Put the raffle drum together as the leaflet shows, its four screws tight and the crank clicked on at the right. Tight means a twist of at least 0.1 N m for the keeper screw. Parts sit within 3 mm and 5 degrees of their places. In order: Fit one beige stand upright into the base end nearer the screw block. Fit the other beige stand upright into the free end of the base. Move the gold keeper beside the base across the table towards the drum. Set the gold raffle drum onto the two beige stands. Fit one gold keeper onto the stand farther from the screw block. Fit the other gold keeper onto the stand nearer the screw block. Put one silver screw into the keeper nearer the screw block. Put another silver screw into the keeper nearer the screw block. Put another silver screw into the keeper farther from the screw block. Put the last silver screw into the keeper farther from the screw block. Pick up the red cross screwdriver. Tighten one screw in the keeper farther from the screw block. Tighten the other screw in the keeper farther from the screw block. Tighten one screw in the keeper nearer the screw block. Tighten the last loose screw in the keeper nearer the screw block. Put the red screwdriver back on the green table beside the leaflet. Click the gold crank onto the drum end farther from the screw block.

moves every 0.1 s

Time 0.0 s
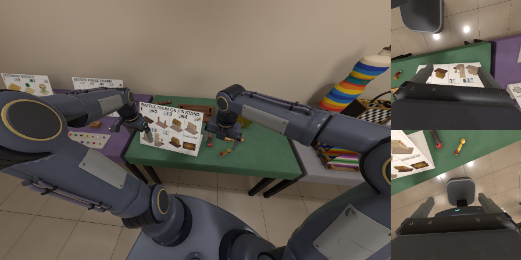C549 R525615331500600500592500462110e572539271 L431628351500600500408500538110e434533281

R501499499 L501499499
R501496499 L500496499
R500490499e500491500 L500490499e500491500
R500483498e500483500 L500483498e500483500
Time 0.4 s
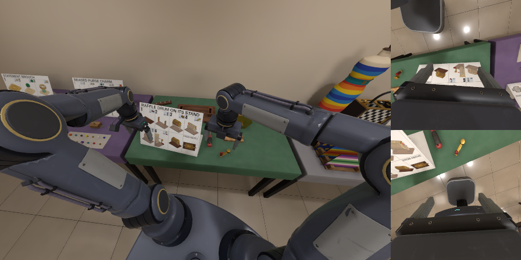C549 R524614331500600500592500462110e572540271 L431627351500600500408500538110e434534280

R500481498e500479501 L501481498e500479501
R501486498e500485501 L501486498e500485501
R501494499 L501493499
hold
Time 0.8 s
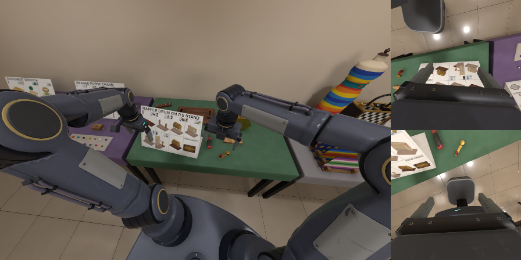C549 R525615331500600500592500462110e572539271 L431628351500600500408500538110e434533281

hold
hold
hold
B501500501
B507501504
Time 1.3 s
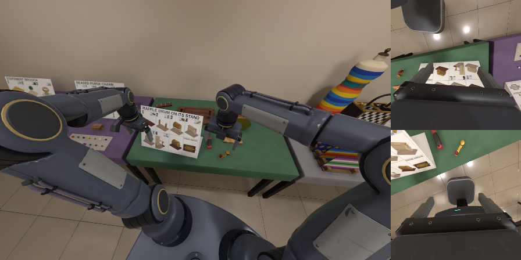C549 R525615331500600500592500462110e572539271 L431627351500600500408500538110e434533281

B518502509
B531504515
B542505521
B551506526
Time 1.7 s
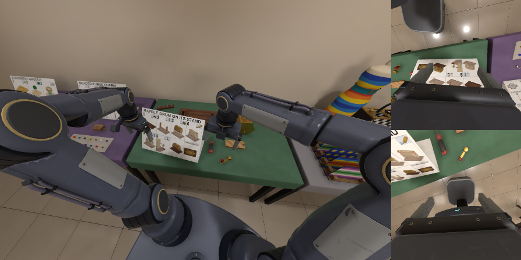C549 R525614331500600500592500462110e572539275 L431627351500600500408500538110e435533283

B558507530
B564509533
B567510534
B569510535
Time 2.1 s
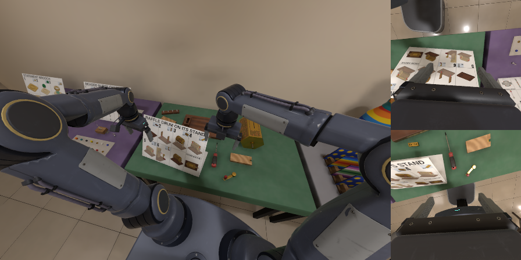C549 R525615331500600500592500462110e572539271 L431627351500600500408500538110e434533281

B570509536
B565508533
B559508530
B553508527
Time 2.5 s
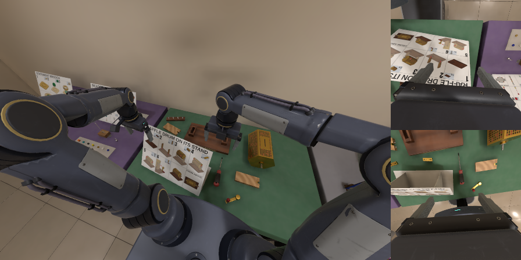C549 R525615331500600500592500462110e572539274 L431627350500600500408500538110e434533283

B543506522
B535504518
B522502511
B510501505
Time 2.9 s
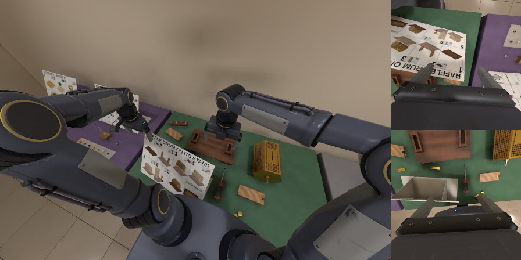C549 R524615330500600500592500462110e572539270 L431627350500600500408500538110e434533279

hold
hold
hold
hold
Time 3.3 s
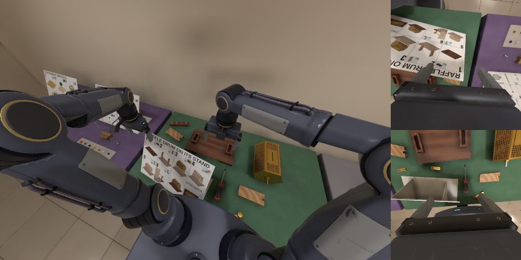C549 R525614331500600500592500462110e572539271 L431627351500600500408500538110e434533281

hold
hold
L500499498
hold
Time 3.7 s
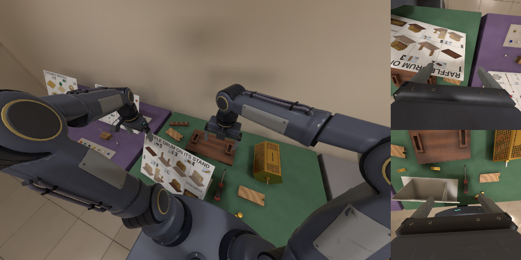C549 R525615331500600500592500462110e572539271 L431627351500600500408500538110e434533281

hold
L506499506501503501475
L512499515502507502500
L521500529503512504500
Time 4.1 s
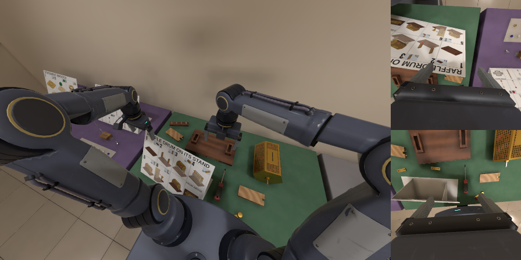C549 R525615331500600500592500462110e572539271 L434627355498600501410498544110e434533283

L528503539504518506500
L532511544505524509500
L533520545505529511500
L530530540503532513500
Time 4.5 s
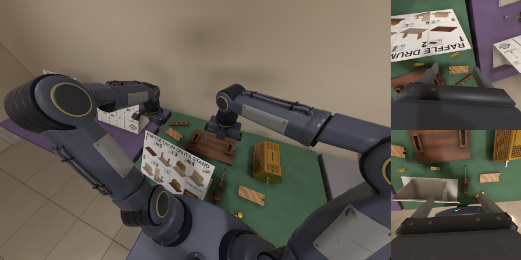C549 R525615331500600500592500462110e572539271 L447633373487599509432484572085e435537299

L527539535502535516500
L524547529501536518500
L521551524499536519500
L519554522497537520500
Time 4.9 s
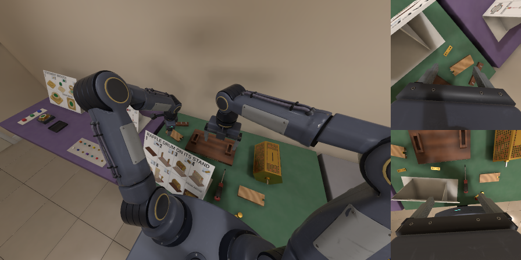C549 R525615331500600500592500462110e572539271 L456653385470593519481474595085e443545320

L519554522496537521500
L518554522496536522500
L519553522495535523500
L519550521495532523500
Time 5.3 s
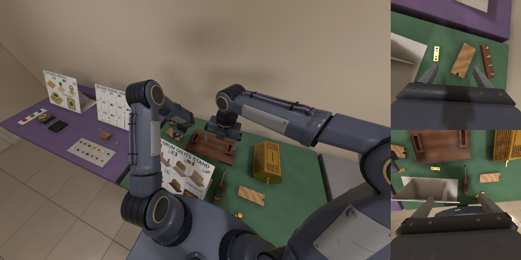C549 R524615331500600500592500462110e572539270 L464675395455584532536484592085e459560339

L517545519495529522500
L513535514496522517500
L508524509498515512500
L503511504499508507500e510515506
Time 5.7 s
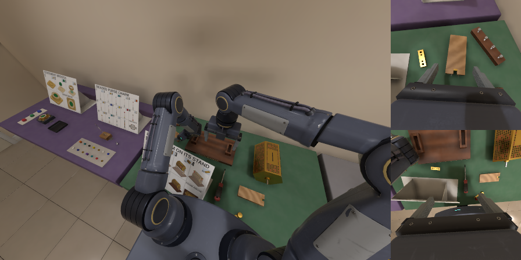C549 R524615331500600500592500462110e572539270 L469688400448575541561499580085e473575347

Le501507503
L499499499
hold
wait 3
L500498498
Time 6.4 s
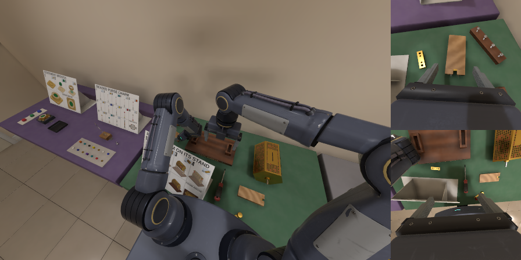C549 R524614331500600500592500462110e572539270 L469689400447574542563500578085e474577348

hold
hold
hold
L498503501
L496508502
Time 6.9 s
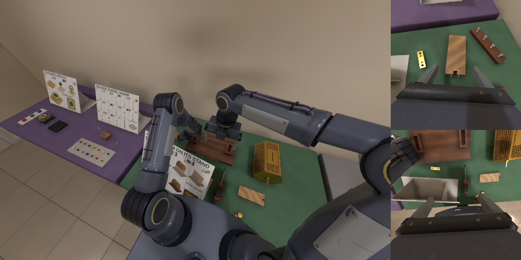C549 R524615331500600500592500462110e572539270 L469689400448574542563500578085e474577348

L494514504
L493517506501500499500
L492517506
L493516504
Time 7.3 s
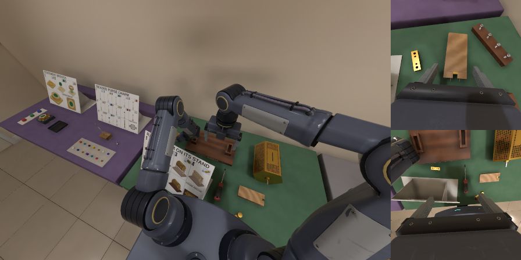C549 R524615331500600500592500462110e572539270 L466696403448574542562500578085e474582350

L496511503
L497507501
L499502500
hold
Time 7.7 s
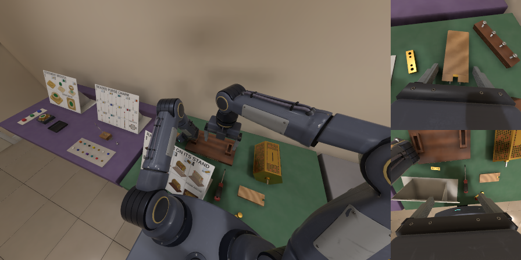C549 R524615331500600500592500462110e572539270 L464700404448574542563499578085e474586351

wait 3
L501499499
hold
hold
L500499499500500500460
L500499499500500500460
L500499499500500500460
hold
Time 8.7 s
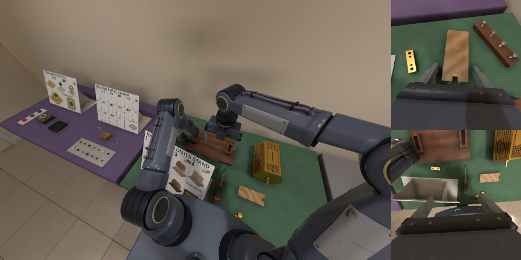C549 R524615331500600500592500462110e572539270 L465699404448574542563500578081e474586351

hold
L500499499500500500460
L500499499500500500460
L500499499500500500490
L500497499500500500490
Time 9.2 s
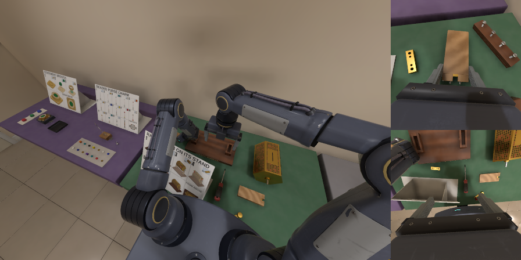C549 R524615331500600500592500462110e572539270 L465699404448574542563500578060e474586351

L500493499500500500490
L501488499
L503484499499499498500
L507480499497498494500
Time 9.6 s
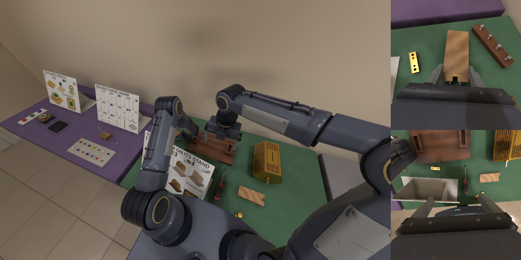C549 R524615331500600500592500462110e572539270 L465695404449576541562499579060e472582350

L512478498494497488500
L518476497490496482500
L523473496487495476500
L525473495486494473500
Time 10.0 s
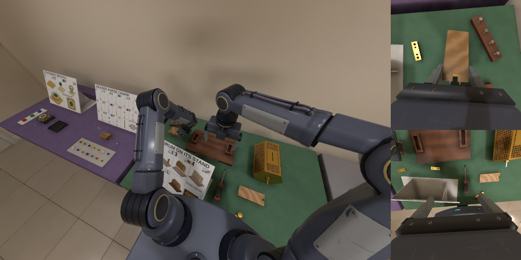C549 R524615331500600500592500462110e572539270 L473685403471592525556495583060e460573347

L526472495486494472500
L526473494485494473500
L526472493485495472500e458510497
L526469492484495472500e460514497
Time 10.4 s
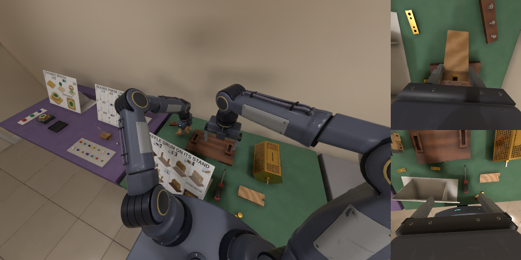C549 R524615331500600500592500462110e572539270 L484674400507600504547493588060e442573345

L524466492484496472500e466516498
L524466492484496472500
L524467491484497471500
L522474491484497472500
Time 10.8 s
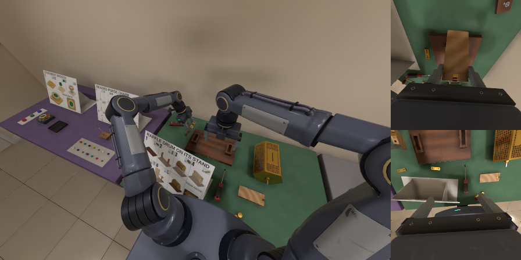C549 R524615331500600500592500462110e572539270 L493661397545588484540496591060e430580344

L520483492485498474500
L517492493487498478500
L512498495491499484500
L507501496495499490500
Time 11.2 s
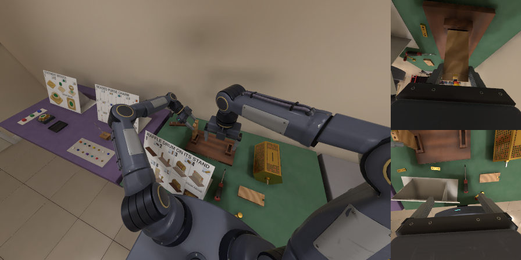C549 R525615331500600500592500462110e572539270 L499658396567569473538500593060e425591346

hold
hold
hold
hold
L500501498
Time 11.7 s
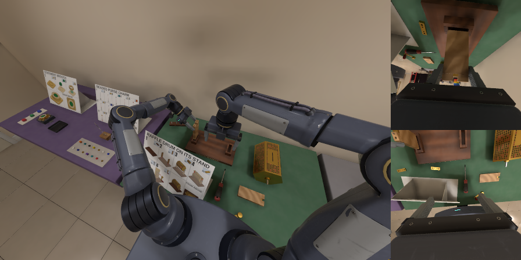C549 R525615331500600500592500462110e572539270 L500659395569567472537500593060e424593346

L500503498500501500500
L501504498
L501504499
L501504499
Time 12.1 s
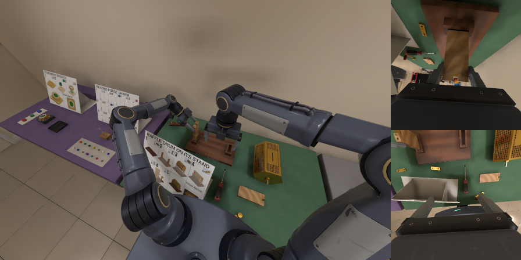C549 R525615331500600500592500462110e572539270 L500661395569567472538500592060e424594346

L500505499
L500505499
L500504499
L500504498
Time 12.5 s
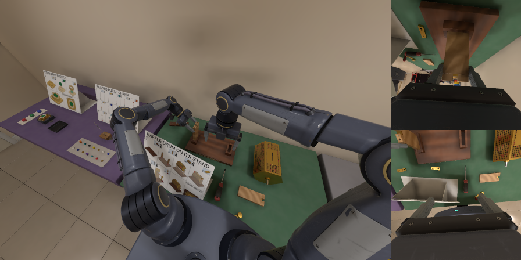C549 R525615331500600500592500462110e572539270 L500663395569567472538500593060e425596347

L500505498
L501505498
L501504499
L500504499
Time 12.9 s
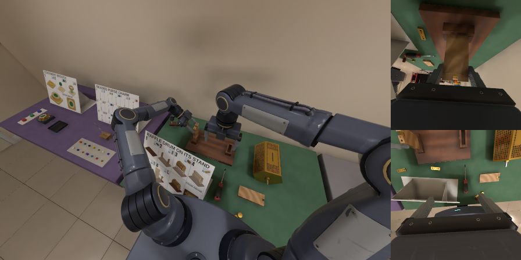C549 R525615331500600500592500462110e572539270 L500666395569567472538500593060e425597347

L500504499
L500505499
L501505499
L501505499
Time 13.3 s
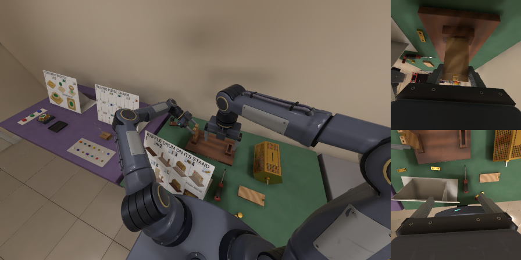C549 R525615331500600500592500462110e572539270 L500668395569567472538500593060e425599348

L501504498
L500503498
hold
L500502499500500500500
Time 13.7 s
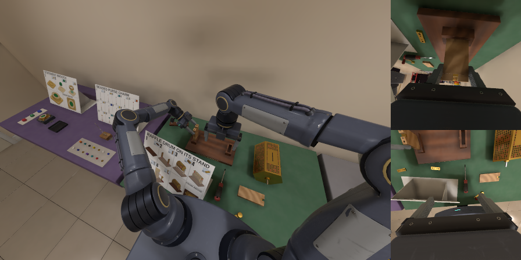C549 R525615331500600500592500462110e572539271 L500669395569567472538500593060e425599348

hold
L500499499
L501499499
hold
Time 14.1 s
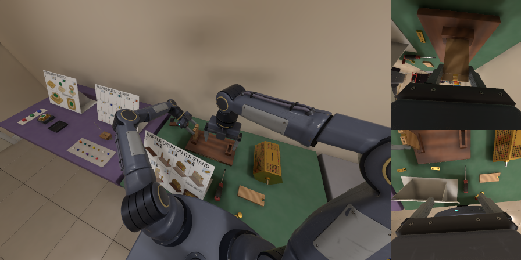C549 R525615331500600500592500462110e572539271 L500669395569567472538500593060e425599348

hold
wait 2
R502500498500501500475 L500499498500500500516
R506506496500503502500
R513513493500507504500
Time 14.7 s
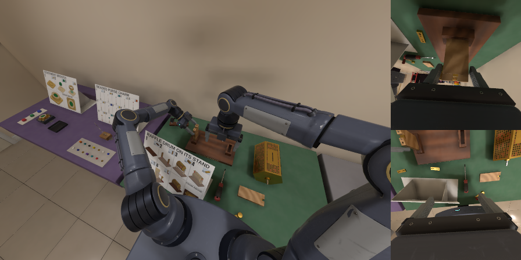C549 R526617330498600500591501459104e573539270 L500669395569567472538500593075e425599348

R523524487500513508500 L501499499
R532532482499519511500
R537538478498522513500
R539541476498524514500 L500498499
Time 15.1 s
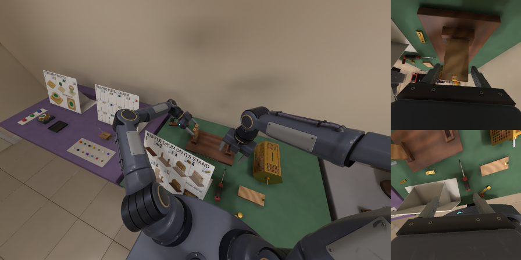C549 R537628324485599500579512439085e581538262 L500669395569567472538500593076e425599348

R540542476497525514500
R540542477496525514500
R541543478495525513500 L498498500
R540542479495525513500 L496495500
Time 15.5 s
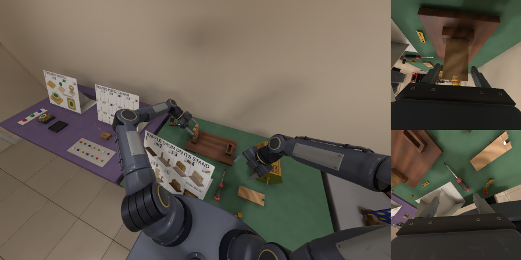C549 R555648315465594504545521413085e591540256 L499668396569567472538500593076e424599348

R538541477495525512500 L493490502
R538542473494526513500 L490485503
R536541471493525513500 L487480504
R535540470492524512500 L486478504
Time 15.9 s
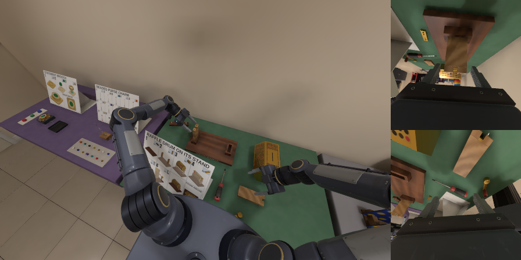C549 R570665304451586511507517402085e604548254 L494662397569567472538500593076e423597347

R534540469492523512500e541534488 L489481503
R535541471493523513500 L492486502
R535541478494523513500
R534538487494520511500 L499497500
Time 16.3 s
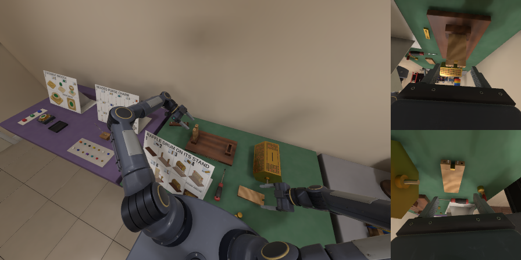C549 R584682294441578521473505404085e621564248 L491657398569567472538500593076e422594346

R527529496496515508500
R518519501498509505500
R509510502499505503500
hold
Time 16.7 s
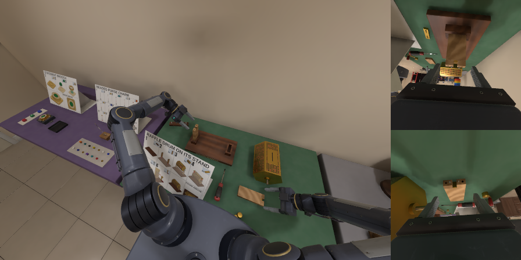C549 R591689294438574526462500408085e627574247 L491657399569567472538500593076e422594346

hold
R500499499
hold
hold
R500499499
L499500499
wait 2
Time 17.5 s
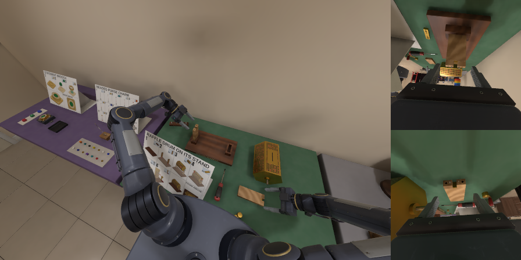C549 R591689294438574526462500408085e627574247 L491658399569567472538500593076e422594346

hold
R498503500
R495507501
R492513503
R490516504
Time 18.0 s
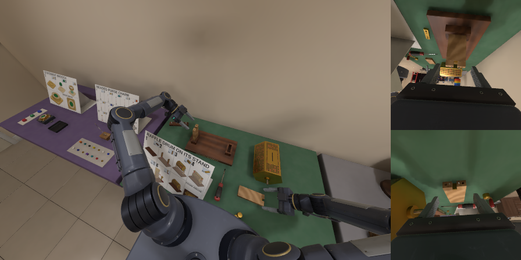C549 R589692295438574526462500408085e629577248 L491658399569567472538500593076e423594346

R491518504
R492516503
R494511501
R496507501
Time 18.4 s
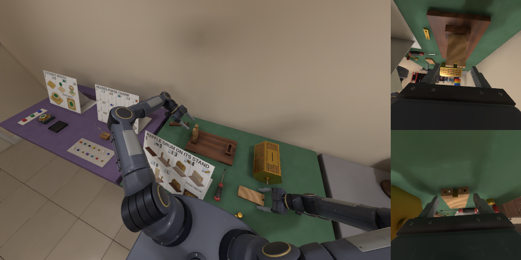C549 R586699296438574526462500408085e631584251 L491658399569567472538500593076e422594346

R498503500
hold
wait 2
R500500499500500500460
R500500499500500500460
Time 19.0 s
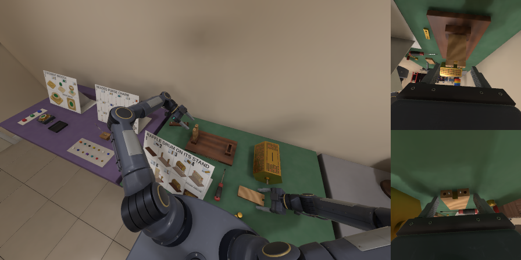C549 R586700297438574526462500408085e631585251 L491658399569567472538500593076e422594346

R500499499500500500460
hold
R500499500500500500460
R500500500500500500460
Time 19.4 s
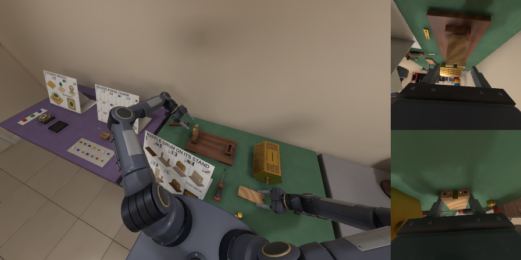C549 R586700297438574526462500408059e631584251 L491658399569567472538500593076e422594346

R500500499501500500490
R500500499501500499490
R500498499500500499490
R499494499
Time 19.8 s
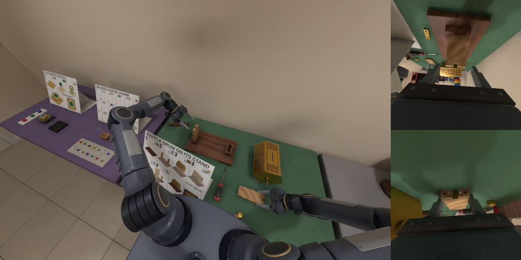C549 R586699297439575526462500408059e631584251 L491658399569567472538500593076e422594346

R498487500501498500500
R497482501504496499500
R493476506510489497500
R487471512517480494500
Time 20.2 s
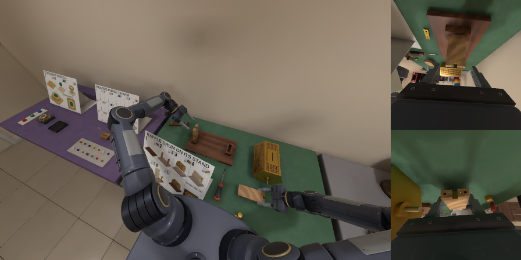C549 R584691298438574526472510405059e629579250 L491658399569567472538500593076e422594346

R482465521525470490500
R480461530530464488500
R480459539533461487500
R481462544533460487500
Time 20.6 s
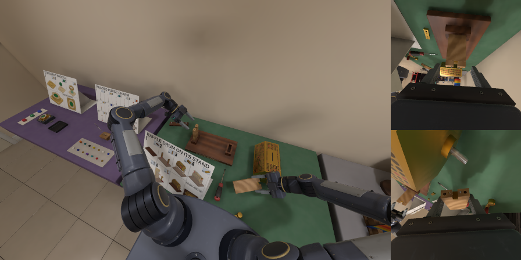C549 R576676312438574526526550417059e625571250 L491658399569567472538500593076e423594346

R482466546534460487500
R484471547534461488500
R485474548535460489500e504517518
R485478548535460489500e506523521
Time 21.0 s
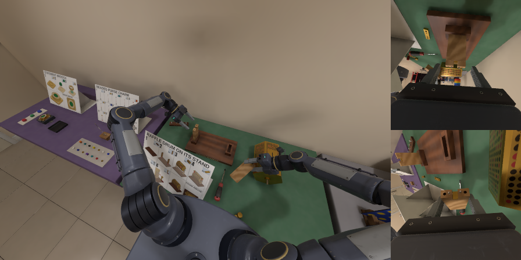C549 R569664331436573525569568476059e624573256 L491658399569567472538500593076e423594346

R485481547535462489500e505526523
R484481549537462489500
R485483549537463489500
R486486548537464489500
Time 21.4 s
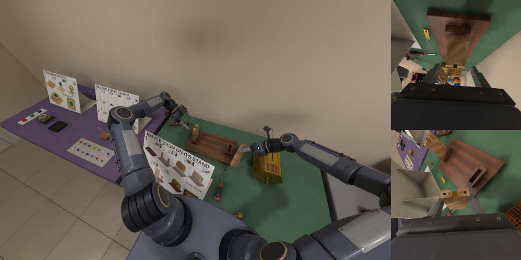C549 R563657352434570527572550548059e626583266 L491657398569567472538500593076e422594346

R485491547537464489500
R486497545536466489500
R488503538531471490500
R491506526522479493500
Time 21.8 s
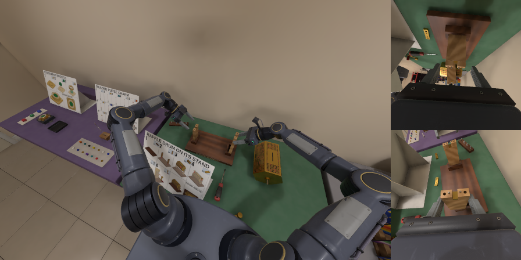C549 R558657369431567528544508590059e623598279 L491658398569567472538500593076e422594345

R495505514513488495500
R498502505
hold
hold
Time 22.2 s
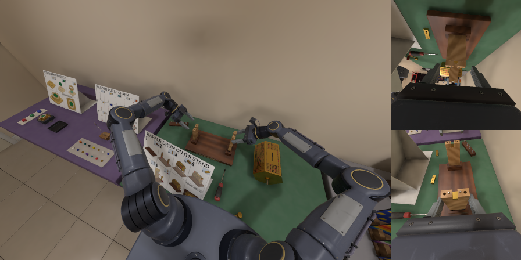C549 R557658372432567528538500593059e621601282 L491657398569567472538500593076e422594345

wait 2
R500500499
R500502499
R501504498
R501505498
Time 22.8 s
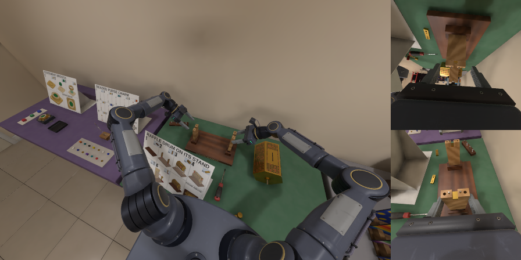C549 R557659372431567528538500593059e621602282 L491657398569567472538500593076e422594345

R501505499
R500505499
R500505499
R500505498
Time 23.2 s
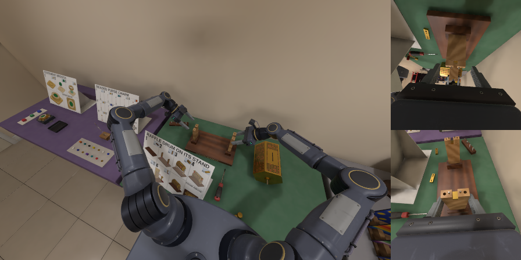C549 R557662371431567528538500593059e621603283 L491657398569567472538500593076e422594345

R500505499
R500505499
R500505499
R501505499
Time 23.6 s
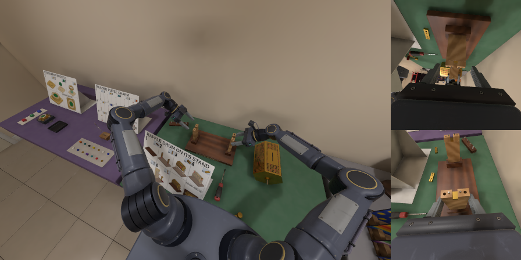C549 R557664372431567528538500593059e621604283 L491657398569567472538500593076e422594345

R501505499
R500505499
R500505498
R500505498
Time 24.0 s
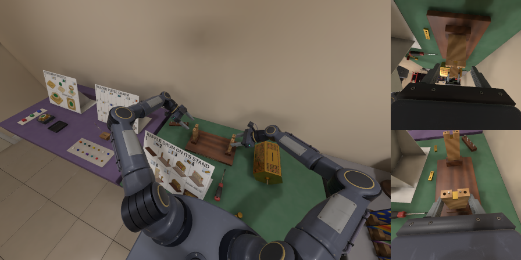C549 R557667371431567528538500593059e621606283 L491657398569567472538500593076e422594345

R500505499
R500504499
R500503499
hold
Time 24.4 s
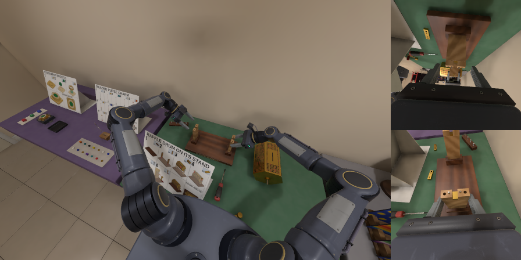C549 R557669371431567528538500593059e621607283 L491657398569567472538500593076e422594345

hold
hold
R500499499
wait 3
R500500499501500500516 L502497495505504500504
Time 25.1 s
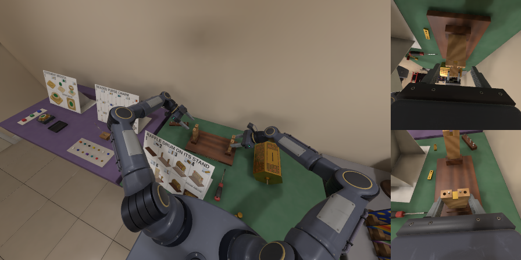C549 R557669371431567528538500593059e621607283 L491657398569567472538500593076e422594345

R500501499 L504495491511509501500
L507494484519516503500
R501501499 L510496479524522504500
L513502473527527506500
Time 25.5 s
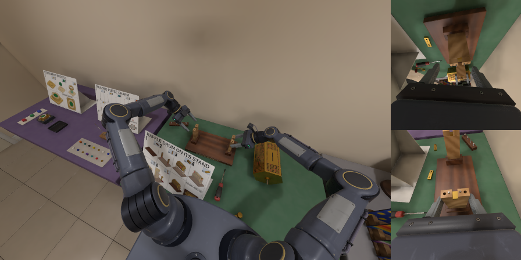C549 R557669371431567528538500593062e622607283 L493656394563574474553484584080e421587343

L514510470527530508500
L512520468525532509500
L508528469523532510500
R502497498 L505534469520533512500
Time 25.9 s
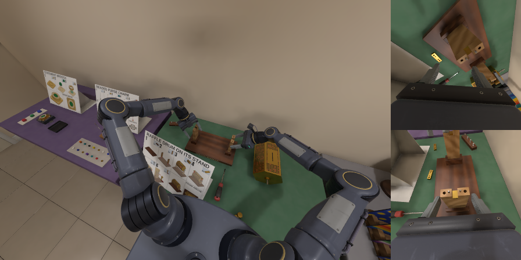C549 R557669371431567528538499593075e622608283 L499664381541589482586468539080e423579341

R504494497 L503537468519534513500
R509488496 L502538468517534513500
R512482494 L501539467516536513500
R515478494 L500536469513535513500e529503512
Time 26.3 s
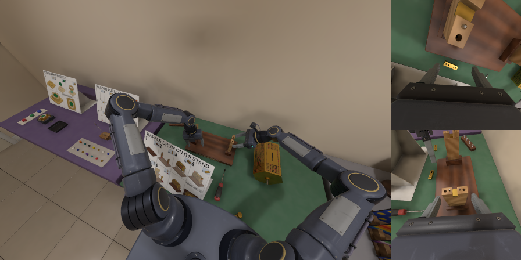C549 R560666371431567529538499593075e623605281 L500678370520597490597479492080e433577344

R516478496 L500534470511533512500
R518483506 L499525478508525510500
R521489517 L499517484505517507500
R525495527 L500508492502509504500
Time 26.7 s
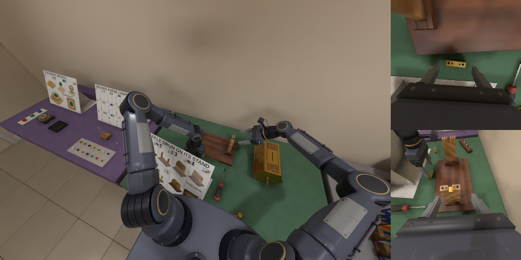C549 R568658373431567529538499593075e623602281 L499691359501600500586499448080e443578348

R525498531
R520500526
R513500517500500500500
R507499508 L499499499
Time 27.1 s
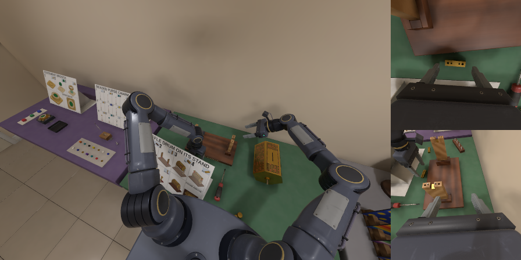C549 R576658383431567528537500593075e617607289 L500692358500600500584500446080e444578348

hold
hold
hold
L499503499
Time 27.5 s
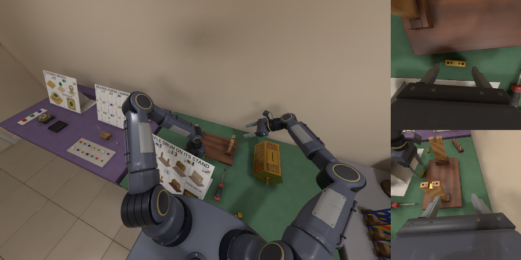C549 R577658384431567528538500593075e616607290 L499692358500600500584500446080e444578348

L499508499
L499513499
L499516500
L500516500
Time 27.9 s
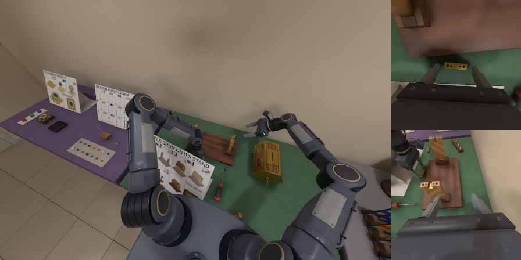C549 R577658384431567528538500593075e616607290 L499697358500600500584500446080e445582349

L500514499500500499500
L500510499
L499506499
hold
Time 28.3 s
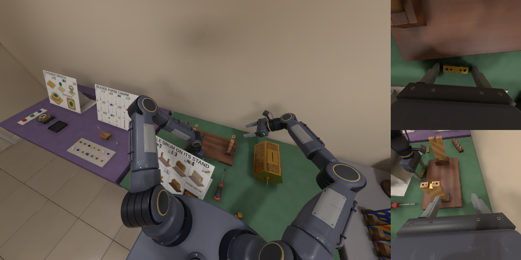C549 R577658384431567528538500593075e616607289 L499701358500600500584499446080e446585351

hold
hold
L500500500500500500460
L500500500500500500460
L500500499500500500460
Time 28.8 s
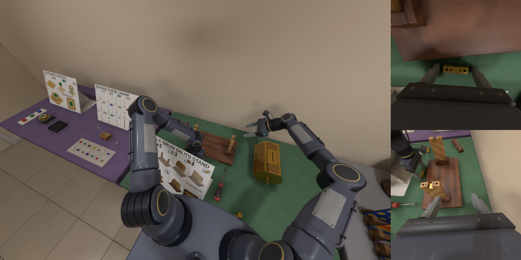C549 R577658384431567528538500593075e616607290 L499701358500600500584500446080e446585351

hold
L500499498500500500460
L500500499500500500490
L500497499500500500490
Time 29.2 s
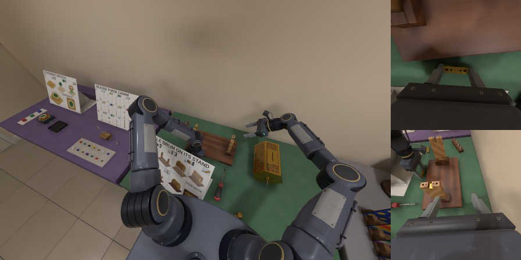C549 R577658384431567528538500593075e616607290 L499701358500600500584499446060e446585351

L499494499500499500490
L501489499501500500500
L503486497500501500500
L510485492500504500500
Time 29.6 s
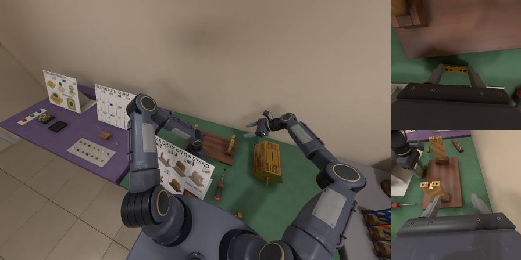C549 R577658384431567528538500593075e616607289 L500697358500600500584500446060e446582350

L521488486500509500500e512499502
L534491480500514501500
R500500499 L545493474499517501500
L552494471499520500500
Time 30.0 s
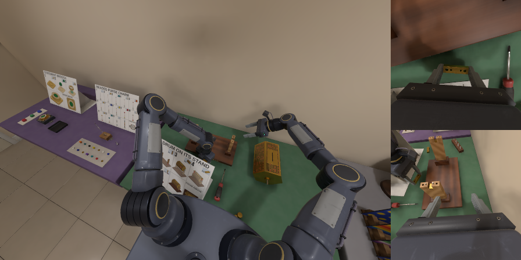C549 R577658384431567528538500593075e616607290 L515694349499600499571500430060e455583351

L553495472500521499500
L554496472500521499500e545513501
L554497472500520500500e546515499
L553499472500520500500e548516496
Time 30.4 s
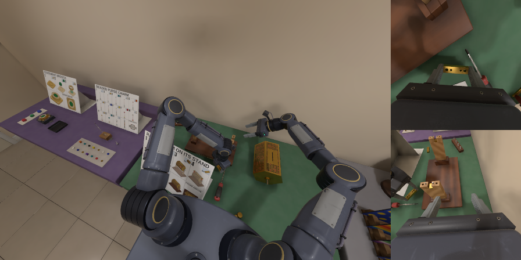C549 R577658384431567528538500593075e616607289 L537693338499600499547500412060e474587352

L554500471501521499500e549516493
L550504473501519499500
L548508474501518499500
L540510478500515499500
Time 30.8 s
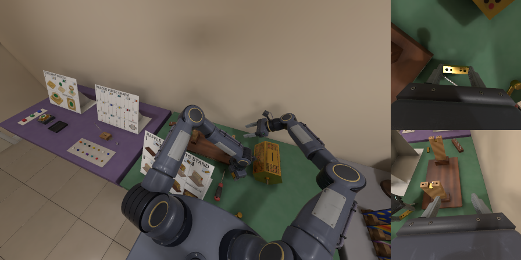C549 R577658384431567528538500593075e616607290 L558696327500600500522500402060e493593348

L529509484500511499500
L516506491500506499500
L506502496
hold
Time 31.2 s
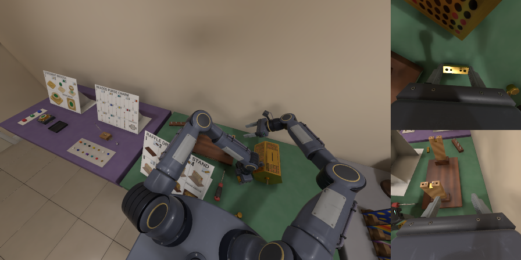C549 R577658384431567528538500593075e616607290 L564698324500600500514500401060e501598345

hold
hold
hold
hold
L498499500
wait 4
L499501499
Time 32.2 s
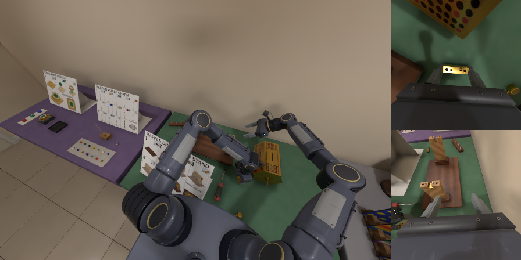C549 R577658384431567528538500593075e616607290 L564698324500600500515500401060e501597345

L499502499500501501500
L499504499
L499505499
L499506499
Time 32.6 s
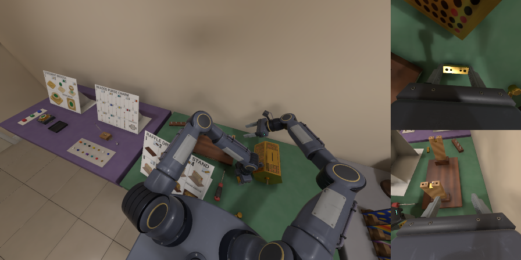C549 R577658384431567528538500593075e616607290 L564700324499600500514500401060e502599345

L499505499
L499505499
L499504499
L499503499
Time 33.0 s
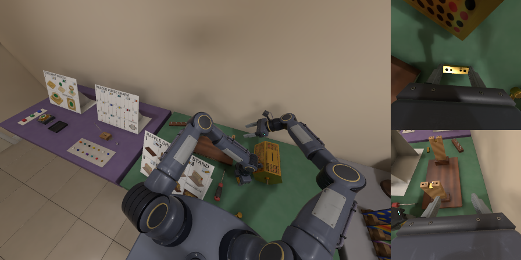C549 R577658384431567528538500593075e616607290 L564702324499600500514500401060e502600344

L499499500
hold
hold
hold
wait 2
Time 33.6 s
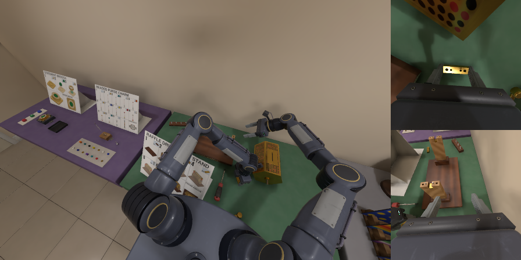C549 R577658384431567528538500593075e616607290 L564702324499600500514500401060e502600344

R503499494495504498534 L499499499500500500520
R508499488490509497500
R515498480482516494500
R520498473476522492500
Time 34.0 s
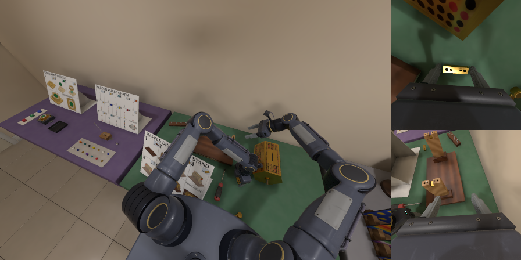C549 R580658380437573527549510587075e618601287 L564702324499600500514500401079e502600344

R525497468473528490500
R526498465473531489500 L499499500
R528498464474534487500
R527498463476535486500 L499498500
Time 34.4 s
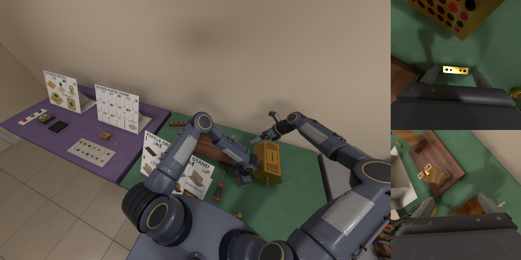C549 R591658366460590518582527551109e617582280 L564702324499600500514500401080e502600344

R528499463479537486500 L499495499
R528500463481537485500e486468491 L499492499
R527501463484537485500 L499486499
R525501466488535485500 L498480499
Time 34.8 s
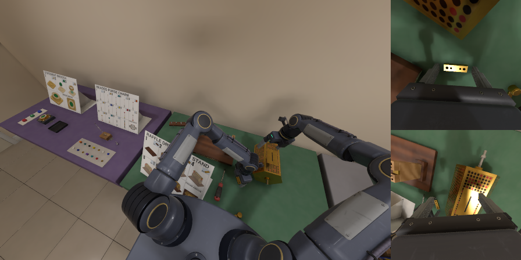C549 R603658351486599507599514496109e611568276 L564699324499600500514500401080e502598344

R519500473492527488500 L495479494
R512499482495518491500 L490483488
R506499491497509495500 L482490478
L476496470
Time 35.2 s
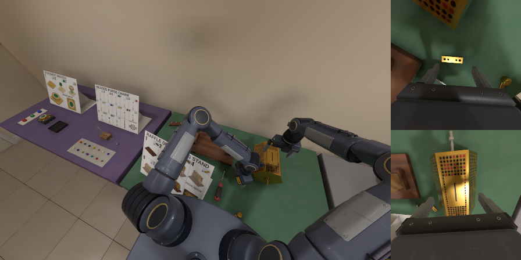C549 R609658343500600501594500467109e606561274 L560692319499600500514500401080e499591344

L476499471e497492499
L482499479
L490499489
hold
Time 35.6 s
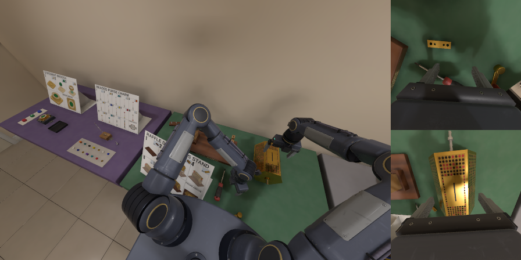C549 R610658343501600500594499466109e606561275 L553692310499600500514500401080e499588344

L499500499
hold
hold
hold
R498499499 L499499500
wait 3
R498503500
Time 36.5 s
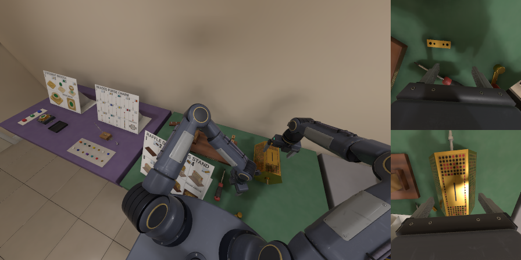C549 R609658343501600500594500467109e606561274 L553692310499600500514500401080e499588344

R498507500
R498513500
R499518500500500501500
R499521500
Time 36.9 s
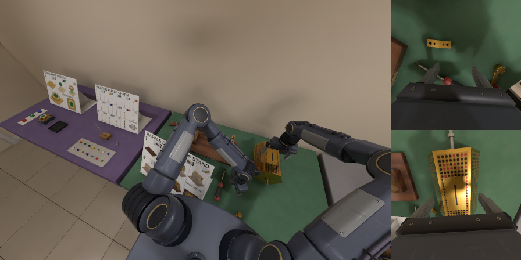C549 R609665344500600500594500467109e607564276 L553692310499600500514500401080e499588344

R499519500
R498516500
R498513499
R499510499
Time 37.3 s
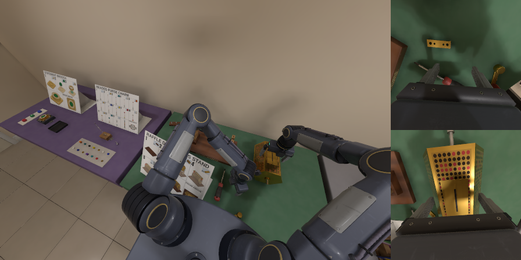C549 R609671344499600500594501467109e608567279 L553692310499600500514500401080e499588344

R499506499
R499502500
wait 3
R499499499500500500491
hold
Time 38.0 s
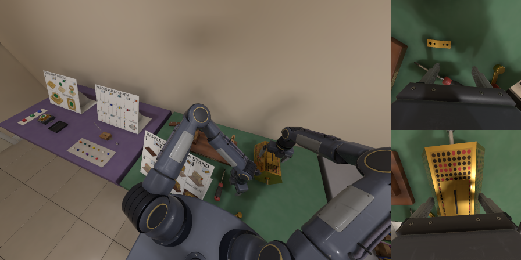C549 R609673344500600500594500467109e608568280 L553692310499600500514500401080e499588344

hold
hold
hold
hold
R499500500500502500500
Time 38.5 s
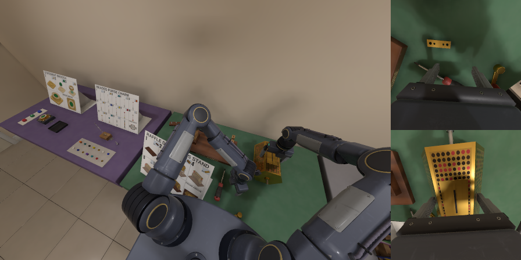C549 R609672344499600500594501467103e608568280 L553692310499600500514500401080e499588344

R499500500500505500497
R499501500500509500500
R499502499500514499500
R499502499500518499500
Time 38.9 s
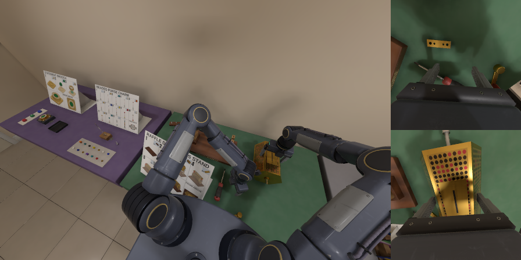C549 R609672344500600500590500457102e607567280 L553692310499600500514500401080e499588344

R499503498500520500500
R499503498500522500500
R499503498499522500500e498501503
R499503498499523500500
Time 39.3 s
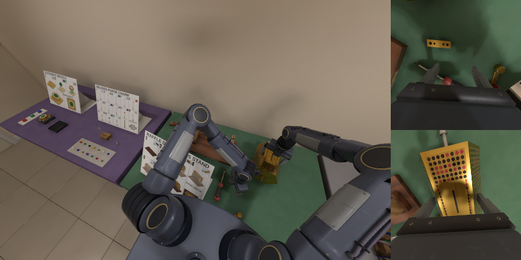C549 R609672344500600500576500435103e606566281 L553692310499600500514500401080e499588344

R500503498500522500500
R499503498500522500500
R499503499500523500500
R499503499500523500500
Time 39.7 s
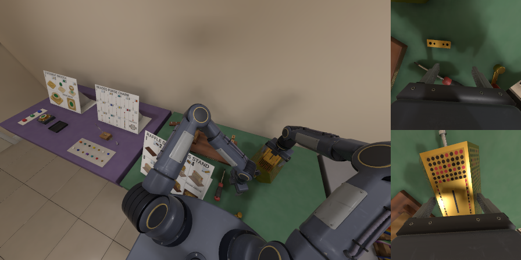C549 R609672344500600501554500416103e604565282 L553692310499600500514500401080e499588344

R499503498500522500500
R499503498500523501500
R499503498500522501500
R499503499500522500500
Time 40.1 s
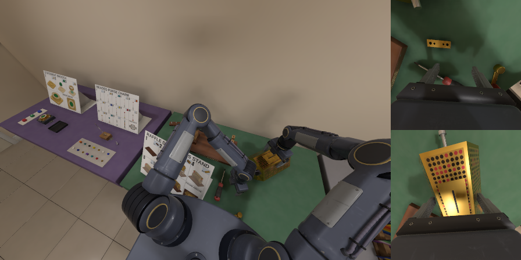C549 R609672344500600501528501404103e602564283 L553692310499600500514500401080e499588344

R499503499500522500500
R499503498500522500500
R499503498500523500500
R498503498500523500500
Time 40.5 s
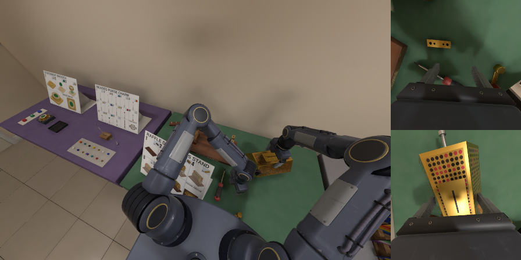C549 R609672344500600501499501400103e599563284 L553692310499600500514500401080e499588344

R499503498500522500500
R499503498500522500500e498502503
R499503499500522500500
R499503499500522501500
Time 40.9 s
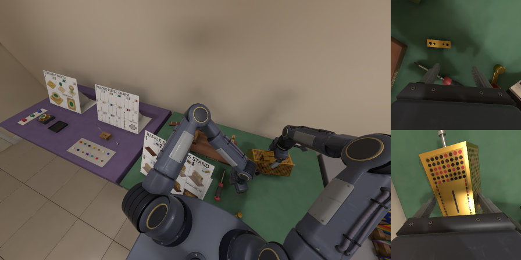C549 R609671344501600501471501404103e598562285 L553692310499600500514500401080e499588344

R499503499500523501500
R499503498500518500500
R499503498499511500500
hold
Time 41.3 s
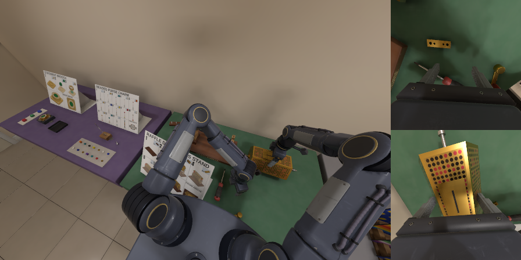C549 R609671344500600501452501413103e596561286 L553691310499600500514500401080e499588344

hold
R499499499500500500500
hold
hold
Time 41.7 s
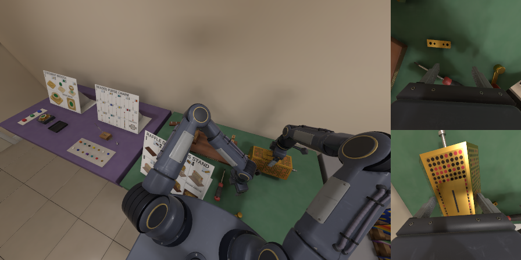C549 R609671344500600500452500412101e596561285 L553691310499600500514500401080e499588344

hold
R499499499500500500500
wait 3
R499500499500501500510 L499500499500500500460
R499501499 L499500499500500500460
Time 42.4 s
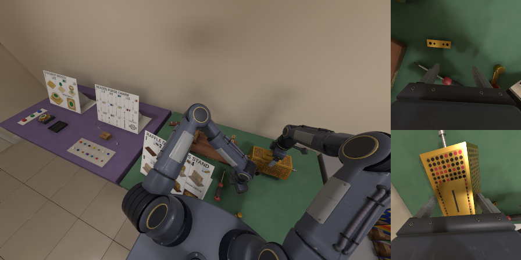C549 R609671344500600500452500412100e596561285 L553692310499600500514500401080e499588344

R499504499500503500500 L499500500500500500460
R499505499 L499499500500500500460
R499502499500502500500 L499499500500500500472
hold
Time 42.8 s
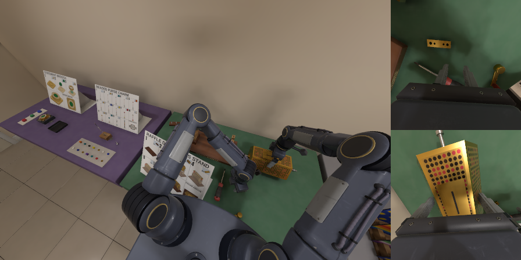C549 R609672344500600500450500414110e596562286 L553691310499600500514500401036e499588344

hold
L500499502500496500500
L501497506500489499500
L503494514500477499500
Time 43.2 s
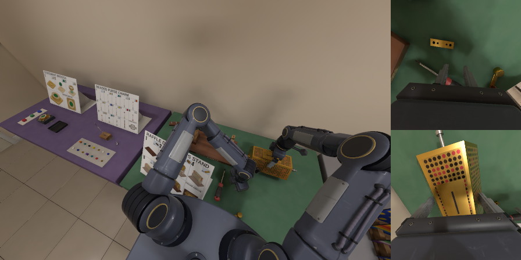C549 R609672344500600500450500414110e596562286 L553691312500600500524500403036e498588344

L505490522500466499500
R499498499 L506488528500458500500
L506487531500452499500e489493503
R499496499 L506487531499451499500
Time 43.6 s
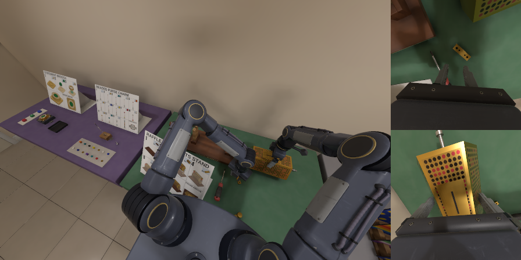C549 R609672344500600500450500414110e596562286 L556686323501600499575499434036e494584344

R499491500 L506486532499450499500
R499483500 L506486532498451499500
R499475500 L508486531498450499500
R500474499500497500500 L510487531498451499500
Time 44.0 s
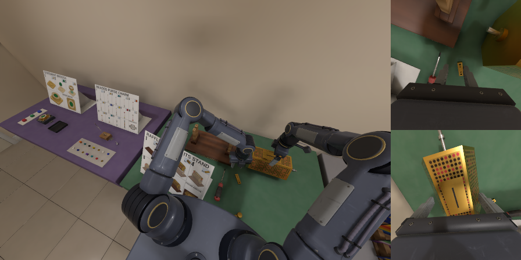C549 R609665344500600500450500413110e595559283 L560681337503600498600497500036e491581344

R501479498500493500500 L513487529498452499500
R506486496500483500500 L516488529497451499500e506502498
R510493493500471501500 L520489529497450499500e509506498
R514498491500460501500 L521491527497453499500
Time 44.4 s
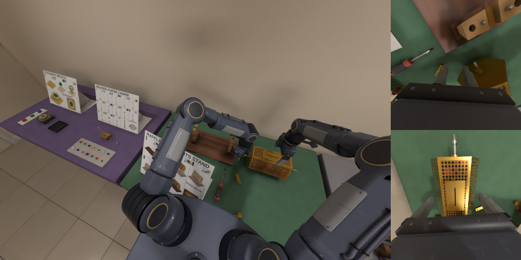C549 R612660342499600500478500403110e597557279 L567676349506600497577497564036e493581343

R516501490500454502500 L522491525497455499500
R517501490501450502500 L519492522497462498500
R517502490501449502500 L513495515497473499500
R517501490502449501500 L506498508499485499500
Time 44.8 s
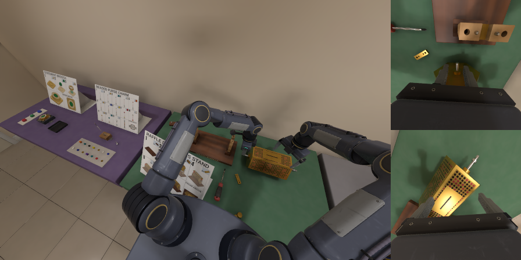C549 R619661338496600500546501411110e605560274 L574674357509599496539500592036e498583341

R516502490502450502500e521513487 L502499503500494499500
R516502489502450502500e521514487
R516503489502450502500 L499499499500500500500
R516503489503450502500
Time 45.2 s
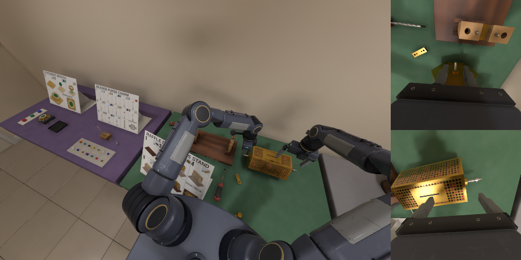C549 R626662334494600500593506462110e613564268 L574674357510599496536500593036e499583341

R516504489503450502500
R516505489504450501500
R516506489505451501500
R517509490505451501500
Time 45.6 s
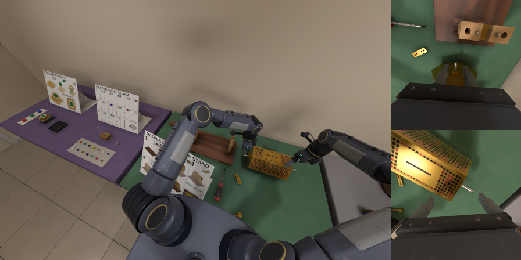C549 R634664330491600500594508532110e619569263 L574674357510599496536500593036e499583341

R517512493505451501500e517522490
R517515497506453500500
R517518499506455500500
R514518502506462499500
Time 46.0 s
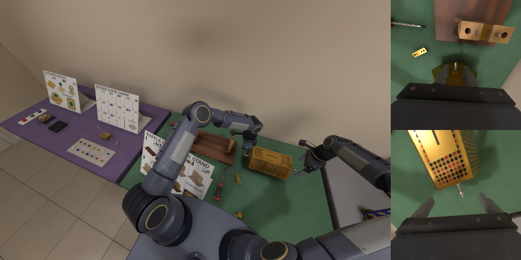C549 R640670329490599502561505579110e625578260 L574674357510599496536500593036e499583341

R510515503505473499500
R506508502503485499500
R502502500501494499500
hold
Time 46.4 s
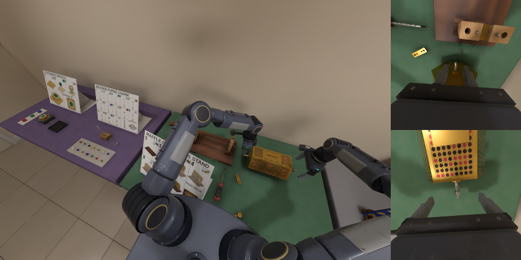C549 R644675330490599504537500593110e627583260 L574674357510599496536500593036e499583341

hold
R498499500501500500460
R498500500501500500460 L499503500
R499501500500500500460 L499509500
R499502500500500500460 L499516499
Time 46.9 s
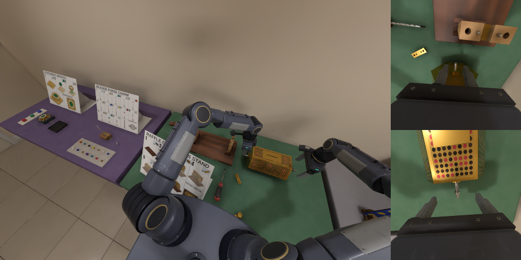C549 R643675330490599504537500593088e627583260 L574675358510599496536500593036e499584342

R498503501500500500460 L500520499
R498504500500500500466 L500520499500499500500
R499504501 L500519500
R499504501 L499513500
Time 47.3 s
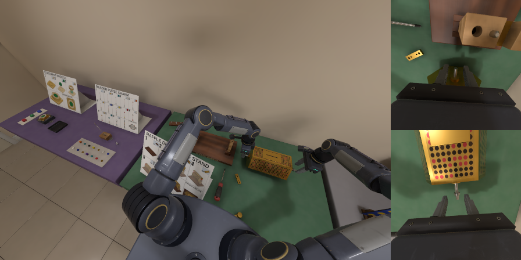C549 R643677330490599504537500593040e628584260 L575684357510599496535500594036e501588342

R498504501500499499500 L499508499
R498504501 L499503499
R498505501
R498507500
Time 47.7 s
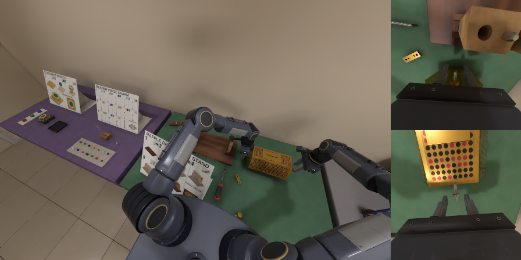C549 R643679331491599504536500593040e628585262 L575686357510599496535500594036e502590342

R498508500
R498510500
R498512501
R498511500
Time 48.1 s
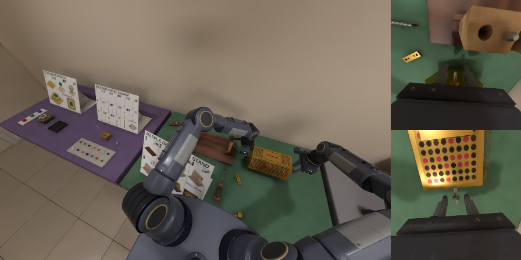C549 R643684331491599504536500593040e628588263 L575686357510599496535500594036e502590342

R499507500
hold
R499500499
hold
hold
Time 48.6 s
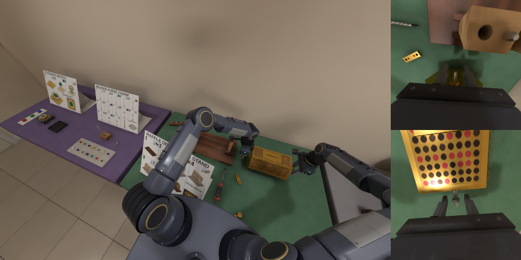C549 R643686331491599504536500593040e628589263 L575686357510599496535500594036e502590342

R499499500500499500460 L499499500500500500464
hold
hold
hold
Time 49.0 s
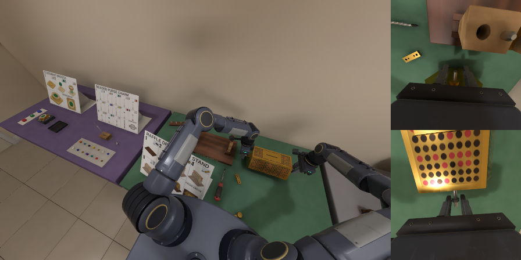C549 R643686331490599504536500593017e628589263 L575686357510599496535500594032e502590342

hold
hold
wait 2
R498498499
R498494499 L499495499
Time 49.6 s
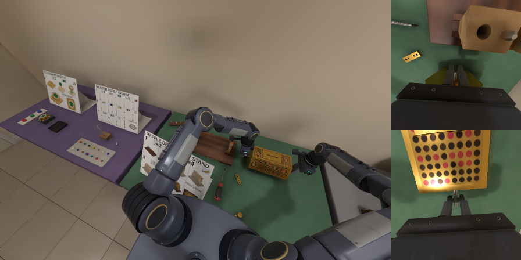C549 R643686331490599504536500593017e628589263 L575686357510599496535500594010e502590342

R499489500 L498490499
R499482500 L498483500
R497478501 L497478501
R493474504e498491497 L493474504
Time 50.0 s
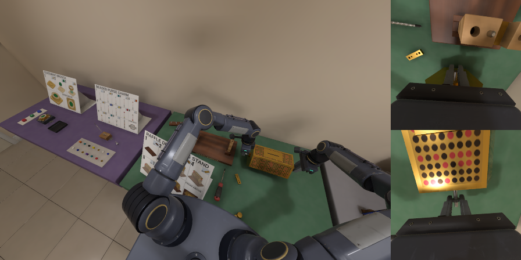C549 R642681331490599504536500593017e627586262 L574681357510599496535500594010e501587342

R489470508e496489500 L488470507
R484464511 L483464510
R480458513 L479458512
R479454512 L478455513
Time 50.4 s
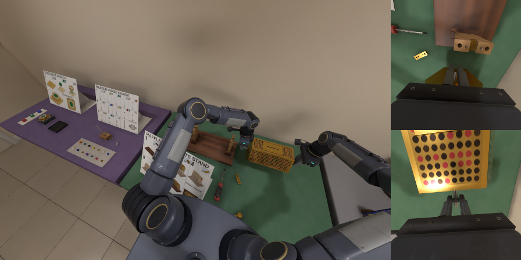C549 R637667336490599504535500594017e625579263 L568667361510599497535500594010e493578342

R478453511 L478454512e476481500
R477454511 L476454513
R473455512 L473456514
R470459513 L470460515
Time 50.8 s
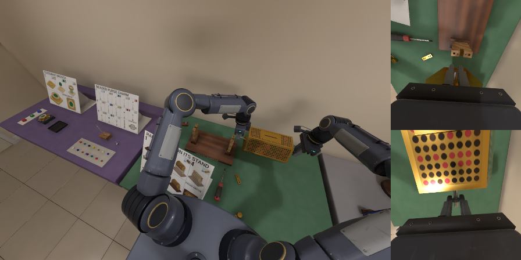C549 R627649341491599504536500593017e619570264 L559649367510599496536500593010e483569341

R467465515500500500500 L466466517
R462471518 L461472520500500500500
R459478519 L458479521
R456484520 L455485522
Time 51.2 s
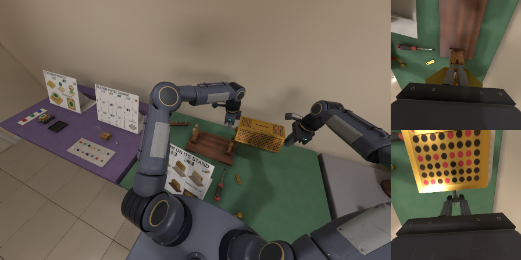C549 R613637348491599504536500593017e613565268 L545637374510599496536500593010e471563340

R454490521e488501521 L453490522500500500500
R454494521 L452495521
R453497520 L452497521
R452498519500500500500 L451497521e472502500
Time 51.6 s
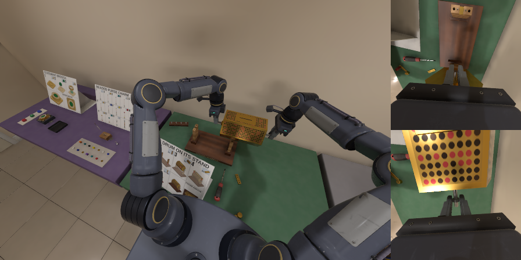C549 R594635357491599504536500593017e607565277 L526635384510599496536500593010e459561339

R452499518500501500500 L452498520
R452500517 L452500520500500500500
R454503516 L454503519500501500500
R457509514 L457509517
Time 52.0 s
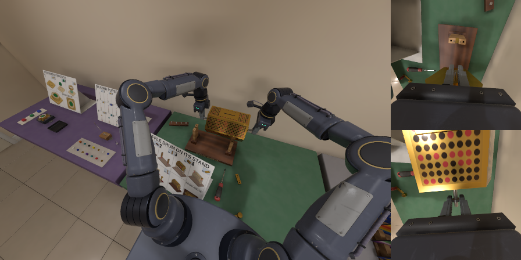C549 R575635364491599504538500593017e599565286 L507636392511599495537500593010e448561338

R460516513500501500500 L460514516
R471521509 L471520511
R482524505 L482523506501500501500
R493525501 L493524502
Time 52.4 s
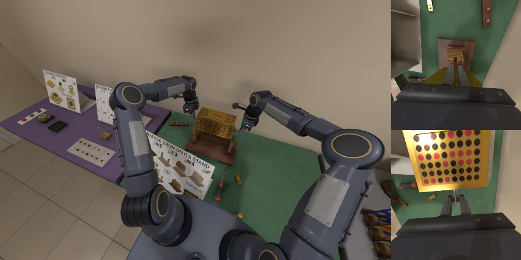C549 R562643369491600504539500592017e593569294 L495644397510599495538500593010e443564339

R498526499e504514507 L498524499
R501524498 L500522498500500500500
R501522498 L500520499
R501516499 L500515499
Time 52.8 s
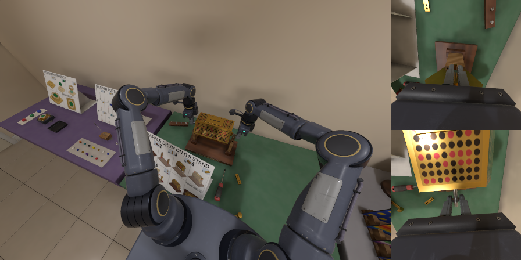C549 R561653369491599504539500592017e594574296 L494654397510599496538500593010e443568342

R500511498 L500510498
R501504498 L500503498
hold
L500498499
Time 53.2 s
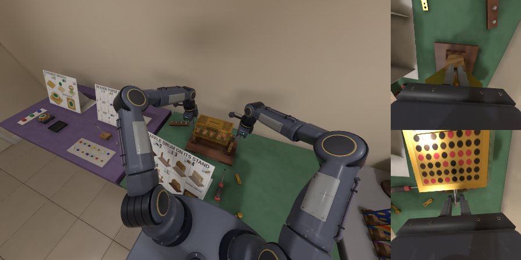C549 R561656369491599504539500592017e595575297 L494657397510599496538500593010e443569342

hold
R500499499
R501500499 L500498499
R501501499 L501499499
R502502499 L502500498
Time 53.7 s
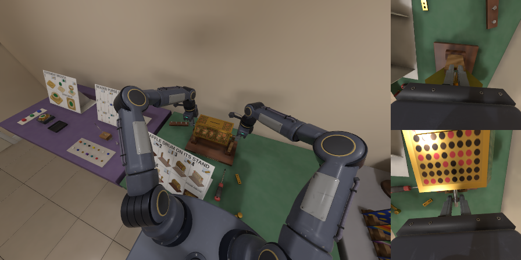C549 R561657369490599504538500592017e595575297 L494658397509599496538500593010e443569343

R502503499 L501501498
R502504499 L501501498
R501504499 L501502498
R501504499 L500503498
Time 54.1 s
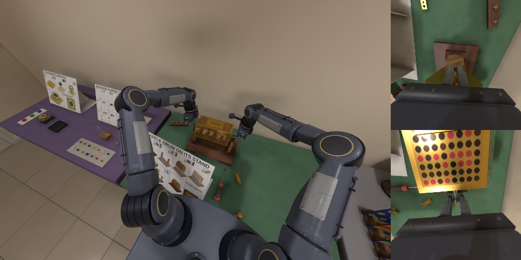C549 R562659369491599504538500592017e595576297 L494659397510599496538500593010e443570343

R501504499 L500504498
R500504499 L500504499
R500504499 L500503499
R500503499 L500503499
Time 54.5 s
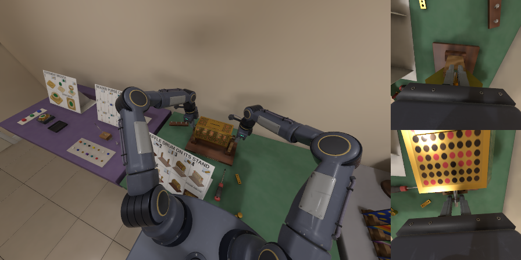C549 R562662369491599504538500592017e595577298 L494662397510599496538500593010e443571344

R501503499 L500503498
R500504499501501500500 L500503498
R500504499 L500503499
R500503498 L500503499
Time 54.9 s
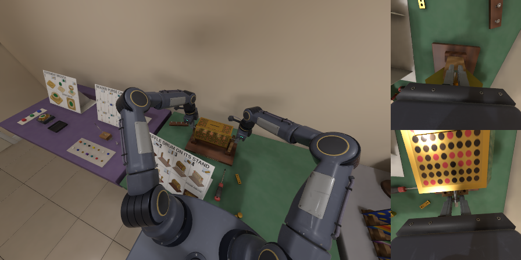C549 R562664369491599504539500592017e595578298 L494664397510599496538500593010e443572344

R501501499
L500500498
hold
R500500499
hold
R500499499 L500498499
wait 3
R500498499
hold
hold
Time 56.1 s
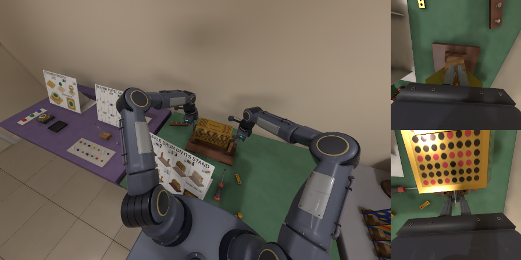C549 R562664369491599504539500592017e595578298 L494664397510599496538500593010e443572344

hold
R500498499500500500540 L500498499500500500527
R500500499500500500540 L500500499
R500501499500500500540
R501501498500500500540 L501501499
R501500498500500500540
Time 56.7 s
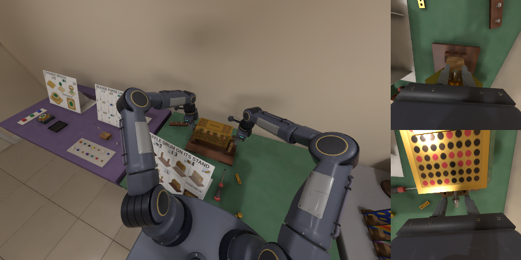C549 R562664370491599504538500592049e595579299 L494664397510599496538500593036e443572345

R500499499500500500531
R500499499
hold
hold
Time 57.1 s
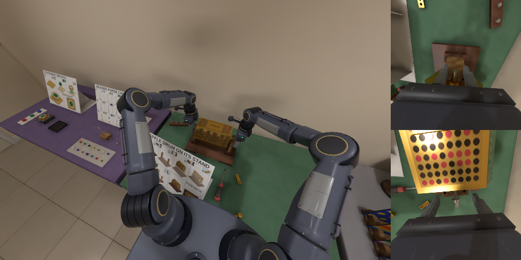C549 R562664369491599504538500592080e595579299 L494664397510599496538500593037e443573345

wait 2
L500498498
R500498499
L500498499
hold
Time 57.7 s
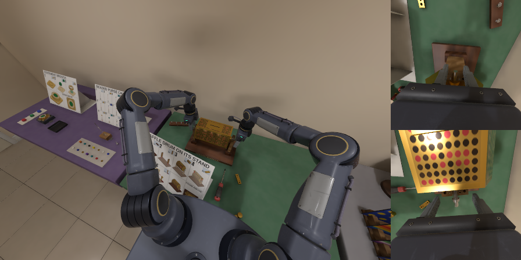C549 R562664370491599504538500592080e595578299 L494664397510599496538500593037e443572345

R500497499 L500497499
R501494498 L500494499
R501488498 L499489499
R502482498 L498483500
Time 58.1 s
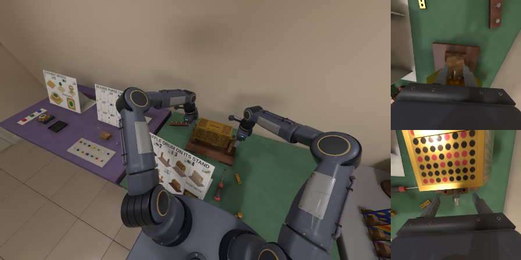C549 R562662369491599504538500592080e595577298 L494662397510599495538500593037e443571344

R502476498 L498477500
R503472496 L498473500
R502478489500498499500 L498475499
R501488479500495499500 L498480499
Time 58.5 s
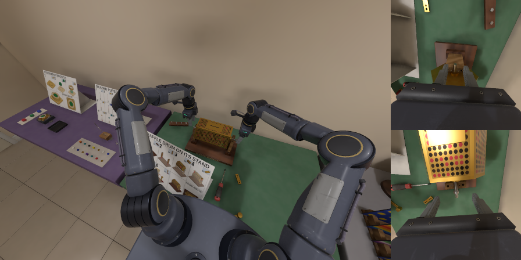C549 R563652368491600504538500593080e595572295 L493652398510599496538500593037e443567341

R500503465500491498500 L499487499
R500516453500487496500
R500530447500484496500e515493482
R501540449500484496500e514501488
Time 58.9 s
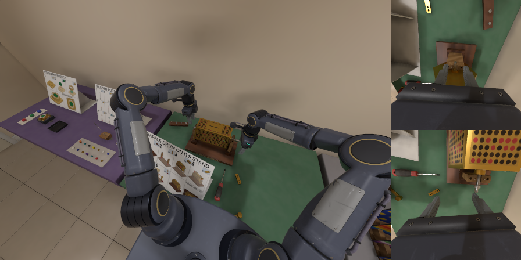C549 R563658351495600503521498598080e600566287 L493649398510599496538500593037e443566341

R502547454499484497500
R502551458498485497500
R503552460498485498500
R502550462499486498500
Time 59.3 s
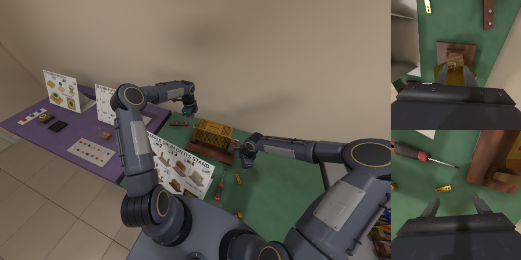C549 R563676336499600501502499600080e603570287 L493649398510599495538500593037e443566341

R502540468499488499500
R501527477499491499500
R502516486500495500500
R501506494
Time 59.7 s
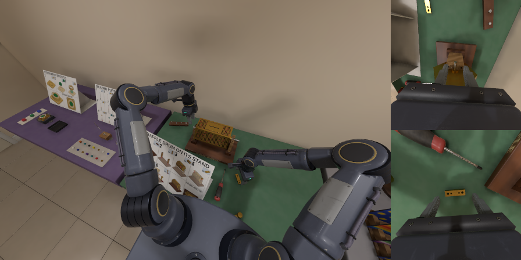C549 R564692324500600500486500599080e604575290 L493649398510599496538500593037e443566341

R500501498500500500500
hold
hold
hold
R501499499
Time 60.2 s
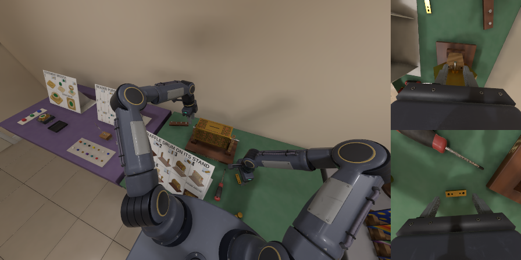C549 R564692323500600500486500599080e604575290 L493649398510599496538500593037e443566341

R502499499
L501499498
hold
hold
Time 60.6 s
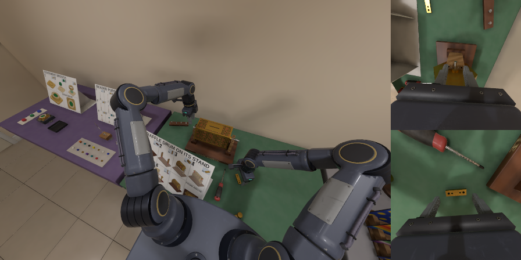C549 R565692323500600500486500599080e604575289 L493649398510599496538500593037e443566341

hold
R499503500e502506502
R499507500
R499512499
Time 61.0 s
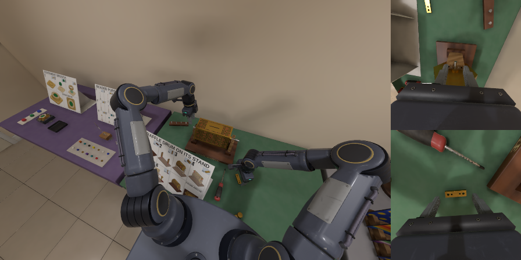C549 R565694324500600500486500599080e605576290 L493649398510599496538500593037e443566340

R499515499
R499516499
R499514499
R499510499
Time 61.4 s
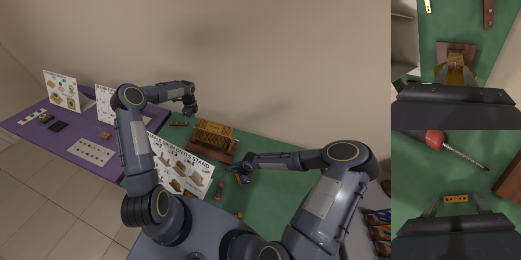C549 R564700324500600500486500599080e604581293 L493649398510599496538500593037e443566340

R500506499
hold
hold
hold
R500500499501500500460
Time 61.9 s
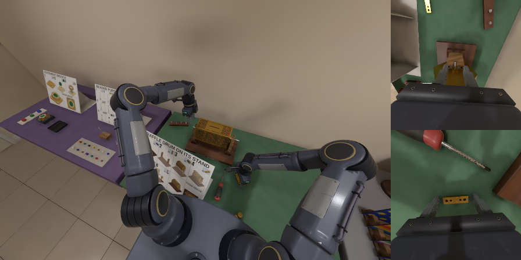C549 R564701324500600500486500599080e604582294 L493649398510599496538500593037e443566340

R500500499501500500460
R500499499500500500460
R500499500500500500460
R500500499500500500460
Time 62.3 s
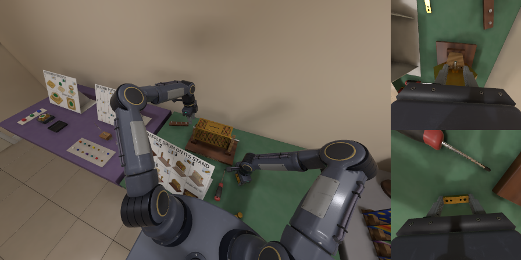C549 R564701324500600500486500599060e604581294 L493649398510599496538500593037e443566340

R500500499500500500490
R500498499500500500490
R500494499500500500490
R499487500500501500500
R499481503
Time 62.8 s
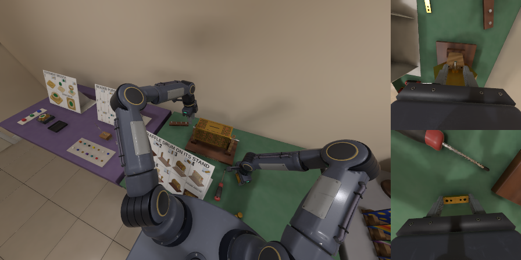C549 R564699324500600500486500599060e604580293 L493649398510599496538500593037e443566340

R499473509500504499500
R498466518500508499500
R496458527500511499500e497484493
R495451533501512499500
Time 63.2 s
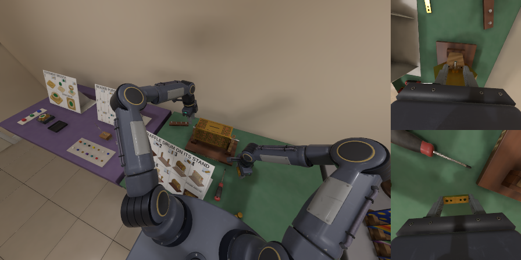C549 R563686331501600500496500600060e602573290 L493649398510599496538500593037e443566340

R495446535501514499500
R495445536500515499500
R495448539500515500500
R494453544501515500500
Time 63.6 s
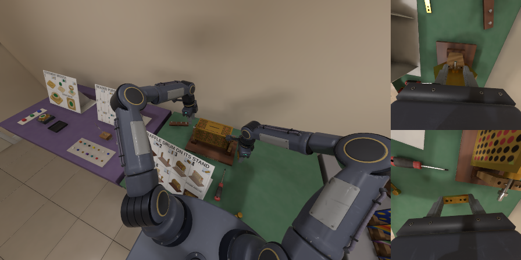C549 R561664347502600500517500599060e597566289 L493649398510599496538500593037e443566341

R493465547501514501500
R491474551500513501500
R492486545500510501500e480521527
R493493534501507501500
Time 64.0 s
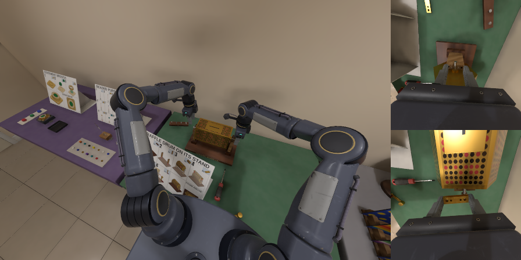C549 R558653366501600499534500594060e589571298 L493649398510599496538500593037e443566340

R497497519501504501500
R499498507501502500500
R500499501 L500499499
hold
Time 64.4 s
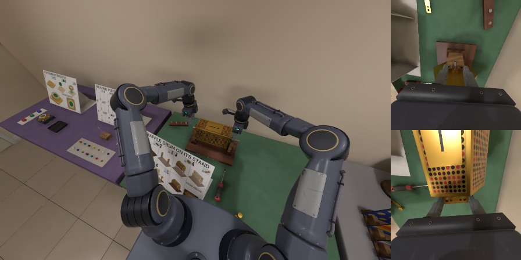C549 R557652371500600500538500593060e586574301 L493649398510599496538500593037e443566340

hold
R501500498
R501501498
R501502499
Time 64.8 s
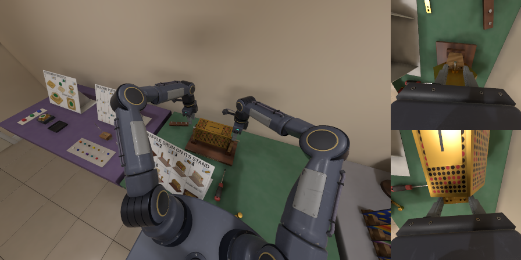C549 R557653371500600500538500593060e586574301 L493650398510599496538500593037e443566340

R500504499
R500505499
R500506499
R501506499
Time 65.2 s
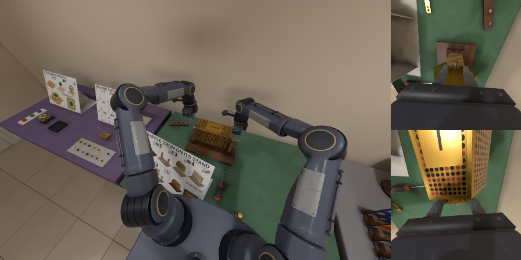C549 R557655372500600500538500593060e586575302 L493650398510599496538500593037e443566340

R501505499
R500505499
R500505499500499500500
R500505498
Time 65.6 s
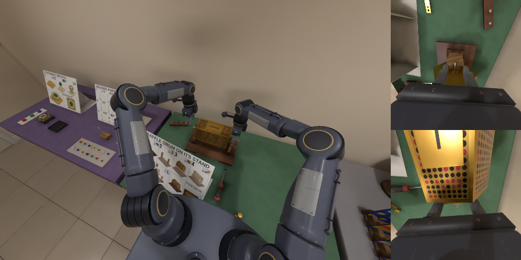C549 R557658372500600500537500593060e586576302 L493650398510599496538500593037e443566340

R501505499
R501505499
R500505499
R500504499
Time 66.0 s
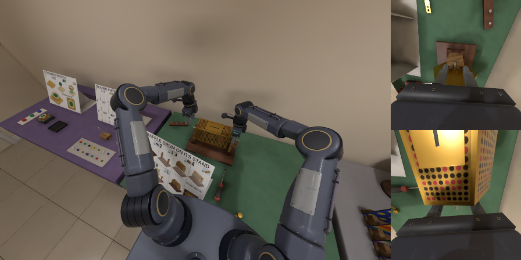C549 R557660372500600500537500593060e586577303 L493650398510599496538500593037e443566340

R500504499
hold
R500499499
hold
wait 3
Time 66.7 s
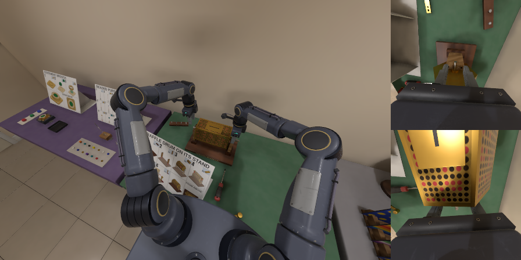C549 R557661372500600500537500593060e586577303 L493650398510599496538500593037e443566341

hold
R501499498500500500516 L497501498499492501540
L493503497498483502540
L488505496496470503540
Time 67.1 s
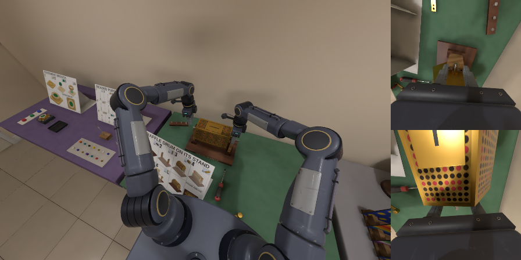C549 R557660371500600500537500593060e586577303 L491651397509599495523503597037e443566340

L483508496494459504540
L480510495494451505540
R500499499 L480511495494448506529
R500498499 L480511494494448506500
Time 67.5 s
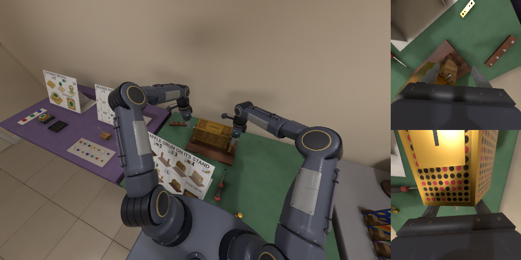C549 R557660372500600500537500593076e586577303 L483655396506599491455511589080e444564339

L480512495494448507500
R500496499 L480513495494446508500
R500492499 L481514494495446509500
R501484499 L481515494495446509500e505503503
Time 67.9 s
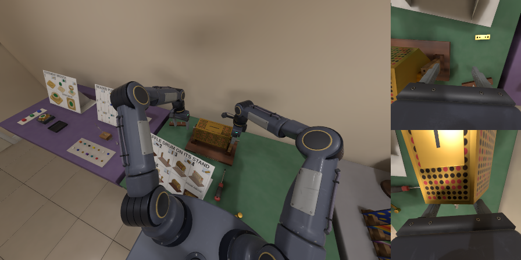C549 R557658372500600500537500593076e586576302 L475661394503599487406507532080e446563339

R500479498 L482515494496447509500e504504504
R500478498 L482516494496446510500
R500483499 L483516494497447510500
R501491499 L484517494498447511500
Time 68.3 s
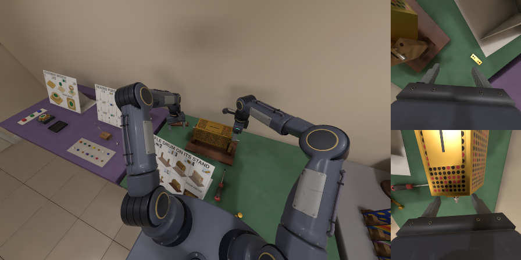C549 R557651372500600500537500593076e586573301 L468668392501599484409494458080e449564340

L484517494498447511500
L484517493498447512500
L483517494499447512500
L483517493499448512500
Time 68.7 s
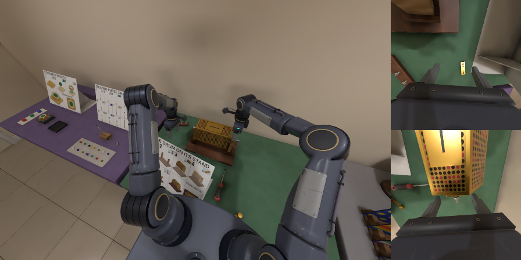C549 R557651372500600500537500593076e586573301 L461676390498598481464481408080e454566342

L483517494500448513500
L483517493500447513500
L484517493500447513500
L483517493501448514500e510512507
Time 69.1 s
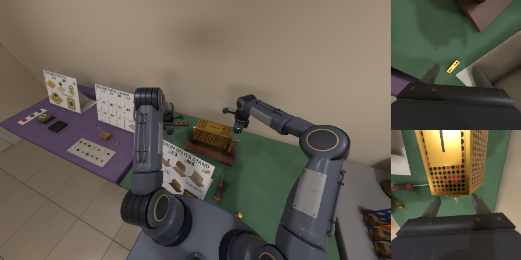C549 R557651372500600500537500593076e586573301 L455682388496597478531480407080e459570345

L483517493501449515500
L483516493502450514500
L485514494502454513500
L489511495502464510500
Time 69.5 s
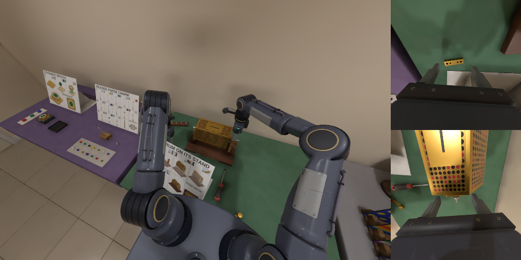C549 R557651372500600500537500593076e586573301 L447690386493597475590495457080e463575348

L493507496501476507500
L496503497501489504500
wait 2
L501499499500500500500
hold
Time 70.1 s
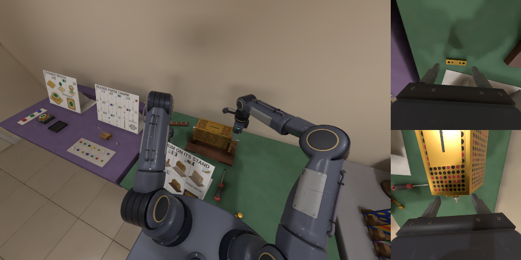C549 R557651372500600500537500593076e586573301 L446691385492597475596500470080e465576348

hold
L500502498
L500506498
L500512497500499500500
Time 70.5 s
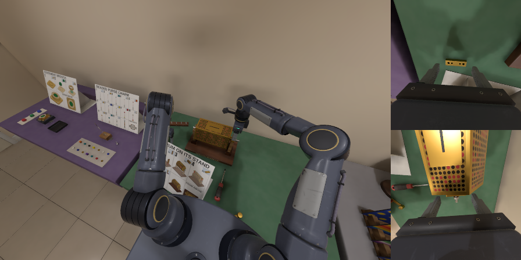C549 R557651372500600500537500593076e586573301 L446693385492597475596500470080e465577349

L500515496
L500516495
L500513496
L500509497
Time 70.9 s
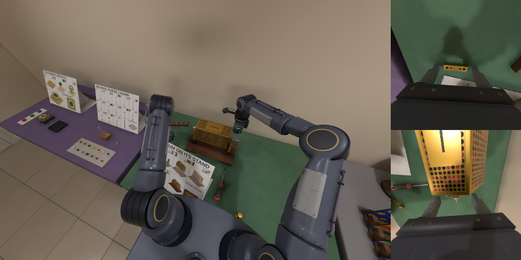C549 R557651372500600500537500593076e586573301 L446700383492597475596500471080e465582351

L500505498
L500502499
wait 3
L500499499500500500460
L500499499500500500460
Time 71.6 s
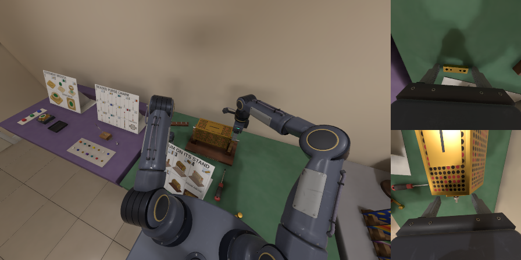C549 R557651372500600500537500593076e586573301 L445701383492597475596500471080e465583351

L500499499500500500460
hold
L501499499500500500460
L501499499500500500490
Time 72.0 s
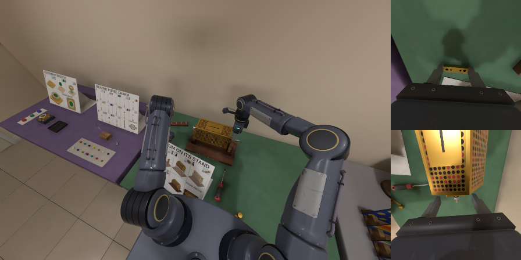C549 R557651372500600500537500593076e586573301 L445701383493597475596500471060e465583351

L500497499500500500490
L500493498500500500490
L501488499500502499500
L502484499500504498500
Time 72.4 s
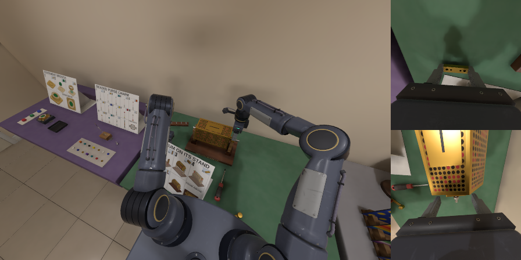C549 R557651371500600500537500593076e586573301 L446698383493597475595499470060e465581350

L505482501500512496500
L509482502499523493500
L513482503499534489500
L515482504499543486500
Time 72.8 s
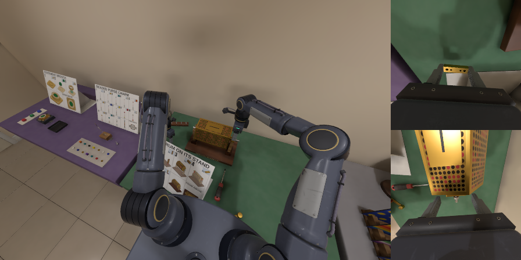C549 R557651371500600500537500593076e586573301 L449691385495597476577488437060e463576348

L517481505499548485500
L518481505499549485500
L518481505500550485500e482492495
L517481504501550485500
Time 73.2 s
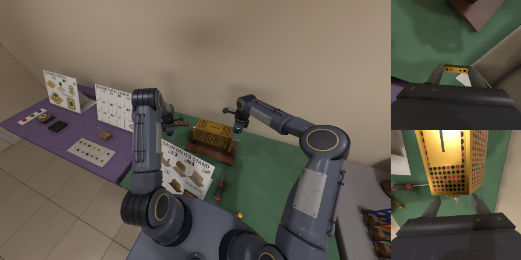C549 R557651372500600500537500593076e586573301 L456684387500597477514478404060e456571345

L517480505502550485500
L518480504502550485500
L519480504503550485500
L518479504504550486500
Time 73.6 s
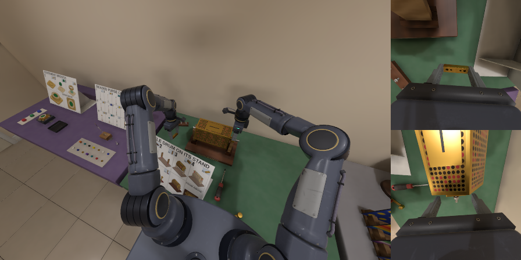C549 R557651372500600500537500593076e586573301 L463677389504598479451484414060e450568343

L518479503504549486500
L518480503505549487500
L518480503506551487500
L518480503506550487500
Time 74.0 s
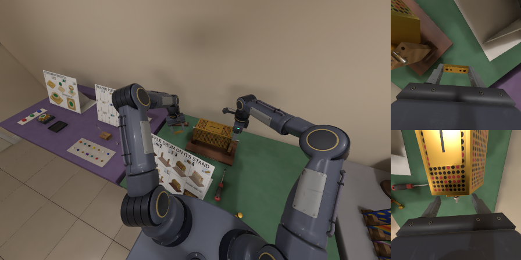C549 R557651372500600500537500593076e586573301 L471668391509598482403505475060e446565341

L519479504507550487500
L519481504508550488500
L519482503508550488500
L520482503509551488500e490505501
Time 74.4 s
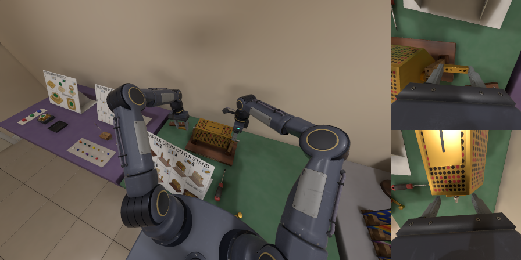C549 R557651372500600500537500593076e586573301 L478661393514598484409519537060e442565340

L520484503510550489500e491506501
L521485503511550489500
L522487503511549490500
L524487502512550490500
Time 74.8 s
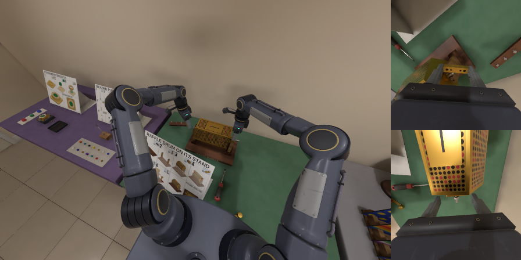C549 R557651372500600500537500593076e586573301 L487655395519597487467519593060e439567340

L526490501512549490500
L526492500512546491500
L523494499511538493500
L518495498508528494500
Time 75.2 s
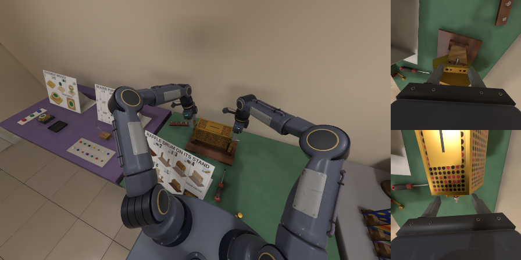C549 R557651372500600500537500593076e586573301 L496652395523597490523505597060e439569341

L511497498505517496500
hold
hold
L500499499500500500500
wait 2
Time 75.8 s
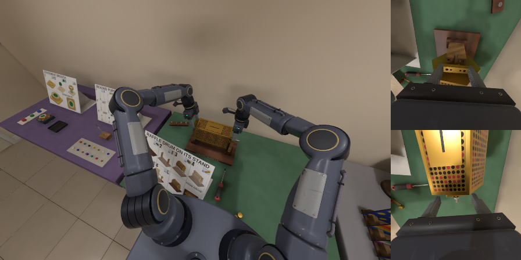C549 R557651372500600500537500593076e586573301 L499652395525596490538500593060e439570342

hold
L501500498
L501502498
L501504499
L500505499
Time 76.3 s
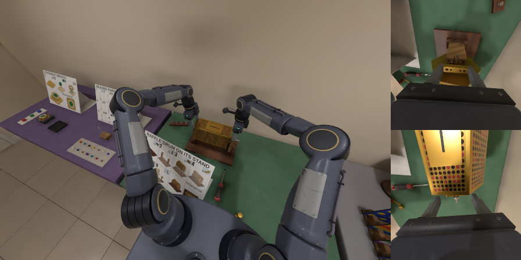C549 R557651372500600500537500593076e586573301 L499653395525596490537500593060e439571342

L500505499500501501500
L500505498
L501505498
L501505499
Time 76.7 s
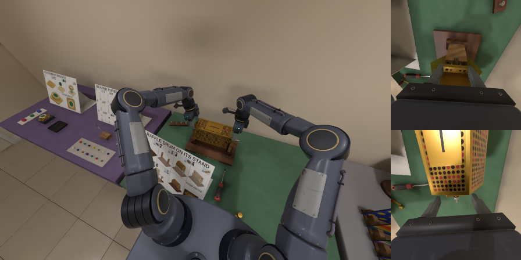C549 R557651372500600500537500593076e586573301 L499656395524597490538500592060e439572343

L500504499
L500504499
L500505498
L500505498
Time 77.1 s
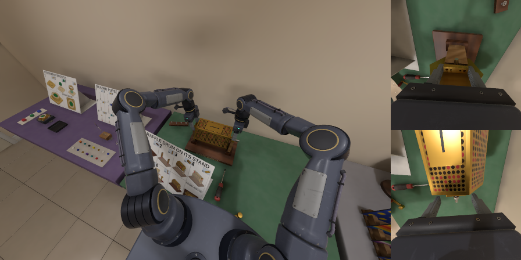C549 R557651372500600500537500593076e586573301 L499658395524597490538501592060e439573344

L500504499
L501504499
L501503499
hold
hold
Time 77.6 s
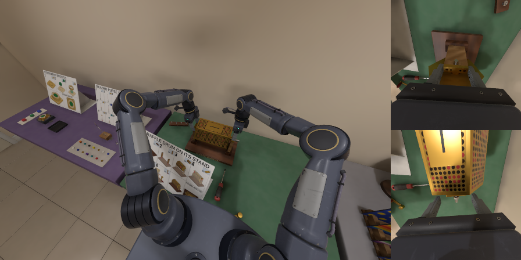C549 R557651372500600500537500593076e586573301 L499660395524597490538500592060e439574344

L501499499
hold
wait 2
L500499498500500500516
L500500498
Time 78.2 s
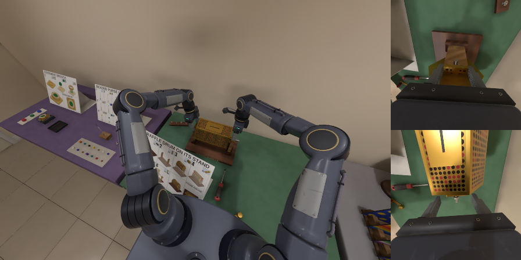C549 R557651372500600500537500593076e586573301 L499660395524597490538500592060e439574344

L500501498
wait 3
L500499499
hold
hold
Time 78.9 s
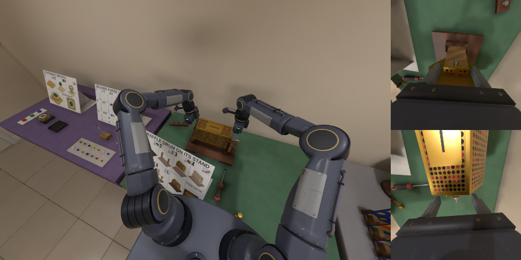C549 R557651372500600500537500593076e586573301 L499660395524597490538500592076e439574344

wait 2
L500498499
hold
L500496499
L499494499
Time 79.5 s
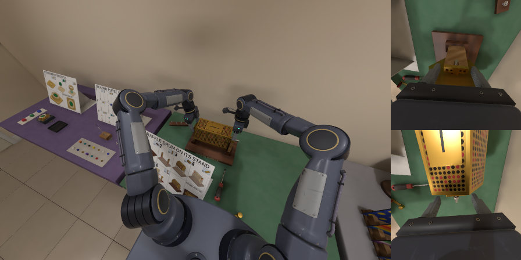C549 R557651372500600500537500593076e586573301 L499659395524597490538501592076e439574344

L498488500
L496481501
L493481505501497500500
L489488510500492501500
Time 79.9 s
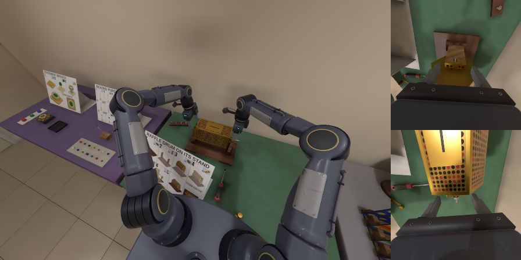C549 R557651372500600500537500593076e586573301 L497653397524597491536500593076e438571342

L483502522500483503500
R500499499 L479516532500475504500
L478529540500467504500
L479537543500462503500
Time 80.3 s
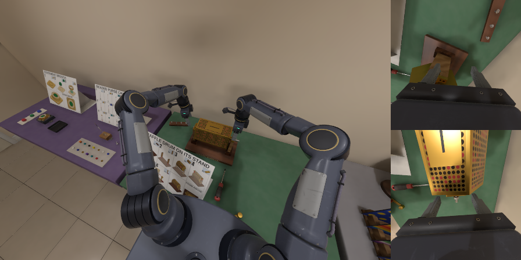C549 R557650372500600500537500593076e586573301 L489659409522598497505502600076e440575345

L482542543501459501500
L484544542502458500500
L485545541503458499500
L487544539503460498500
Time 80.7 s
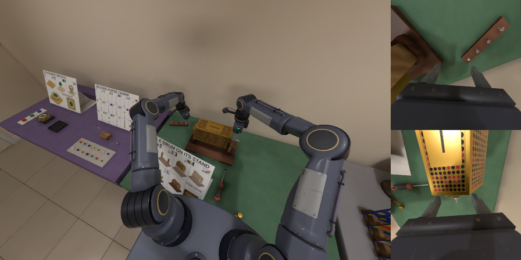C549 R557650371500600500537500593076e586573301 L482677426519598510449501586076e446589352

L490534530503468498500
L493523521503477498500
L496512511503487499500
L499504503502495500500
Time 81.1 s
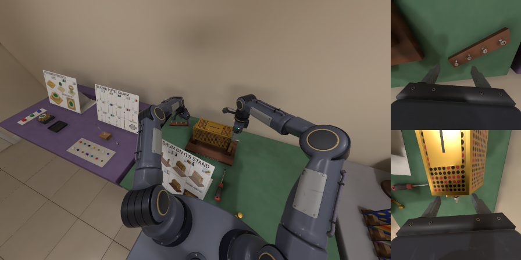C549 R557650371500600500537500593076e586573300 L479689436516597520422500563076e450600355

L500500500
hold
L500499498500500500460
L500499498500500500460
L500499499500500500460
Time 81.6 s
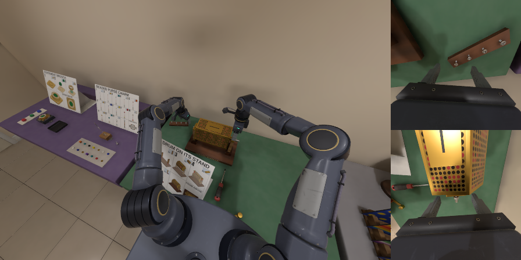C549 R557650371500600500537500593076e586573301 L479689436516597520422500562076e450600355

L501501499
L501501499500500500460
L501502499500500500465
L500502500
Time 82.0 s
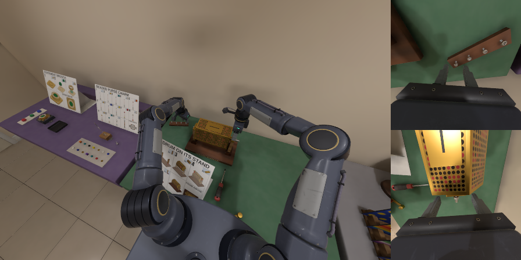C549 R557650371500600500537500593076e586573301 L479690437516597520422500562036e451601355

L500503499
L500502499
L501503499
L501503500
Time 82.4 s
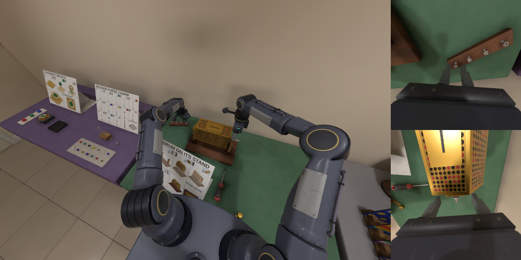C549 R557650371500600500537500593076e586573301 L479692437516597520422500562024e451602356

L501505500
L501507500
L501508499
L501507500
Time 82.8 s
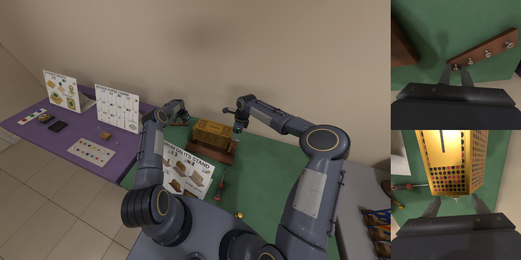C549 R557650371500600500537500593076e586573301 L479694437516597520422500562024e452605356

hold
L501501499
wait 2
L500498498500500500476
hold
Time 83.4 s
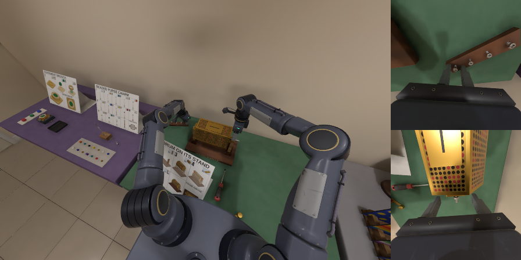C549 R557650371500600500537500593076e586573301 L479696438516597520422500562024e453607356

hold
hold
hold
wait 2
L501497499
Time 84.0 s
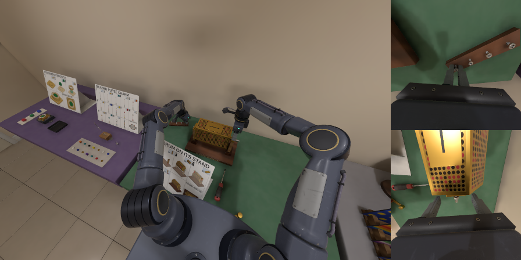C549 R557650371500600500537500593076e586573301 L479696438516597520422500562010e453606356

L501494499
L500489499
L500485498
L501481496500502500500
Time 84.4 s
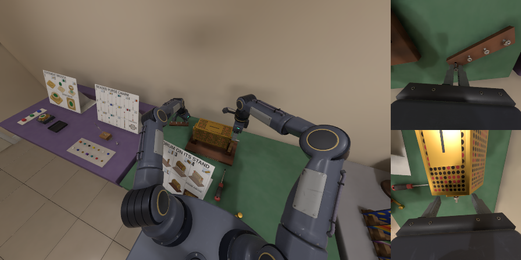C549 R557650371500600500537500593076e586573301 L479691438516597520422500562010e452604356

L504479493500506501500
L508472485499514501500
L514466476498524502500e491475494
L519456466497534502500
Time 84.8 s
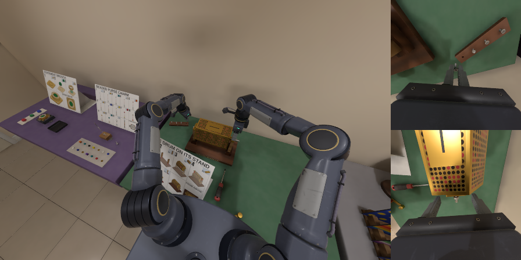C549 R557650371500600500537500593076e586573301 L483680431518597514440500580010e449594354

L523451460497540502500
L524448457498543501500
L524449456499543500500
L524453455500542498500
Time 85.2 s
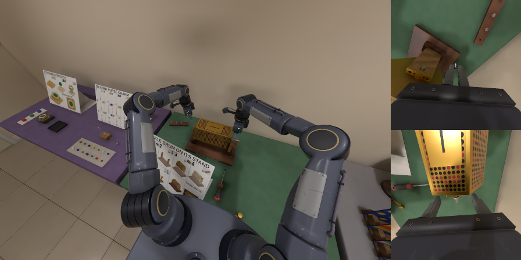C549 R557650371500600500537500593076e586573301 L492659414521598501494500600010e445579348

L525461455500540496500
L523475461499533496500
L518488470499524497500
L510497483499514499500
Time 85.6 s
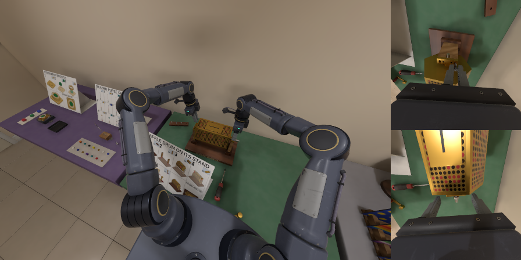C549 R557650372500600500537500593076e586573301 L500651401524597492533500594010e443572344

L504499493
hold
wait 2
L500500499501500500500
L500501499
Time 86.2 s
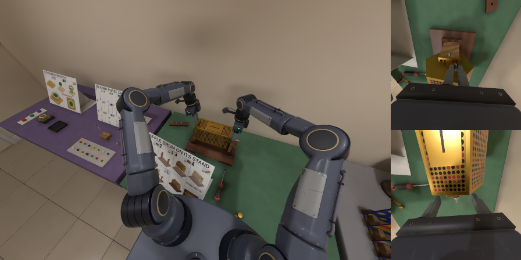C549 R557650372500600500537500593076e586573301 L501651400524597490538500593010e443572344

L501503499502499501500
L501504499502499502500
L501504499502500501500
L501505499
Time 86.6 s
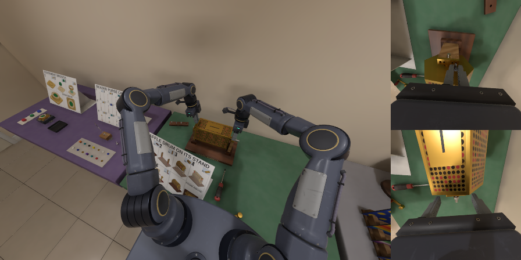C549 R557650372500600500537500593076e586573301 L501653400522597493537499593010e443572344

L500505498
L500505498
L500505499
L500505499
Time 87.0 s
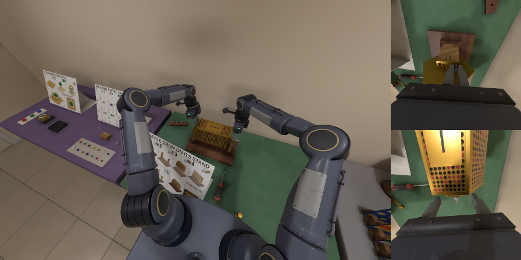C549 R557650372500600500537500593076e586573301 L501655400522597493538498593010e443572345

L500505499
L500505499
L500504499
L500503499
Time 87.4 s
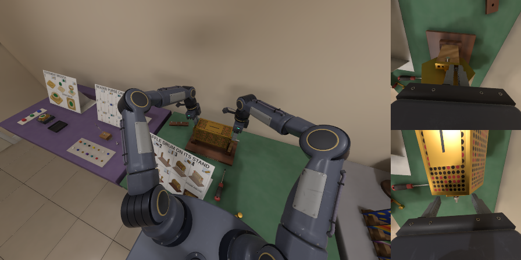C549 R557650372500600500537500593076e586573301 L501657400522597493538498593010e443573345

L500499498
hold
hold
hold
hold
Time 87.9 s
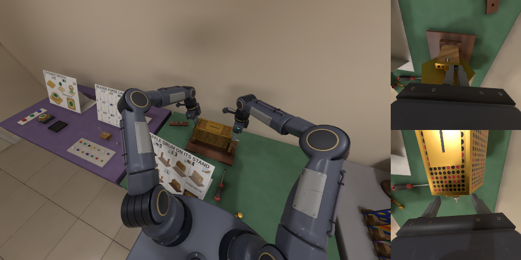C549 R557650372500600500537500593076e586573301 L501657400522597493538498593010e443573345

hold
L500499499500500501514
hold
hold
hold
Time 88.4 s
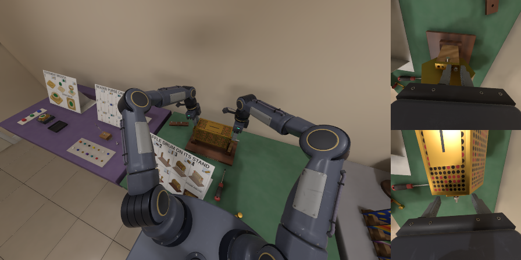C549 R557650372500600500537500593076e586573301 L501657400522597493538498593024e444573345

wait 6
L500498499
hold
L500497499
L500495498
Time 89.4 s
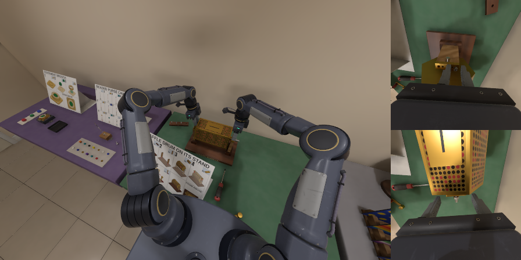C549 R557650371500600500537500593076e586573301 L501657400522597493538498593024e444573345

L499491499
L497486500
L494484503500497500500
L489489509500492501500
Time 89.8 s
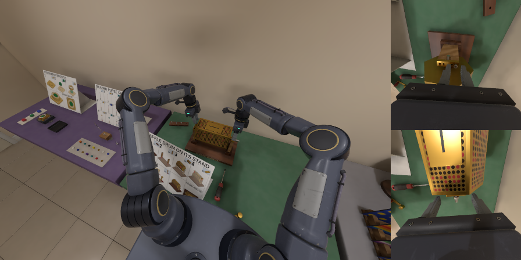C549 R557650371500600500537500593076e586573301 L500652401522597493536498593024e443571344

L483501516500485501500
L476518526500475502500
L471531533499467502500
L469538536500463502500
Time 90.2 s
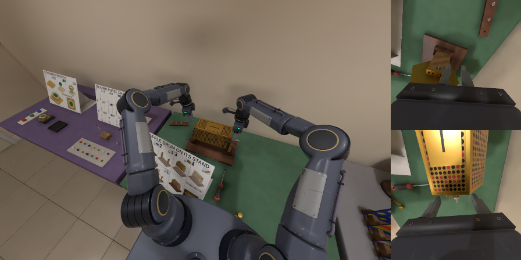C549 R557650372500600500537500593076e586573301 L491658411521598499505500600024e443575346

L469540537500462501500
L469541537501461500500
L469540536502462498500
L469540534503462498500
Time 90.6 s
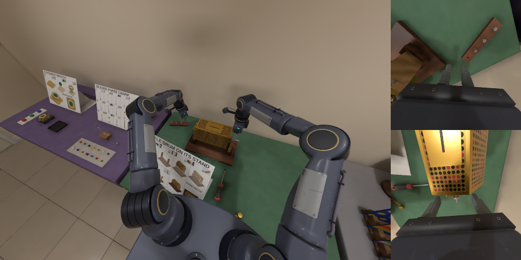C549 R557650371500600500537500593076e586573301 L479673425518598508458500591024e444587351

L472535530503466497500
L480526522503474498500
L486517514502483499500
L495506506501492499500
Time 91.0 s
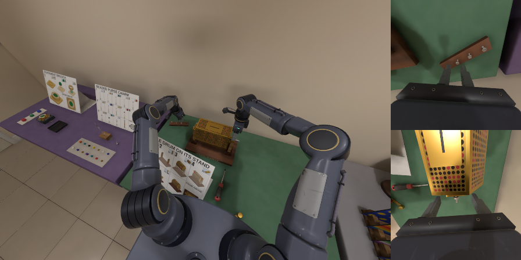C549 R557650371500600500537500593076e586573300 L469687436516597519423500564024e446598354

L499501501
L500498499501500500500
hold
hold
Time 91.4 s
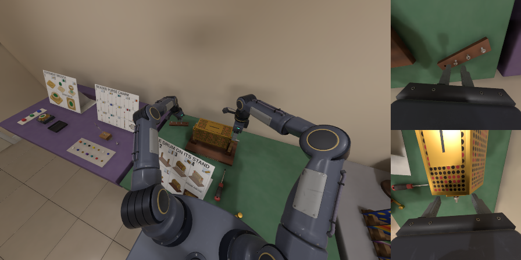C549 R557650371500600500537500593076e586573301 L468688437516597520422500562024e445599354

L501503500
L502508500
L503514500
L503516501
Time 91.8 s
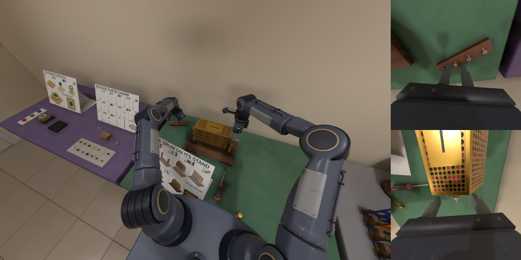C549 R557650371500600500537500593076e586573301 L469691437516597520422500562024e446602355

L503513501
L502509500
L501503499
hold
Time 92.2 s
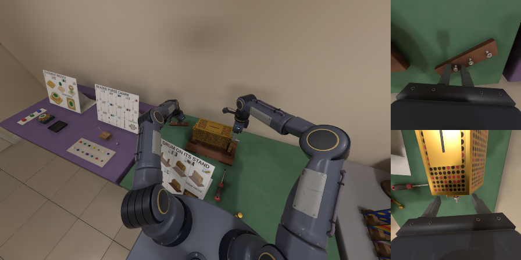C549 R557650371500600500537500593076e586573301 L469696438516597520422500562024e448606355

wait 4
L501498498
hold
hold
hold
L500499498500500500476
hold
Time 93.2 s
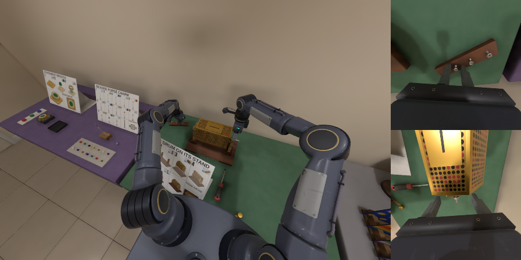C549 R557650371500600500537500593076e586573301 L469695438516597520422500562024e448606355

hold
hold
L501499499
hold
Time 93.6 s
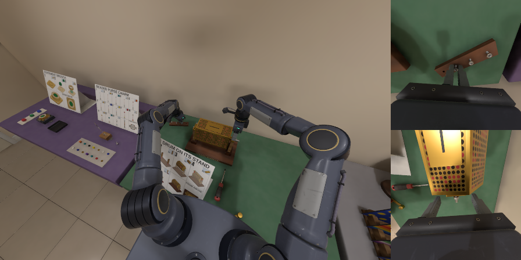C549 R557650371500600500537500593076e586573301 L469695438516597520422500562010e448606355

L501498499
L501496498
L500493498
L500488499
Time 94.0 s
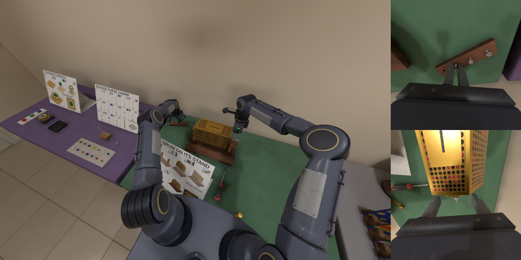C549 R557650371500600500537500593076e586573301 L469694438516597520422500562010e447605355

L500484498
L502482497500502500500
L504481493500505501500
L509477484499512501500
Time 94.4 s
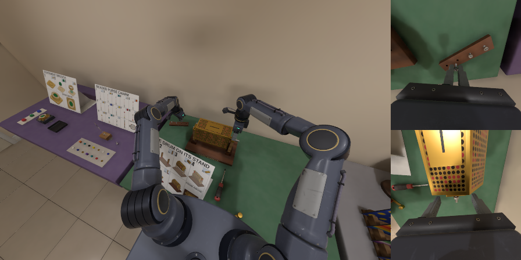C549 R557650371500600500537500593076e586573301 L470687436516597519425499566010e447600354

L514471474498520502500
L520464463497529502500e489466489
L524459456497534502500e488464486
L524457453497536501500
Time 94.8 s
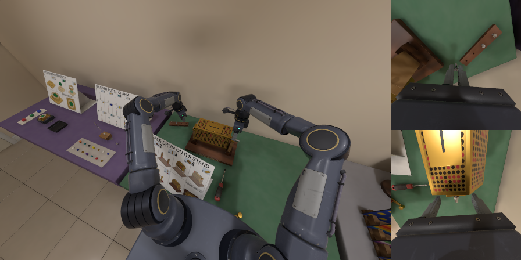C549 R557650371500600500537500593076e586573301 L479672422519598509458500591010e442585350

L525457451498537500500
L525458452499536499500
L525459453499535498500
L527464453499534497500
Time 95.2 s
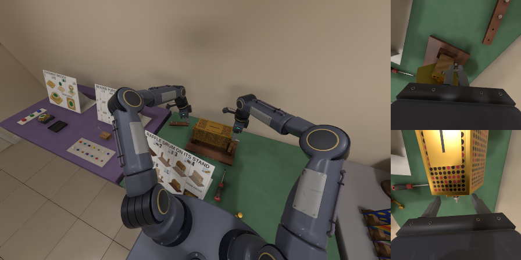C549 R557650372500600500537500593076e586573301 L488656403522598498507501600010e438570342

L526475457499530497500
L523486465500525497500
L517494475500517497500
L509499487500508498500
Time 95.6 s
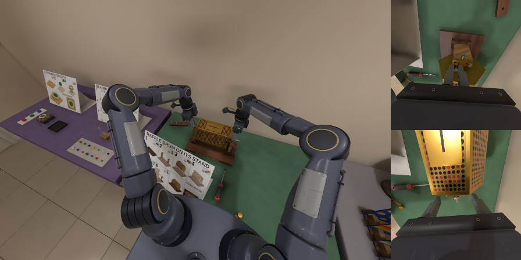C549 R557650372500600500537500593076e586573301 L497651390524597491537500593010e437565338

hold
L501499499
L501499499500500500500
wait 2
L500500499
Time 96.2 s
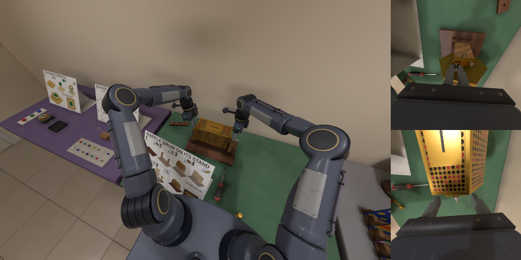C549 R557650372500600500537500593076e586573301 L497651390524597490538500593010e437565338

hold
hold
hold
L500500499500500501500
L500501499500500502500
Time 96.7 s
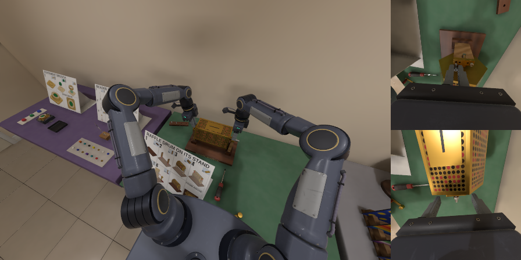C549 R557650372500600500537500593076e586573301 L497651390524597490538500593010e437566338

L500502499500500502500
L500503499500500502500
L500504499
L500504499
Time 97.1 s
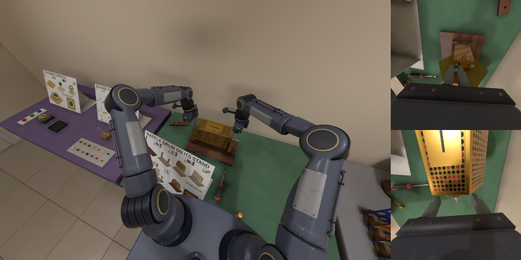C549 R557650372500600500537500593076e586573301 L497653390521597490538501593010e438566339

L500504499
L500504499
L500505499
L500504498
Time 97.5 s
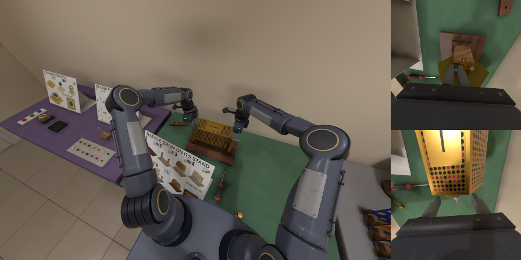C549 R557650372500600500537500593076e586573301 L497655390521597490538501593010e439567340

L500504498
L501504499
L500499499
hold
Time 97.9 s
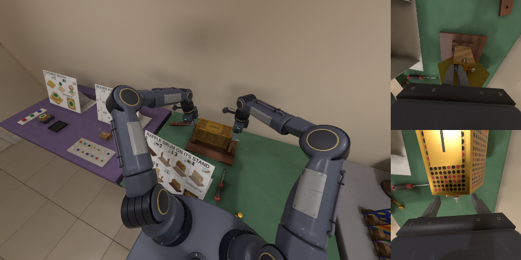C549 R557650372500600500537500593076e586573301 L497656390521597490538501593010e439567340

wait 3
L501499499
hold
hold
L501498499
L501498498501501500500
L501499498
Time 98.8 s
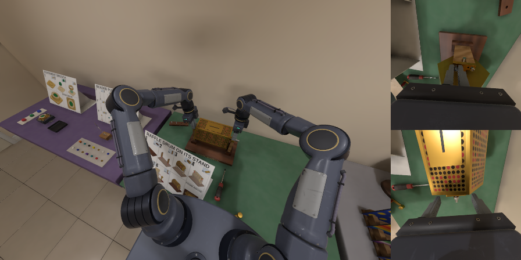C549 R557650372500600500537500593076e586573301 L497656390521597490538501592010e439567340

L500501498
L500504499
L500504499
L500503499
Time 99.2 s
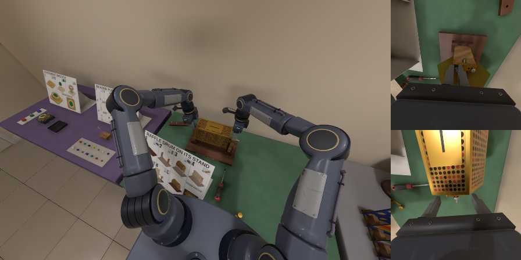C549 R557650372500600500537500593076e586573301 L497657390521597490539501592010e439568340

L500501499
hold
L500499499
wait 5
R508499493 L501499499500500501514
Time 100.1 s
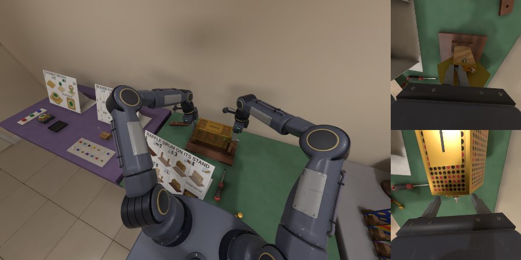C549 R557650372500600500537500593076e586573301 L497657390521597490539501592010e438568340

R517499485
R531499474
R542499465 L500499499
R550499460
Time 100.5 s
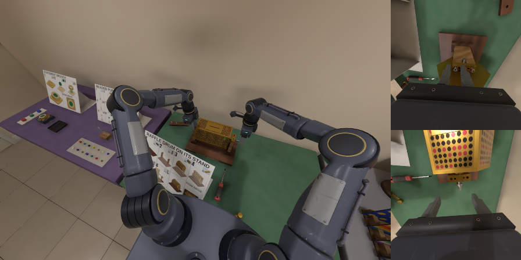C549 R568650362501600500537500593076e594568292 L497657390521597490539501592024e439568340

R552499458 L500498499
R552499457e530488459
R551499457 L500498499
R550500459 L499496499
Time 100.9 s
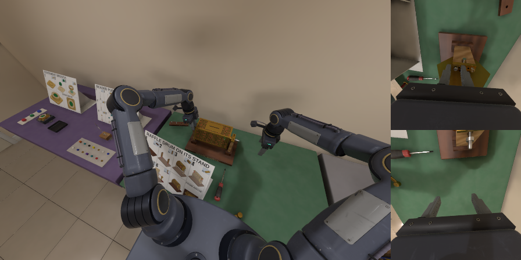C549 R589650346500600500537500593076e606561275 L497657390520597490539501592024e439568341

R547500462 L498493499
R537499470 L497487500
R523499480 L496484502500498500500
R511499490 L491488507500493501500
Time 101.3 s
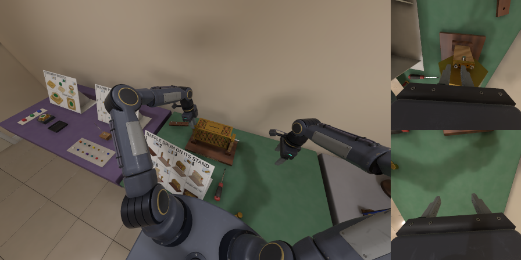C549 R605650334500600500537500593076e611558263 L496652391520597491538501593024e438566339

L486498514500485502500
L480512524500474504500
L475524531501464505500
L470531537501458505500
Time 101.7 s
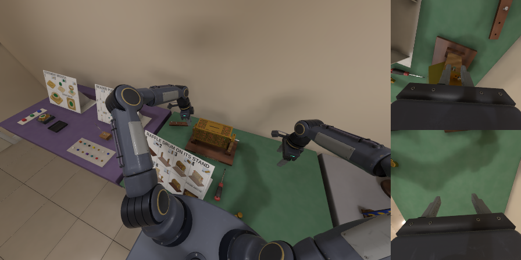C549 R606650333500600500537500593076e611558262 L488656400518598497504502600024e439567340

L468533539502456504500
L467534540503453502500
L469532539504454501500
L468532540504454500500
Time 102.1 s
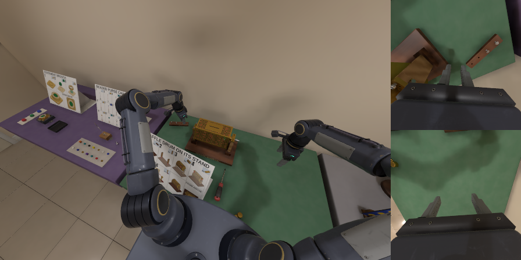C549 R606650333500600500537500593076e611558262 L475670416512599510443499582024e443575346

L468532540505454499500
L469531538506456497500
L471529535506459496500
L478523527505468496500
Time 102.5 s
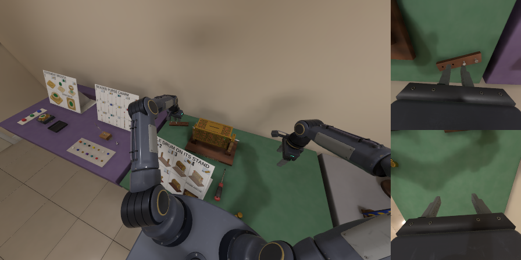C549 R606650333500600500537500593076e611558262 L463683433505598522406498533024e447588352

L486514517504480497500
L493506509503489499500
hold
hold
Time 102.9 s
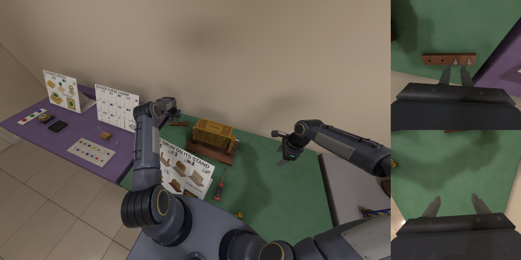C549 R606650333500600500537500593076e611558262 L459687438503597526401499514024e448593354

hold
L499499499
hold
L500502499
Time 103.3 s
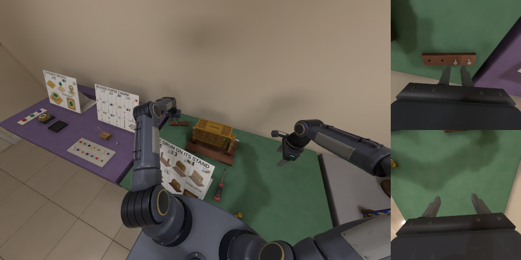C549 R606650333500600500537500593076e611558262 L459687438503597526401499514024e448593354

L501506500
L500511501
L500516501499501499500
L501517501
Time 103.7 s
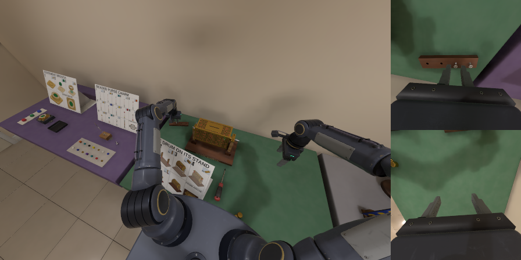C549 R606650333500600500537500593076e611558262 L459693438504597525401500515024e448597355

L501512501
L500506500
hold
hold
hold
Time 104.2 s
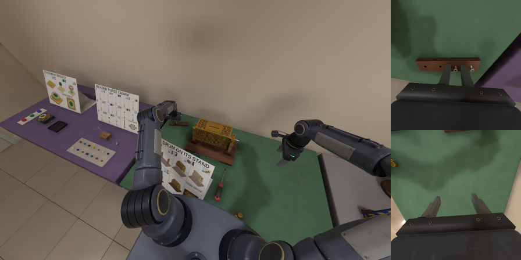C549 R606650333500600500537500593076e611558262 L459696439504597525401500515024e448601355

hold
hold
L499498499
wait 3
L500499499501500500476
hold
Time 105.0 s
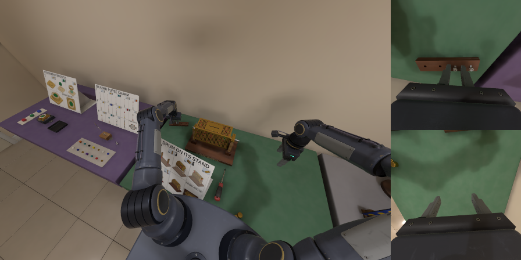C549 R606650333500600500537500593076e611558262 L459695439504597525401500515024e448601355

L500499499500500500500
hold
hold
hold
L500497499
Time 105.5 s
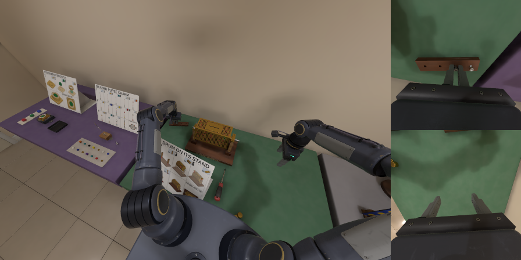C549 R606650333500600500537500593076e611558262 L459695439504597525401500515010e448601355

L500495499
L500490499
L500486499
L502482498500499500500
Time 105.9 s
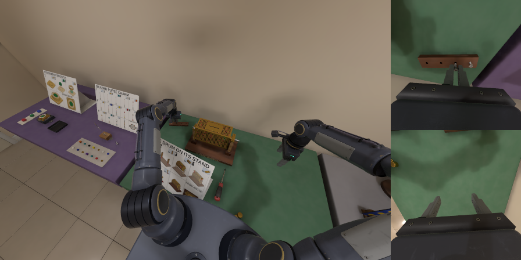C549 R606650333500600500537500593076e611558262 L459691439504597525401500515010e448599355

L506482497499498500500
L516479495498495500500
L530477491497492499500
L542473487496488499500e523480496
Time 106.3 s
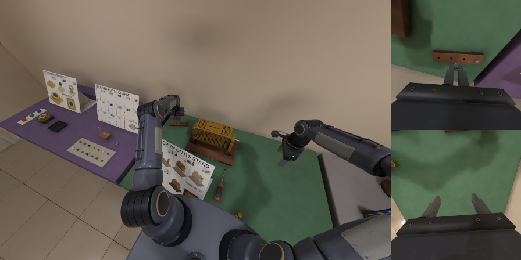C549 R606650333500600500537500593076e611558262 L467683436503597523400501506010e452592354

L552469483496485499500e528478495
L556467481496484499500e533478494
L558467479496483499500
L557469478496482499500
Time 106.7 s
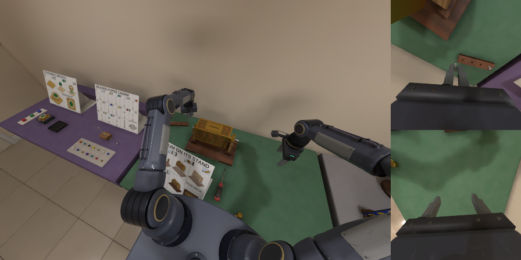C549 R606650333500600500537500593076e611558262 L490670429500598517402503483010e464582351

L558470477497482500500
L556472476498482500500
L556473475499482500500
L556473473500481500500
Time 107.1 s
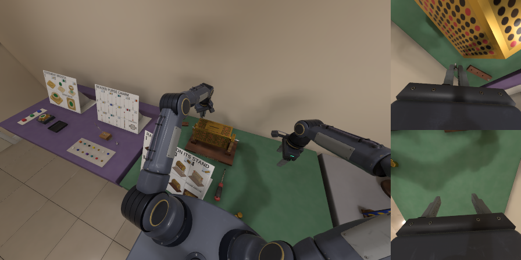C549 R606650333500600500537500593076e611558262 L511660421496599515408502461010e480576346

L557474471501481500500
L555476470501482500500
L554477468502483500500
L555478465502483499500
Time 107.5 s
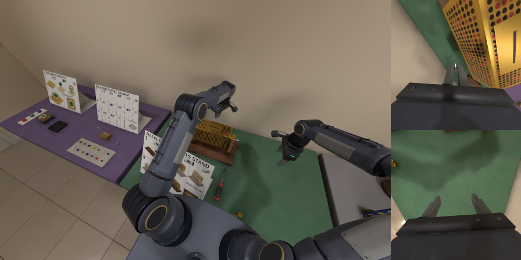C549 R606650333500600500537500593076e611558262 L537649407491599515423503436010e494572338

L554479464502483499500
L552484461502482499500
L548490456502481501500
L535499455502480503500
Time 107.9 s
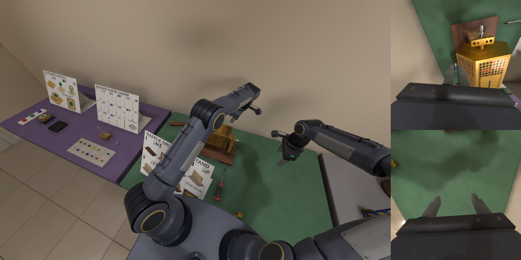C549 R606650333500600500537500593076e611558262 L558643390487598515442505419010e508572329

L520510455501479505500
L504518463500482506500
L493519475499488505500
L491513487499493503500
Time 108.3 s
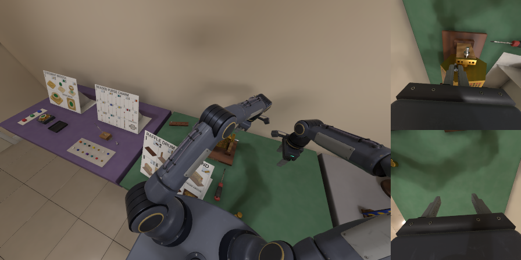C549 R605650333500600500537500593076e610558262 L559650378477597511461501408010e515572322

L493506494
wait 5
L498500500
hold
L498500500
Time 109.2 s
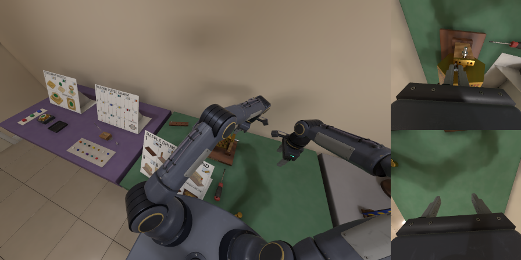C549 R606650333500600500537500593076e611558262 L559651377476597510462501407010e515572322

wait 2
L498500499499500500500
L499501499498500499500
L499502499497500498500
L498503499
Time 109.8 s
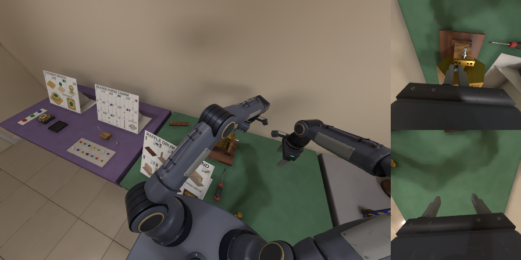C549 R606650333500600500537500593076e611558262 L559652377477597508462499407010e515573323

L498504499498499499500
L499505499
L499505499500500500500
L499504499
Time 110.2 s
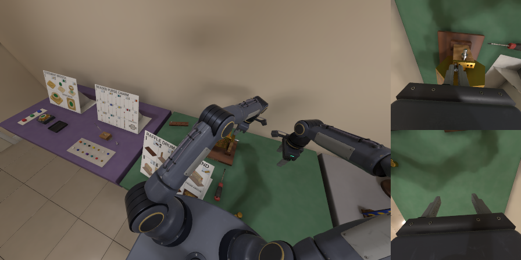C549 R606650333500600500537500593076e611558262 L559654377478597506463497407010e515574324

L499504499
L498505499
L498505500
L498504500
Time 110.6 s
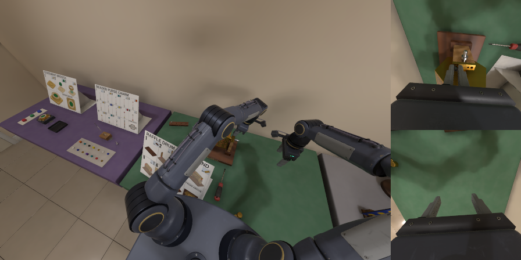C549 R606650333500600500537500593076e611558262 L558656377478597507463498407010e515574324

L499504500
L499503499
L499499499
hold
hold
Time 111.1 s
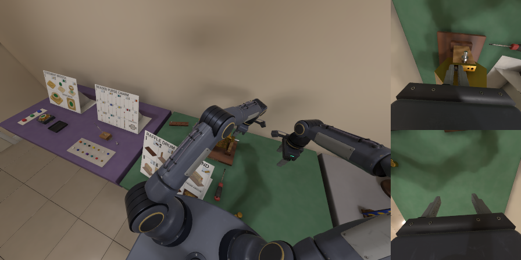C549 R606650333500600500537500593076e611558262 L559657377477597507463498407010e515575324

hold
hold
hold
L499499499500500500514
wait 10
L498498499
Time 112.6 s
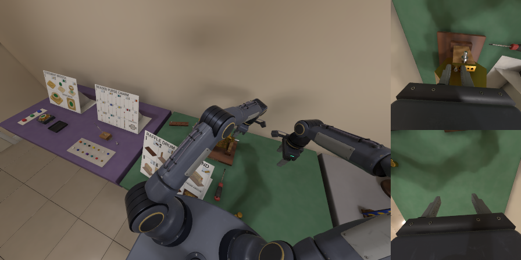C549 R606650333500600500537500593076e611558262 L559657377477597507463498407024e515575324

hold
L499497499
L500494499
L502488499
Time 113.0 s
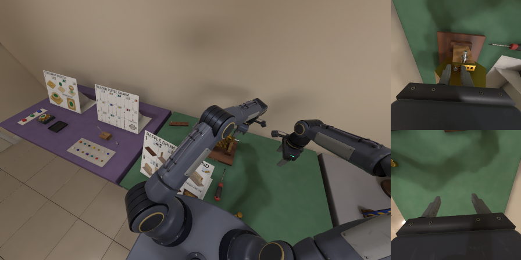C549 R606650333500600500537500593076e611558262 L559656376477597507463498407024e515574324

L503481499500500499500
L501475503500502499500
L498469509500504498500
L488470520500507497500
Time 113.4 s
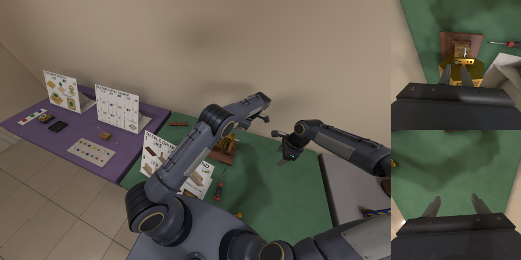C549 R605650333500600500537500593076e610558262 L560647378479597507460498408024e514572323

L476474531500509497500
L463483539500511498500
L456495542499511499500
L450505542499511500500
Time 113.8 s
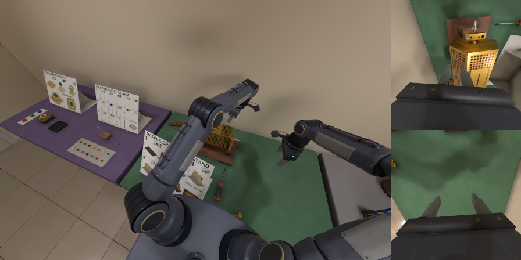C549 R606650333500600500537500593076e611558262 L547640393483598509447499415024e505569329

L447512541500510500500
L446516538500510500500
L447518535500510500500
L445522533500511500500
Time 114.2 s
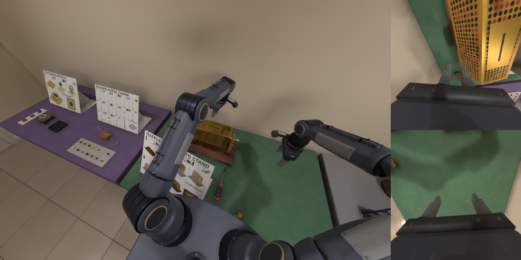C549 R606650333500600500537500593076e611558262 L526646409485598511436498424024e494571338

L446525530500511500500
L445526528500511499500
L444528525500511499500
L442529523501511500500
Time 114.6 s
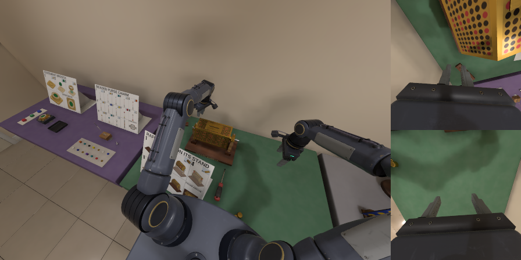C549 R606650333500600500537500593076e611558262 L503657421487598513424499435024e481575345

L444530520501510500500
L444530518501510500500
L445530516502510500500
L442532516503510501500
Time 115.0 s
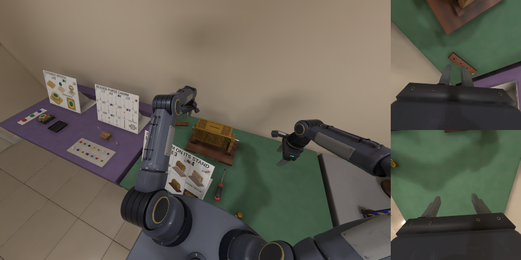C549 R606650333500600500537500593076e611558262 L481670429489598516415499447024e469581350

L443532515503509501500
L445531514503509501500
L449529513503509501500
L457524510503507501500
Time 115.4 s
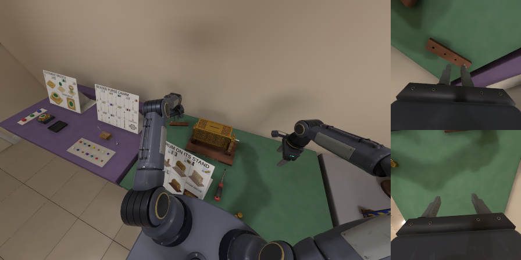C549 R606650333500600500537500593076e611558262 L458683436490597521409500458024e457590354

L468518507503505501500
L482509504502503500500
hold
L499499499
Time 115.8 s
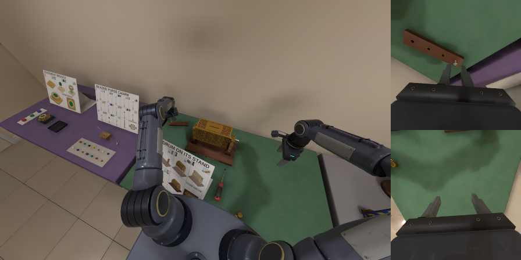C549 R606650333500600500537500593076e611558262 L449688438491597523407500463024e452595354

hold
L500499499
hold
L500500499
L500503500501500500500
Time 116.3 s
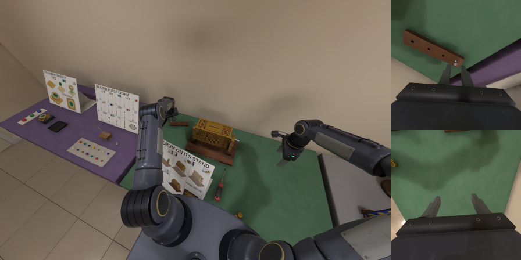C549 R606650333500600500537500593076e611558262 L449689438491597524407500463024e452595355

L500508501
L500513501
L500515502500500501500
L500511502
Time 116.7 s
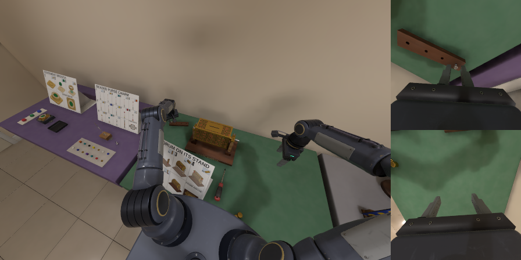C549 R606650333500600500537500593076e611558262 L449694439490597524407500463024e453599355

L500507500
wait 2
L500499499
hold
L500499499501501500476
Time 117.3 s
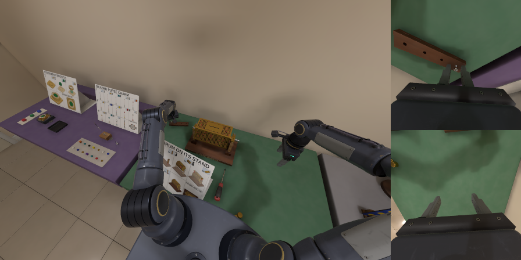C549 R606650333500600500537500593076e611558262 L449695439490597524407500463024e453601356

hold
L500499499500500500500
hold
hold
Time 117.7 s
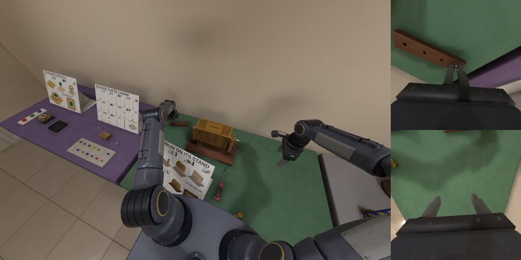C549 R606650333500600500537500593076e611558262 L449695439490596524407500463010e453601356

hold
L500499499
L500496499
L500493499
L500487499
L500484498
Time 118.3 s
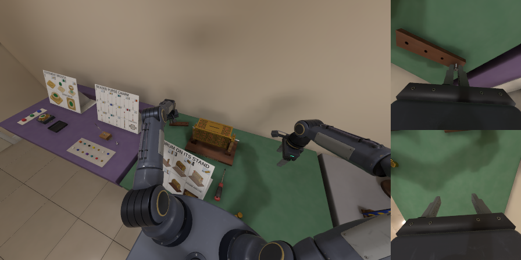C549 R606650333500600500537500593076e611558262 L449693439490597524407500463010e453599355

L502483498
L507483496500499500500
L518480493499497499500e507485498
L530476489498495499500e514481497
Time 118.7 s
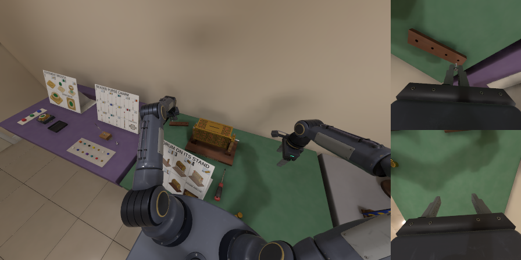C549 R606650333500600500537500593076e611558262 L453686438490597524408500462010e454593354

L541472485498493499500e521476495
L549469482498492499500
L553467481498491499500
L554467480498491499500
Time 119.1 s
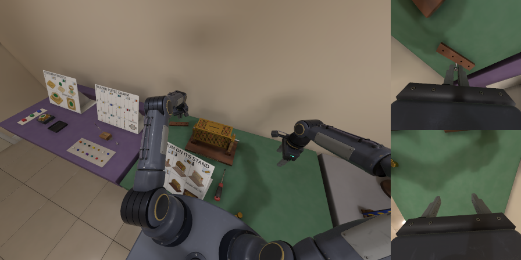C549 R606650333500600500537500593076e611558262 L471674432489597520412500452010e464582351

L553467479499491499500
L550467479499491499500
L550466478499491499500
L549467476500491499500
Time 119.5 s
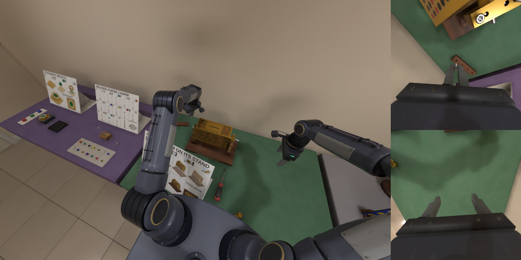C549 R606650333500600500537500593076e611558262 L492661424488598517419501441010e475572345

L551466473500491499500
L548468472500491500500
L549468470500491499500
L547470468500491499500
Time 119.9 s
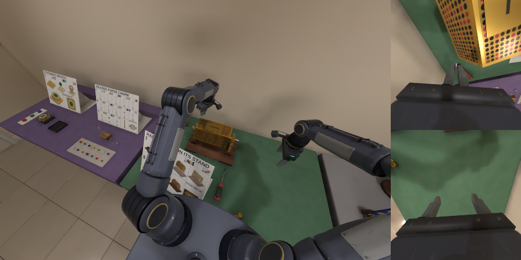C549 R606650333500600500537500593076e611558262 L513648412487598516428502431010e485565337

L546473465500491499500
L545477463500491499500
L547479460500491499500
L547482458500491499500
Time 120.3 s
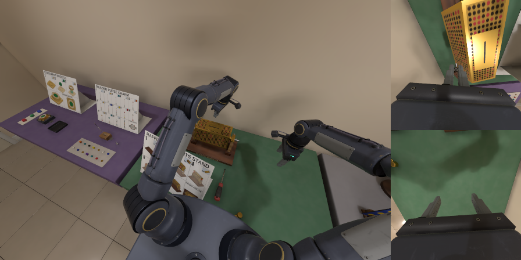C549 R606650333500600500537500593076e611558262 L533638398486598515437503422010e495560328

L545488456500491500500e522498482
L542495455500491500500
L537506454500490501500
L531516455500490501500
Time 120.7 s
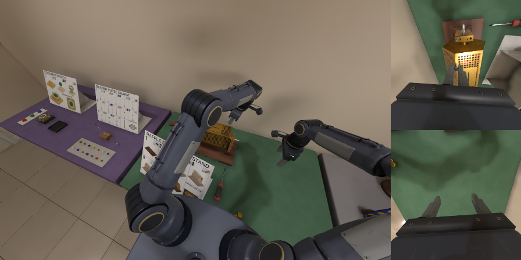C549 R606650333500600500537500593076e611558262 L550635380484598513448503414010e504558320

L519528461500490503500
L506534471500490504500
L497532482500492504500
L493523490500495502500
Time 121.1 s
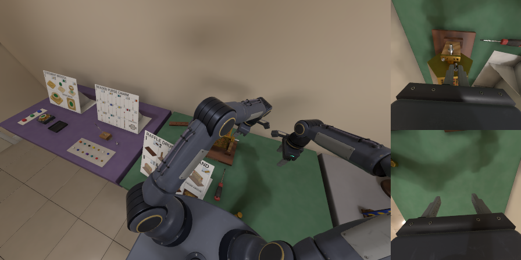C549 R606650333500600500537500593076e610558262 L555648367477597511460501408010e511561315

L494511496500498501500
hold
hold
L499499500
hold
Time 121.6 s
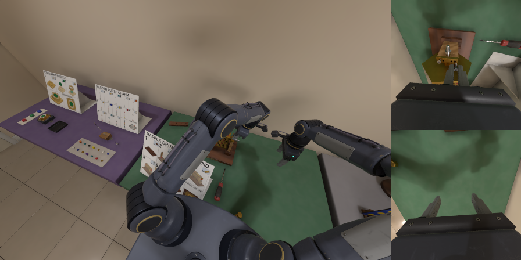C549 R606650333500600500537500593076e611558262 L554651366476597510462500408010e512562315

L499500501499500499500
L500502501
L500503502498500498500
L500504501
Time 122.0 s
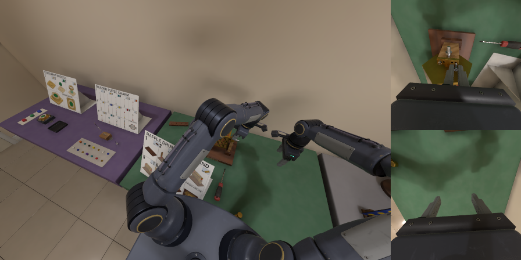C549 R606650333500600500537500593076e611558262 L555652367477597509462499408010e512563317

L499504500
L499505499
L499505500
L499499499
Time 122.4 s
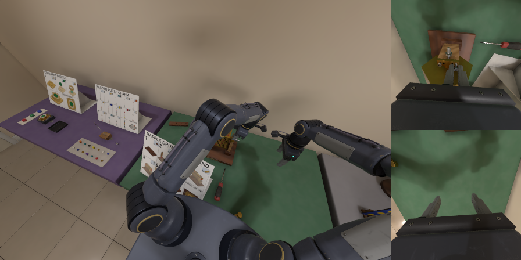C549 R606650333500600500537500593076e611558262 L555653367478597508462499408010e512564317

L498499500
hold
hold
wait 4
L499498499
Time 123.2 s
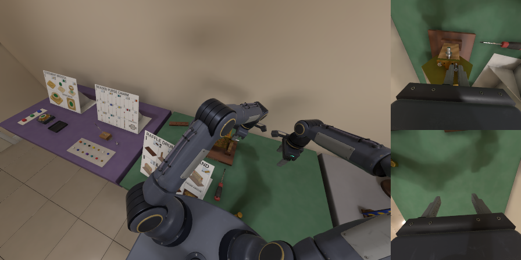C549 R606650333500600500537500593076e611558262 L555653367478597508462499408010e512563317

L499498499500499500500
L499500499
L498503500
L498505500
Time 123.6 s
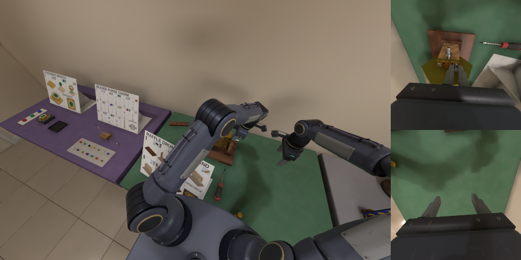C549 R606650333500600500537500593076e611558262 L555653367478597508463499407010e512563317

L499499499
hold
hold
hold
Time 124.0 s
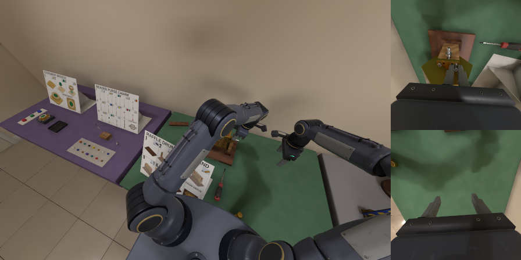C549 R606650333500600500537500593076e611558262 L555653367478597508463499407010e512563317

hold
L498499500
hold
L498497500
L499495499
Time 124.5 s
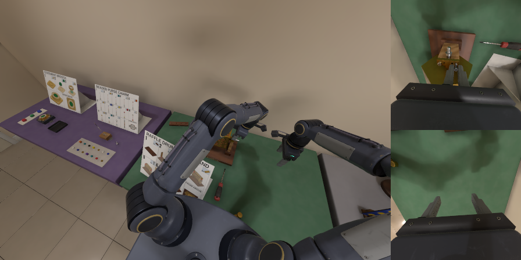C549 R606650333500600500537500593076e611558262 L554653367478597508463499407010e512563317

L499493499
L499494499
hold
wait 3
L498501500
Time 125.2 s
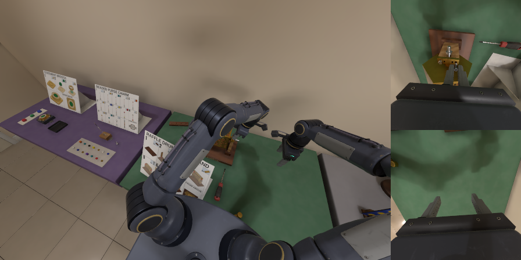C549 R606650333500600500537500593076e611558262 L555651367478597508463499407010e512563317

L498503500
L498504499
L498504499
L498504499
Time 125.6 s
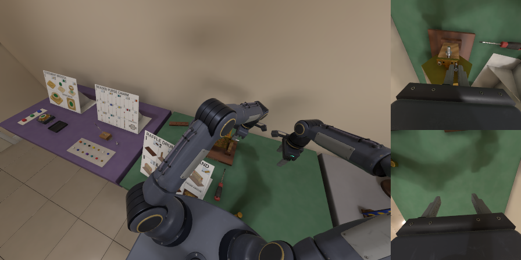C549 R606650333500600500537500593076e611558262 L554653367478597508463499407010e512563317

L499505500
L499505500
L499504500
L498504499
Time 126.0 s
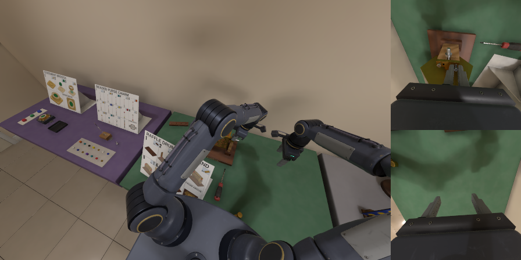C549 R606650333500600500537500593076e611558262 L554655367478597508463499407010e512564317

L499505499
L499505499
L499504500
L498503500
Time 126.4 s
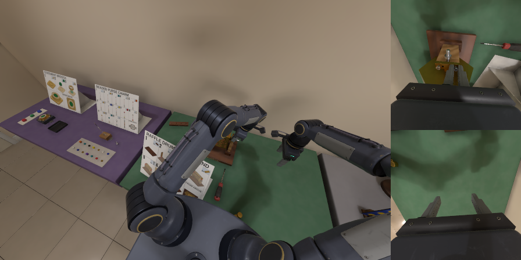C549 R606650333500600500537500593076e611558262 L554657367478597508463499407010e513565318

hold
L499499500
L499499500
hold
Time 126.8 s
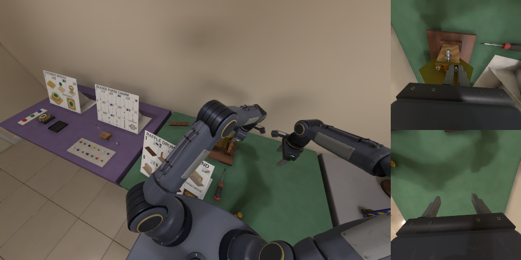C549 R606650333500600500537500593076e611558262 L554657367478597508463499407010e513565318

hold
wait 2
R499499499500500500468 L499499499499500500515
hold
hold
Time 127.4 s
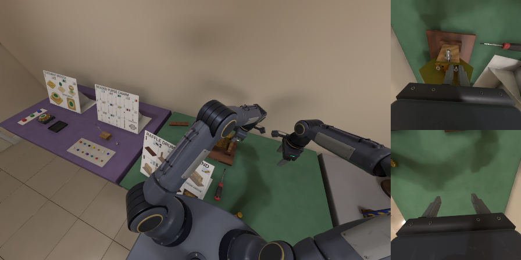C549 R606650333500600500537500593067e611558262 L555657367478597507463498407018e513565318

hold
L498499500
hold
hold
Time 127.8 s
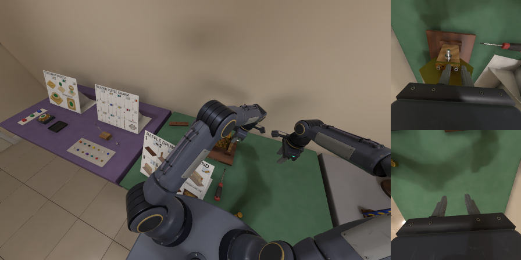C549 R606650333500600500537500593044e611558262 L554657367478597507463498407025e513565318

hold
L499499499
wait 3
L499498499
L499495499
R497500499500499500500 L501491499
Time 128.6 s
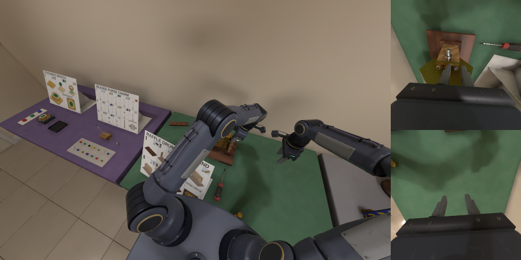C549 R606650333500600500537500593044e611558262 L555656367478597507463498407025e513565318

R490503497500494500500 L502485499500500499500
R480509494501488501500 L503479499500500498500
R465517490501478503500 L499472502499500495500
R452524486502470504500 L494469507498501492500
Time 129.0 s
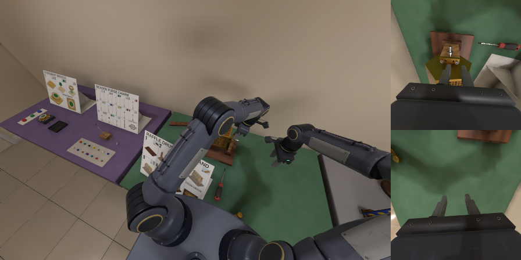C549 R596656330497600501515500599044e611558262 L555647367482598506462499407025e510561317

R442529484502464505500 L482470516496500488500
R439530483503461505500 L472475522495500487500
R439530483504461505500 L472484520495500489500
R439530482505461505500e503521524 L479493514497500492500
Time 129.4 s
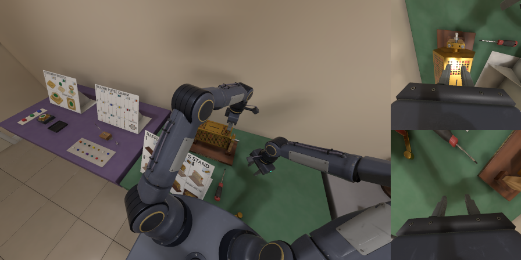C549 R572668323490599502462495592044e612563268 L546638375498600500462499408025e497554321

R440531482506461505500e501524529 L488498507
R439531482506462505500e496526534
R441530482507463505500
R447527484507466504500
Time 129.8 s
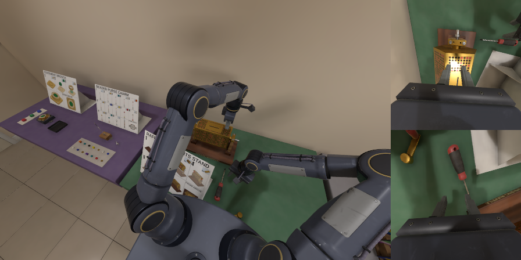C549 R550679317483599503424485564044e610573281 L544638377500600500462500407025e493553323

R458521487506473503500
R470514491504482502500
R486506495502491501500
R495501498
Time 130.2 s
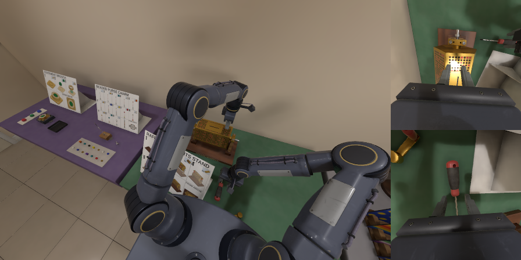C549 R537686313479598503410480538044e605578290 L544638377500600500462500407025e493553323

hold
hold
R499503500
R498508500500501500500
R497513500
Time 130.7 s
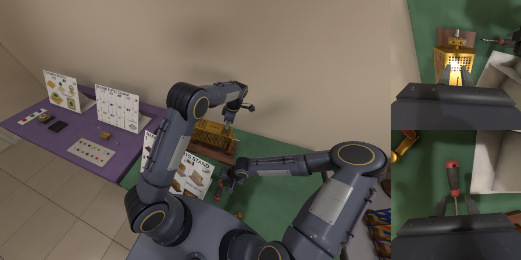C549 R537688313479598503410479538044e605579292 L544638377500600500462500407025e493553323

R497517501
R497519501
R497519500500501500500e498517510
R497516499e499516508
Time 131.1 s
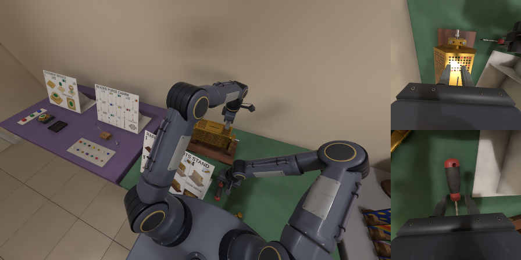C549 R536695314479598503410479539044e603585296 L544638377500600500462500407025e493553323

R498514499
R498510500501500500500
R498506500
R499503499
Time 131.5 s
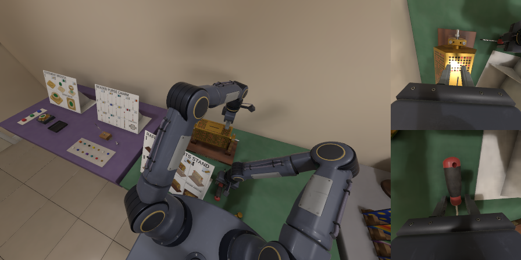C549 R535700314479598504411479539044e603589298 L544638377500600500462500407025e493553323

hold
hold
R499502499500500500460 L499499499500500500532
R499502499500500501460
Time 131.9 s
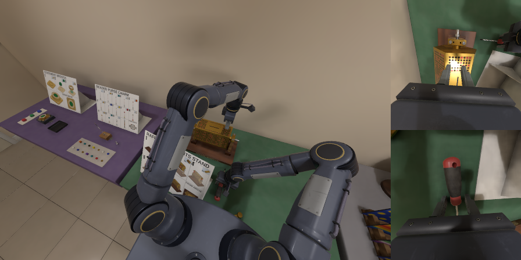C549 R535700314480598504410480539044e602589298 L544638377500600500462500407025e493553323

R499502499500500501460
hold
R498501500500500501466
hold
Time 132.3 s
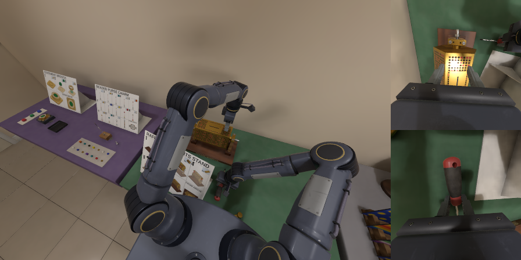C549 R535700314479598504411479540027e603589298 L544638377500600500462500407057e493553323

hold
hold
R499498499 L499498497500498498500
R499494499 L499495493499494495500
R499487499 L498489487498487491500
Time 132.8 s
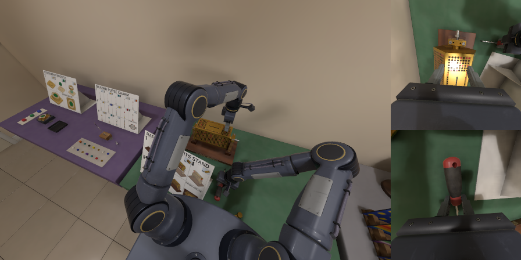C549 R535700314478598504411479540027e603588298 L544637376502600500464500407057e491552322

R500481500500501500500 L497484480497481486500
R502476505498504503500 L497480473496476483500
R505475512495509508500 L497478471494474481500
R510470522492515513500e534508471 L497477471491473480500
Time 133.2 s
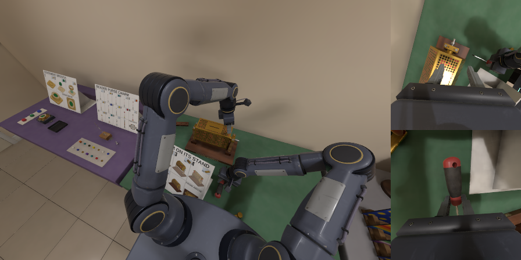C549 R536690316474597502414476546027e607583292 L544630366526597498496499400057e479542315

R514464530488522518500e540520466 L496478472490475481500
R517458537483526521500e537526468 L497480476490479484500
R519455540479527523500e527529477 L498486483492485489500
R520451543476527524500e517528488 L498491490495491493500
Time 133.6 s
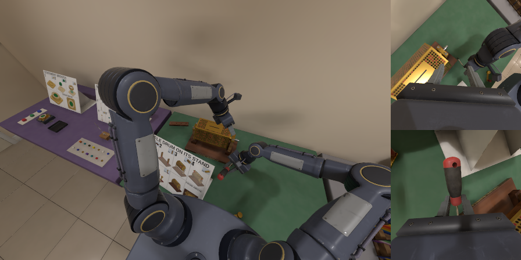C549 R543674331448586495443470577027e621592280 L542622357548588497525484404057e465536308

R520450543474526524500e507524499
R519451542473524522500e499522509
R518453540472521521500e493520516
R515460534474516517500
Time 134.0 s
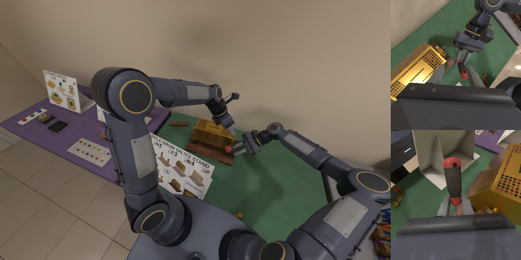C549 R552654348422561490480491598027e622601281 L542622356550587497527481406057e463536307

R510471524481510512500
R505483514488506507500
hold
R500499500
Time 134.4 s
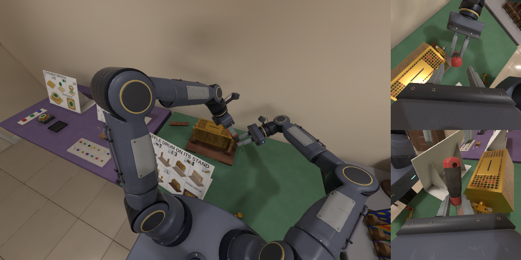C549 R555646355414549488490508599027e619603286 L542622356550587497527481405057e463536307

R499500499500500500500
hold
L501501499
L503504499
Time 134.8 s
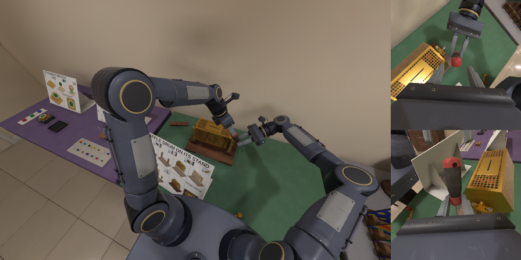C549 R555646355414549488490508599027e619603286 L542622356550587497527481405057e464536307

L506509498
L509514498501499500500
L512518498
L512518498
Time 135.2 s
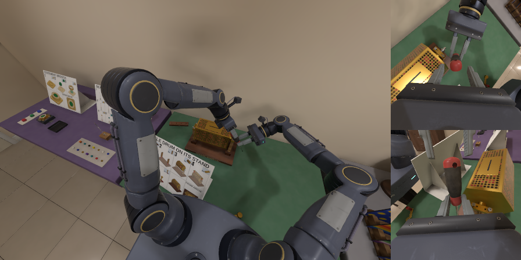C549 R555646355414549488490508599027e619603286 L546627356550587498528482406057e467537309

L511517499
L509516499
L508514499
L507513499
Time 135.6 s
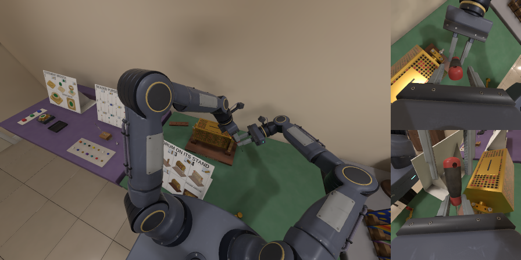C549 R555646355414549488490508599027e619603286 L550634355550587498528482406057e472539313

L507513499
L506513499
L505511499
L504507499
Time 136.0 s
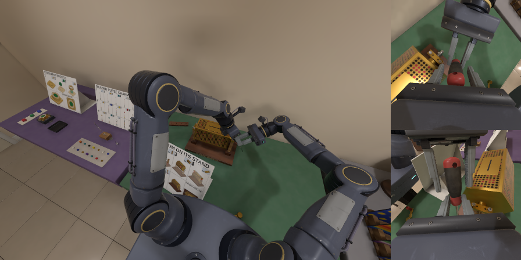C549 R555646355414549488490508599027e619603286 L553640355550587498528482406057e476542315

hold
L500501499
hold
hold
L500499499500500500460
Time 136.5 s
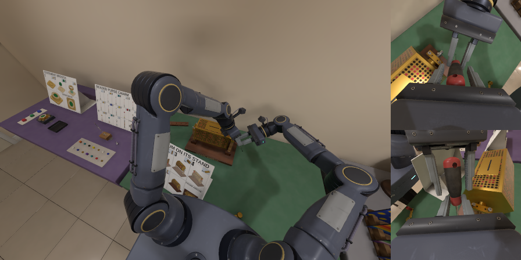C549 R555646355414549488490508599027e619603286 L554641355550587498528482406057e477542316

L500499499500500500460
L499499499501500500460
hold
L499499499500500500460
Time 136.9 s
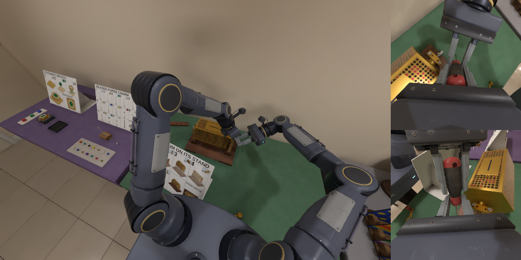C549 R555646355414549487490508599027e619603286 L554641355550587499528483405033e477542316

L500499499500500500490
L499499499500500500490
L499499499500500500490
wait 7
L500499498
hold
hold
hold
R499499500500501500517
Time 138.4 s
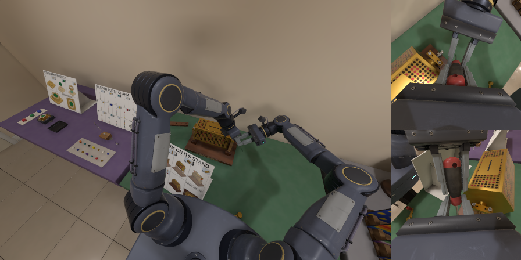C549 R555646355414549487490508599027e619603286 L554641355549587499528483405033e477542316

hold
hold
hold
hold
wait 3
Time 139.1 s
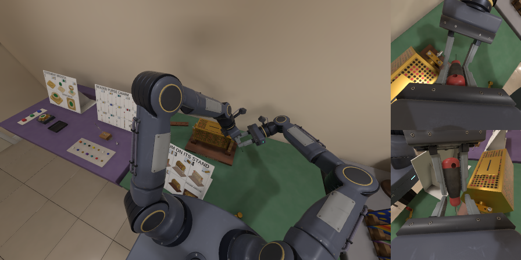C549 R555646355414549488491508599044e619603286 L554641355549587499528483406033e477542316

hold
R500499499
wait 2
R502498499
R506495500
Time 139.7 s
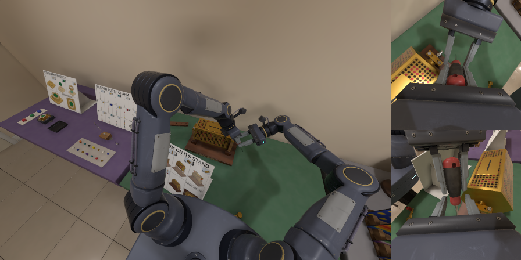C549 R556646355414549488491508599044e619603286 L554641355549587499528483406033e477542316

R513491501
R519488502
R524487501 L499496500500500502500
R526488497 L500491502499500504500
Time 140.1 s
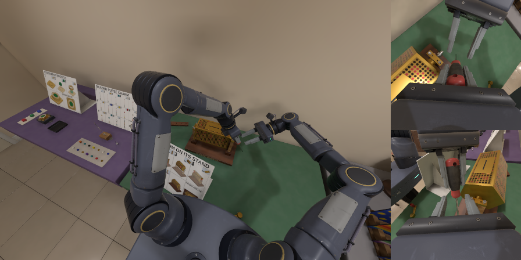C549 R564641356414549488491508599044e619602285 L554640355548588499528483406033e477542315

R528492488 L502482505499500508500
R532496479 L503473508499500513500
R532498475 L504465511499500517500
R525499479 L504463513499500519500
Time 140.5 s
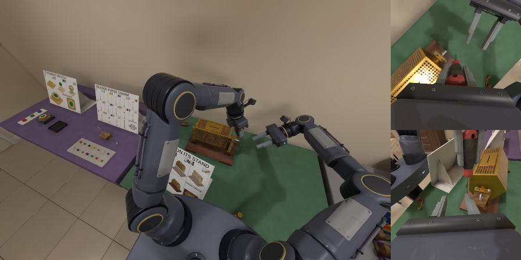C549 R577640348413549488491508599044e624600279 L556628359530595497531487406033e484541311

R515499486 L502465515501499520500
R506499493 L500471516502498520500
L498480515503498517500
L496490511502498513500
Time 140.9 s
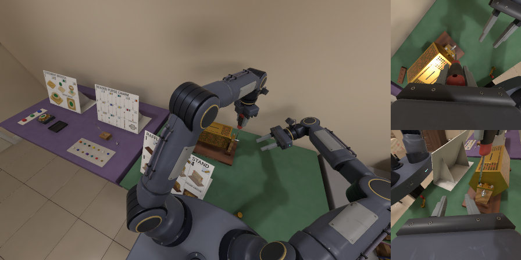C549 R580640346413549488491508599044e625599275 L556618366505600500535498406033e497547310

L496497506501499508500
hold
L498499500
hold
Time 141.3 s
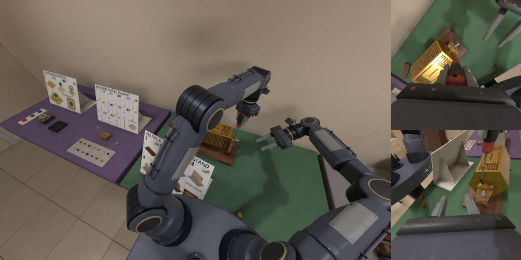C549 R580640346414549488491508599044e625599275 L555618367500600500536500407033e501549311

hold
hold
hold
R498499500
R497499500
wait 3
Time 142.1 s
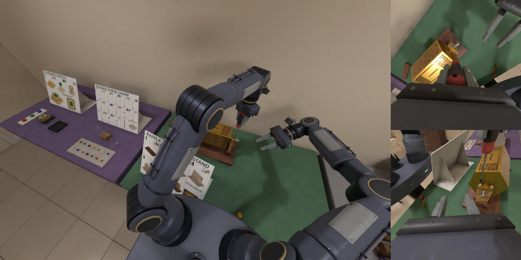C549 R579640346414549488491508599044e625599275 L555618367500600500536500407033e501549311

L498503499
L498507500
L498508500
L498506500
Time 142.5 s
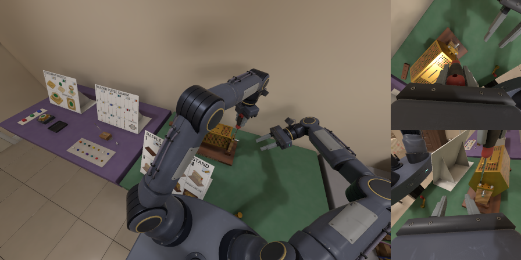C549 R580640346414549488491508599044e625599275 L555620367500600500536500407033e501550311

L498506499
L498507499500503500500
L499505499500521500500
L499504499500542500500
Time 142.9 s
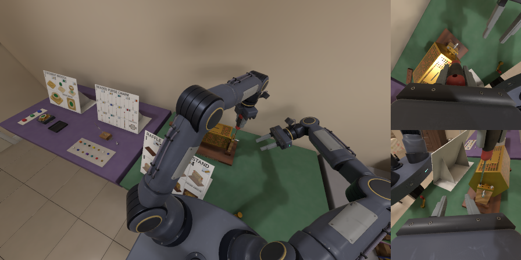C549 R580640346414549488491508599044e625599276 L555622367499600500517500401033e501550312

L499504499500553500500
L498504499500554500500
L498504499500556500500
L498504499500555500500e490503513
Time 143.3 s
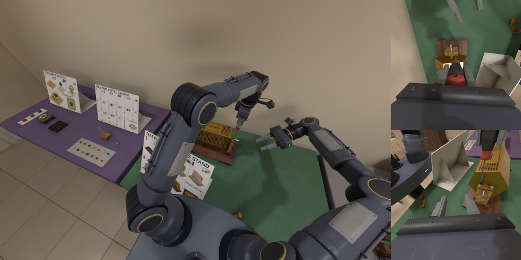C549 R580640346414549488491508599044e625599276 L555622366499600500444500417033e497550315

L498504499500556500500
L498504499500555500500
L497504499500555500500
L497504500500555500500
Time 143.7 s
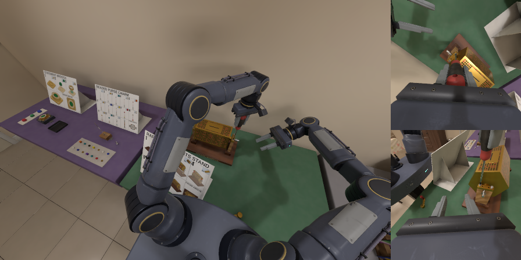C549 R580640346414549488491508599044e625599276 L555622366499600501402500480033e493551319

L497504500500555500500
L497504500500556500500
L497504500500555500500
L498504501500556500500
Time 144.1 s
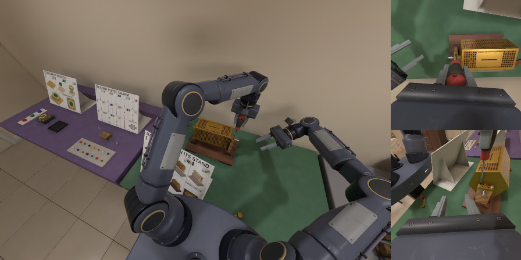C549 R580640346414549488491508599044e625599276 L554622366500600500416500555033e490552323

L498503501500555500500
L498503501500556500500
L498503500500555500500
L498503501500556500500
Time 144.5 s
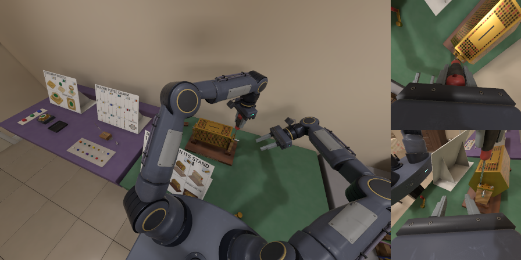C549 R580640346414549488491508599044e625599276 L554622366500600500479500598033e487553326

L498503501500556500500
L499503501500556500500
L499503501500556500500
L499503501500555500500
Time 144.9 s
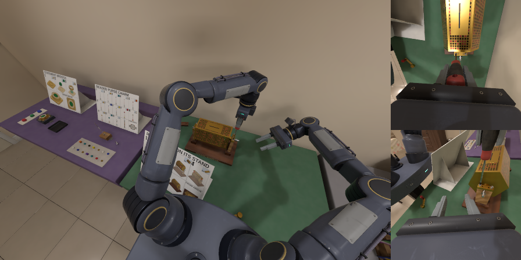C549 R580640346414549488491508599044e625599275 L554622367500600500554500584033e486556330

L499503500500556500500
L499503500500556500500
L500503500500555500500e497511512
L500503501500556500500
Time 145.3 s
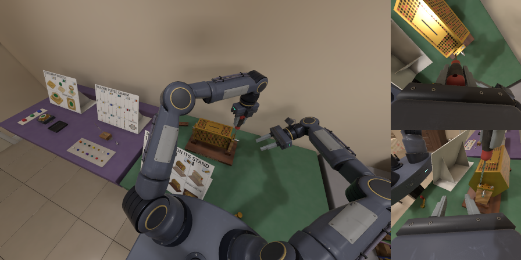C549 R580640346414549488491508599044e625599275 L555622367499600500598501521033e484559333

L500503500500556500500
L499503500500555500500
L500503499500556500500
L500503500500552500500
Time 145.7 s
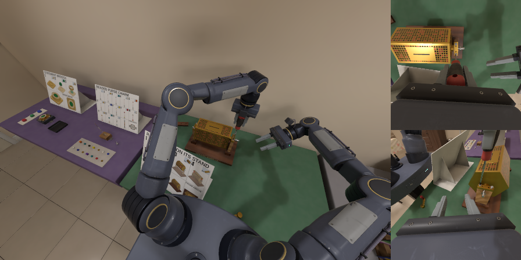C549 R580640346414549488491508599044e625599275 L555622367499600500585501447033e483562336

L499503500500535500500
hold
hold
hold
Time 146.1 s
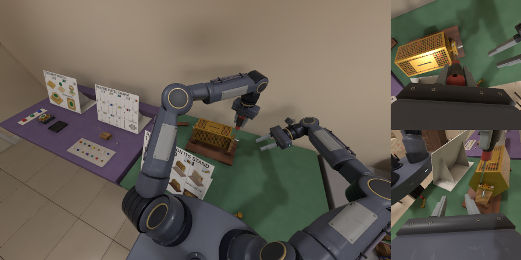C549 R580640346414549488491508599044e625599275 L555622367499600500572500431033e483563337

L499499500500493500500
L498496500501483500500
L498495500501467500500
L498495499501453499500
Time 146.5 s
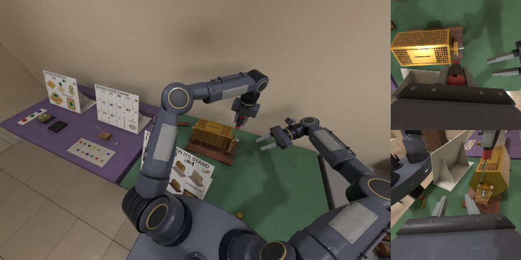C549 R580640346414549488491508599044e625599275 L555621367499600500590501457033e483562336

R499499499 L498498499501446500500
L497499499500445500500
L497499499500445500500e503497496
L498499499501445500500
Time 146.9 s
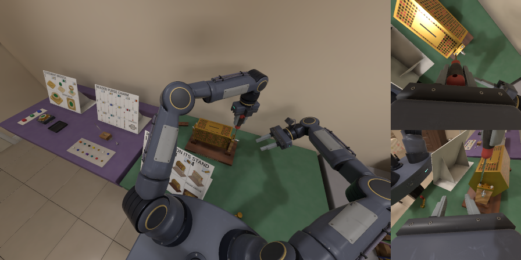C549 R580640346414549488491508599044e625599275 L554621367499600500594501533033e484559333

L498499498501445500500
L498499498500444499500
L498499498500444499500
L498499498500445500500
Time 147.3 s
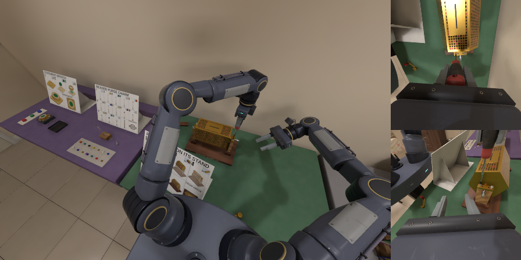C549 R580640346414549488491508599044e625599275 L554621367500600500544500590033e485556330

L499499498500445500500
L499499498501445500500
L499499498501445500500
L499499498500446500500
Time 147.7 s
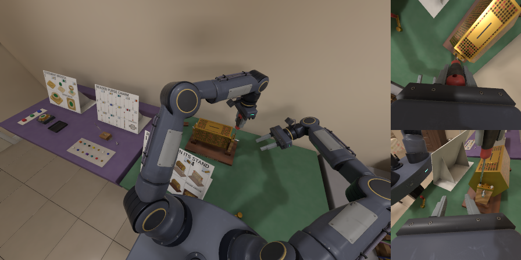C549 R580640346414549488491508599044e625599275 L554621366499600501468499595033e487553326

L499499499500446499500
L499499499501445499500
L499499499501445500500
L500499498500445500500
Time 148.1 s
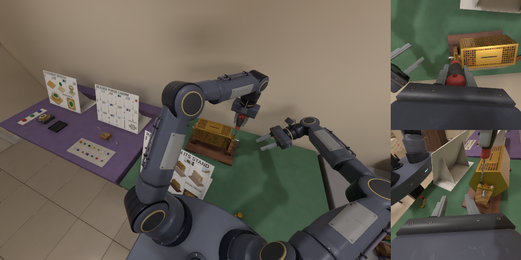C549 R580640346414549488491508599044e625599275 L554621366499600500411499545033e490551322

L500499499500445499500
L500499500501445499500e506500495
L500499500501445500500
L499500500500446500500
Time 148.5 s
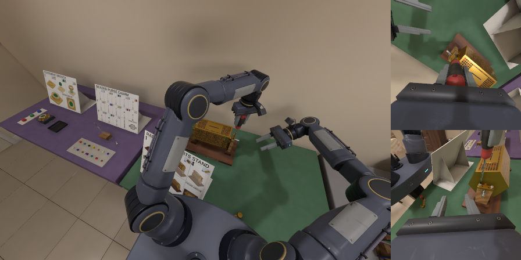C549 R580640346414549488491508599044e625599275 L555621366499600501405499469033e493551319

L500499499500446499500
L499500500500449499500
L499503499500467500500
L498506500500490500500
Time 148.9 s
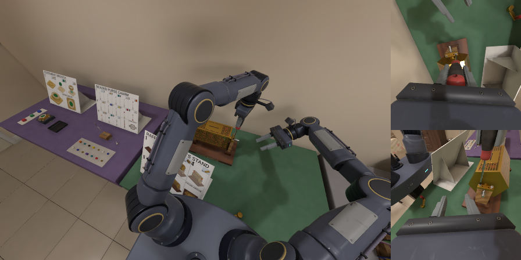C549 R580640346414549488491508599044e625599275 L555622366499600500438500422033e495550317

L498504499500520500500
L498503499500543500500
L498503499500554500500
L497503499500558500500
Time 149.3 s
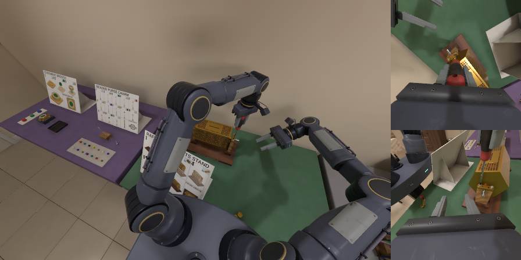C549 R580640346414549488491508599044e625599276 L555622366499600500405499469033e494551319

L497503499500558500500
L497503500500558500500
L497503500500559500500
L497503500500557500500
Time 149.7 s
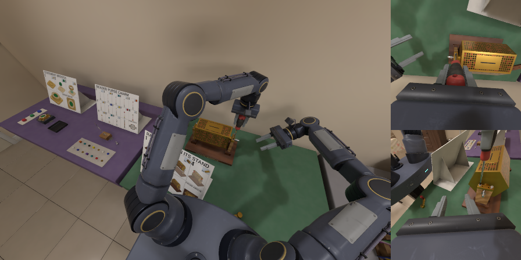C549 R580640346414549488491508599044e625599276 L555622366500600501407499538033e490551322

L497503501500557500500
L498503501500558500500
L498503501500558500500
L498503501500558500500
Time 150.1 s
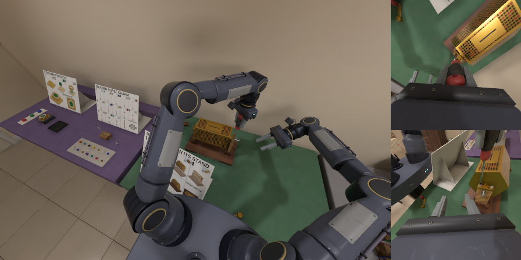C549 R580640346414549488491508599044e625599276 L554622366500600500472500596033e487553326

L498503501500558500500
L498503501500558500500
L499503501500558500500
L499503501500558500500
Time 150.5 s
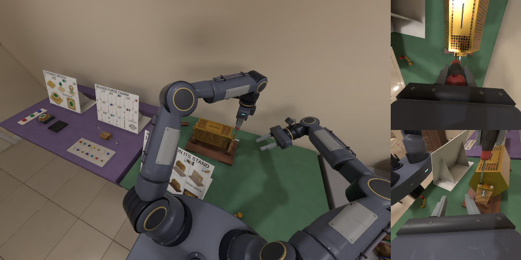C549 R580640346414549488491508599044e625599276 L554622367500600500550500587033e485556330

L499503501500559500500e496511513
L499503501500558500500
L500503501500558500500
L500503500500558500500
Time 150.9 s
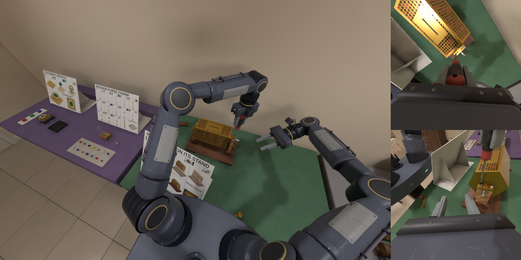C549 R580640346414549488491508599044e625599275 L555622367499600500597501524033e484559333

L500503500500557500500
L500503500500558500500
L499503500500558500500
L499502500500552500500
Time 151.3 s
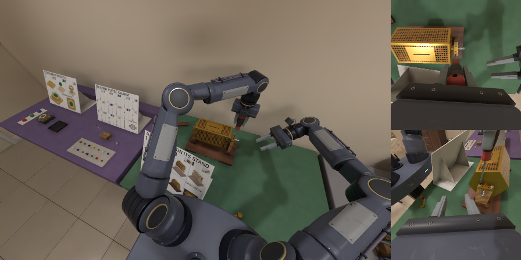C549 R580640346414549488491508599044e625599275 L555622367499600500585501448033e483562336

L499499500500527500500
L499496500500498500500
L498495500501471499500
L497496499501455499500e500495497
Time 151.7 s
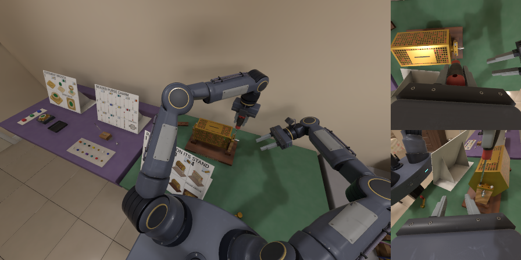C549 R580640346414549488491508599044e625599275 L555621367500600501591501458033e483562336

L497498499501446500500
L498499499500446500500
L498499499500445500500
L497499499500445500500
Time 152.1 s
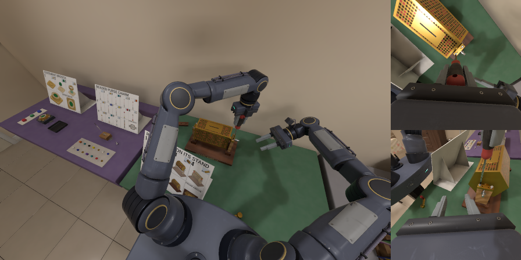C549 R580640346414549488491508599044e625599275 L554621367499600500597501525033e484559333

L498499499501446500500
L498499498501445499500
L498499498501446499500
L498499498500445500500
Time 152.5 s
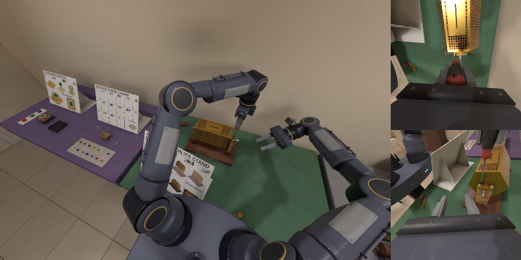C549 R580640346414549488491508599044e625599275 L554622367500600501552499585033e485556330

L499499498500446500500
L499499498500445500500
L499498498500444499500
L499498498501445499500e504497495
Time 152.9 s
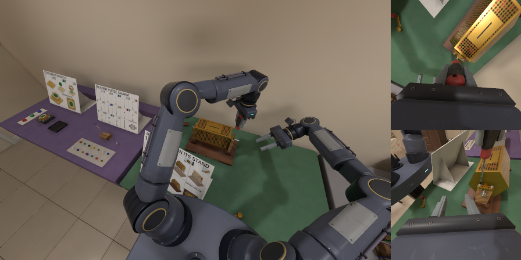C549 R580640346414549488491508599044e625599275 L554621366500600500467500594033e487554326

L499499499501446500500
L499500499500446500500
L500499499500445500500
L500499499500445499500
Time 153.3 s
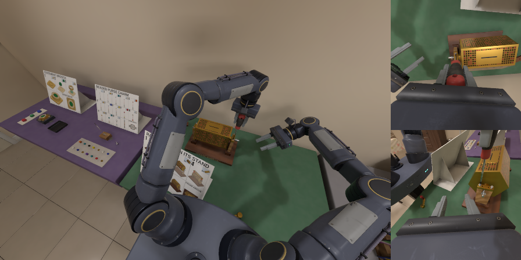C549 R580640346414549488491508599044e625599275 L555621366499600500410499544033e489552323

L500499499501446499500
L499499499501445500500
L499499499500446500500
L500499499500445499500
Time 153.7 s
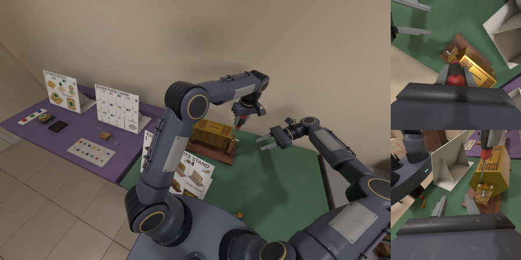C549 R580640346414549488491508599044e625599275 L555621366499600500405499469033e492551320

L500499500500445499500
L499499500501449500500
L499499500500466500500
L499499499500487500500
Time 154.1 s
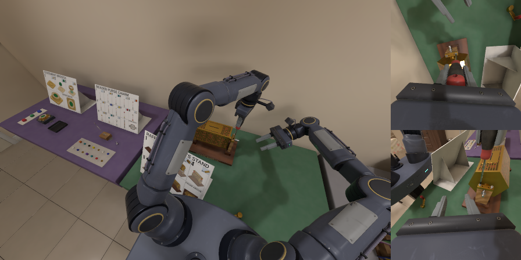C549 R580640346414549488491508599044e625599275 L555621366500600500438500422033e495550317

hold
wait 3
L498499500
hold
hold
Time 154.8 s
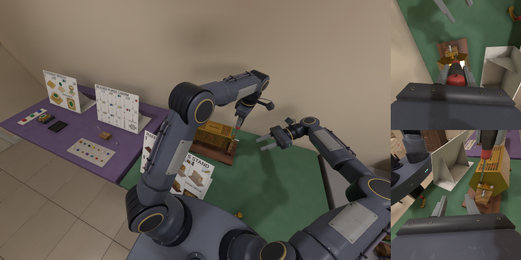C549 R580640346414549488491508599044e625599275 L555621366499600500438500422033e495550317

L498499499
hold
L498499499500499500500
L498501499
L499505499
L499506499500512500500
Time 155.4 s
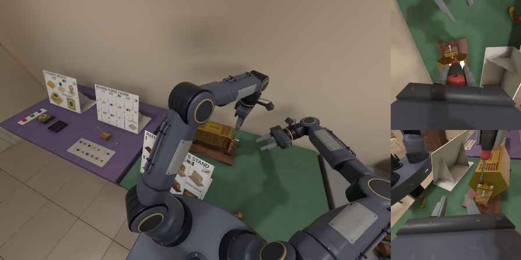C549 R580640346414549488491508599044e625599275 L555622366499600500439500421033e495550317

L498504499500534500500
L497503499500550500500
L497503499499556500500
L497503500499557500500
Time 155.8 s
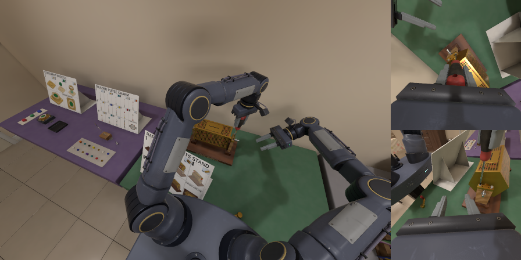C549 R580640346414549488491508599044e625599276 L555622366500600501405500469033e493550319

L497503500500557500500
L497503500500556500500
L497503500500556501500
L497503500500557501500
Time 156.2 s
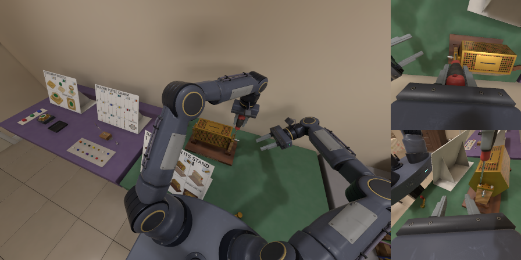C549 R580640346414549488491508599044e625599276 L554622366500600500411500546033e490552323

L497503500500558500500
L497503501500557500500e492508514
L498503501500557501500
L498503501500559501500
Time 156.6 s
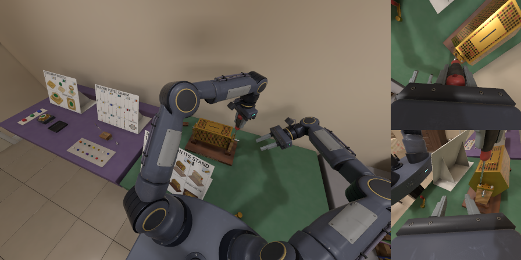C549 R580640346414549488491508599044e625599276 L554623366500600500473499596033e487554327

L498503501500557500500
L498503501500558500500
L498503501500557500500
L499503501500557501500
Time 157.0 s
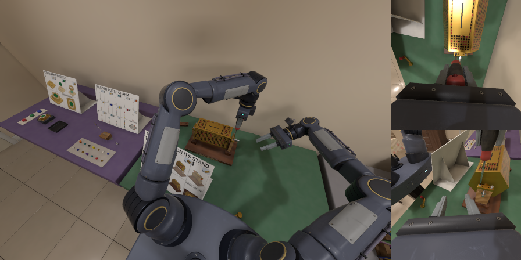C549 R580640346414549488491508599044e625599275 L554623367500600500550500587033e484556331

L499503501500557501500
L499503501500556500500
L499503501500557500500
L499503500500558500500
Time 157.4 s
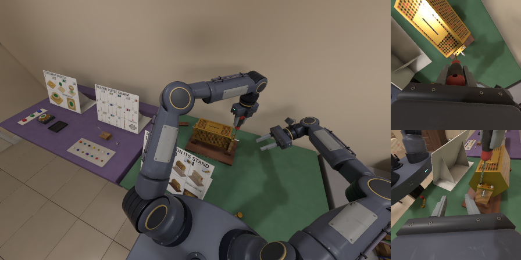C549 R580640346414549488491508599044e625599275 L554623367500600500597500525033e483559334

L500503500500558500500
L499503500500557500500
L499503500500557500500e498513511
L499501500500540500500
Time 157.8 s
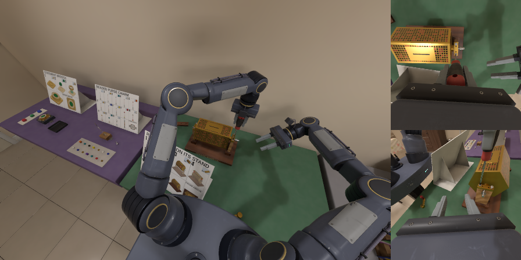C549 R580640346414549488491508599044e625599276 L555623367500600500585501448033e482563337

L499497500500513500500
L498495500500483500500
L498495499501461500500
L498498499501450500500
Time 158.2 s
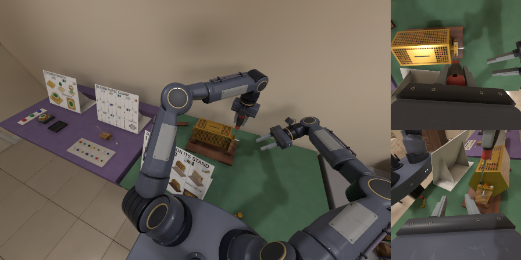C549 R580640346414549488491508599044e625599275 L555621367500600500591501458033e482562336

L498499499500446500500
L498499499500445500500
L497499499501445500500
L497499499501446500500
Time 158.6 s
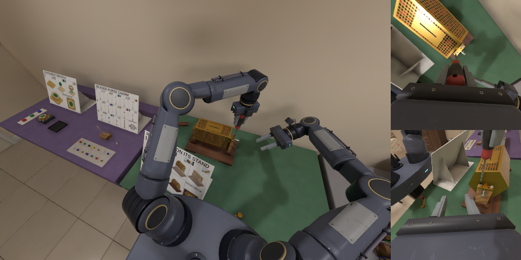C549 R580640346414549488491508599044e625599275 L554622367499600500594501533033e484559333

L498499499501445499500
L498499498500445499500
L498499498500446500500
L498499498500444500500e505497496
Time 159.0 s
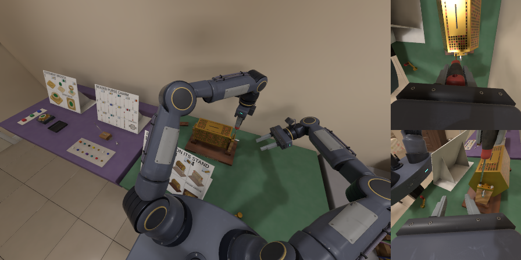C549 R580640346414549488491508599044e625599275 L554622367499600500544500590033e485556330

L499499498501445500500
L499499498500446500500
L499499498500446499500
L499499499501445499500
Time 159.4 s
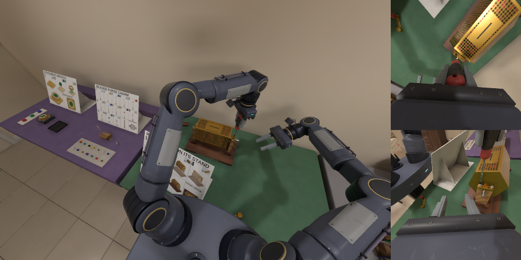C549 R580640346414549488491508599044e625599275 L554622366499600500468500595033e486554327

L499499499501446500500
L500499498500445500500
L500499498500444500500
L500499499500446499500
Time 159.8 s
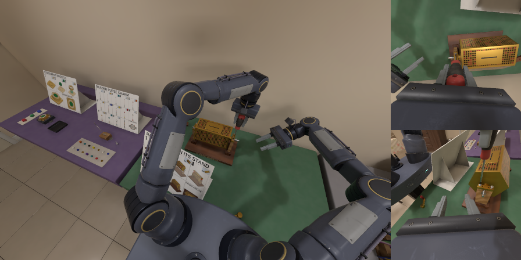C549 R580640346414549488491508599044e625599275 L554622366499600500410499544033e489552323

L500499500501446499500
L500499500501445500500
L499499499500445500500
L499499500500445500500
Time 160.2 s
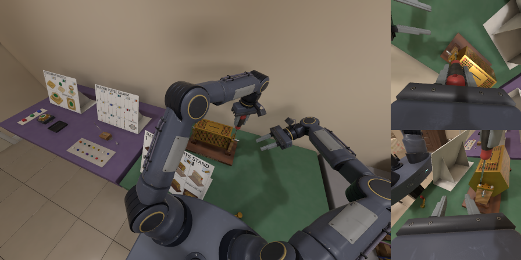C549 R580640346414549488491508599044e625599275 L555622366499600501403499478033e493551319

L499499500501446499500
L499501500501456500500
L499505499500478500500
L499506499500506500500
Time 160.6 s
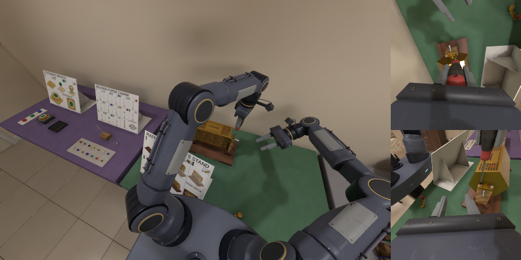C549 R580640346414549488491508599044e625599275 L555622366499600500437500422033e496550317

L498504499500533500500
L497503499500550500500
L497503500499556500500e490505514
L497503500499558500500
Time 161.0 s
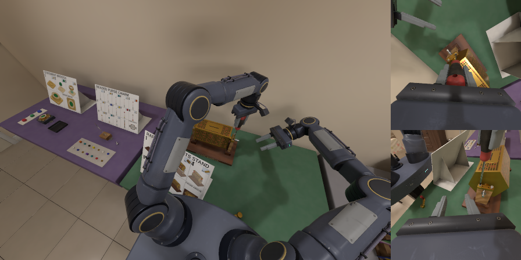C549 R580640346414549488491508599044e625599276 L555623366500600501405500469033e493551320

L497503500500557500500
L497503499500559500500
L497503499500559500500
L497503500500558501500
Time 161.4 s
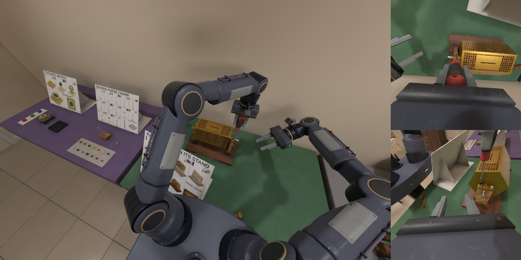C549 R580640346414549488491508599044e625599276 L555623366500600500412500547033e489552324

L497503500500557501500
L497503501500559500500
L497503501499558500500
L498503501500558501500
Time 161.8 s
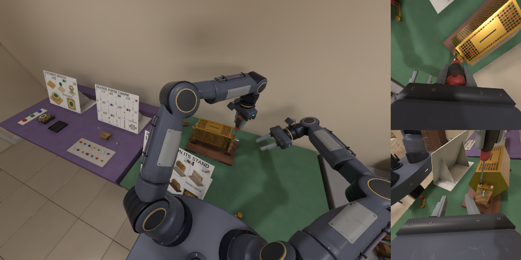C549 R580640346414549488491508599044e625599276 L554623367500600500472500596033e486554327

L498503501500558501500
L498503501500558500500
L498503501500558500500
L499503501500557500500e496511512
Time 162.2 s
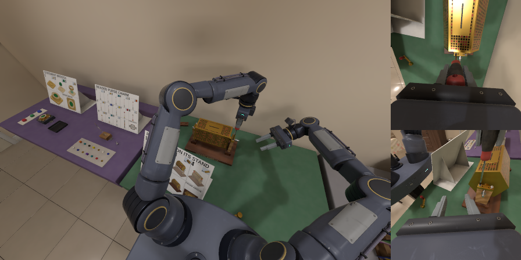C549 R580640346414549488491508599044e625599275 L554623367500600500550500587033e485556331

L499503500500558500500
L499503501500557500500
L499503500500558500500
L499503500500558500500
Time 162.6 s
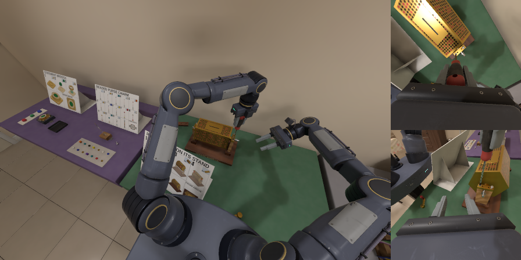C549 R580640346414549488491508599044e625599275 L554623367500600500597500525033e483560334

L500503500500559500500
L500503500500558501500
L500503500500557500500
L499503500500546500500
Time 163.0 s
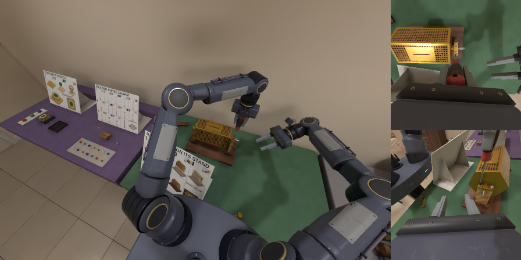C549 R580640346414549488491508599044e625599275 L555623367499600500590501456033e483563337

L498503500500524500500
hold
hold
L498499500501494500500e500503502
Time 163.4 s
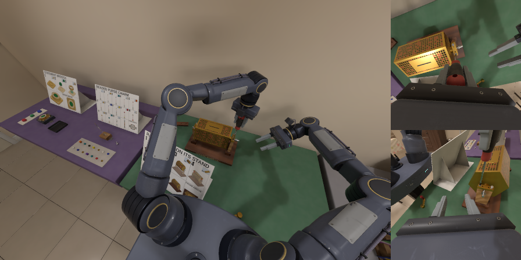C549 R580640346414549488491508599044e625599276 L555623367500600500572500431033e482564338

L498496500501483500500
L498495500500467500500
L498496500501454500500
L498498499501447500500
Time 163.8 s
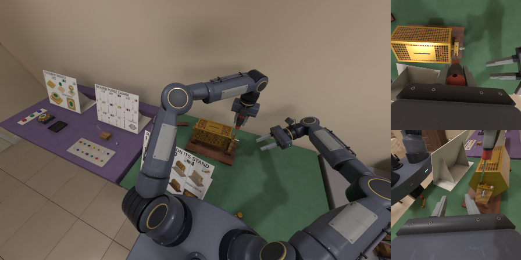C549 R580640346414549488491508599044e625599275 L555622367499600500595501467033e483562336

L497499498501446500500
L497499498500445499500
L498499499500445499500
L498499499500446500500
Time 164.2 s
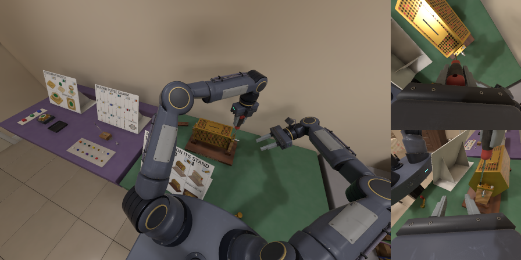C549 R580640346414549488491508599044e625599275 L554622367500600500591500542033e483559333

L498498499501445500500
L498499498501445500500
L498499498500446500500
L499499498500446499500e504497496
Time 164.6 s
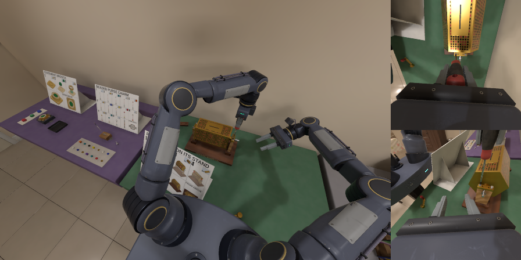C549 R580640346414549488491508599044e625599275 L554622367499600500535500594033e485556330

L499499498500444499500
L499499498500445500500
L499499498500445500500
L499499499501446500500
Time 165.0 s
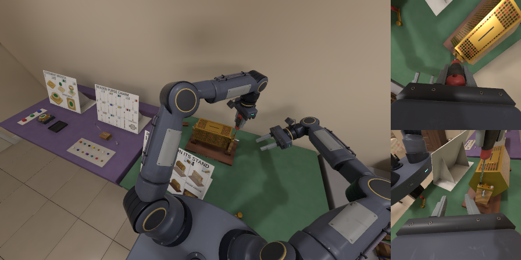C549 R580640346414549488491508599044e625599275 L554622366499600500468500595033e487554327

L499499499501445500500
L500499498500445500500
L500499498500445499500
L500499499501445499500
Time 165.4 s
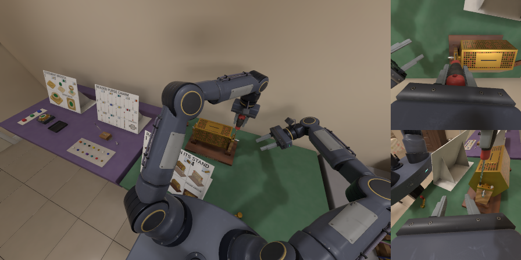C549 R580640346414549488491508599044e625599275 L554622366499600500407499537033e490552323

L499499500501444500500
L500499499500446500500
L500500500500446500500
L499499500501445499500
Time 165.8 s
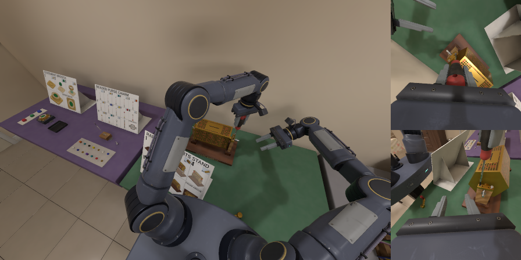C549 R580640346414549488491508599044e625599275 L555622366499600500408499460033e493551319

L499500500501449499500
L499502500500466500500
L499506500500490500500
L498505499500520500500e496503508
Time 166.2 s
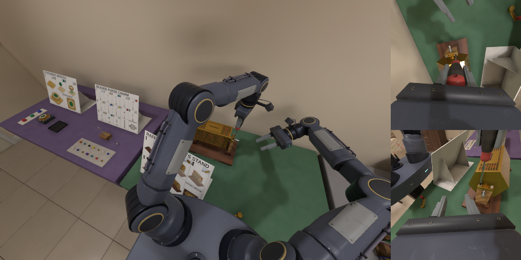C549 R580640346414549488491508599044e625599275 L555623366499600500437500422033e495550317

L497503499500543500500
L497503499500555500500
L497503499500558500500
L497503499500557500500
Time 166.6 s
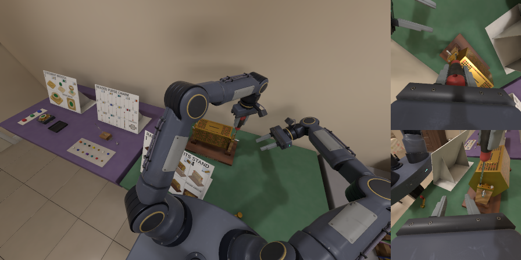C549 R580640346414549488491508599044e625599276 L555623366500600501402500478033e492551321

L497503500500558501500
L497503500500559501500
L497503500499558501500
L497503500500558500500
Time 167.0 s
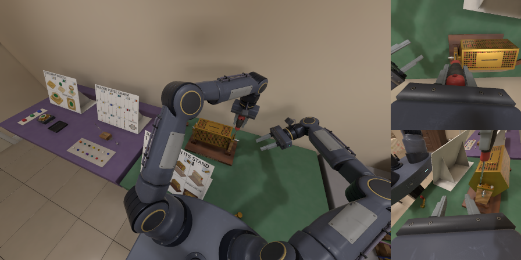C549 R580640346414549488491508599044e625599276 L554623366500600500417499556033e489552324

L497503500500557500500
L497503501500557500500
L498503501500558501500
L498503501500558501500
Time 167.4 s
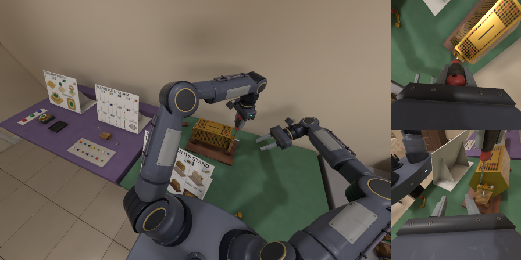C549 R580640346414549488491508599044e625599276 L554623367500600500481500598033e486554328

L498503501500559500500
L498503501500559500500e494511513
L499503501500557500500
L499503501500557500500
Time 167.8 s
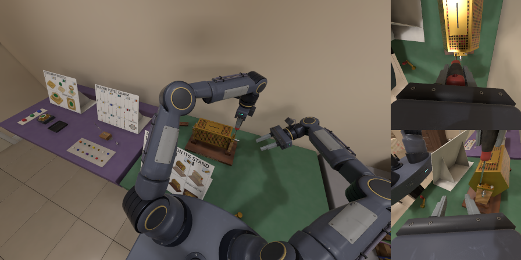C549 R580640346414549488491508599044e625599275 L554623367500600500550500587033e484558332

L499503501500558500500
L499503500500557500500
L499503500500557500500
L500503500500558500500
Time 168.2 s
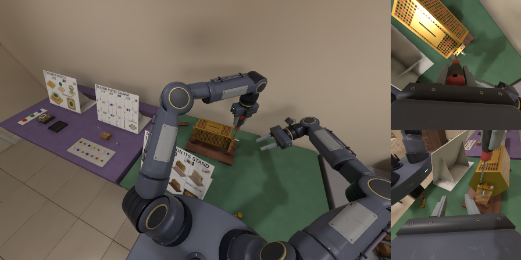C549 R580640346414549488491508599044e625599275 L554623367500600500599500515033e483560335

L500503500500558500500
L500503500500558500500
L499502499500553500500
L499499499500529500500
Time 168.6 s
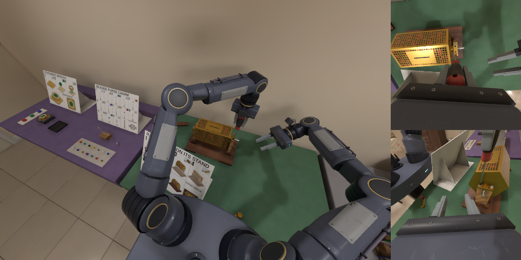C549 R580640346414549488491508599044e625599275 L555623367499600500581501441033e482563337

L498496500500498500500
L498495500501471500500e501498498
L498496499501454500500
L497499499501446500500
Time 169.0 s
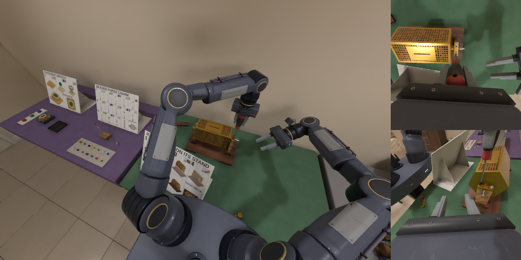C549 R580640346414549488491508599044e625599275 L555622367499600501594501466033e482562336

L497499499500445500500
L498499499500446499500
L498499499501445499500
L498499498501445500500
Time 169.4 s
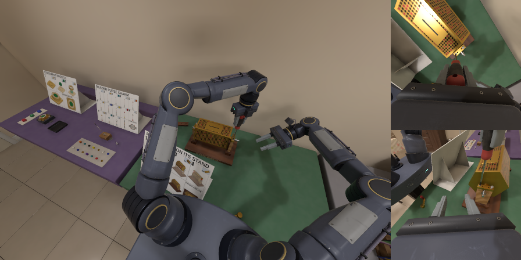C549 R580640346414549488491508599044e625599275 L554622367500600501591500542033e483559333

L498498498500445500500
L498498498500444500500
L498499499500445500500e504497495
L499500498501446500500
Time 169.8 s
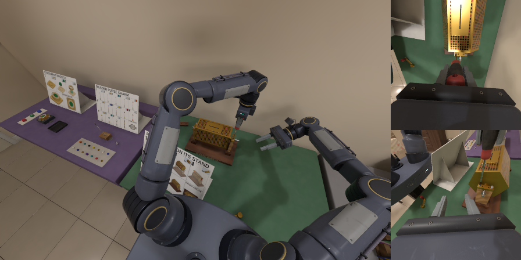C549 R580640346414549488491508599044e625599275 L554622367499600500544500590033e485556330

L499500498501445499500
L499499498501445499500
L499498498500445499500
L499499499500445500500
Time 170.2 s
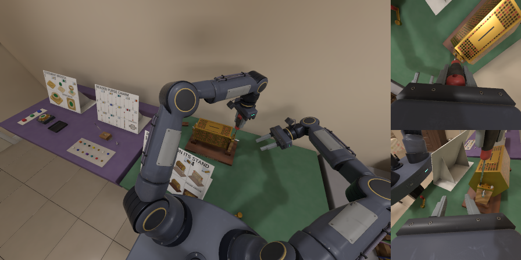C549 R580640346414549488491508599044e625599275 L554622366500600501459499591033e486554327

L499499499500445500500
L500499498500445500500
L500499498500445499500
L500499499501445499500
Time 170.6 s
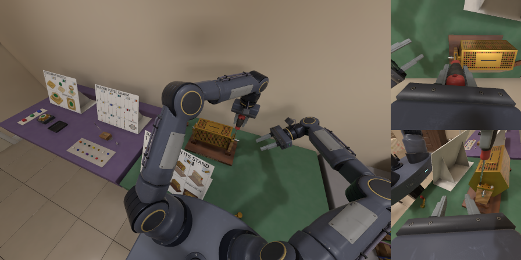C549 R580640346414549488491508599044e625599275 L554622366499600500407499536033e490552323

L499499500501445500500
L500499499500445500500e508500495
L500500500500446499500
L499499501501444499500
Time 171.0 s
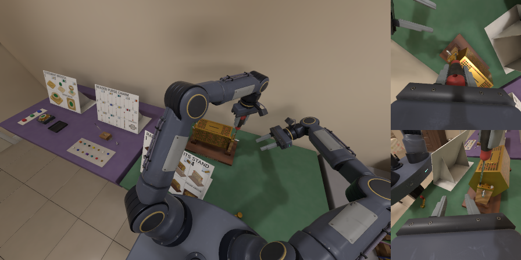C549 R580640346414549488491508599044e625599275 L555622366500600500409500460033e492551320

L499499500500449500500
L499499499500467500500
hold
L498499499501498500500
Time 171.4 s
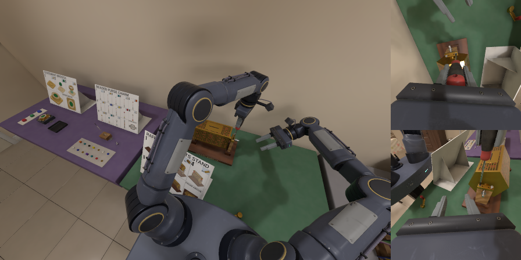C549 R580640346414549488491508599044e625599275 L555622366499600500438500421033e494550318

hold
L499499500500500500500
L499499500
hold
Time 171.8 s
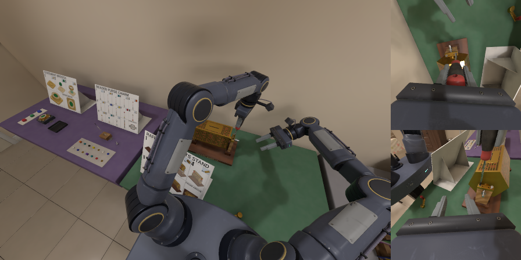C549 R580640346414549488491508599044e625599275 L555622366499600500438500421033e495550318

hold
L498502499
L498506499500503500500
L498505499500522500500
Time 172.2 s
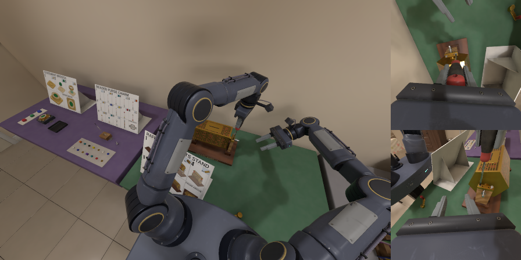C549 R580640346414549488491508599044e625599275 L555623366499600501435500424033e495550318

L498503499500543500500
L498503499499554500500
L497503499499556500500
L497503499500557500500
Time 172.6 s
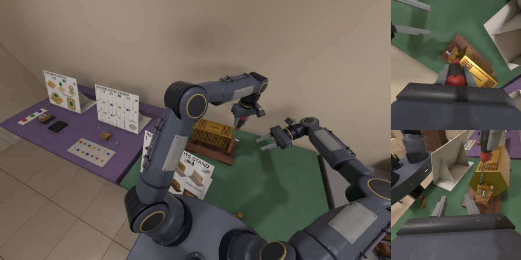C549 R580640346414549488491508599044e625599276 L555623366500600500401500488033e492551321

L497503499500558500500
L497503500500557501500
L497503500499557501500
L498503500500558500500
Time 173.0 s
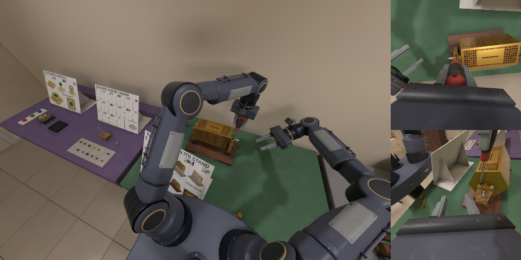C549 R580640346414549488491508599044e625599276 L554623366500600500422500563033e489553324

L498503500500558500500
L498503500500558500500e493509513
L498503501500558501500
L498503501500557501500
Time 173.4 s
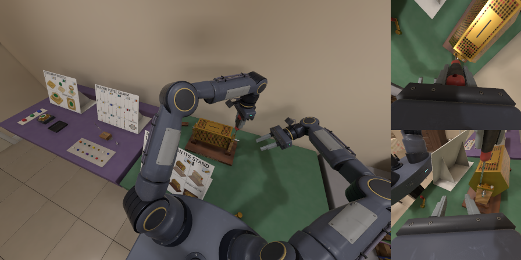C549 R580640346414549488491508599044e625599275 L554623367499600500493500600033e486555329

L498503501500557500500
L498503501500556500500
L499503501500557500500
L499503500500557500500
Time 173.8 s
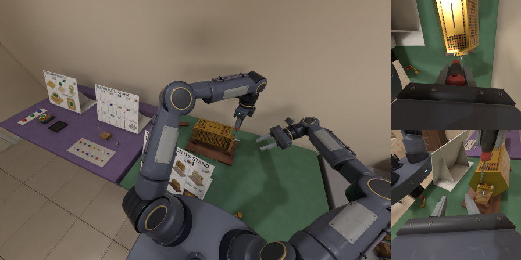C549 R580640346414549488491508599044e625599276 L554623367500600500567500575033e484558332

L499503500500557500500
L499503500500556500500
L500503500500557501500
L500503500500558501500e499513511
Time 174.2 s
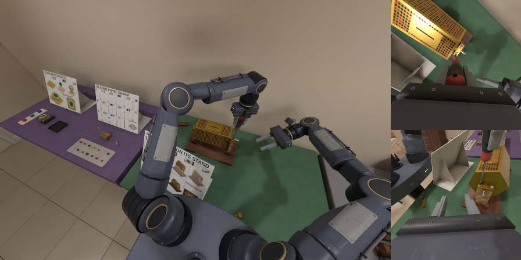C549 R580640346414549488491508599044e625599275 L555623367499600500600501505033e483560335

L500503500500557500500
L499503500499558500500
L499502499500552500500
L499499499500528500500
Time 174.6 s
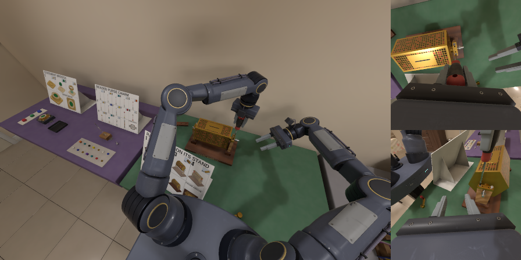C549 R580640346414549488491508599044e625599275 L555623367499600500577501436033e482564338

L499496500500497500500
L498495500500470500500
L498496499501454500500
L498498498501446500500
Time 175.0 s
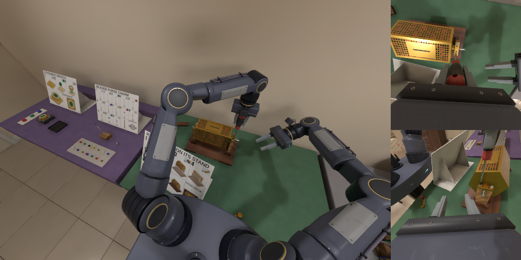C549 R580640346414549488491508599044e625599275 L555622367499600500597501476033e482562337

L497499499501445500500
L498499499501446499500
L498499499500445499500e502496496
L498499498500445500500
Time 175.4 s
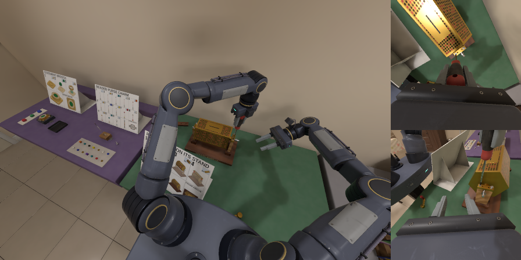C549 R580640346414549488491508599044e625599275 L554622367500600500586500551033e483559334

L498499499500446500500
L498499498500445500500
L498499498500445500500
L498499498501444500500
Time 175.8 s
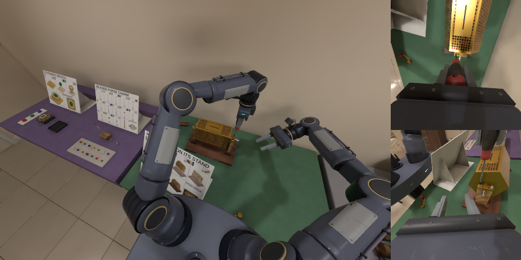C549 R580640346414549488491508599044e625599275 L554622367499600500525500597033e485557331

L499499498501444500500
L499499498500446499500
L499499498500446499500
L499499499501445500500
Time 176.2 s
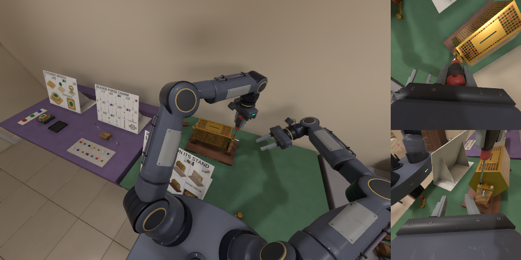C549 R580640346414549488491508599044e625599275 L554622366500600500450500587033e486554327

L500499498501445500500e507498494
L500499499500444500500
L499499499500445499500
L499499499500445499500
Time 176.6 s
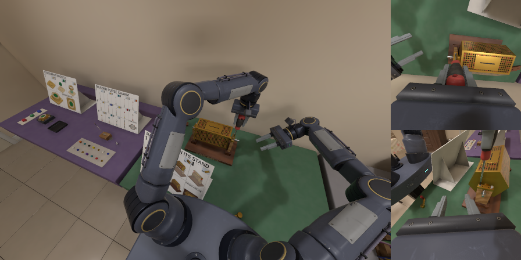C549 R580640346414549488491508599044e625599275 L554622366500600500404500528033e489552324

L500499499501445500500
L500499500500444500500
L500499500500446500500
L499499500501445499500
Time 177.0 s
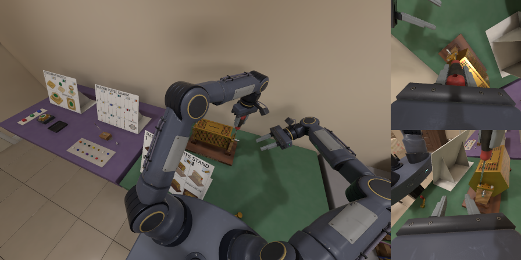C549 R580640346414549488491508599044e625599275 L555622366499600500408499460033e492551320

L499500499501448500500
L499503499501466500500
L499506500500491500500
L498505500500520500500
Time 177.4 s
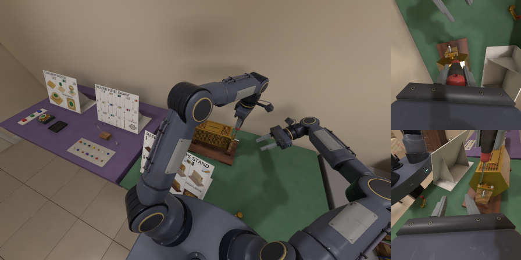C549 R580640346414549488491508599044e625599275 L555623366499600501435500424033e495550318

L497503499500543500500
L497503499500555500500
L497503499499558500500
L497503500499557500500
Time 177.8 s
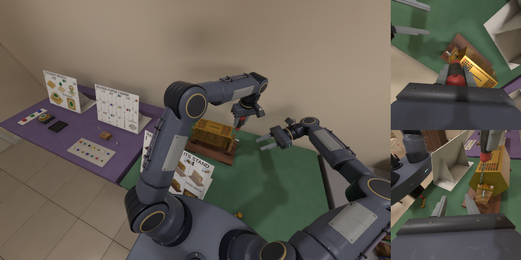C549 R580640346414549488491508599044e625599276 L555623366500600500401500489033e492551321

L497503500500558500500
L497503499500557500500e492507513
L498503499500557501500
L498503500500558501500
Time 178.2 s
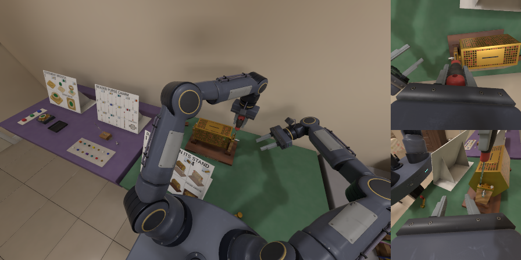C549 R580640346414549488491508599044e625599275 L555623366499600501423499563033e488553325

L497503500500559500500
L497503501499557500500
L497503501500558500500
L498503501500557501500
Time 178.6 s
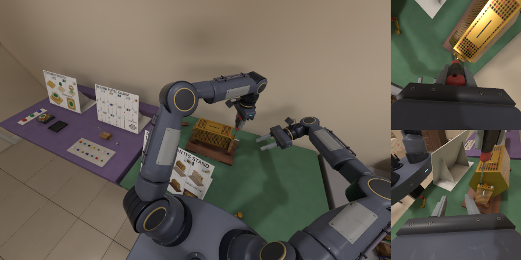C549 R580640346414549488491508599044e625599275 L554623367500600500491500600033e486555329

L498503501500558500500
L499503501500559500500
L499503501500557500500
L499503500500557500500
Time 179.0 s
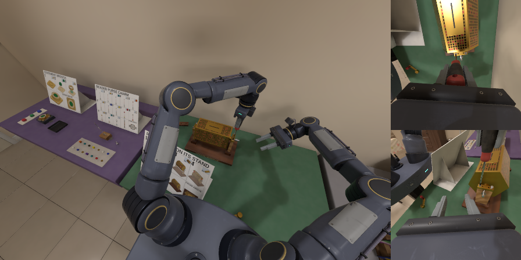C549 R580640346414549488491508599044e625599275 L554623367500600500558500581033e484558332

L499503500500557500500e496511512
L499503500500558500500
L499503501500558500500
L500503500500557500500
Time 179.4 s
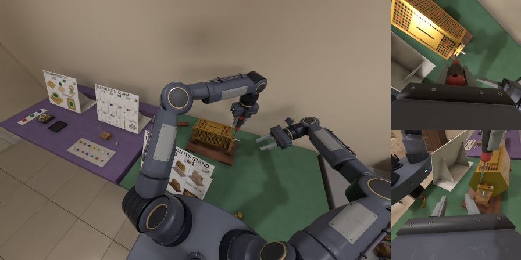C549 R580640346414549488491508599044e625599275 L554623367500600500600500505033e482561335

L500503500500556500500
L499499499500498500500
hold
hold
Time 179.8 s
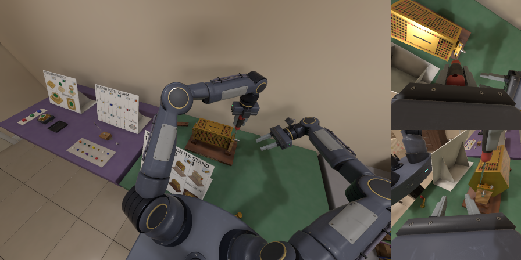C549 R580640346414549488491508599044e625599275 L555623367500600500600500497033e482561336

hold
hold
L498499500500505500500
L499498500500509500500
L499494500500507500500
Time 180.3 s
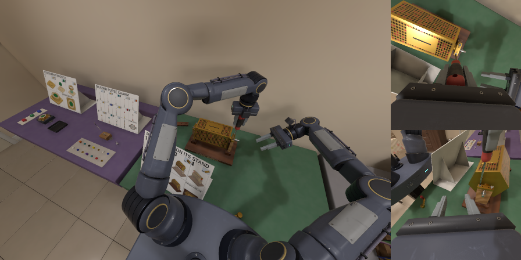C549 R580640346414549488491508599044e625599275 L555623367500600500600500491033e482562336

L499489499
L499485499
L499483499
L498488499
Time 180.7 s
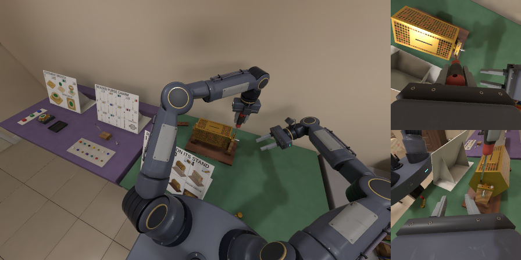C549 R580640346414549488491508599044e625599275 L555618367500600500599500488033e483561335

hold
hold
hold
hold
L500499499500493500500
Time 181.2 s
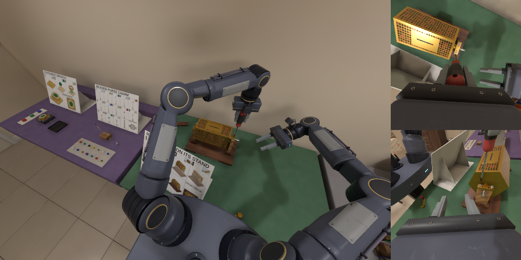C549 R580640346414549488491508599044e625599275 L554617367500600500599500489033e483560335

L502499499500483499500
L504498500499469499500
L504497501499459499500
L505497501499452499500
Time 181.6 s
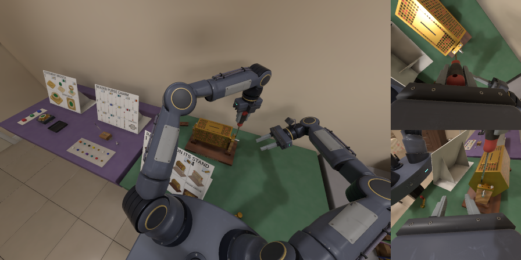C549 R580640346414549488491508599044e625599275 L556616368501600499594500535033e485560333

L504498503499448500500
L503498503499446500500
L501498504499446501500e508502498
L501497504500446501500e508502498
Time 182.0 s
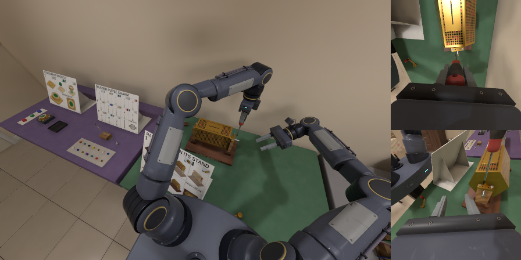C549 R580640346414549488491508599044e625599275 L558616369501600498543501590033e488559331

L500499505500446501500
L500499504499447501500
L500499504499446501500
L500499504499445501500
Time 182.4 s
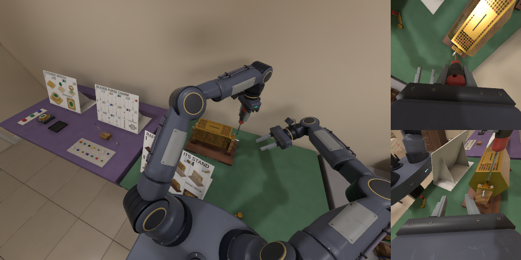C549 R580640346414549488491508599044e625599275 L559616371501600498479502598033e492559330

L500499504500446501500
L500499504500446501500
L501499503500447501500
L501499502500446501500
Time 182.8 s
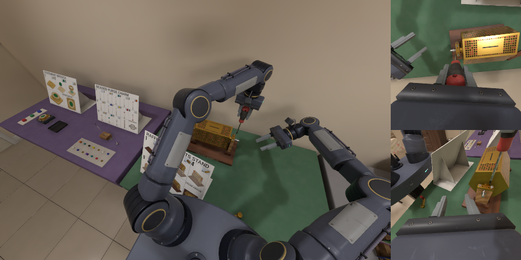C549 R580640346414549488491508599044e625599275 L560616373500600498412501548033e495560328

L501499502500447501500
L501498502500446500500
L501498502500447500500
L500498502500446500500
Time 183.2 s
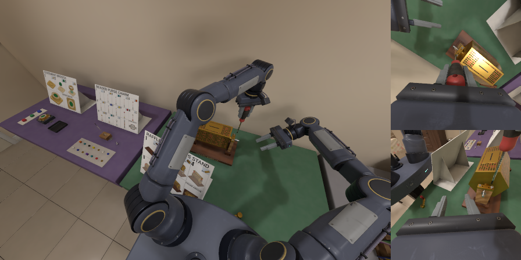C549 R580640346414549488491508599044e625599275 L560616374501600498404500473033e498560326

L500499501500446500500
L499499501500445500500
L499500501500446500500e502502499
L498501501500447500500
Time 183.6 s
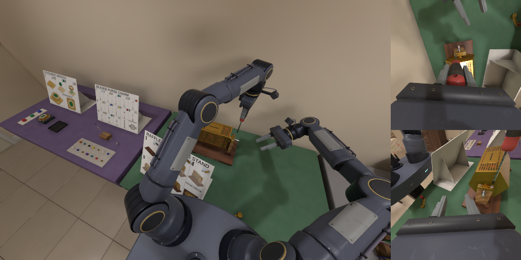C549 R580640346414549488491508599044e625599275 L561616375502600499450500414033e500559325

L497502502500446500500
L496502503500449500500
L495503503501452501500
L495504502501463501500
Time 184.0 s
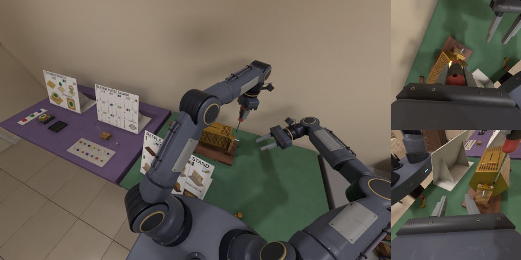C549 R580640346414549488491508599044e625599275 L560617376501600500517500401033e501559323

L496503501500475501500
L497501500500487501500
L498500500
hold
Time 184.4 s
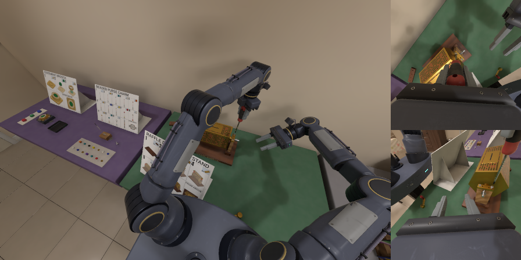C549 R580640346414549488491508599044e625599275 L559618377500600501533501406033e502559322

hold
L498502499
L498505499
L497507499
L498506499
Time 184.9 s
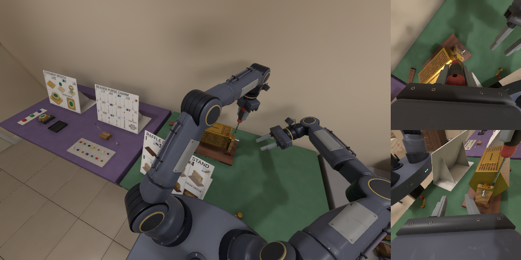C549 R580640346414549488491508599044e625599275 L559620377500600500533501406033e502559323

L498506499
L499506499500504499500
L499504499500523499500
L499503499500544500500
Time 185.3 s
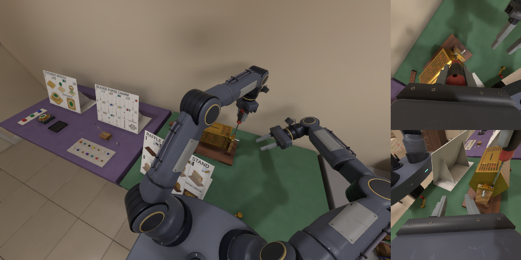C549 R580640346414549488491508599044e625599275 L559622377500600501522500402033e501559323

L499503498500555500500
L499503498499559500500
L499503499499559500500
L499502499500559500500
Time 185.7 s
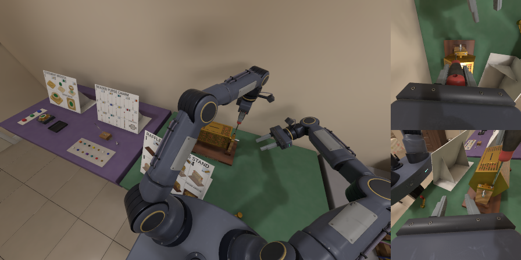C549 R580640346414549488491508599044e625599275 L559622376500600500445500417033e499560325

L498502498500558499500
L498502498500559499500
L498502499500558500500
L498502499500559500500
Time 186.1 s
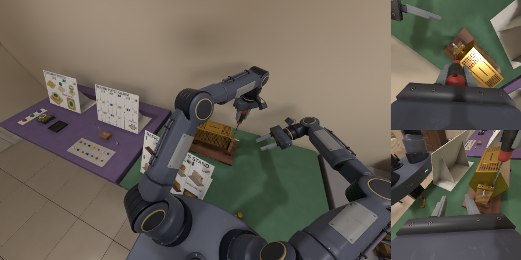C549 R580640346414549488491508599044e625599275 L559622376500600501401500483033e497560327

L498502499499558500500e493507511
L497502500499559500500
L497502500499558500500
L498502500500559499500
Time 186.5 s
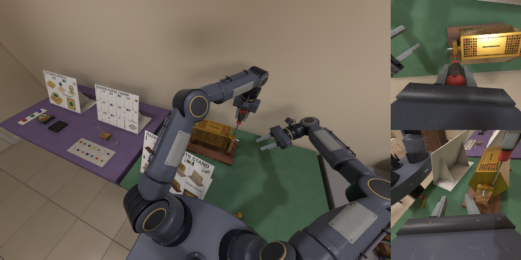C549 R580640346414549488491508599044e625599275 L558622376500600500420500560033e494562331

L498502499500559500500
L498502500500559500500
L499502500499560500500
L498502500499559500500
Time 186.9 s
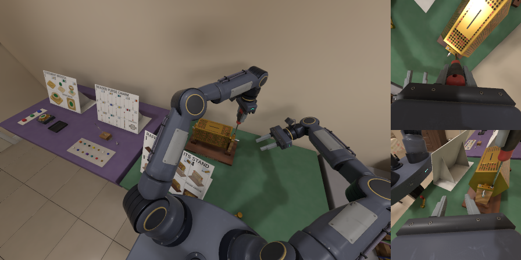C549 R580640346414549488491508599044e625599275 L558622376500600500491500600033e492563333

L499502500500558500500
L499502500500558500500
L499502500499558500500
L499502500499558500500
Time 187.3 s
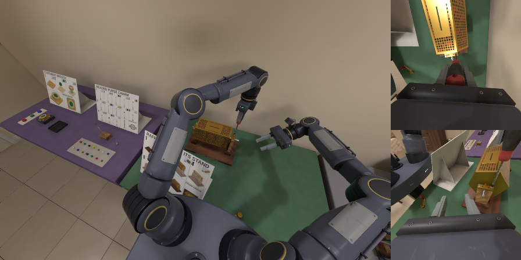C549 R580640346414549488491508599044e625599275 L558622377500600501566500575033e492565335

L499502500499560500500e497512509
L499502500500559499500
L500502500499559499500
L500502500500559500500
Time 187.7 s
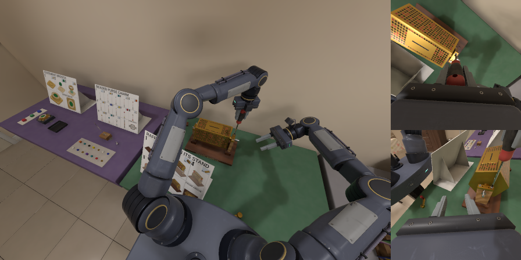C549 R580640346414549488491508599044e625599275 L558622377500600500600500501033e490568338

L500502499500558500500
L500502499500554500500
L499502499500535500500
L499502499500515500500
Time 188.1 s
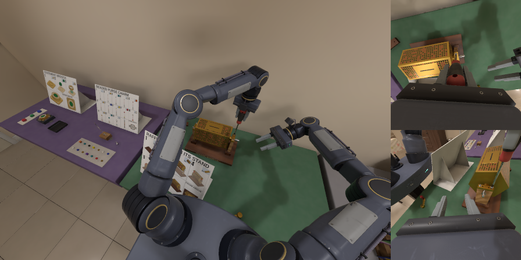C549 R580640346414549488491508599044e625599275 L559622377500600501580501440033e490570339

hold
hold
L499499500499493499500
L498496500499483499500
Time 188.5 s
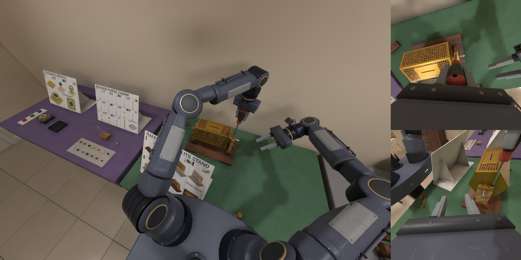C549 R580640346414549488491508599044e625599275 L559622377500600500578500437033e490570339

L498495499500466500500
L498495498501453500500
L498498499500446500500
L497499500500445499500
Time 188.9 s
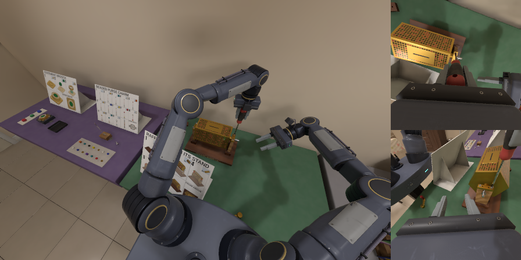C549 R580640346414549488491508599044e625599275 L559621377500600500600500492033e491568337

L497499499500446500500e502499498
L498499498500445500500
L498499498500444500500
L498499498500445500500
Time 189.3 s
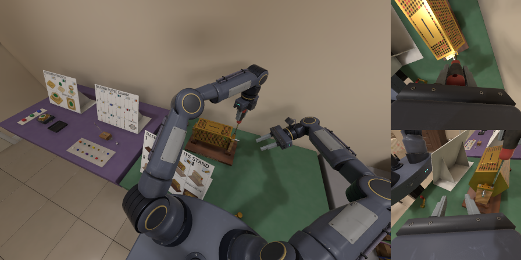C549 R580640346414549488491508599044e625599275 L558621377500600500577500564033e491566335

L498499498500446500500
L498499498500445500500
L499499498500446500500
L499499498500445500500
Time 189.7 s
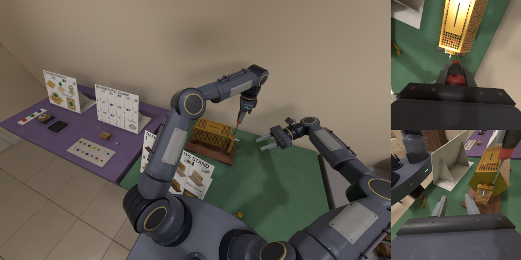C549 R580640346414549488491508599044e625599275 L558621376500600500511500599033e492563333

L499499499500444500500
L499499498500445500500e503499498
L499499498500446499500
L499500499500444499500
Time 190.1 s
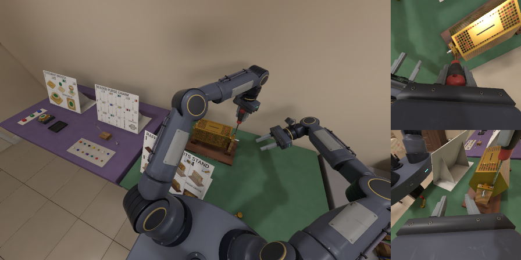C549 R580640346414549488491508599044e625599275 L558621376500600500438500578033e493562331

L499499499500444500500
L500498499500446500500
L500499499500444500500
L499499500500445500500
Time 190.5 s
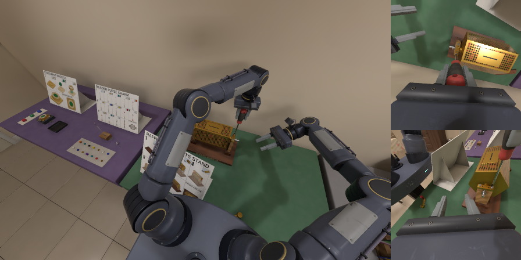C549 R580640346414549488491508599044e625599275 L559621376500600500401500511033e495561329

L499499500500446500500
L499499500500445500500
L500499499501446499500
L500500500501449499500
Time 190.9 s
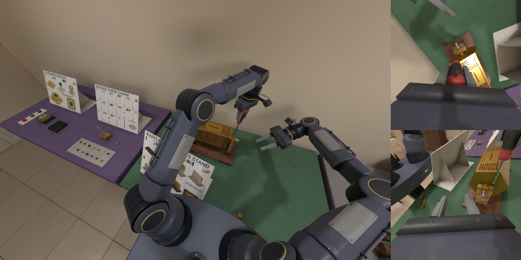C549 R580640346414549488491508599044e625599275 L559621376500600500422500438033e498560326

L499502500500467500500
L498506499500490500500
L498505499500520500500
L498504498500543500500
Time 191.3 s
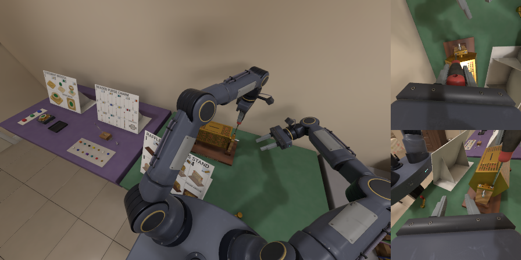C549 R580640346414549488491508599044e625599275 L559622376500600501434500425033e499560326

L498503499500554500500e493506510
L498503499500557500500
L498503499499558500500
L498503499499558500500
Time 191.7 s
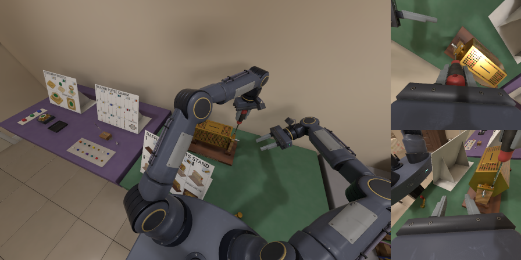C549 R580640346414549488491508599044e625599275 L559622376500600500400500492033e496561329

L497503499500558500500
L497503499500558499500
L498503500500557500500
L498503500500557500500
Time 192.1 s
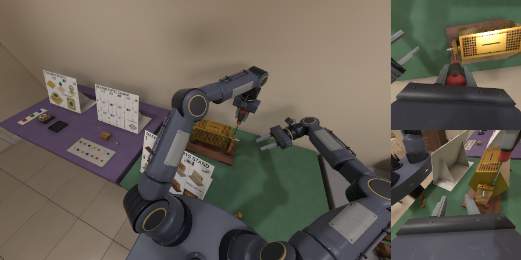C549 R580640346414549488491508599044e625599275 L558622376500600501425500566033e494562331

L498503500500559500500
L498503500500558500500
L498503500500559500500
L499503500500558500500
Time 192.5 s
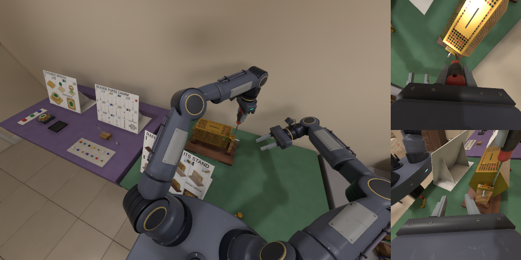C549 R580640346414549488491508599044e625599275 L558622376500600501496499600033e492563333

L499503501499557500500
L499503501499557500500e497511510
L499503500500557500500
L499503500500558499500
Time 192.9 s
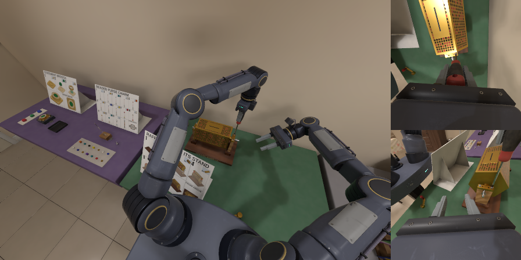C549 R580640346414549488491508599044e625599275 L558622377500600500569500573033e491566336

L499503500500559500500
L500503500500559500500
L500503499500558500500
L500503499500558500500
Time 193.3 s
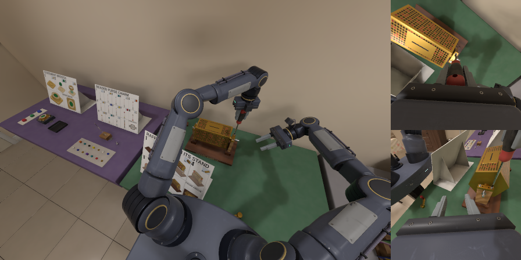C549 R580640346414549488491508599044e625599275 L559623377500600501599500510033e491568337

L500503499500557500500
L500502499499553500500
L499499500499528500500
L498496499500497499500
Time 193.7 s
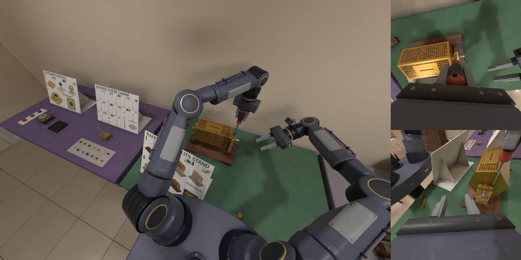C549 R580640346414549488491508599044e625599275 L559622377500600500580500440033e491570338

L498495499500471499500e500501500
L498496499500454499500
L498499500500447500500
L498498499500445500500
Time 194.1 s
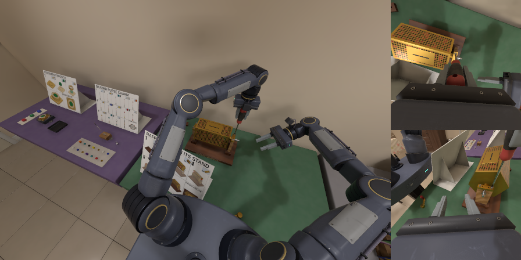C549 R580640346414549488491508599044e625599275 L559621377500600500600500491033e490568338

L498498498500445500500
L497499498500445500500
L497500498500445500500
L498499498500445500500
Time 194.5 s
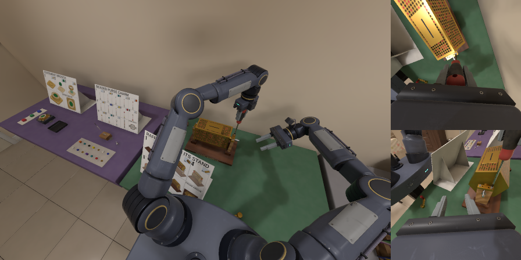C549 R580640346414549488491508599044e625599275 L558621377500600500583500556033e491566335

L498499498500446500500
L498499499500445500500
L498499498500444500500e503499498
L499499498500446500500
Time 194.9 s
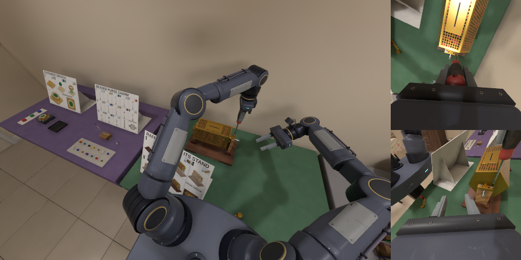C549 R580640346414549488491508599044e625599275 L558621376500600500510500600033e492564333

L499500498500446500500
L499499499500445499500
L499499498500444499500
L499499498500445500500
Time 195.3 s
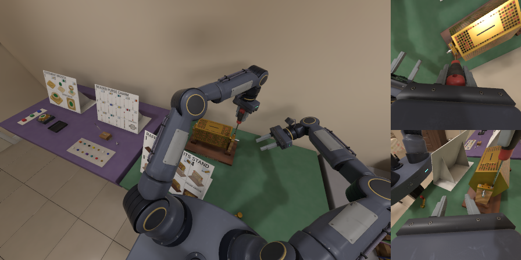C549 R580640346414549488491508599044e625599275 L558621376500600500437500577033e493562331

L500499499500446500500
L500499500500446500500
L500499500500445500500
L499499499500444500500
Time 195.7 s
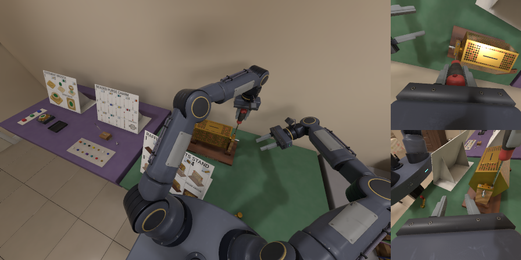C549 R580640346414549488491508599044e625599275 L559621376500600500402500522033e496561329

L499499499500445499500
L499499500500446499500
L499499500500446500500e505502498
L500499500500448500500
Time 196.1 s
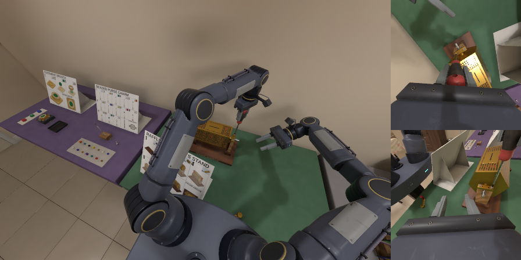C549 R580640346414549488491508599044e625599275 L559621376500600500421500439033e497560327

L499499500500466500500
hold
L498499499500498500500
hold
hold
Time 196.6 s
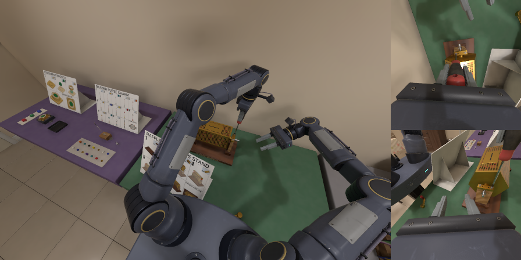C549 R580640346414549488491508599044e625599275 L559621376500600500443500418033e498560326

L498503499
L498506499500503500500
L498505499500522500500
L499503498500543500500
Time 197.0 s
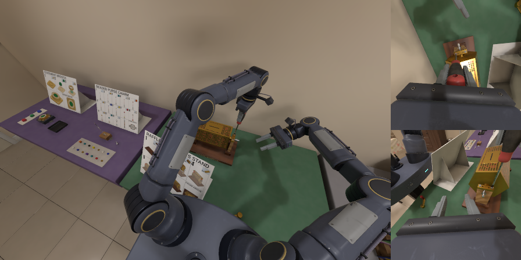C549 R580640346414549488491508599044e625599275 L559622376500600500428500431033e498560327

L498503498500555500500
L498503499500556500500
L498503499500557500500
L498503499500558500500
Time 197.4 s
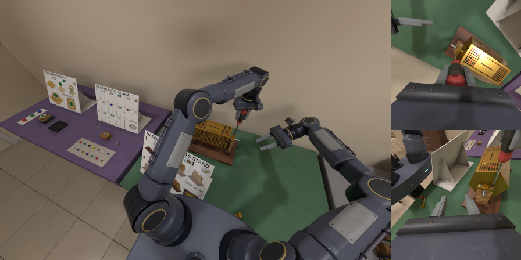C549 R580640346414549488491508599044e625599275 L559622376500600501400500503033e496561329

L497503499499557500500
L497503500499557500500
L498503500500557500500
L498503499500557500500e494507510
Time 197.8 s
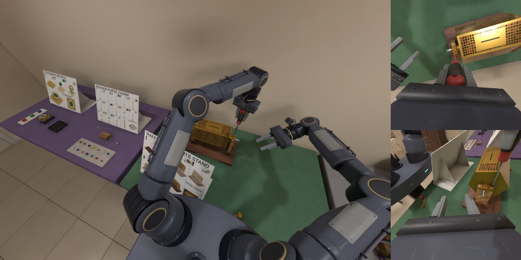C549 R580640346414549488491508599044e625599275 L558622376500600501432499573033e494562331

L498503500500557500500
L498503500499558500500
L498503500499558500500
L498503500500558500500
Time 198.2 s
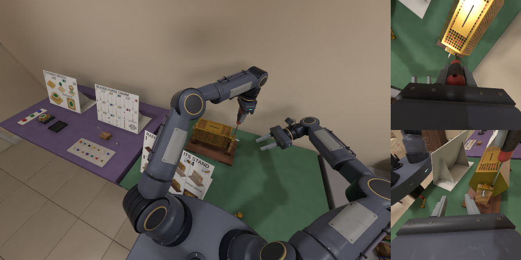C549 R580640346414549488491508599044e625599275 L558622376500600501506499600033e492564334

L499503500500557500500
L499503500500558500500
L499503500499558500500
L499503500499557500500
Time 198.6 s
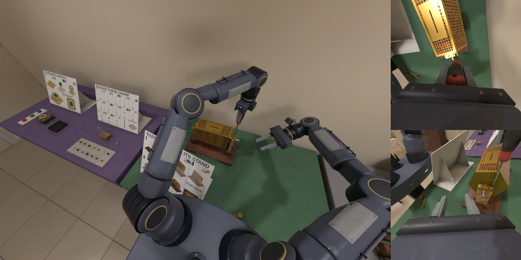C549 R580640346414549488491508599044e625599275 L558623377500600501576500566033e491566336

L499503500499558500500
L500503500500558500500
L500503499500558500500e499511508
L500503499500558500500
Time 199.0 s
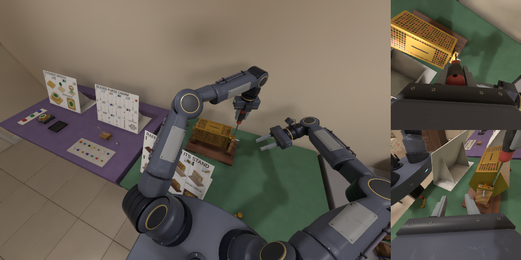C549 R580640346414549488491508599044e625599275 L559622377500600501600500491033e490568338

L499503500499558500500
L499502499499553500500
L499499499500527500500
L499496499500497500500
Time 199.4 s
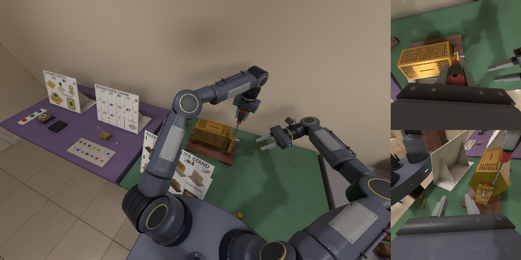C549 R580640346414549488491508599044e625599275 L559622377500600501581500441033e490570339

L498495499500470499500
L498496499500454499500
L497498499500447500500
L498499499500445500500
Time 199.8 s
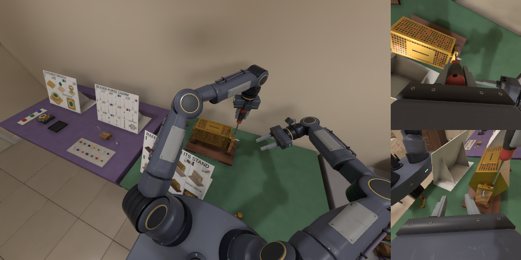C549 R580640346414549488491508599044e625599275 L559621377500600500600500500033e490568337

L498499499500445500500
L497499499500445500500e502499499
L498499498500445500500
L498500498500445500500
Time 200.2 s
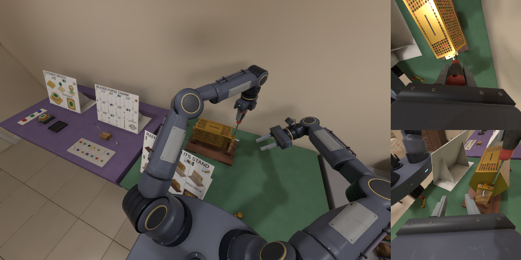C549 R580640346414549488491508599044e625599275 L558622377500600500571500571033e491567336

L498499498500446500500
L498499498500445500500
L498499498500445500500
L499499498500445500500
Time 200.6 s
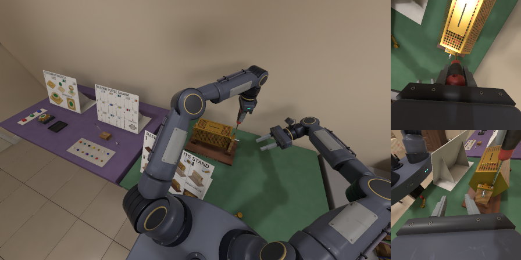C549 R580640346414549488491508599044e625599275 L558622376500600500500500600033e492564334

L499499498500446499500
L499499499500446499500
L499499499500445500500
L500498498500445500500e505500497
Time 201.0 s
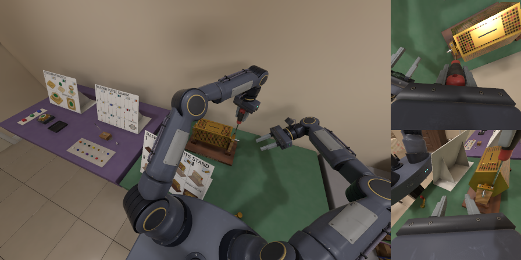C549 R580640346414549488491508599044e625599275 L558622376500600500430500572033e493562331

L500499498500444500500
L499499499500445500500
L499499500500445500500
L500499500500445500500
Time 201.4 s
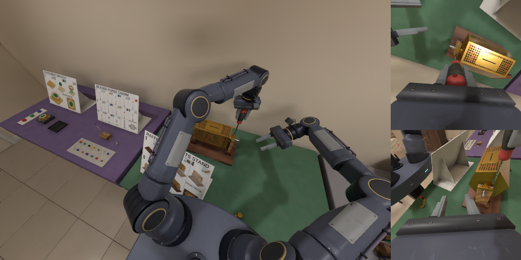C549 R580640346414549488491508599044e625599275 L559621376500600500401500510033e495561329

L500499500500446500500
L500499499501446500500
L499499500501444499500
L499500500500449499500
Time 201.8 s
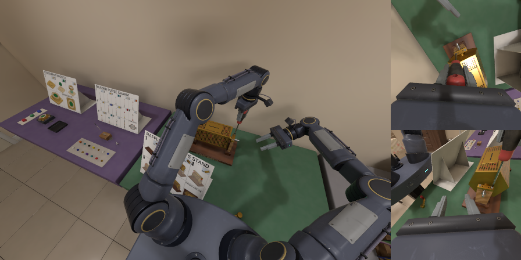C549 R580640346414549488491508599044e625599275 L559621376500600500421500438033e497560327

L498503500500467500500
L498506499500490500500
L498505498500519500500
L498503498500543500500
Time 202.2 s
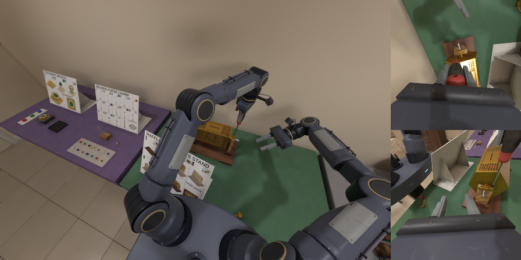C549 R580640346414549488491508599044e625599275 L559623376500600501428500430033e498560327

L498503499500555500500
L498503499500557500500e493506510
L498503499500557500500
L498503499500558500500
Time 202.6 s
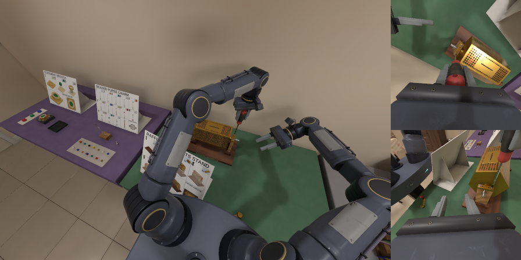C549 R580640346414549488491508599044e625599275 L559622376500600501400500503033e495561329

L498503499499559500500
L498503500499557500500
L497503500500557500500
L498503499500557500500
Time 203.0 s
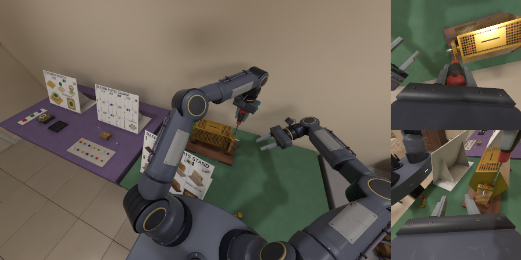C549 R580640346414549488491508599044e625599275 L558623376500600500425500566033e493562331

L498503500500558500500
L498503500499558500500
L498503500499558500500
L498503500500558500500
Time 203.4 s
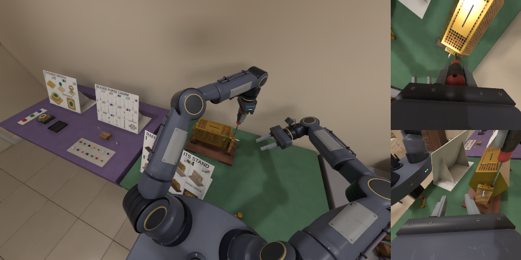C549 R580640346414549488491508599044e625599275 L558623376500600500496499600033e492564334

L499503500500557500500e496510510
L499503500500557500500
L499503501499558500500
L499503500499558500500
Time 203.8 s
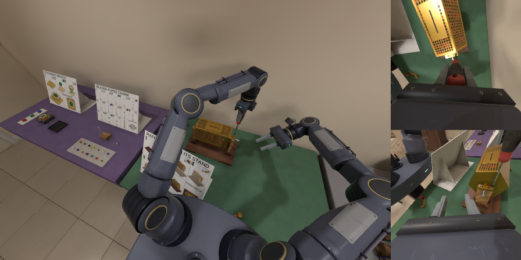C549 R580640346414549488491508599044e625599275 L558623377500600500575500566033e491567336

L499503500500559500500
L499503499500559500500
L500503500499558500500
L500503500499557500500
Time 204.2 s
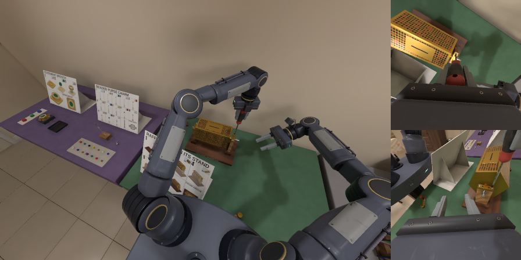C549 R580640346414549488491508599044e625599275 L559623377500600500600500491033e490569338

L500503499500558500500
L499503499500555500500
L499503499500536500500
hold
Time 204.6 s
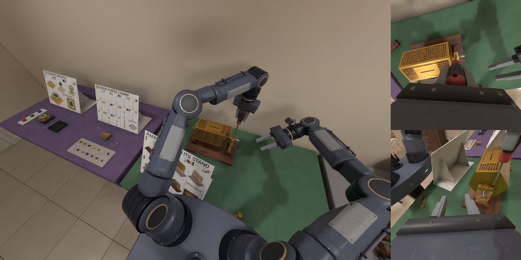C549 R580640346414549488491508599044e625599275 L559623377500600501576500436033e490570339

hold
hold
L498499499500493500500
L498496500500483500500
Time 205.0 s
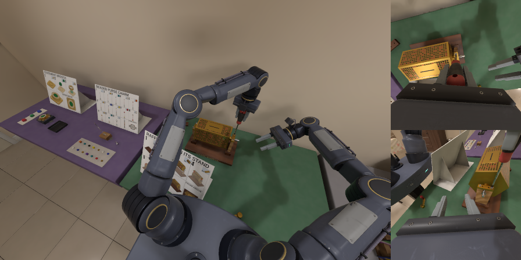C549 R580640346414549488491508599044e625599275 L559623377500600501581500441033e490570339

L498495500500467499500e502501500
L498496499500454499500e501500500
L497498499500447500500
L497499499500446500500
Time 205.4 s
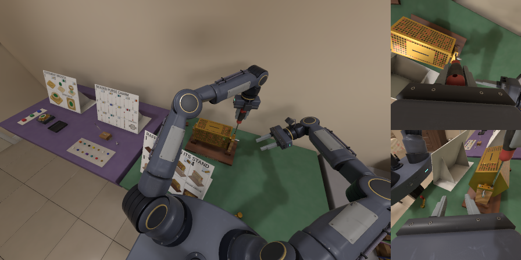C549 R580640346414549488491508599044e625599275 L558622377500600500600500500033e490569338

L498499499500445500500
L498499498500444500500
L498499498500445500500
L498499498500446500500
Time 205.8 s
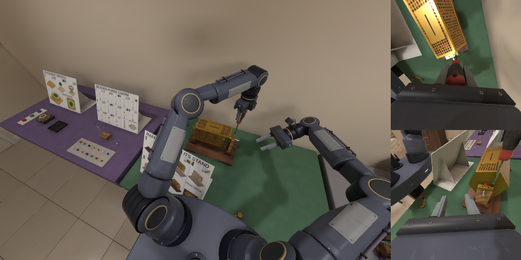C549 R580640346414549488491508599044e625599275 L558622377500600500570500571033e491566336

L498499498500446500500
L498499498500446500500
L498499498500446500500
L499499498500446499500e502499498
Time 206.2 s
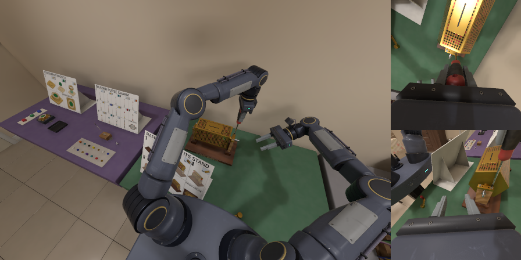C549 R580640346414549488491508599044e625599275 L558622376500600500501500600033e492564334

L499499498500445499500
L499499499500445500500
L499499499500444500500
L500499498500446500500
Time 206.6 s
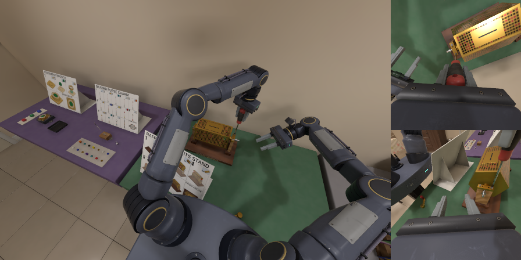C549 R580639346414549488491508599044e625599275 L558622376500600500430500571033e493563332

L500499498500445500500
L500499499500446500500
L499499499500445500500
L499499500500445499500
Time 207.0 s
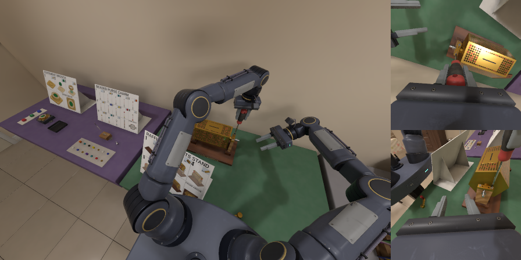C549 R580640346414549488491508599044e625599275 L559621376500600500400500502033e495561329

L499499500501445499500
L499499500500444500500e505500498
L499499500500445500500
L499500500500449500500
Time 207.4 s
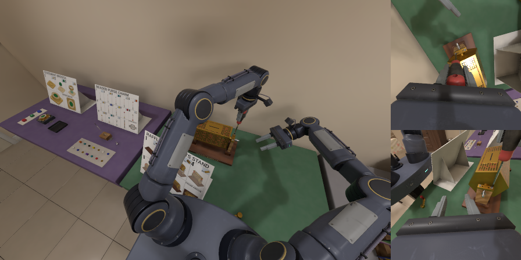C549 R580640346414549488491508599044e625599275 L559622376500600500428500431033e497561328

L499503499500468500500
L499506499500491500500
L498505499500520500500
L498503498500543500500
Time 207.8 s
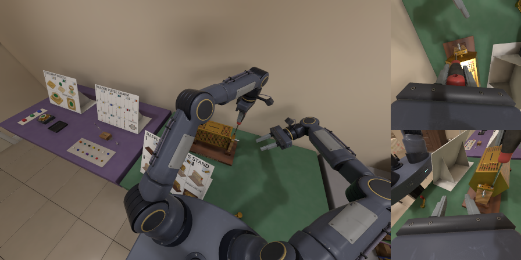C549 R580640346414549488491508599044e625599275 L559623376500600501428500430033e498560327

L498503499500555500500
L498503499500558500500
L498503499499558500500
L497503499499558500500
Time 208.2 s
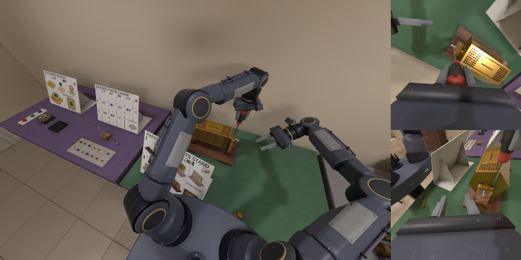C549 R580640346414549488491508599044e625599275 L559623376500600500400500502033e496561329

L497503499500558500500e493507510
L497503499500558500500
L498503500499558500500
L498503500499559500500
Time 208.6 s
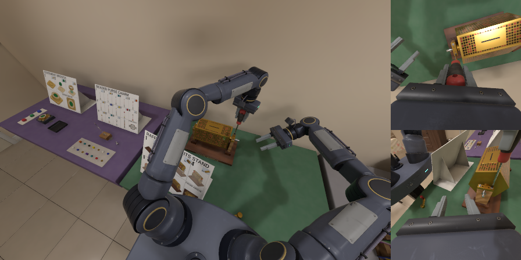C549 R580640346414549488491508599044e625599275 L558623376500600500432500574033e493563332

L498503500500558500500
L498503500500557500500
L498503500500558500500
L498503500500558500500
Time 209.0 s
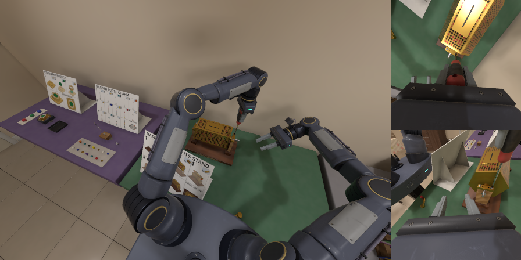C549 R580640346414549488491508599044e625599275 L558623376500600501505499600033e491564334

L499503500500558500500
L499503500499559500500
L499503500499559500500
L499503500500558500500e498510509
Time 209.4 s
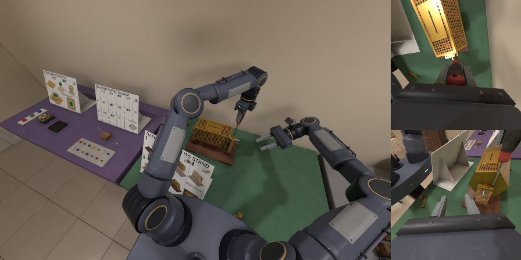C549 R580640346414549488491508599044e625599275 L558623377500600501576500565033e491566336

L500503500500557500500
L500503500499557500500
L500503500499558500500
L499503499500557500500
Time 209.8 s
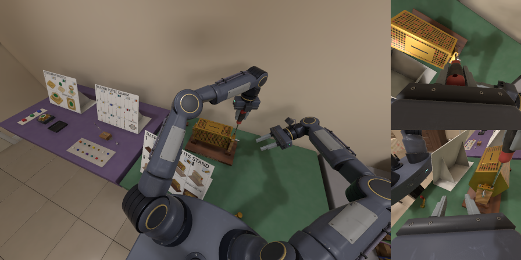C549 R580640346414549488491508599044e625599275 L559623377500600500600500490033e490569338

L499503499500558500500
L499502499500553500500
L499499499499528500500
L499496499499497500500
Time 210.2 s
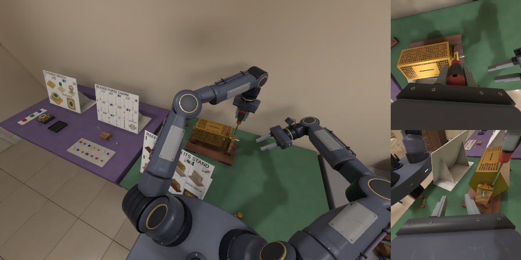C549 R580640346414549488491508599044e625599275 L559623377500600500581500442033e490570339

L498495499500471500500
L498496499500455500500e502499498
L497498499500447500500e501499499
L497499499500446500500
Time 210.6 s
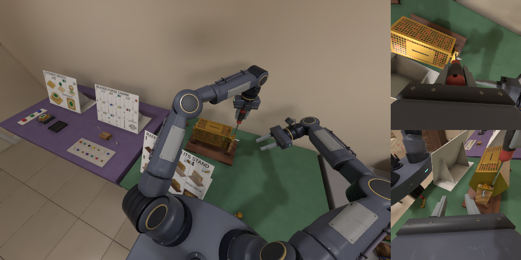C549 R580640346414549488491508599044e625599275 L558622377500600500600500500033e490569338

L498499499500445500500
L498499499501444500500
L498499498501445500500
L498499498500445500500
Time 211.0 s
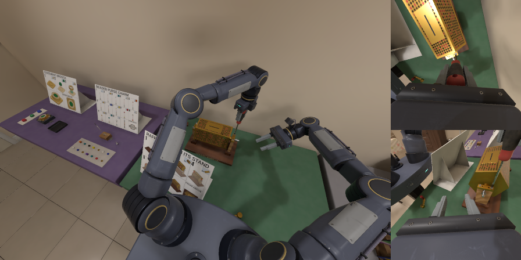C549 R580640346414549488491508599044e625599275 L558622377500600500571500571033e490567336

L498499498500445499500
L498499498500445499500e502498498
L498499498500445500500
L499499499500446500500
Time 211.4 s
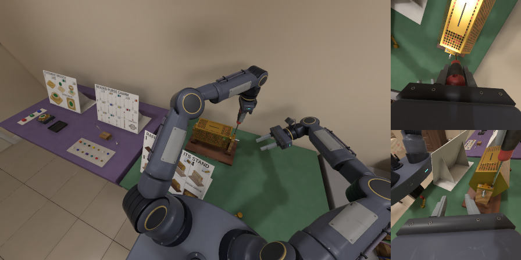C549 R580640346414549488491508599044e625599275 L558622376500600500500500600033e491565335

L499499499500445500500
L499499498500446500500
L499499498500445500500
L500499498500445499500
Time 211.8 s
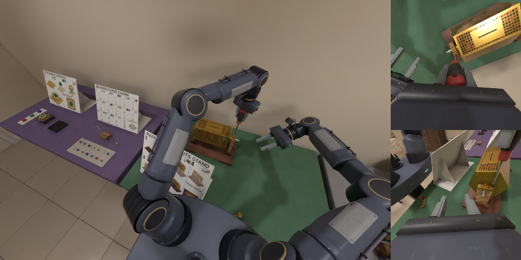C549 R580640346414549488491508599044e625599275 L558622376500600500430500571033e493563332

L500499498500444499500
L499499499500446500500e504500498
L500498500500444500500
L500499500500445500500
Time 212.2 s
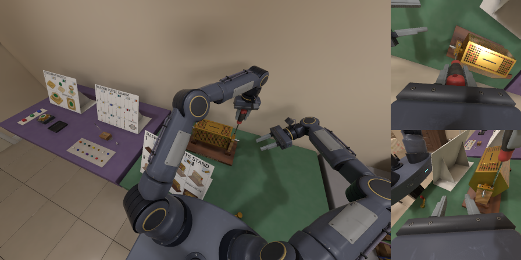C549 R580640346414549488491508599044e625599275 L559622376500600500400500501033e494562330

L499499499500446500500
L499500499500446500500
L499499500501445499500
L499499500501448499500
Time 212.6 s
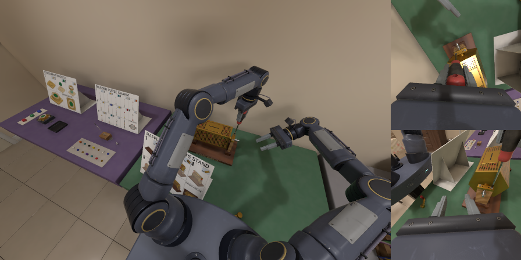C549 R580640346414549488491508599044e625599275 L559622376500600500422500438033e497561328

L499499500500467500500
hold
L498499500500498500500
hold
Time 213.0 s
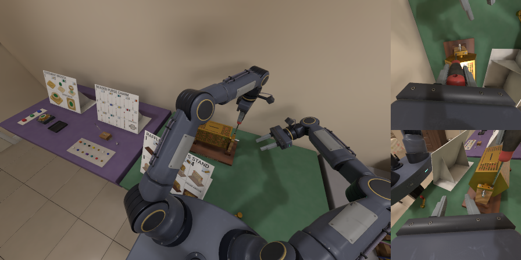C549 R580640346414549488491508599044e625599275 L559622376500600500443500418033e498560327

hold
L499503499
L499506499500504500500
L498506499500522500500
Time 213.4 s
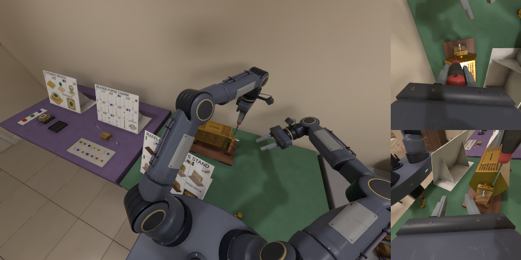C549 R580640346414549488491508599044e625599275 L559623376500600500439500420033e498560327

L498503498500542500500
L498503499500554500500
L498503499500558500500
L498503499500559500500e493507510
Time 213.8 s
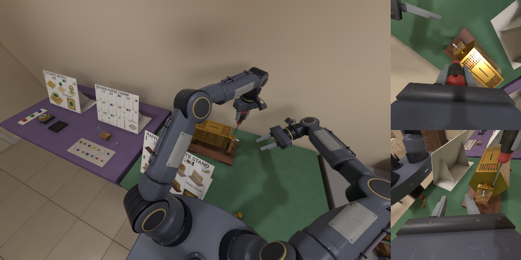C549 R580640346414549488491508599044e625599276 L559623376500600500402500483033e496561329

L497503499500558500500
L498503499500557500500
L498503499500558500500
L498503499500557500500
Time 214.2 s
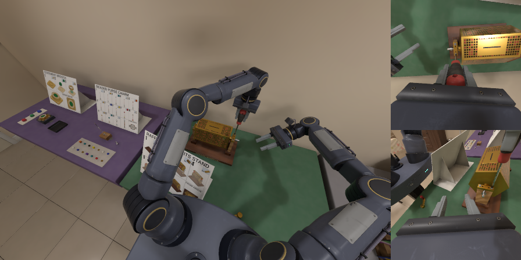C549 R580640346414549488491508599044e625599275 L559623376500600501419500559033e493562332

L498503500500557500500
L498503500500557500500
L498503500500558500500
L498503500500558500500
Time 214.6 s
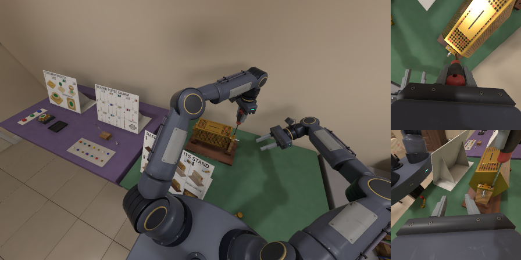C549 R580640346414549488491508599044e625599275 L558623376500600501487499599033e491564334

L499503500500557500500
L499503500500557500500
L499503500500558500500e498510509
L499503500499558500500
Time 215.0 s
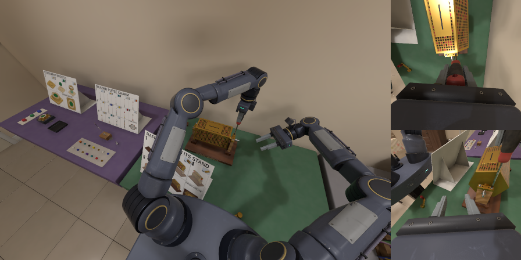C549 R580640346414549488491508599044e625599275 L558623377500600501561499579033e490566336

L499503500499557500500
L499503500500558500500
L500503499500557500500
L500503499500557500500
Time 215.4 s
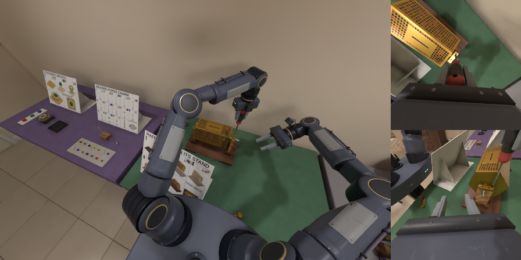C549 R580640346414549488491508599044e625599275 L559623377500600501599500511033e490568338

L500503499500558500500
L500503499500558500500
L500502499500553500500e501510507
L499499499499528500500
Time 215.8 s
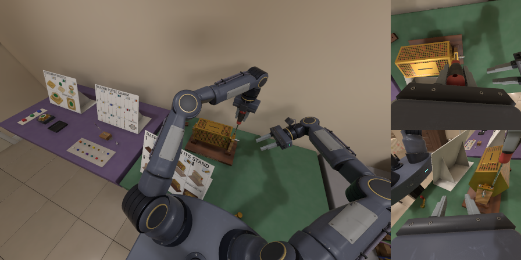C549 R580640346414549488491508599044e625599275 L559623377500600501580500440033e490571340

L498496500499497500500
L498495499500470500500
L498496498500455500500
L498498498500447500500
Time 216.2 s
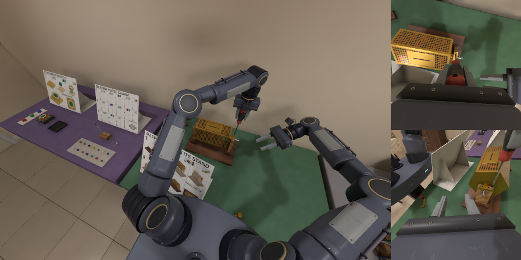C549 R580640346414549488491508599044e625599275 L559622377500600500598500481033e490570339

L497499499500445500500
L498499499501445500500
L498499499501445500500
L498499498500445500500e502499498
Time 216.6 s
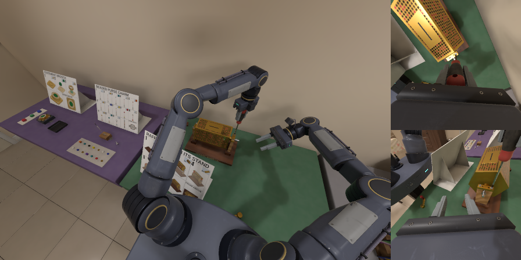C549 R580640346414549488491508599044e625599275 L558622377500600501583500556033e490567337

L498499498500446500500
L498499498500445500500
L498499498500445499500
L498499498500445499500
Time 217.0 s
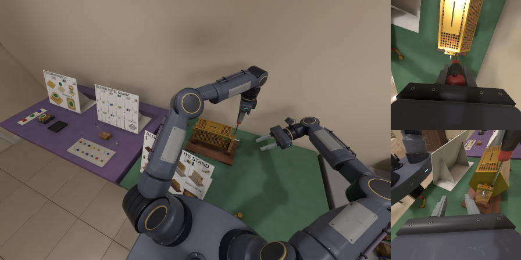C549 R580640346414549488491508599044e625599275 L558622376500600500520500598033e491565335

L499499498500445500500
L500499498500444500500
L500499499500445500500
L499499499500446499500
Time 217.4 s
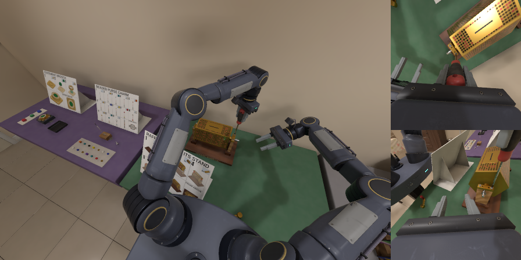C549 R580640346414549488491508599044e625599275 L558622376500600500446500584033e492563333

L499499499500445499500e503499498
L499499498500444500500
L500499499500444500500
L500499499500445500500
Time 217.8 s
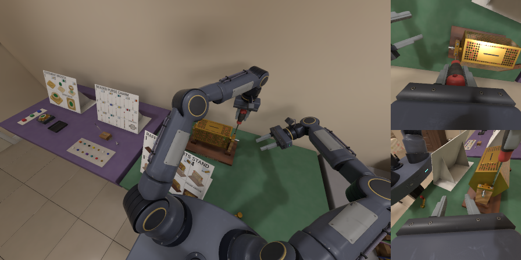C549 R580640346414549488491508599044e625599275 L559622376500600500402500520033e494562331

L499499499500445499500
L499499499500446499500
L499499500500445500500
L500499500500445500500
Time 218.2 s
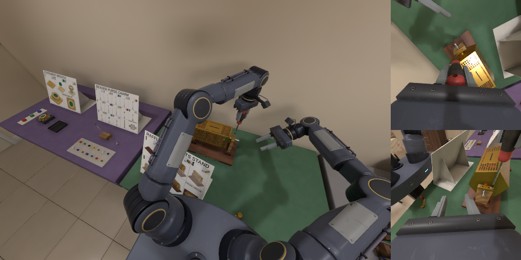C549 R580640346414549488491508599044e625599275 L559622376500600500416500446033e496561328

L499500500500449500500
L498503500500466500500
L498505500500490500500
L498505499500520500500e497504506
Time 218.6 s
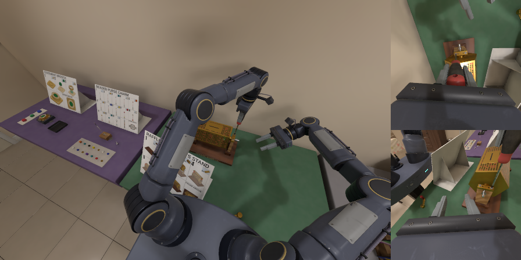C549 R580640346414549488491508599044e625599275 L559623376500600500440500420033e498560327

L498503498500543500500e494505508
L498503498500555500500
L498503499500558500500
L498503499500559500500
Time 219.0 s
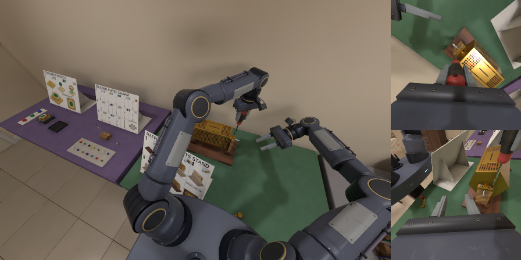C549 R580640346414549488491508599044e625599275 L559623376500600501402500483033e495561330

L498503499500557500500
L497503500500558500500
L497503500499557500500
L498503500500557500500
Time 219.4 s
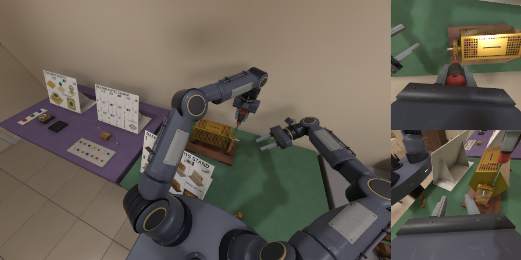C549 R580640346414549488491508599044e625599275 L559623376500600500414500550033e493562332

L498503499500558500500
L498503500500558500500e495509510
L498503500500558500500
L498503500499557500500
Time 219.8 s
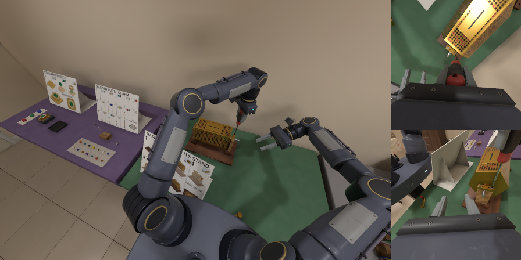C549 R580640346414549488491508599044e625599275 L558623376500600501485499599033e491565335

L499503500500558500500
L499503500500558500500
L499503500500559500500
L499503500499559500500
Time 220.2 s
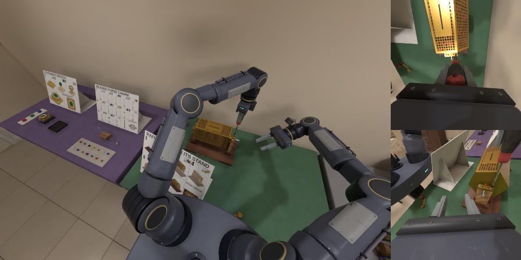C549 R580640346414549488491508599044e625599275 L558623377500600501561499579033e490566336

L499503500499558500500
L499503500500559500500
L499503499500555500500
L498499499500482500500
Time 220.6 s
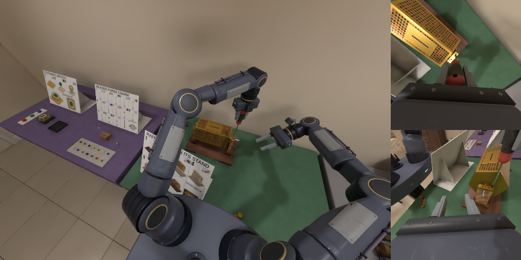C549 R580640346414549488491508599044e625599275 L558623377500600501598499519033e490568338

hold
hold
L499499499
hold
L499499499500502500500
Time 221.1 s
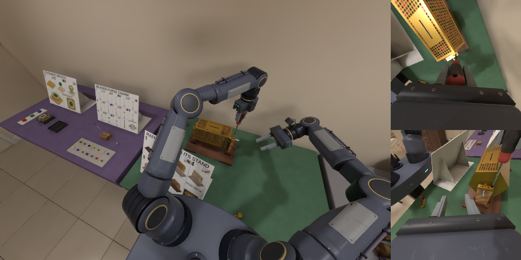C549 R580640346414549488491508599044e625599275 L558623377500600501585500553033e490567337

L499498499500508499500
L499496499500511499500
L499492499
L499488499
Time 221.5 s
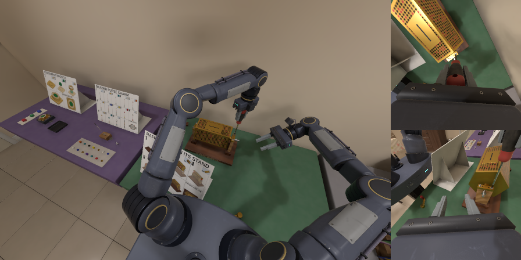C549 R580640346414549488491508599044e625599275 L558622377500600501590499544033e490567337

L499484499500500500500
L498485499
hold
hold
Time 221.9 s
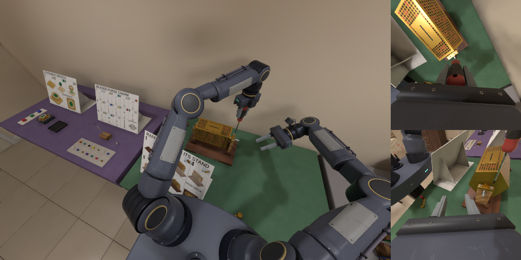C549 R580640346414549488491508599044e625599275 L558617377500600501590499544033e491566336

hold
L499494499500493499500
L498487499499484498500
L496479500498471496500
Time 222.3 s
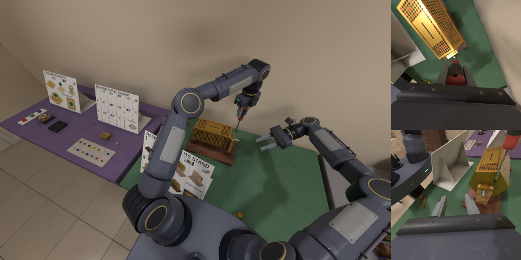C549 R580640346414549488491508599044e625599275 L558615377501600500585499553033e491565335

L493475501498461495500
L488476503498453496500
L484480505497449498500e491493499
L480486507496449500500
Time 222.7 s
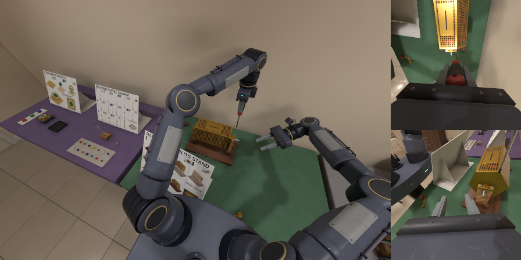C549 R580640346414549488491508599044e625599275 L555606378507600500537498593033e487561334

L477490509497449501500
L475494510497448502500
L472495511498447502500
L472498511498449503500
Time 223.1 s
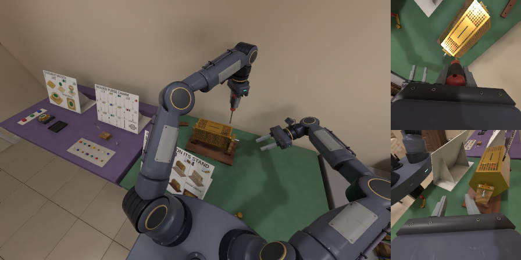C549 R580640346414549488491508599044e625599275 L545603383505600500466502594033e483558333

L471499512499448503500
L471500512499448503500
L471499511500449502500
L470499511501448502500
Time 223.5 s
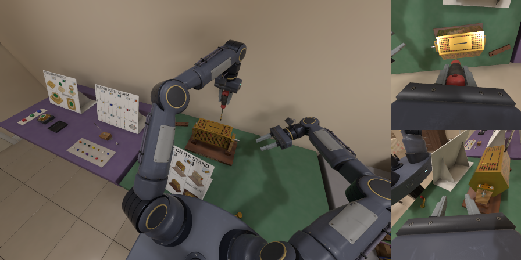C549 R580640346414549488491508599044e625599275 L534603388501600501412500547033e479555332

L470499510501448502500
L470499510502447501500e489497500
L471499510502447501500
L471499510503448501500
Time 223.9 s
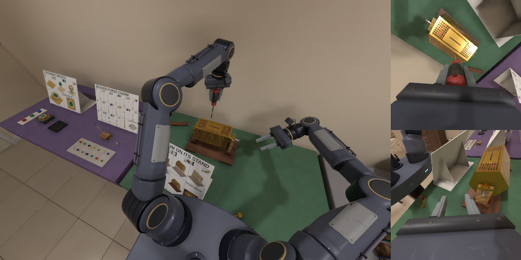C549 R580640346414549488491508599044e625599275 L523603392498600502401498483033e474553330

L472499510503449501500
L472499510503448500500
L472501509503448500500
L474504508504448499500
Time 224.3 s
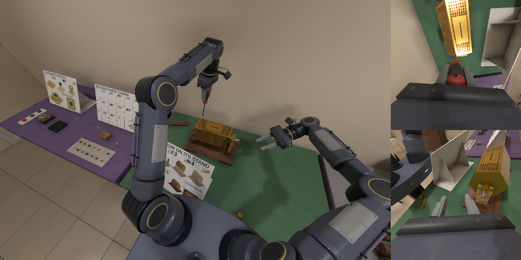C549 R580640346414549488491508599044e625599275 L511603397495600503446500416033e471551329

L476507507504449499500
L479512507503448498500
L482516506502448497500
L488521504500450496500
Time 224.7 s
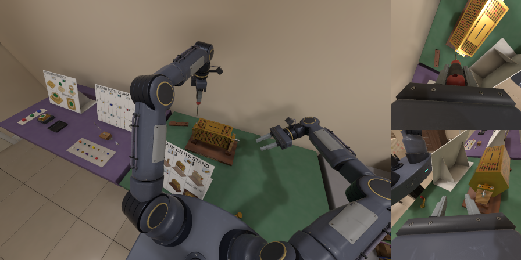C549 R580640346414549488491508599044e625599275 L502608400495600503516504401033e469550328

L493524502499454496500
L497522501499465496500
L499516500499476497500e497504505
L499507499500488498500
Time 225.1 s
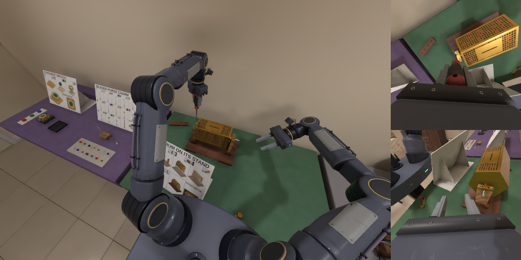C549 R580640346414549488491508599044e625599275 L501617401499600500563500422033e469551329

L499502498
L499499498500500500500
hold
hold
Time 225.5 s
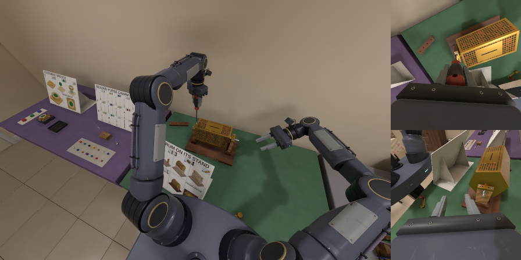C549 R580640346414549488491508599044e625599275 L501618401500600500566500425033e468551330

L500503499
L500506498
L500508498
L500506498
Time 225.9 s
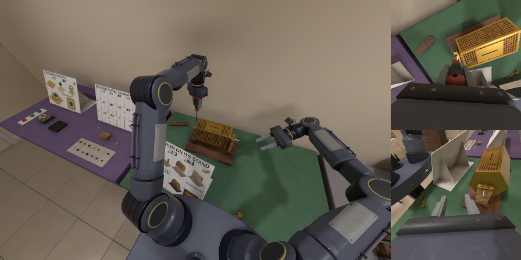C549 R580640346414549488491508599044e625599275 L501620401500600500566500425033e468551330

L500506498
L500507498500503500500
L500505499500521500500
L500503499500541500500
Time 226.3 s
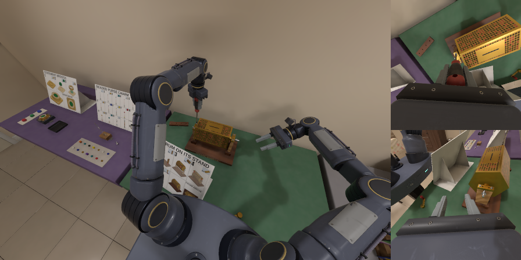C549 R580640346414549488491508599044e625599275 L501622401500600500563500422033e468552330

L500503499500553500500
L499503498500556499500
L499503498500555499500
L499502498500556500500
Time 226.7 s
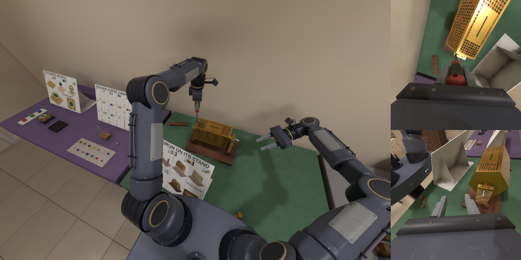C549 R580640346414549488491508599044e625599275 L501622400500600500485500401033e465552331

L499502498500555500500
L499502498500555500500
L498502499500556500500e489507507
L498502499500555500500
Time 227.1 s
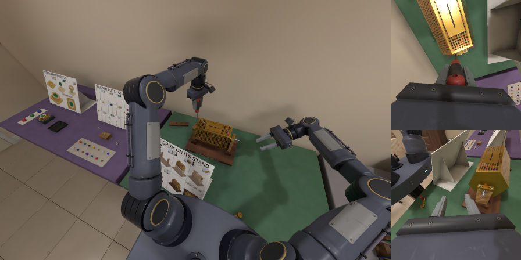C549 R580640346414549488491508599044e625599275 L501622400499600500420500440033e461554333

L498502499500555499500
L498502499500556499500
L498502499500555500500
L499502499500555500500
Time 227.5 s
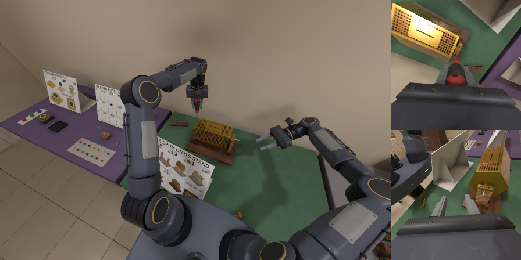C549 R580640346414549488491508599044e626599275 L501622400500600500401500513033e458555334

L499502499500556500500
L498502500500557500500
L498502500500556500500
L498502500500555499500
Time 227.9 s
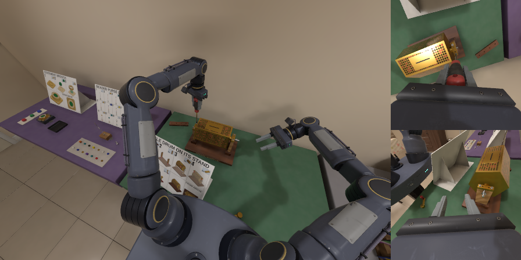C549 R580640346414549488491508599044e625599275 L500622400500600500439500580033e455557336

L499502500500555500500e492510508
L499502500500555500500
L499502500500556500500
L499502500500555499500
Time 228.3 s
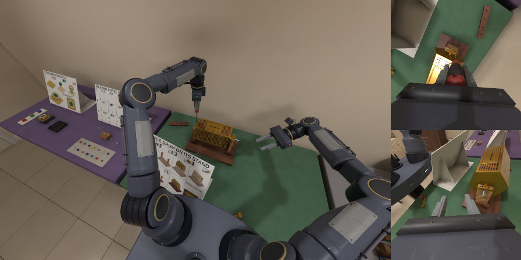C549 R580640346414549488491508599044e625599275 L500622400500600500512500599033e452560338

L500502500500555500500
L500502500500556500500
L500502500500555500500
L500502500500556500500
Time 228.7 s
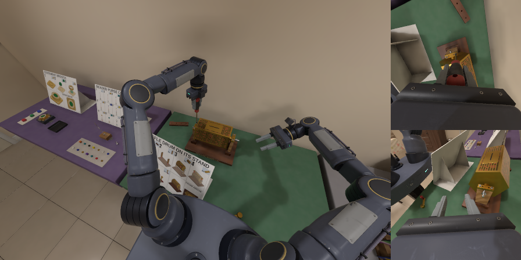C549 R580640346414549488491508599044e625599275 L500622401500600500572500569033e450562340

L500502500500556500500
L500502500500556500500e496512508
L500502500500554500500
L500502500500552499500
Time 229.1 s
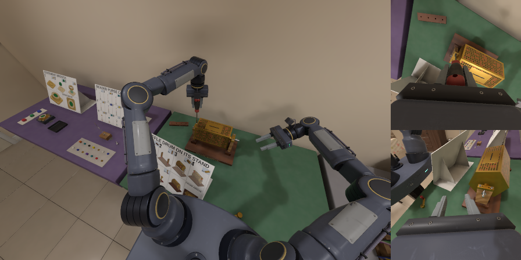C549 R580640346414549488491508599044e625599275 L501622401499600500599501488033e449566342

L500502499500533499500
L500502499500514500500
hold
hold
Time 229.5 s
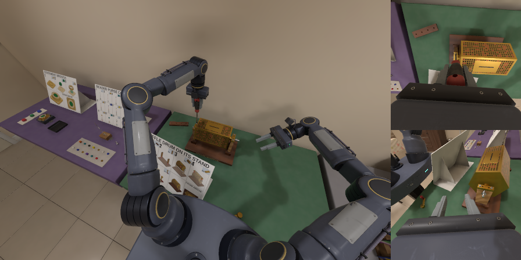C549 R580640346414549488491508599044e626599275 L501622401500600500591500460033e449567342

L499499500500492500500
L499496500500482499500
L498496499500466500500
L498496499501454500500
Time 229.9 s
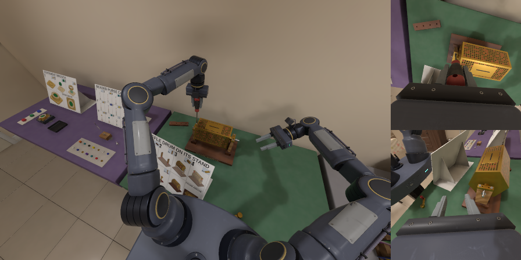C549 R580640346414549488491509599044e626599275 L501621401500600499599500483033e449566342

L499498498501446500500
L499498498500445500500e503496498
L498499498500445500500
L498500498500446500500
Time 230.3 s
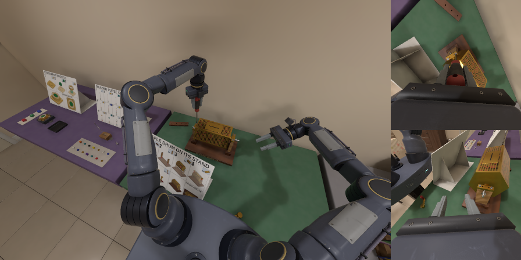C549 R580640346414549488491508599044e625599275 L500621401500600500583500556033e450563340

L499499498500445500500
L499498498500445500500
L499499498500445500500
L499499497500444500500
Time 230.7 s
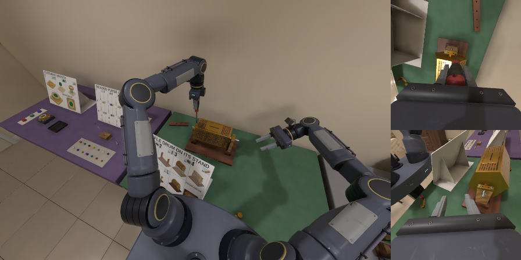C549 R580640346414549488491508599044e626599275 L500621400500600500520500598033e452560338

L500499497500444500500e506497498
L500499498500445500500
L500499498500445500500
L500499498500445500500
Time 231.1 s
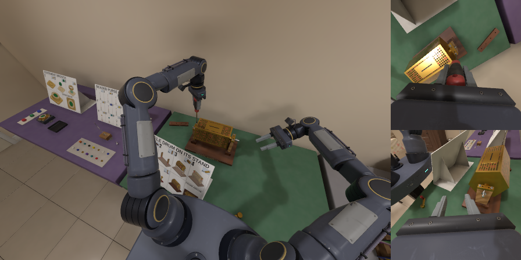C549 R580640346414549488491509599044e625599275 L500621400500600500445500583033e454557336

L501499498500445500500
L500499499500446500500
L500499499500446500500
L500499499500444500500e507498499
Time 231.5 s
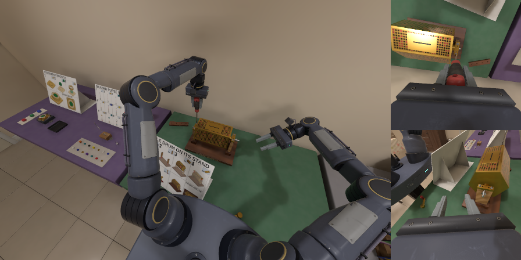C549 R580640346414549488491508599044e625599275 L501621400500600500402500521033e458555334

L501499499500444500500
L501499499500445500500
L501499499500445500500
L500499500501446500500
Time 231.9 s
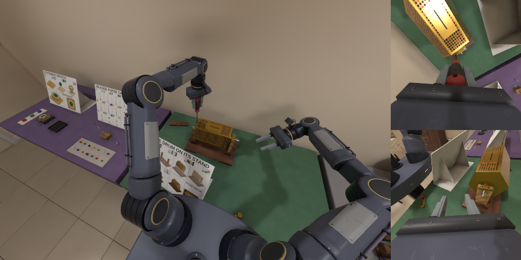C549 R580640346414549488491508599044e625599275 L501622400500600499411500454033e461554333

L499499500501445500500
L500499500500449500500
L500502499500466500500
L499506499500491500500
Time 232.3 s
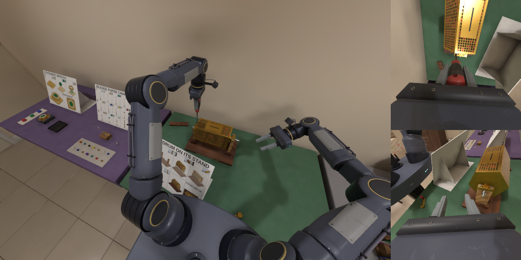C549 R580640346414549488491508599044e625599275 L502622400500600500468500405033e464553332

L499505499500520500500
L499503498500543500500e491507506
L499503498500555500500
L498503498500558499500
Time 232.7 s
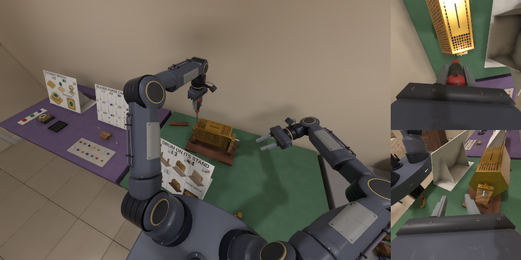C549 R580640346414549488491508599044e625599275 L501622400499600500429500430033e461554333

L498503499500558499500
L498503499500559500500
L498503499500557500500
L498503499500558500500
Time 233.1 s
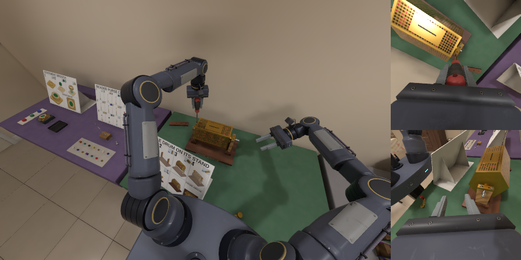C549 R580640346414549488491508599044e625599275 L501622400500600500400500494033e458555334

L498503500500557500500
L498503500500557500500
L498503500500557500500e491509508
L498503500500559500500
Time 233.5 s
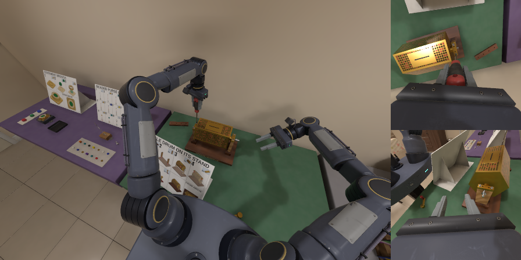C549 R580640346414549488491508599044e625599275 L501622400500600500433500574033e455557336

L498503500500558500500
L499503501500559500500
L499503501500557500500
L499503501500558500500
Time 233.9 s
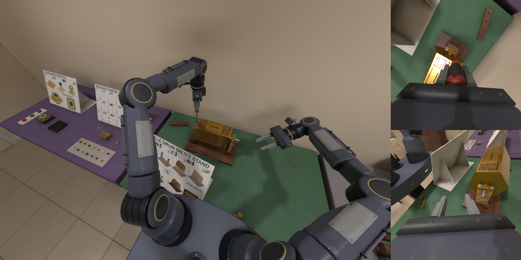C549 R580640346414549488491508599044e625599275 L500622400499600500497500600033e453560338

L499503500500558499500
L499503500500558499500e493511508
L500503500500557500500
L500503500500557500500
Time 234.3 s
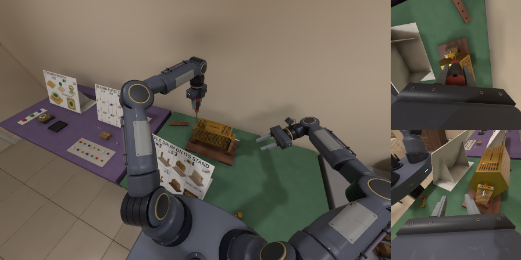C549 R580640346414549488491508599044e626599275 L500622401500600500576500564033e450563340

L500503500500558500500
L500503500500558500500
L500503500500557500500
L500503500500553500500e496511507
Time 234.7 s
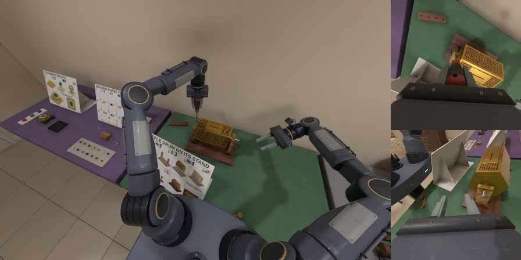C549 R580640346414549488491508599044e625599275 L501622401500600500600500490033e449565342

L500499500500528500500
L499496500500498499500
L498496499500471499500
L498496499501454500500
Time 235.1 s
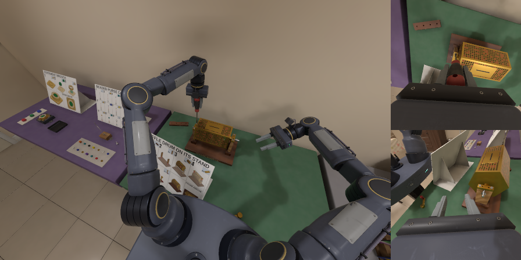C549 R580640346414549488491509599044e625599275 L501622401500600500599500484033e449566342

L498498498500447500500
L499499498500446500500
L499499498500446500500
L499499498500446500500e505496498
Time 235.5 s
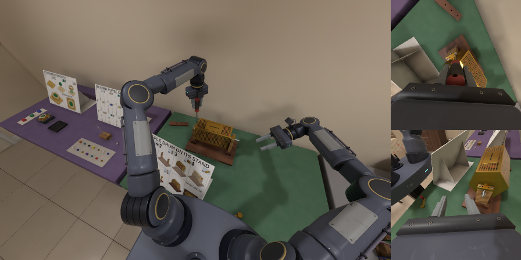C549 R580640346414549488491508599044e626599275 L501621401500600500588500547033e450563340

L498499498500445500500
L499499498500445500500
L499499498500446500500
L500499497500445500500
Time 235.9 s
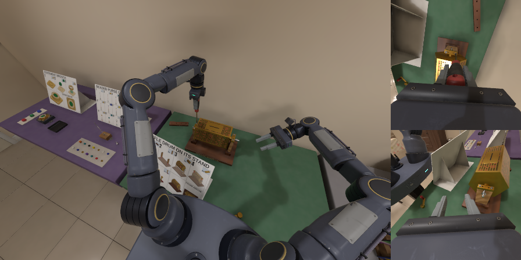C549 R580640346414549488491508599044e626599275 L500621400500600500529500596033e452560338

L500499497500445500500e505497498
L500499498500445500500
L499499498500446500500
L500499498500445500500
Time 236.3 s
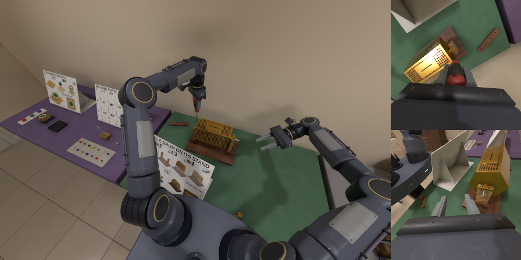C549 R580640346414549488491508599044e625599275 L500621400500600500445500583033e454558336

L500499498500446500500
L501499499500445500500
L501499499500444500500
L501499499500445500500
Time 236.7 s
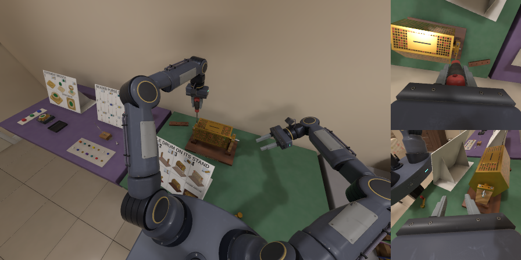C549 R580640346414549488491508599044e625599275 L501621400500600500402500520033e457555334

L500499499500446500500e506498499
L500499499500445500500
L500499499500444500500
L500499500500444500500
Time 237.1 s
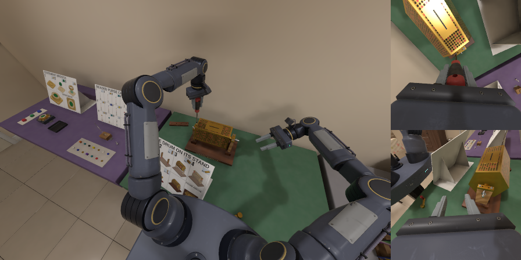C549 R580640346414549488491508599044e626599275 L501622400500600500411500455033e460554333

L500499500501445500500
L500499500501448500500
L500499500500467500500
L499499499500487500500
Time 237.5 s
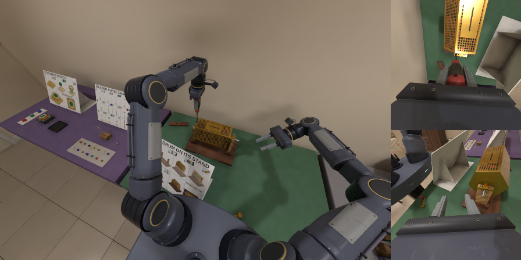C549 R580640346414549488491508599044e625599275 L502622400500600500467500406033e464553332

hold
hold
L500502499
L500506499500504500500
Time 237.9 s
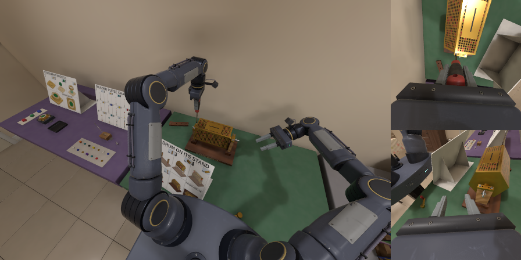C549 R580640346414549488491508599044e625599275 L501622400500600500469500405033e464553332

L499506499500522500500
L499503498500543500500
L498503498500555500500e489507507
L498503499500557500500
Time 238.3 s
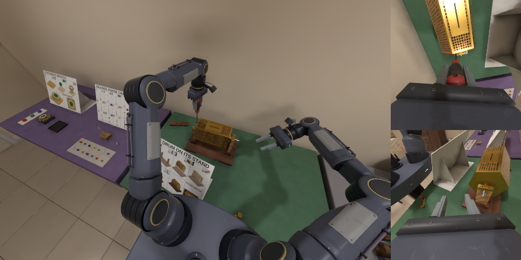C549 R580640346414549488491508599044e625599275 L501623400499600500428500431033e461554333

L498503499499557499500
L498503499499558499500
L498503499500558500500
L498503499500557500500
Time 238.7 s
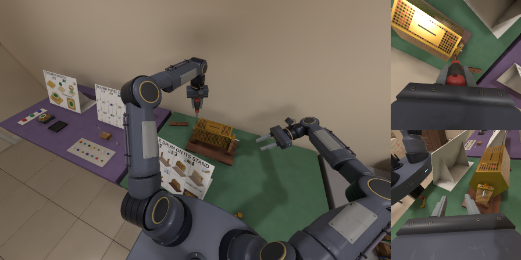C549 R580640346414549488491508599044e625599275 L501622400500600500400500504033e458555335

L498503499500557500500
L498503499500558500500
L498503500500557500500
L498503500500557500500e491510508
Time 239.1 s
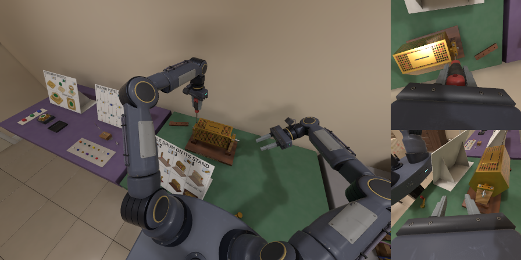C549 R580640346414549488491508599044e625599275 L501622400500600500426500567033e455557336

L498503500500557500500
L499503500500557500500
L499503500500557500500
L499503501500558500500
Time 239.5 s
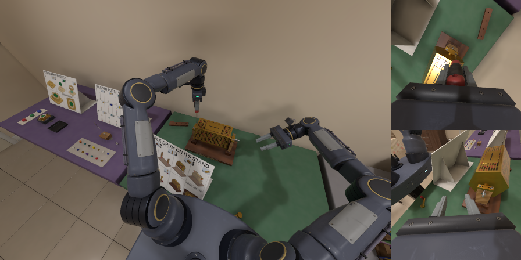C549 R580640346414549488491508599044e626599275 L500623400500600500497500600033e452560338

L499503501499557500500
L500503500500556500500
L500503500500556500500
L500503500500557500500e494512508
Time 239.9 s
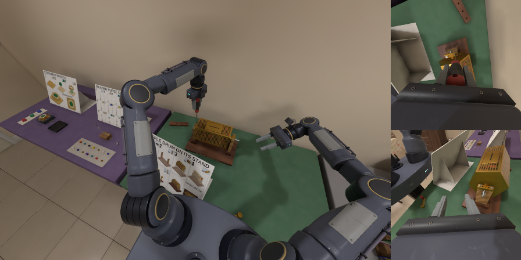C549 R580640346414549488491508599044e625599275 L500623401500600500577500564033e450563340

L500503500500557500500
L500503500500558499500
L500503500500557499500
L500503499500552500500
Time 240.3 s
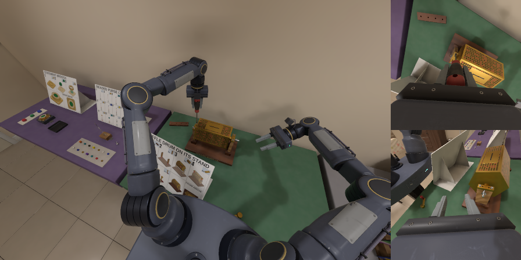C549 R580640346414549488491508599044e626599275 L501623401500600500600500499033e448566342

L500499499500526500500
L499496499500498500500
L499496500500470500500
L498496499500454500500
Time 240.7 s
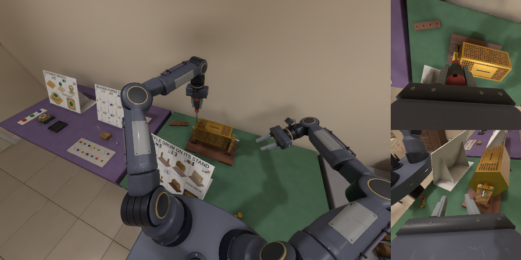C549 R580640346414549488491509599044e626599275 L501622401500600500599500483033e449566342

L498498498500447500500e504497498
L498499498500446500500
L499499498500445500500
L499499498500446500500
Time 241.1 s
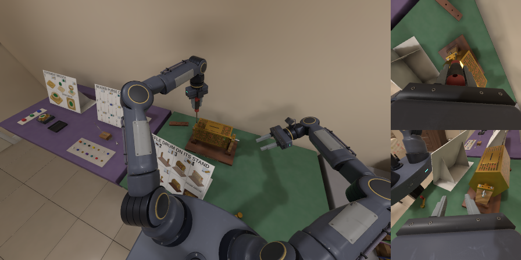C549 R580640346414549488491509599044e626599275 L500622401500600500582500557033e450563340

L499499498500446500500
L499499498500445501500
L499499498500445501500e505496498
L499499498500445500500
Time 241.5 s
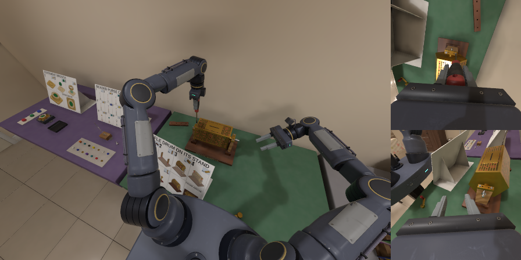C549 R580640346414549488491508599044e625599275 L500622400500600500520500598033e452560338

L499499498500444500500
L500499497500446500500
L501499497500444500500
L500499498500446500500
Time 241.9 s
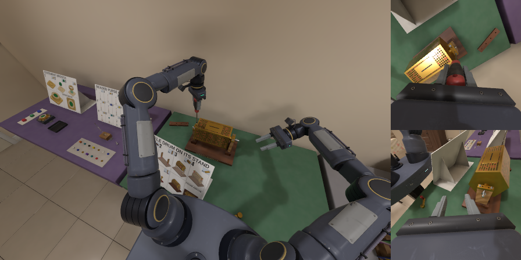C549 R580640346414549488491508599044e625599275 L500622400500600500445500583033e454558336

L500499498500445500500
L500499499500445500500e507498498
L501499499500446500500
L501499499500445500500
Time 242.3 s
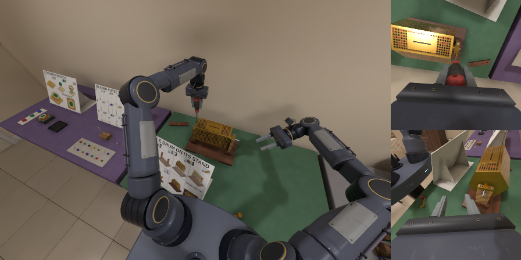C549 R580640346414549488491508599044e625599275 L501622400500600499402500520033e457556335

L501499499501446500500
L500499499500446500500
L500499499500444500500
L500499500500444500500e508500500
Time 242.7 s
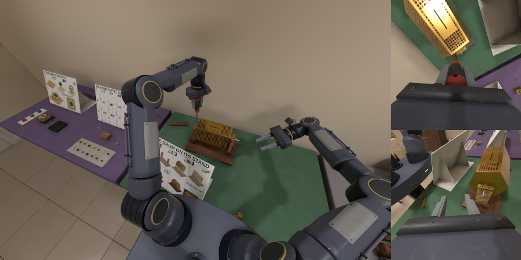C549 R580640346414549488491508599044e625599275 L501622400500600500416500445033e460554333

L500499500500446500500
L499500500500449500500
L500502500500467500500
L499505499500490500500
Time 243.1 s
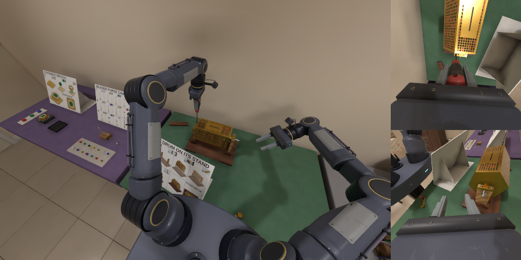C549 R580640346414549488491508599044e625599275 L501622400500600500468500405033e463553332

L499505499500520500500
L499503498500543500500
L499503498500555500500
L498504498500558500500
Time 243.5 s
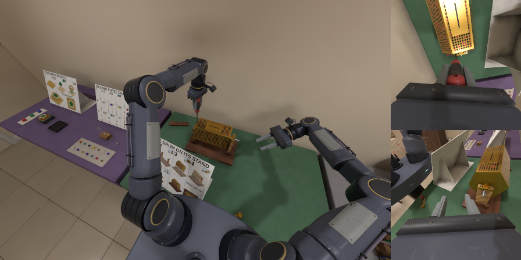C549 R580640346414549488491508599044e625599275 L501622400500600500436500423033e461554333

L498503498500558500500
L498503499500558500500e489507507
L498503499500558500500
L497503499500557499500
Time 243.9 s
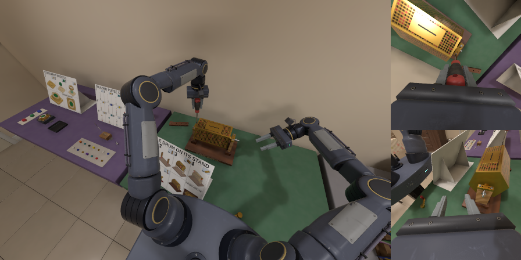C549 R580640346414549488491508599044e625599275 L501623400499600500400499503033e457556335

L497503499500558499500
L498503500500557500500
L499503500500557500500
L499503500500558500500
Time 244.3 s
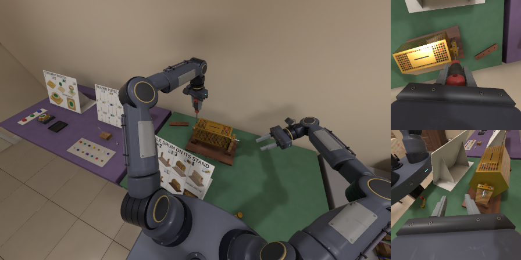C549 R580640346414549488491508599044e625599275 L501623400500600500432500574033e455557336

L498503500500559500500e492511508
L499503500500558500500
L499503501500558500500
L499503501500558500500
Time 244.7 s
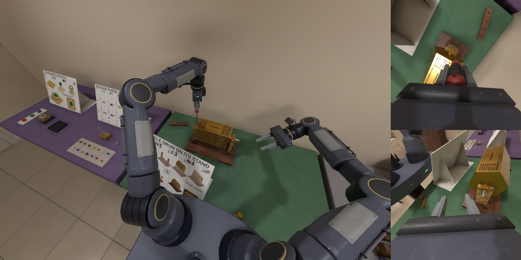C549 R580640346414549488491508599044e626599275 L500623400500600500497500600033e452560338

L499503501500557499500
L499503500500558499500
L500503500500559500500
L500503500500559500500e496512508
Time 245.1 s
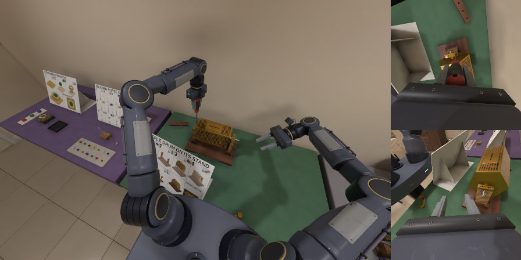C549 R580640346414549488491508599044e626599275 L500623401500600500576500565033e450563340

L500503500500558500500
L500503500500558499500
L500503499500557500500
L500503499500554500500
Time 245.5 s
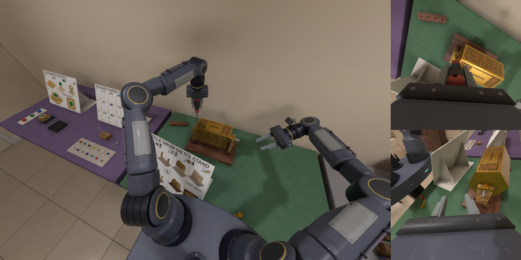C549 R580640346414549488491508599044e626599275 L501623401500600500599500490033e449566342

L500503499500535500500
L499503500500515500500
hold
hold
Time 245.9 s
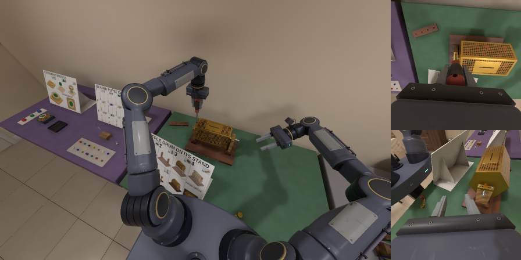C549 R580640346414549488491508599044e625599275 L501623401500600500592500460033e448567343

L499500499500493500500
L499496499500483500500
L498496499500467500500e502498500
L498496499500454500500e502497499
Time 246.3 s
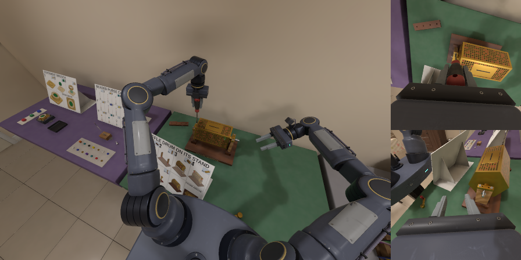C549 R580640346414549488491509599044e625599275 L501622401500600500599500483033e449566342

L498499499500447500500e503496498
L498499499501445500500
L498499498501445500500
L499498497500445500500
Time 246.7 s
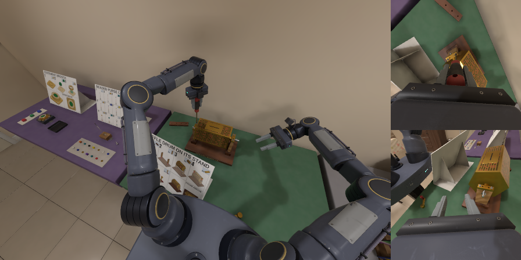C549 R580640346414549488491508599044e626599275 L500622401500600500582500557033e450563340

L499499497500446500500
L499499498500446500500
L499499498500446500500e505497498
L499499498500446500500
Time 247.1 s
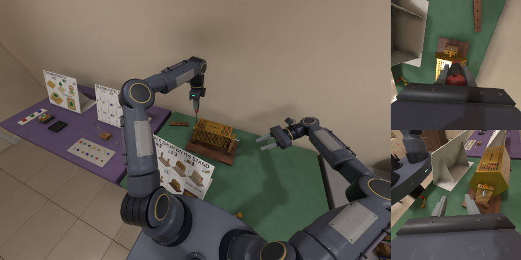C549 R580640346414549488491508599044e625599275 L500622400500600500519500598033e451560338

L500499498500445500500
L500499497500445500500
L500499498500445500500
L500499498500446500500
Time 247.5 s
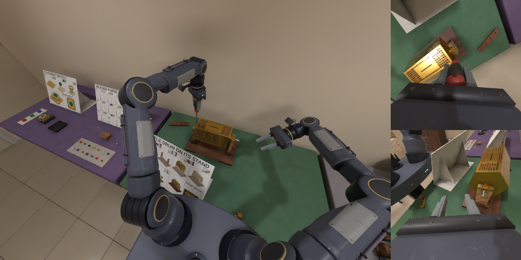C549 R580640346414549488491508599044e625599275 L500622400500600500445500583033e454558336

L500499499500445500500e506498499
L501499498500445500500
L501499499500446500500
L501499499500445500500
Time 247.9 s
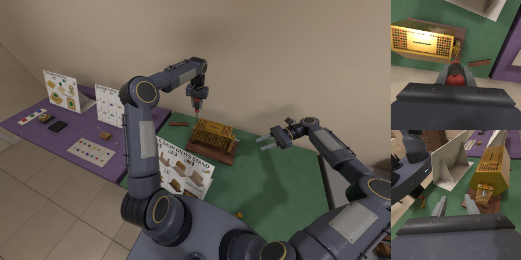C549 R580640346414549488491508599044e626599275 L501622400500600500402500521033e457556335

L500499499500445500500
L500499499501446500500
L500499499501445500500
L500499500500446500500
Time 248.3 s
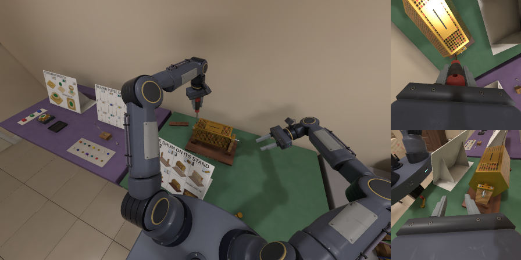C549 R580640346414549488491508599044e625599275 L501622400500600500416500446033e460554333

L500499500500445500500e508501500
L500500500500449500500
L500503500500467500500
L499505499500490500500
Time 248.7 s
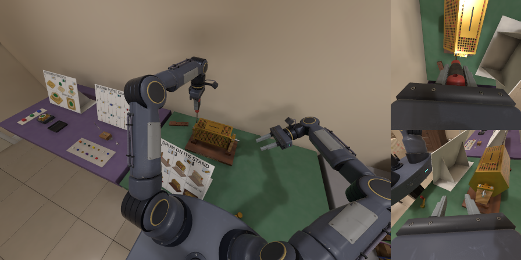C549 R580640346414549488491508599044e625599275 L501622400500600500464500407033e463553332

L499505498500520500500
L499504498500543500500
L498504498500555500500
L498503498500557500500
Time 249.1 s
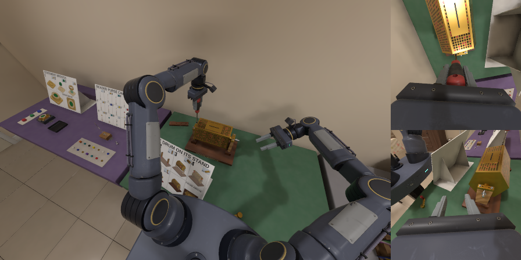C549 R580640346414549488491508599044e625599275 L501623400500600500428500430033e461554333

L498503498500558500500
L498504499500558500500
L498503499500557500500e490508508
L498503500499557500500
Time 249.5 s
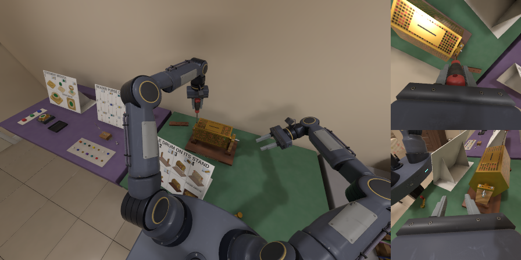C549 R580640346414549488491508599044e625599276 L501623400499600500400499503033e457555335

L498503500499558499500
L498503500500558499500
L498503499500557499500
L498504500500558500500
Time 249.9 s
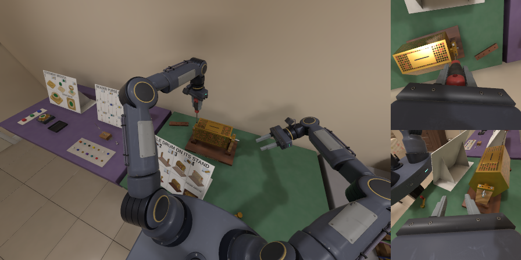C549 R580640346414549488491508599044e625599275 L501623400500600500433500574033e454558337

L499503500500557500500
L499503500500559500500e492511508
L499503500500558500500
L499503500500558499500
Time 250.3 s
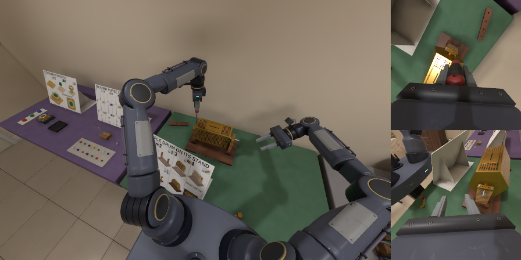C549 R580640346414549488491508599044e625599275 L500623400500600500507500600033e452561339

L499503500500557499500
L499503500500558500500
L500503500500558500500
L500503500500558500500
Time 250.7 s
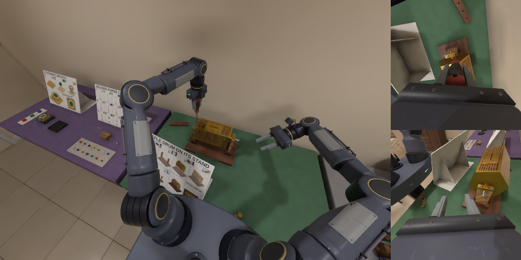C549 R580640346414549488491508599044e625599275 L500623401500600500576500565033e450563340

L500503500500558500500
L500503500500558500500e496513508
L500503500500557500500
L500503499500552500500
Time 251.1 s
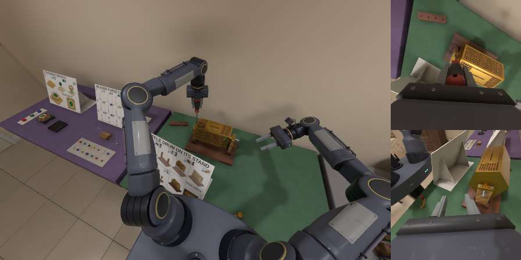C549 R580640346414549488491508599044e625599275 L501623401500600500599500490033e448567342

L499500499500527499500
L499496499500498500500
L499496500500471500500
L499496499500455500500
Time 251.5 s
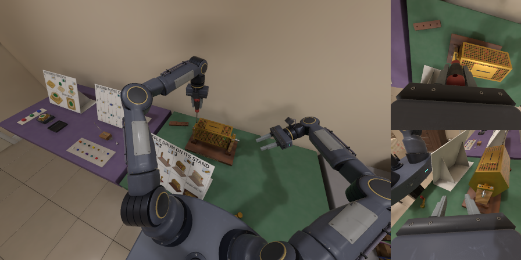C549 R580640346414549488491509599044e625599275 L501622401500600500599500483033e449566342

L498498498500447500500
L498499498500446500500e503496498
L498499498500446500500
L498499498500446500500
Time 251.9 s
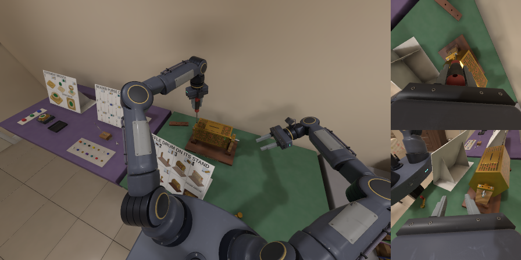C549 R580640346414549488491508599044e626599275 L500622401500600500583500556033e449564340

L499499498500445500500
L499499498500444500500
L499499498500445500500
L499499498500445500500e505496498
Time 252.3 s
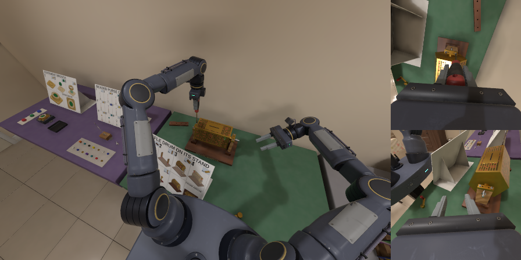C549 R580640346414549488491508599044e625599275 L500622400500600500519500598033e451560338

L500499497500446500500
L500499497500446500500
L500499498500446500500
L500499498500445500500
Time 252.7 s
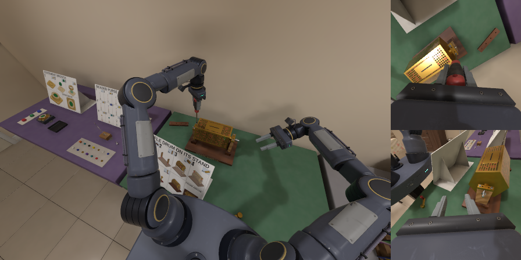C549 R580640346414549488491508599044e625599275 L500622400500600500445500584033e453558336

L500499499500445500500
L501499498500444500500e507498499
L501499499500445500500
L501499499500446500500
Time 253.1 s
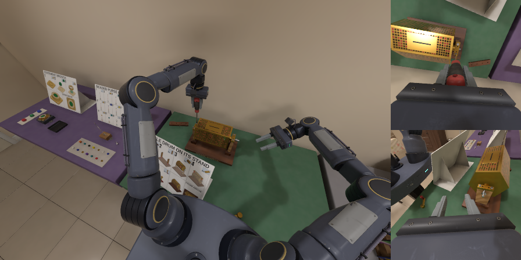C549 R580640346414549488491508599044e625599275 L501622399500600500402500521033e456556335

L500499499500445500500
L500499499500445500500
L500499500500446500500
L500499500500446500500
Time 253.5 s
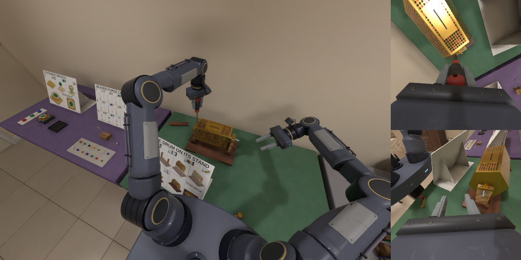C549 R580640346414549488491508599044e625599275 L501622400500600500411500454033e460554333

L500499500500445500500
L500499500501449500500e507499499
L500499500501466500500
L499499499500487500500
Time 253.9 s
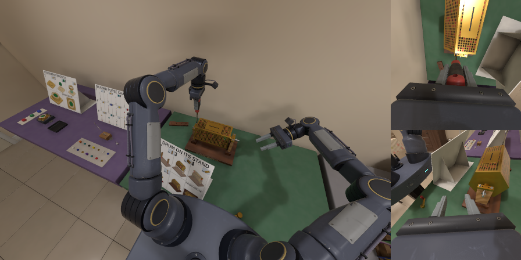C549 R580640346414549488491508599044e625599275 L502622400500600500465500406033e462553332

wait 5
L500499499
hold
hold
hold
L499503498
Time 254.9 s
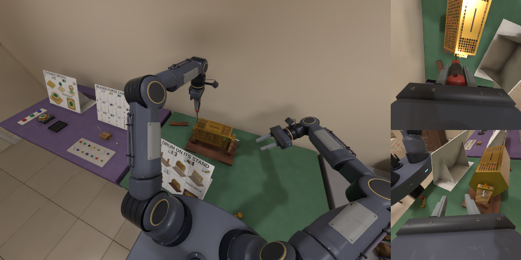C549 R580640346414549488491508599044e625599275 L502622400500600500469500405033e463553332

L499506498500503500500
L499505498500522500500
L499504498500543500500
L499504498500554500500
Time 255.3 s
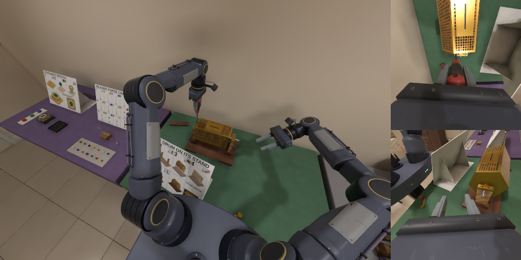C549 R580640346414549488491508599044e625599275 L502623400500600500451500413033e461554333

L499504499499556500500
L498504499499557500500
L498504499499558499500e489508507
L498504498500557499500e489508507
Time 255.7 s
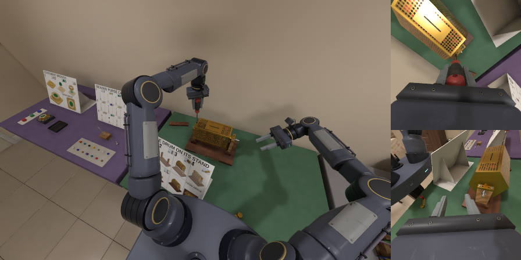C549 R580640346414549488491508599044e625599276 L501623400500600500401500483033e458555335

L498504499500557500500e491508507
L498504499500557500500
L498504500499557500500
L498504500499558499500
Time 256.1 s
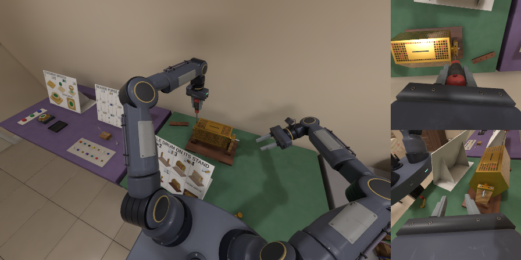C549 R580640346414549488491508599044e625599276 L501623400499600500419499559033e455558336

L499504500500558499500
L499504500500557500500
L499504500500558500500
L499504500499558500500e493511508
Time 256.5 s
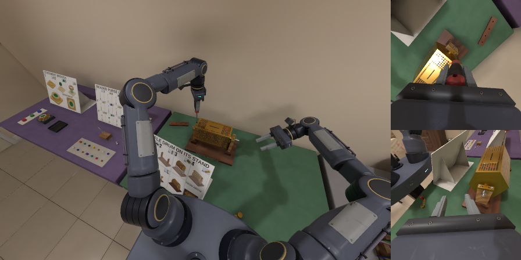C549 R580640346414549488491508599044e625599276 L500623400499600500486500599033e453560338

L499504500500557499500e492512509
L500504500500557499500
L500504500500558500500
L500504500499558500500
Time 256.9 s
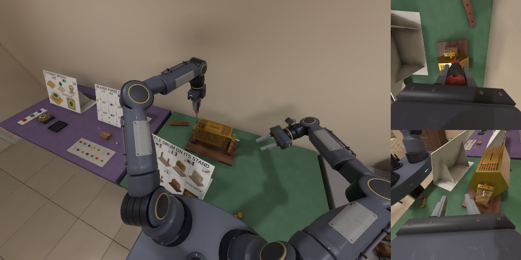C549 R580640346414549488491508599044e626599275 L501623401500600501561500579033e450563340

L500504500499558500500
L500504500499557499500
L500504499500558499500
L501504499500557500500e496512507
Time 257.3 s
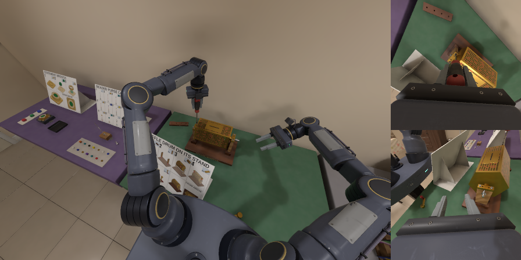C549 R580640346414549488491508599044e625599275 L501623401500600500599500511033e449566342

L501503499500553500500
L500500500499528500500
L499496499500497499500
L499496499500470499500
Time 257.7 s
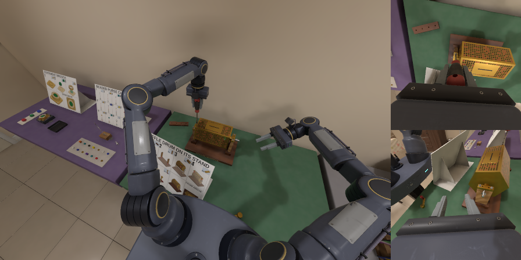C549 R580640346414549488491508599044e625599275 L501623401499600500595500468033e448568343

L498496498501455500500
L498498499500446500500
L498499499500446500500
L499499499500445500500e504496498
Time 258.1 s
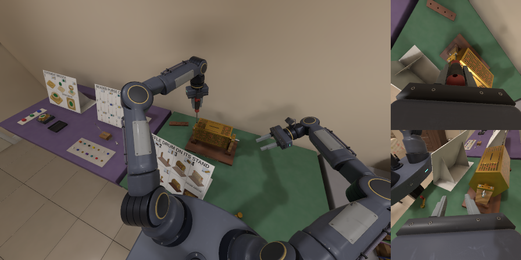C549 R580640346414549488491508599044e625599275 L501622401500600500595500530033e449564341

L499499498500446500500
L499499497500445500500
L498499497500444500500
L499499497500445500500
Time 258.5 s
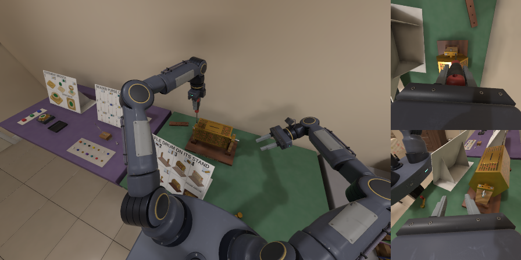C549 R580640346414549488491508599044e626599275 L500622400500600500537500593033e451562339

L500499498500446500500e506497498
L500499498500446500500
L500499498500445500500
L500499498500446500500
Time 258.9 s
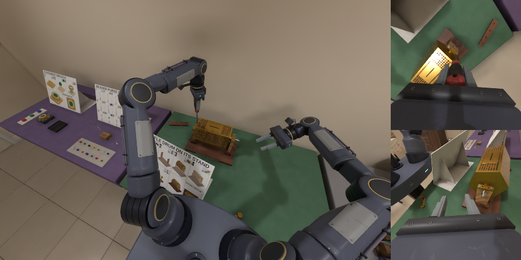C549 R580640346414549488491509599044e625599275 L501622400500600500462500593033e453559337

L500499498500445500500
L500499498500446500500
L500499498500445500500e507498499
L501499499500446500500
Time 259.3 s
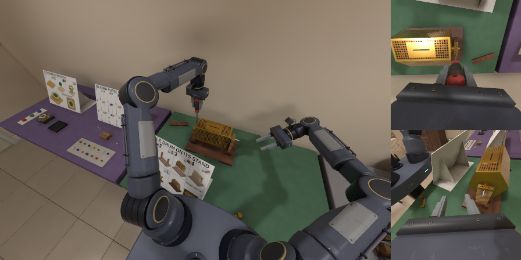C549 R580640346414549488491508599044e625599275 L501622399500600500408500539033e455557335

L501499499500446500500
L501499499500445500500
L500499499500444500500
L500499500500445500500
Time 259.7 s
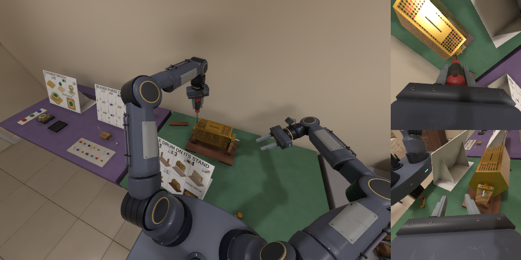C549 R580640346414549488491508599044e625599275 L501622399500600500404500473033e459555334

L500499500501444500500
L500499500501446500500e507498499
L499500500500449500500
L499503499500466500500
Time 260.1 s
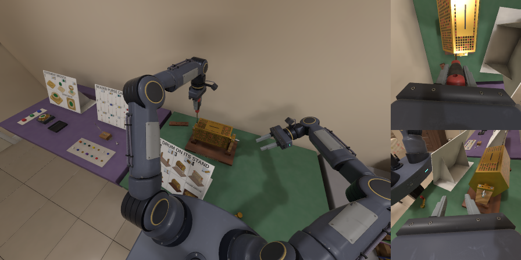C549 R580640346414549488491508599044e625599275 L502622400500600500458500409033e462554333

L500506499500490500500
L499505498500520500500
L499504498500543500500
L498504498500554500500
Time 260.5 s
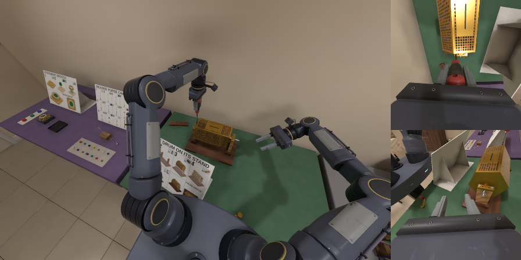C549 R580640346414549488491508599044e625599276 L502623400500600500443500418033e461554333

L498504499499557500500
L498504499499558500500
L498504499500558500500e490508507
L498504499500558499500e489508507
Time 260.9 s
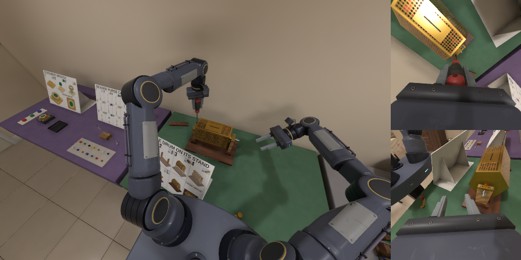C549 R580640346414549488491508599044e625599276 L501623400499600500401499483033e458555335

L498504499500558499500e490508507
L498504499500557500500e492508507
L499504500500558500500
L499504500499557500500
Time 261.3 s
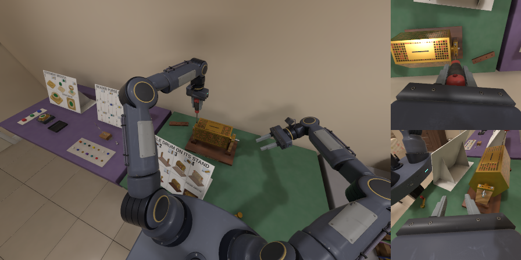C549 R580640346414549488491508599044e625599276 L501623400499600500419499559033e454558337

L498504500499558500500
L498504500500558499500
L498504500500557499500
L499504500500559500500
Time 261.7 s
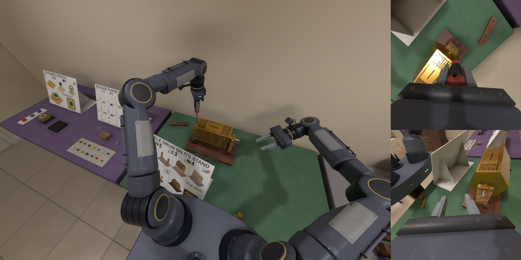C549 R580640346414549488491508599044e625599275 L500623400500600500487500599033e452560338

L500504500500558500500
L500504500499558500500e494512509
L500504500499555500500e494513509
L499499499500496500500e502500500
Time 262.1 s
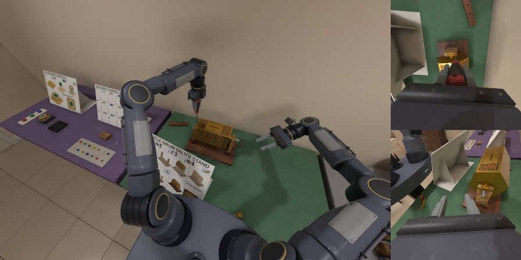C549 R580640346414549488491508599044e625599275 L501623401499600500560500580033e450564340

hold
hold
hold
hold
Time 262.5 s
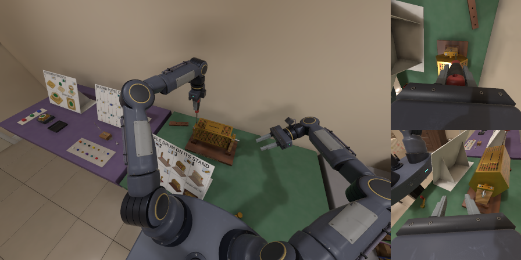C549 R580640346414549488491508599044e625599275 L500623400499600501541500591033e451562339

L500499499500505499500
L500498499500509500500
L500494499500508500500
L500489499
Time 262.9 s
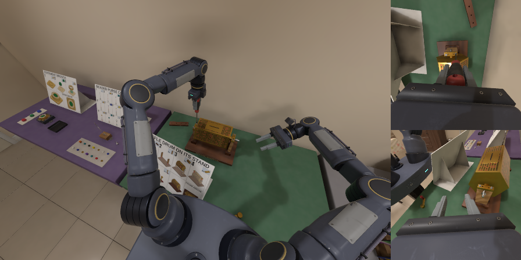C549 R580640346414549488491508599044e625599275 L501622400499600500549500587033e451562339

L499485499500500499500
L499484499
L499488499
hold
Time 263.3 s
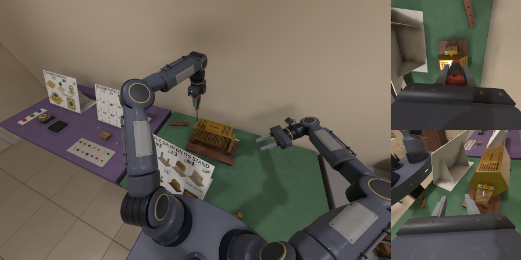C549 R580640346414549488491508599044e626599275 L501617400500600500549500587033e451561338

hold
hold
L498499499500493501500
L496498499501484501500
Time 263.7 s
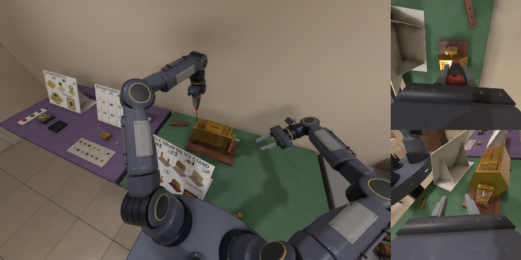C549 R580640346414549488491508599044e626599275 L500617400499600500544500590033e452561338

L495497498502470501500
L494497497502459501500
L495497496501452500500
L496497496501449500500
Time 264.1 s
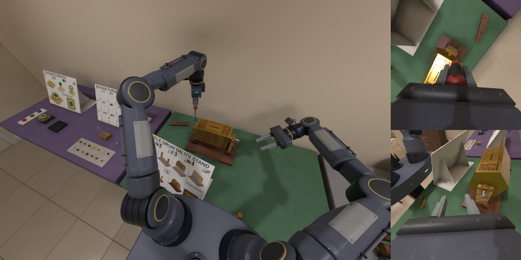C549 R580640346414549488491508599044e626599275 L498616400498600501486498599033e452557336

L497498495501449500500e503496497
L498498495501447500500
L499499495501448499500
L499499494501447499500
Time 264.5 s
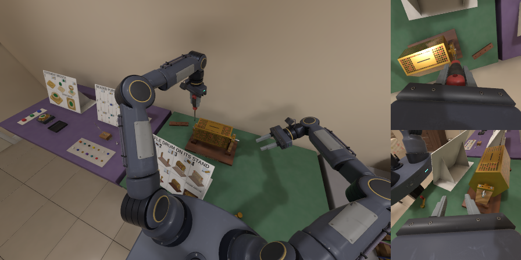C549 R580640346414549488491508599044e626599275 L498616398497600501423497564033e453555334

L499499494502447499500
L499499495502447499500
L498499495501447499500
L498499495501448499500
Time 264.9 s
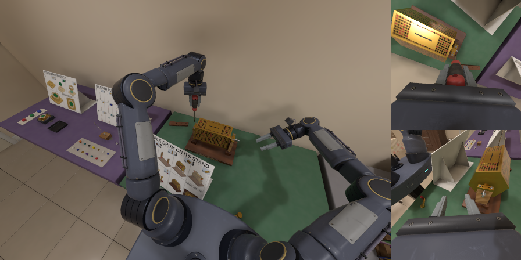C549 R580640346414549488491508599044e625599275 L498616396498600501400498504033e455552331

L497499494501447500500e503496495
L498499494502446500500e503496495
L497499495502447499500
L497498495502447499500
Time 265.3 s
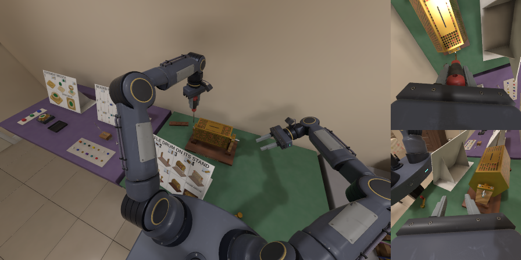C549 R580640346414549488491508599044e625599275 L497616395497600501424499435033e456549328

L497498494501447499500
L498499494501447499500
L499500495501448499500
L499501494501449499500
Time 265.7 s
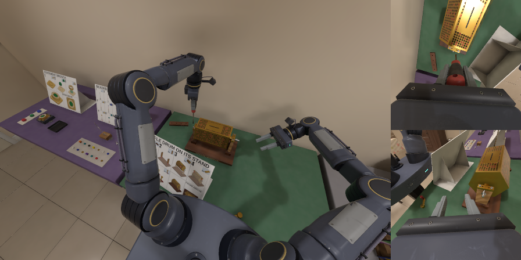C549 R580640346414549488491508599044e625599275 L496616393498600501499501400033e458546325

L500503494501450499500
L501504494501454499500
L502504495500464499500e503499500
L501503497500475499500
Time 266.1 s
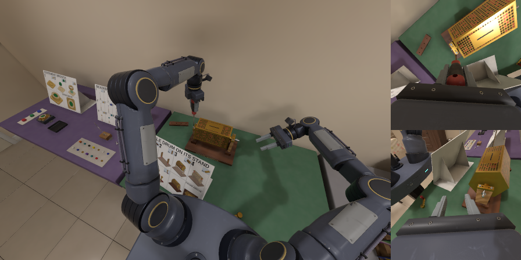C549 R580640346414549488491508599044e625599275 L497618391499600500554501416033e460545322

L500501498500488499500
hold
L500499499500499500500
hold
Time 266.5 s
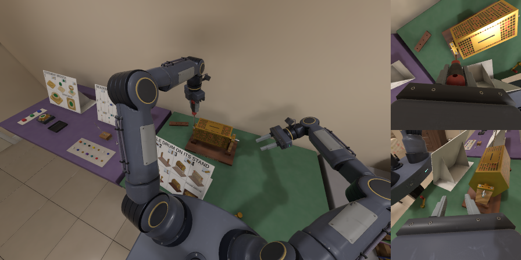C549 R580640346414549488491508599044e625599275 L497618391500600500560501420033e460545322

hold
L499502498
L500505498
L500507498
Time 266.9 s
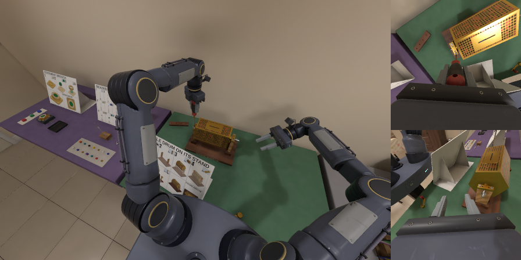C549 R580640346414549488491508599044e625599275 L497620390499600500560501420033e460545323

L500506499
L500506499
L499506499500503500500
L499505498500522500500
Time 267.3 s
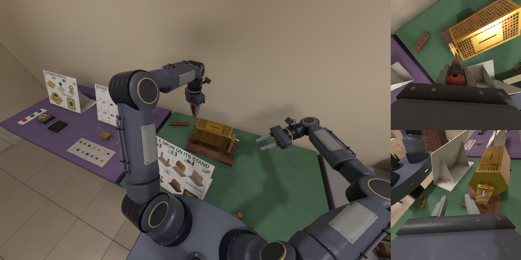C549 R580640346414549488491508599044e625599275 L497622391500600501557501418033e460545323

L500503498500542500500
L500503498499553500500
L499503498499554500500
L499503498499556500500
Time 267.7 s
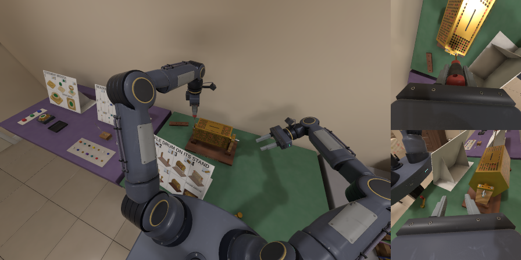C549 R580640346414549488491508599044e625599275 L498622390500600501487500401033e458546324

L499502497500555500500
L498502497499555500500e490507507
L498502498499555500500
L498502498499556500500
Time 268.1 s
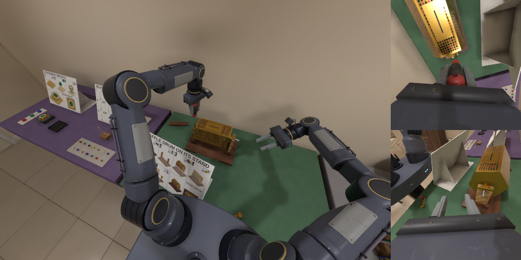C549 R580640346414549488491508599044e625599275 L497622390500600501421500438033e454547326

L498502498499555500500
L498502498499555500500
L498502498499555500500
L498502498500555500500
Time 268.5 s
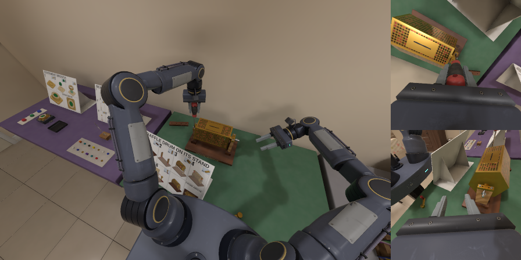C549 R580640346414549488491508599044e625599275 L497622389500600501401500512033e451549327

L498502499499556500500e490508508
L498502499499555501500
L498502500499555500500
L498502499499555500500
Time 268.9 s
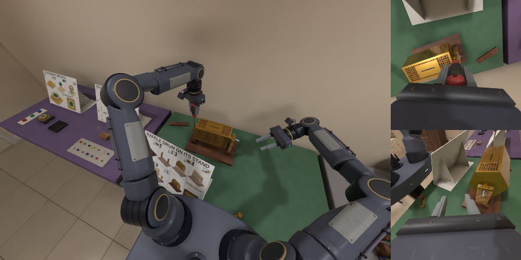C549 R580640346414549488491508599044e625599275 L497622390500600500437499578033e447552329

L498502500499555500500
L499502500500557500500
L499502500500556500500e492511509
L499502500500555500500
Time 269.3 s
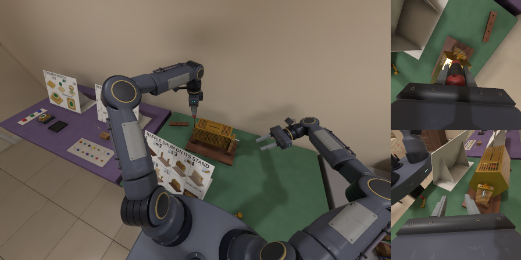C549 R580640346414549488491508599044e625599275 L496622390500600501510499600033e444554332

L499502500499555500500
L499502500499556500500
L500502500500555500500
L500502500500555500500
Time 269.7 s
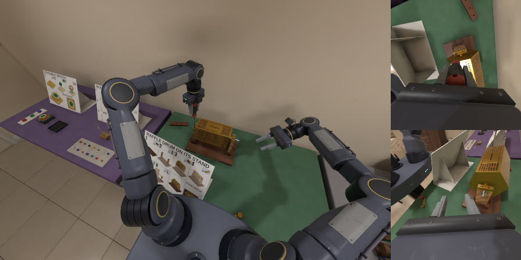C549 R580640346414549488491508599044e626599275 L497622391500600501577500564033e442557334

L500502500500556500500e495513509
L500502500499556500500
L500502499499556500500
L500502499500556500500
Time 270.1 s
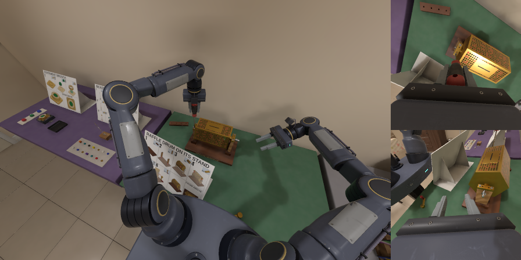C549 R580640346414549488491508599044e625599275 L497622391500600500600500491033e440561336

L500502498500552500500
L500502499500534500500
hold
hold
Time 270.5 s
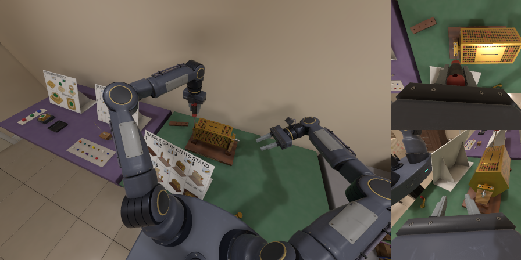C549 R580639346414549488491508599044e626599275 L497622391500600501588501453033e439563338

hold
L499499499500493500500e500503502
L499496499500483500500
L498495499500467500500
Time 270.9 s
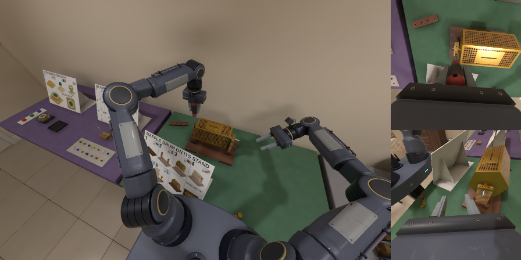C549 R580640346414549488491509599044e625599275 L497622391500600500593500463033e439563337

L498495498500453500500
L498498498500446500500
L498499499501446500500
L499499499501446500500e504494497
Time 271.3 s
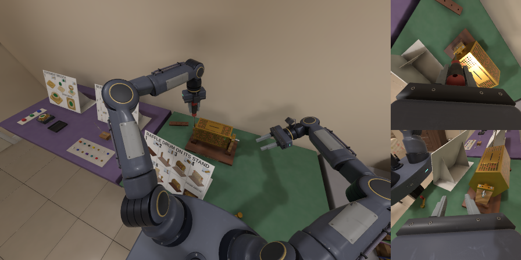C549 R580639346414549488491508599044e626599275 L497621391500600500595500533033e441559335

L499499498500446500500
L499499498500446500500
L498499498500445500500
L499499497501446500500
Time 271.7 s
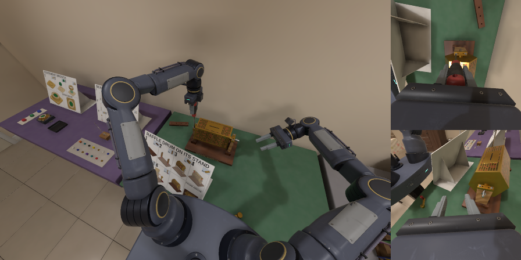C549 R580640346414549488491508599044e625599275 L496621390499600500536500593033e443556333

L499499497501445500500
L500499498500445500500
L500499498500445500500e506497498
L500499498500444500500
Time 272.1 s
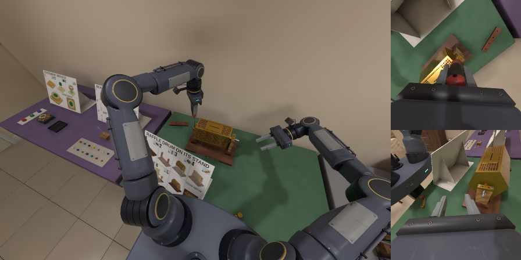C549 R580640346414549488491508599044e625599275 L496621390499600500460500592033e446553330

L500499498501445500500
L500499498501446499500
L500499498501445500500
L500499499500445500500
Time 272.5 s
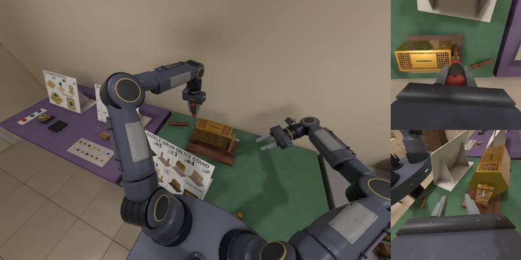C549 R580640346414549488491508599044e626599275 L497621389499600500407499537033e448550328

L502499499500444500500
L501499499501445499500
L500499499501445500500e507497498
L500499499500445500500
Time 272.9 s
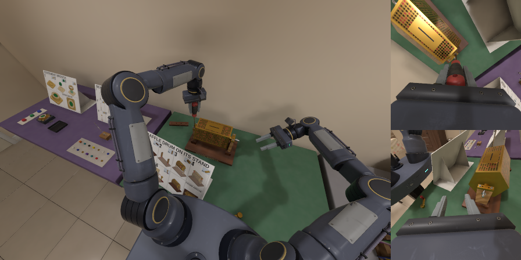C549 R580640346414549488491508599044e625599275 L497621389499600500408499461033e452548326

L501499500500446499500
L501499500501445499500
L500499500501448500500
L499503499500466500500
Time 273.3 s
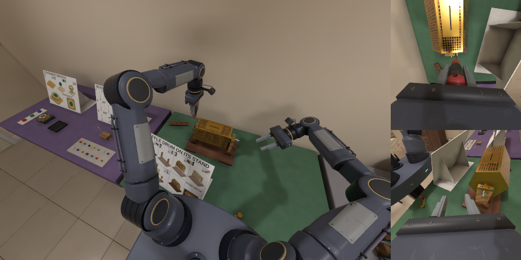C549 R580640346414549488491508599044e625599275 L498621390500600500457500409033e455547325

L499506500500490500500
L499505499500520500500
L499503498500543500500
L498503498500555500500e490507507
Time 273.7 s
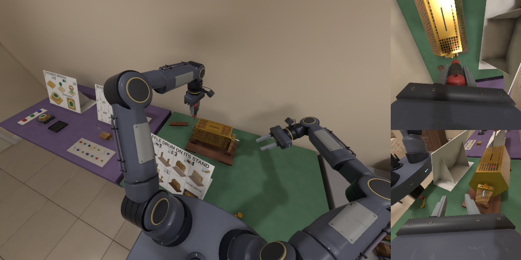C549 R580640346414549488491508599044e625599276 L498622390500600501430500428033e455547326

L498503498499558500500
L498503498499558500500
L498503498500557500500
L498503498500559500500
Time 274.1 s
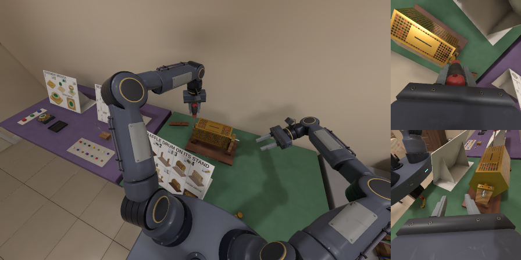C549 R580640346414549488491508599044e625599276 L497622389500600501400500501033e451549327

L498503499499558500500
L498503500499557500500e491510509
L498503500499558500500
L498503499500558500500
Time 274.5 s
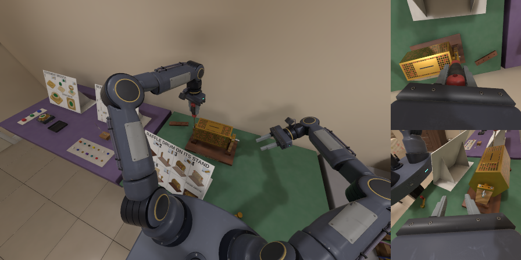C549 R580640346414549488491508599044e625599275 L497622390500600500431499572033e448551329

L498503499500558500500
L498503500500558500500
L499503500499558500500e492511510
L499503500499558501500
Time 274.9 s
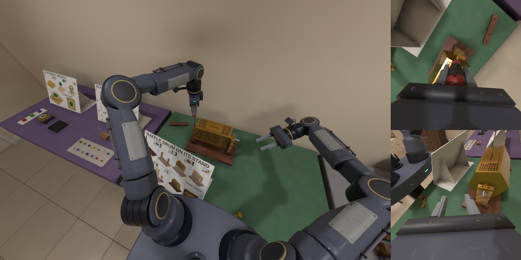C549 R580640346414549488491508599044e625599275 L496622390500600501504499600033e445554331

L499503500499559500500
L499503500499557500500
L499503500500557500500
L500503500500558500500e494513509
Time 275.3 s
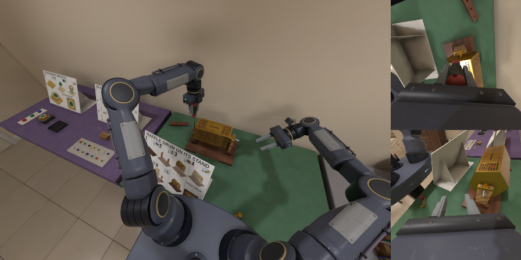C549 R580640346414549488491508599044e625599275 L497622391500600501575500566033e442557334

L500503500499557500500
L500503500499558500500
L500503499500558500500
L500503498500557500500
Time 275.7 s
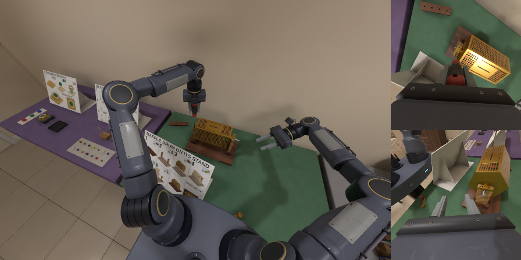C549 R580639346414549488491508599044e625599275 L497622391500600501600500492033e440561336

L500502499500553500500e495512509
L500499499499528500500
L499496499499498500500
L498495499500471500500
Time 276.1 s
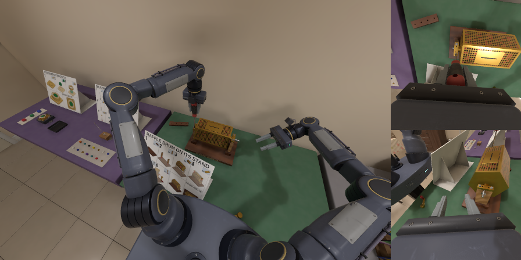C549 R580640346414549488491509599044e626599275 L497622391500600500595500468033e439564338

L498496498501454500500
L498498498501447500500
L498499498500445500500
L499499499500445500500e505495497
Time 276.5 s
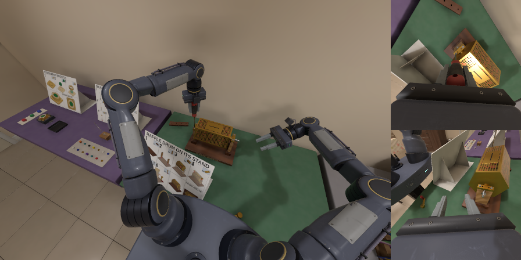C549 R580640346414549488491508599044e626599275 L496621390499600500591501541033e441559335

L499499499500445500500
L499499498501445500500
L499498498501445500500
L499499497500445500500
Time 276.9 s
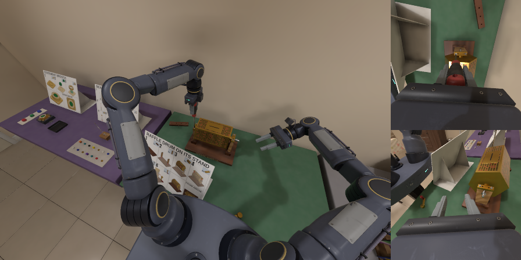C549 R580640346414549488491508599044e626599275 L496621390499600500544500590033e443556333

L499499498500446500500
L499499498500446500500e505496496
L499499497501445500500
L500499497501445500500
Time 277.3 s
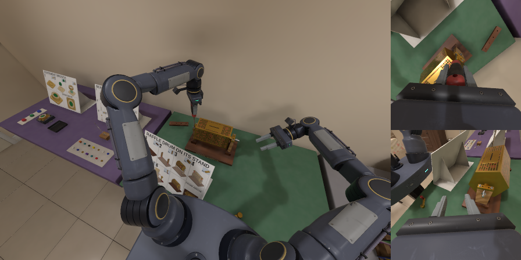C549 R580640346414549488491509599044e626599275 L496621389499600500461499592033e445553330

L500499498501444500500
L501499498500445499500
L501499499500445499500
L501499499500444500500e507497498
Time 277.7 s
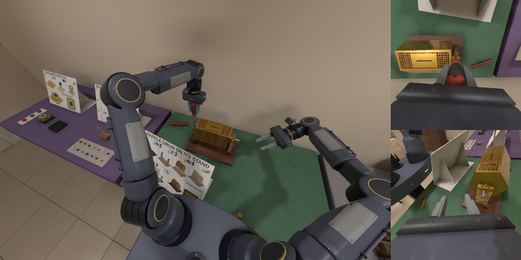C549 R580640346414549488491508599044e626599275 L497621389500600500408500538033e449550328

L501499499500444500500
L500499499501444500500
L500499499501445500500
L501499499501445500500
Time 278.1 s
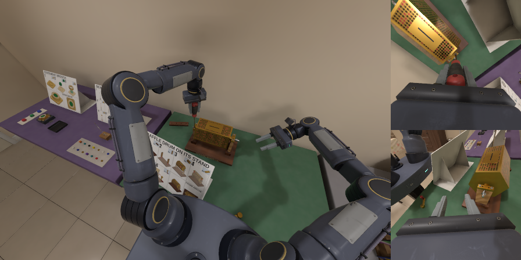C549 R580640346414549488491508599044e625599275 L497621389499600500408499461033e452548327

L501499500500445499500
L500499500500445499500
L499499500500449500500e507499499
L500499500501467500500
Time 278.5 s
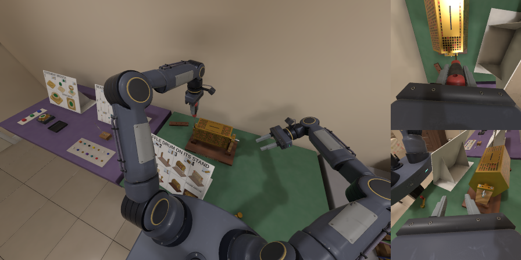C549 R580640346414549488491508599044e625599275 L498621390500600500457500409033e455547325

L500500499501487500500
hold
L499499499500500500500
hold
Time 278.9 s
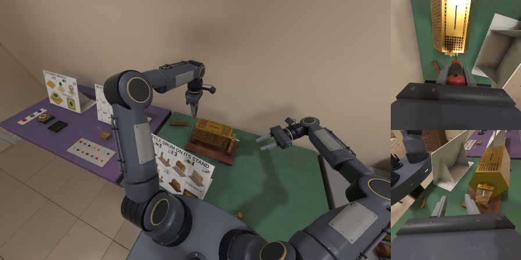C549 R580640346414549488491508599044e625599275 L498621390500600501462500407033e455547325

L499503499
L499506499500504500500
L499505498500522500500
L499503498499542500500
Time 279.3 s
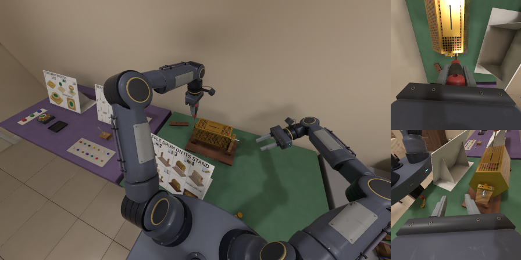C549 R580640346414549488491508599044e625599275 L498622390500600501445501416033e455547325

L498503498499554500500
L498503498499557500500
L498503498500558500500e490508507
L498503498500558500500
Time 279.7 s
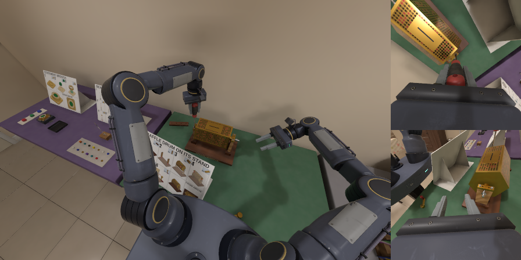C549 R580640346414549488491508599044e625599276 L497622390500600501405500470033e452549327

L498503499499558500500
L498503499499557500500
L498503499499557500500
L498503499500558500500
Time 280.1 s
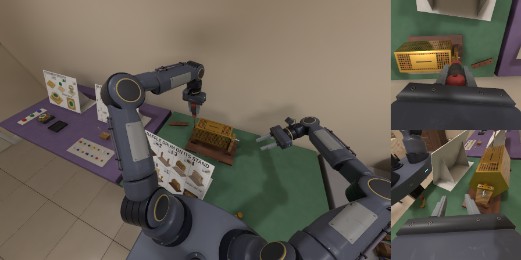C549 R580639346414549488491508599044e625599275 L497622390500600500418499557033e448551329

L498503499500557500500e491509508
L498503499500557500500
L498503500499557500500
L499503500499557500500
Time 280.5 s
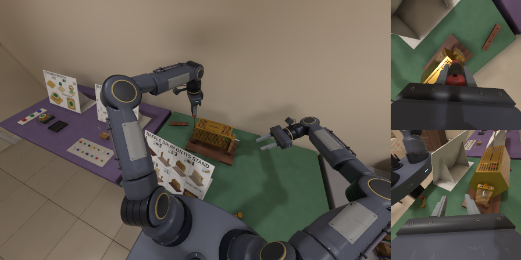C549 R580639346414549488491508599044e626599275 L496622390500600501485499599033e445553331

L499503500499558501500
L499503500500557500500
L499503500499558500500e492512510
L499503500499558500500
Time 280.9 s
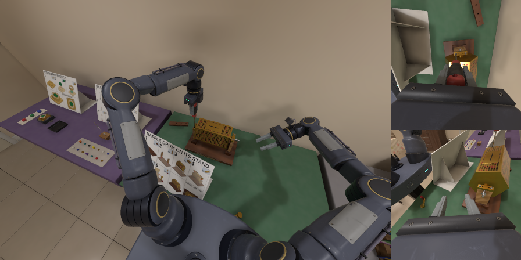C549 R580640346414549488491508599044e625599275 L497623391499600501560500580033e442557333

L500503500499557500500
L500503499499557500500
L500503499500558500500
L500503499500557500500e494514509
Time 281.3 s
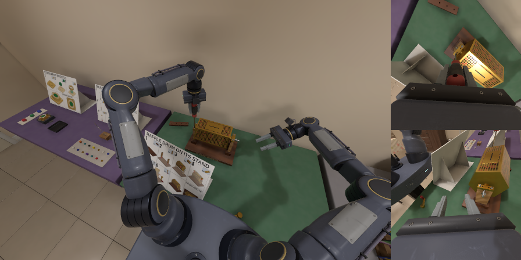C549 R580640346414549488491508599044e625599275 L497623391499600501598500522033e440560336

L500503499499557500500
L500502499499552500500
L500499499499527500500
L499496499500498500500
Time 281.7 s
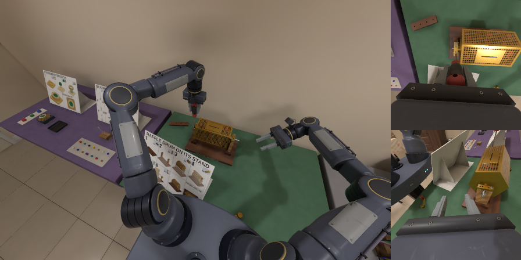C549 R580640346414549488491508599044e626599275 L497622391500600500592500460033e439564338

L498495499500471500500
L498496498500454500500
L498498498500446500500
L498499498501445500500e504494496
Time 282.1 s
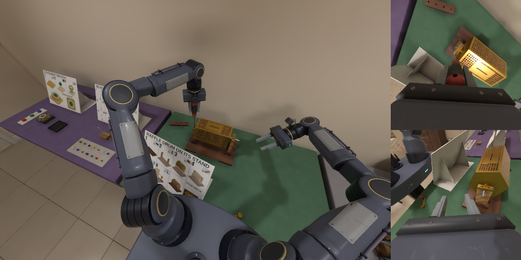C549 R580640346414549488491508599044e626599275 L497621391500600500597500523033e440561336

L499499498501445500500
L499499498500445500500
L499499498500446500500
L499499498501446500500
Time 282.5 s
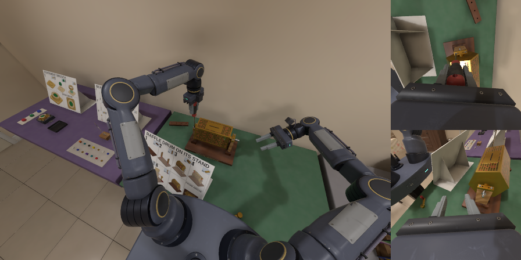C549 R580639346414549488491508599044e625599275 L496621390499600500553500585033e442557333

L499499498501446500500
L499498498500446500500
L499499498500445500500e505496498
L499500498500446500500
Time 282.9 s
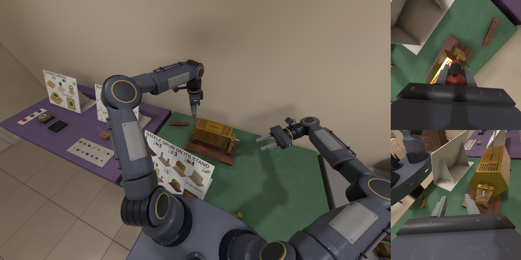C549 R580640346414549488491508599044e625599275 L496621390499600500479500598033e445554331

L500499498500446500500
L501498498501445499500
L501498498501444500500
L500500498500445500500
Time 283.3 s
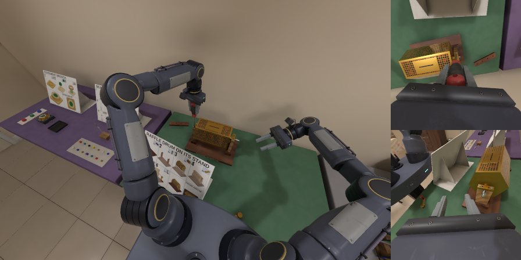C549 R580640346414549488491508599044e626599275 L497621389499600500416499554033e448551329

L501500498500446500500
L501499499501445500500
L500498499501445500500e506497498
L500499499501445499500
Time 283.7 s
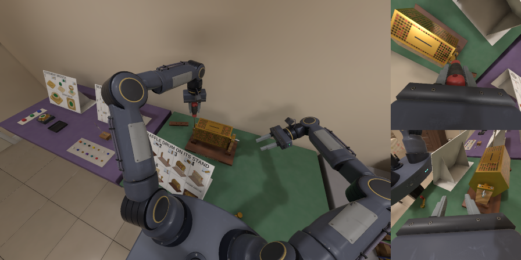C549 R580640346414549488491508599044e625599275 L497621389499600500402499480033e451549327

L500499500500444499500
L501499500500445500500
L501499500500445500500
L500500500501449500500
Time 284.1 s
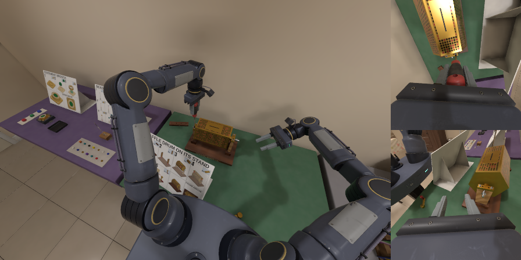C549 R580640346414549488491508599044e625599275 L498622390500600500445500417033e454547326

L499503499501466500500
L499506499500491500500
L499505498500520500500
L499503498500543500500
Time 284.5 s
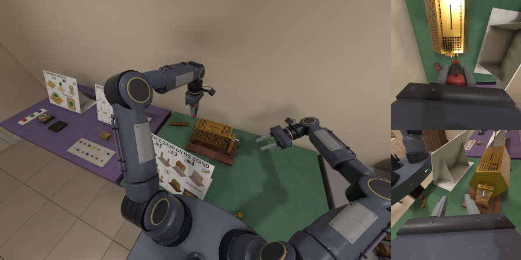C549 R580640346414549488491508599044e625599275 L498623390500600501446501416033e455547325

L498503498499555500500e490508507
L498503498499558500500
L498503498499557500500
L498503498500557500500
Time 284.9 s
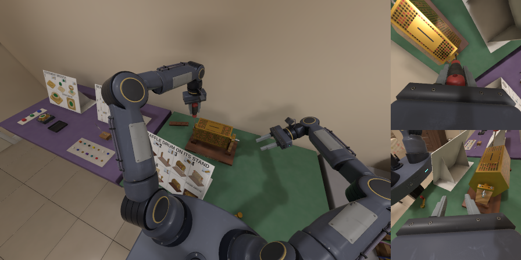C549 R580640346414549488491508599044e625599275 L497622390500600501402500481033e451549327

L498503499499558500500
L498503499499558500500
L498503499499559500500e490509509
L498503499500558500500
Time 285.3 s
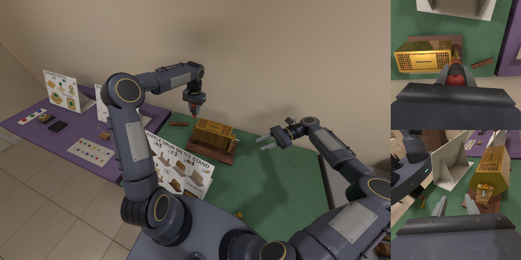C549 R580640346414549488491508599044e625599275 L497623390500600501418499557033e448551329

L498503499500558500500
L498503500499559500500
L498503500499558500500
L499503500499557500500
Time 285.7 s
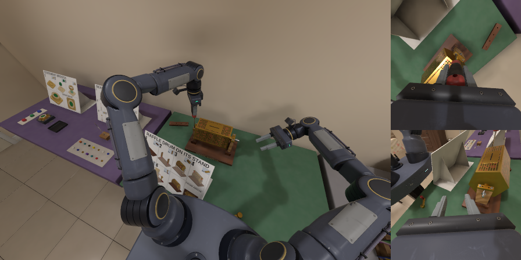C549 R580640346414549488491508599044e625599275 L496623390500600500484500599033e445554331

L499503500500557500500e492512509
L499503500500558500500
L499503500499557500500
L500503500499557500500
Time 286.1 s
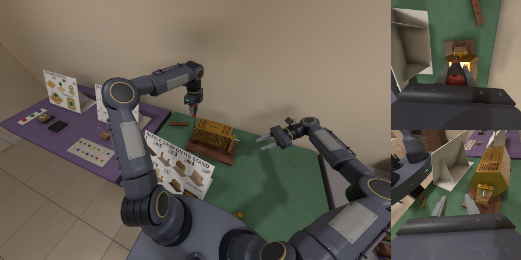C549 R580640346414549488491508599044e626599275 L497623391500600500560500580033e442557334

L500503500500558500500
L500503499500558500500e494513509
L500503499500558500500
L500503500499558500500
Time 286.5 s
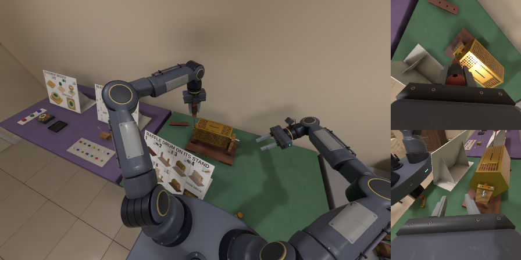C549 R580640346414549488491508599044e626599275 L497622391500600501599500513033e440561336

L500503499499558500500
L500503499499555500500
L500503499500536500500
L499503499500515500500
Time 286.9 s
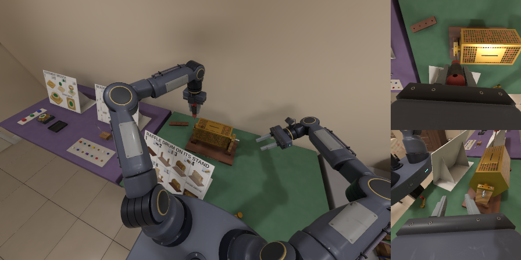C549 R580639346414549488491508599044e625599275 L497622391500600500590501456033e439564338

hold
hold
L499499499500493500500
L499496499500483500500e501500501
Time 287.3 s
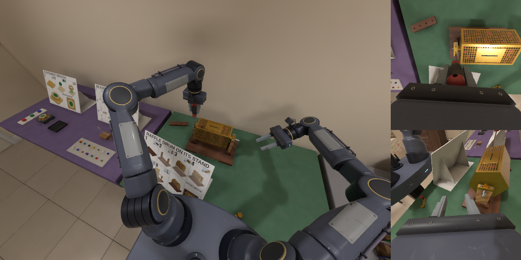C549 R580640346414549488491508599044e626599275 L497622391500600501590501456033e439564338

L498495499500467500500
L498496499500454500500
L498498499500447500500
L498499498500445500500
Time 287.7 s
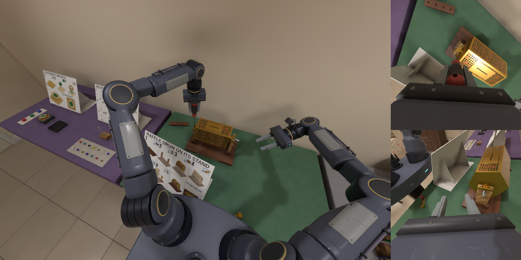C549 R580640346414549488491508599044e626599275 L497622391499600500597501522033e440561336

L498499498501445500500
L498499498501445500500e504494496
L499499498501444500500
L499499498500446500500
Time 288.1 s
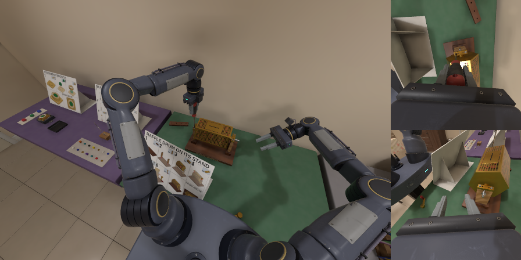C549 R580640346414549488491508599044e626599275 L496622390499600501554500584033e442558334

L499499498500445500500
L499499498501444500500
L500499497501446500500
L500499497500445499500
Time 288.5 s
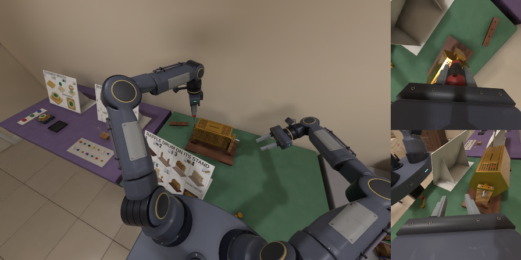C549 R580640346414549488491508599044e626599275 L496622390499600500489499599033e445554331

L500499498500445499500e506496498
L500499499500445500500
L500499498500446500500
L501499498501445500500
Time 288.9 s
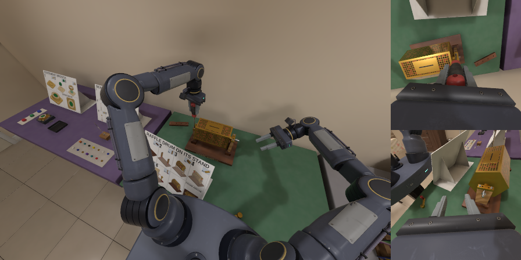C549 R580640346414549488491508599044e625599275 L497622389500600500416500555033e447551329

L501499498501445500500
L501499499500445500500e507497498
L500499499500445500500
L500499499500445500500
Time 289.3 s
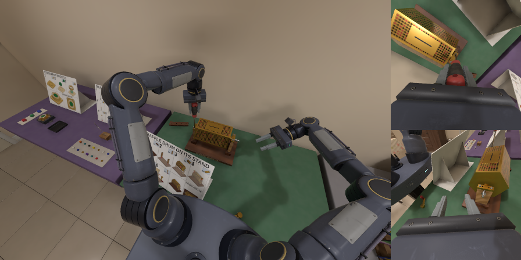C549 R580640346414549488491508599044e626599275 L497622389499600500401499490033e450549328

L500499500501445500500
L501499500501446500500
L501499500501445499500
L500499500501449500500
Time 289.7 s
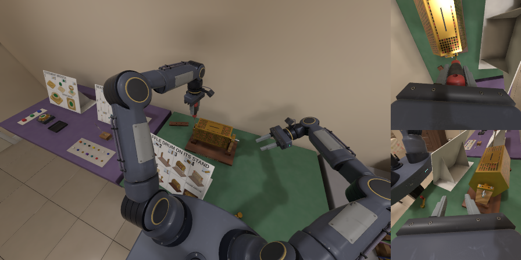C549 R580640346414549488491508599044e625599275 L498622390500600500444500417033e454547326

L499503500500468500500e504502501
L500506499500490500500
L499505499500520500500
L498503498500542500500
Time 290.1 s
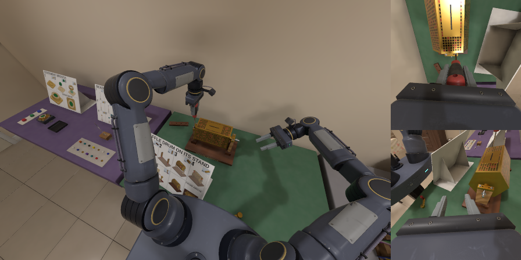C549 R580640346414549488491508599044e625599275 L498623390499600501445500417033e455547326

L498503498499555500500
L498503498499557500500
L498503498499558500500
L498503498500557500500e489508507
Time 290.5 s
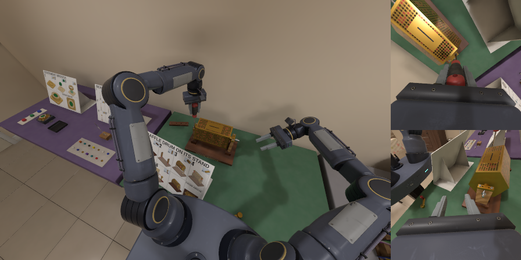C549 R580640346414549488491508599044e625599276 L497623390500600500402500481033e452549327

L498503498500559500500
L497503499499557500500
L498503499499557500500
L498503499499559500500
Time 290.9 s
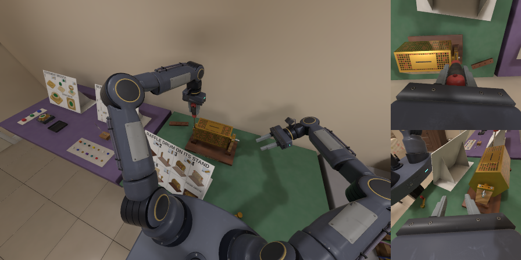C549 R580640346414549488491508599044e625599275 L497622390500600500418499557033e448551329

L498503499500558500500
L498503500500558500500
L498503500500558500500e492511510
L499503500499559500500
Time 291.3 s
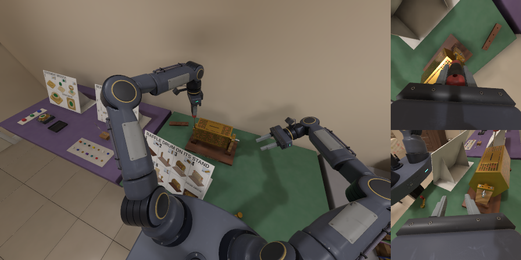C549 R580640346414549488491508599044e625599275 L496623390500600501484499599033e445554331

L499503500499557500500
L499503500500558500500
L500503500500558500500
L500503500500559500500e494513510
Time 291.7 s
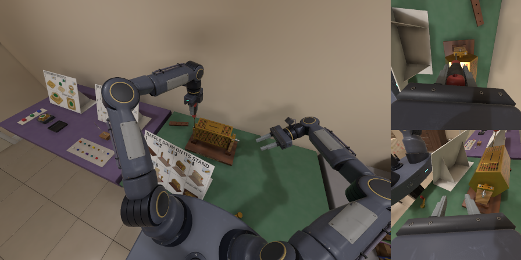C549 R580640346414549488491508599044e626599275 L497623391500600501559500581033e442557334

L500503500499558500500
L500503500499559500500
L500503499500557500500
L500503499500558500500
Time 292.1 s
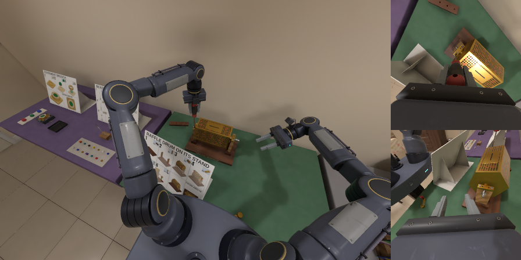C549 R580639346414549488491508599044e625599275 L497623391500600501599500512033e440561336

L500503499500559500500e495513509
L500502499499552500500
L500499499499528500500
L499496499500498500500
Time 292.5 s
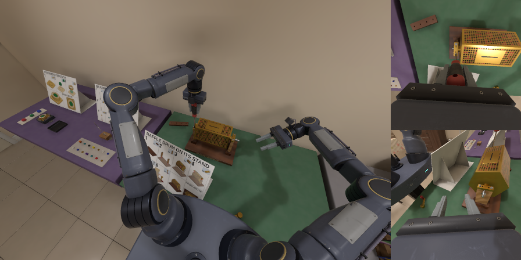C549 R580640346414549488491509599044e626599275 L497622391500600500592500461033e439564338

L498495498500471500500
L498496498500455500500
L499498498501447500500e504493497
L498499499501446500500
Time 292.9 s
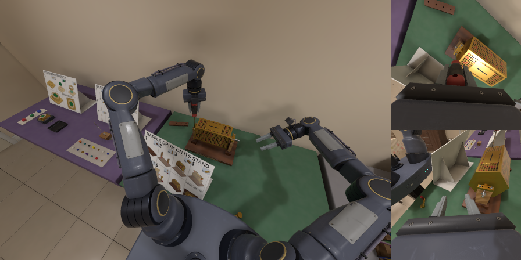C549 R580640346414549488491508599044e625599275 L497622390499600500598501522033e440561336

L498499499501445500500
L498499498500445500500
L499499498500446500500
L499499498500446500500
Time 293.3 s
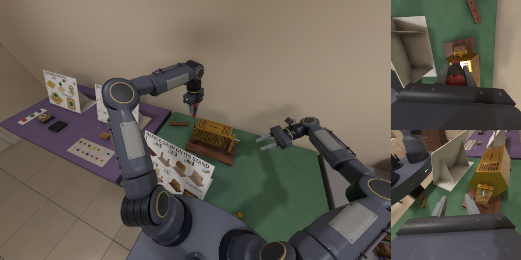C549 R580640346414549488491508599044e626599275 L496622390499600500562500579033e442558334

L499499498500445500500
L499499497501445500500e505495496
L499499497501445500500
L500499497500445499500
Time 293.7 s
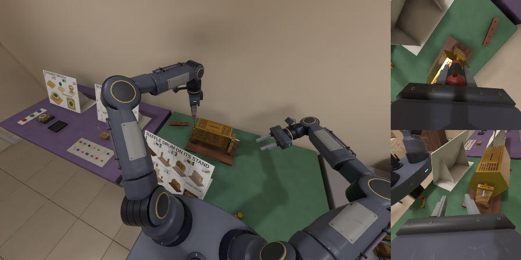C549 R580640346414549488491508599044e626599275 L496622390499600500479500598033e444554331

L500499498500445499500
L501499498501445500500
L501499498500446500500
L501499498500444500500
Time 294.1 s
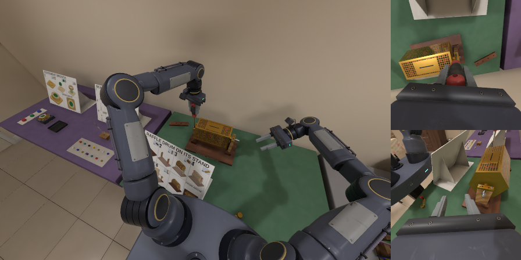C549 R580640346414549488491508599044e625599275 L497622389499600500422499563033e447551329

L500499499500445500500e507497498
L500499499501446500500
L500499499501445500500
L501499499500445500500
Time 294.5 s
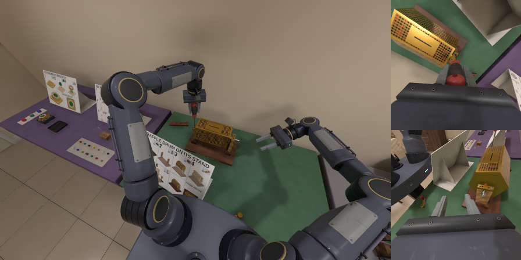C549 R580640346414549488491508599044e626599275 L497622389499600500402499480033e450549327

L501499500500445500500
L501499500501445499500
L500499500501444499500e507498498
L500499500501448500500
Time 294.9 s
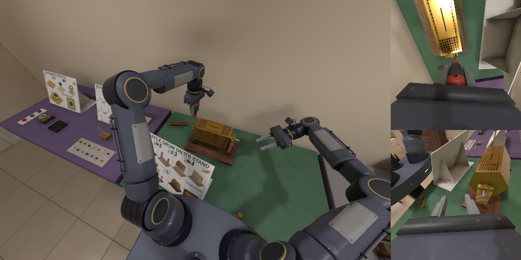C549 R580640346414549488491508599044e625599275 L497622390500600500445500416033e454547326

L499499500500467500500
L500499499
hold
hold
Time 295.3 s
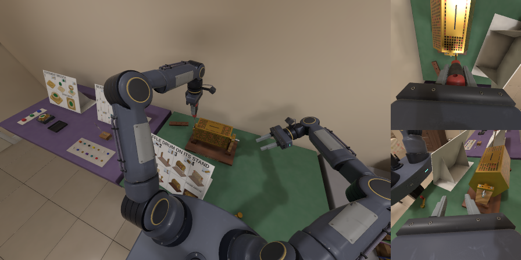C549 R580639346414549488491508599044e625599275 L498622390500600500462500407033e455547325

L499503499500500500500
L499506499500503500500
L499505499500522500500
L499503498500543500500
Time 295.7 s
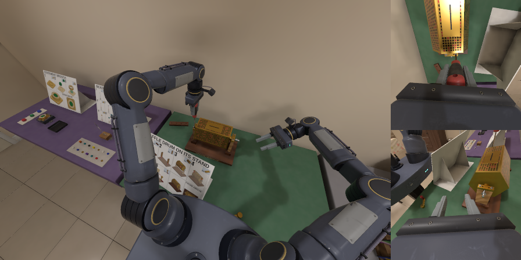C549 R580639346414549488491508599044e625599275 L498623390500600501452500412033e455547326

L498503498500554500500
L498503498499557500500e490507508
L498503498499558500500
L498503498499558500500
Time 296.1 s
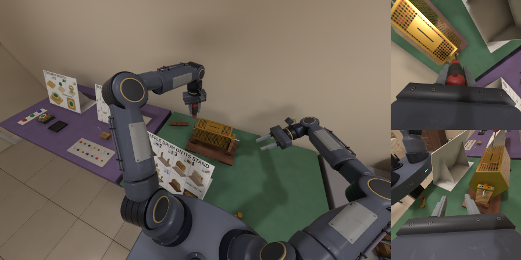C549 R580640346414549488491508599044e625599275 L497623390500600500402500481033e451549328

L498503498500557500500
L498503499500557500500
L498503499499558500500
L498503500499558500500e491510509
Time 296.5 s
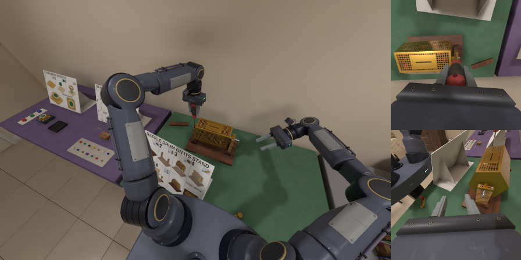C549 R580640346414549488491508599044e625599276 L497623390500600500413499549033e448551329

L498503499500557500500
L498503499500558500500
L498503500500557500500
L499503500499557501500
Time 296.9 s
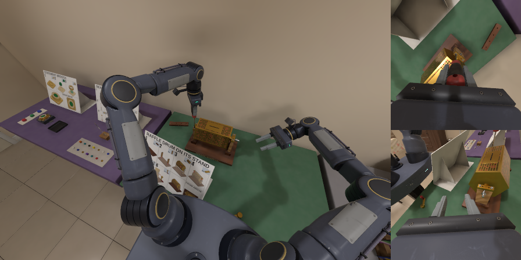C549 R580640346414549488491508599044e625599276 L496623390500600501484499599033e445554331

L499503500499557500500e493513510
L499503500499558500500
L499503500499558500500
L500503500500558500500
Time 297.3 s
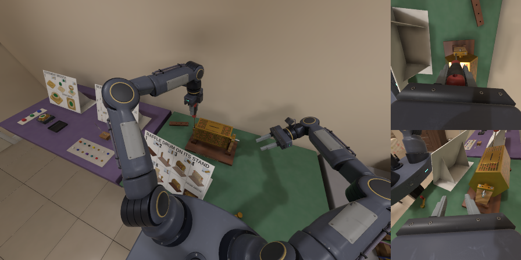C549 R580640346414549488491508599044e626599275 L497623391500600501560500580033e442557334

L500503500500558500500
L500503500499558500500e494514510
L500503499499557500500
L500503499499557500500
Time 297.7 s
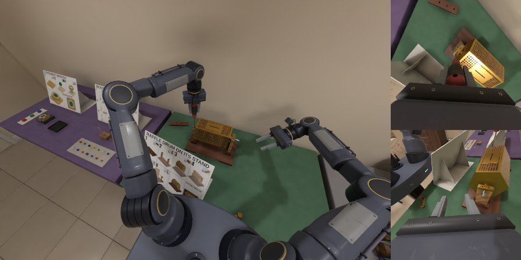C549 R580640346414549488491508599044e626599275 L497623391500600500599500512033e440562337

L500503498500557500500
L500502499500552500500
L500499499499528500500
L499496499499498500500
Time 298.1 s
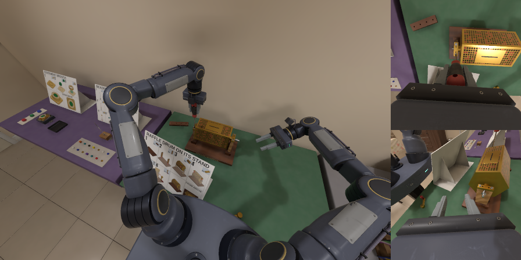C549 R580640346414549488491508599044e626599275 L497623391500600500592500460033e439564338

L498495499500470500500e502498499
L498496498501455500500
L499498498500447500500
L499499498500445500500
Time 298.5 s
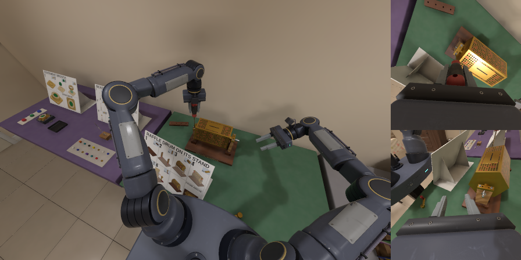C549 R580640346414549488491508599044e626599275 L497622391500600500597500523033e440562336

L498499499500445500500
L498499498501446500500
L498499498501445500500e505494496
L499499498500445500500
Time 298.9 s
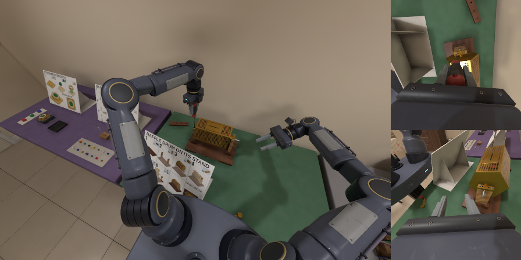C549 R580640346414549488491508599044e626599275 L496622390499600501554500584033e442557334

L499499498500445500500
L500499498500445500500
L500499497501446500500
L500499497500445500500
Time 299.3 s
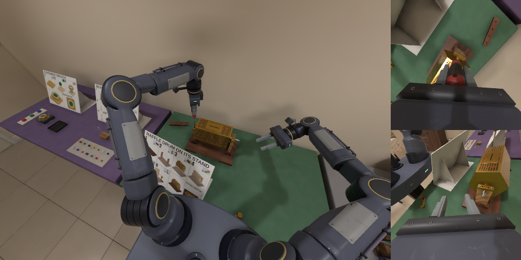C549 R580639346414549488491508599044e625599275 L496622390499600500480499598033e444554331

L500499498500445500500e505495497
L500499498500444500500
L500499498501444500500
L501499498501444500500
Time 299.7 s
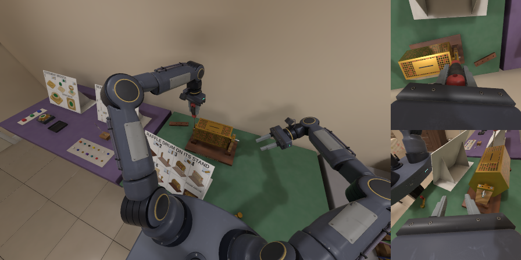C549 R580640346414549488491508599044e626599275 L497622389499600500416499555033e447552329

L501499499501445499500
L500499499500445499500
L500499499500445500500e507498498
L501499499500445500500
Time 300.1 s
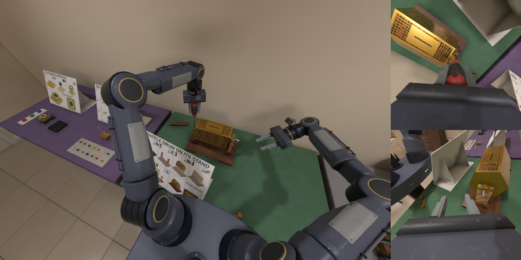C549 R580640346414549488491508599044e626599275 L497622389499600500402499479033e450549328

L501499500501445500500
L501498500501446500500
L500499500501446500500
L500500500500450500500
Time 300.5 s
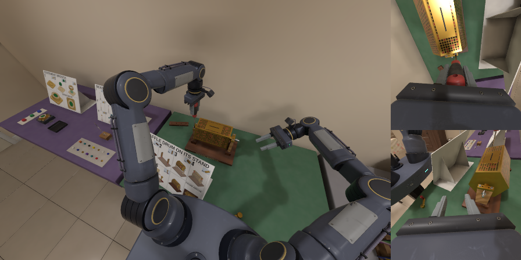C549 R580640346414549488491508599044e625599275 L498622390499600500444500417033e454548326

L499503499500467499500
L499506499500490500500
L499505498500520500500
L499503498500543500500e492507507
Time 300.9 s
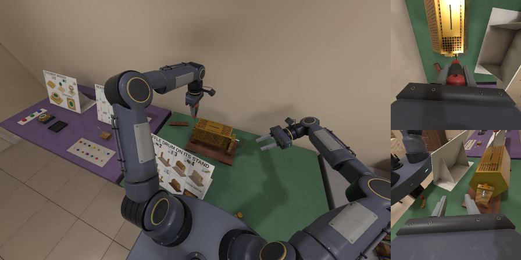C549 R580640346414549488491508599044e625599275 L498623390499600501445500416033e455547326

L498503498499555500500
L498503498499558500500
L498503498499558500500
L498503498500558500500
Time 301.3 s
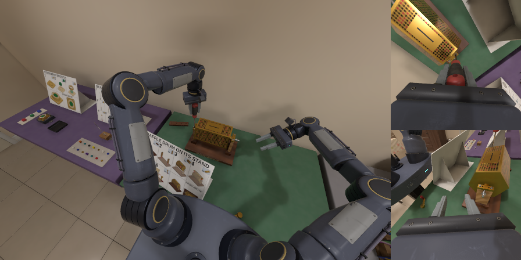C549 R580640346414549488491508599044e625599275 L497623390500600501402500480033e451549327

L497503499500558500500
L497503499499559500500e490509508
L498503499499557500500
L498503499500558500500
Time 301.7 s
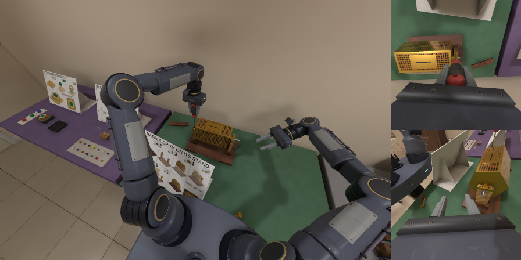C549 R580640346414549488491508599044e626599275 L497623390500600501418499557033e447551329

L498503499500558500500
L498503500499558500500
L499503500499558501500e492512510
L499503500500557501500
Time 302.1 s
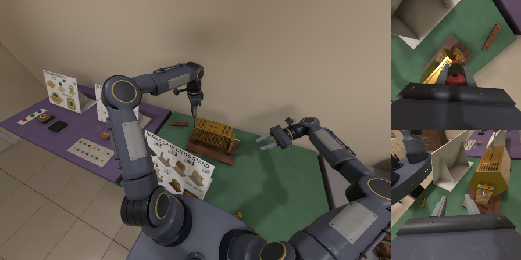C549 R580640346414549488491508599044e625599275 L496623390499600501484499599033e445554331

L499503500500558500500
L499503500499558500500
L499503500499559500500
L500503500499555500500
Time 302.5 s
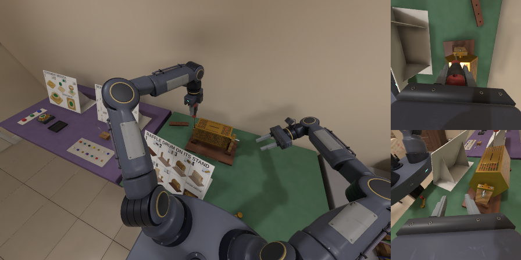C549 R580640346414549488491508599044e625599275 L496623390499600501551500586033e442557334

L499499499500498500500
hold
hold
hold
hold
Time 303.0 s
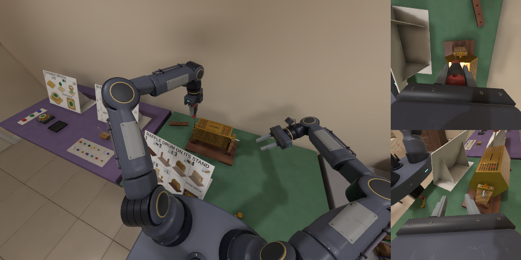C549 R580640346414549488491508599044e625599275 L496623390500600501550500587033e442557333

L500499499500505500500
L500498499500510500500
L500494499500508500500
L499490499
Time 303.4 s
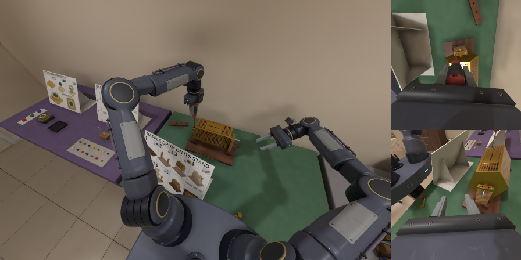C549 R580640346414549488491508599044e626599275 L496622390499600501557500582033e442557333

L499485499500501500500
L499483499
L500488499
hold
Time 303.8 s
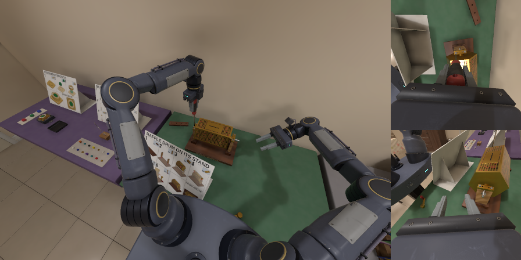C549 R580640346414549488491508599044e626599275 L496617390500600501558500582033e443556333

hold
hold
R491499500499500500500 L495500492499503500500
R480498502498500500500 L491501482497508500500
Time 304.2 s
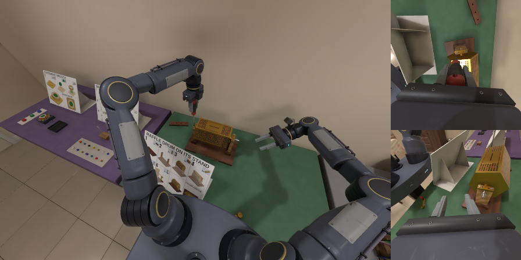C549 R577640346414549488491509599044e625599275 L495617388499600499560501580033e442556332

R463496504497501500500 L492504469495515498500e482496490
R451494507496501500500 L499508460494521494500e479497489
R443494508495501499500 L513515456495526487500
R440494508494501499500 L527521457496528482500
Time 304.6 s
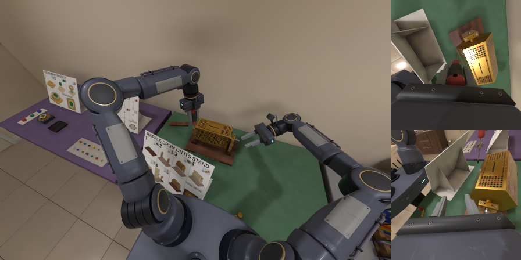C549 R558638349414548485492516598044e622597281 L498622373510599492582497557033e434554327

R442494508495502500500 L537525460499528478500
R446494508495502500500 L543527463502528475500
R459495505496501500500 L542525465504525474500
R471496503 L539523467506523476500e482528515
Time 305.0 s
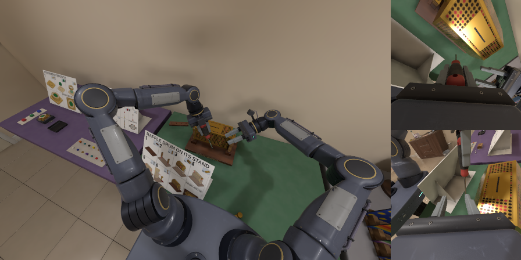C549 R538636352414547483494523597044e615595289 L514633358538592486591466523033e427559328

R486498501499501500500 L531517474506518481500e486526514
R495499500 L522511482504512486500e492520511
L511504491502505492500e496510506
L504501496501502497500
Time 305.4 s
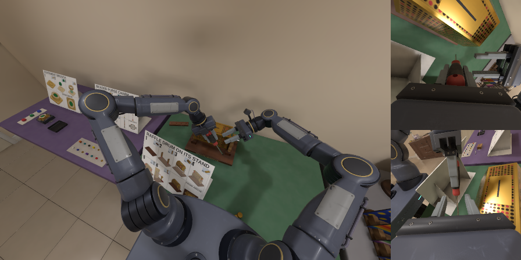C549 R535636353413547484494523597044e614594290 L522637352550585484586450508033e423567332

hold
hold
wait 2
R501499498
R502499498
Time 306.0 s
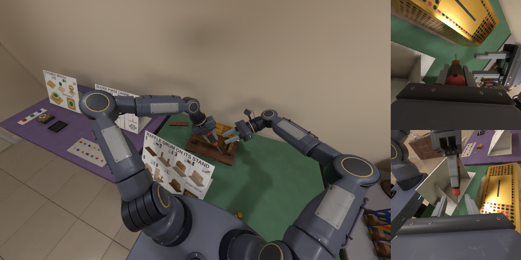C549 R536636353413547484494523597044e614594290 L522637352550585484587450507033e423567332

hold
hold
hold
R496501499
R492503498
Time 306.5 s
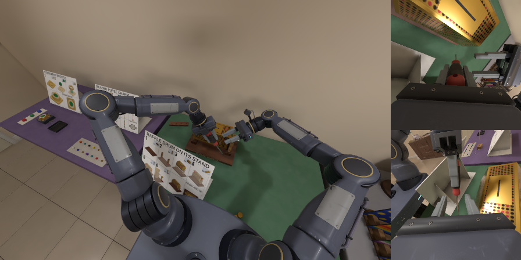C549 R535636353413547484494523597044e614594290 L522637352550585484587450507033e423567333

R486506497
R483508496501500500500
R481509496
R482508496
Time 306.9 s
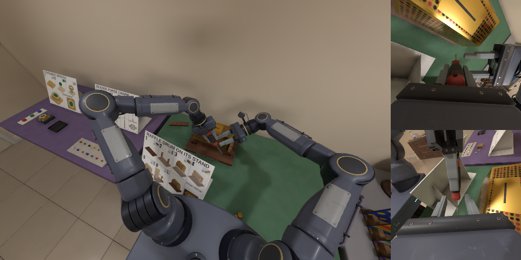C549 R529639352413548484494522597044e613596291 L522637352550585484587450507033e423567332

R485507496
R487507496
R490505497
R493503497
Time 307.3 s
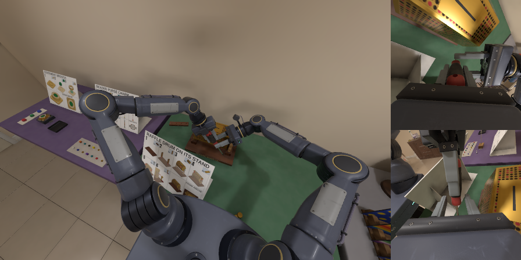C549 R524642351413547484494522597044e611597293 L522637352550585484587450507033e423567332

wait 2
R500499499
hold
R500499499500500500460
R500499499500500500460
R500499499500500500460
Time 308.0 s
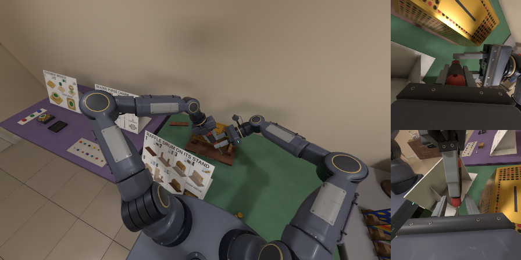C549 R523643351413548484494522597037e611597293 L522637352550585484587450507033e423567332

hold
R500499499500500500470
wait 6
L500500499500500500523
hold
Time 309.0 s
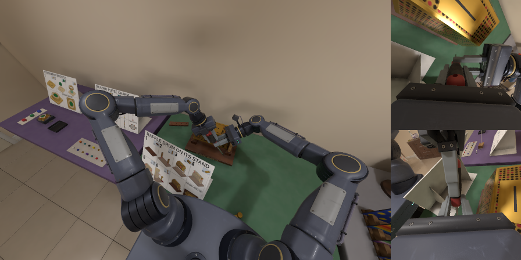C549 R523643351414548484495523597023e611597293 L522637352550585483586450507033e423567333

hold
hold
L500499499
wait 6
L500498499
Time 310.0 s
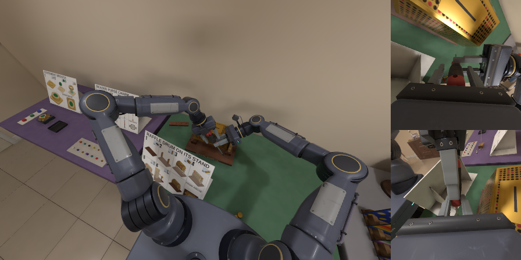C549 R523643351413548484494523597023e611597293 L522637352550585483587450507056e423567333

L498496499
L496492500
L491485502
L487477503
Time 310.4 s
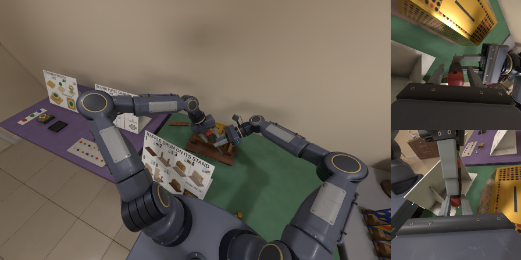C549 R523643351413548484494523597023e611597293 L520634353550585484587450507056e421566331

R500501496503499499500 L484472504
R501504492507496496500 L483470504
R503512486514492491500e504492493 L485474504
R505523478521488487500 L489481502
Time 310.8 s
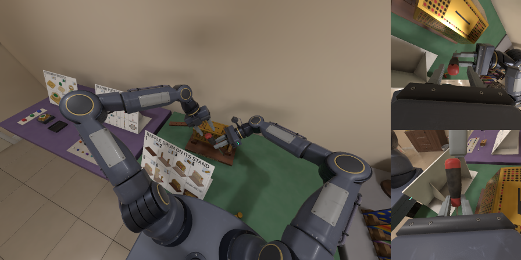C549 R523645348418554484490513599023e612595292 L513623355550585484587450507056e418562324

R507535471525484483500 L494489501
R510544467527481480500
R511550465527478480500
R511553465525475480500
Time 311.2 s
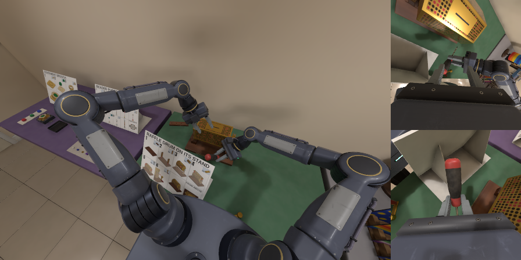C549 R527662336438578490464483592023e613588288 L512620356550585483587450507056e417561323

R512554464523473479500
R513551464522472479500 L500499499
R514549464520471481500
R514544468516473483500e470486518
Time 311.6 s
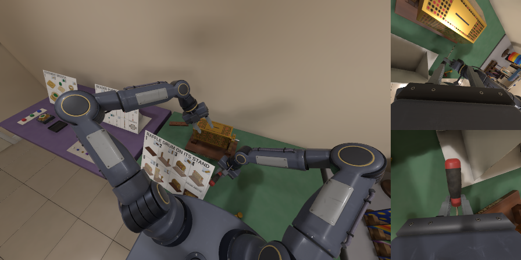C549 R532684321465594498426474562023e605580292 L512620356550585483587450507056e417561323

R511534475512478487500e472492518
R507522482508485491500
R505511489504491495500
hold
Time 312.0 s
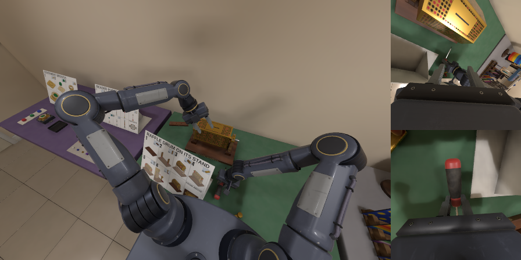C549 R535695313478598503411479540023e596578298 L512620356550585483587450507056e417561323

R501501499
hold
hold
hold
R500500499
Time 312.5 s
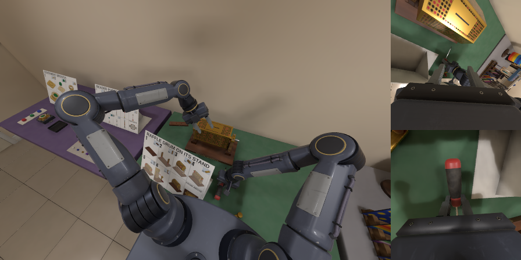C549 R535695313479598503410479539023e596578298 L512620356550585483587450507056e417561323

R501502499
R501504499
R500505499
R500505499501500499500
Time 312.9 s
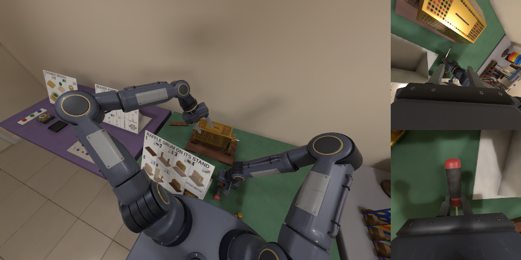C549 R535697313478598503410479539023e596579299 L512620356550585483587450507056e417561323

R500505499
R500505499
R500505499
R500505499
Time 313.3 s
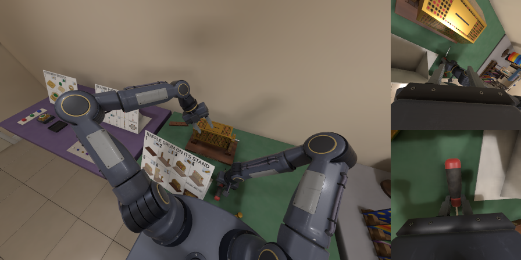C549 R535700314479598504410479539023e594580300 L512620356550585483587450507056e417561323

R500504499
R500499499
hold
hold
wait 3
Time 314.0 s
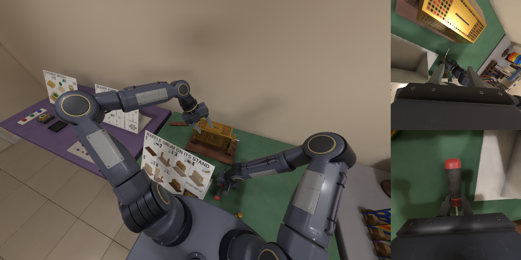C549 R535700314479598504410479539023e594581301 L512620356550585483587450507056e417561323

R500500499500500500521
R501500498
R501499498
hold
hold
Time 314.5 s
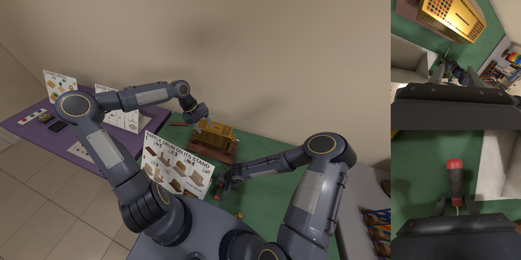C549 R536700313479598504410480539044e594580300 L512620356550585483587450507056e417561323

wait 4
R500499499
hold
hold
R500499499
R501497499
R501494499
R503487499
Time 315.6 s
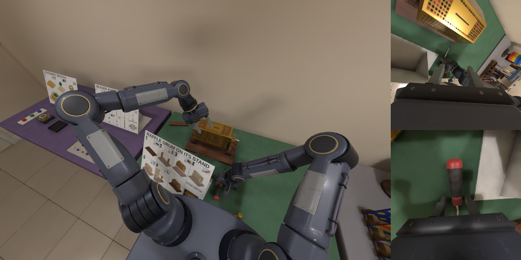C549 R536698313479598504410480539044e595579300 L512620356550585483587450507056e417561323

R504480498
R507477495499501501500
R510480489496503503500
R516487480490507507500
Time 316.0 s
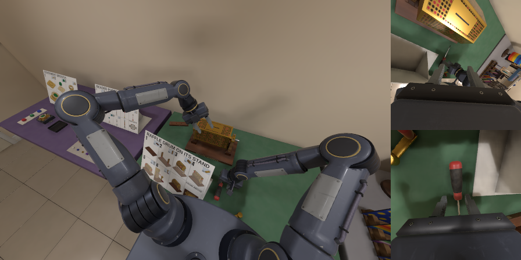C549 R538690312478597502411479541044e600574293 L512620356550585483586450507056e417561323

R521494470484512510500
R527498460478516513500
R531499452473518514500
R532498450471518514500
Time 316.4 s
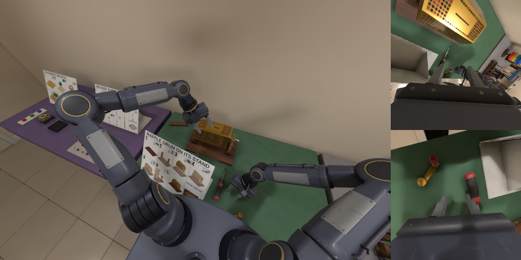C549 R549689297461590481426481564044e620582277 L512620356550585483586450507056e417561323

R531497450470518512500
R525497459474514510500
R518498470481510507500
R510499484489505503500
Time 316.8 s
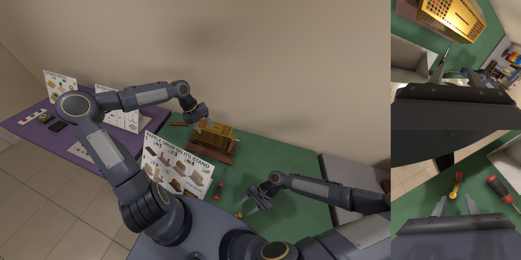C549 R559688280442572462443497582044e630590261 L512620356550585483587450507056e417561324

hold
hold
hold
R500500499
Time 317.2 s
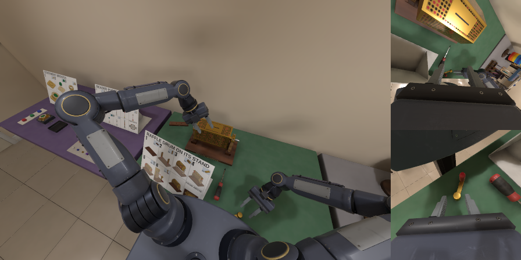C549 R560688279441571460444500583044e631591260 L512620356550585483587450507056e417561323

hold
hold
R500500499
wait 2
R497504499
R495509498
R492515496500501500500
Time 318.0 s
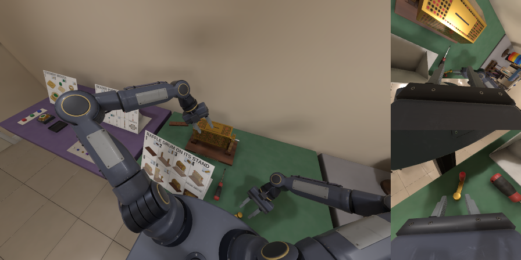C549 R559690279442571460444500583044e631593261 L512620356550585483587450507056e417561323

R490518494
R489519493
R490517494
R494513496
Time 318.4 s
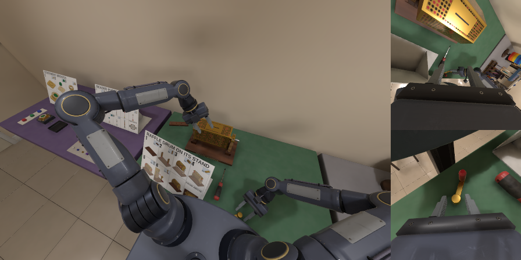C549 R555697276441571461445500583044e631599264 L512620356550585483587450507056e417561323

R496508497
R498504499
R499501499
hold
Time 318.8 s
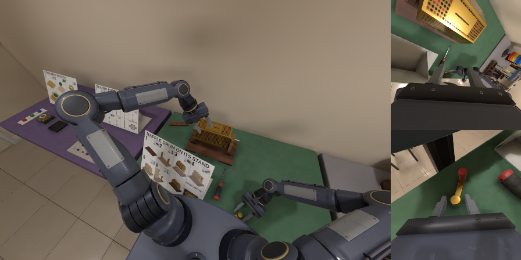C549 R554700276441571461445500583044e631601266 L512620356550585483587450507056e417561323

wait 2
R500499499500500500460 L500499499500500500468
R500499499500500501460
R500500499500500501460
hold
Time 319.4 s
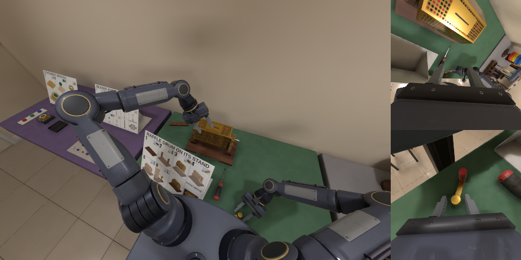C549 R555699276441570461445500583037e631601265 L512620356550585483587450507056e417561324

R499500499500500499463
hold
hold
hold
R500499499 L498500500500499500500
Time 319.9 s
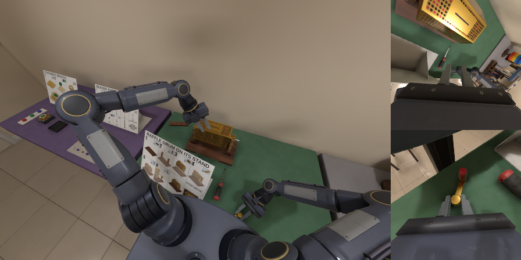C549 R554699276441571461445500583024e631601266 L512620356550585483587450507024e417561324

R500495499 L495504506498495502500
R500491500500501500500 L490510514496490505500
R500487503499503499500 L483519527492482509500
R501484506497507498500 L476527538490474513500
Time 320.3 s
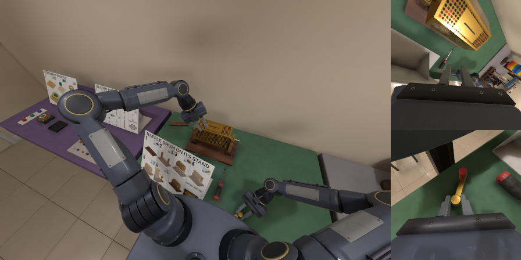C549 R555697276441571461446501584024e631598265 L509623360548587485588455518024e418561325

R503484515494515494500 L470531546489469515500
R505486524490524490500 L469532548490467515500
R506488532486533488500 L470535548491465516500
R507488536484538488500 L475538546492466515500
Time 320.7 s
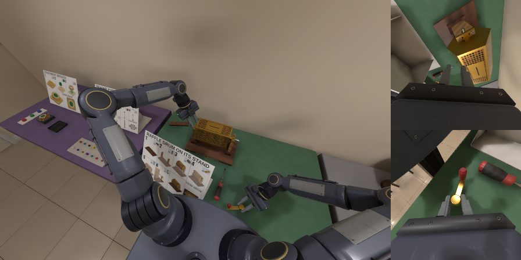C549 R556691285439574471476518595024e628589265 L496638381533594489574482565024e425564332

R509488539483541489500 L482542542494467514500
R510488540483542490500 L489543537495470513500
R509488540482543492500 L495535526497478510500
R508488540482543495500 L499525516499486506500
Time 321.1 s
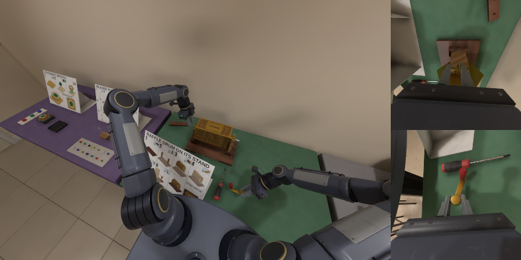C549 R560686302438578489536541584024e624580267 L491655396520598492543499590024e434572342

R507488538483542497500 L500511506500493503500
R507487538483542499500 L501503501
R508487538483542502500
R508486539484542504500
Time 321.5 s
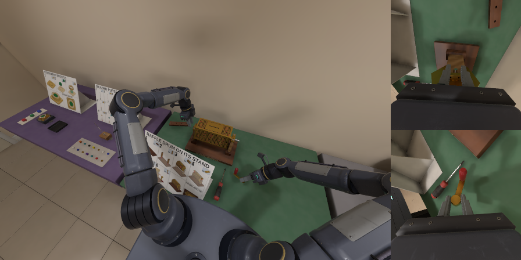C549 R563681318438578507575556536024e619574269 L491658398517598492537501593024e436574344

R508486538484542506500
R508485538483543508500
R509486537483542510500
R509485538484541512500
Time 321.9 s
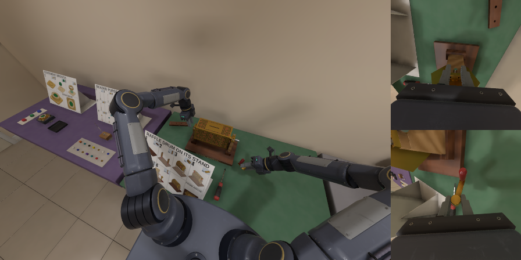C549 R566676332439576523574564482024e616570271 L491658398517598493537500593024e436574343

R509485538484541515500
R510485537485540516500
R509485536485539518500
R508485536486538520500
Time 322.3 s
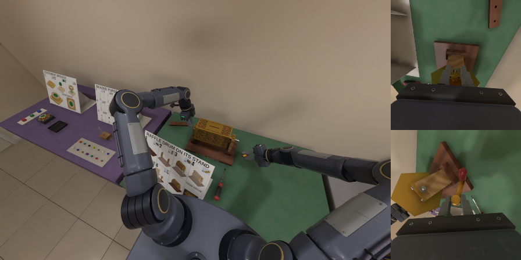C549 R571669350443570543527565429024e613569274 L491658398518598493537500593024e436574343

R506486536486536521500
R503486534488532521500
R501488526491525517500
R500492517494517512500
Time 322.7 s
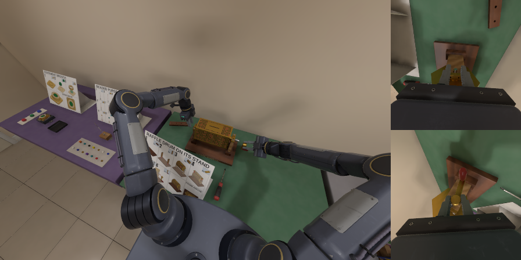C549 R573664364447563556475551418024e612570277 L491658398518598493537500593024e436574343

R499495508497508506500
hold
hold
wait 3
L500500499
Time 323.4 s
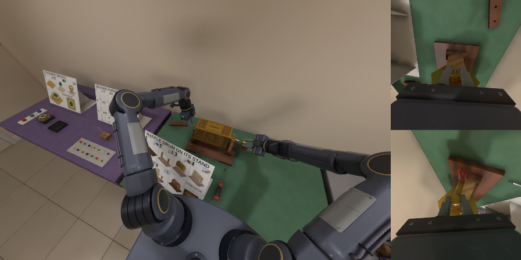C549 R572663366447562558466548419024e611570278 L491658398518598493537500593024e436574343

R499499500 L501501499
R498499501 L501503498
R497500501 L502504498
R496500500 L502504498
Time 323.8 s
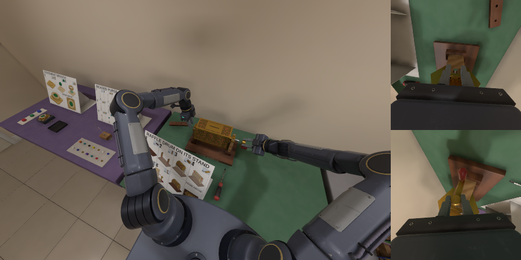C549 R572663367447562558467548419024e611570279 L492659398517598493537500593024e437574344

R496499500 L503504498
R496499500 L503504497e499506503
R496499500 L503504497
R496499501 L502504498
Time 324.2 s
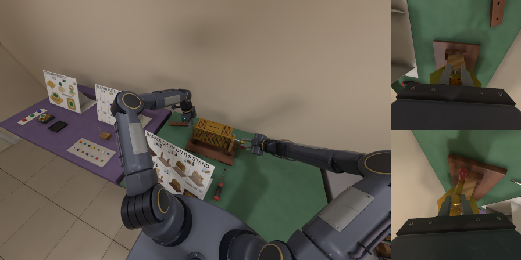C549 R570664367447562558467548419024e611571279 L493661398518598493537500593024e436576344

R497499501 L502503498501500500500
R497499501 L503503498
R497499500 L503502498
R496499500 L502502498
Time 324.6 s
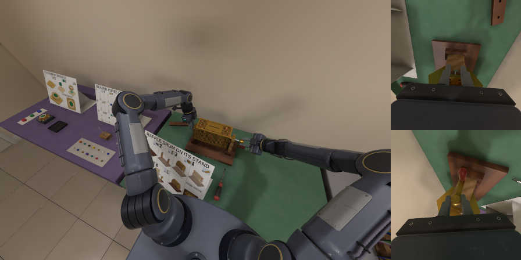C549 R569664368447562558467548419024e610571280 L494663397518598493537500593024e437576345

R495499501 L501501498
R494499501499500499500
R494499501
R494500502500500500500
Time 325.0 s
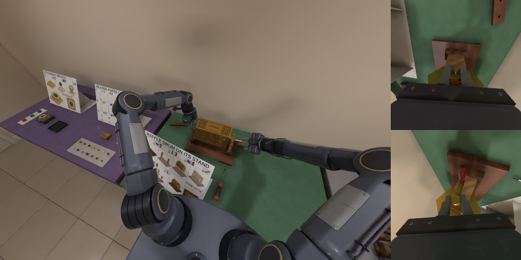C549 R567663369448563557467547418024e609570281 L494663397517598493537500593024e437576345

R493500502
R496500501
R497500500
hold
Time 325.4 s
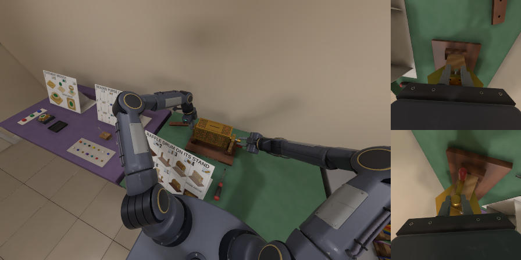C549 R565664369447563558467547418024e609571282 L494663397518598493537500593024e437576345

R499500500
hold
hold
R499500499 L501499499
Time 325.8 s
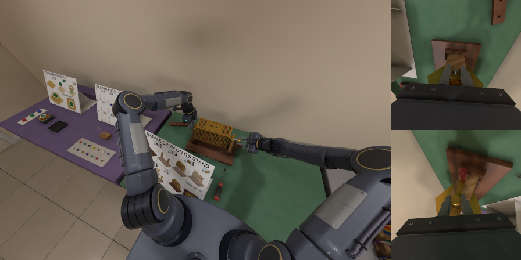C549 R565664370447563558467547418024e609571282 L494663397518598493537500593024e437576345

R498500500 L502499498
R497500500 L504499497
R495500501 L505499497
R494500502 L507499497
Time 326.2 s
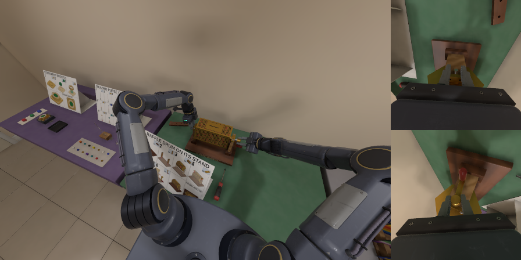C549 R565664370448563558467547418024e608571282 L495663397517598494537500593024e438576345

R492500502 L509499496
R491500503 L511499495
R489500503 L512499494
R488500503 L514499493
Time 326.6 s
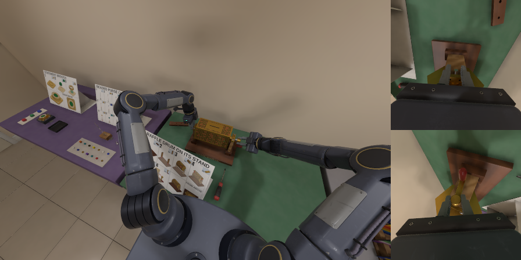C549 R565664370449564558467548419024e608570283 L495664397515599494537500593024e439576345

R487500503
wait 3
R488500502 L513498494
R489500502 L512498494
R491500501 L509498495
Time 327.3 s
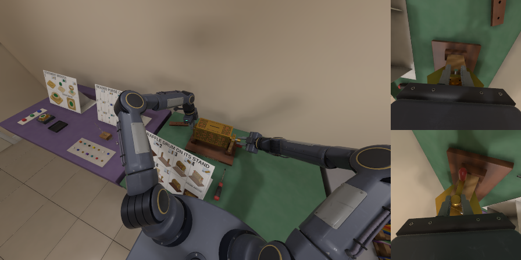C549 R565663370449564558466548419024e608570282 L495664397514599495537500593024e439575345

R493500500 L507498496
R495500500 L504499497
R497500499 L502499498499501497500
R498500499498499502500 L501499499
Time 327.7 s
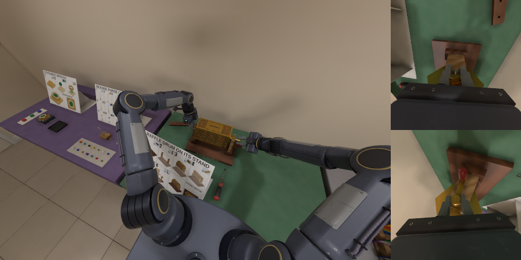C549 R565663370448563558467547419024e608570282 L495664397516598494537500593024e438576345

R500500498496499502500 L500499499
R500500498493500503500 L500499499
R500500498492500504500
R500500499492500503500
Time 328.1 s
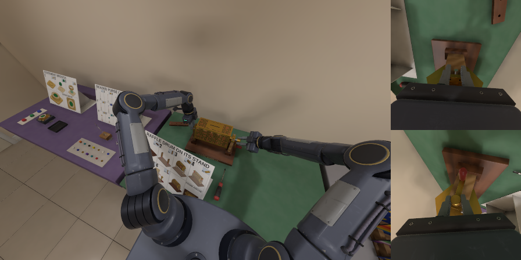C549 R565664369445565552465539415024e604568285 L495663397518598493538500593024e437576345

R500500499494500502500
hold
hold
hold
R500500499500500500520
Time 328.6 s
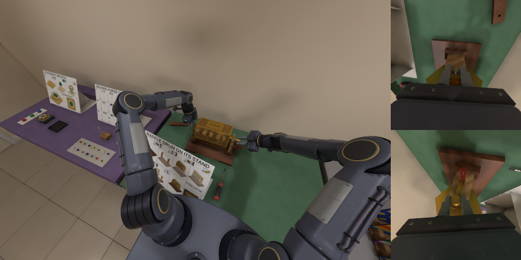C549 R565664369444567549464534413024e601567286 L495663397518598493538500593024e437576345

hold
hold
hold
hold
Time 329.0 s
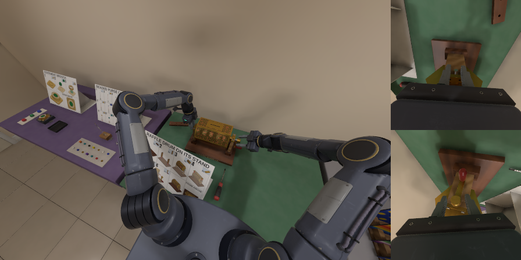C549 R565664369444567549464533413044e601567287 L495663397518598493538500593024e437576345

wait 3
L499499499
L498498500
R500499498 L496496501
L494493501
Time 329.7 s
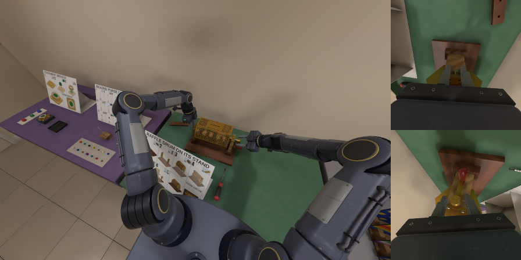C549 R564664369444567549464533413044e601567286 L494663397518598493538500593024e437576345

R502498498 L492489502
R504497497 L492485502
R507495495 L490484505
R510494492 L486487508
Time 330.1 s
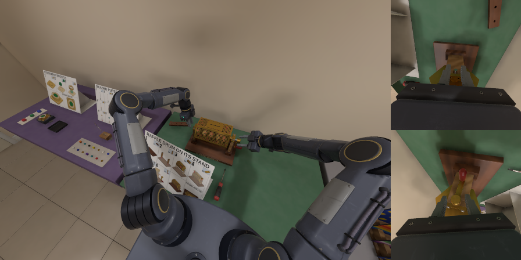C549 R566663368444567549464533413044e602567285 L490658399518598493538500593024e435574343

R515494490 L479492515
R518495487 L471496521
R522496482 L470499522
R529498476 L476500517
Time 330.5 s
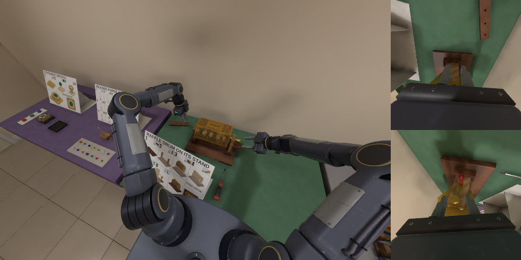C549 R573661363444567549464533413044e605564280 L480656407518598493538500593024e434577344

R531499475 L486499510
R527500478
R516499486
R507499493 L500500499
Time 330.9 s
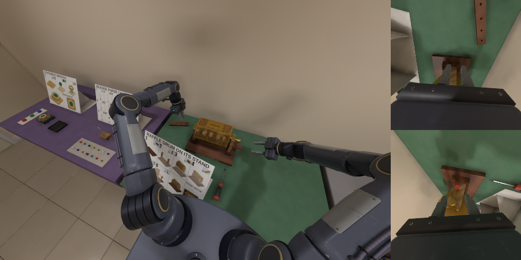C549 R583661356444567549464534413044e608563274 L476656410518598493538500593024e433579345

hold
hold
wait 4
L501499499
hold
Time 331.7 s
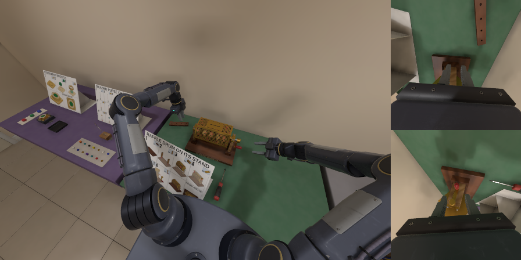C549 R584661355444567549464533413044e609563274 L476656410518598493538500593024e433579345

hold
hold
hold
hold
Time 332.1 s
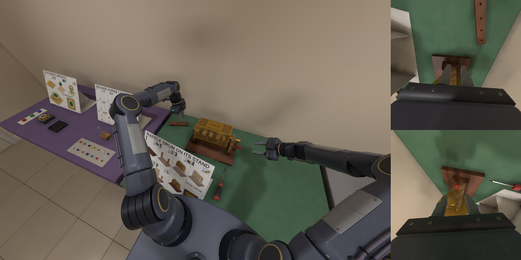C549 R584661355444567549464533413044e609563274 L477656410518598493538500593024e433579345

hold
hold
hold
hold
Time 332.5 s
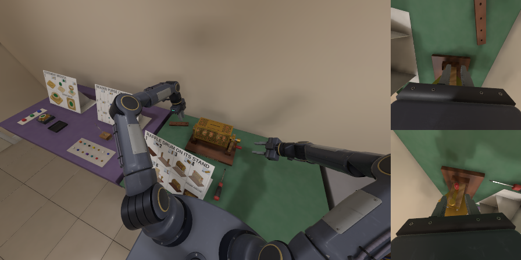C549 R584661355444567549464533413044e609563274 L477656410518598493538500593024e433579345

done
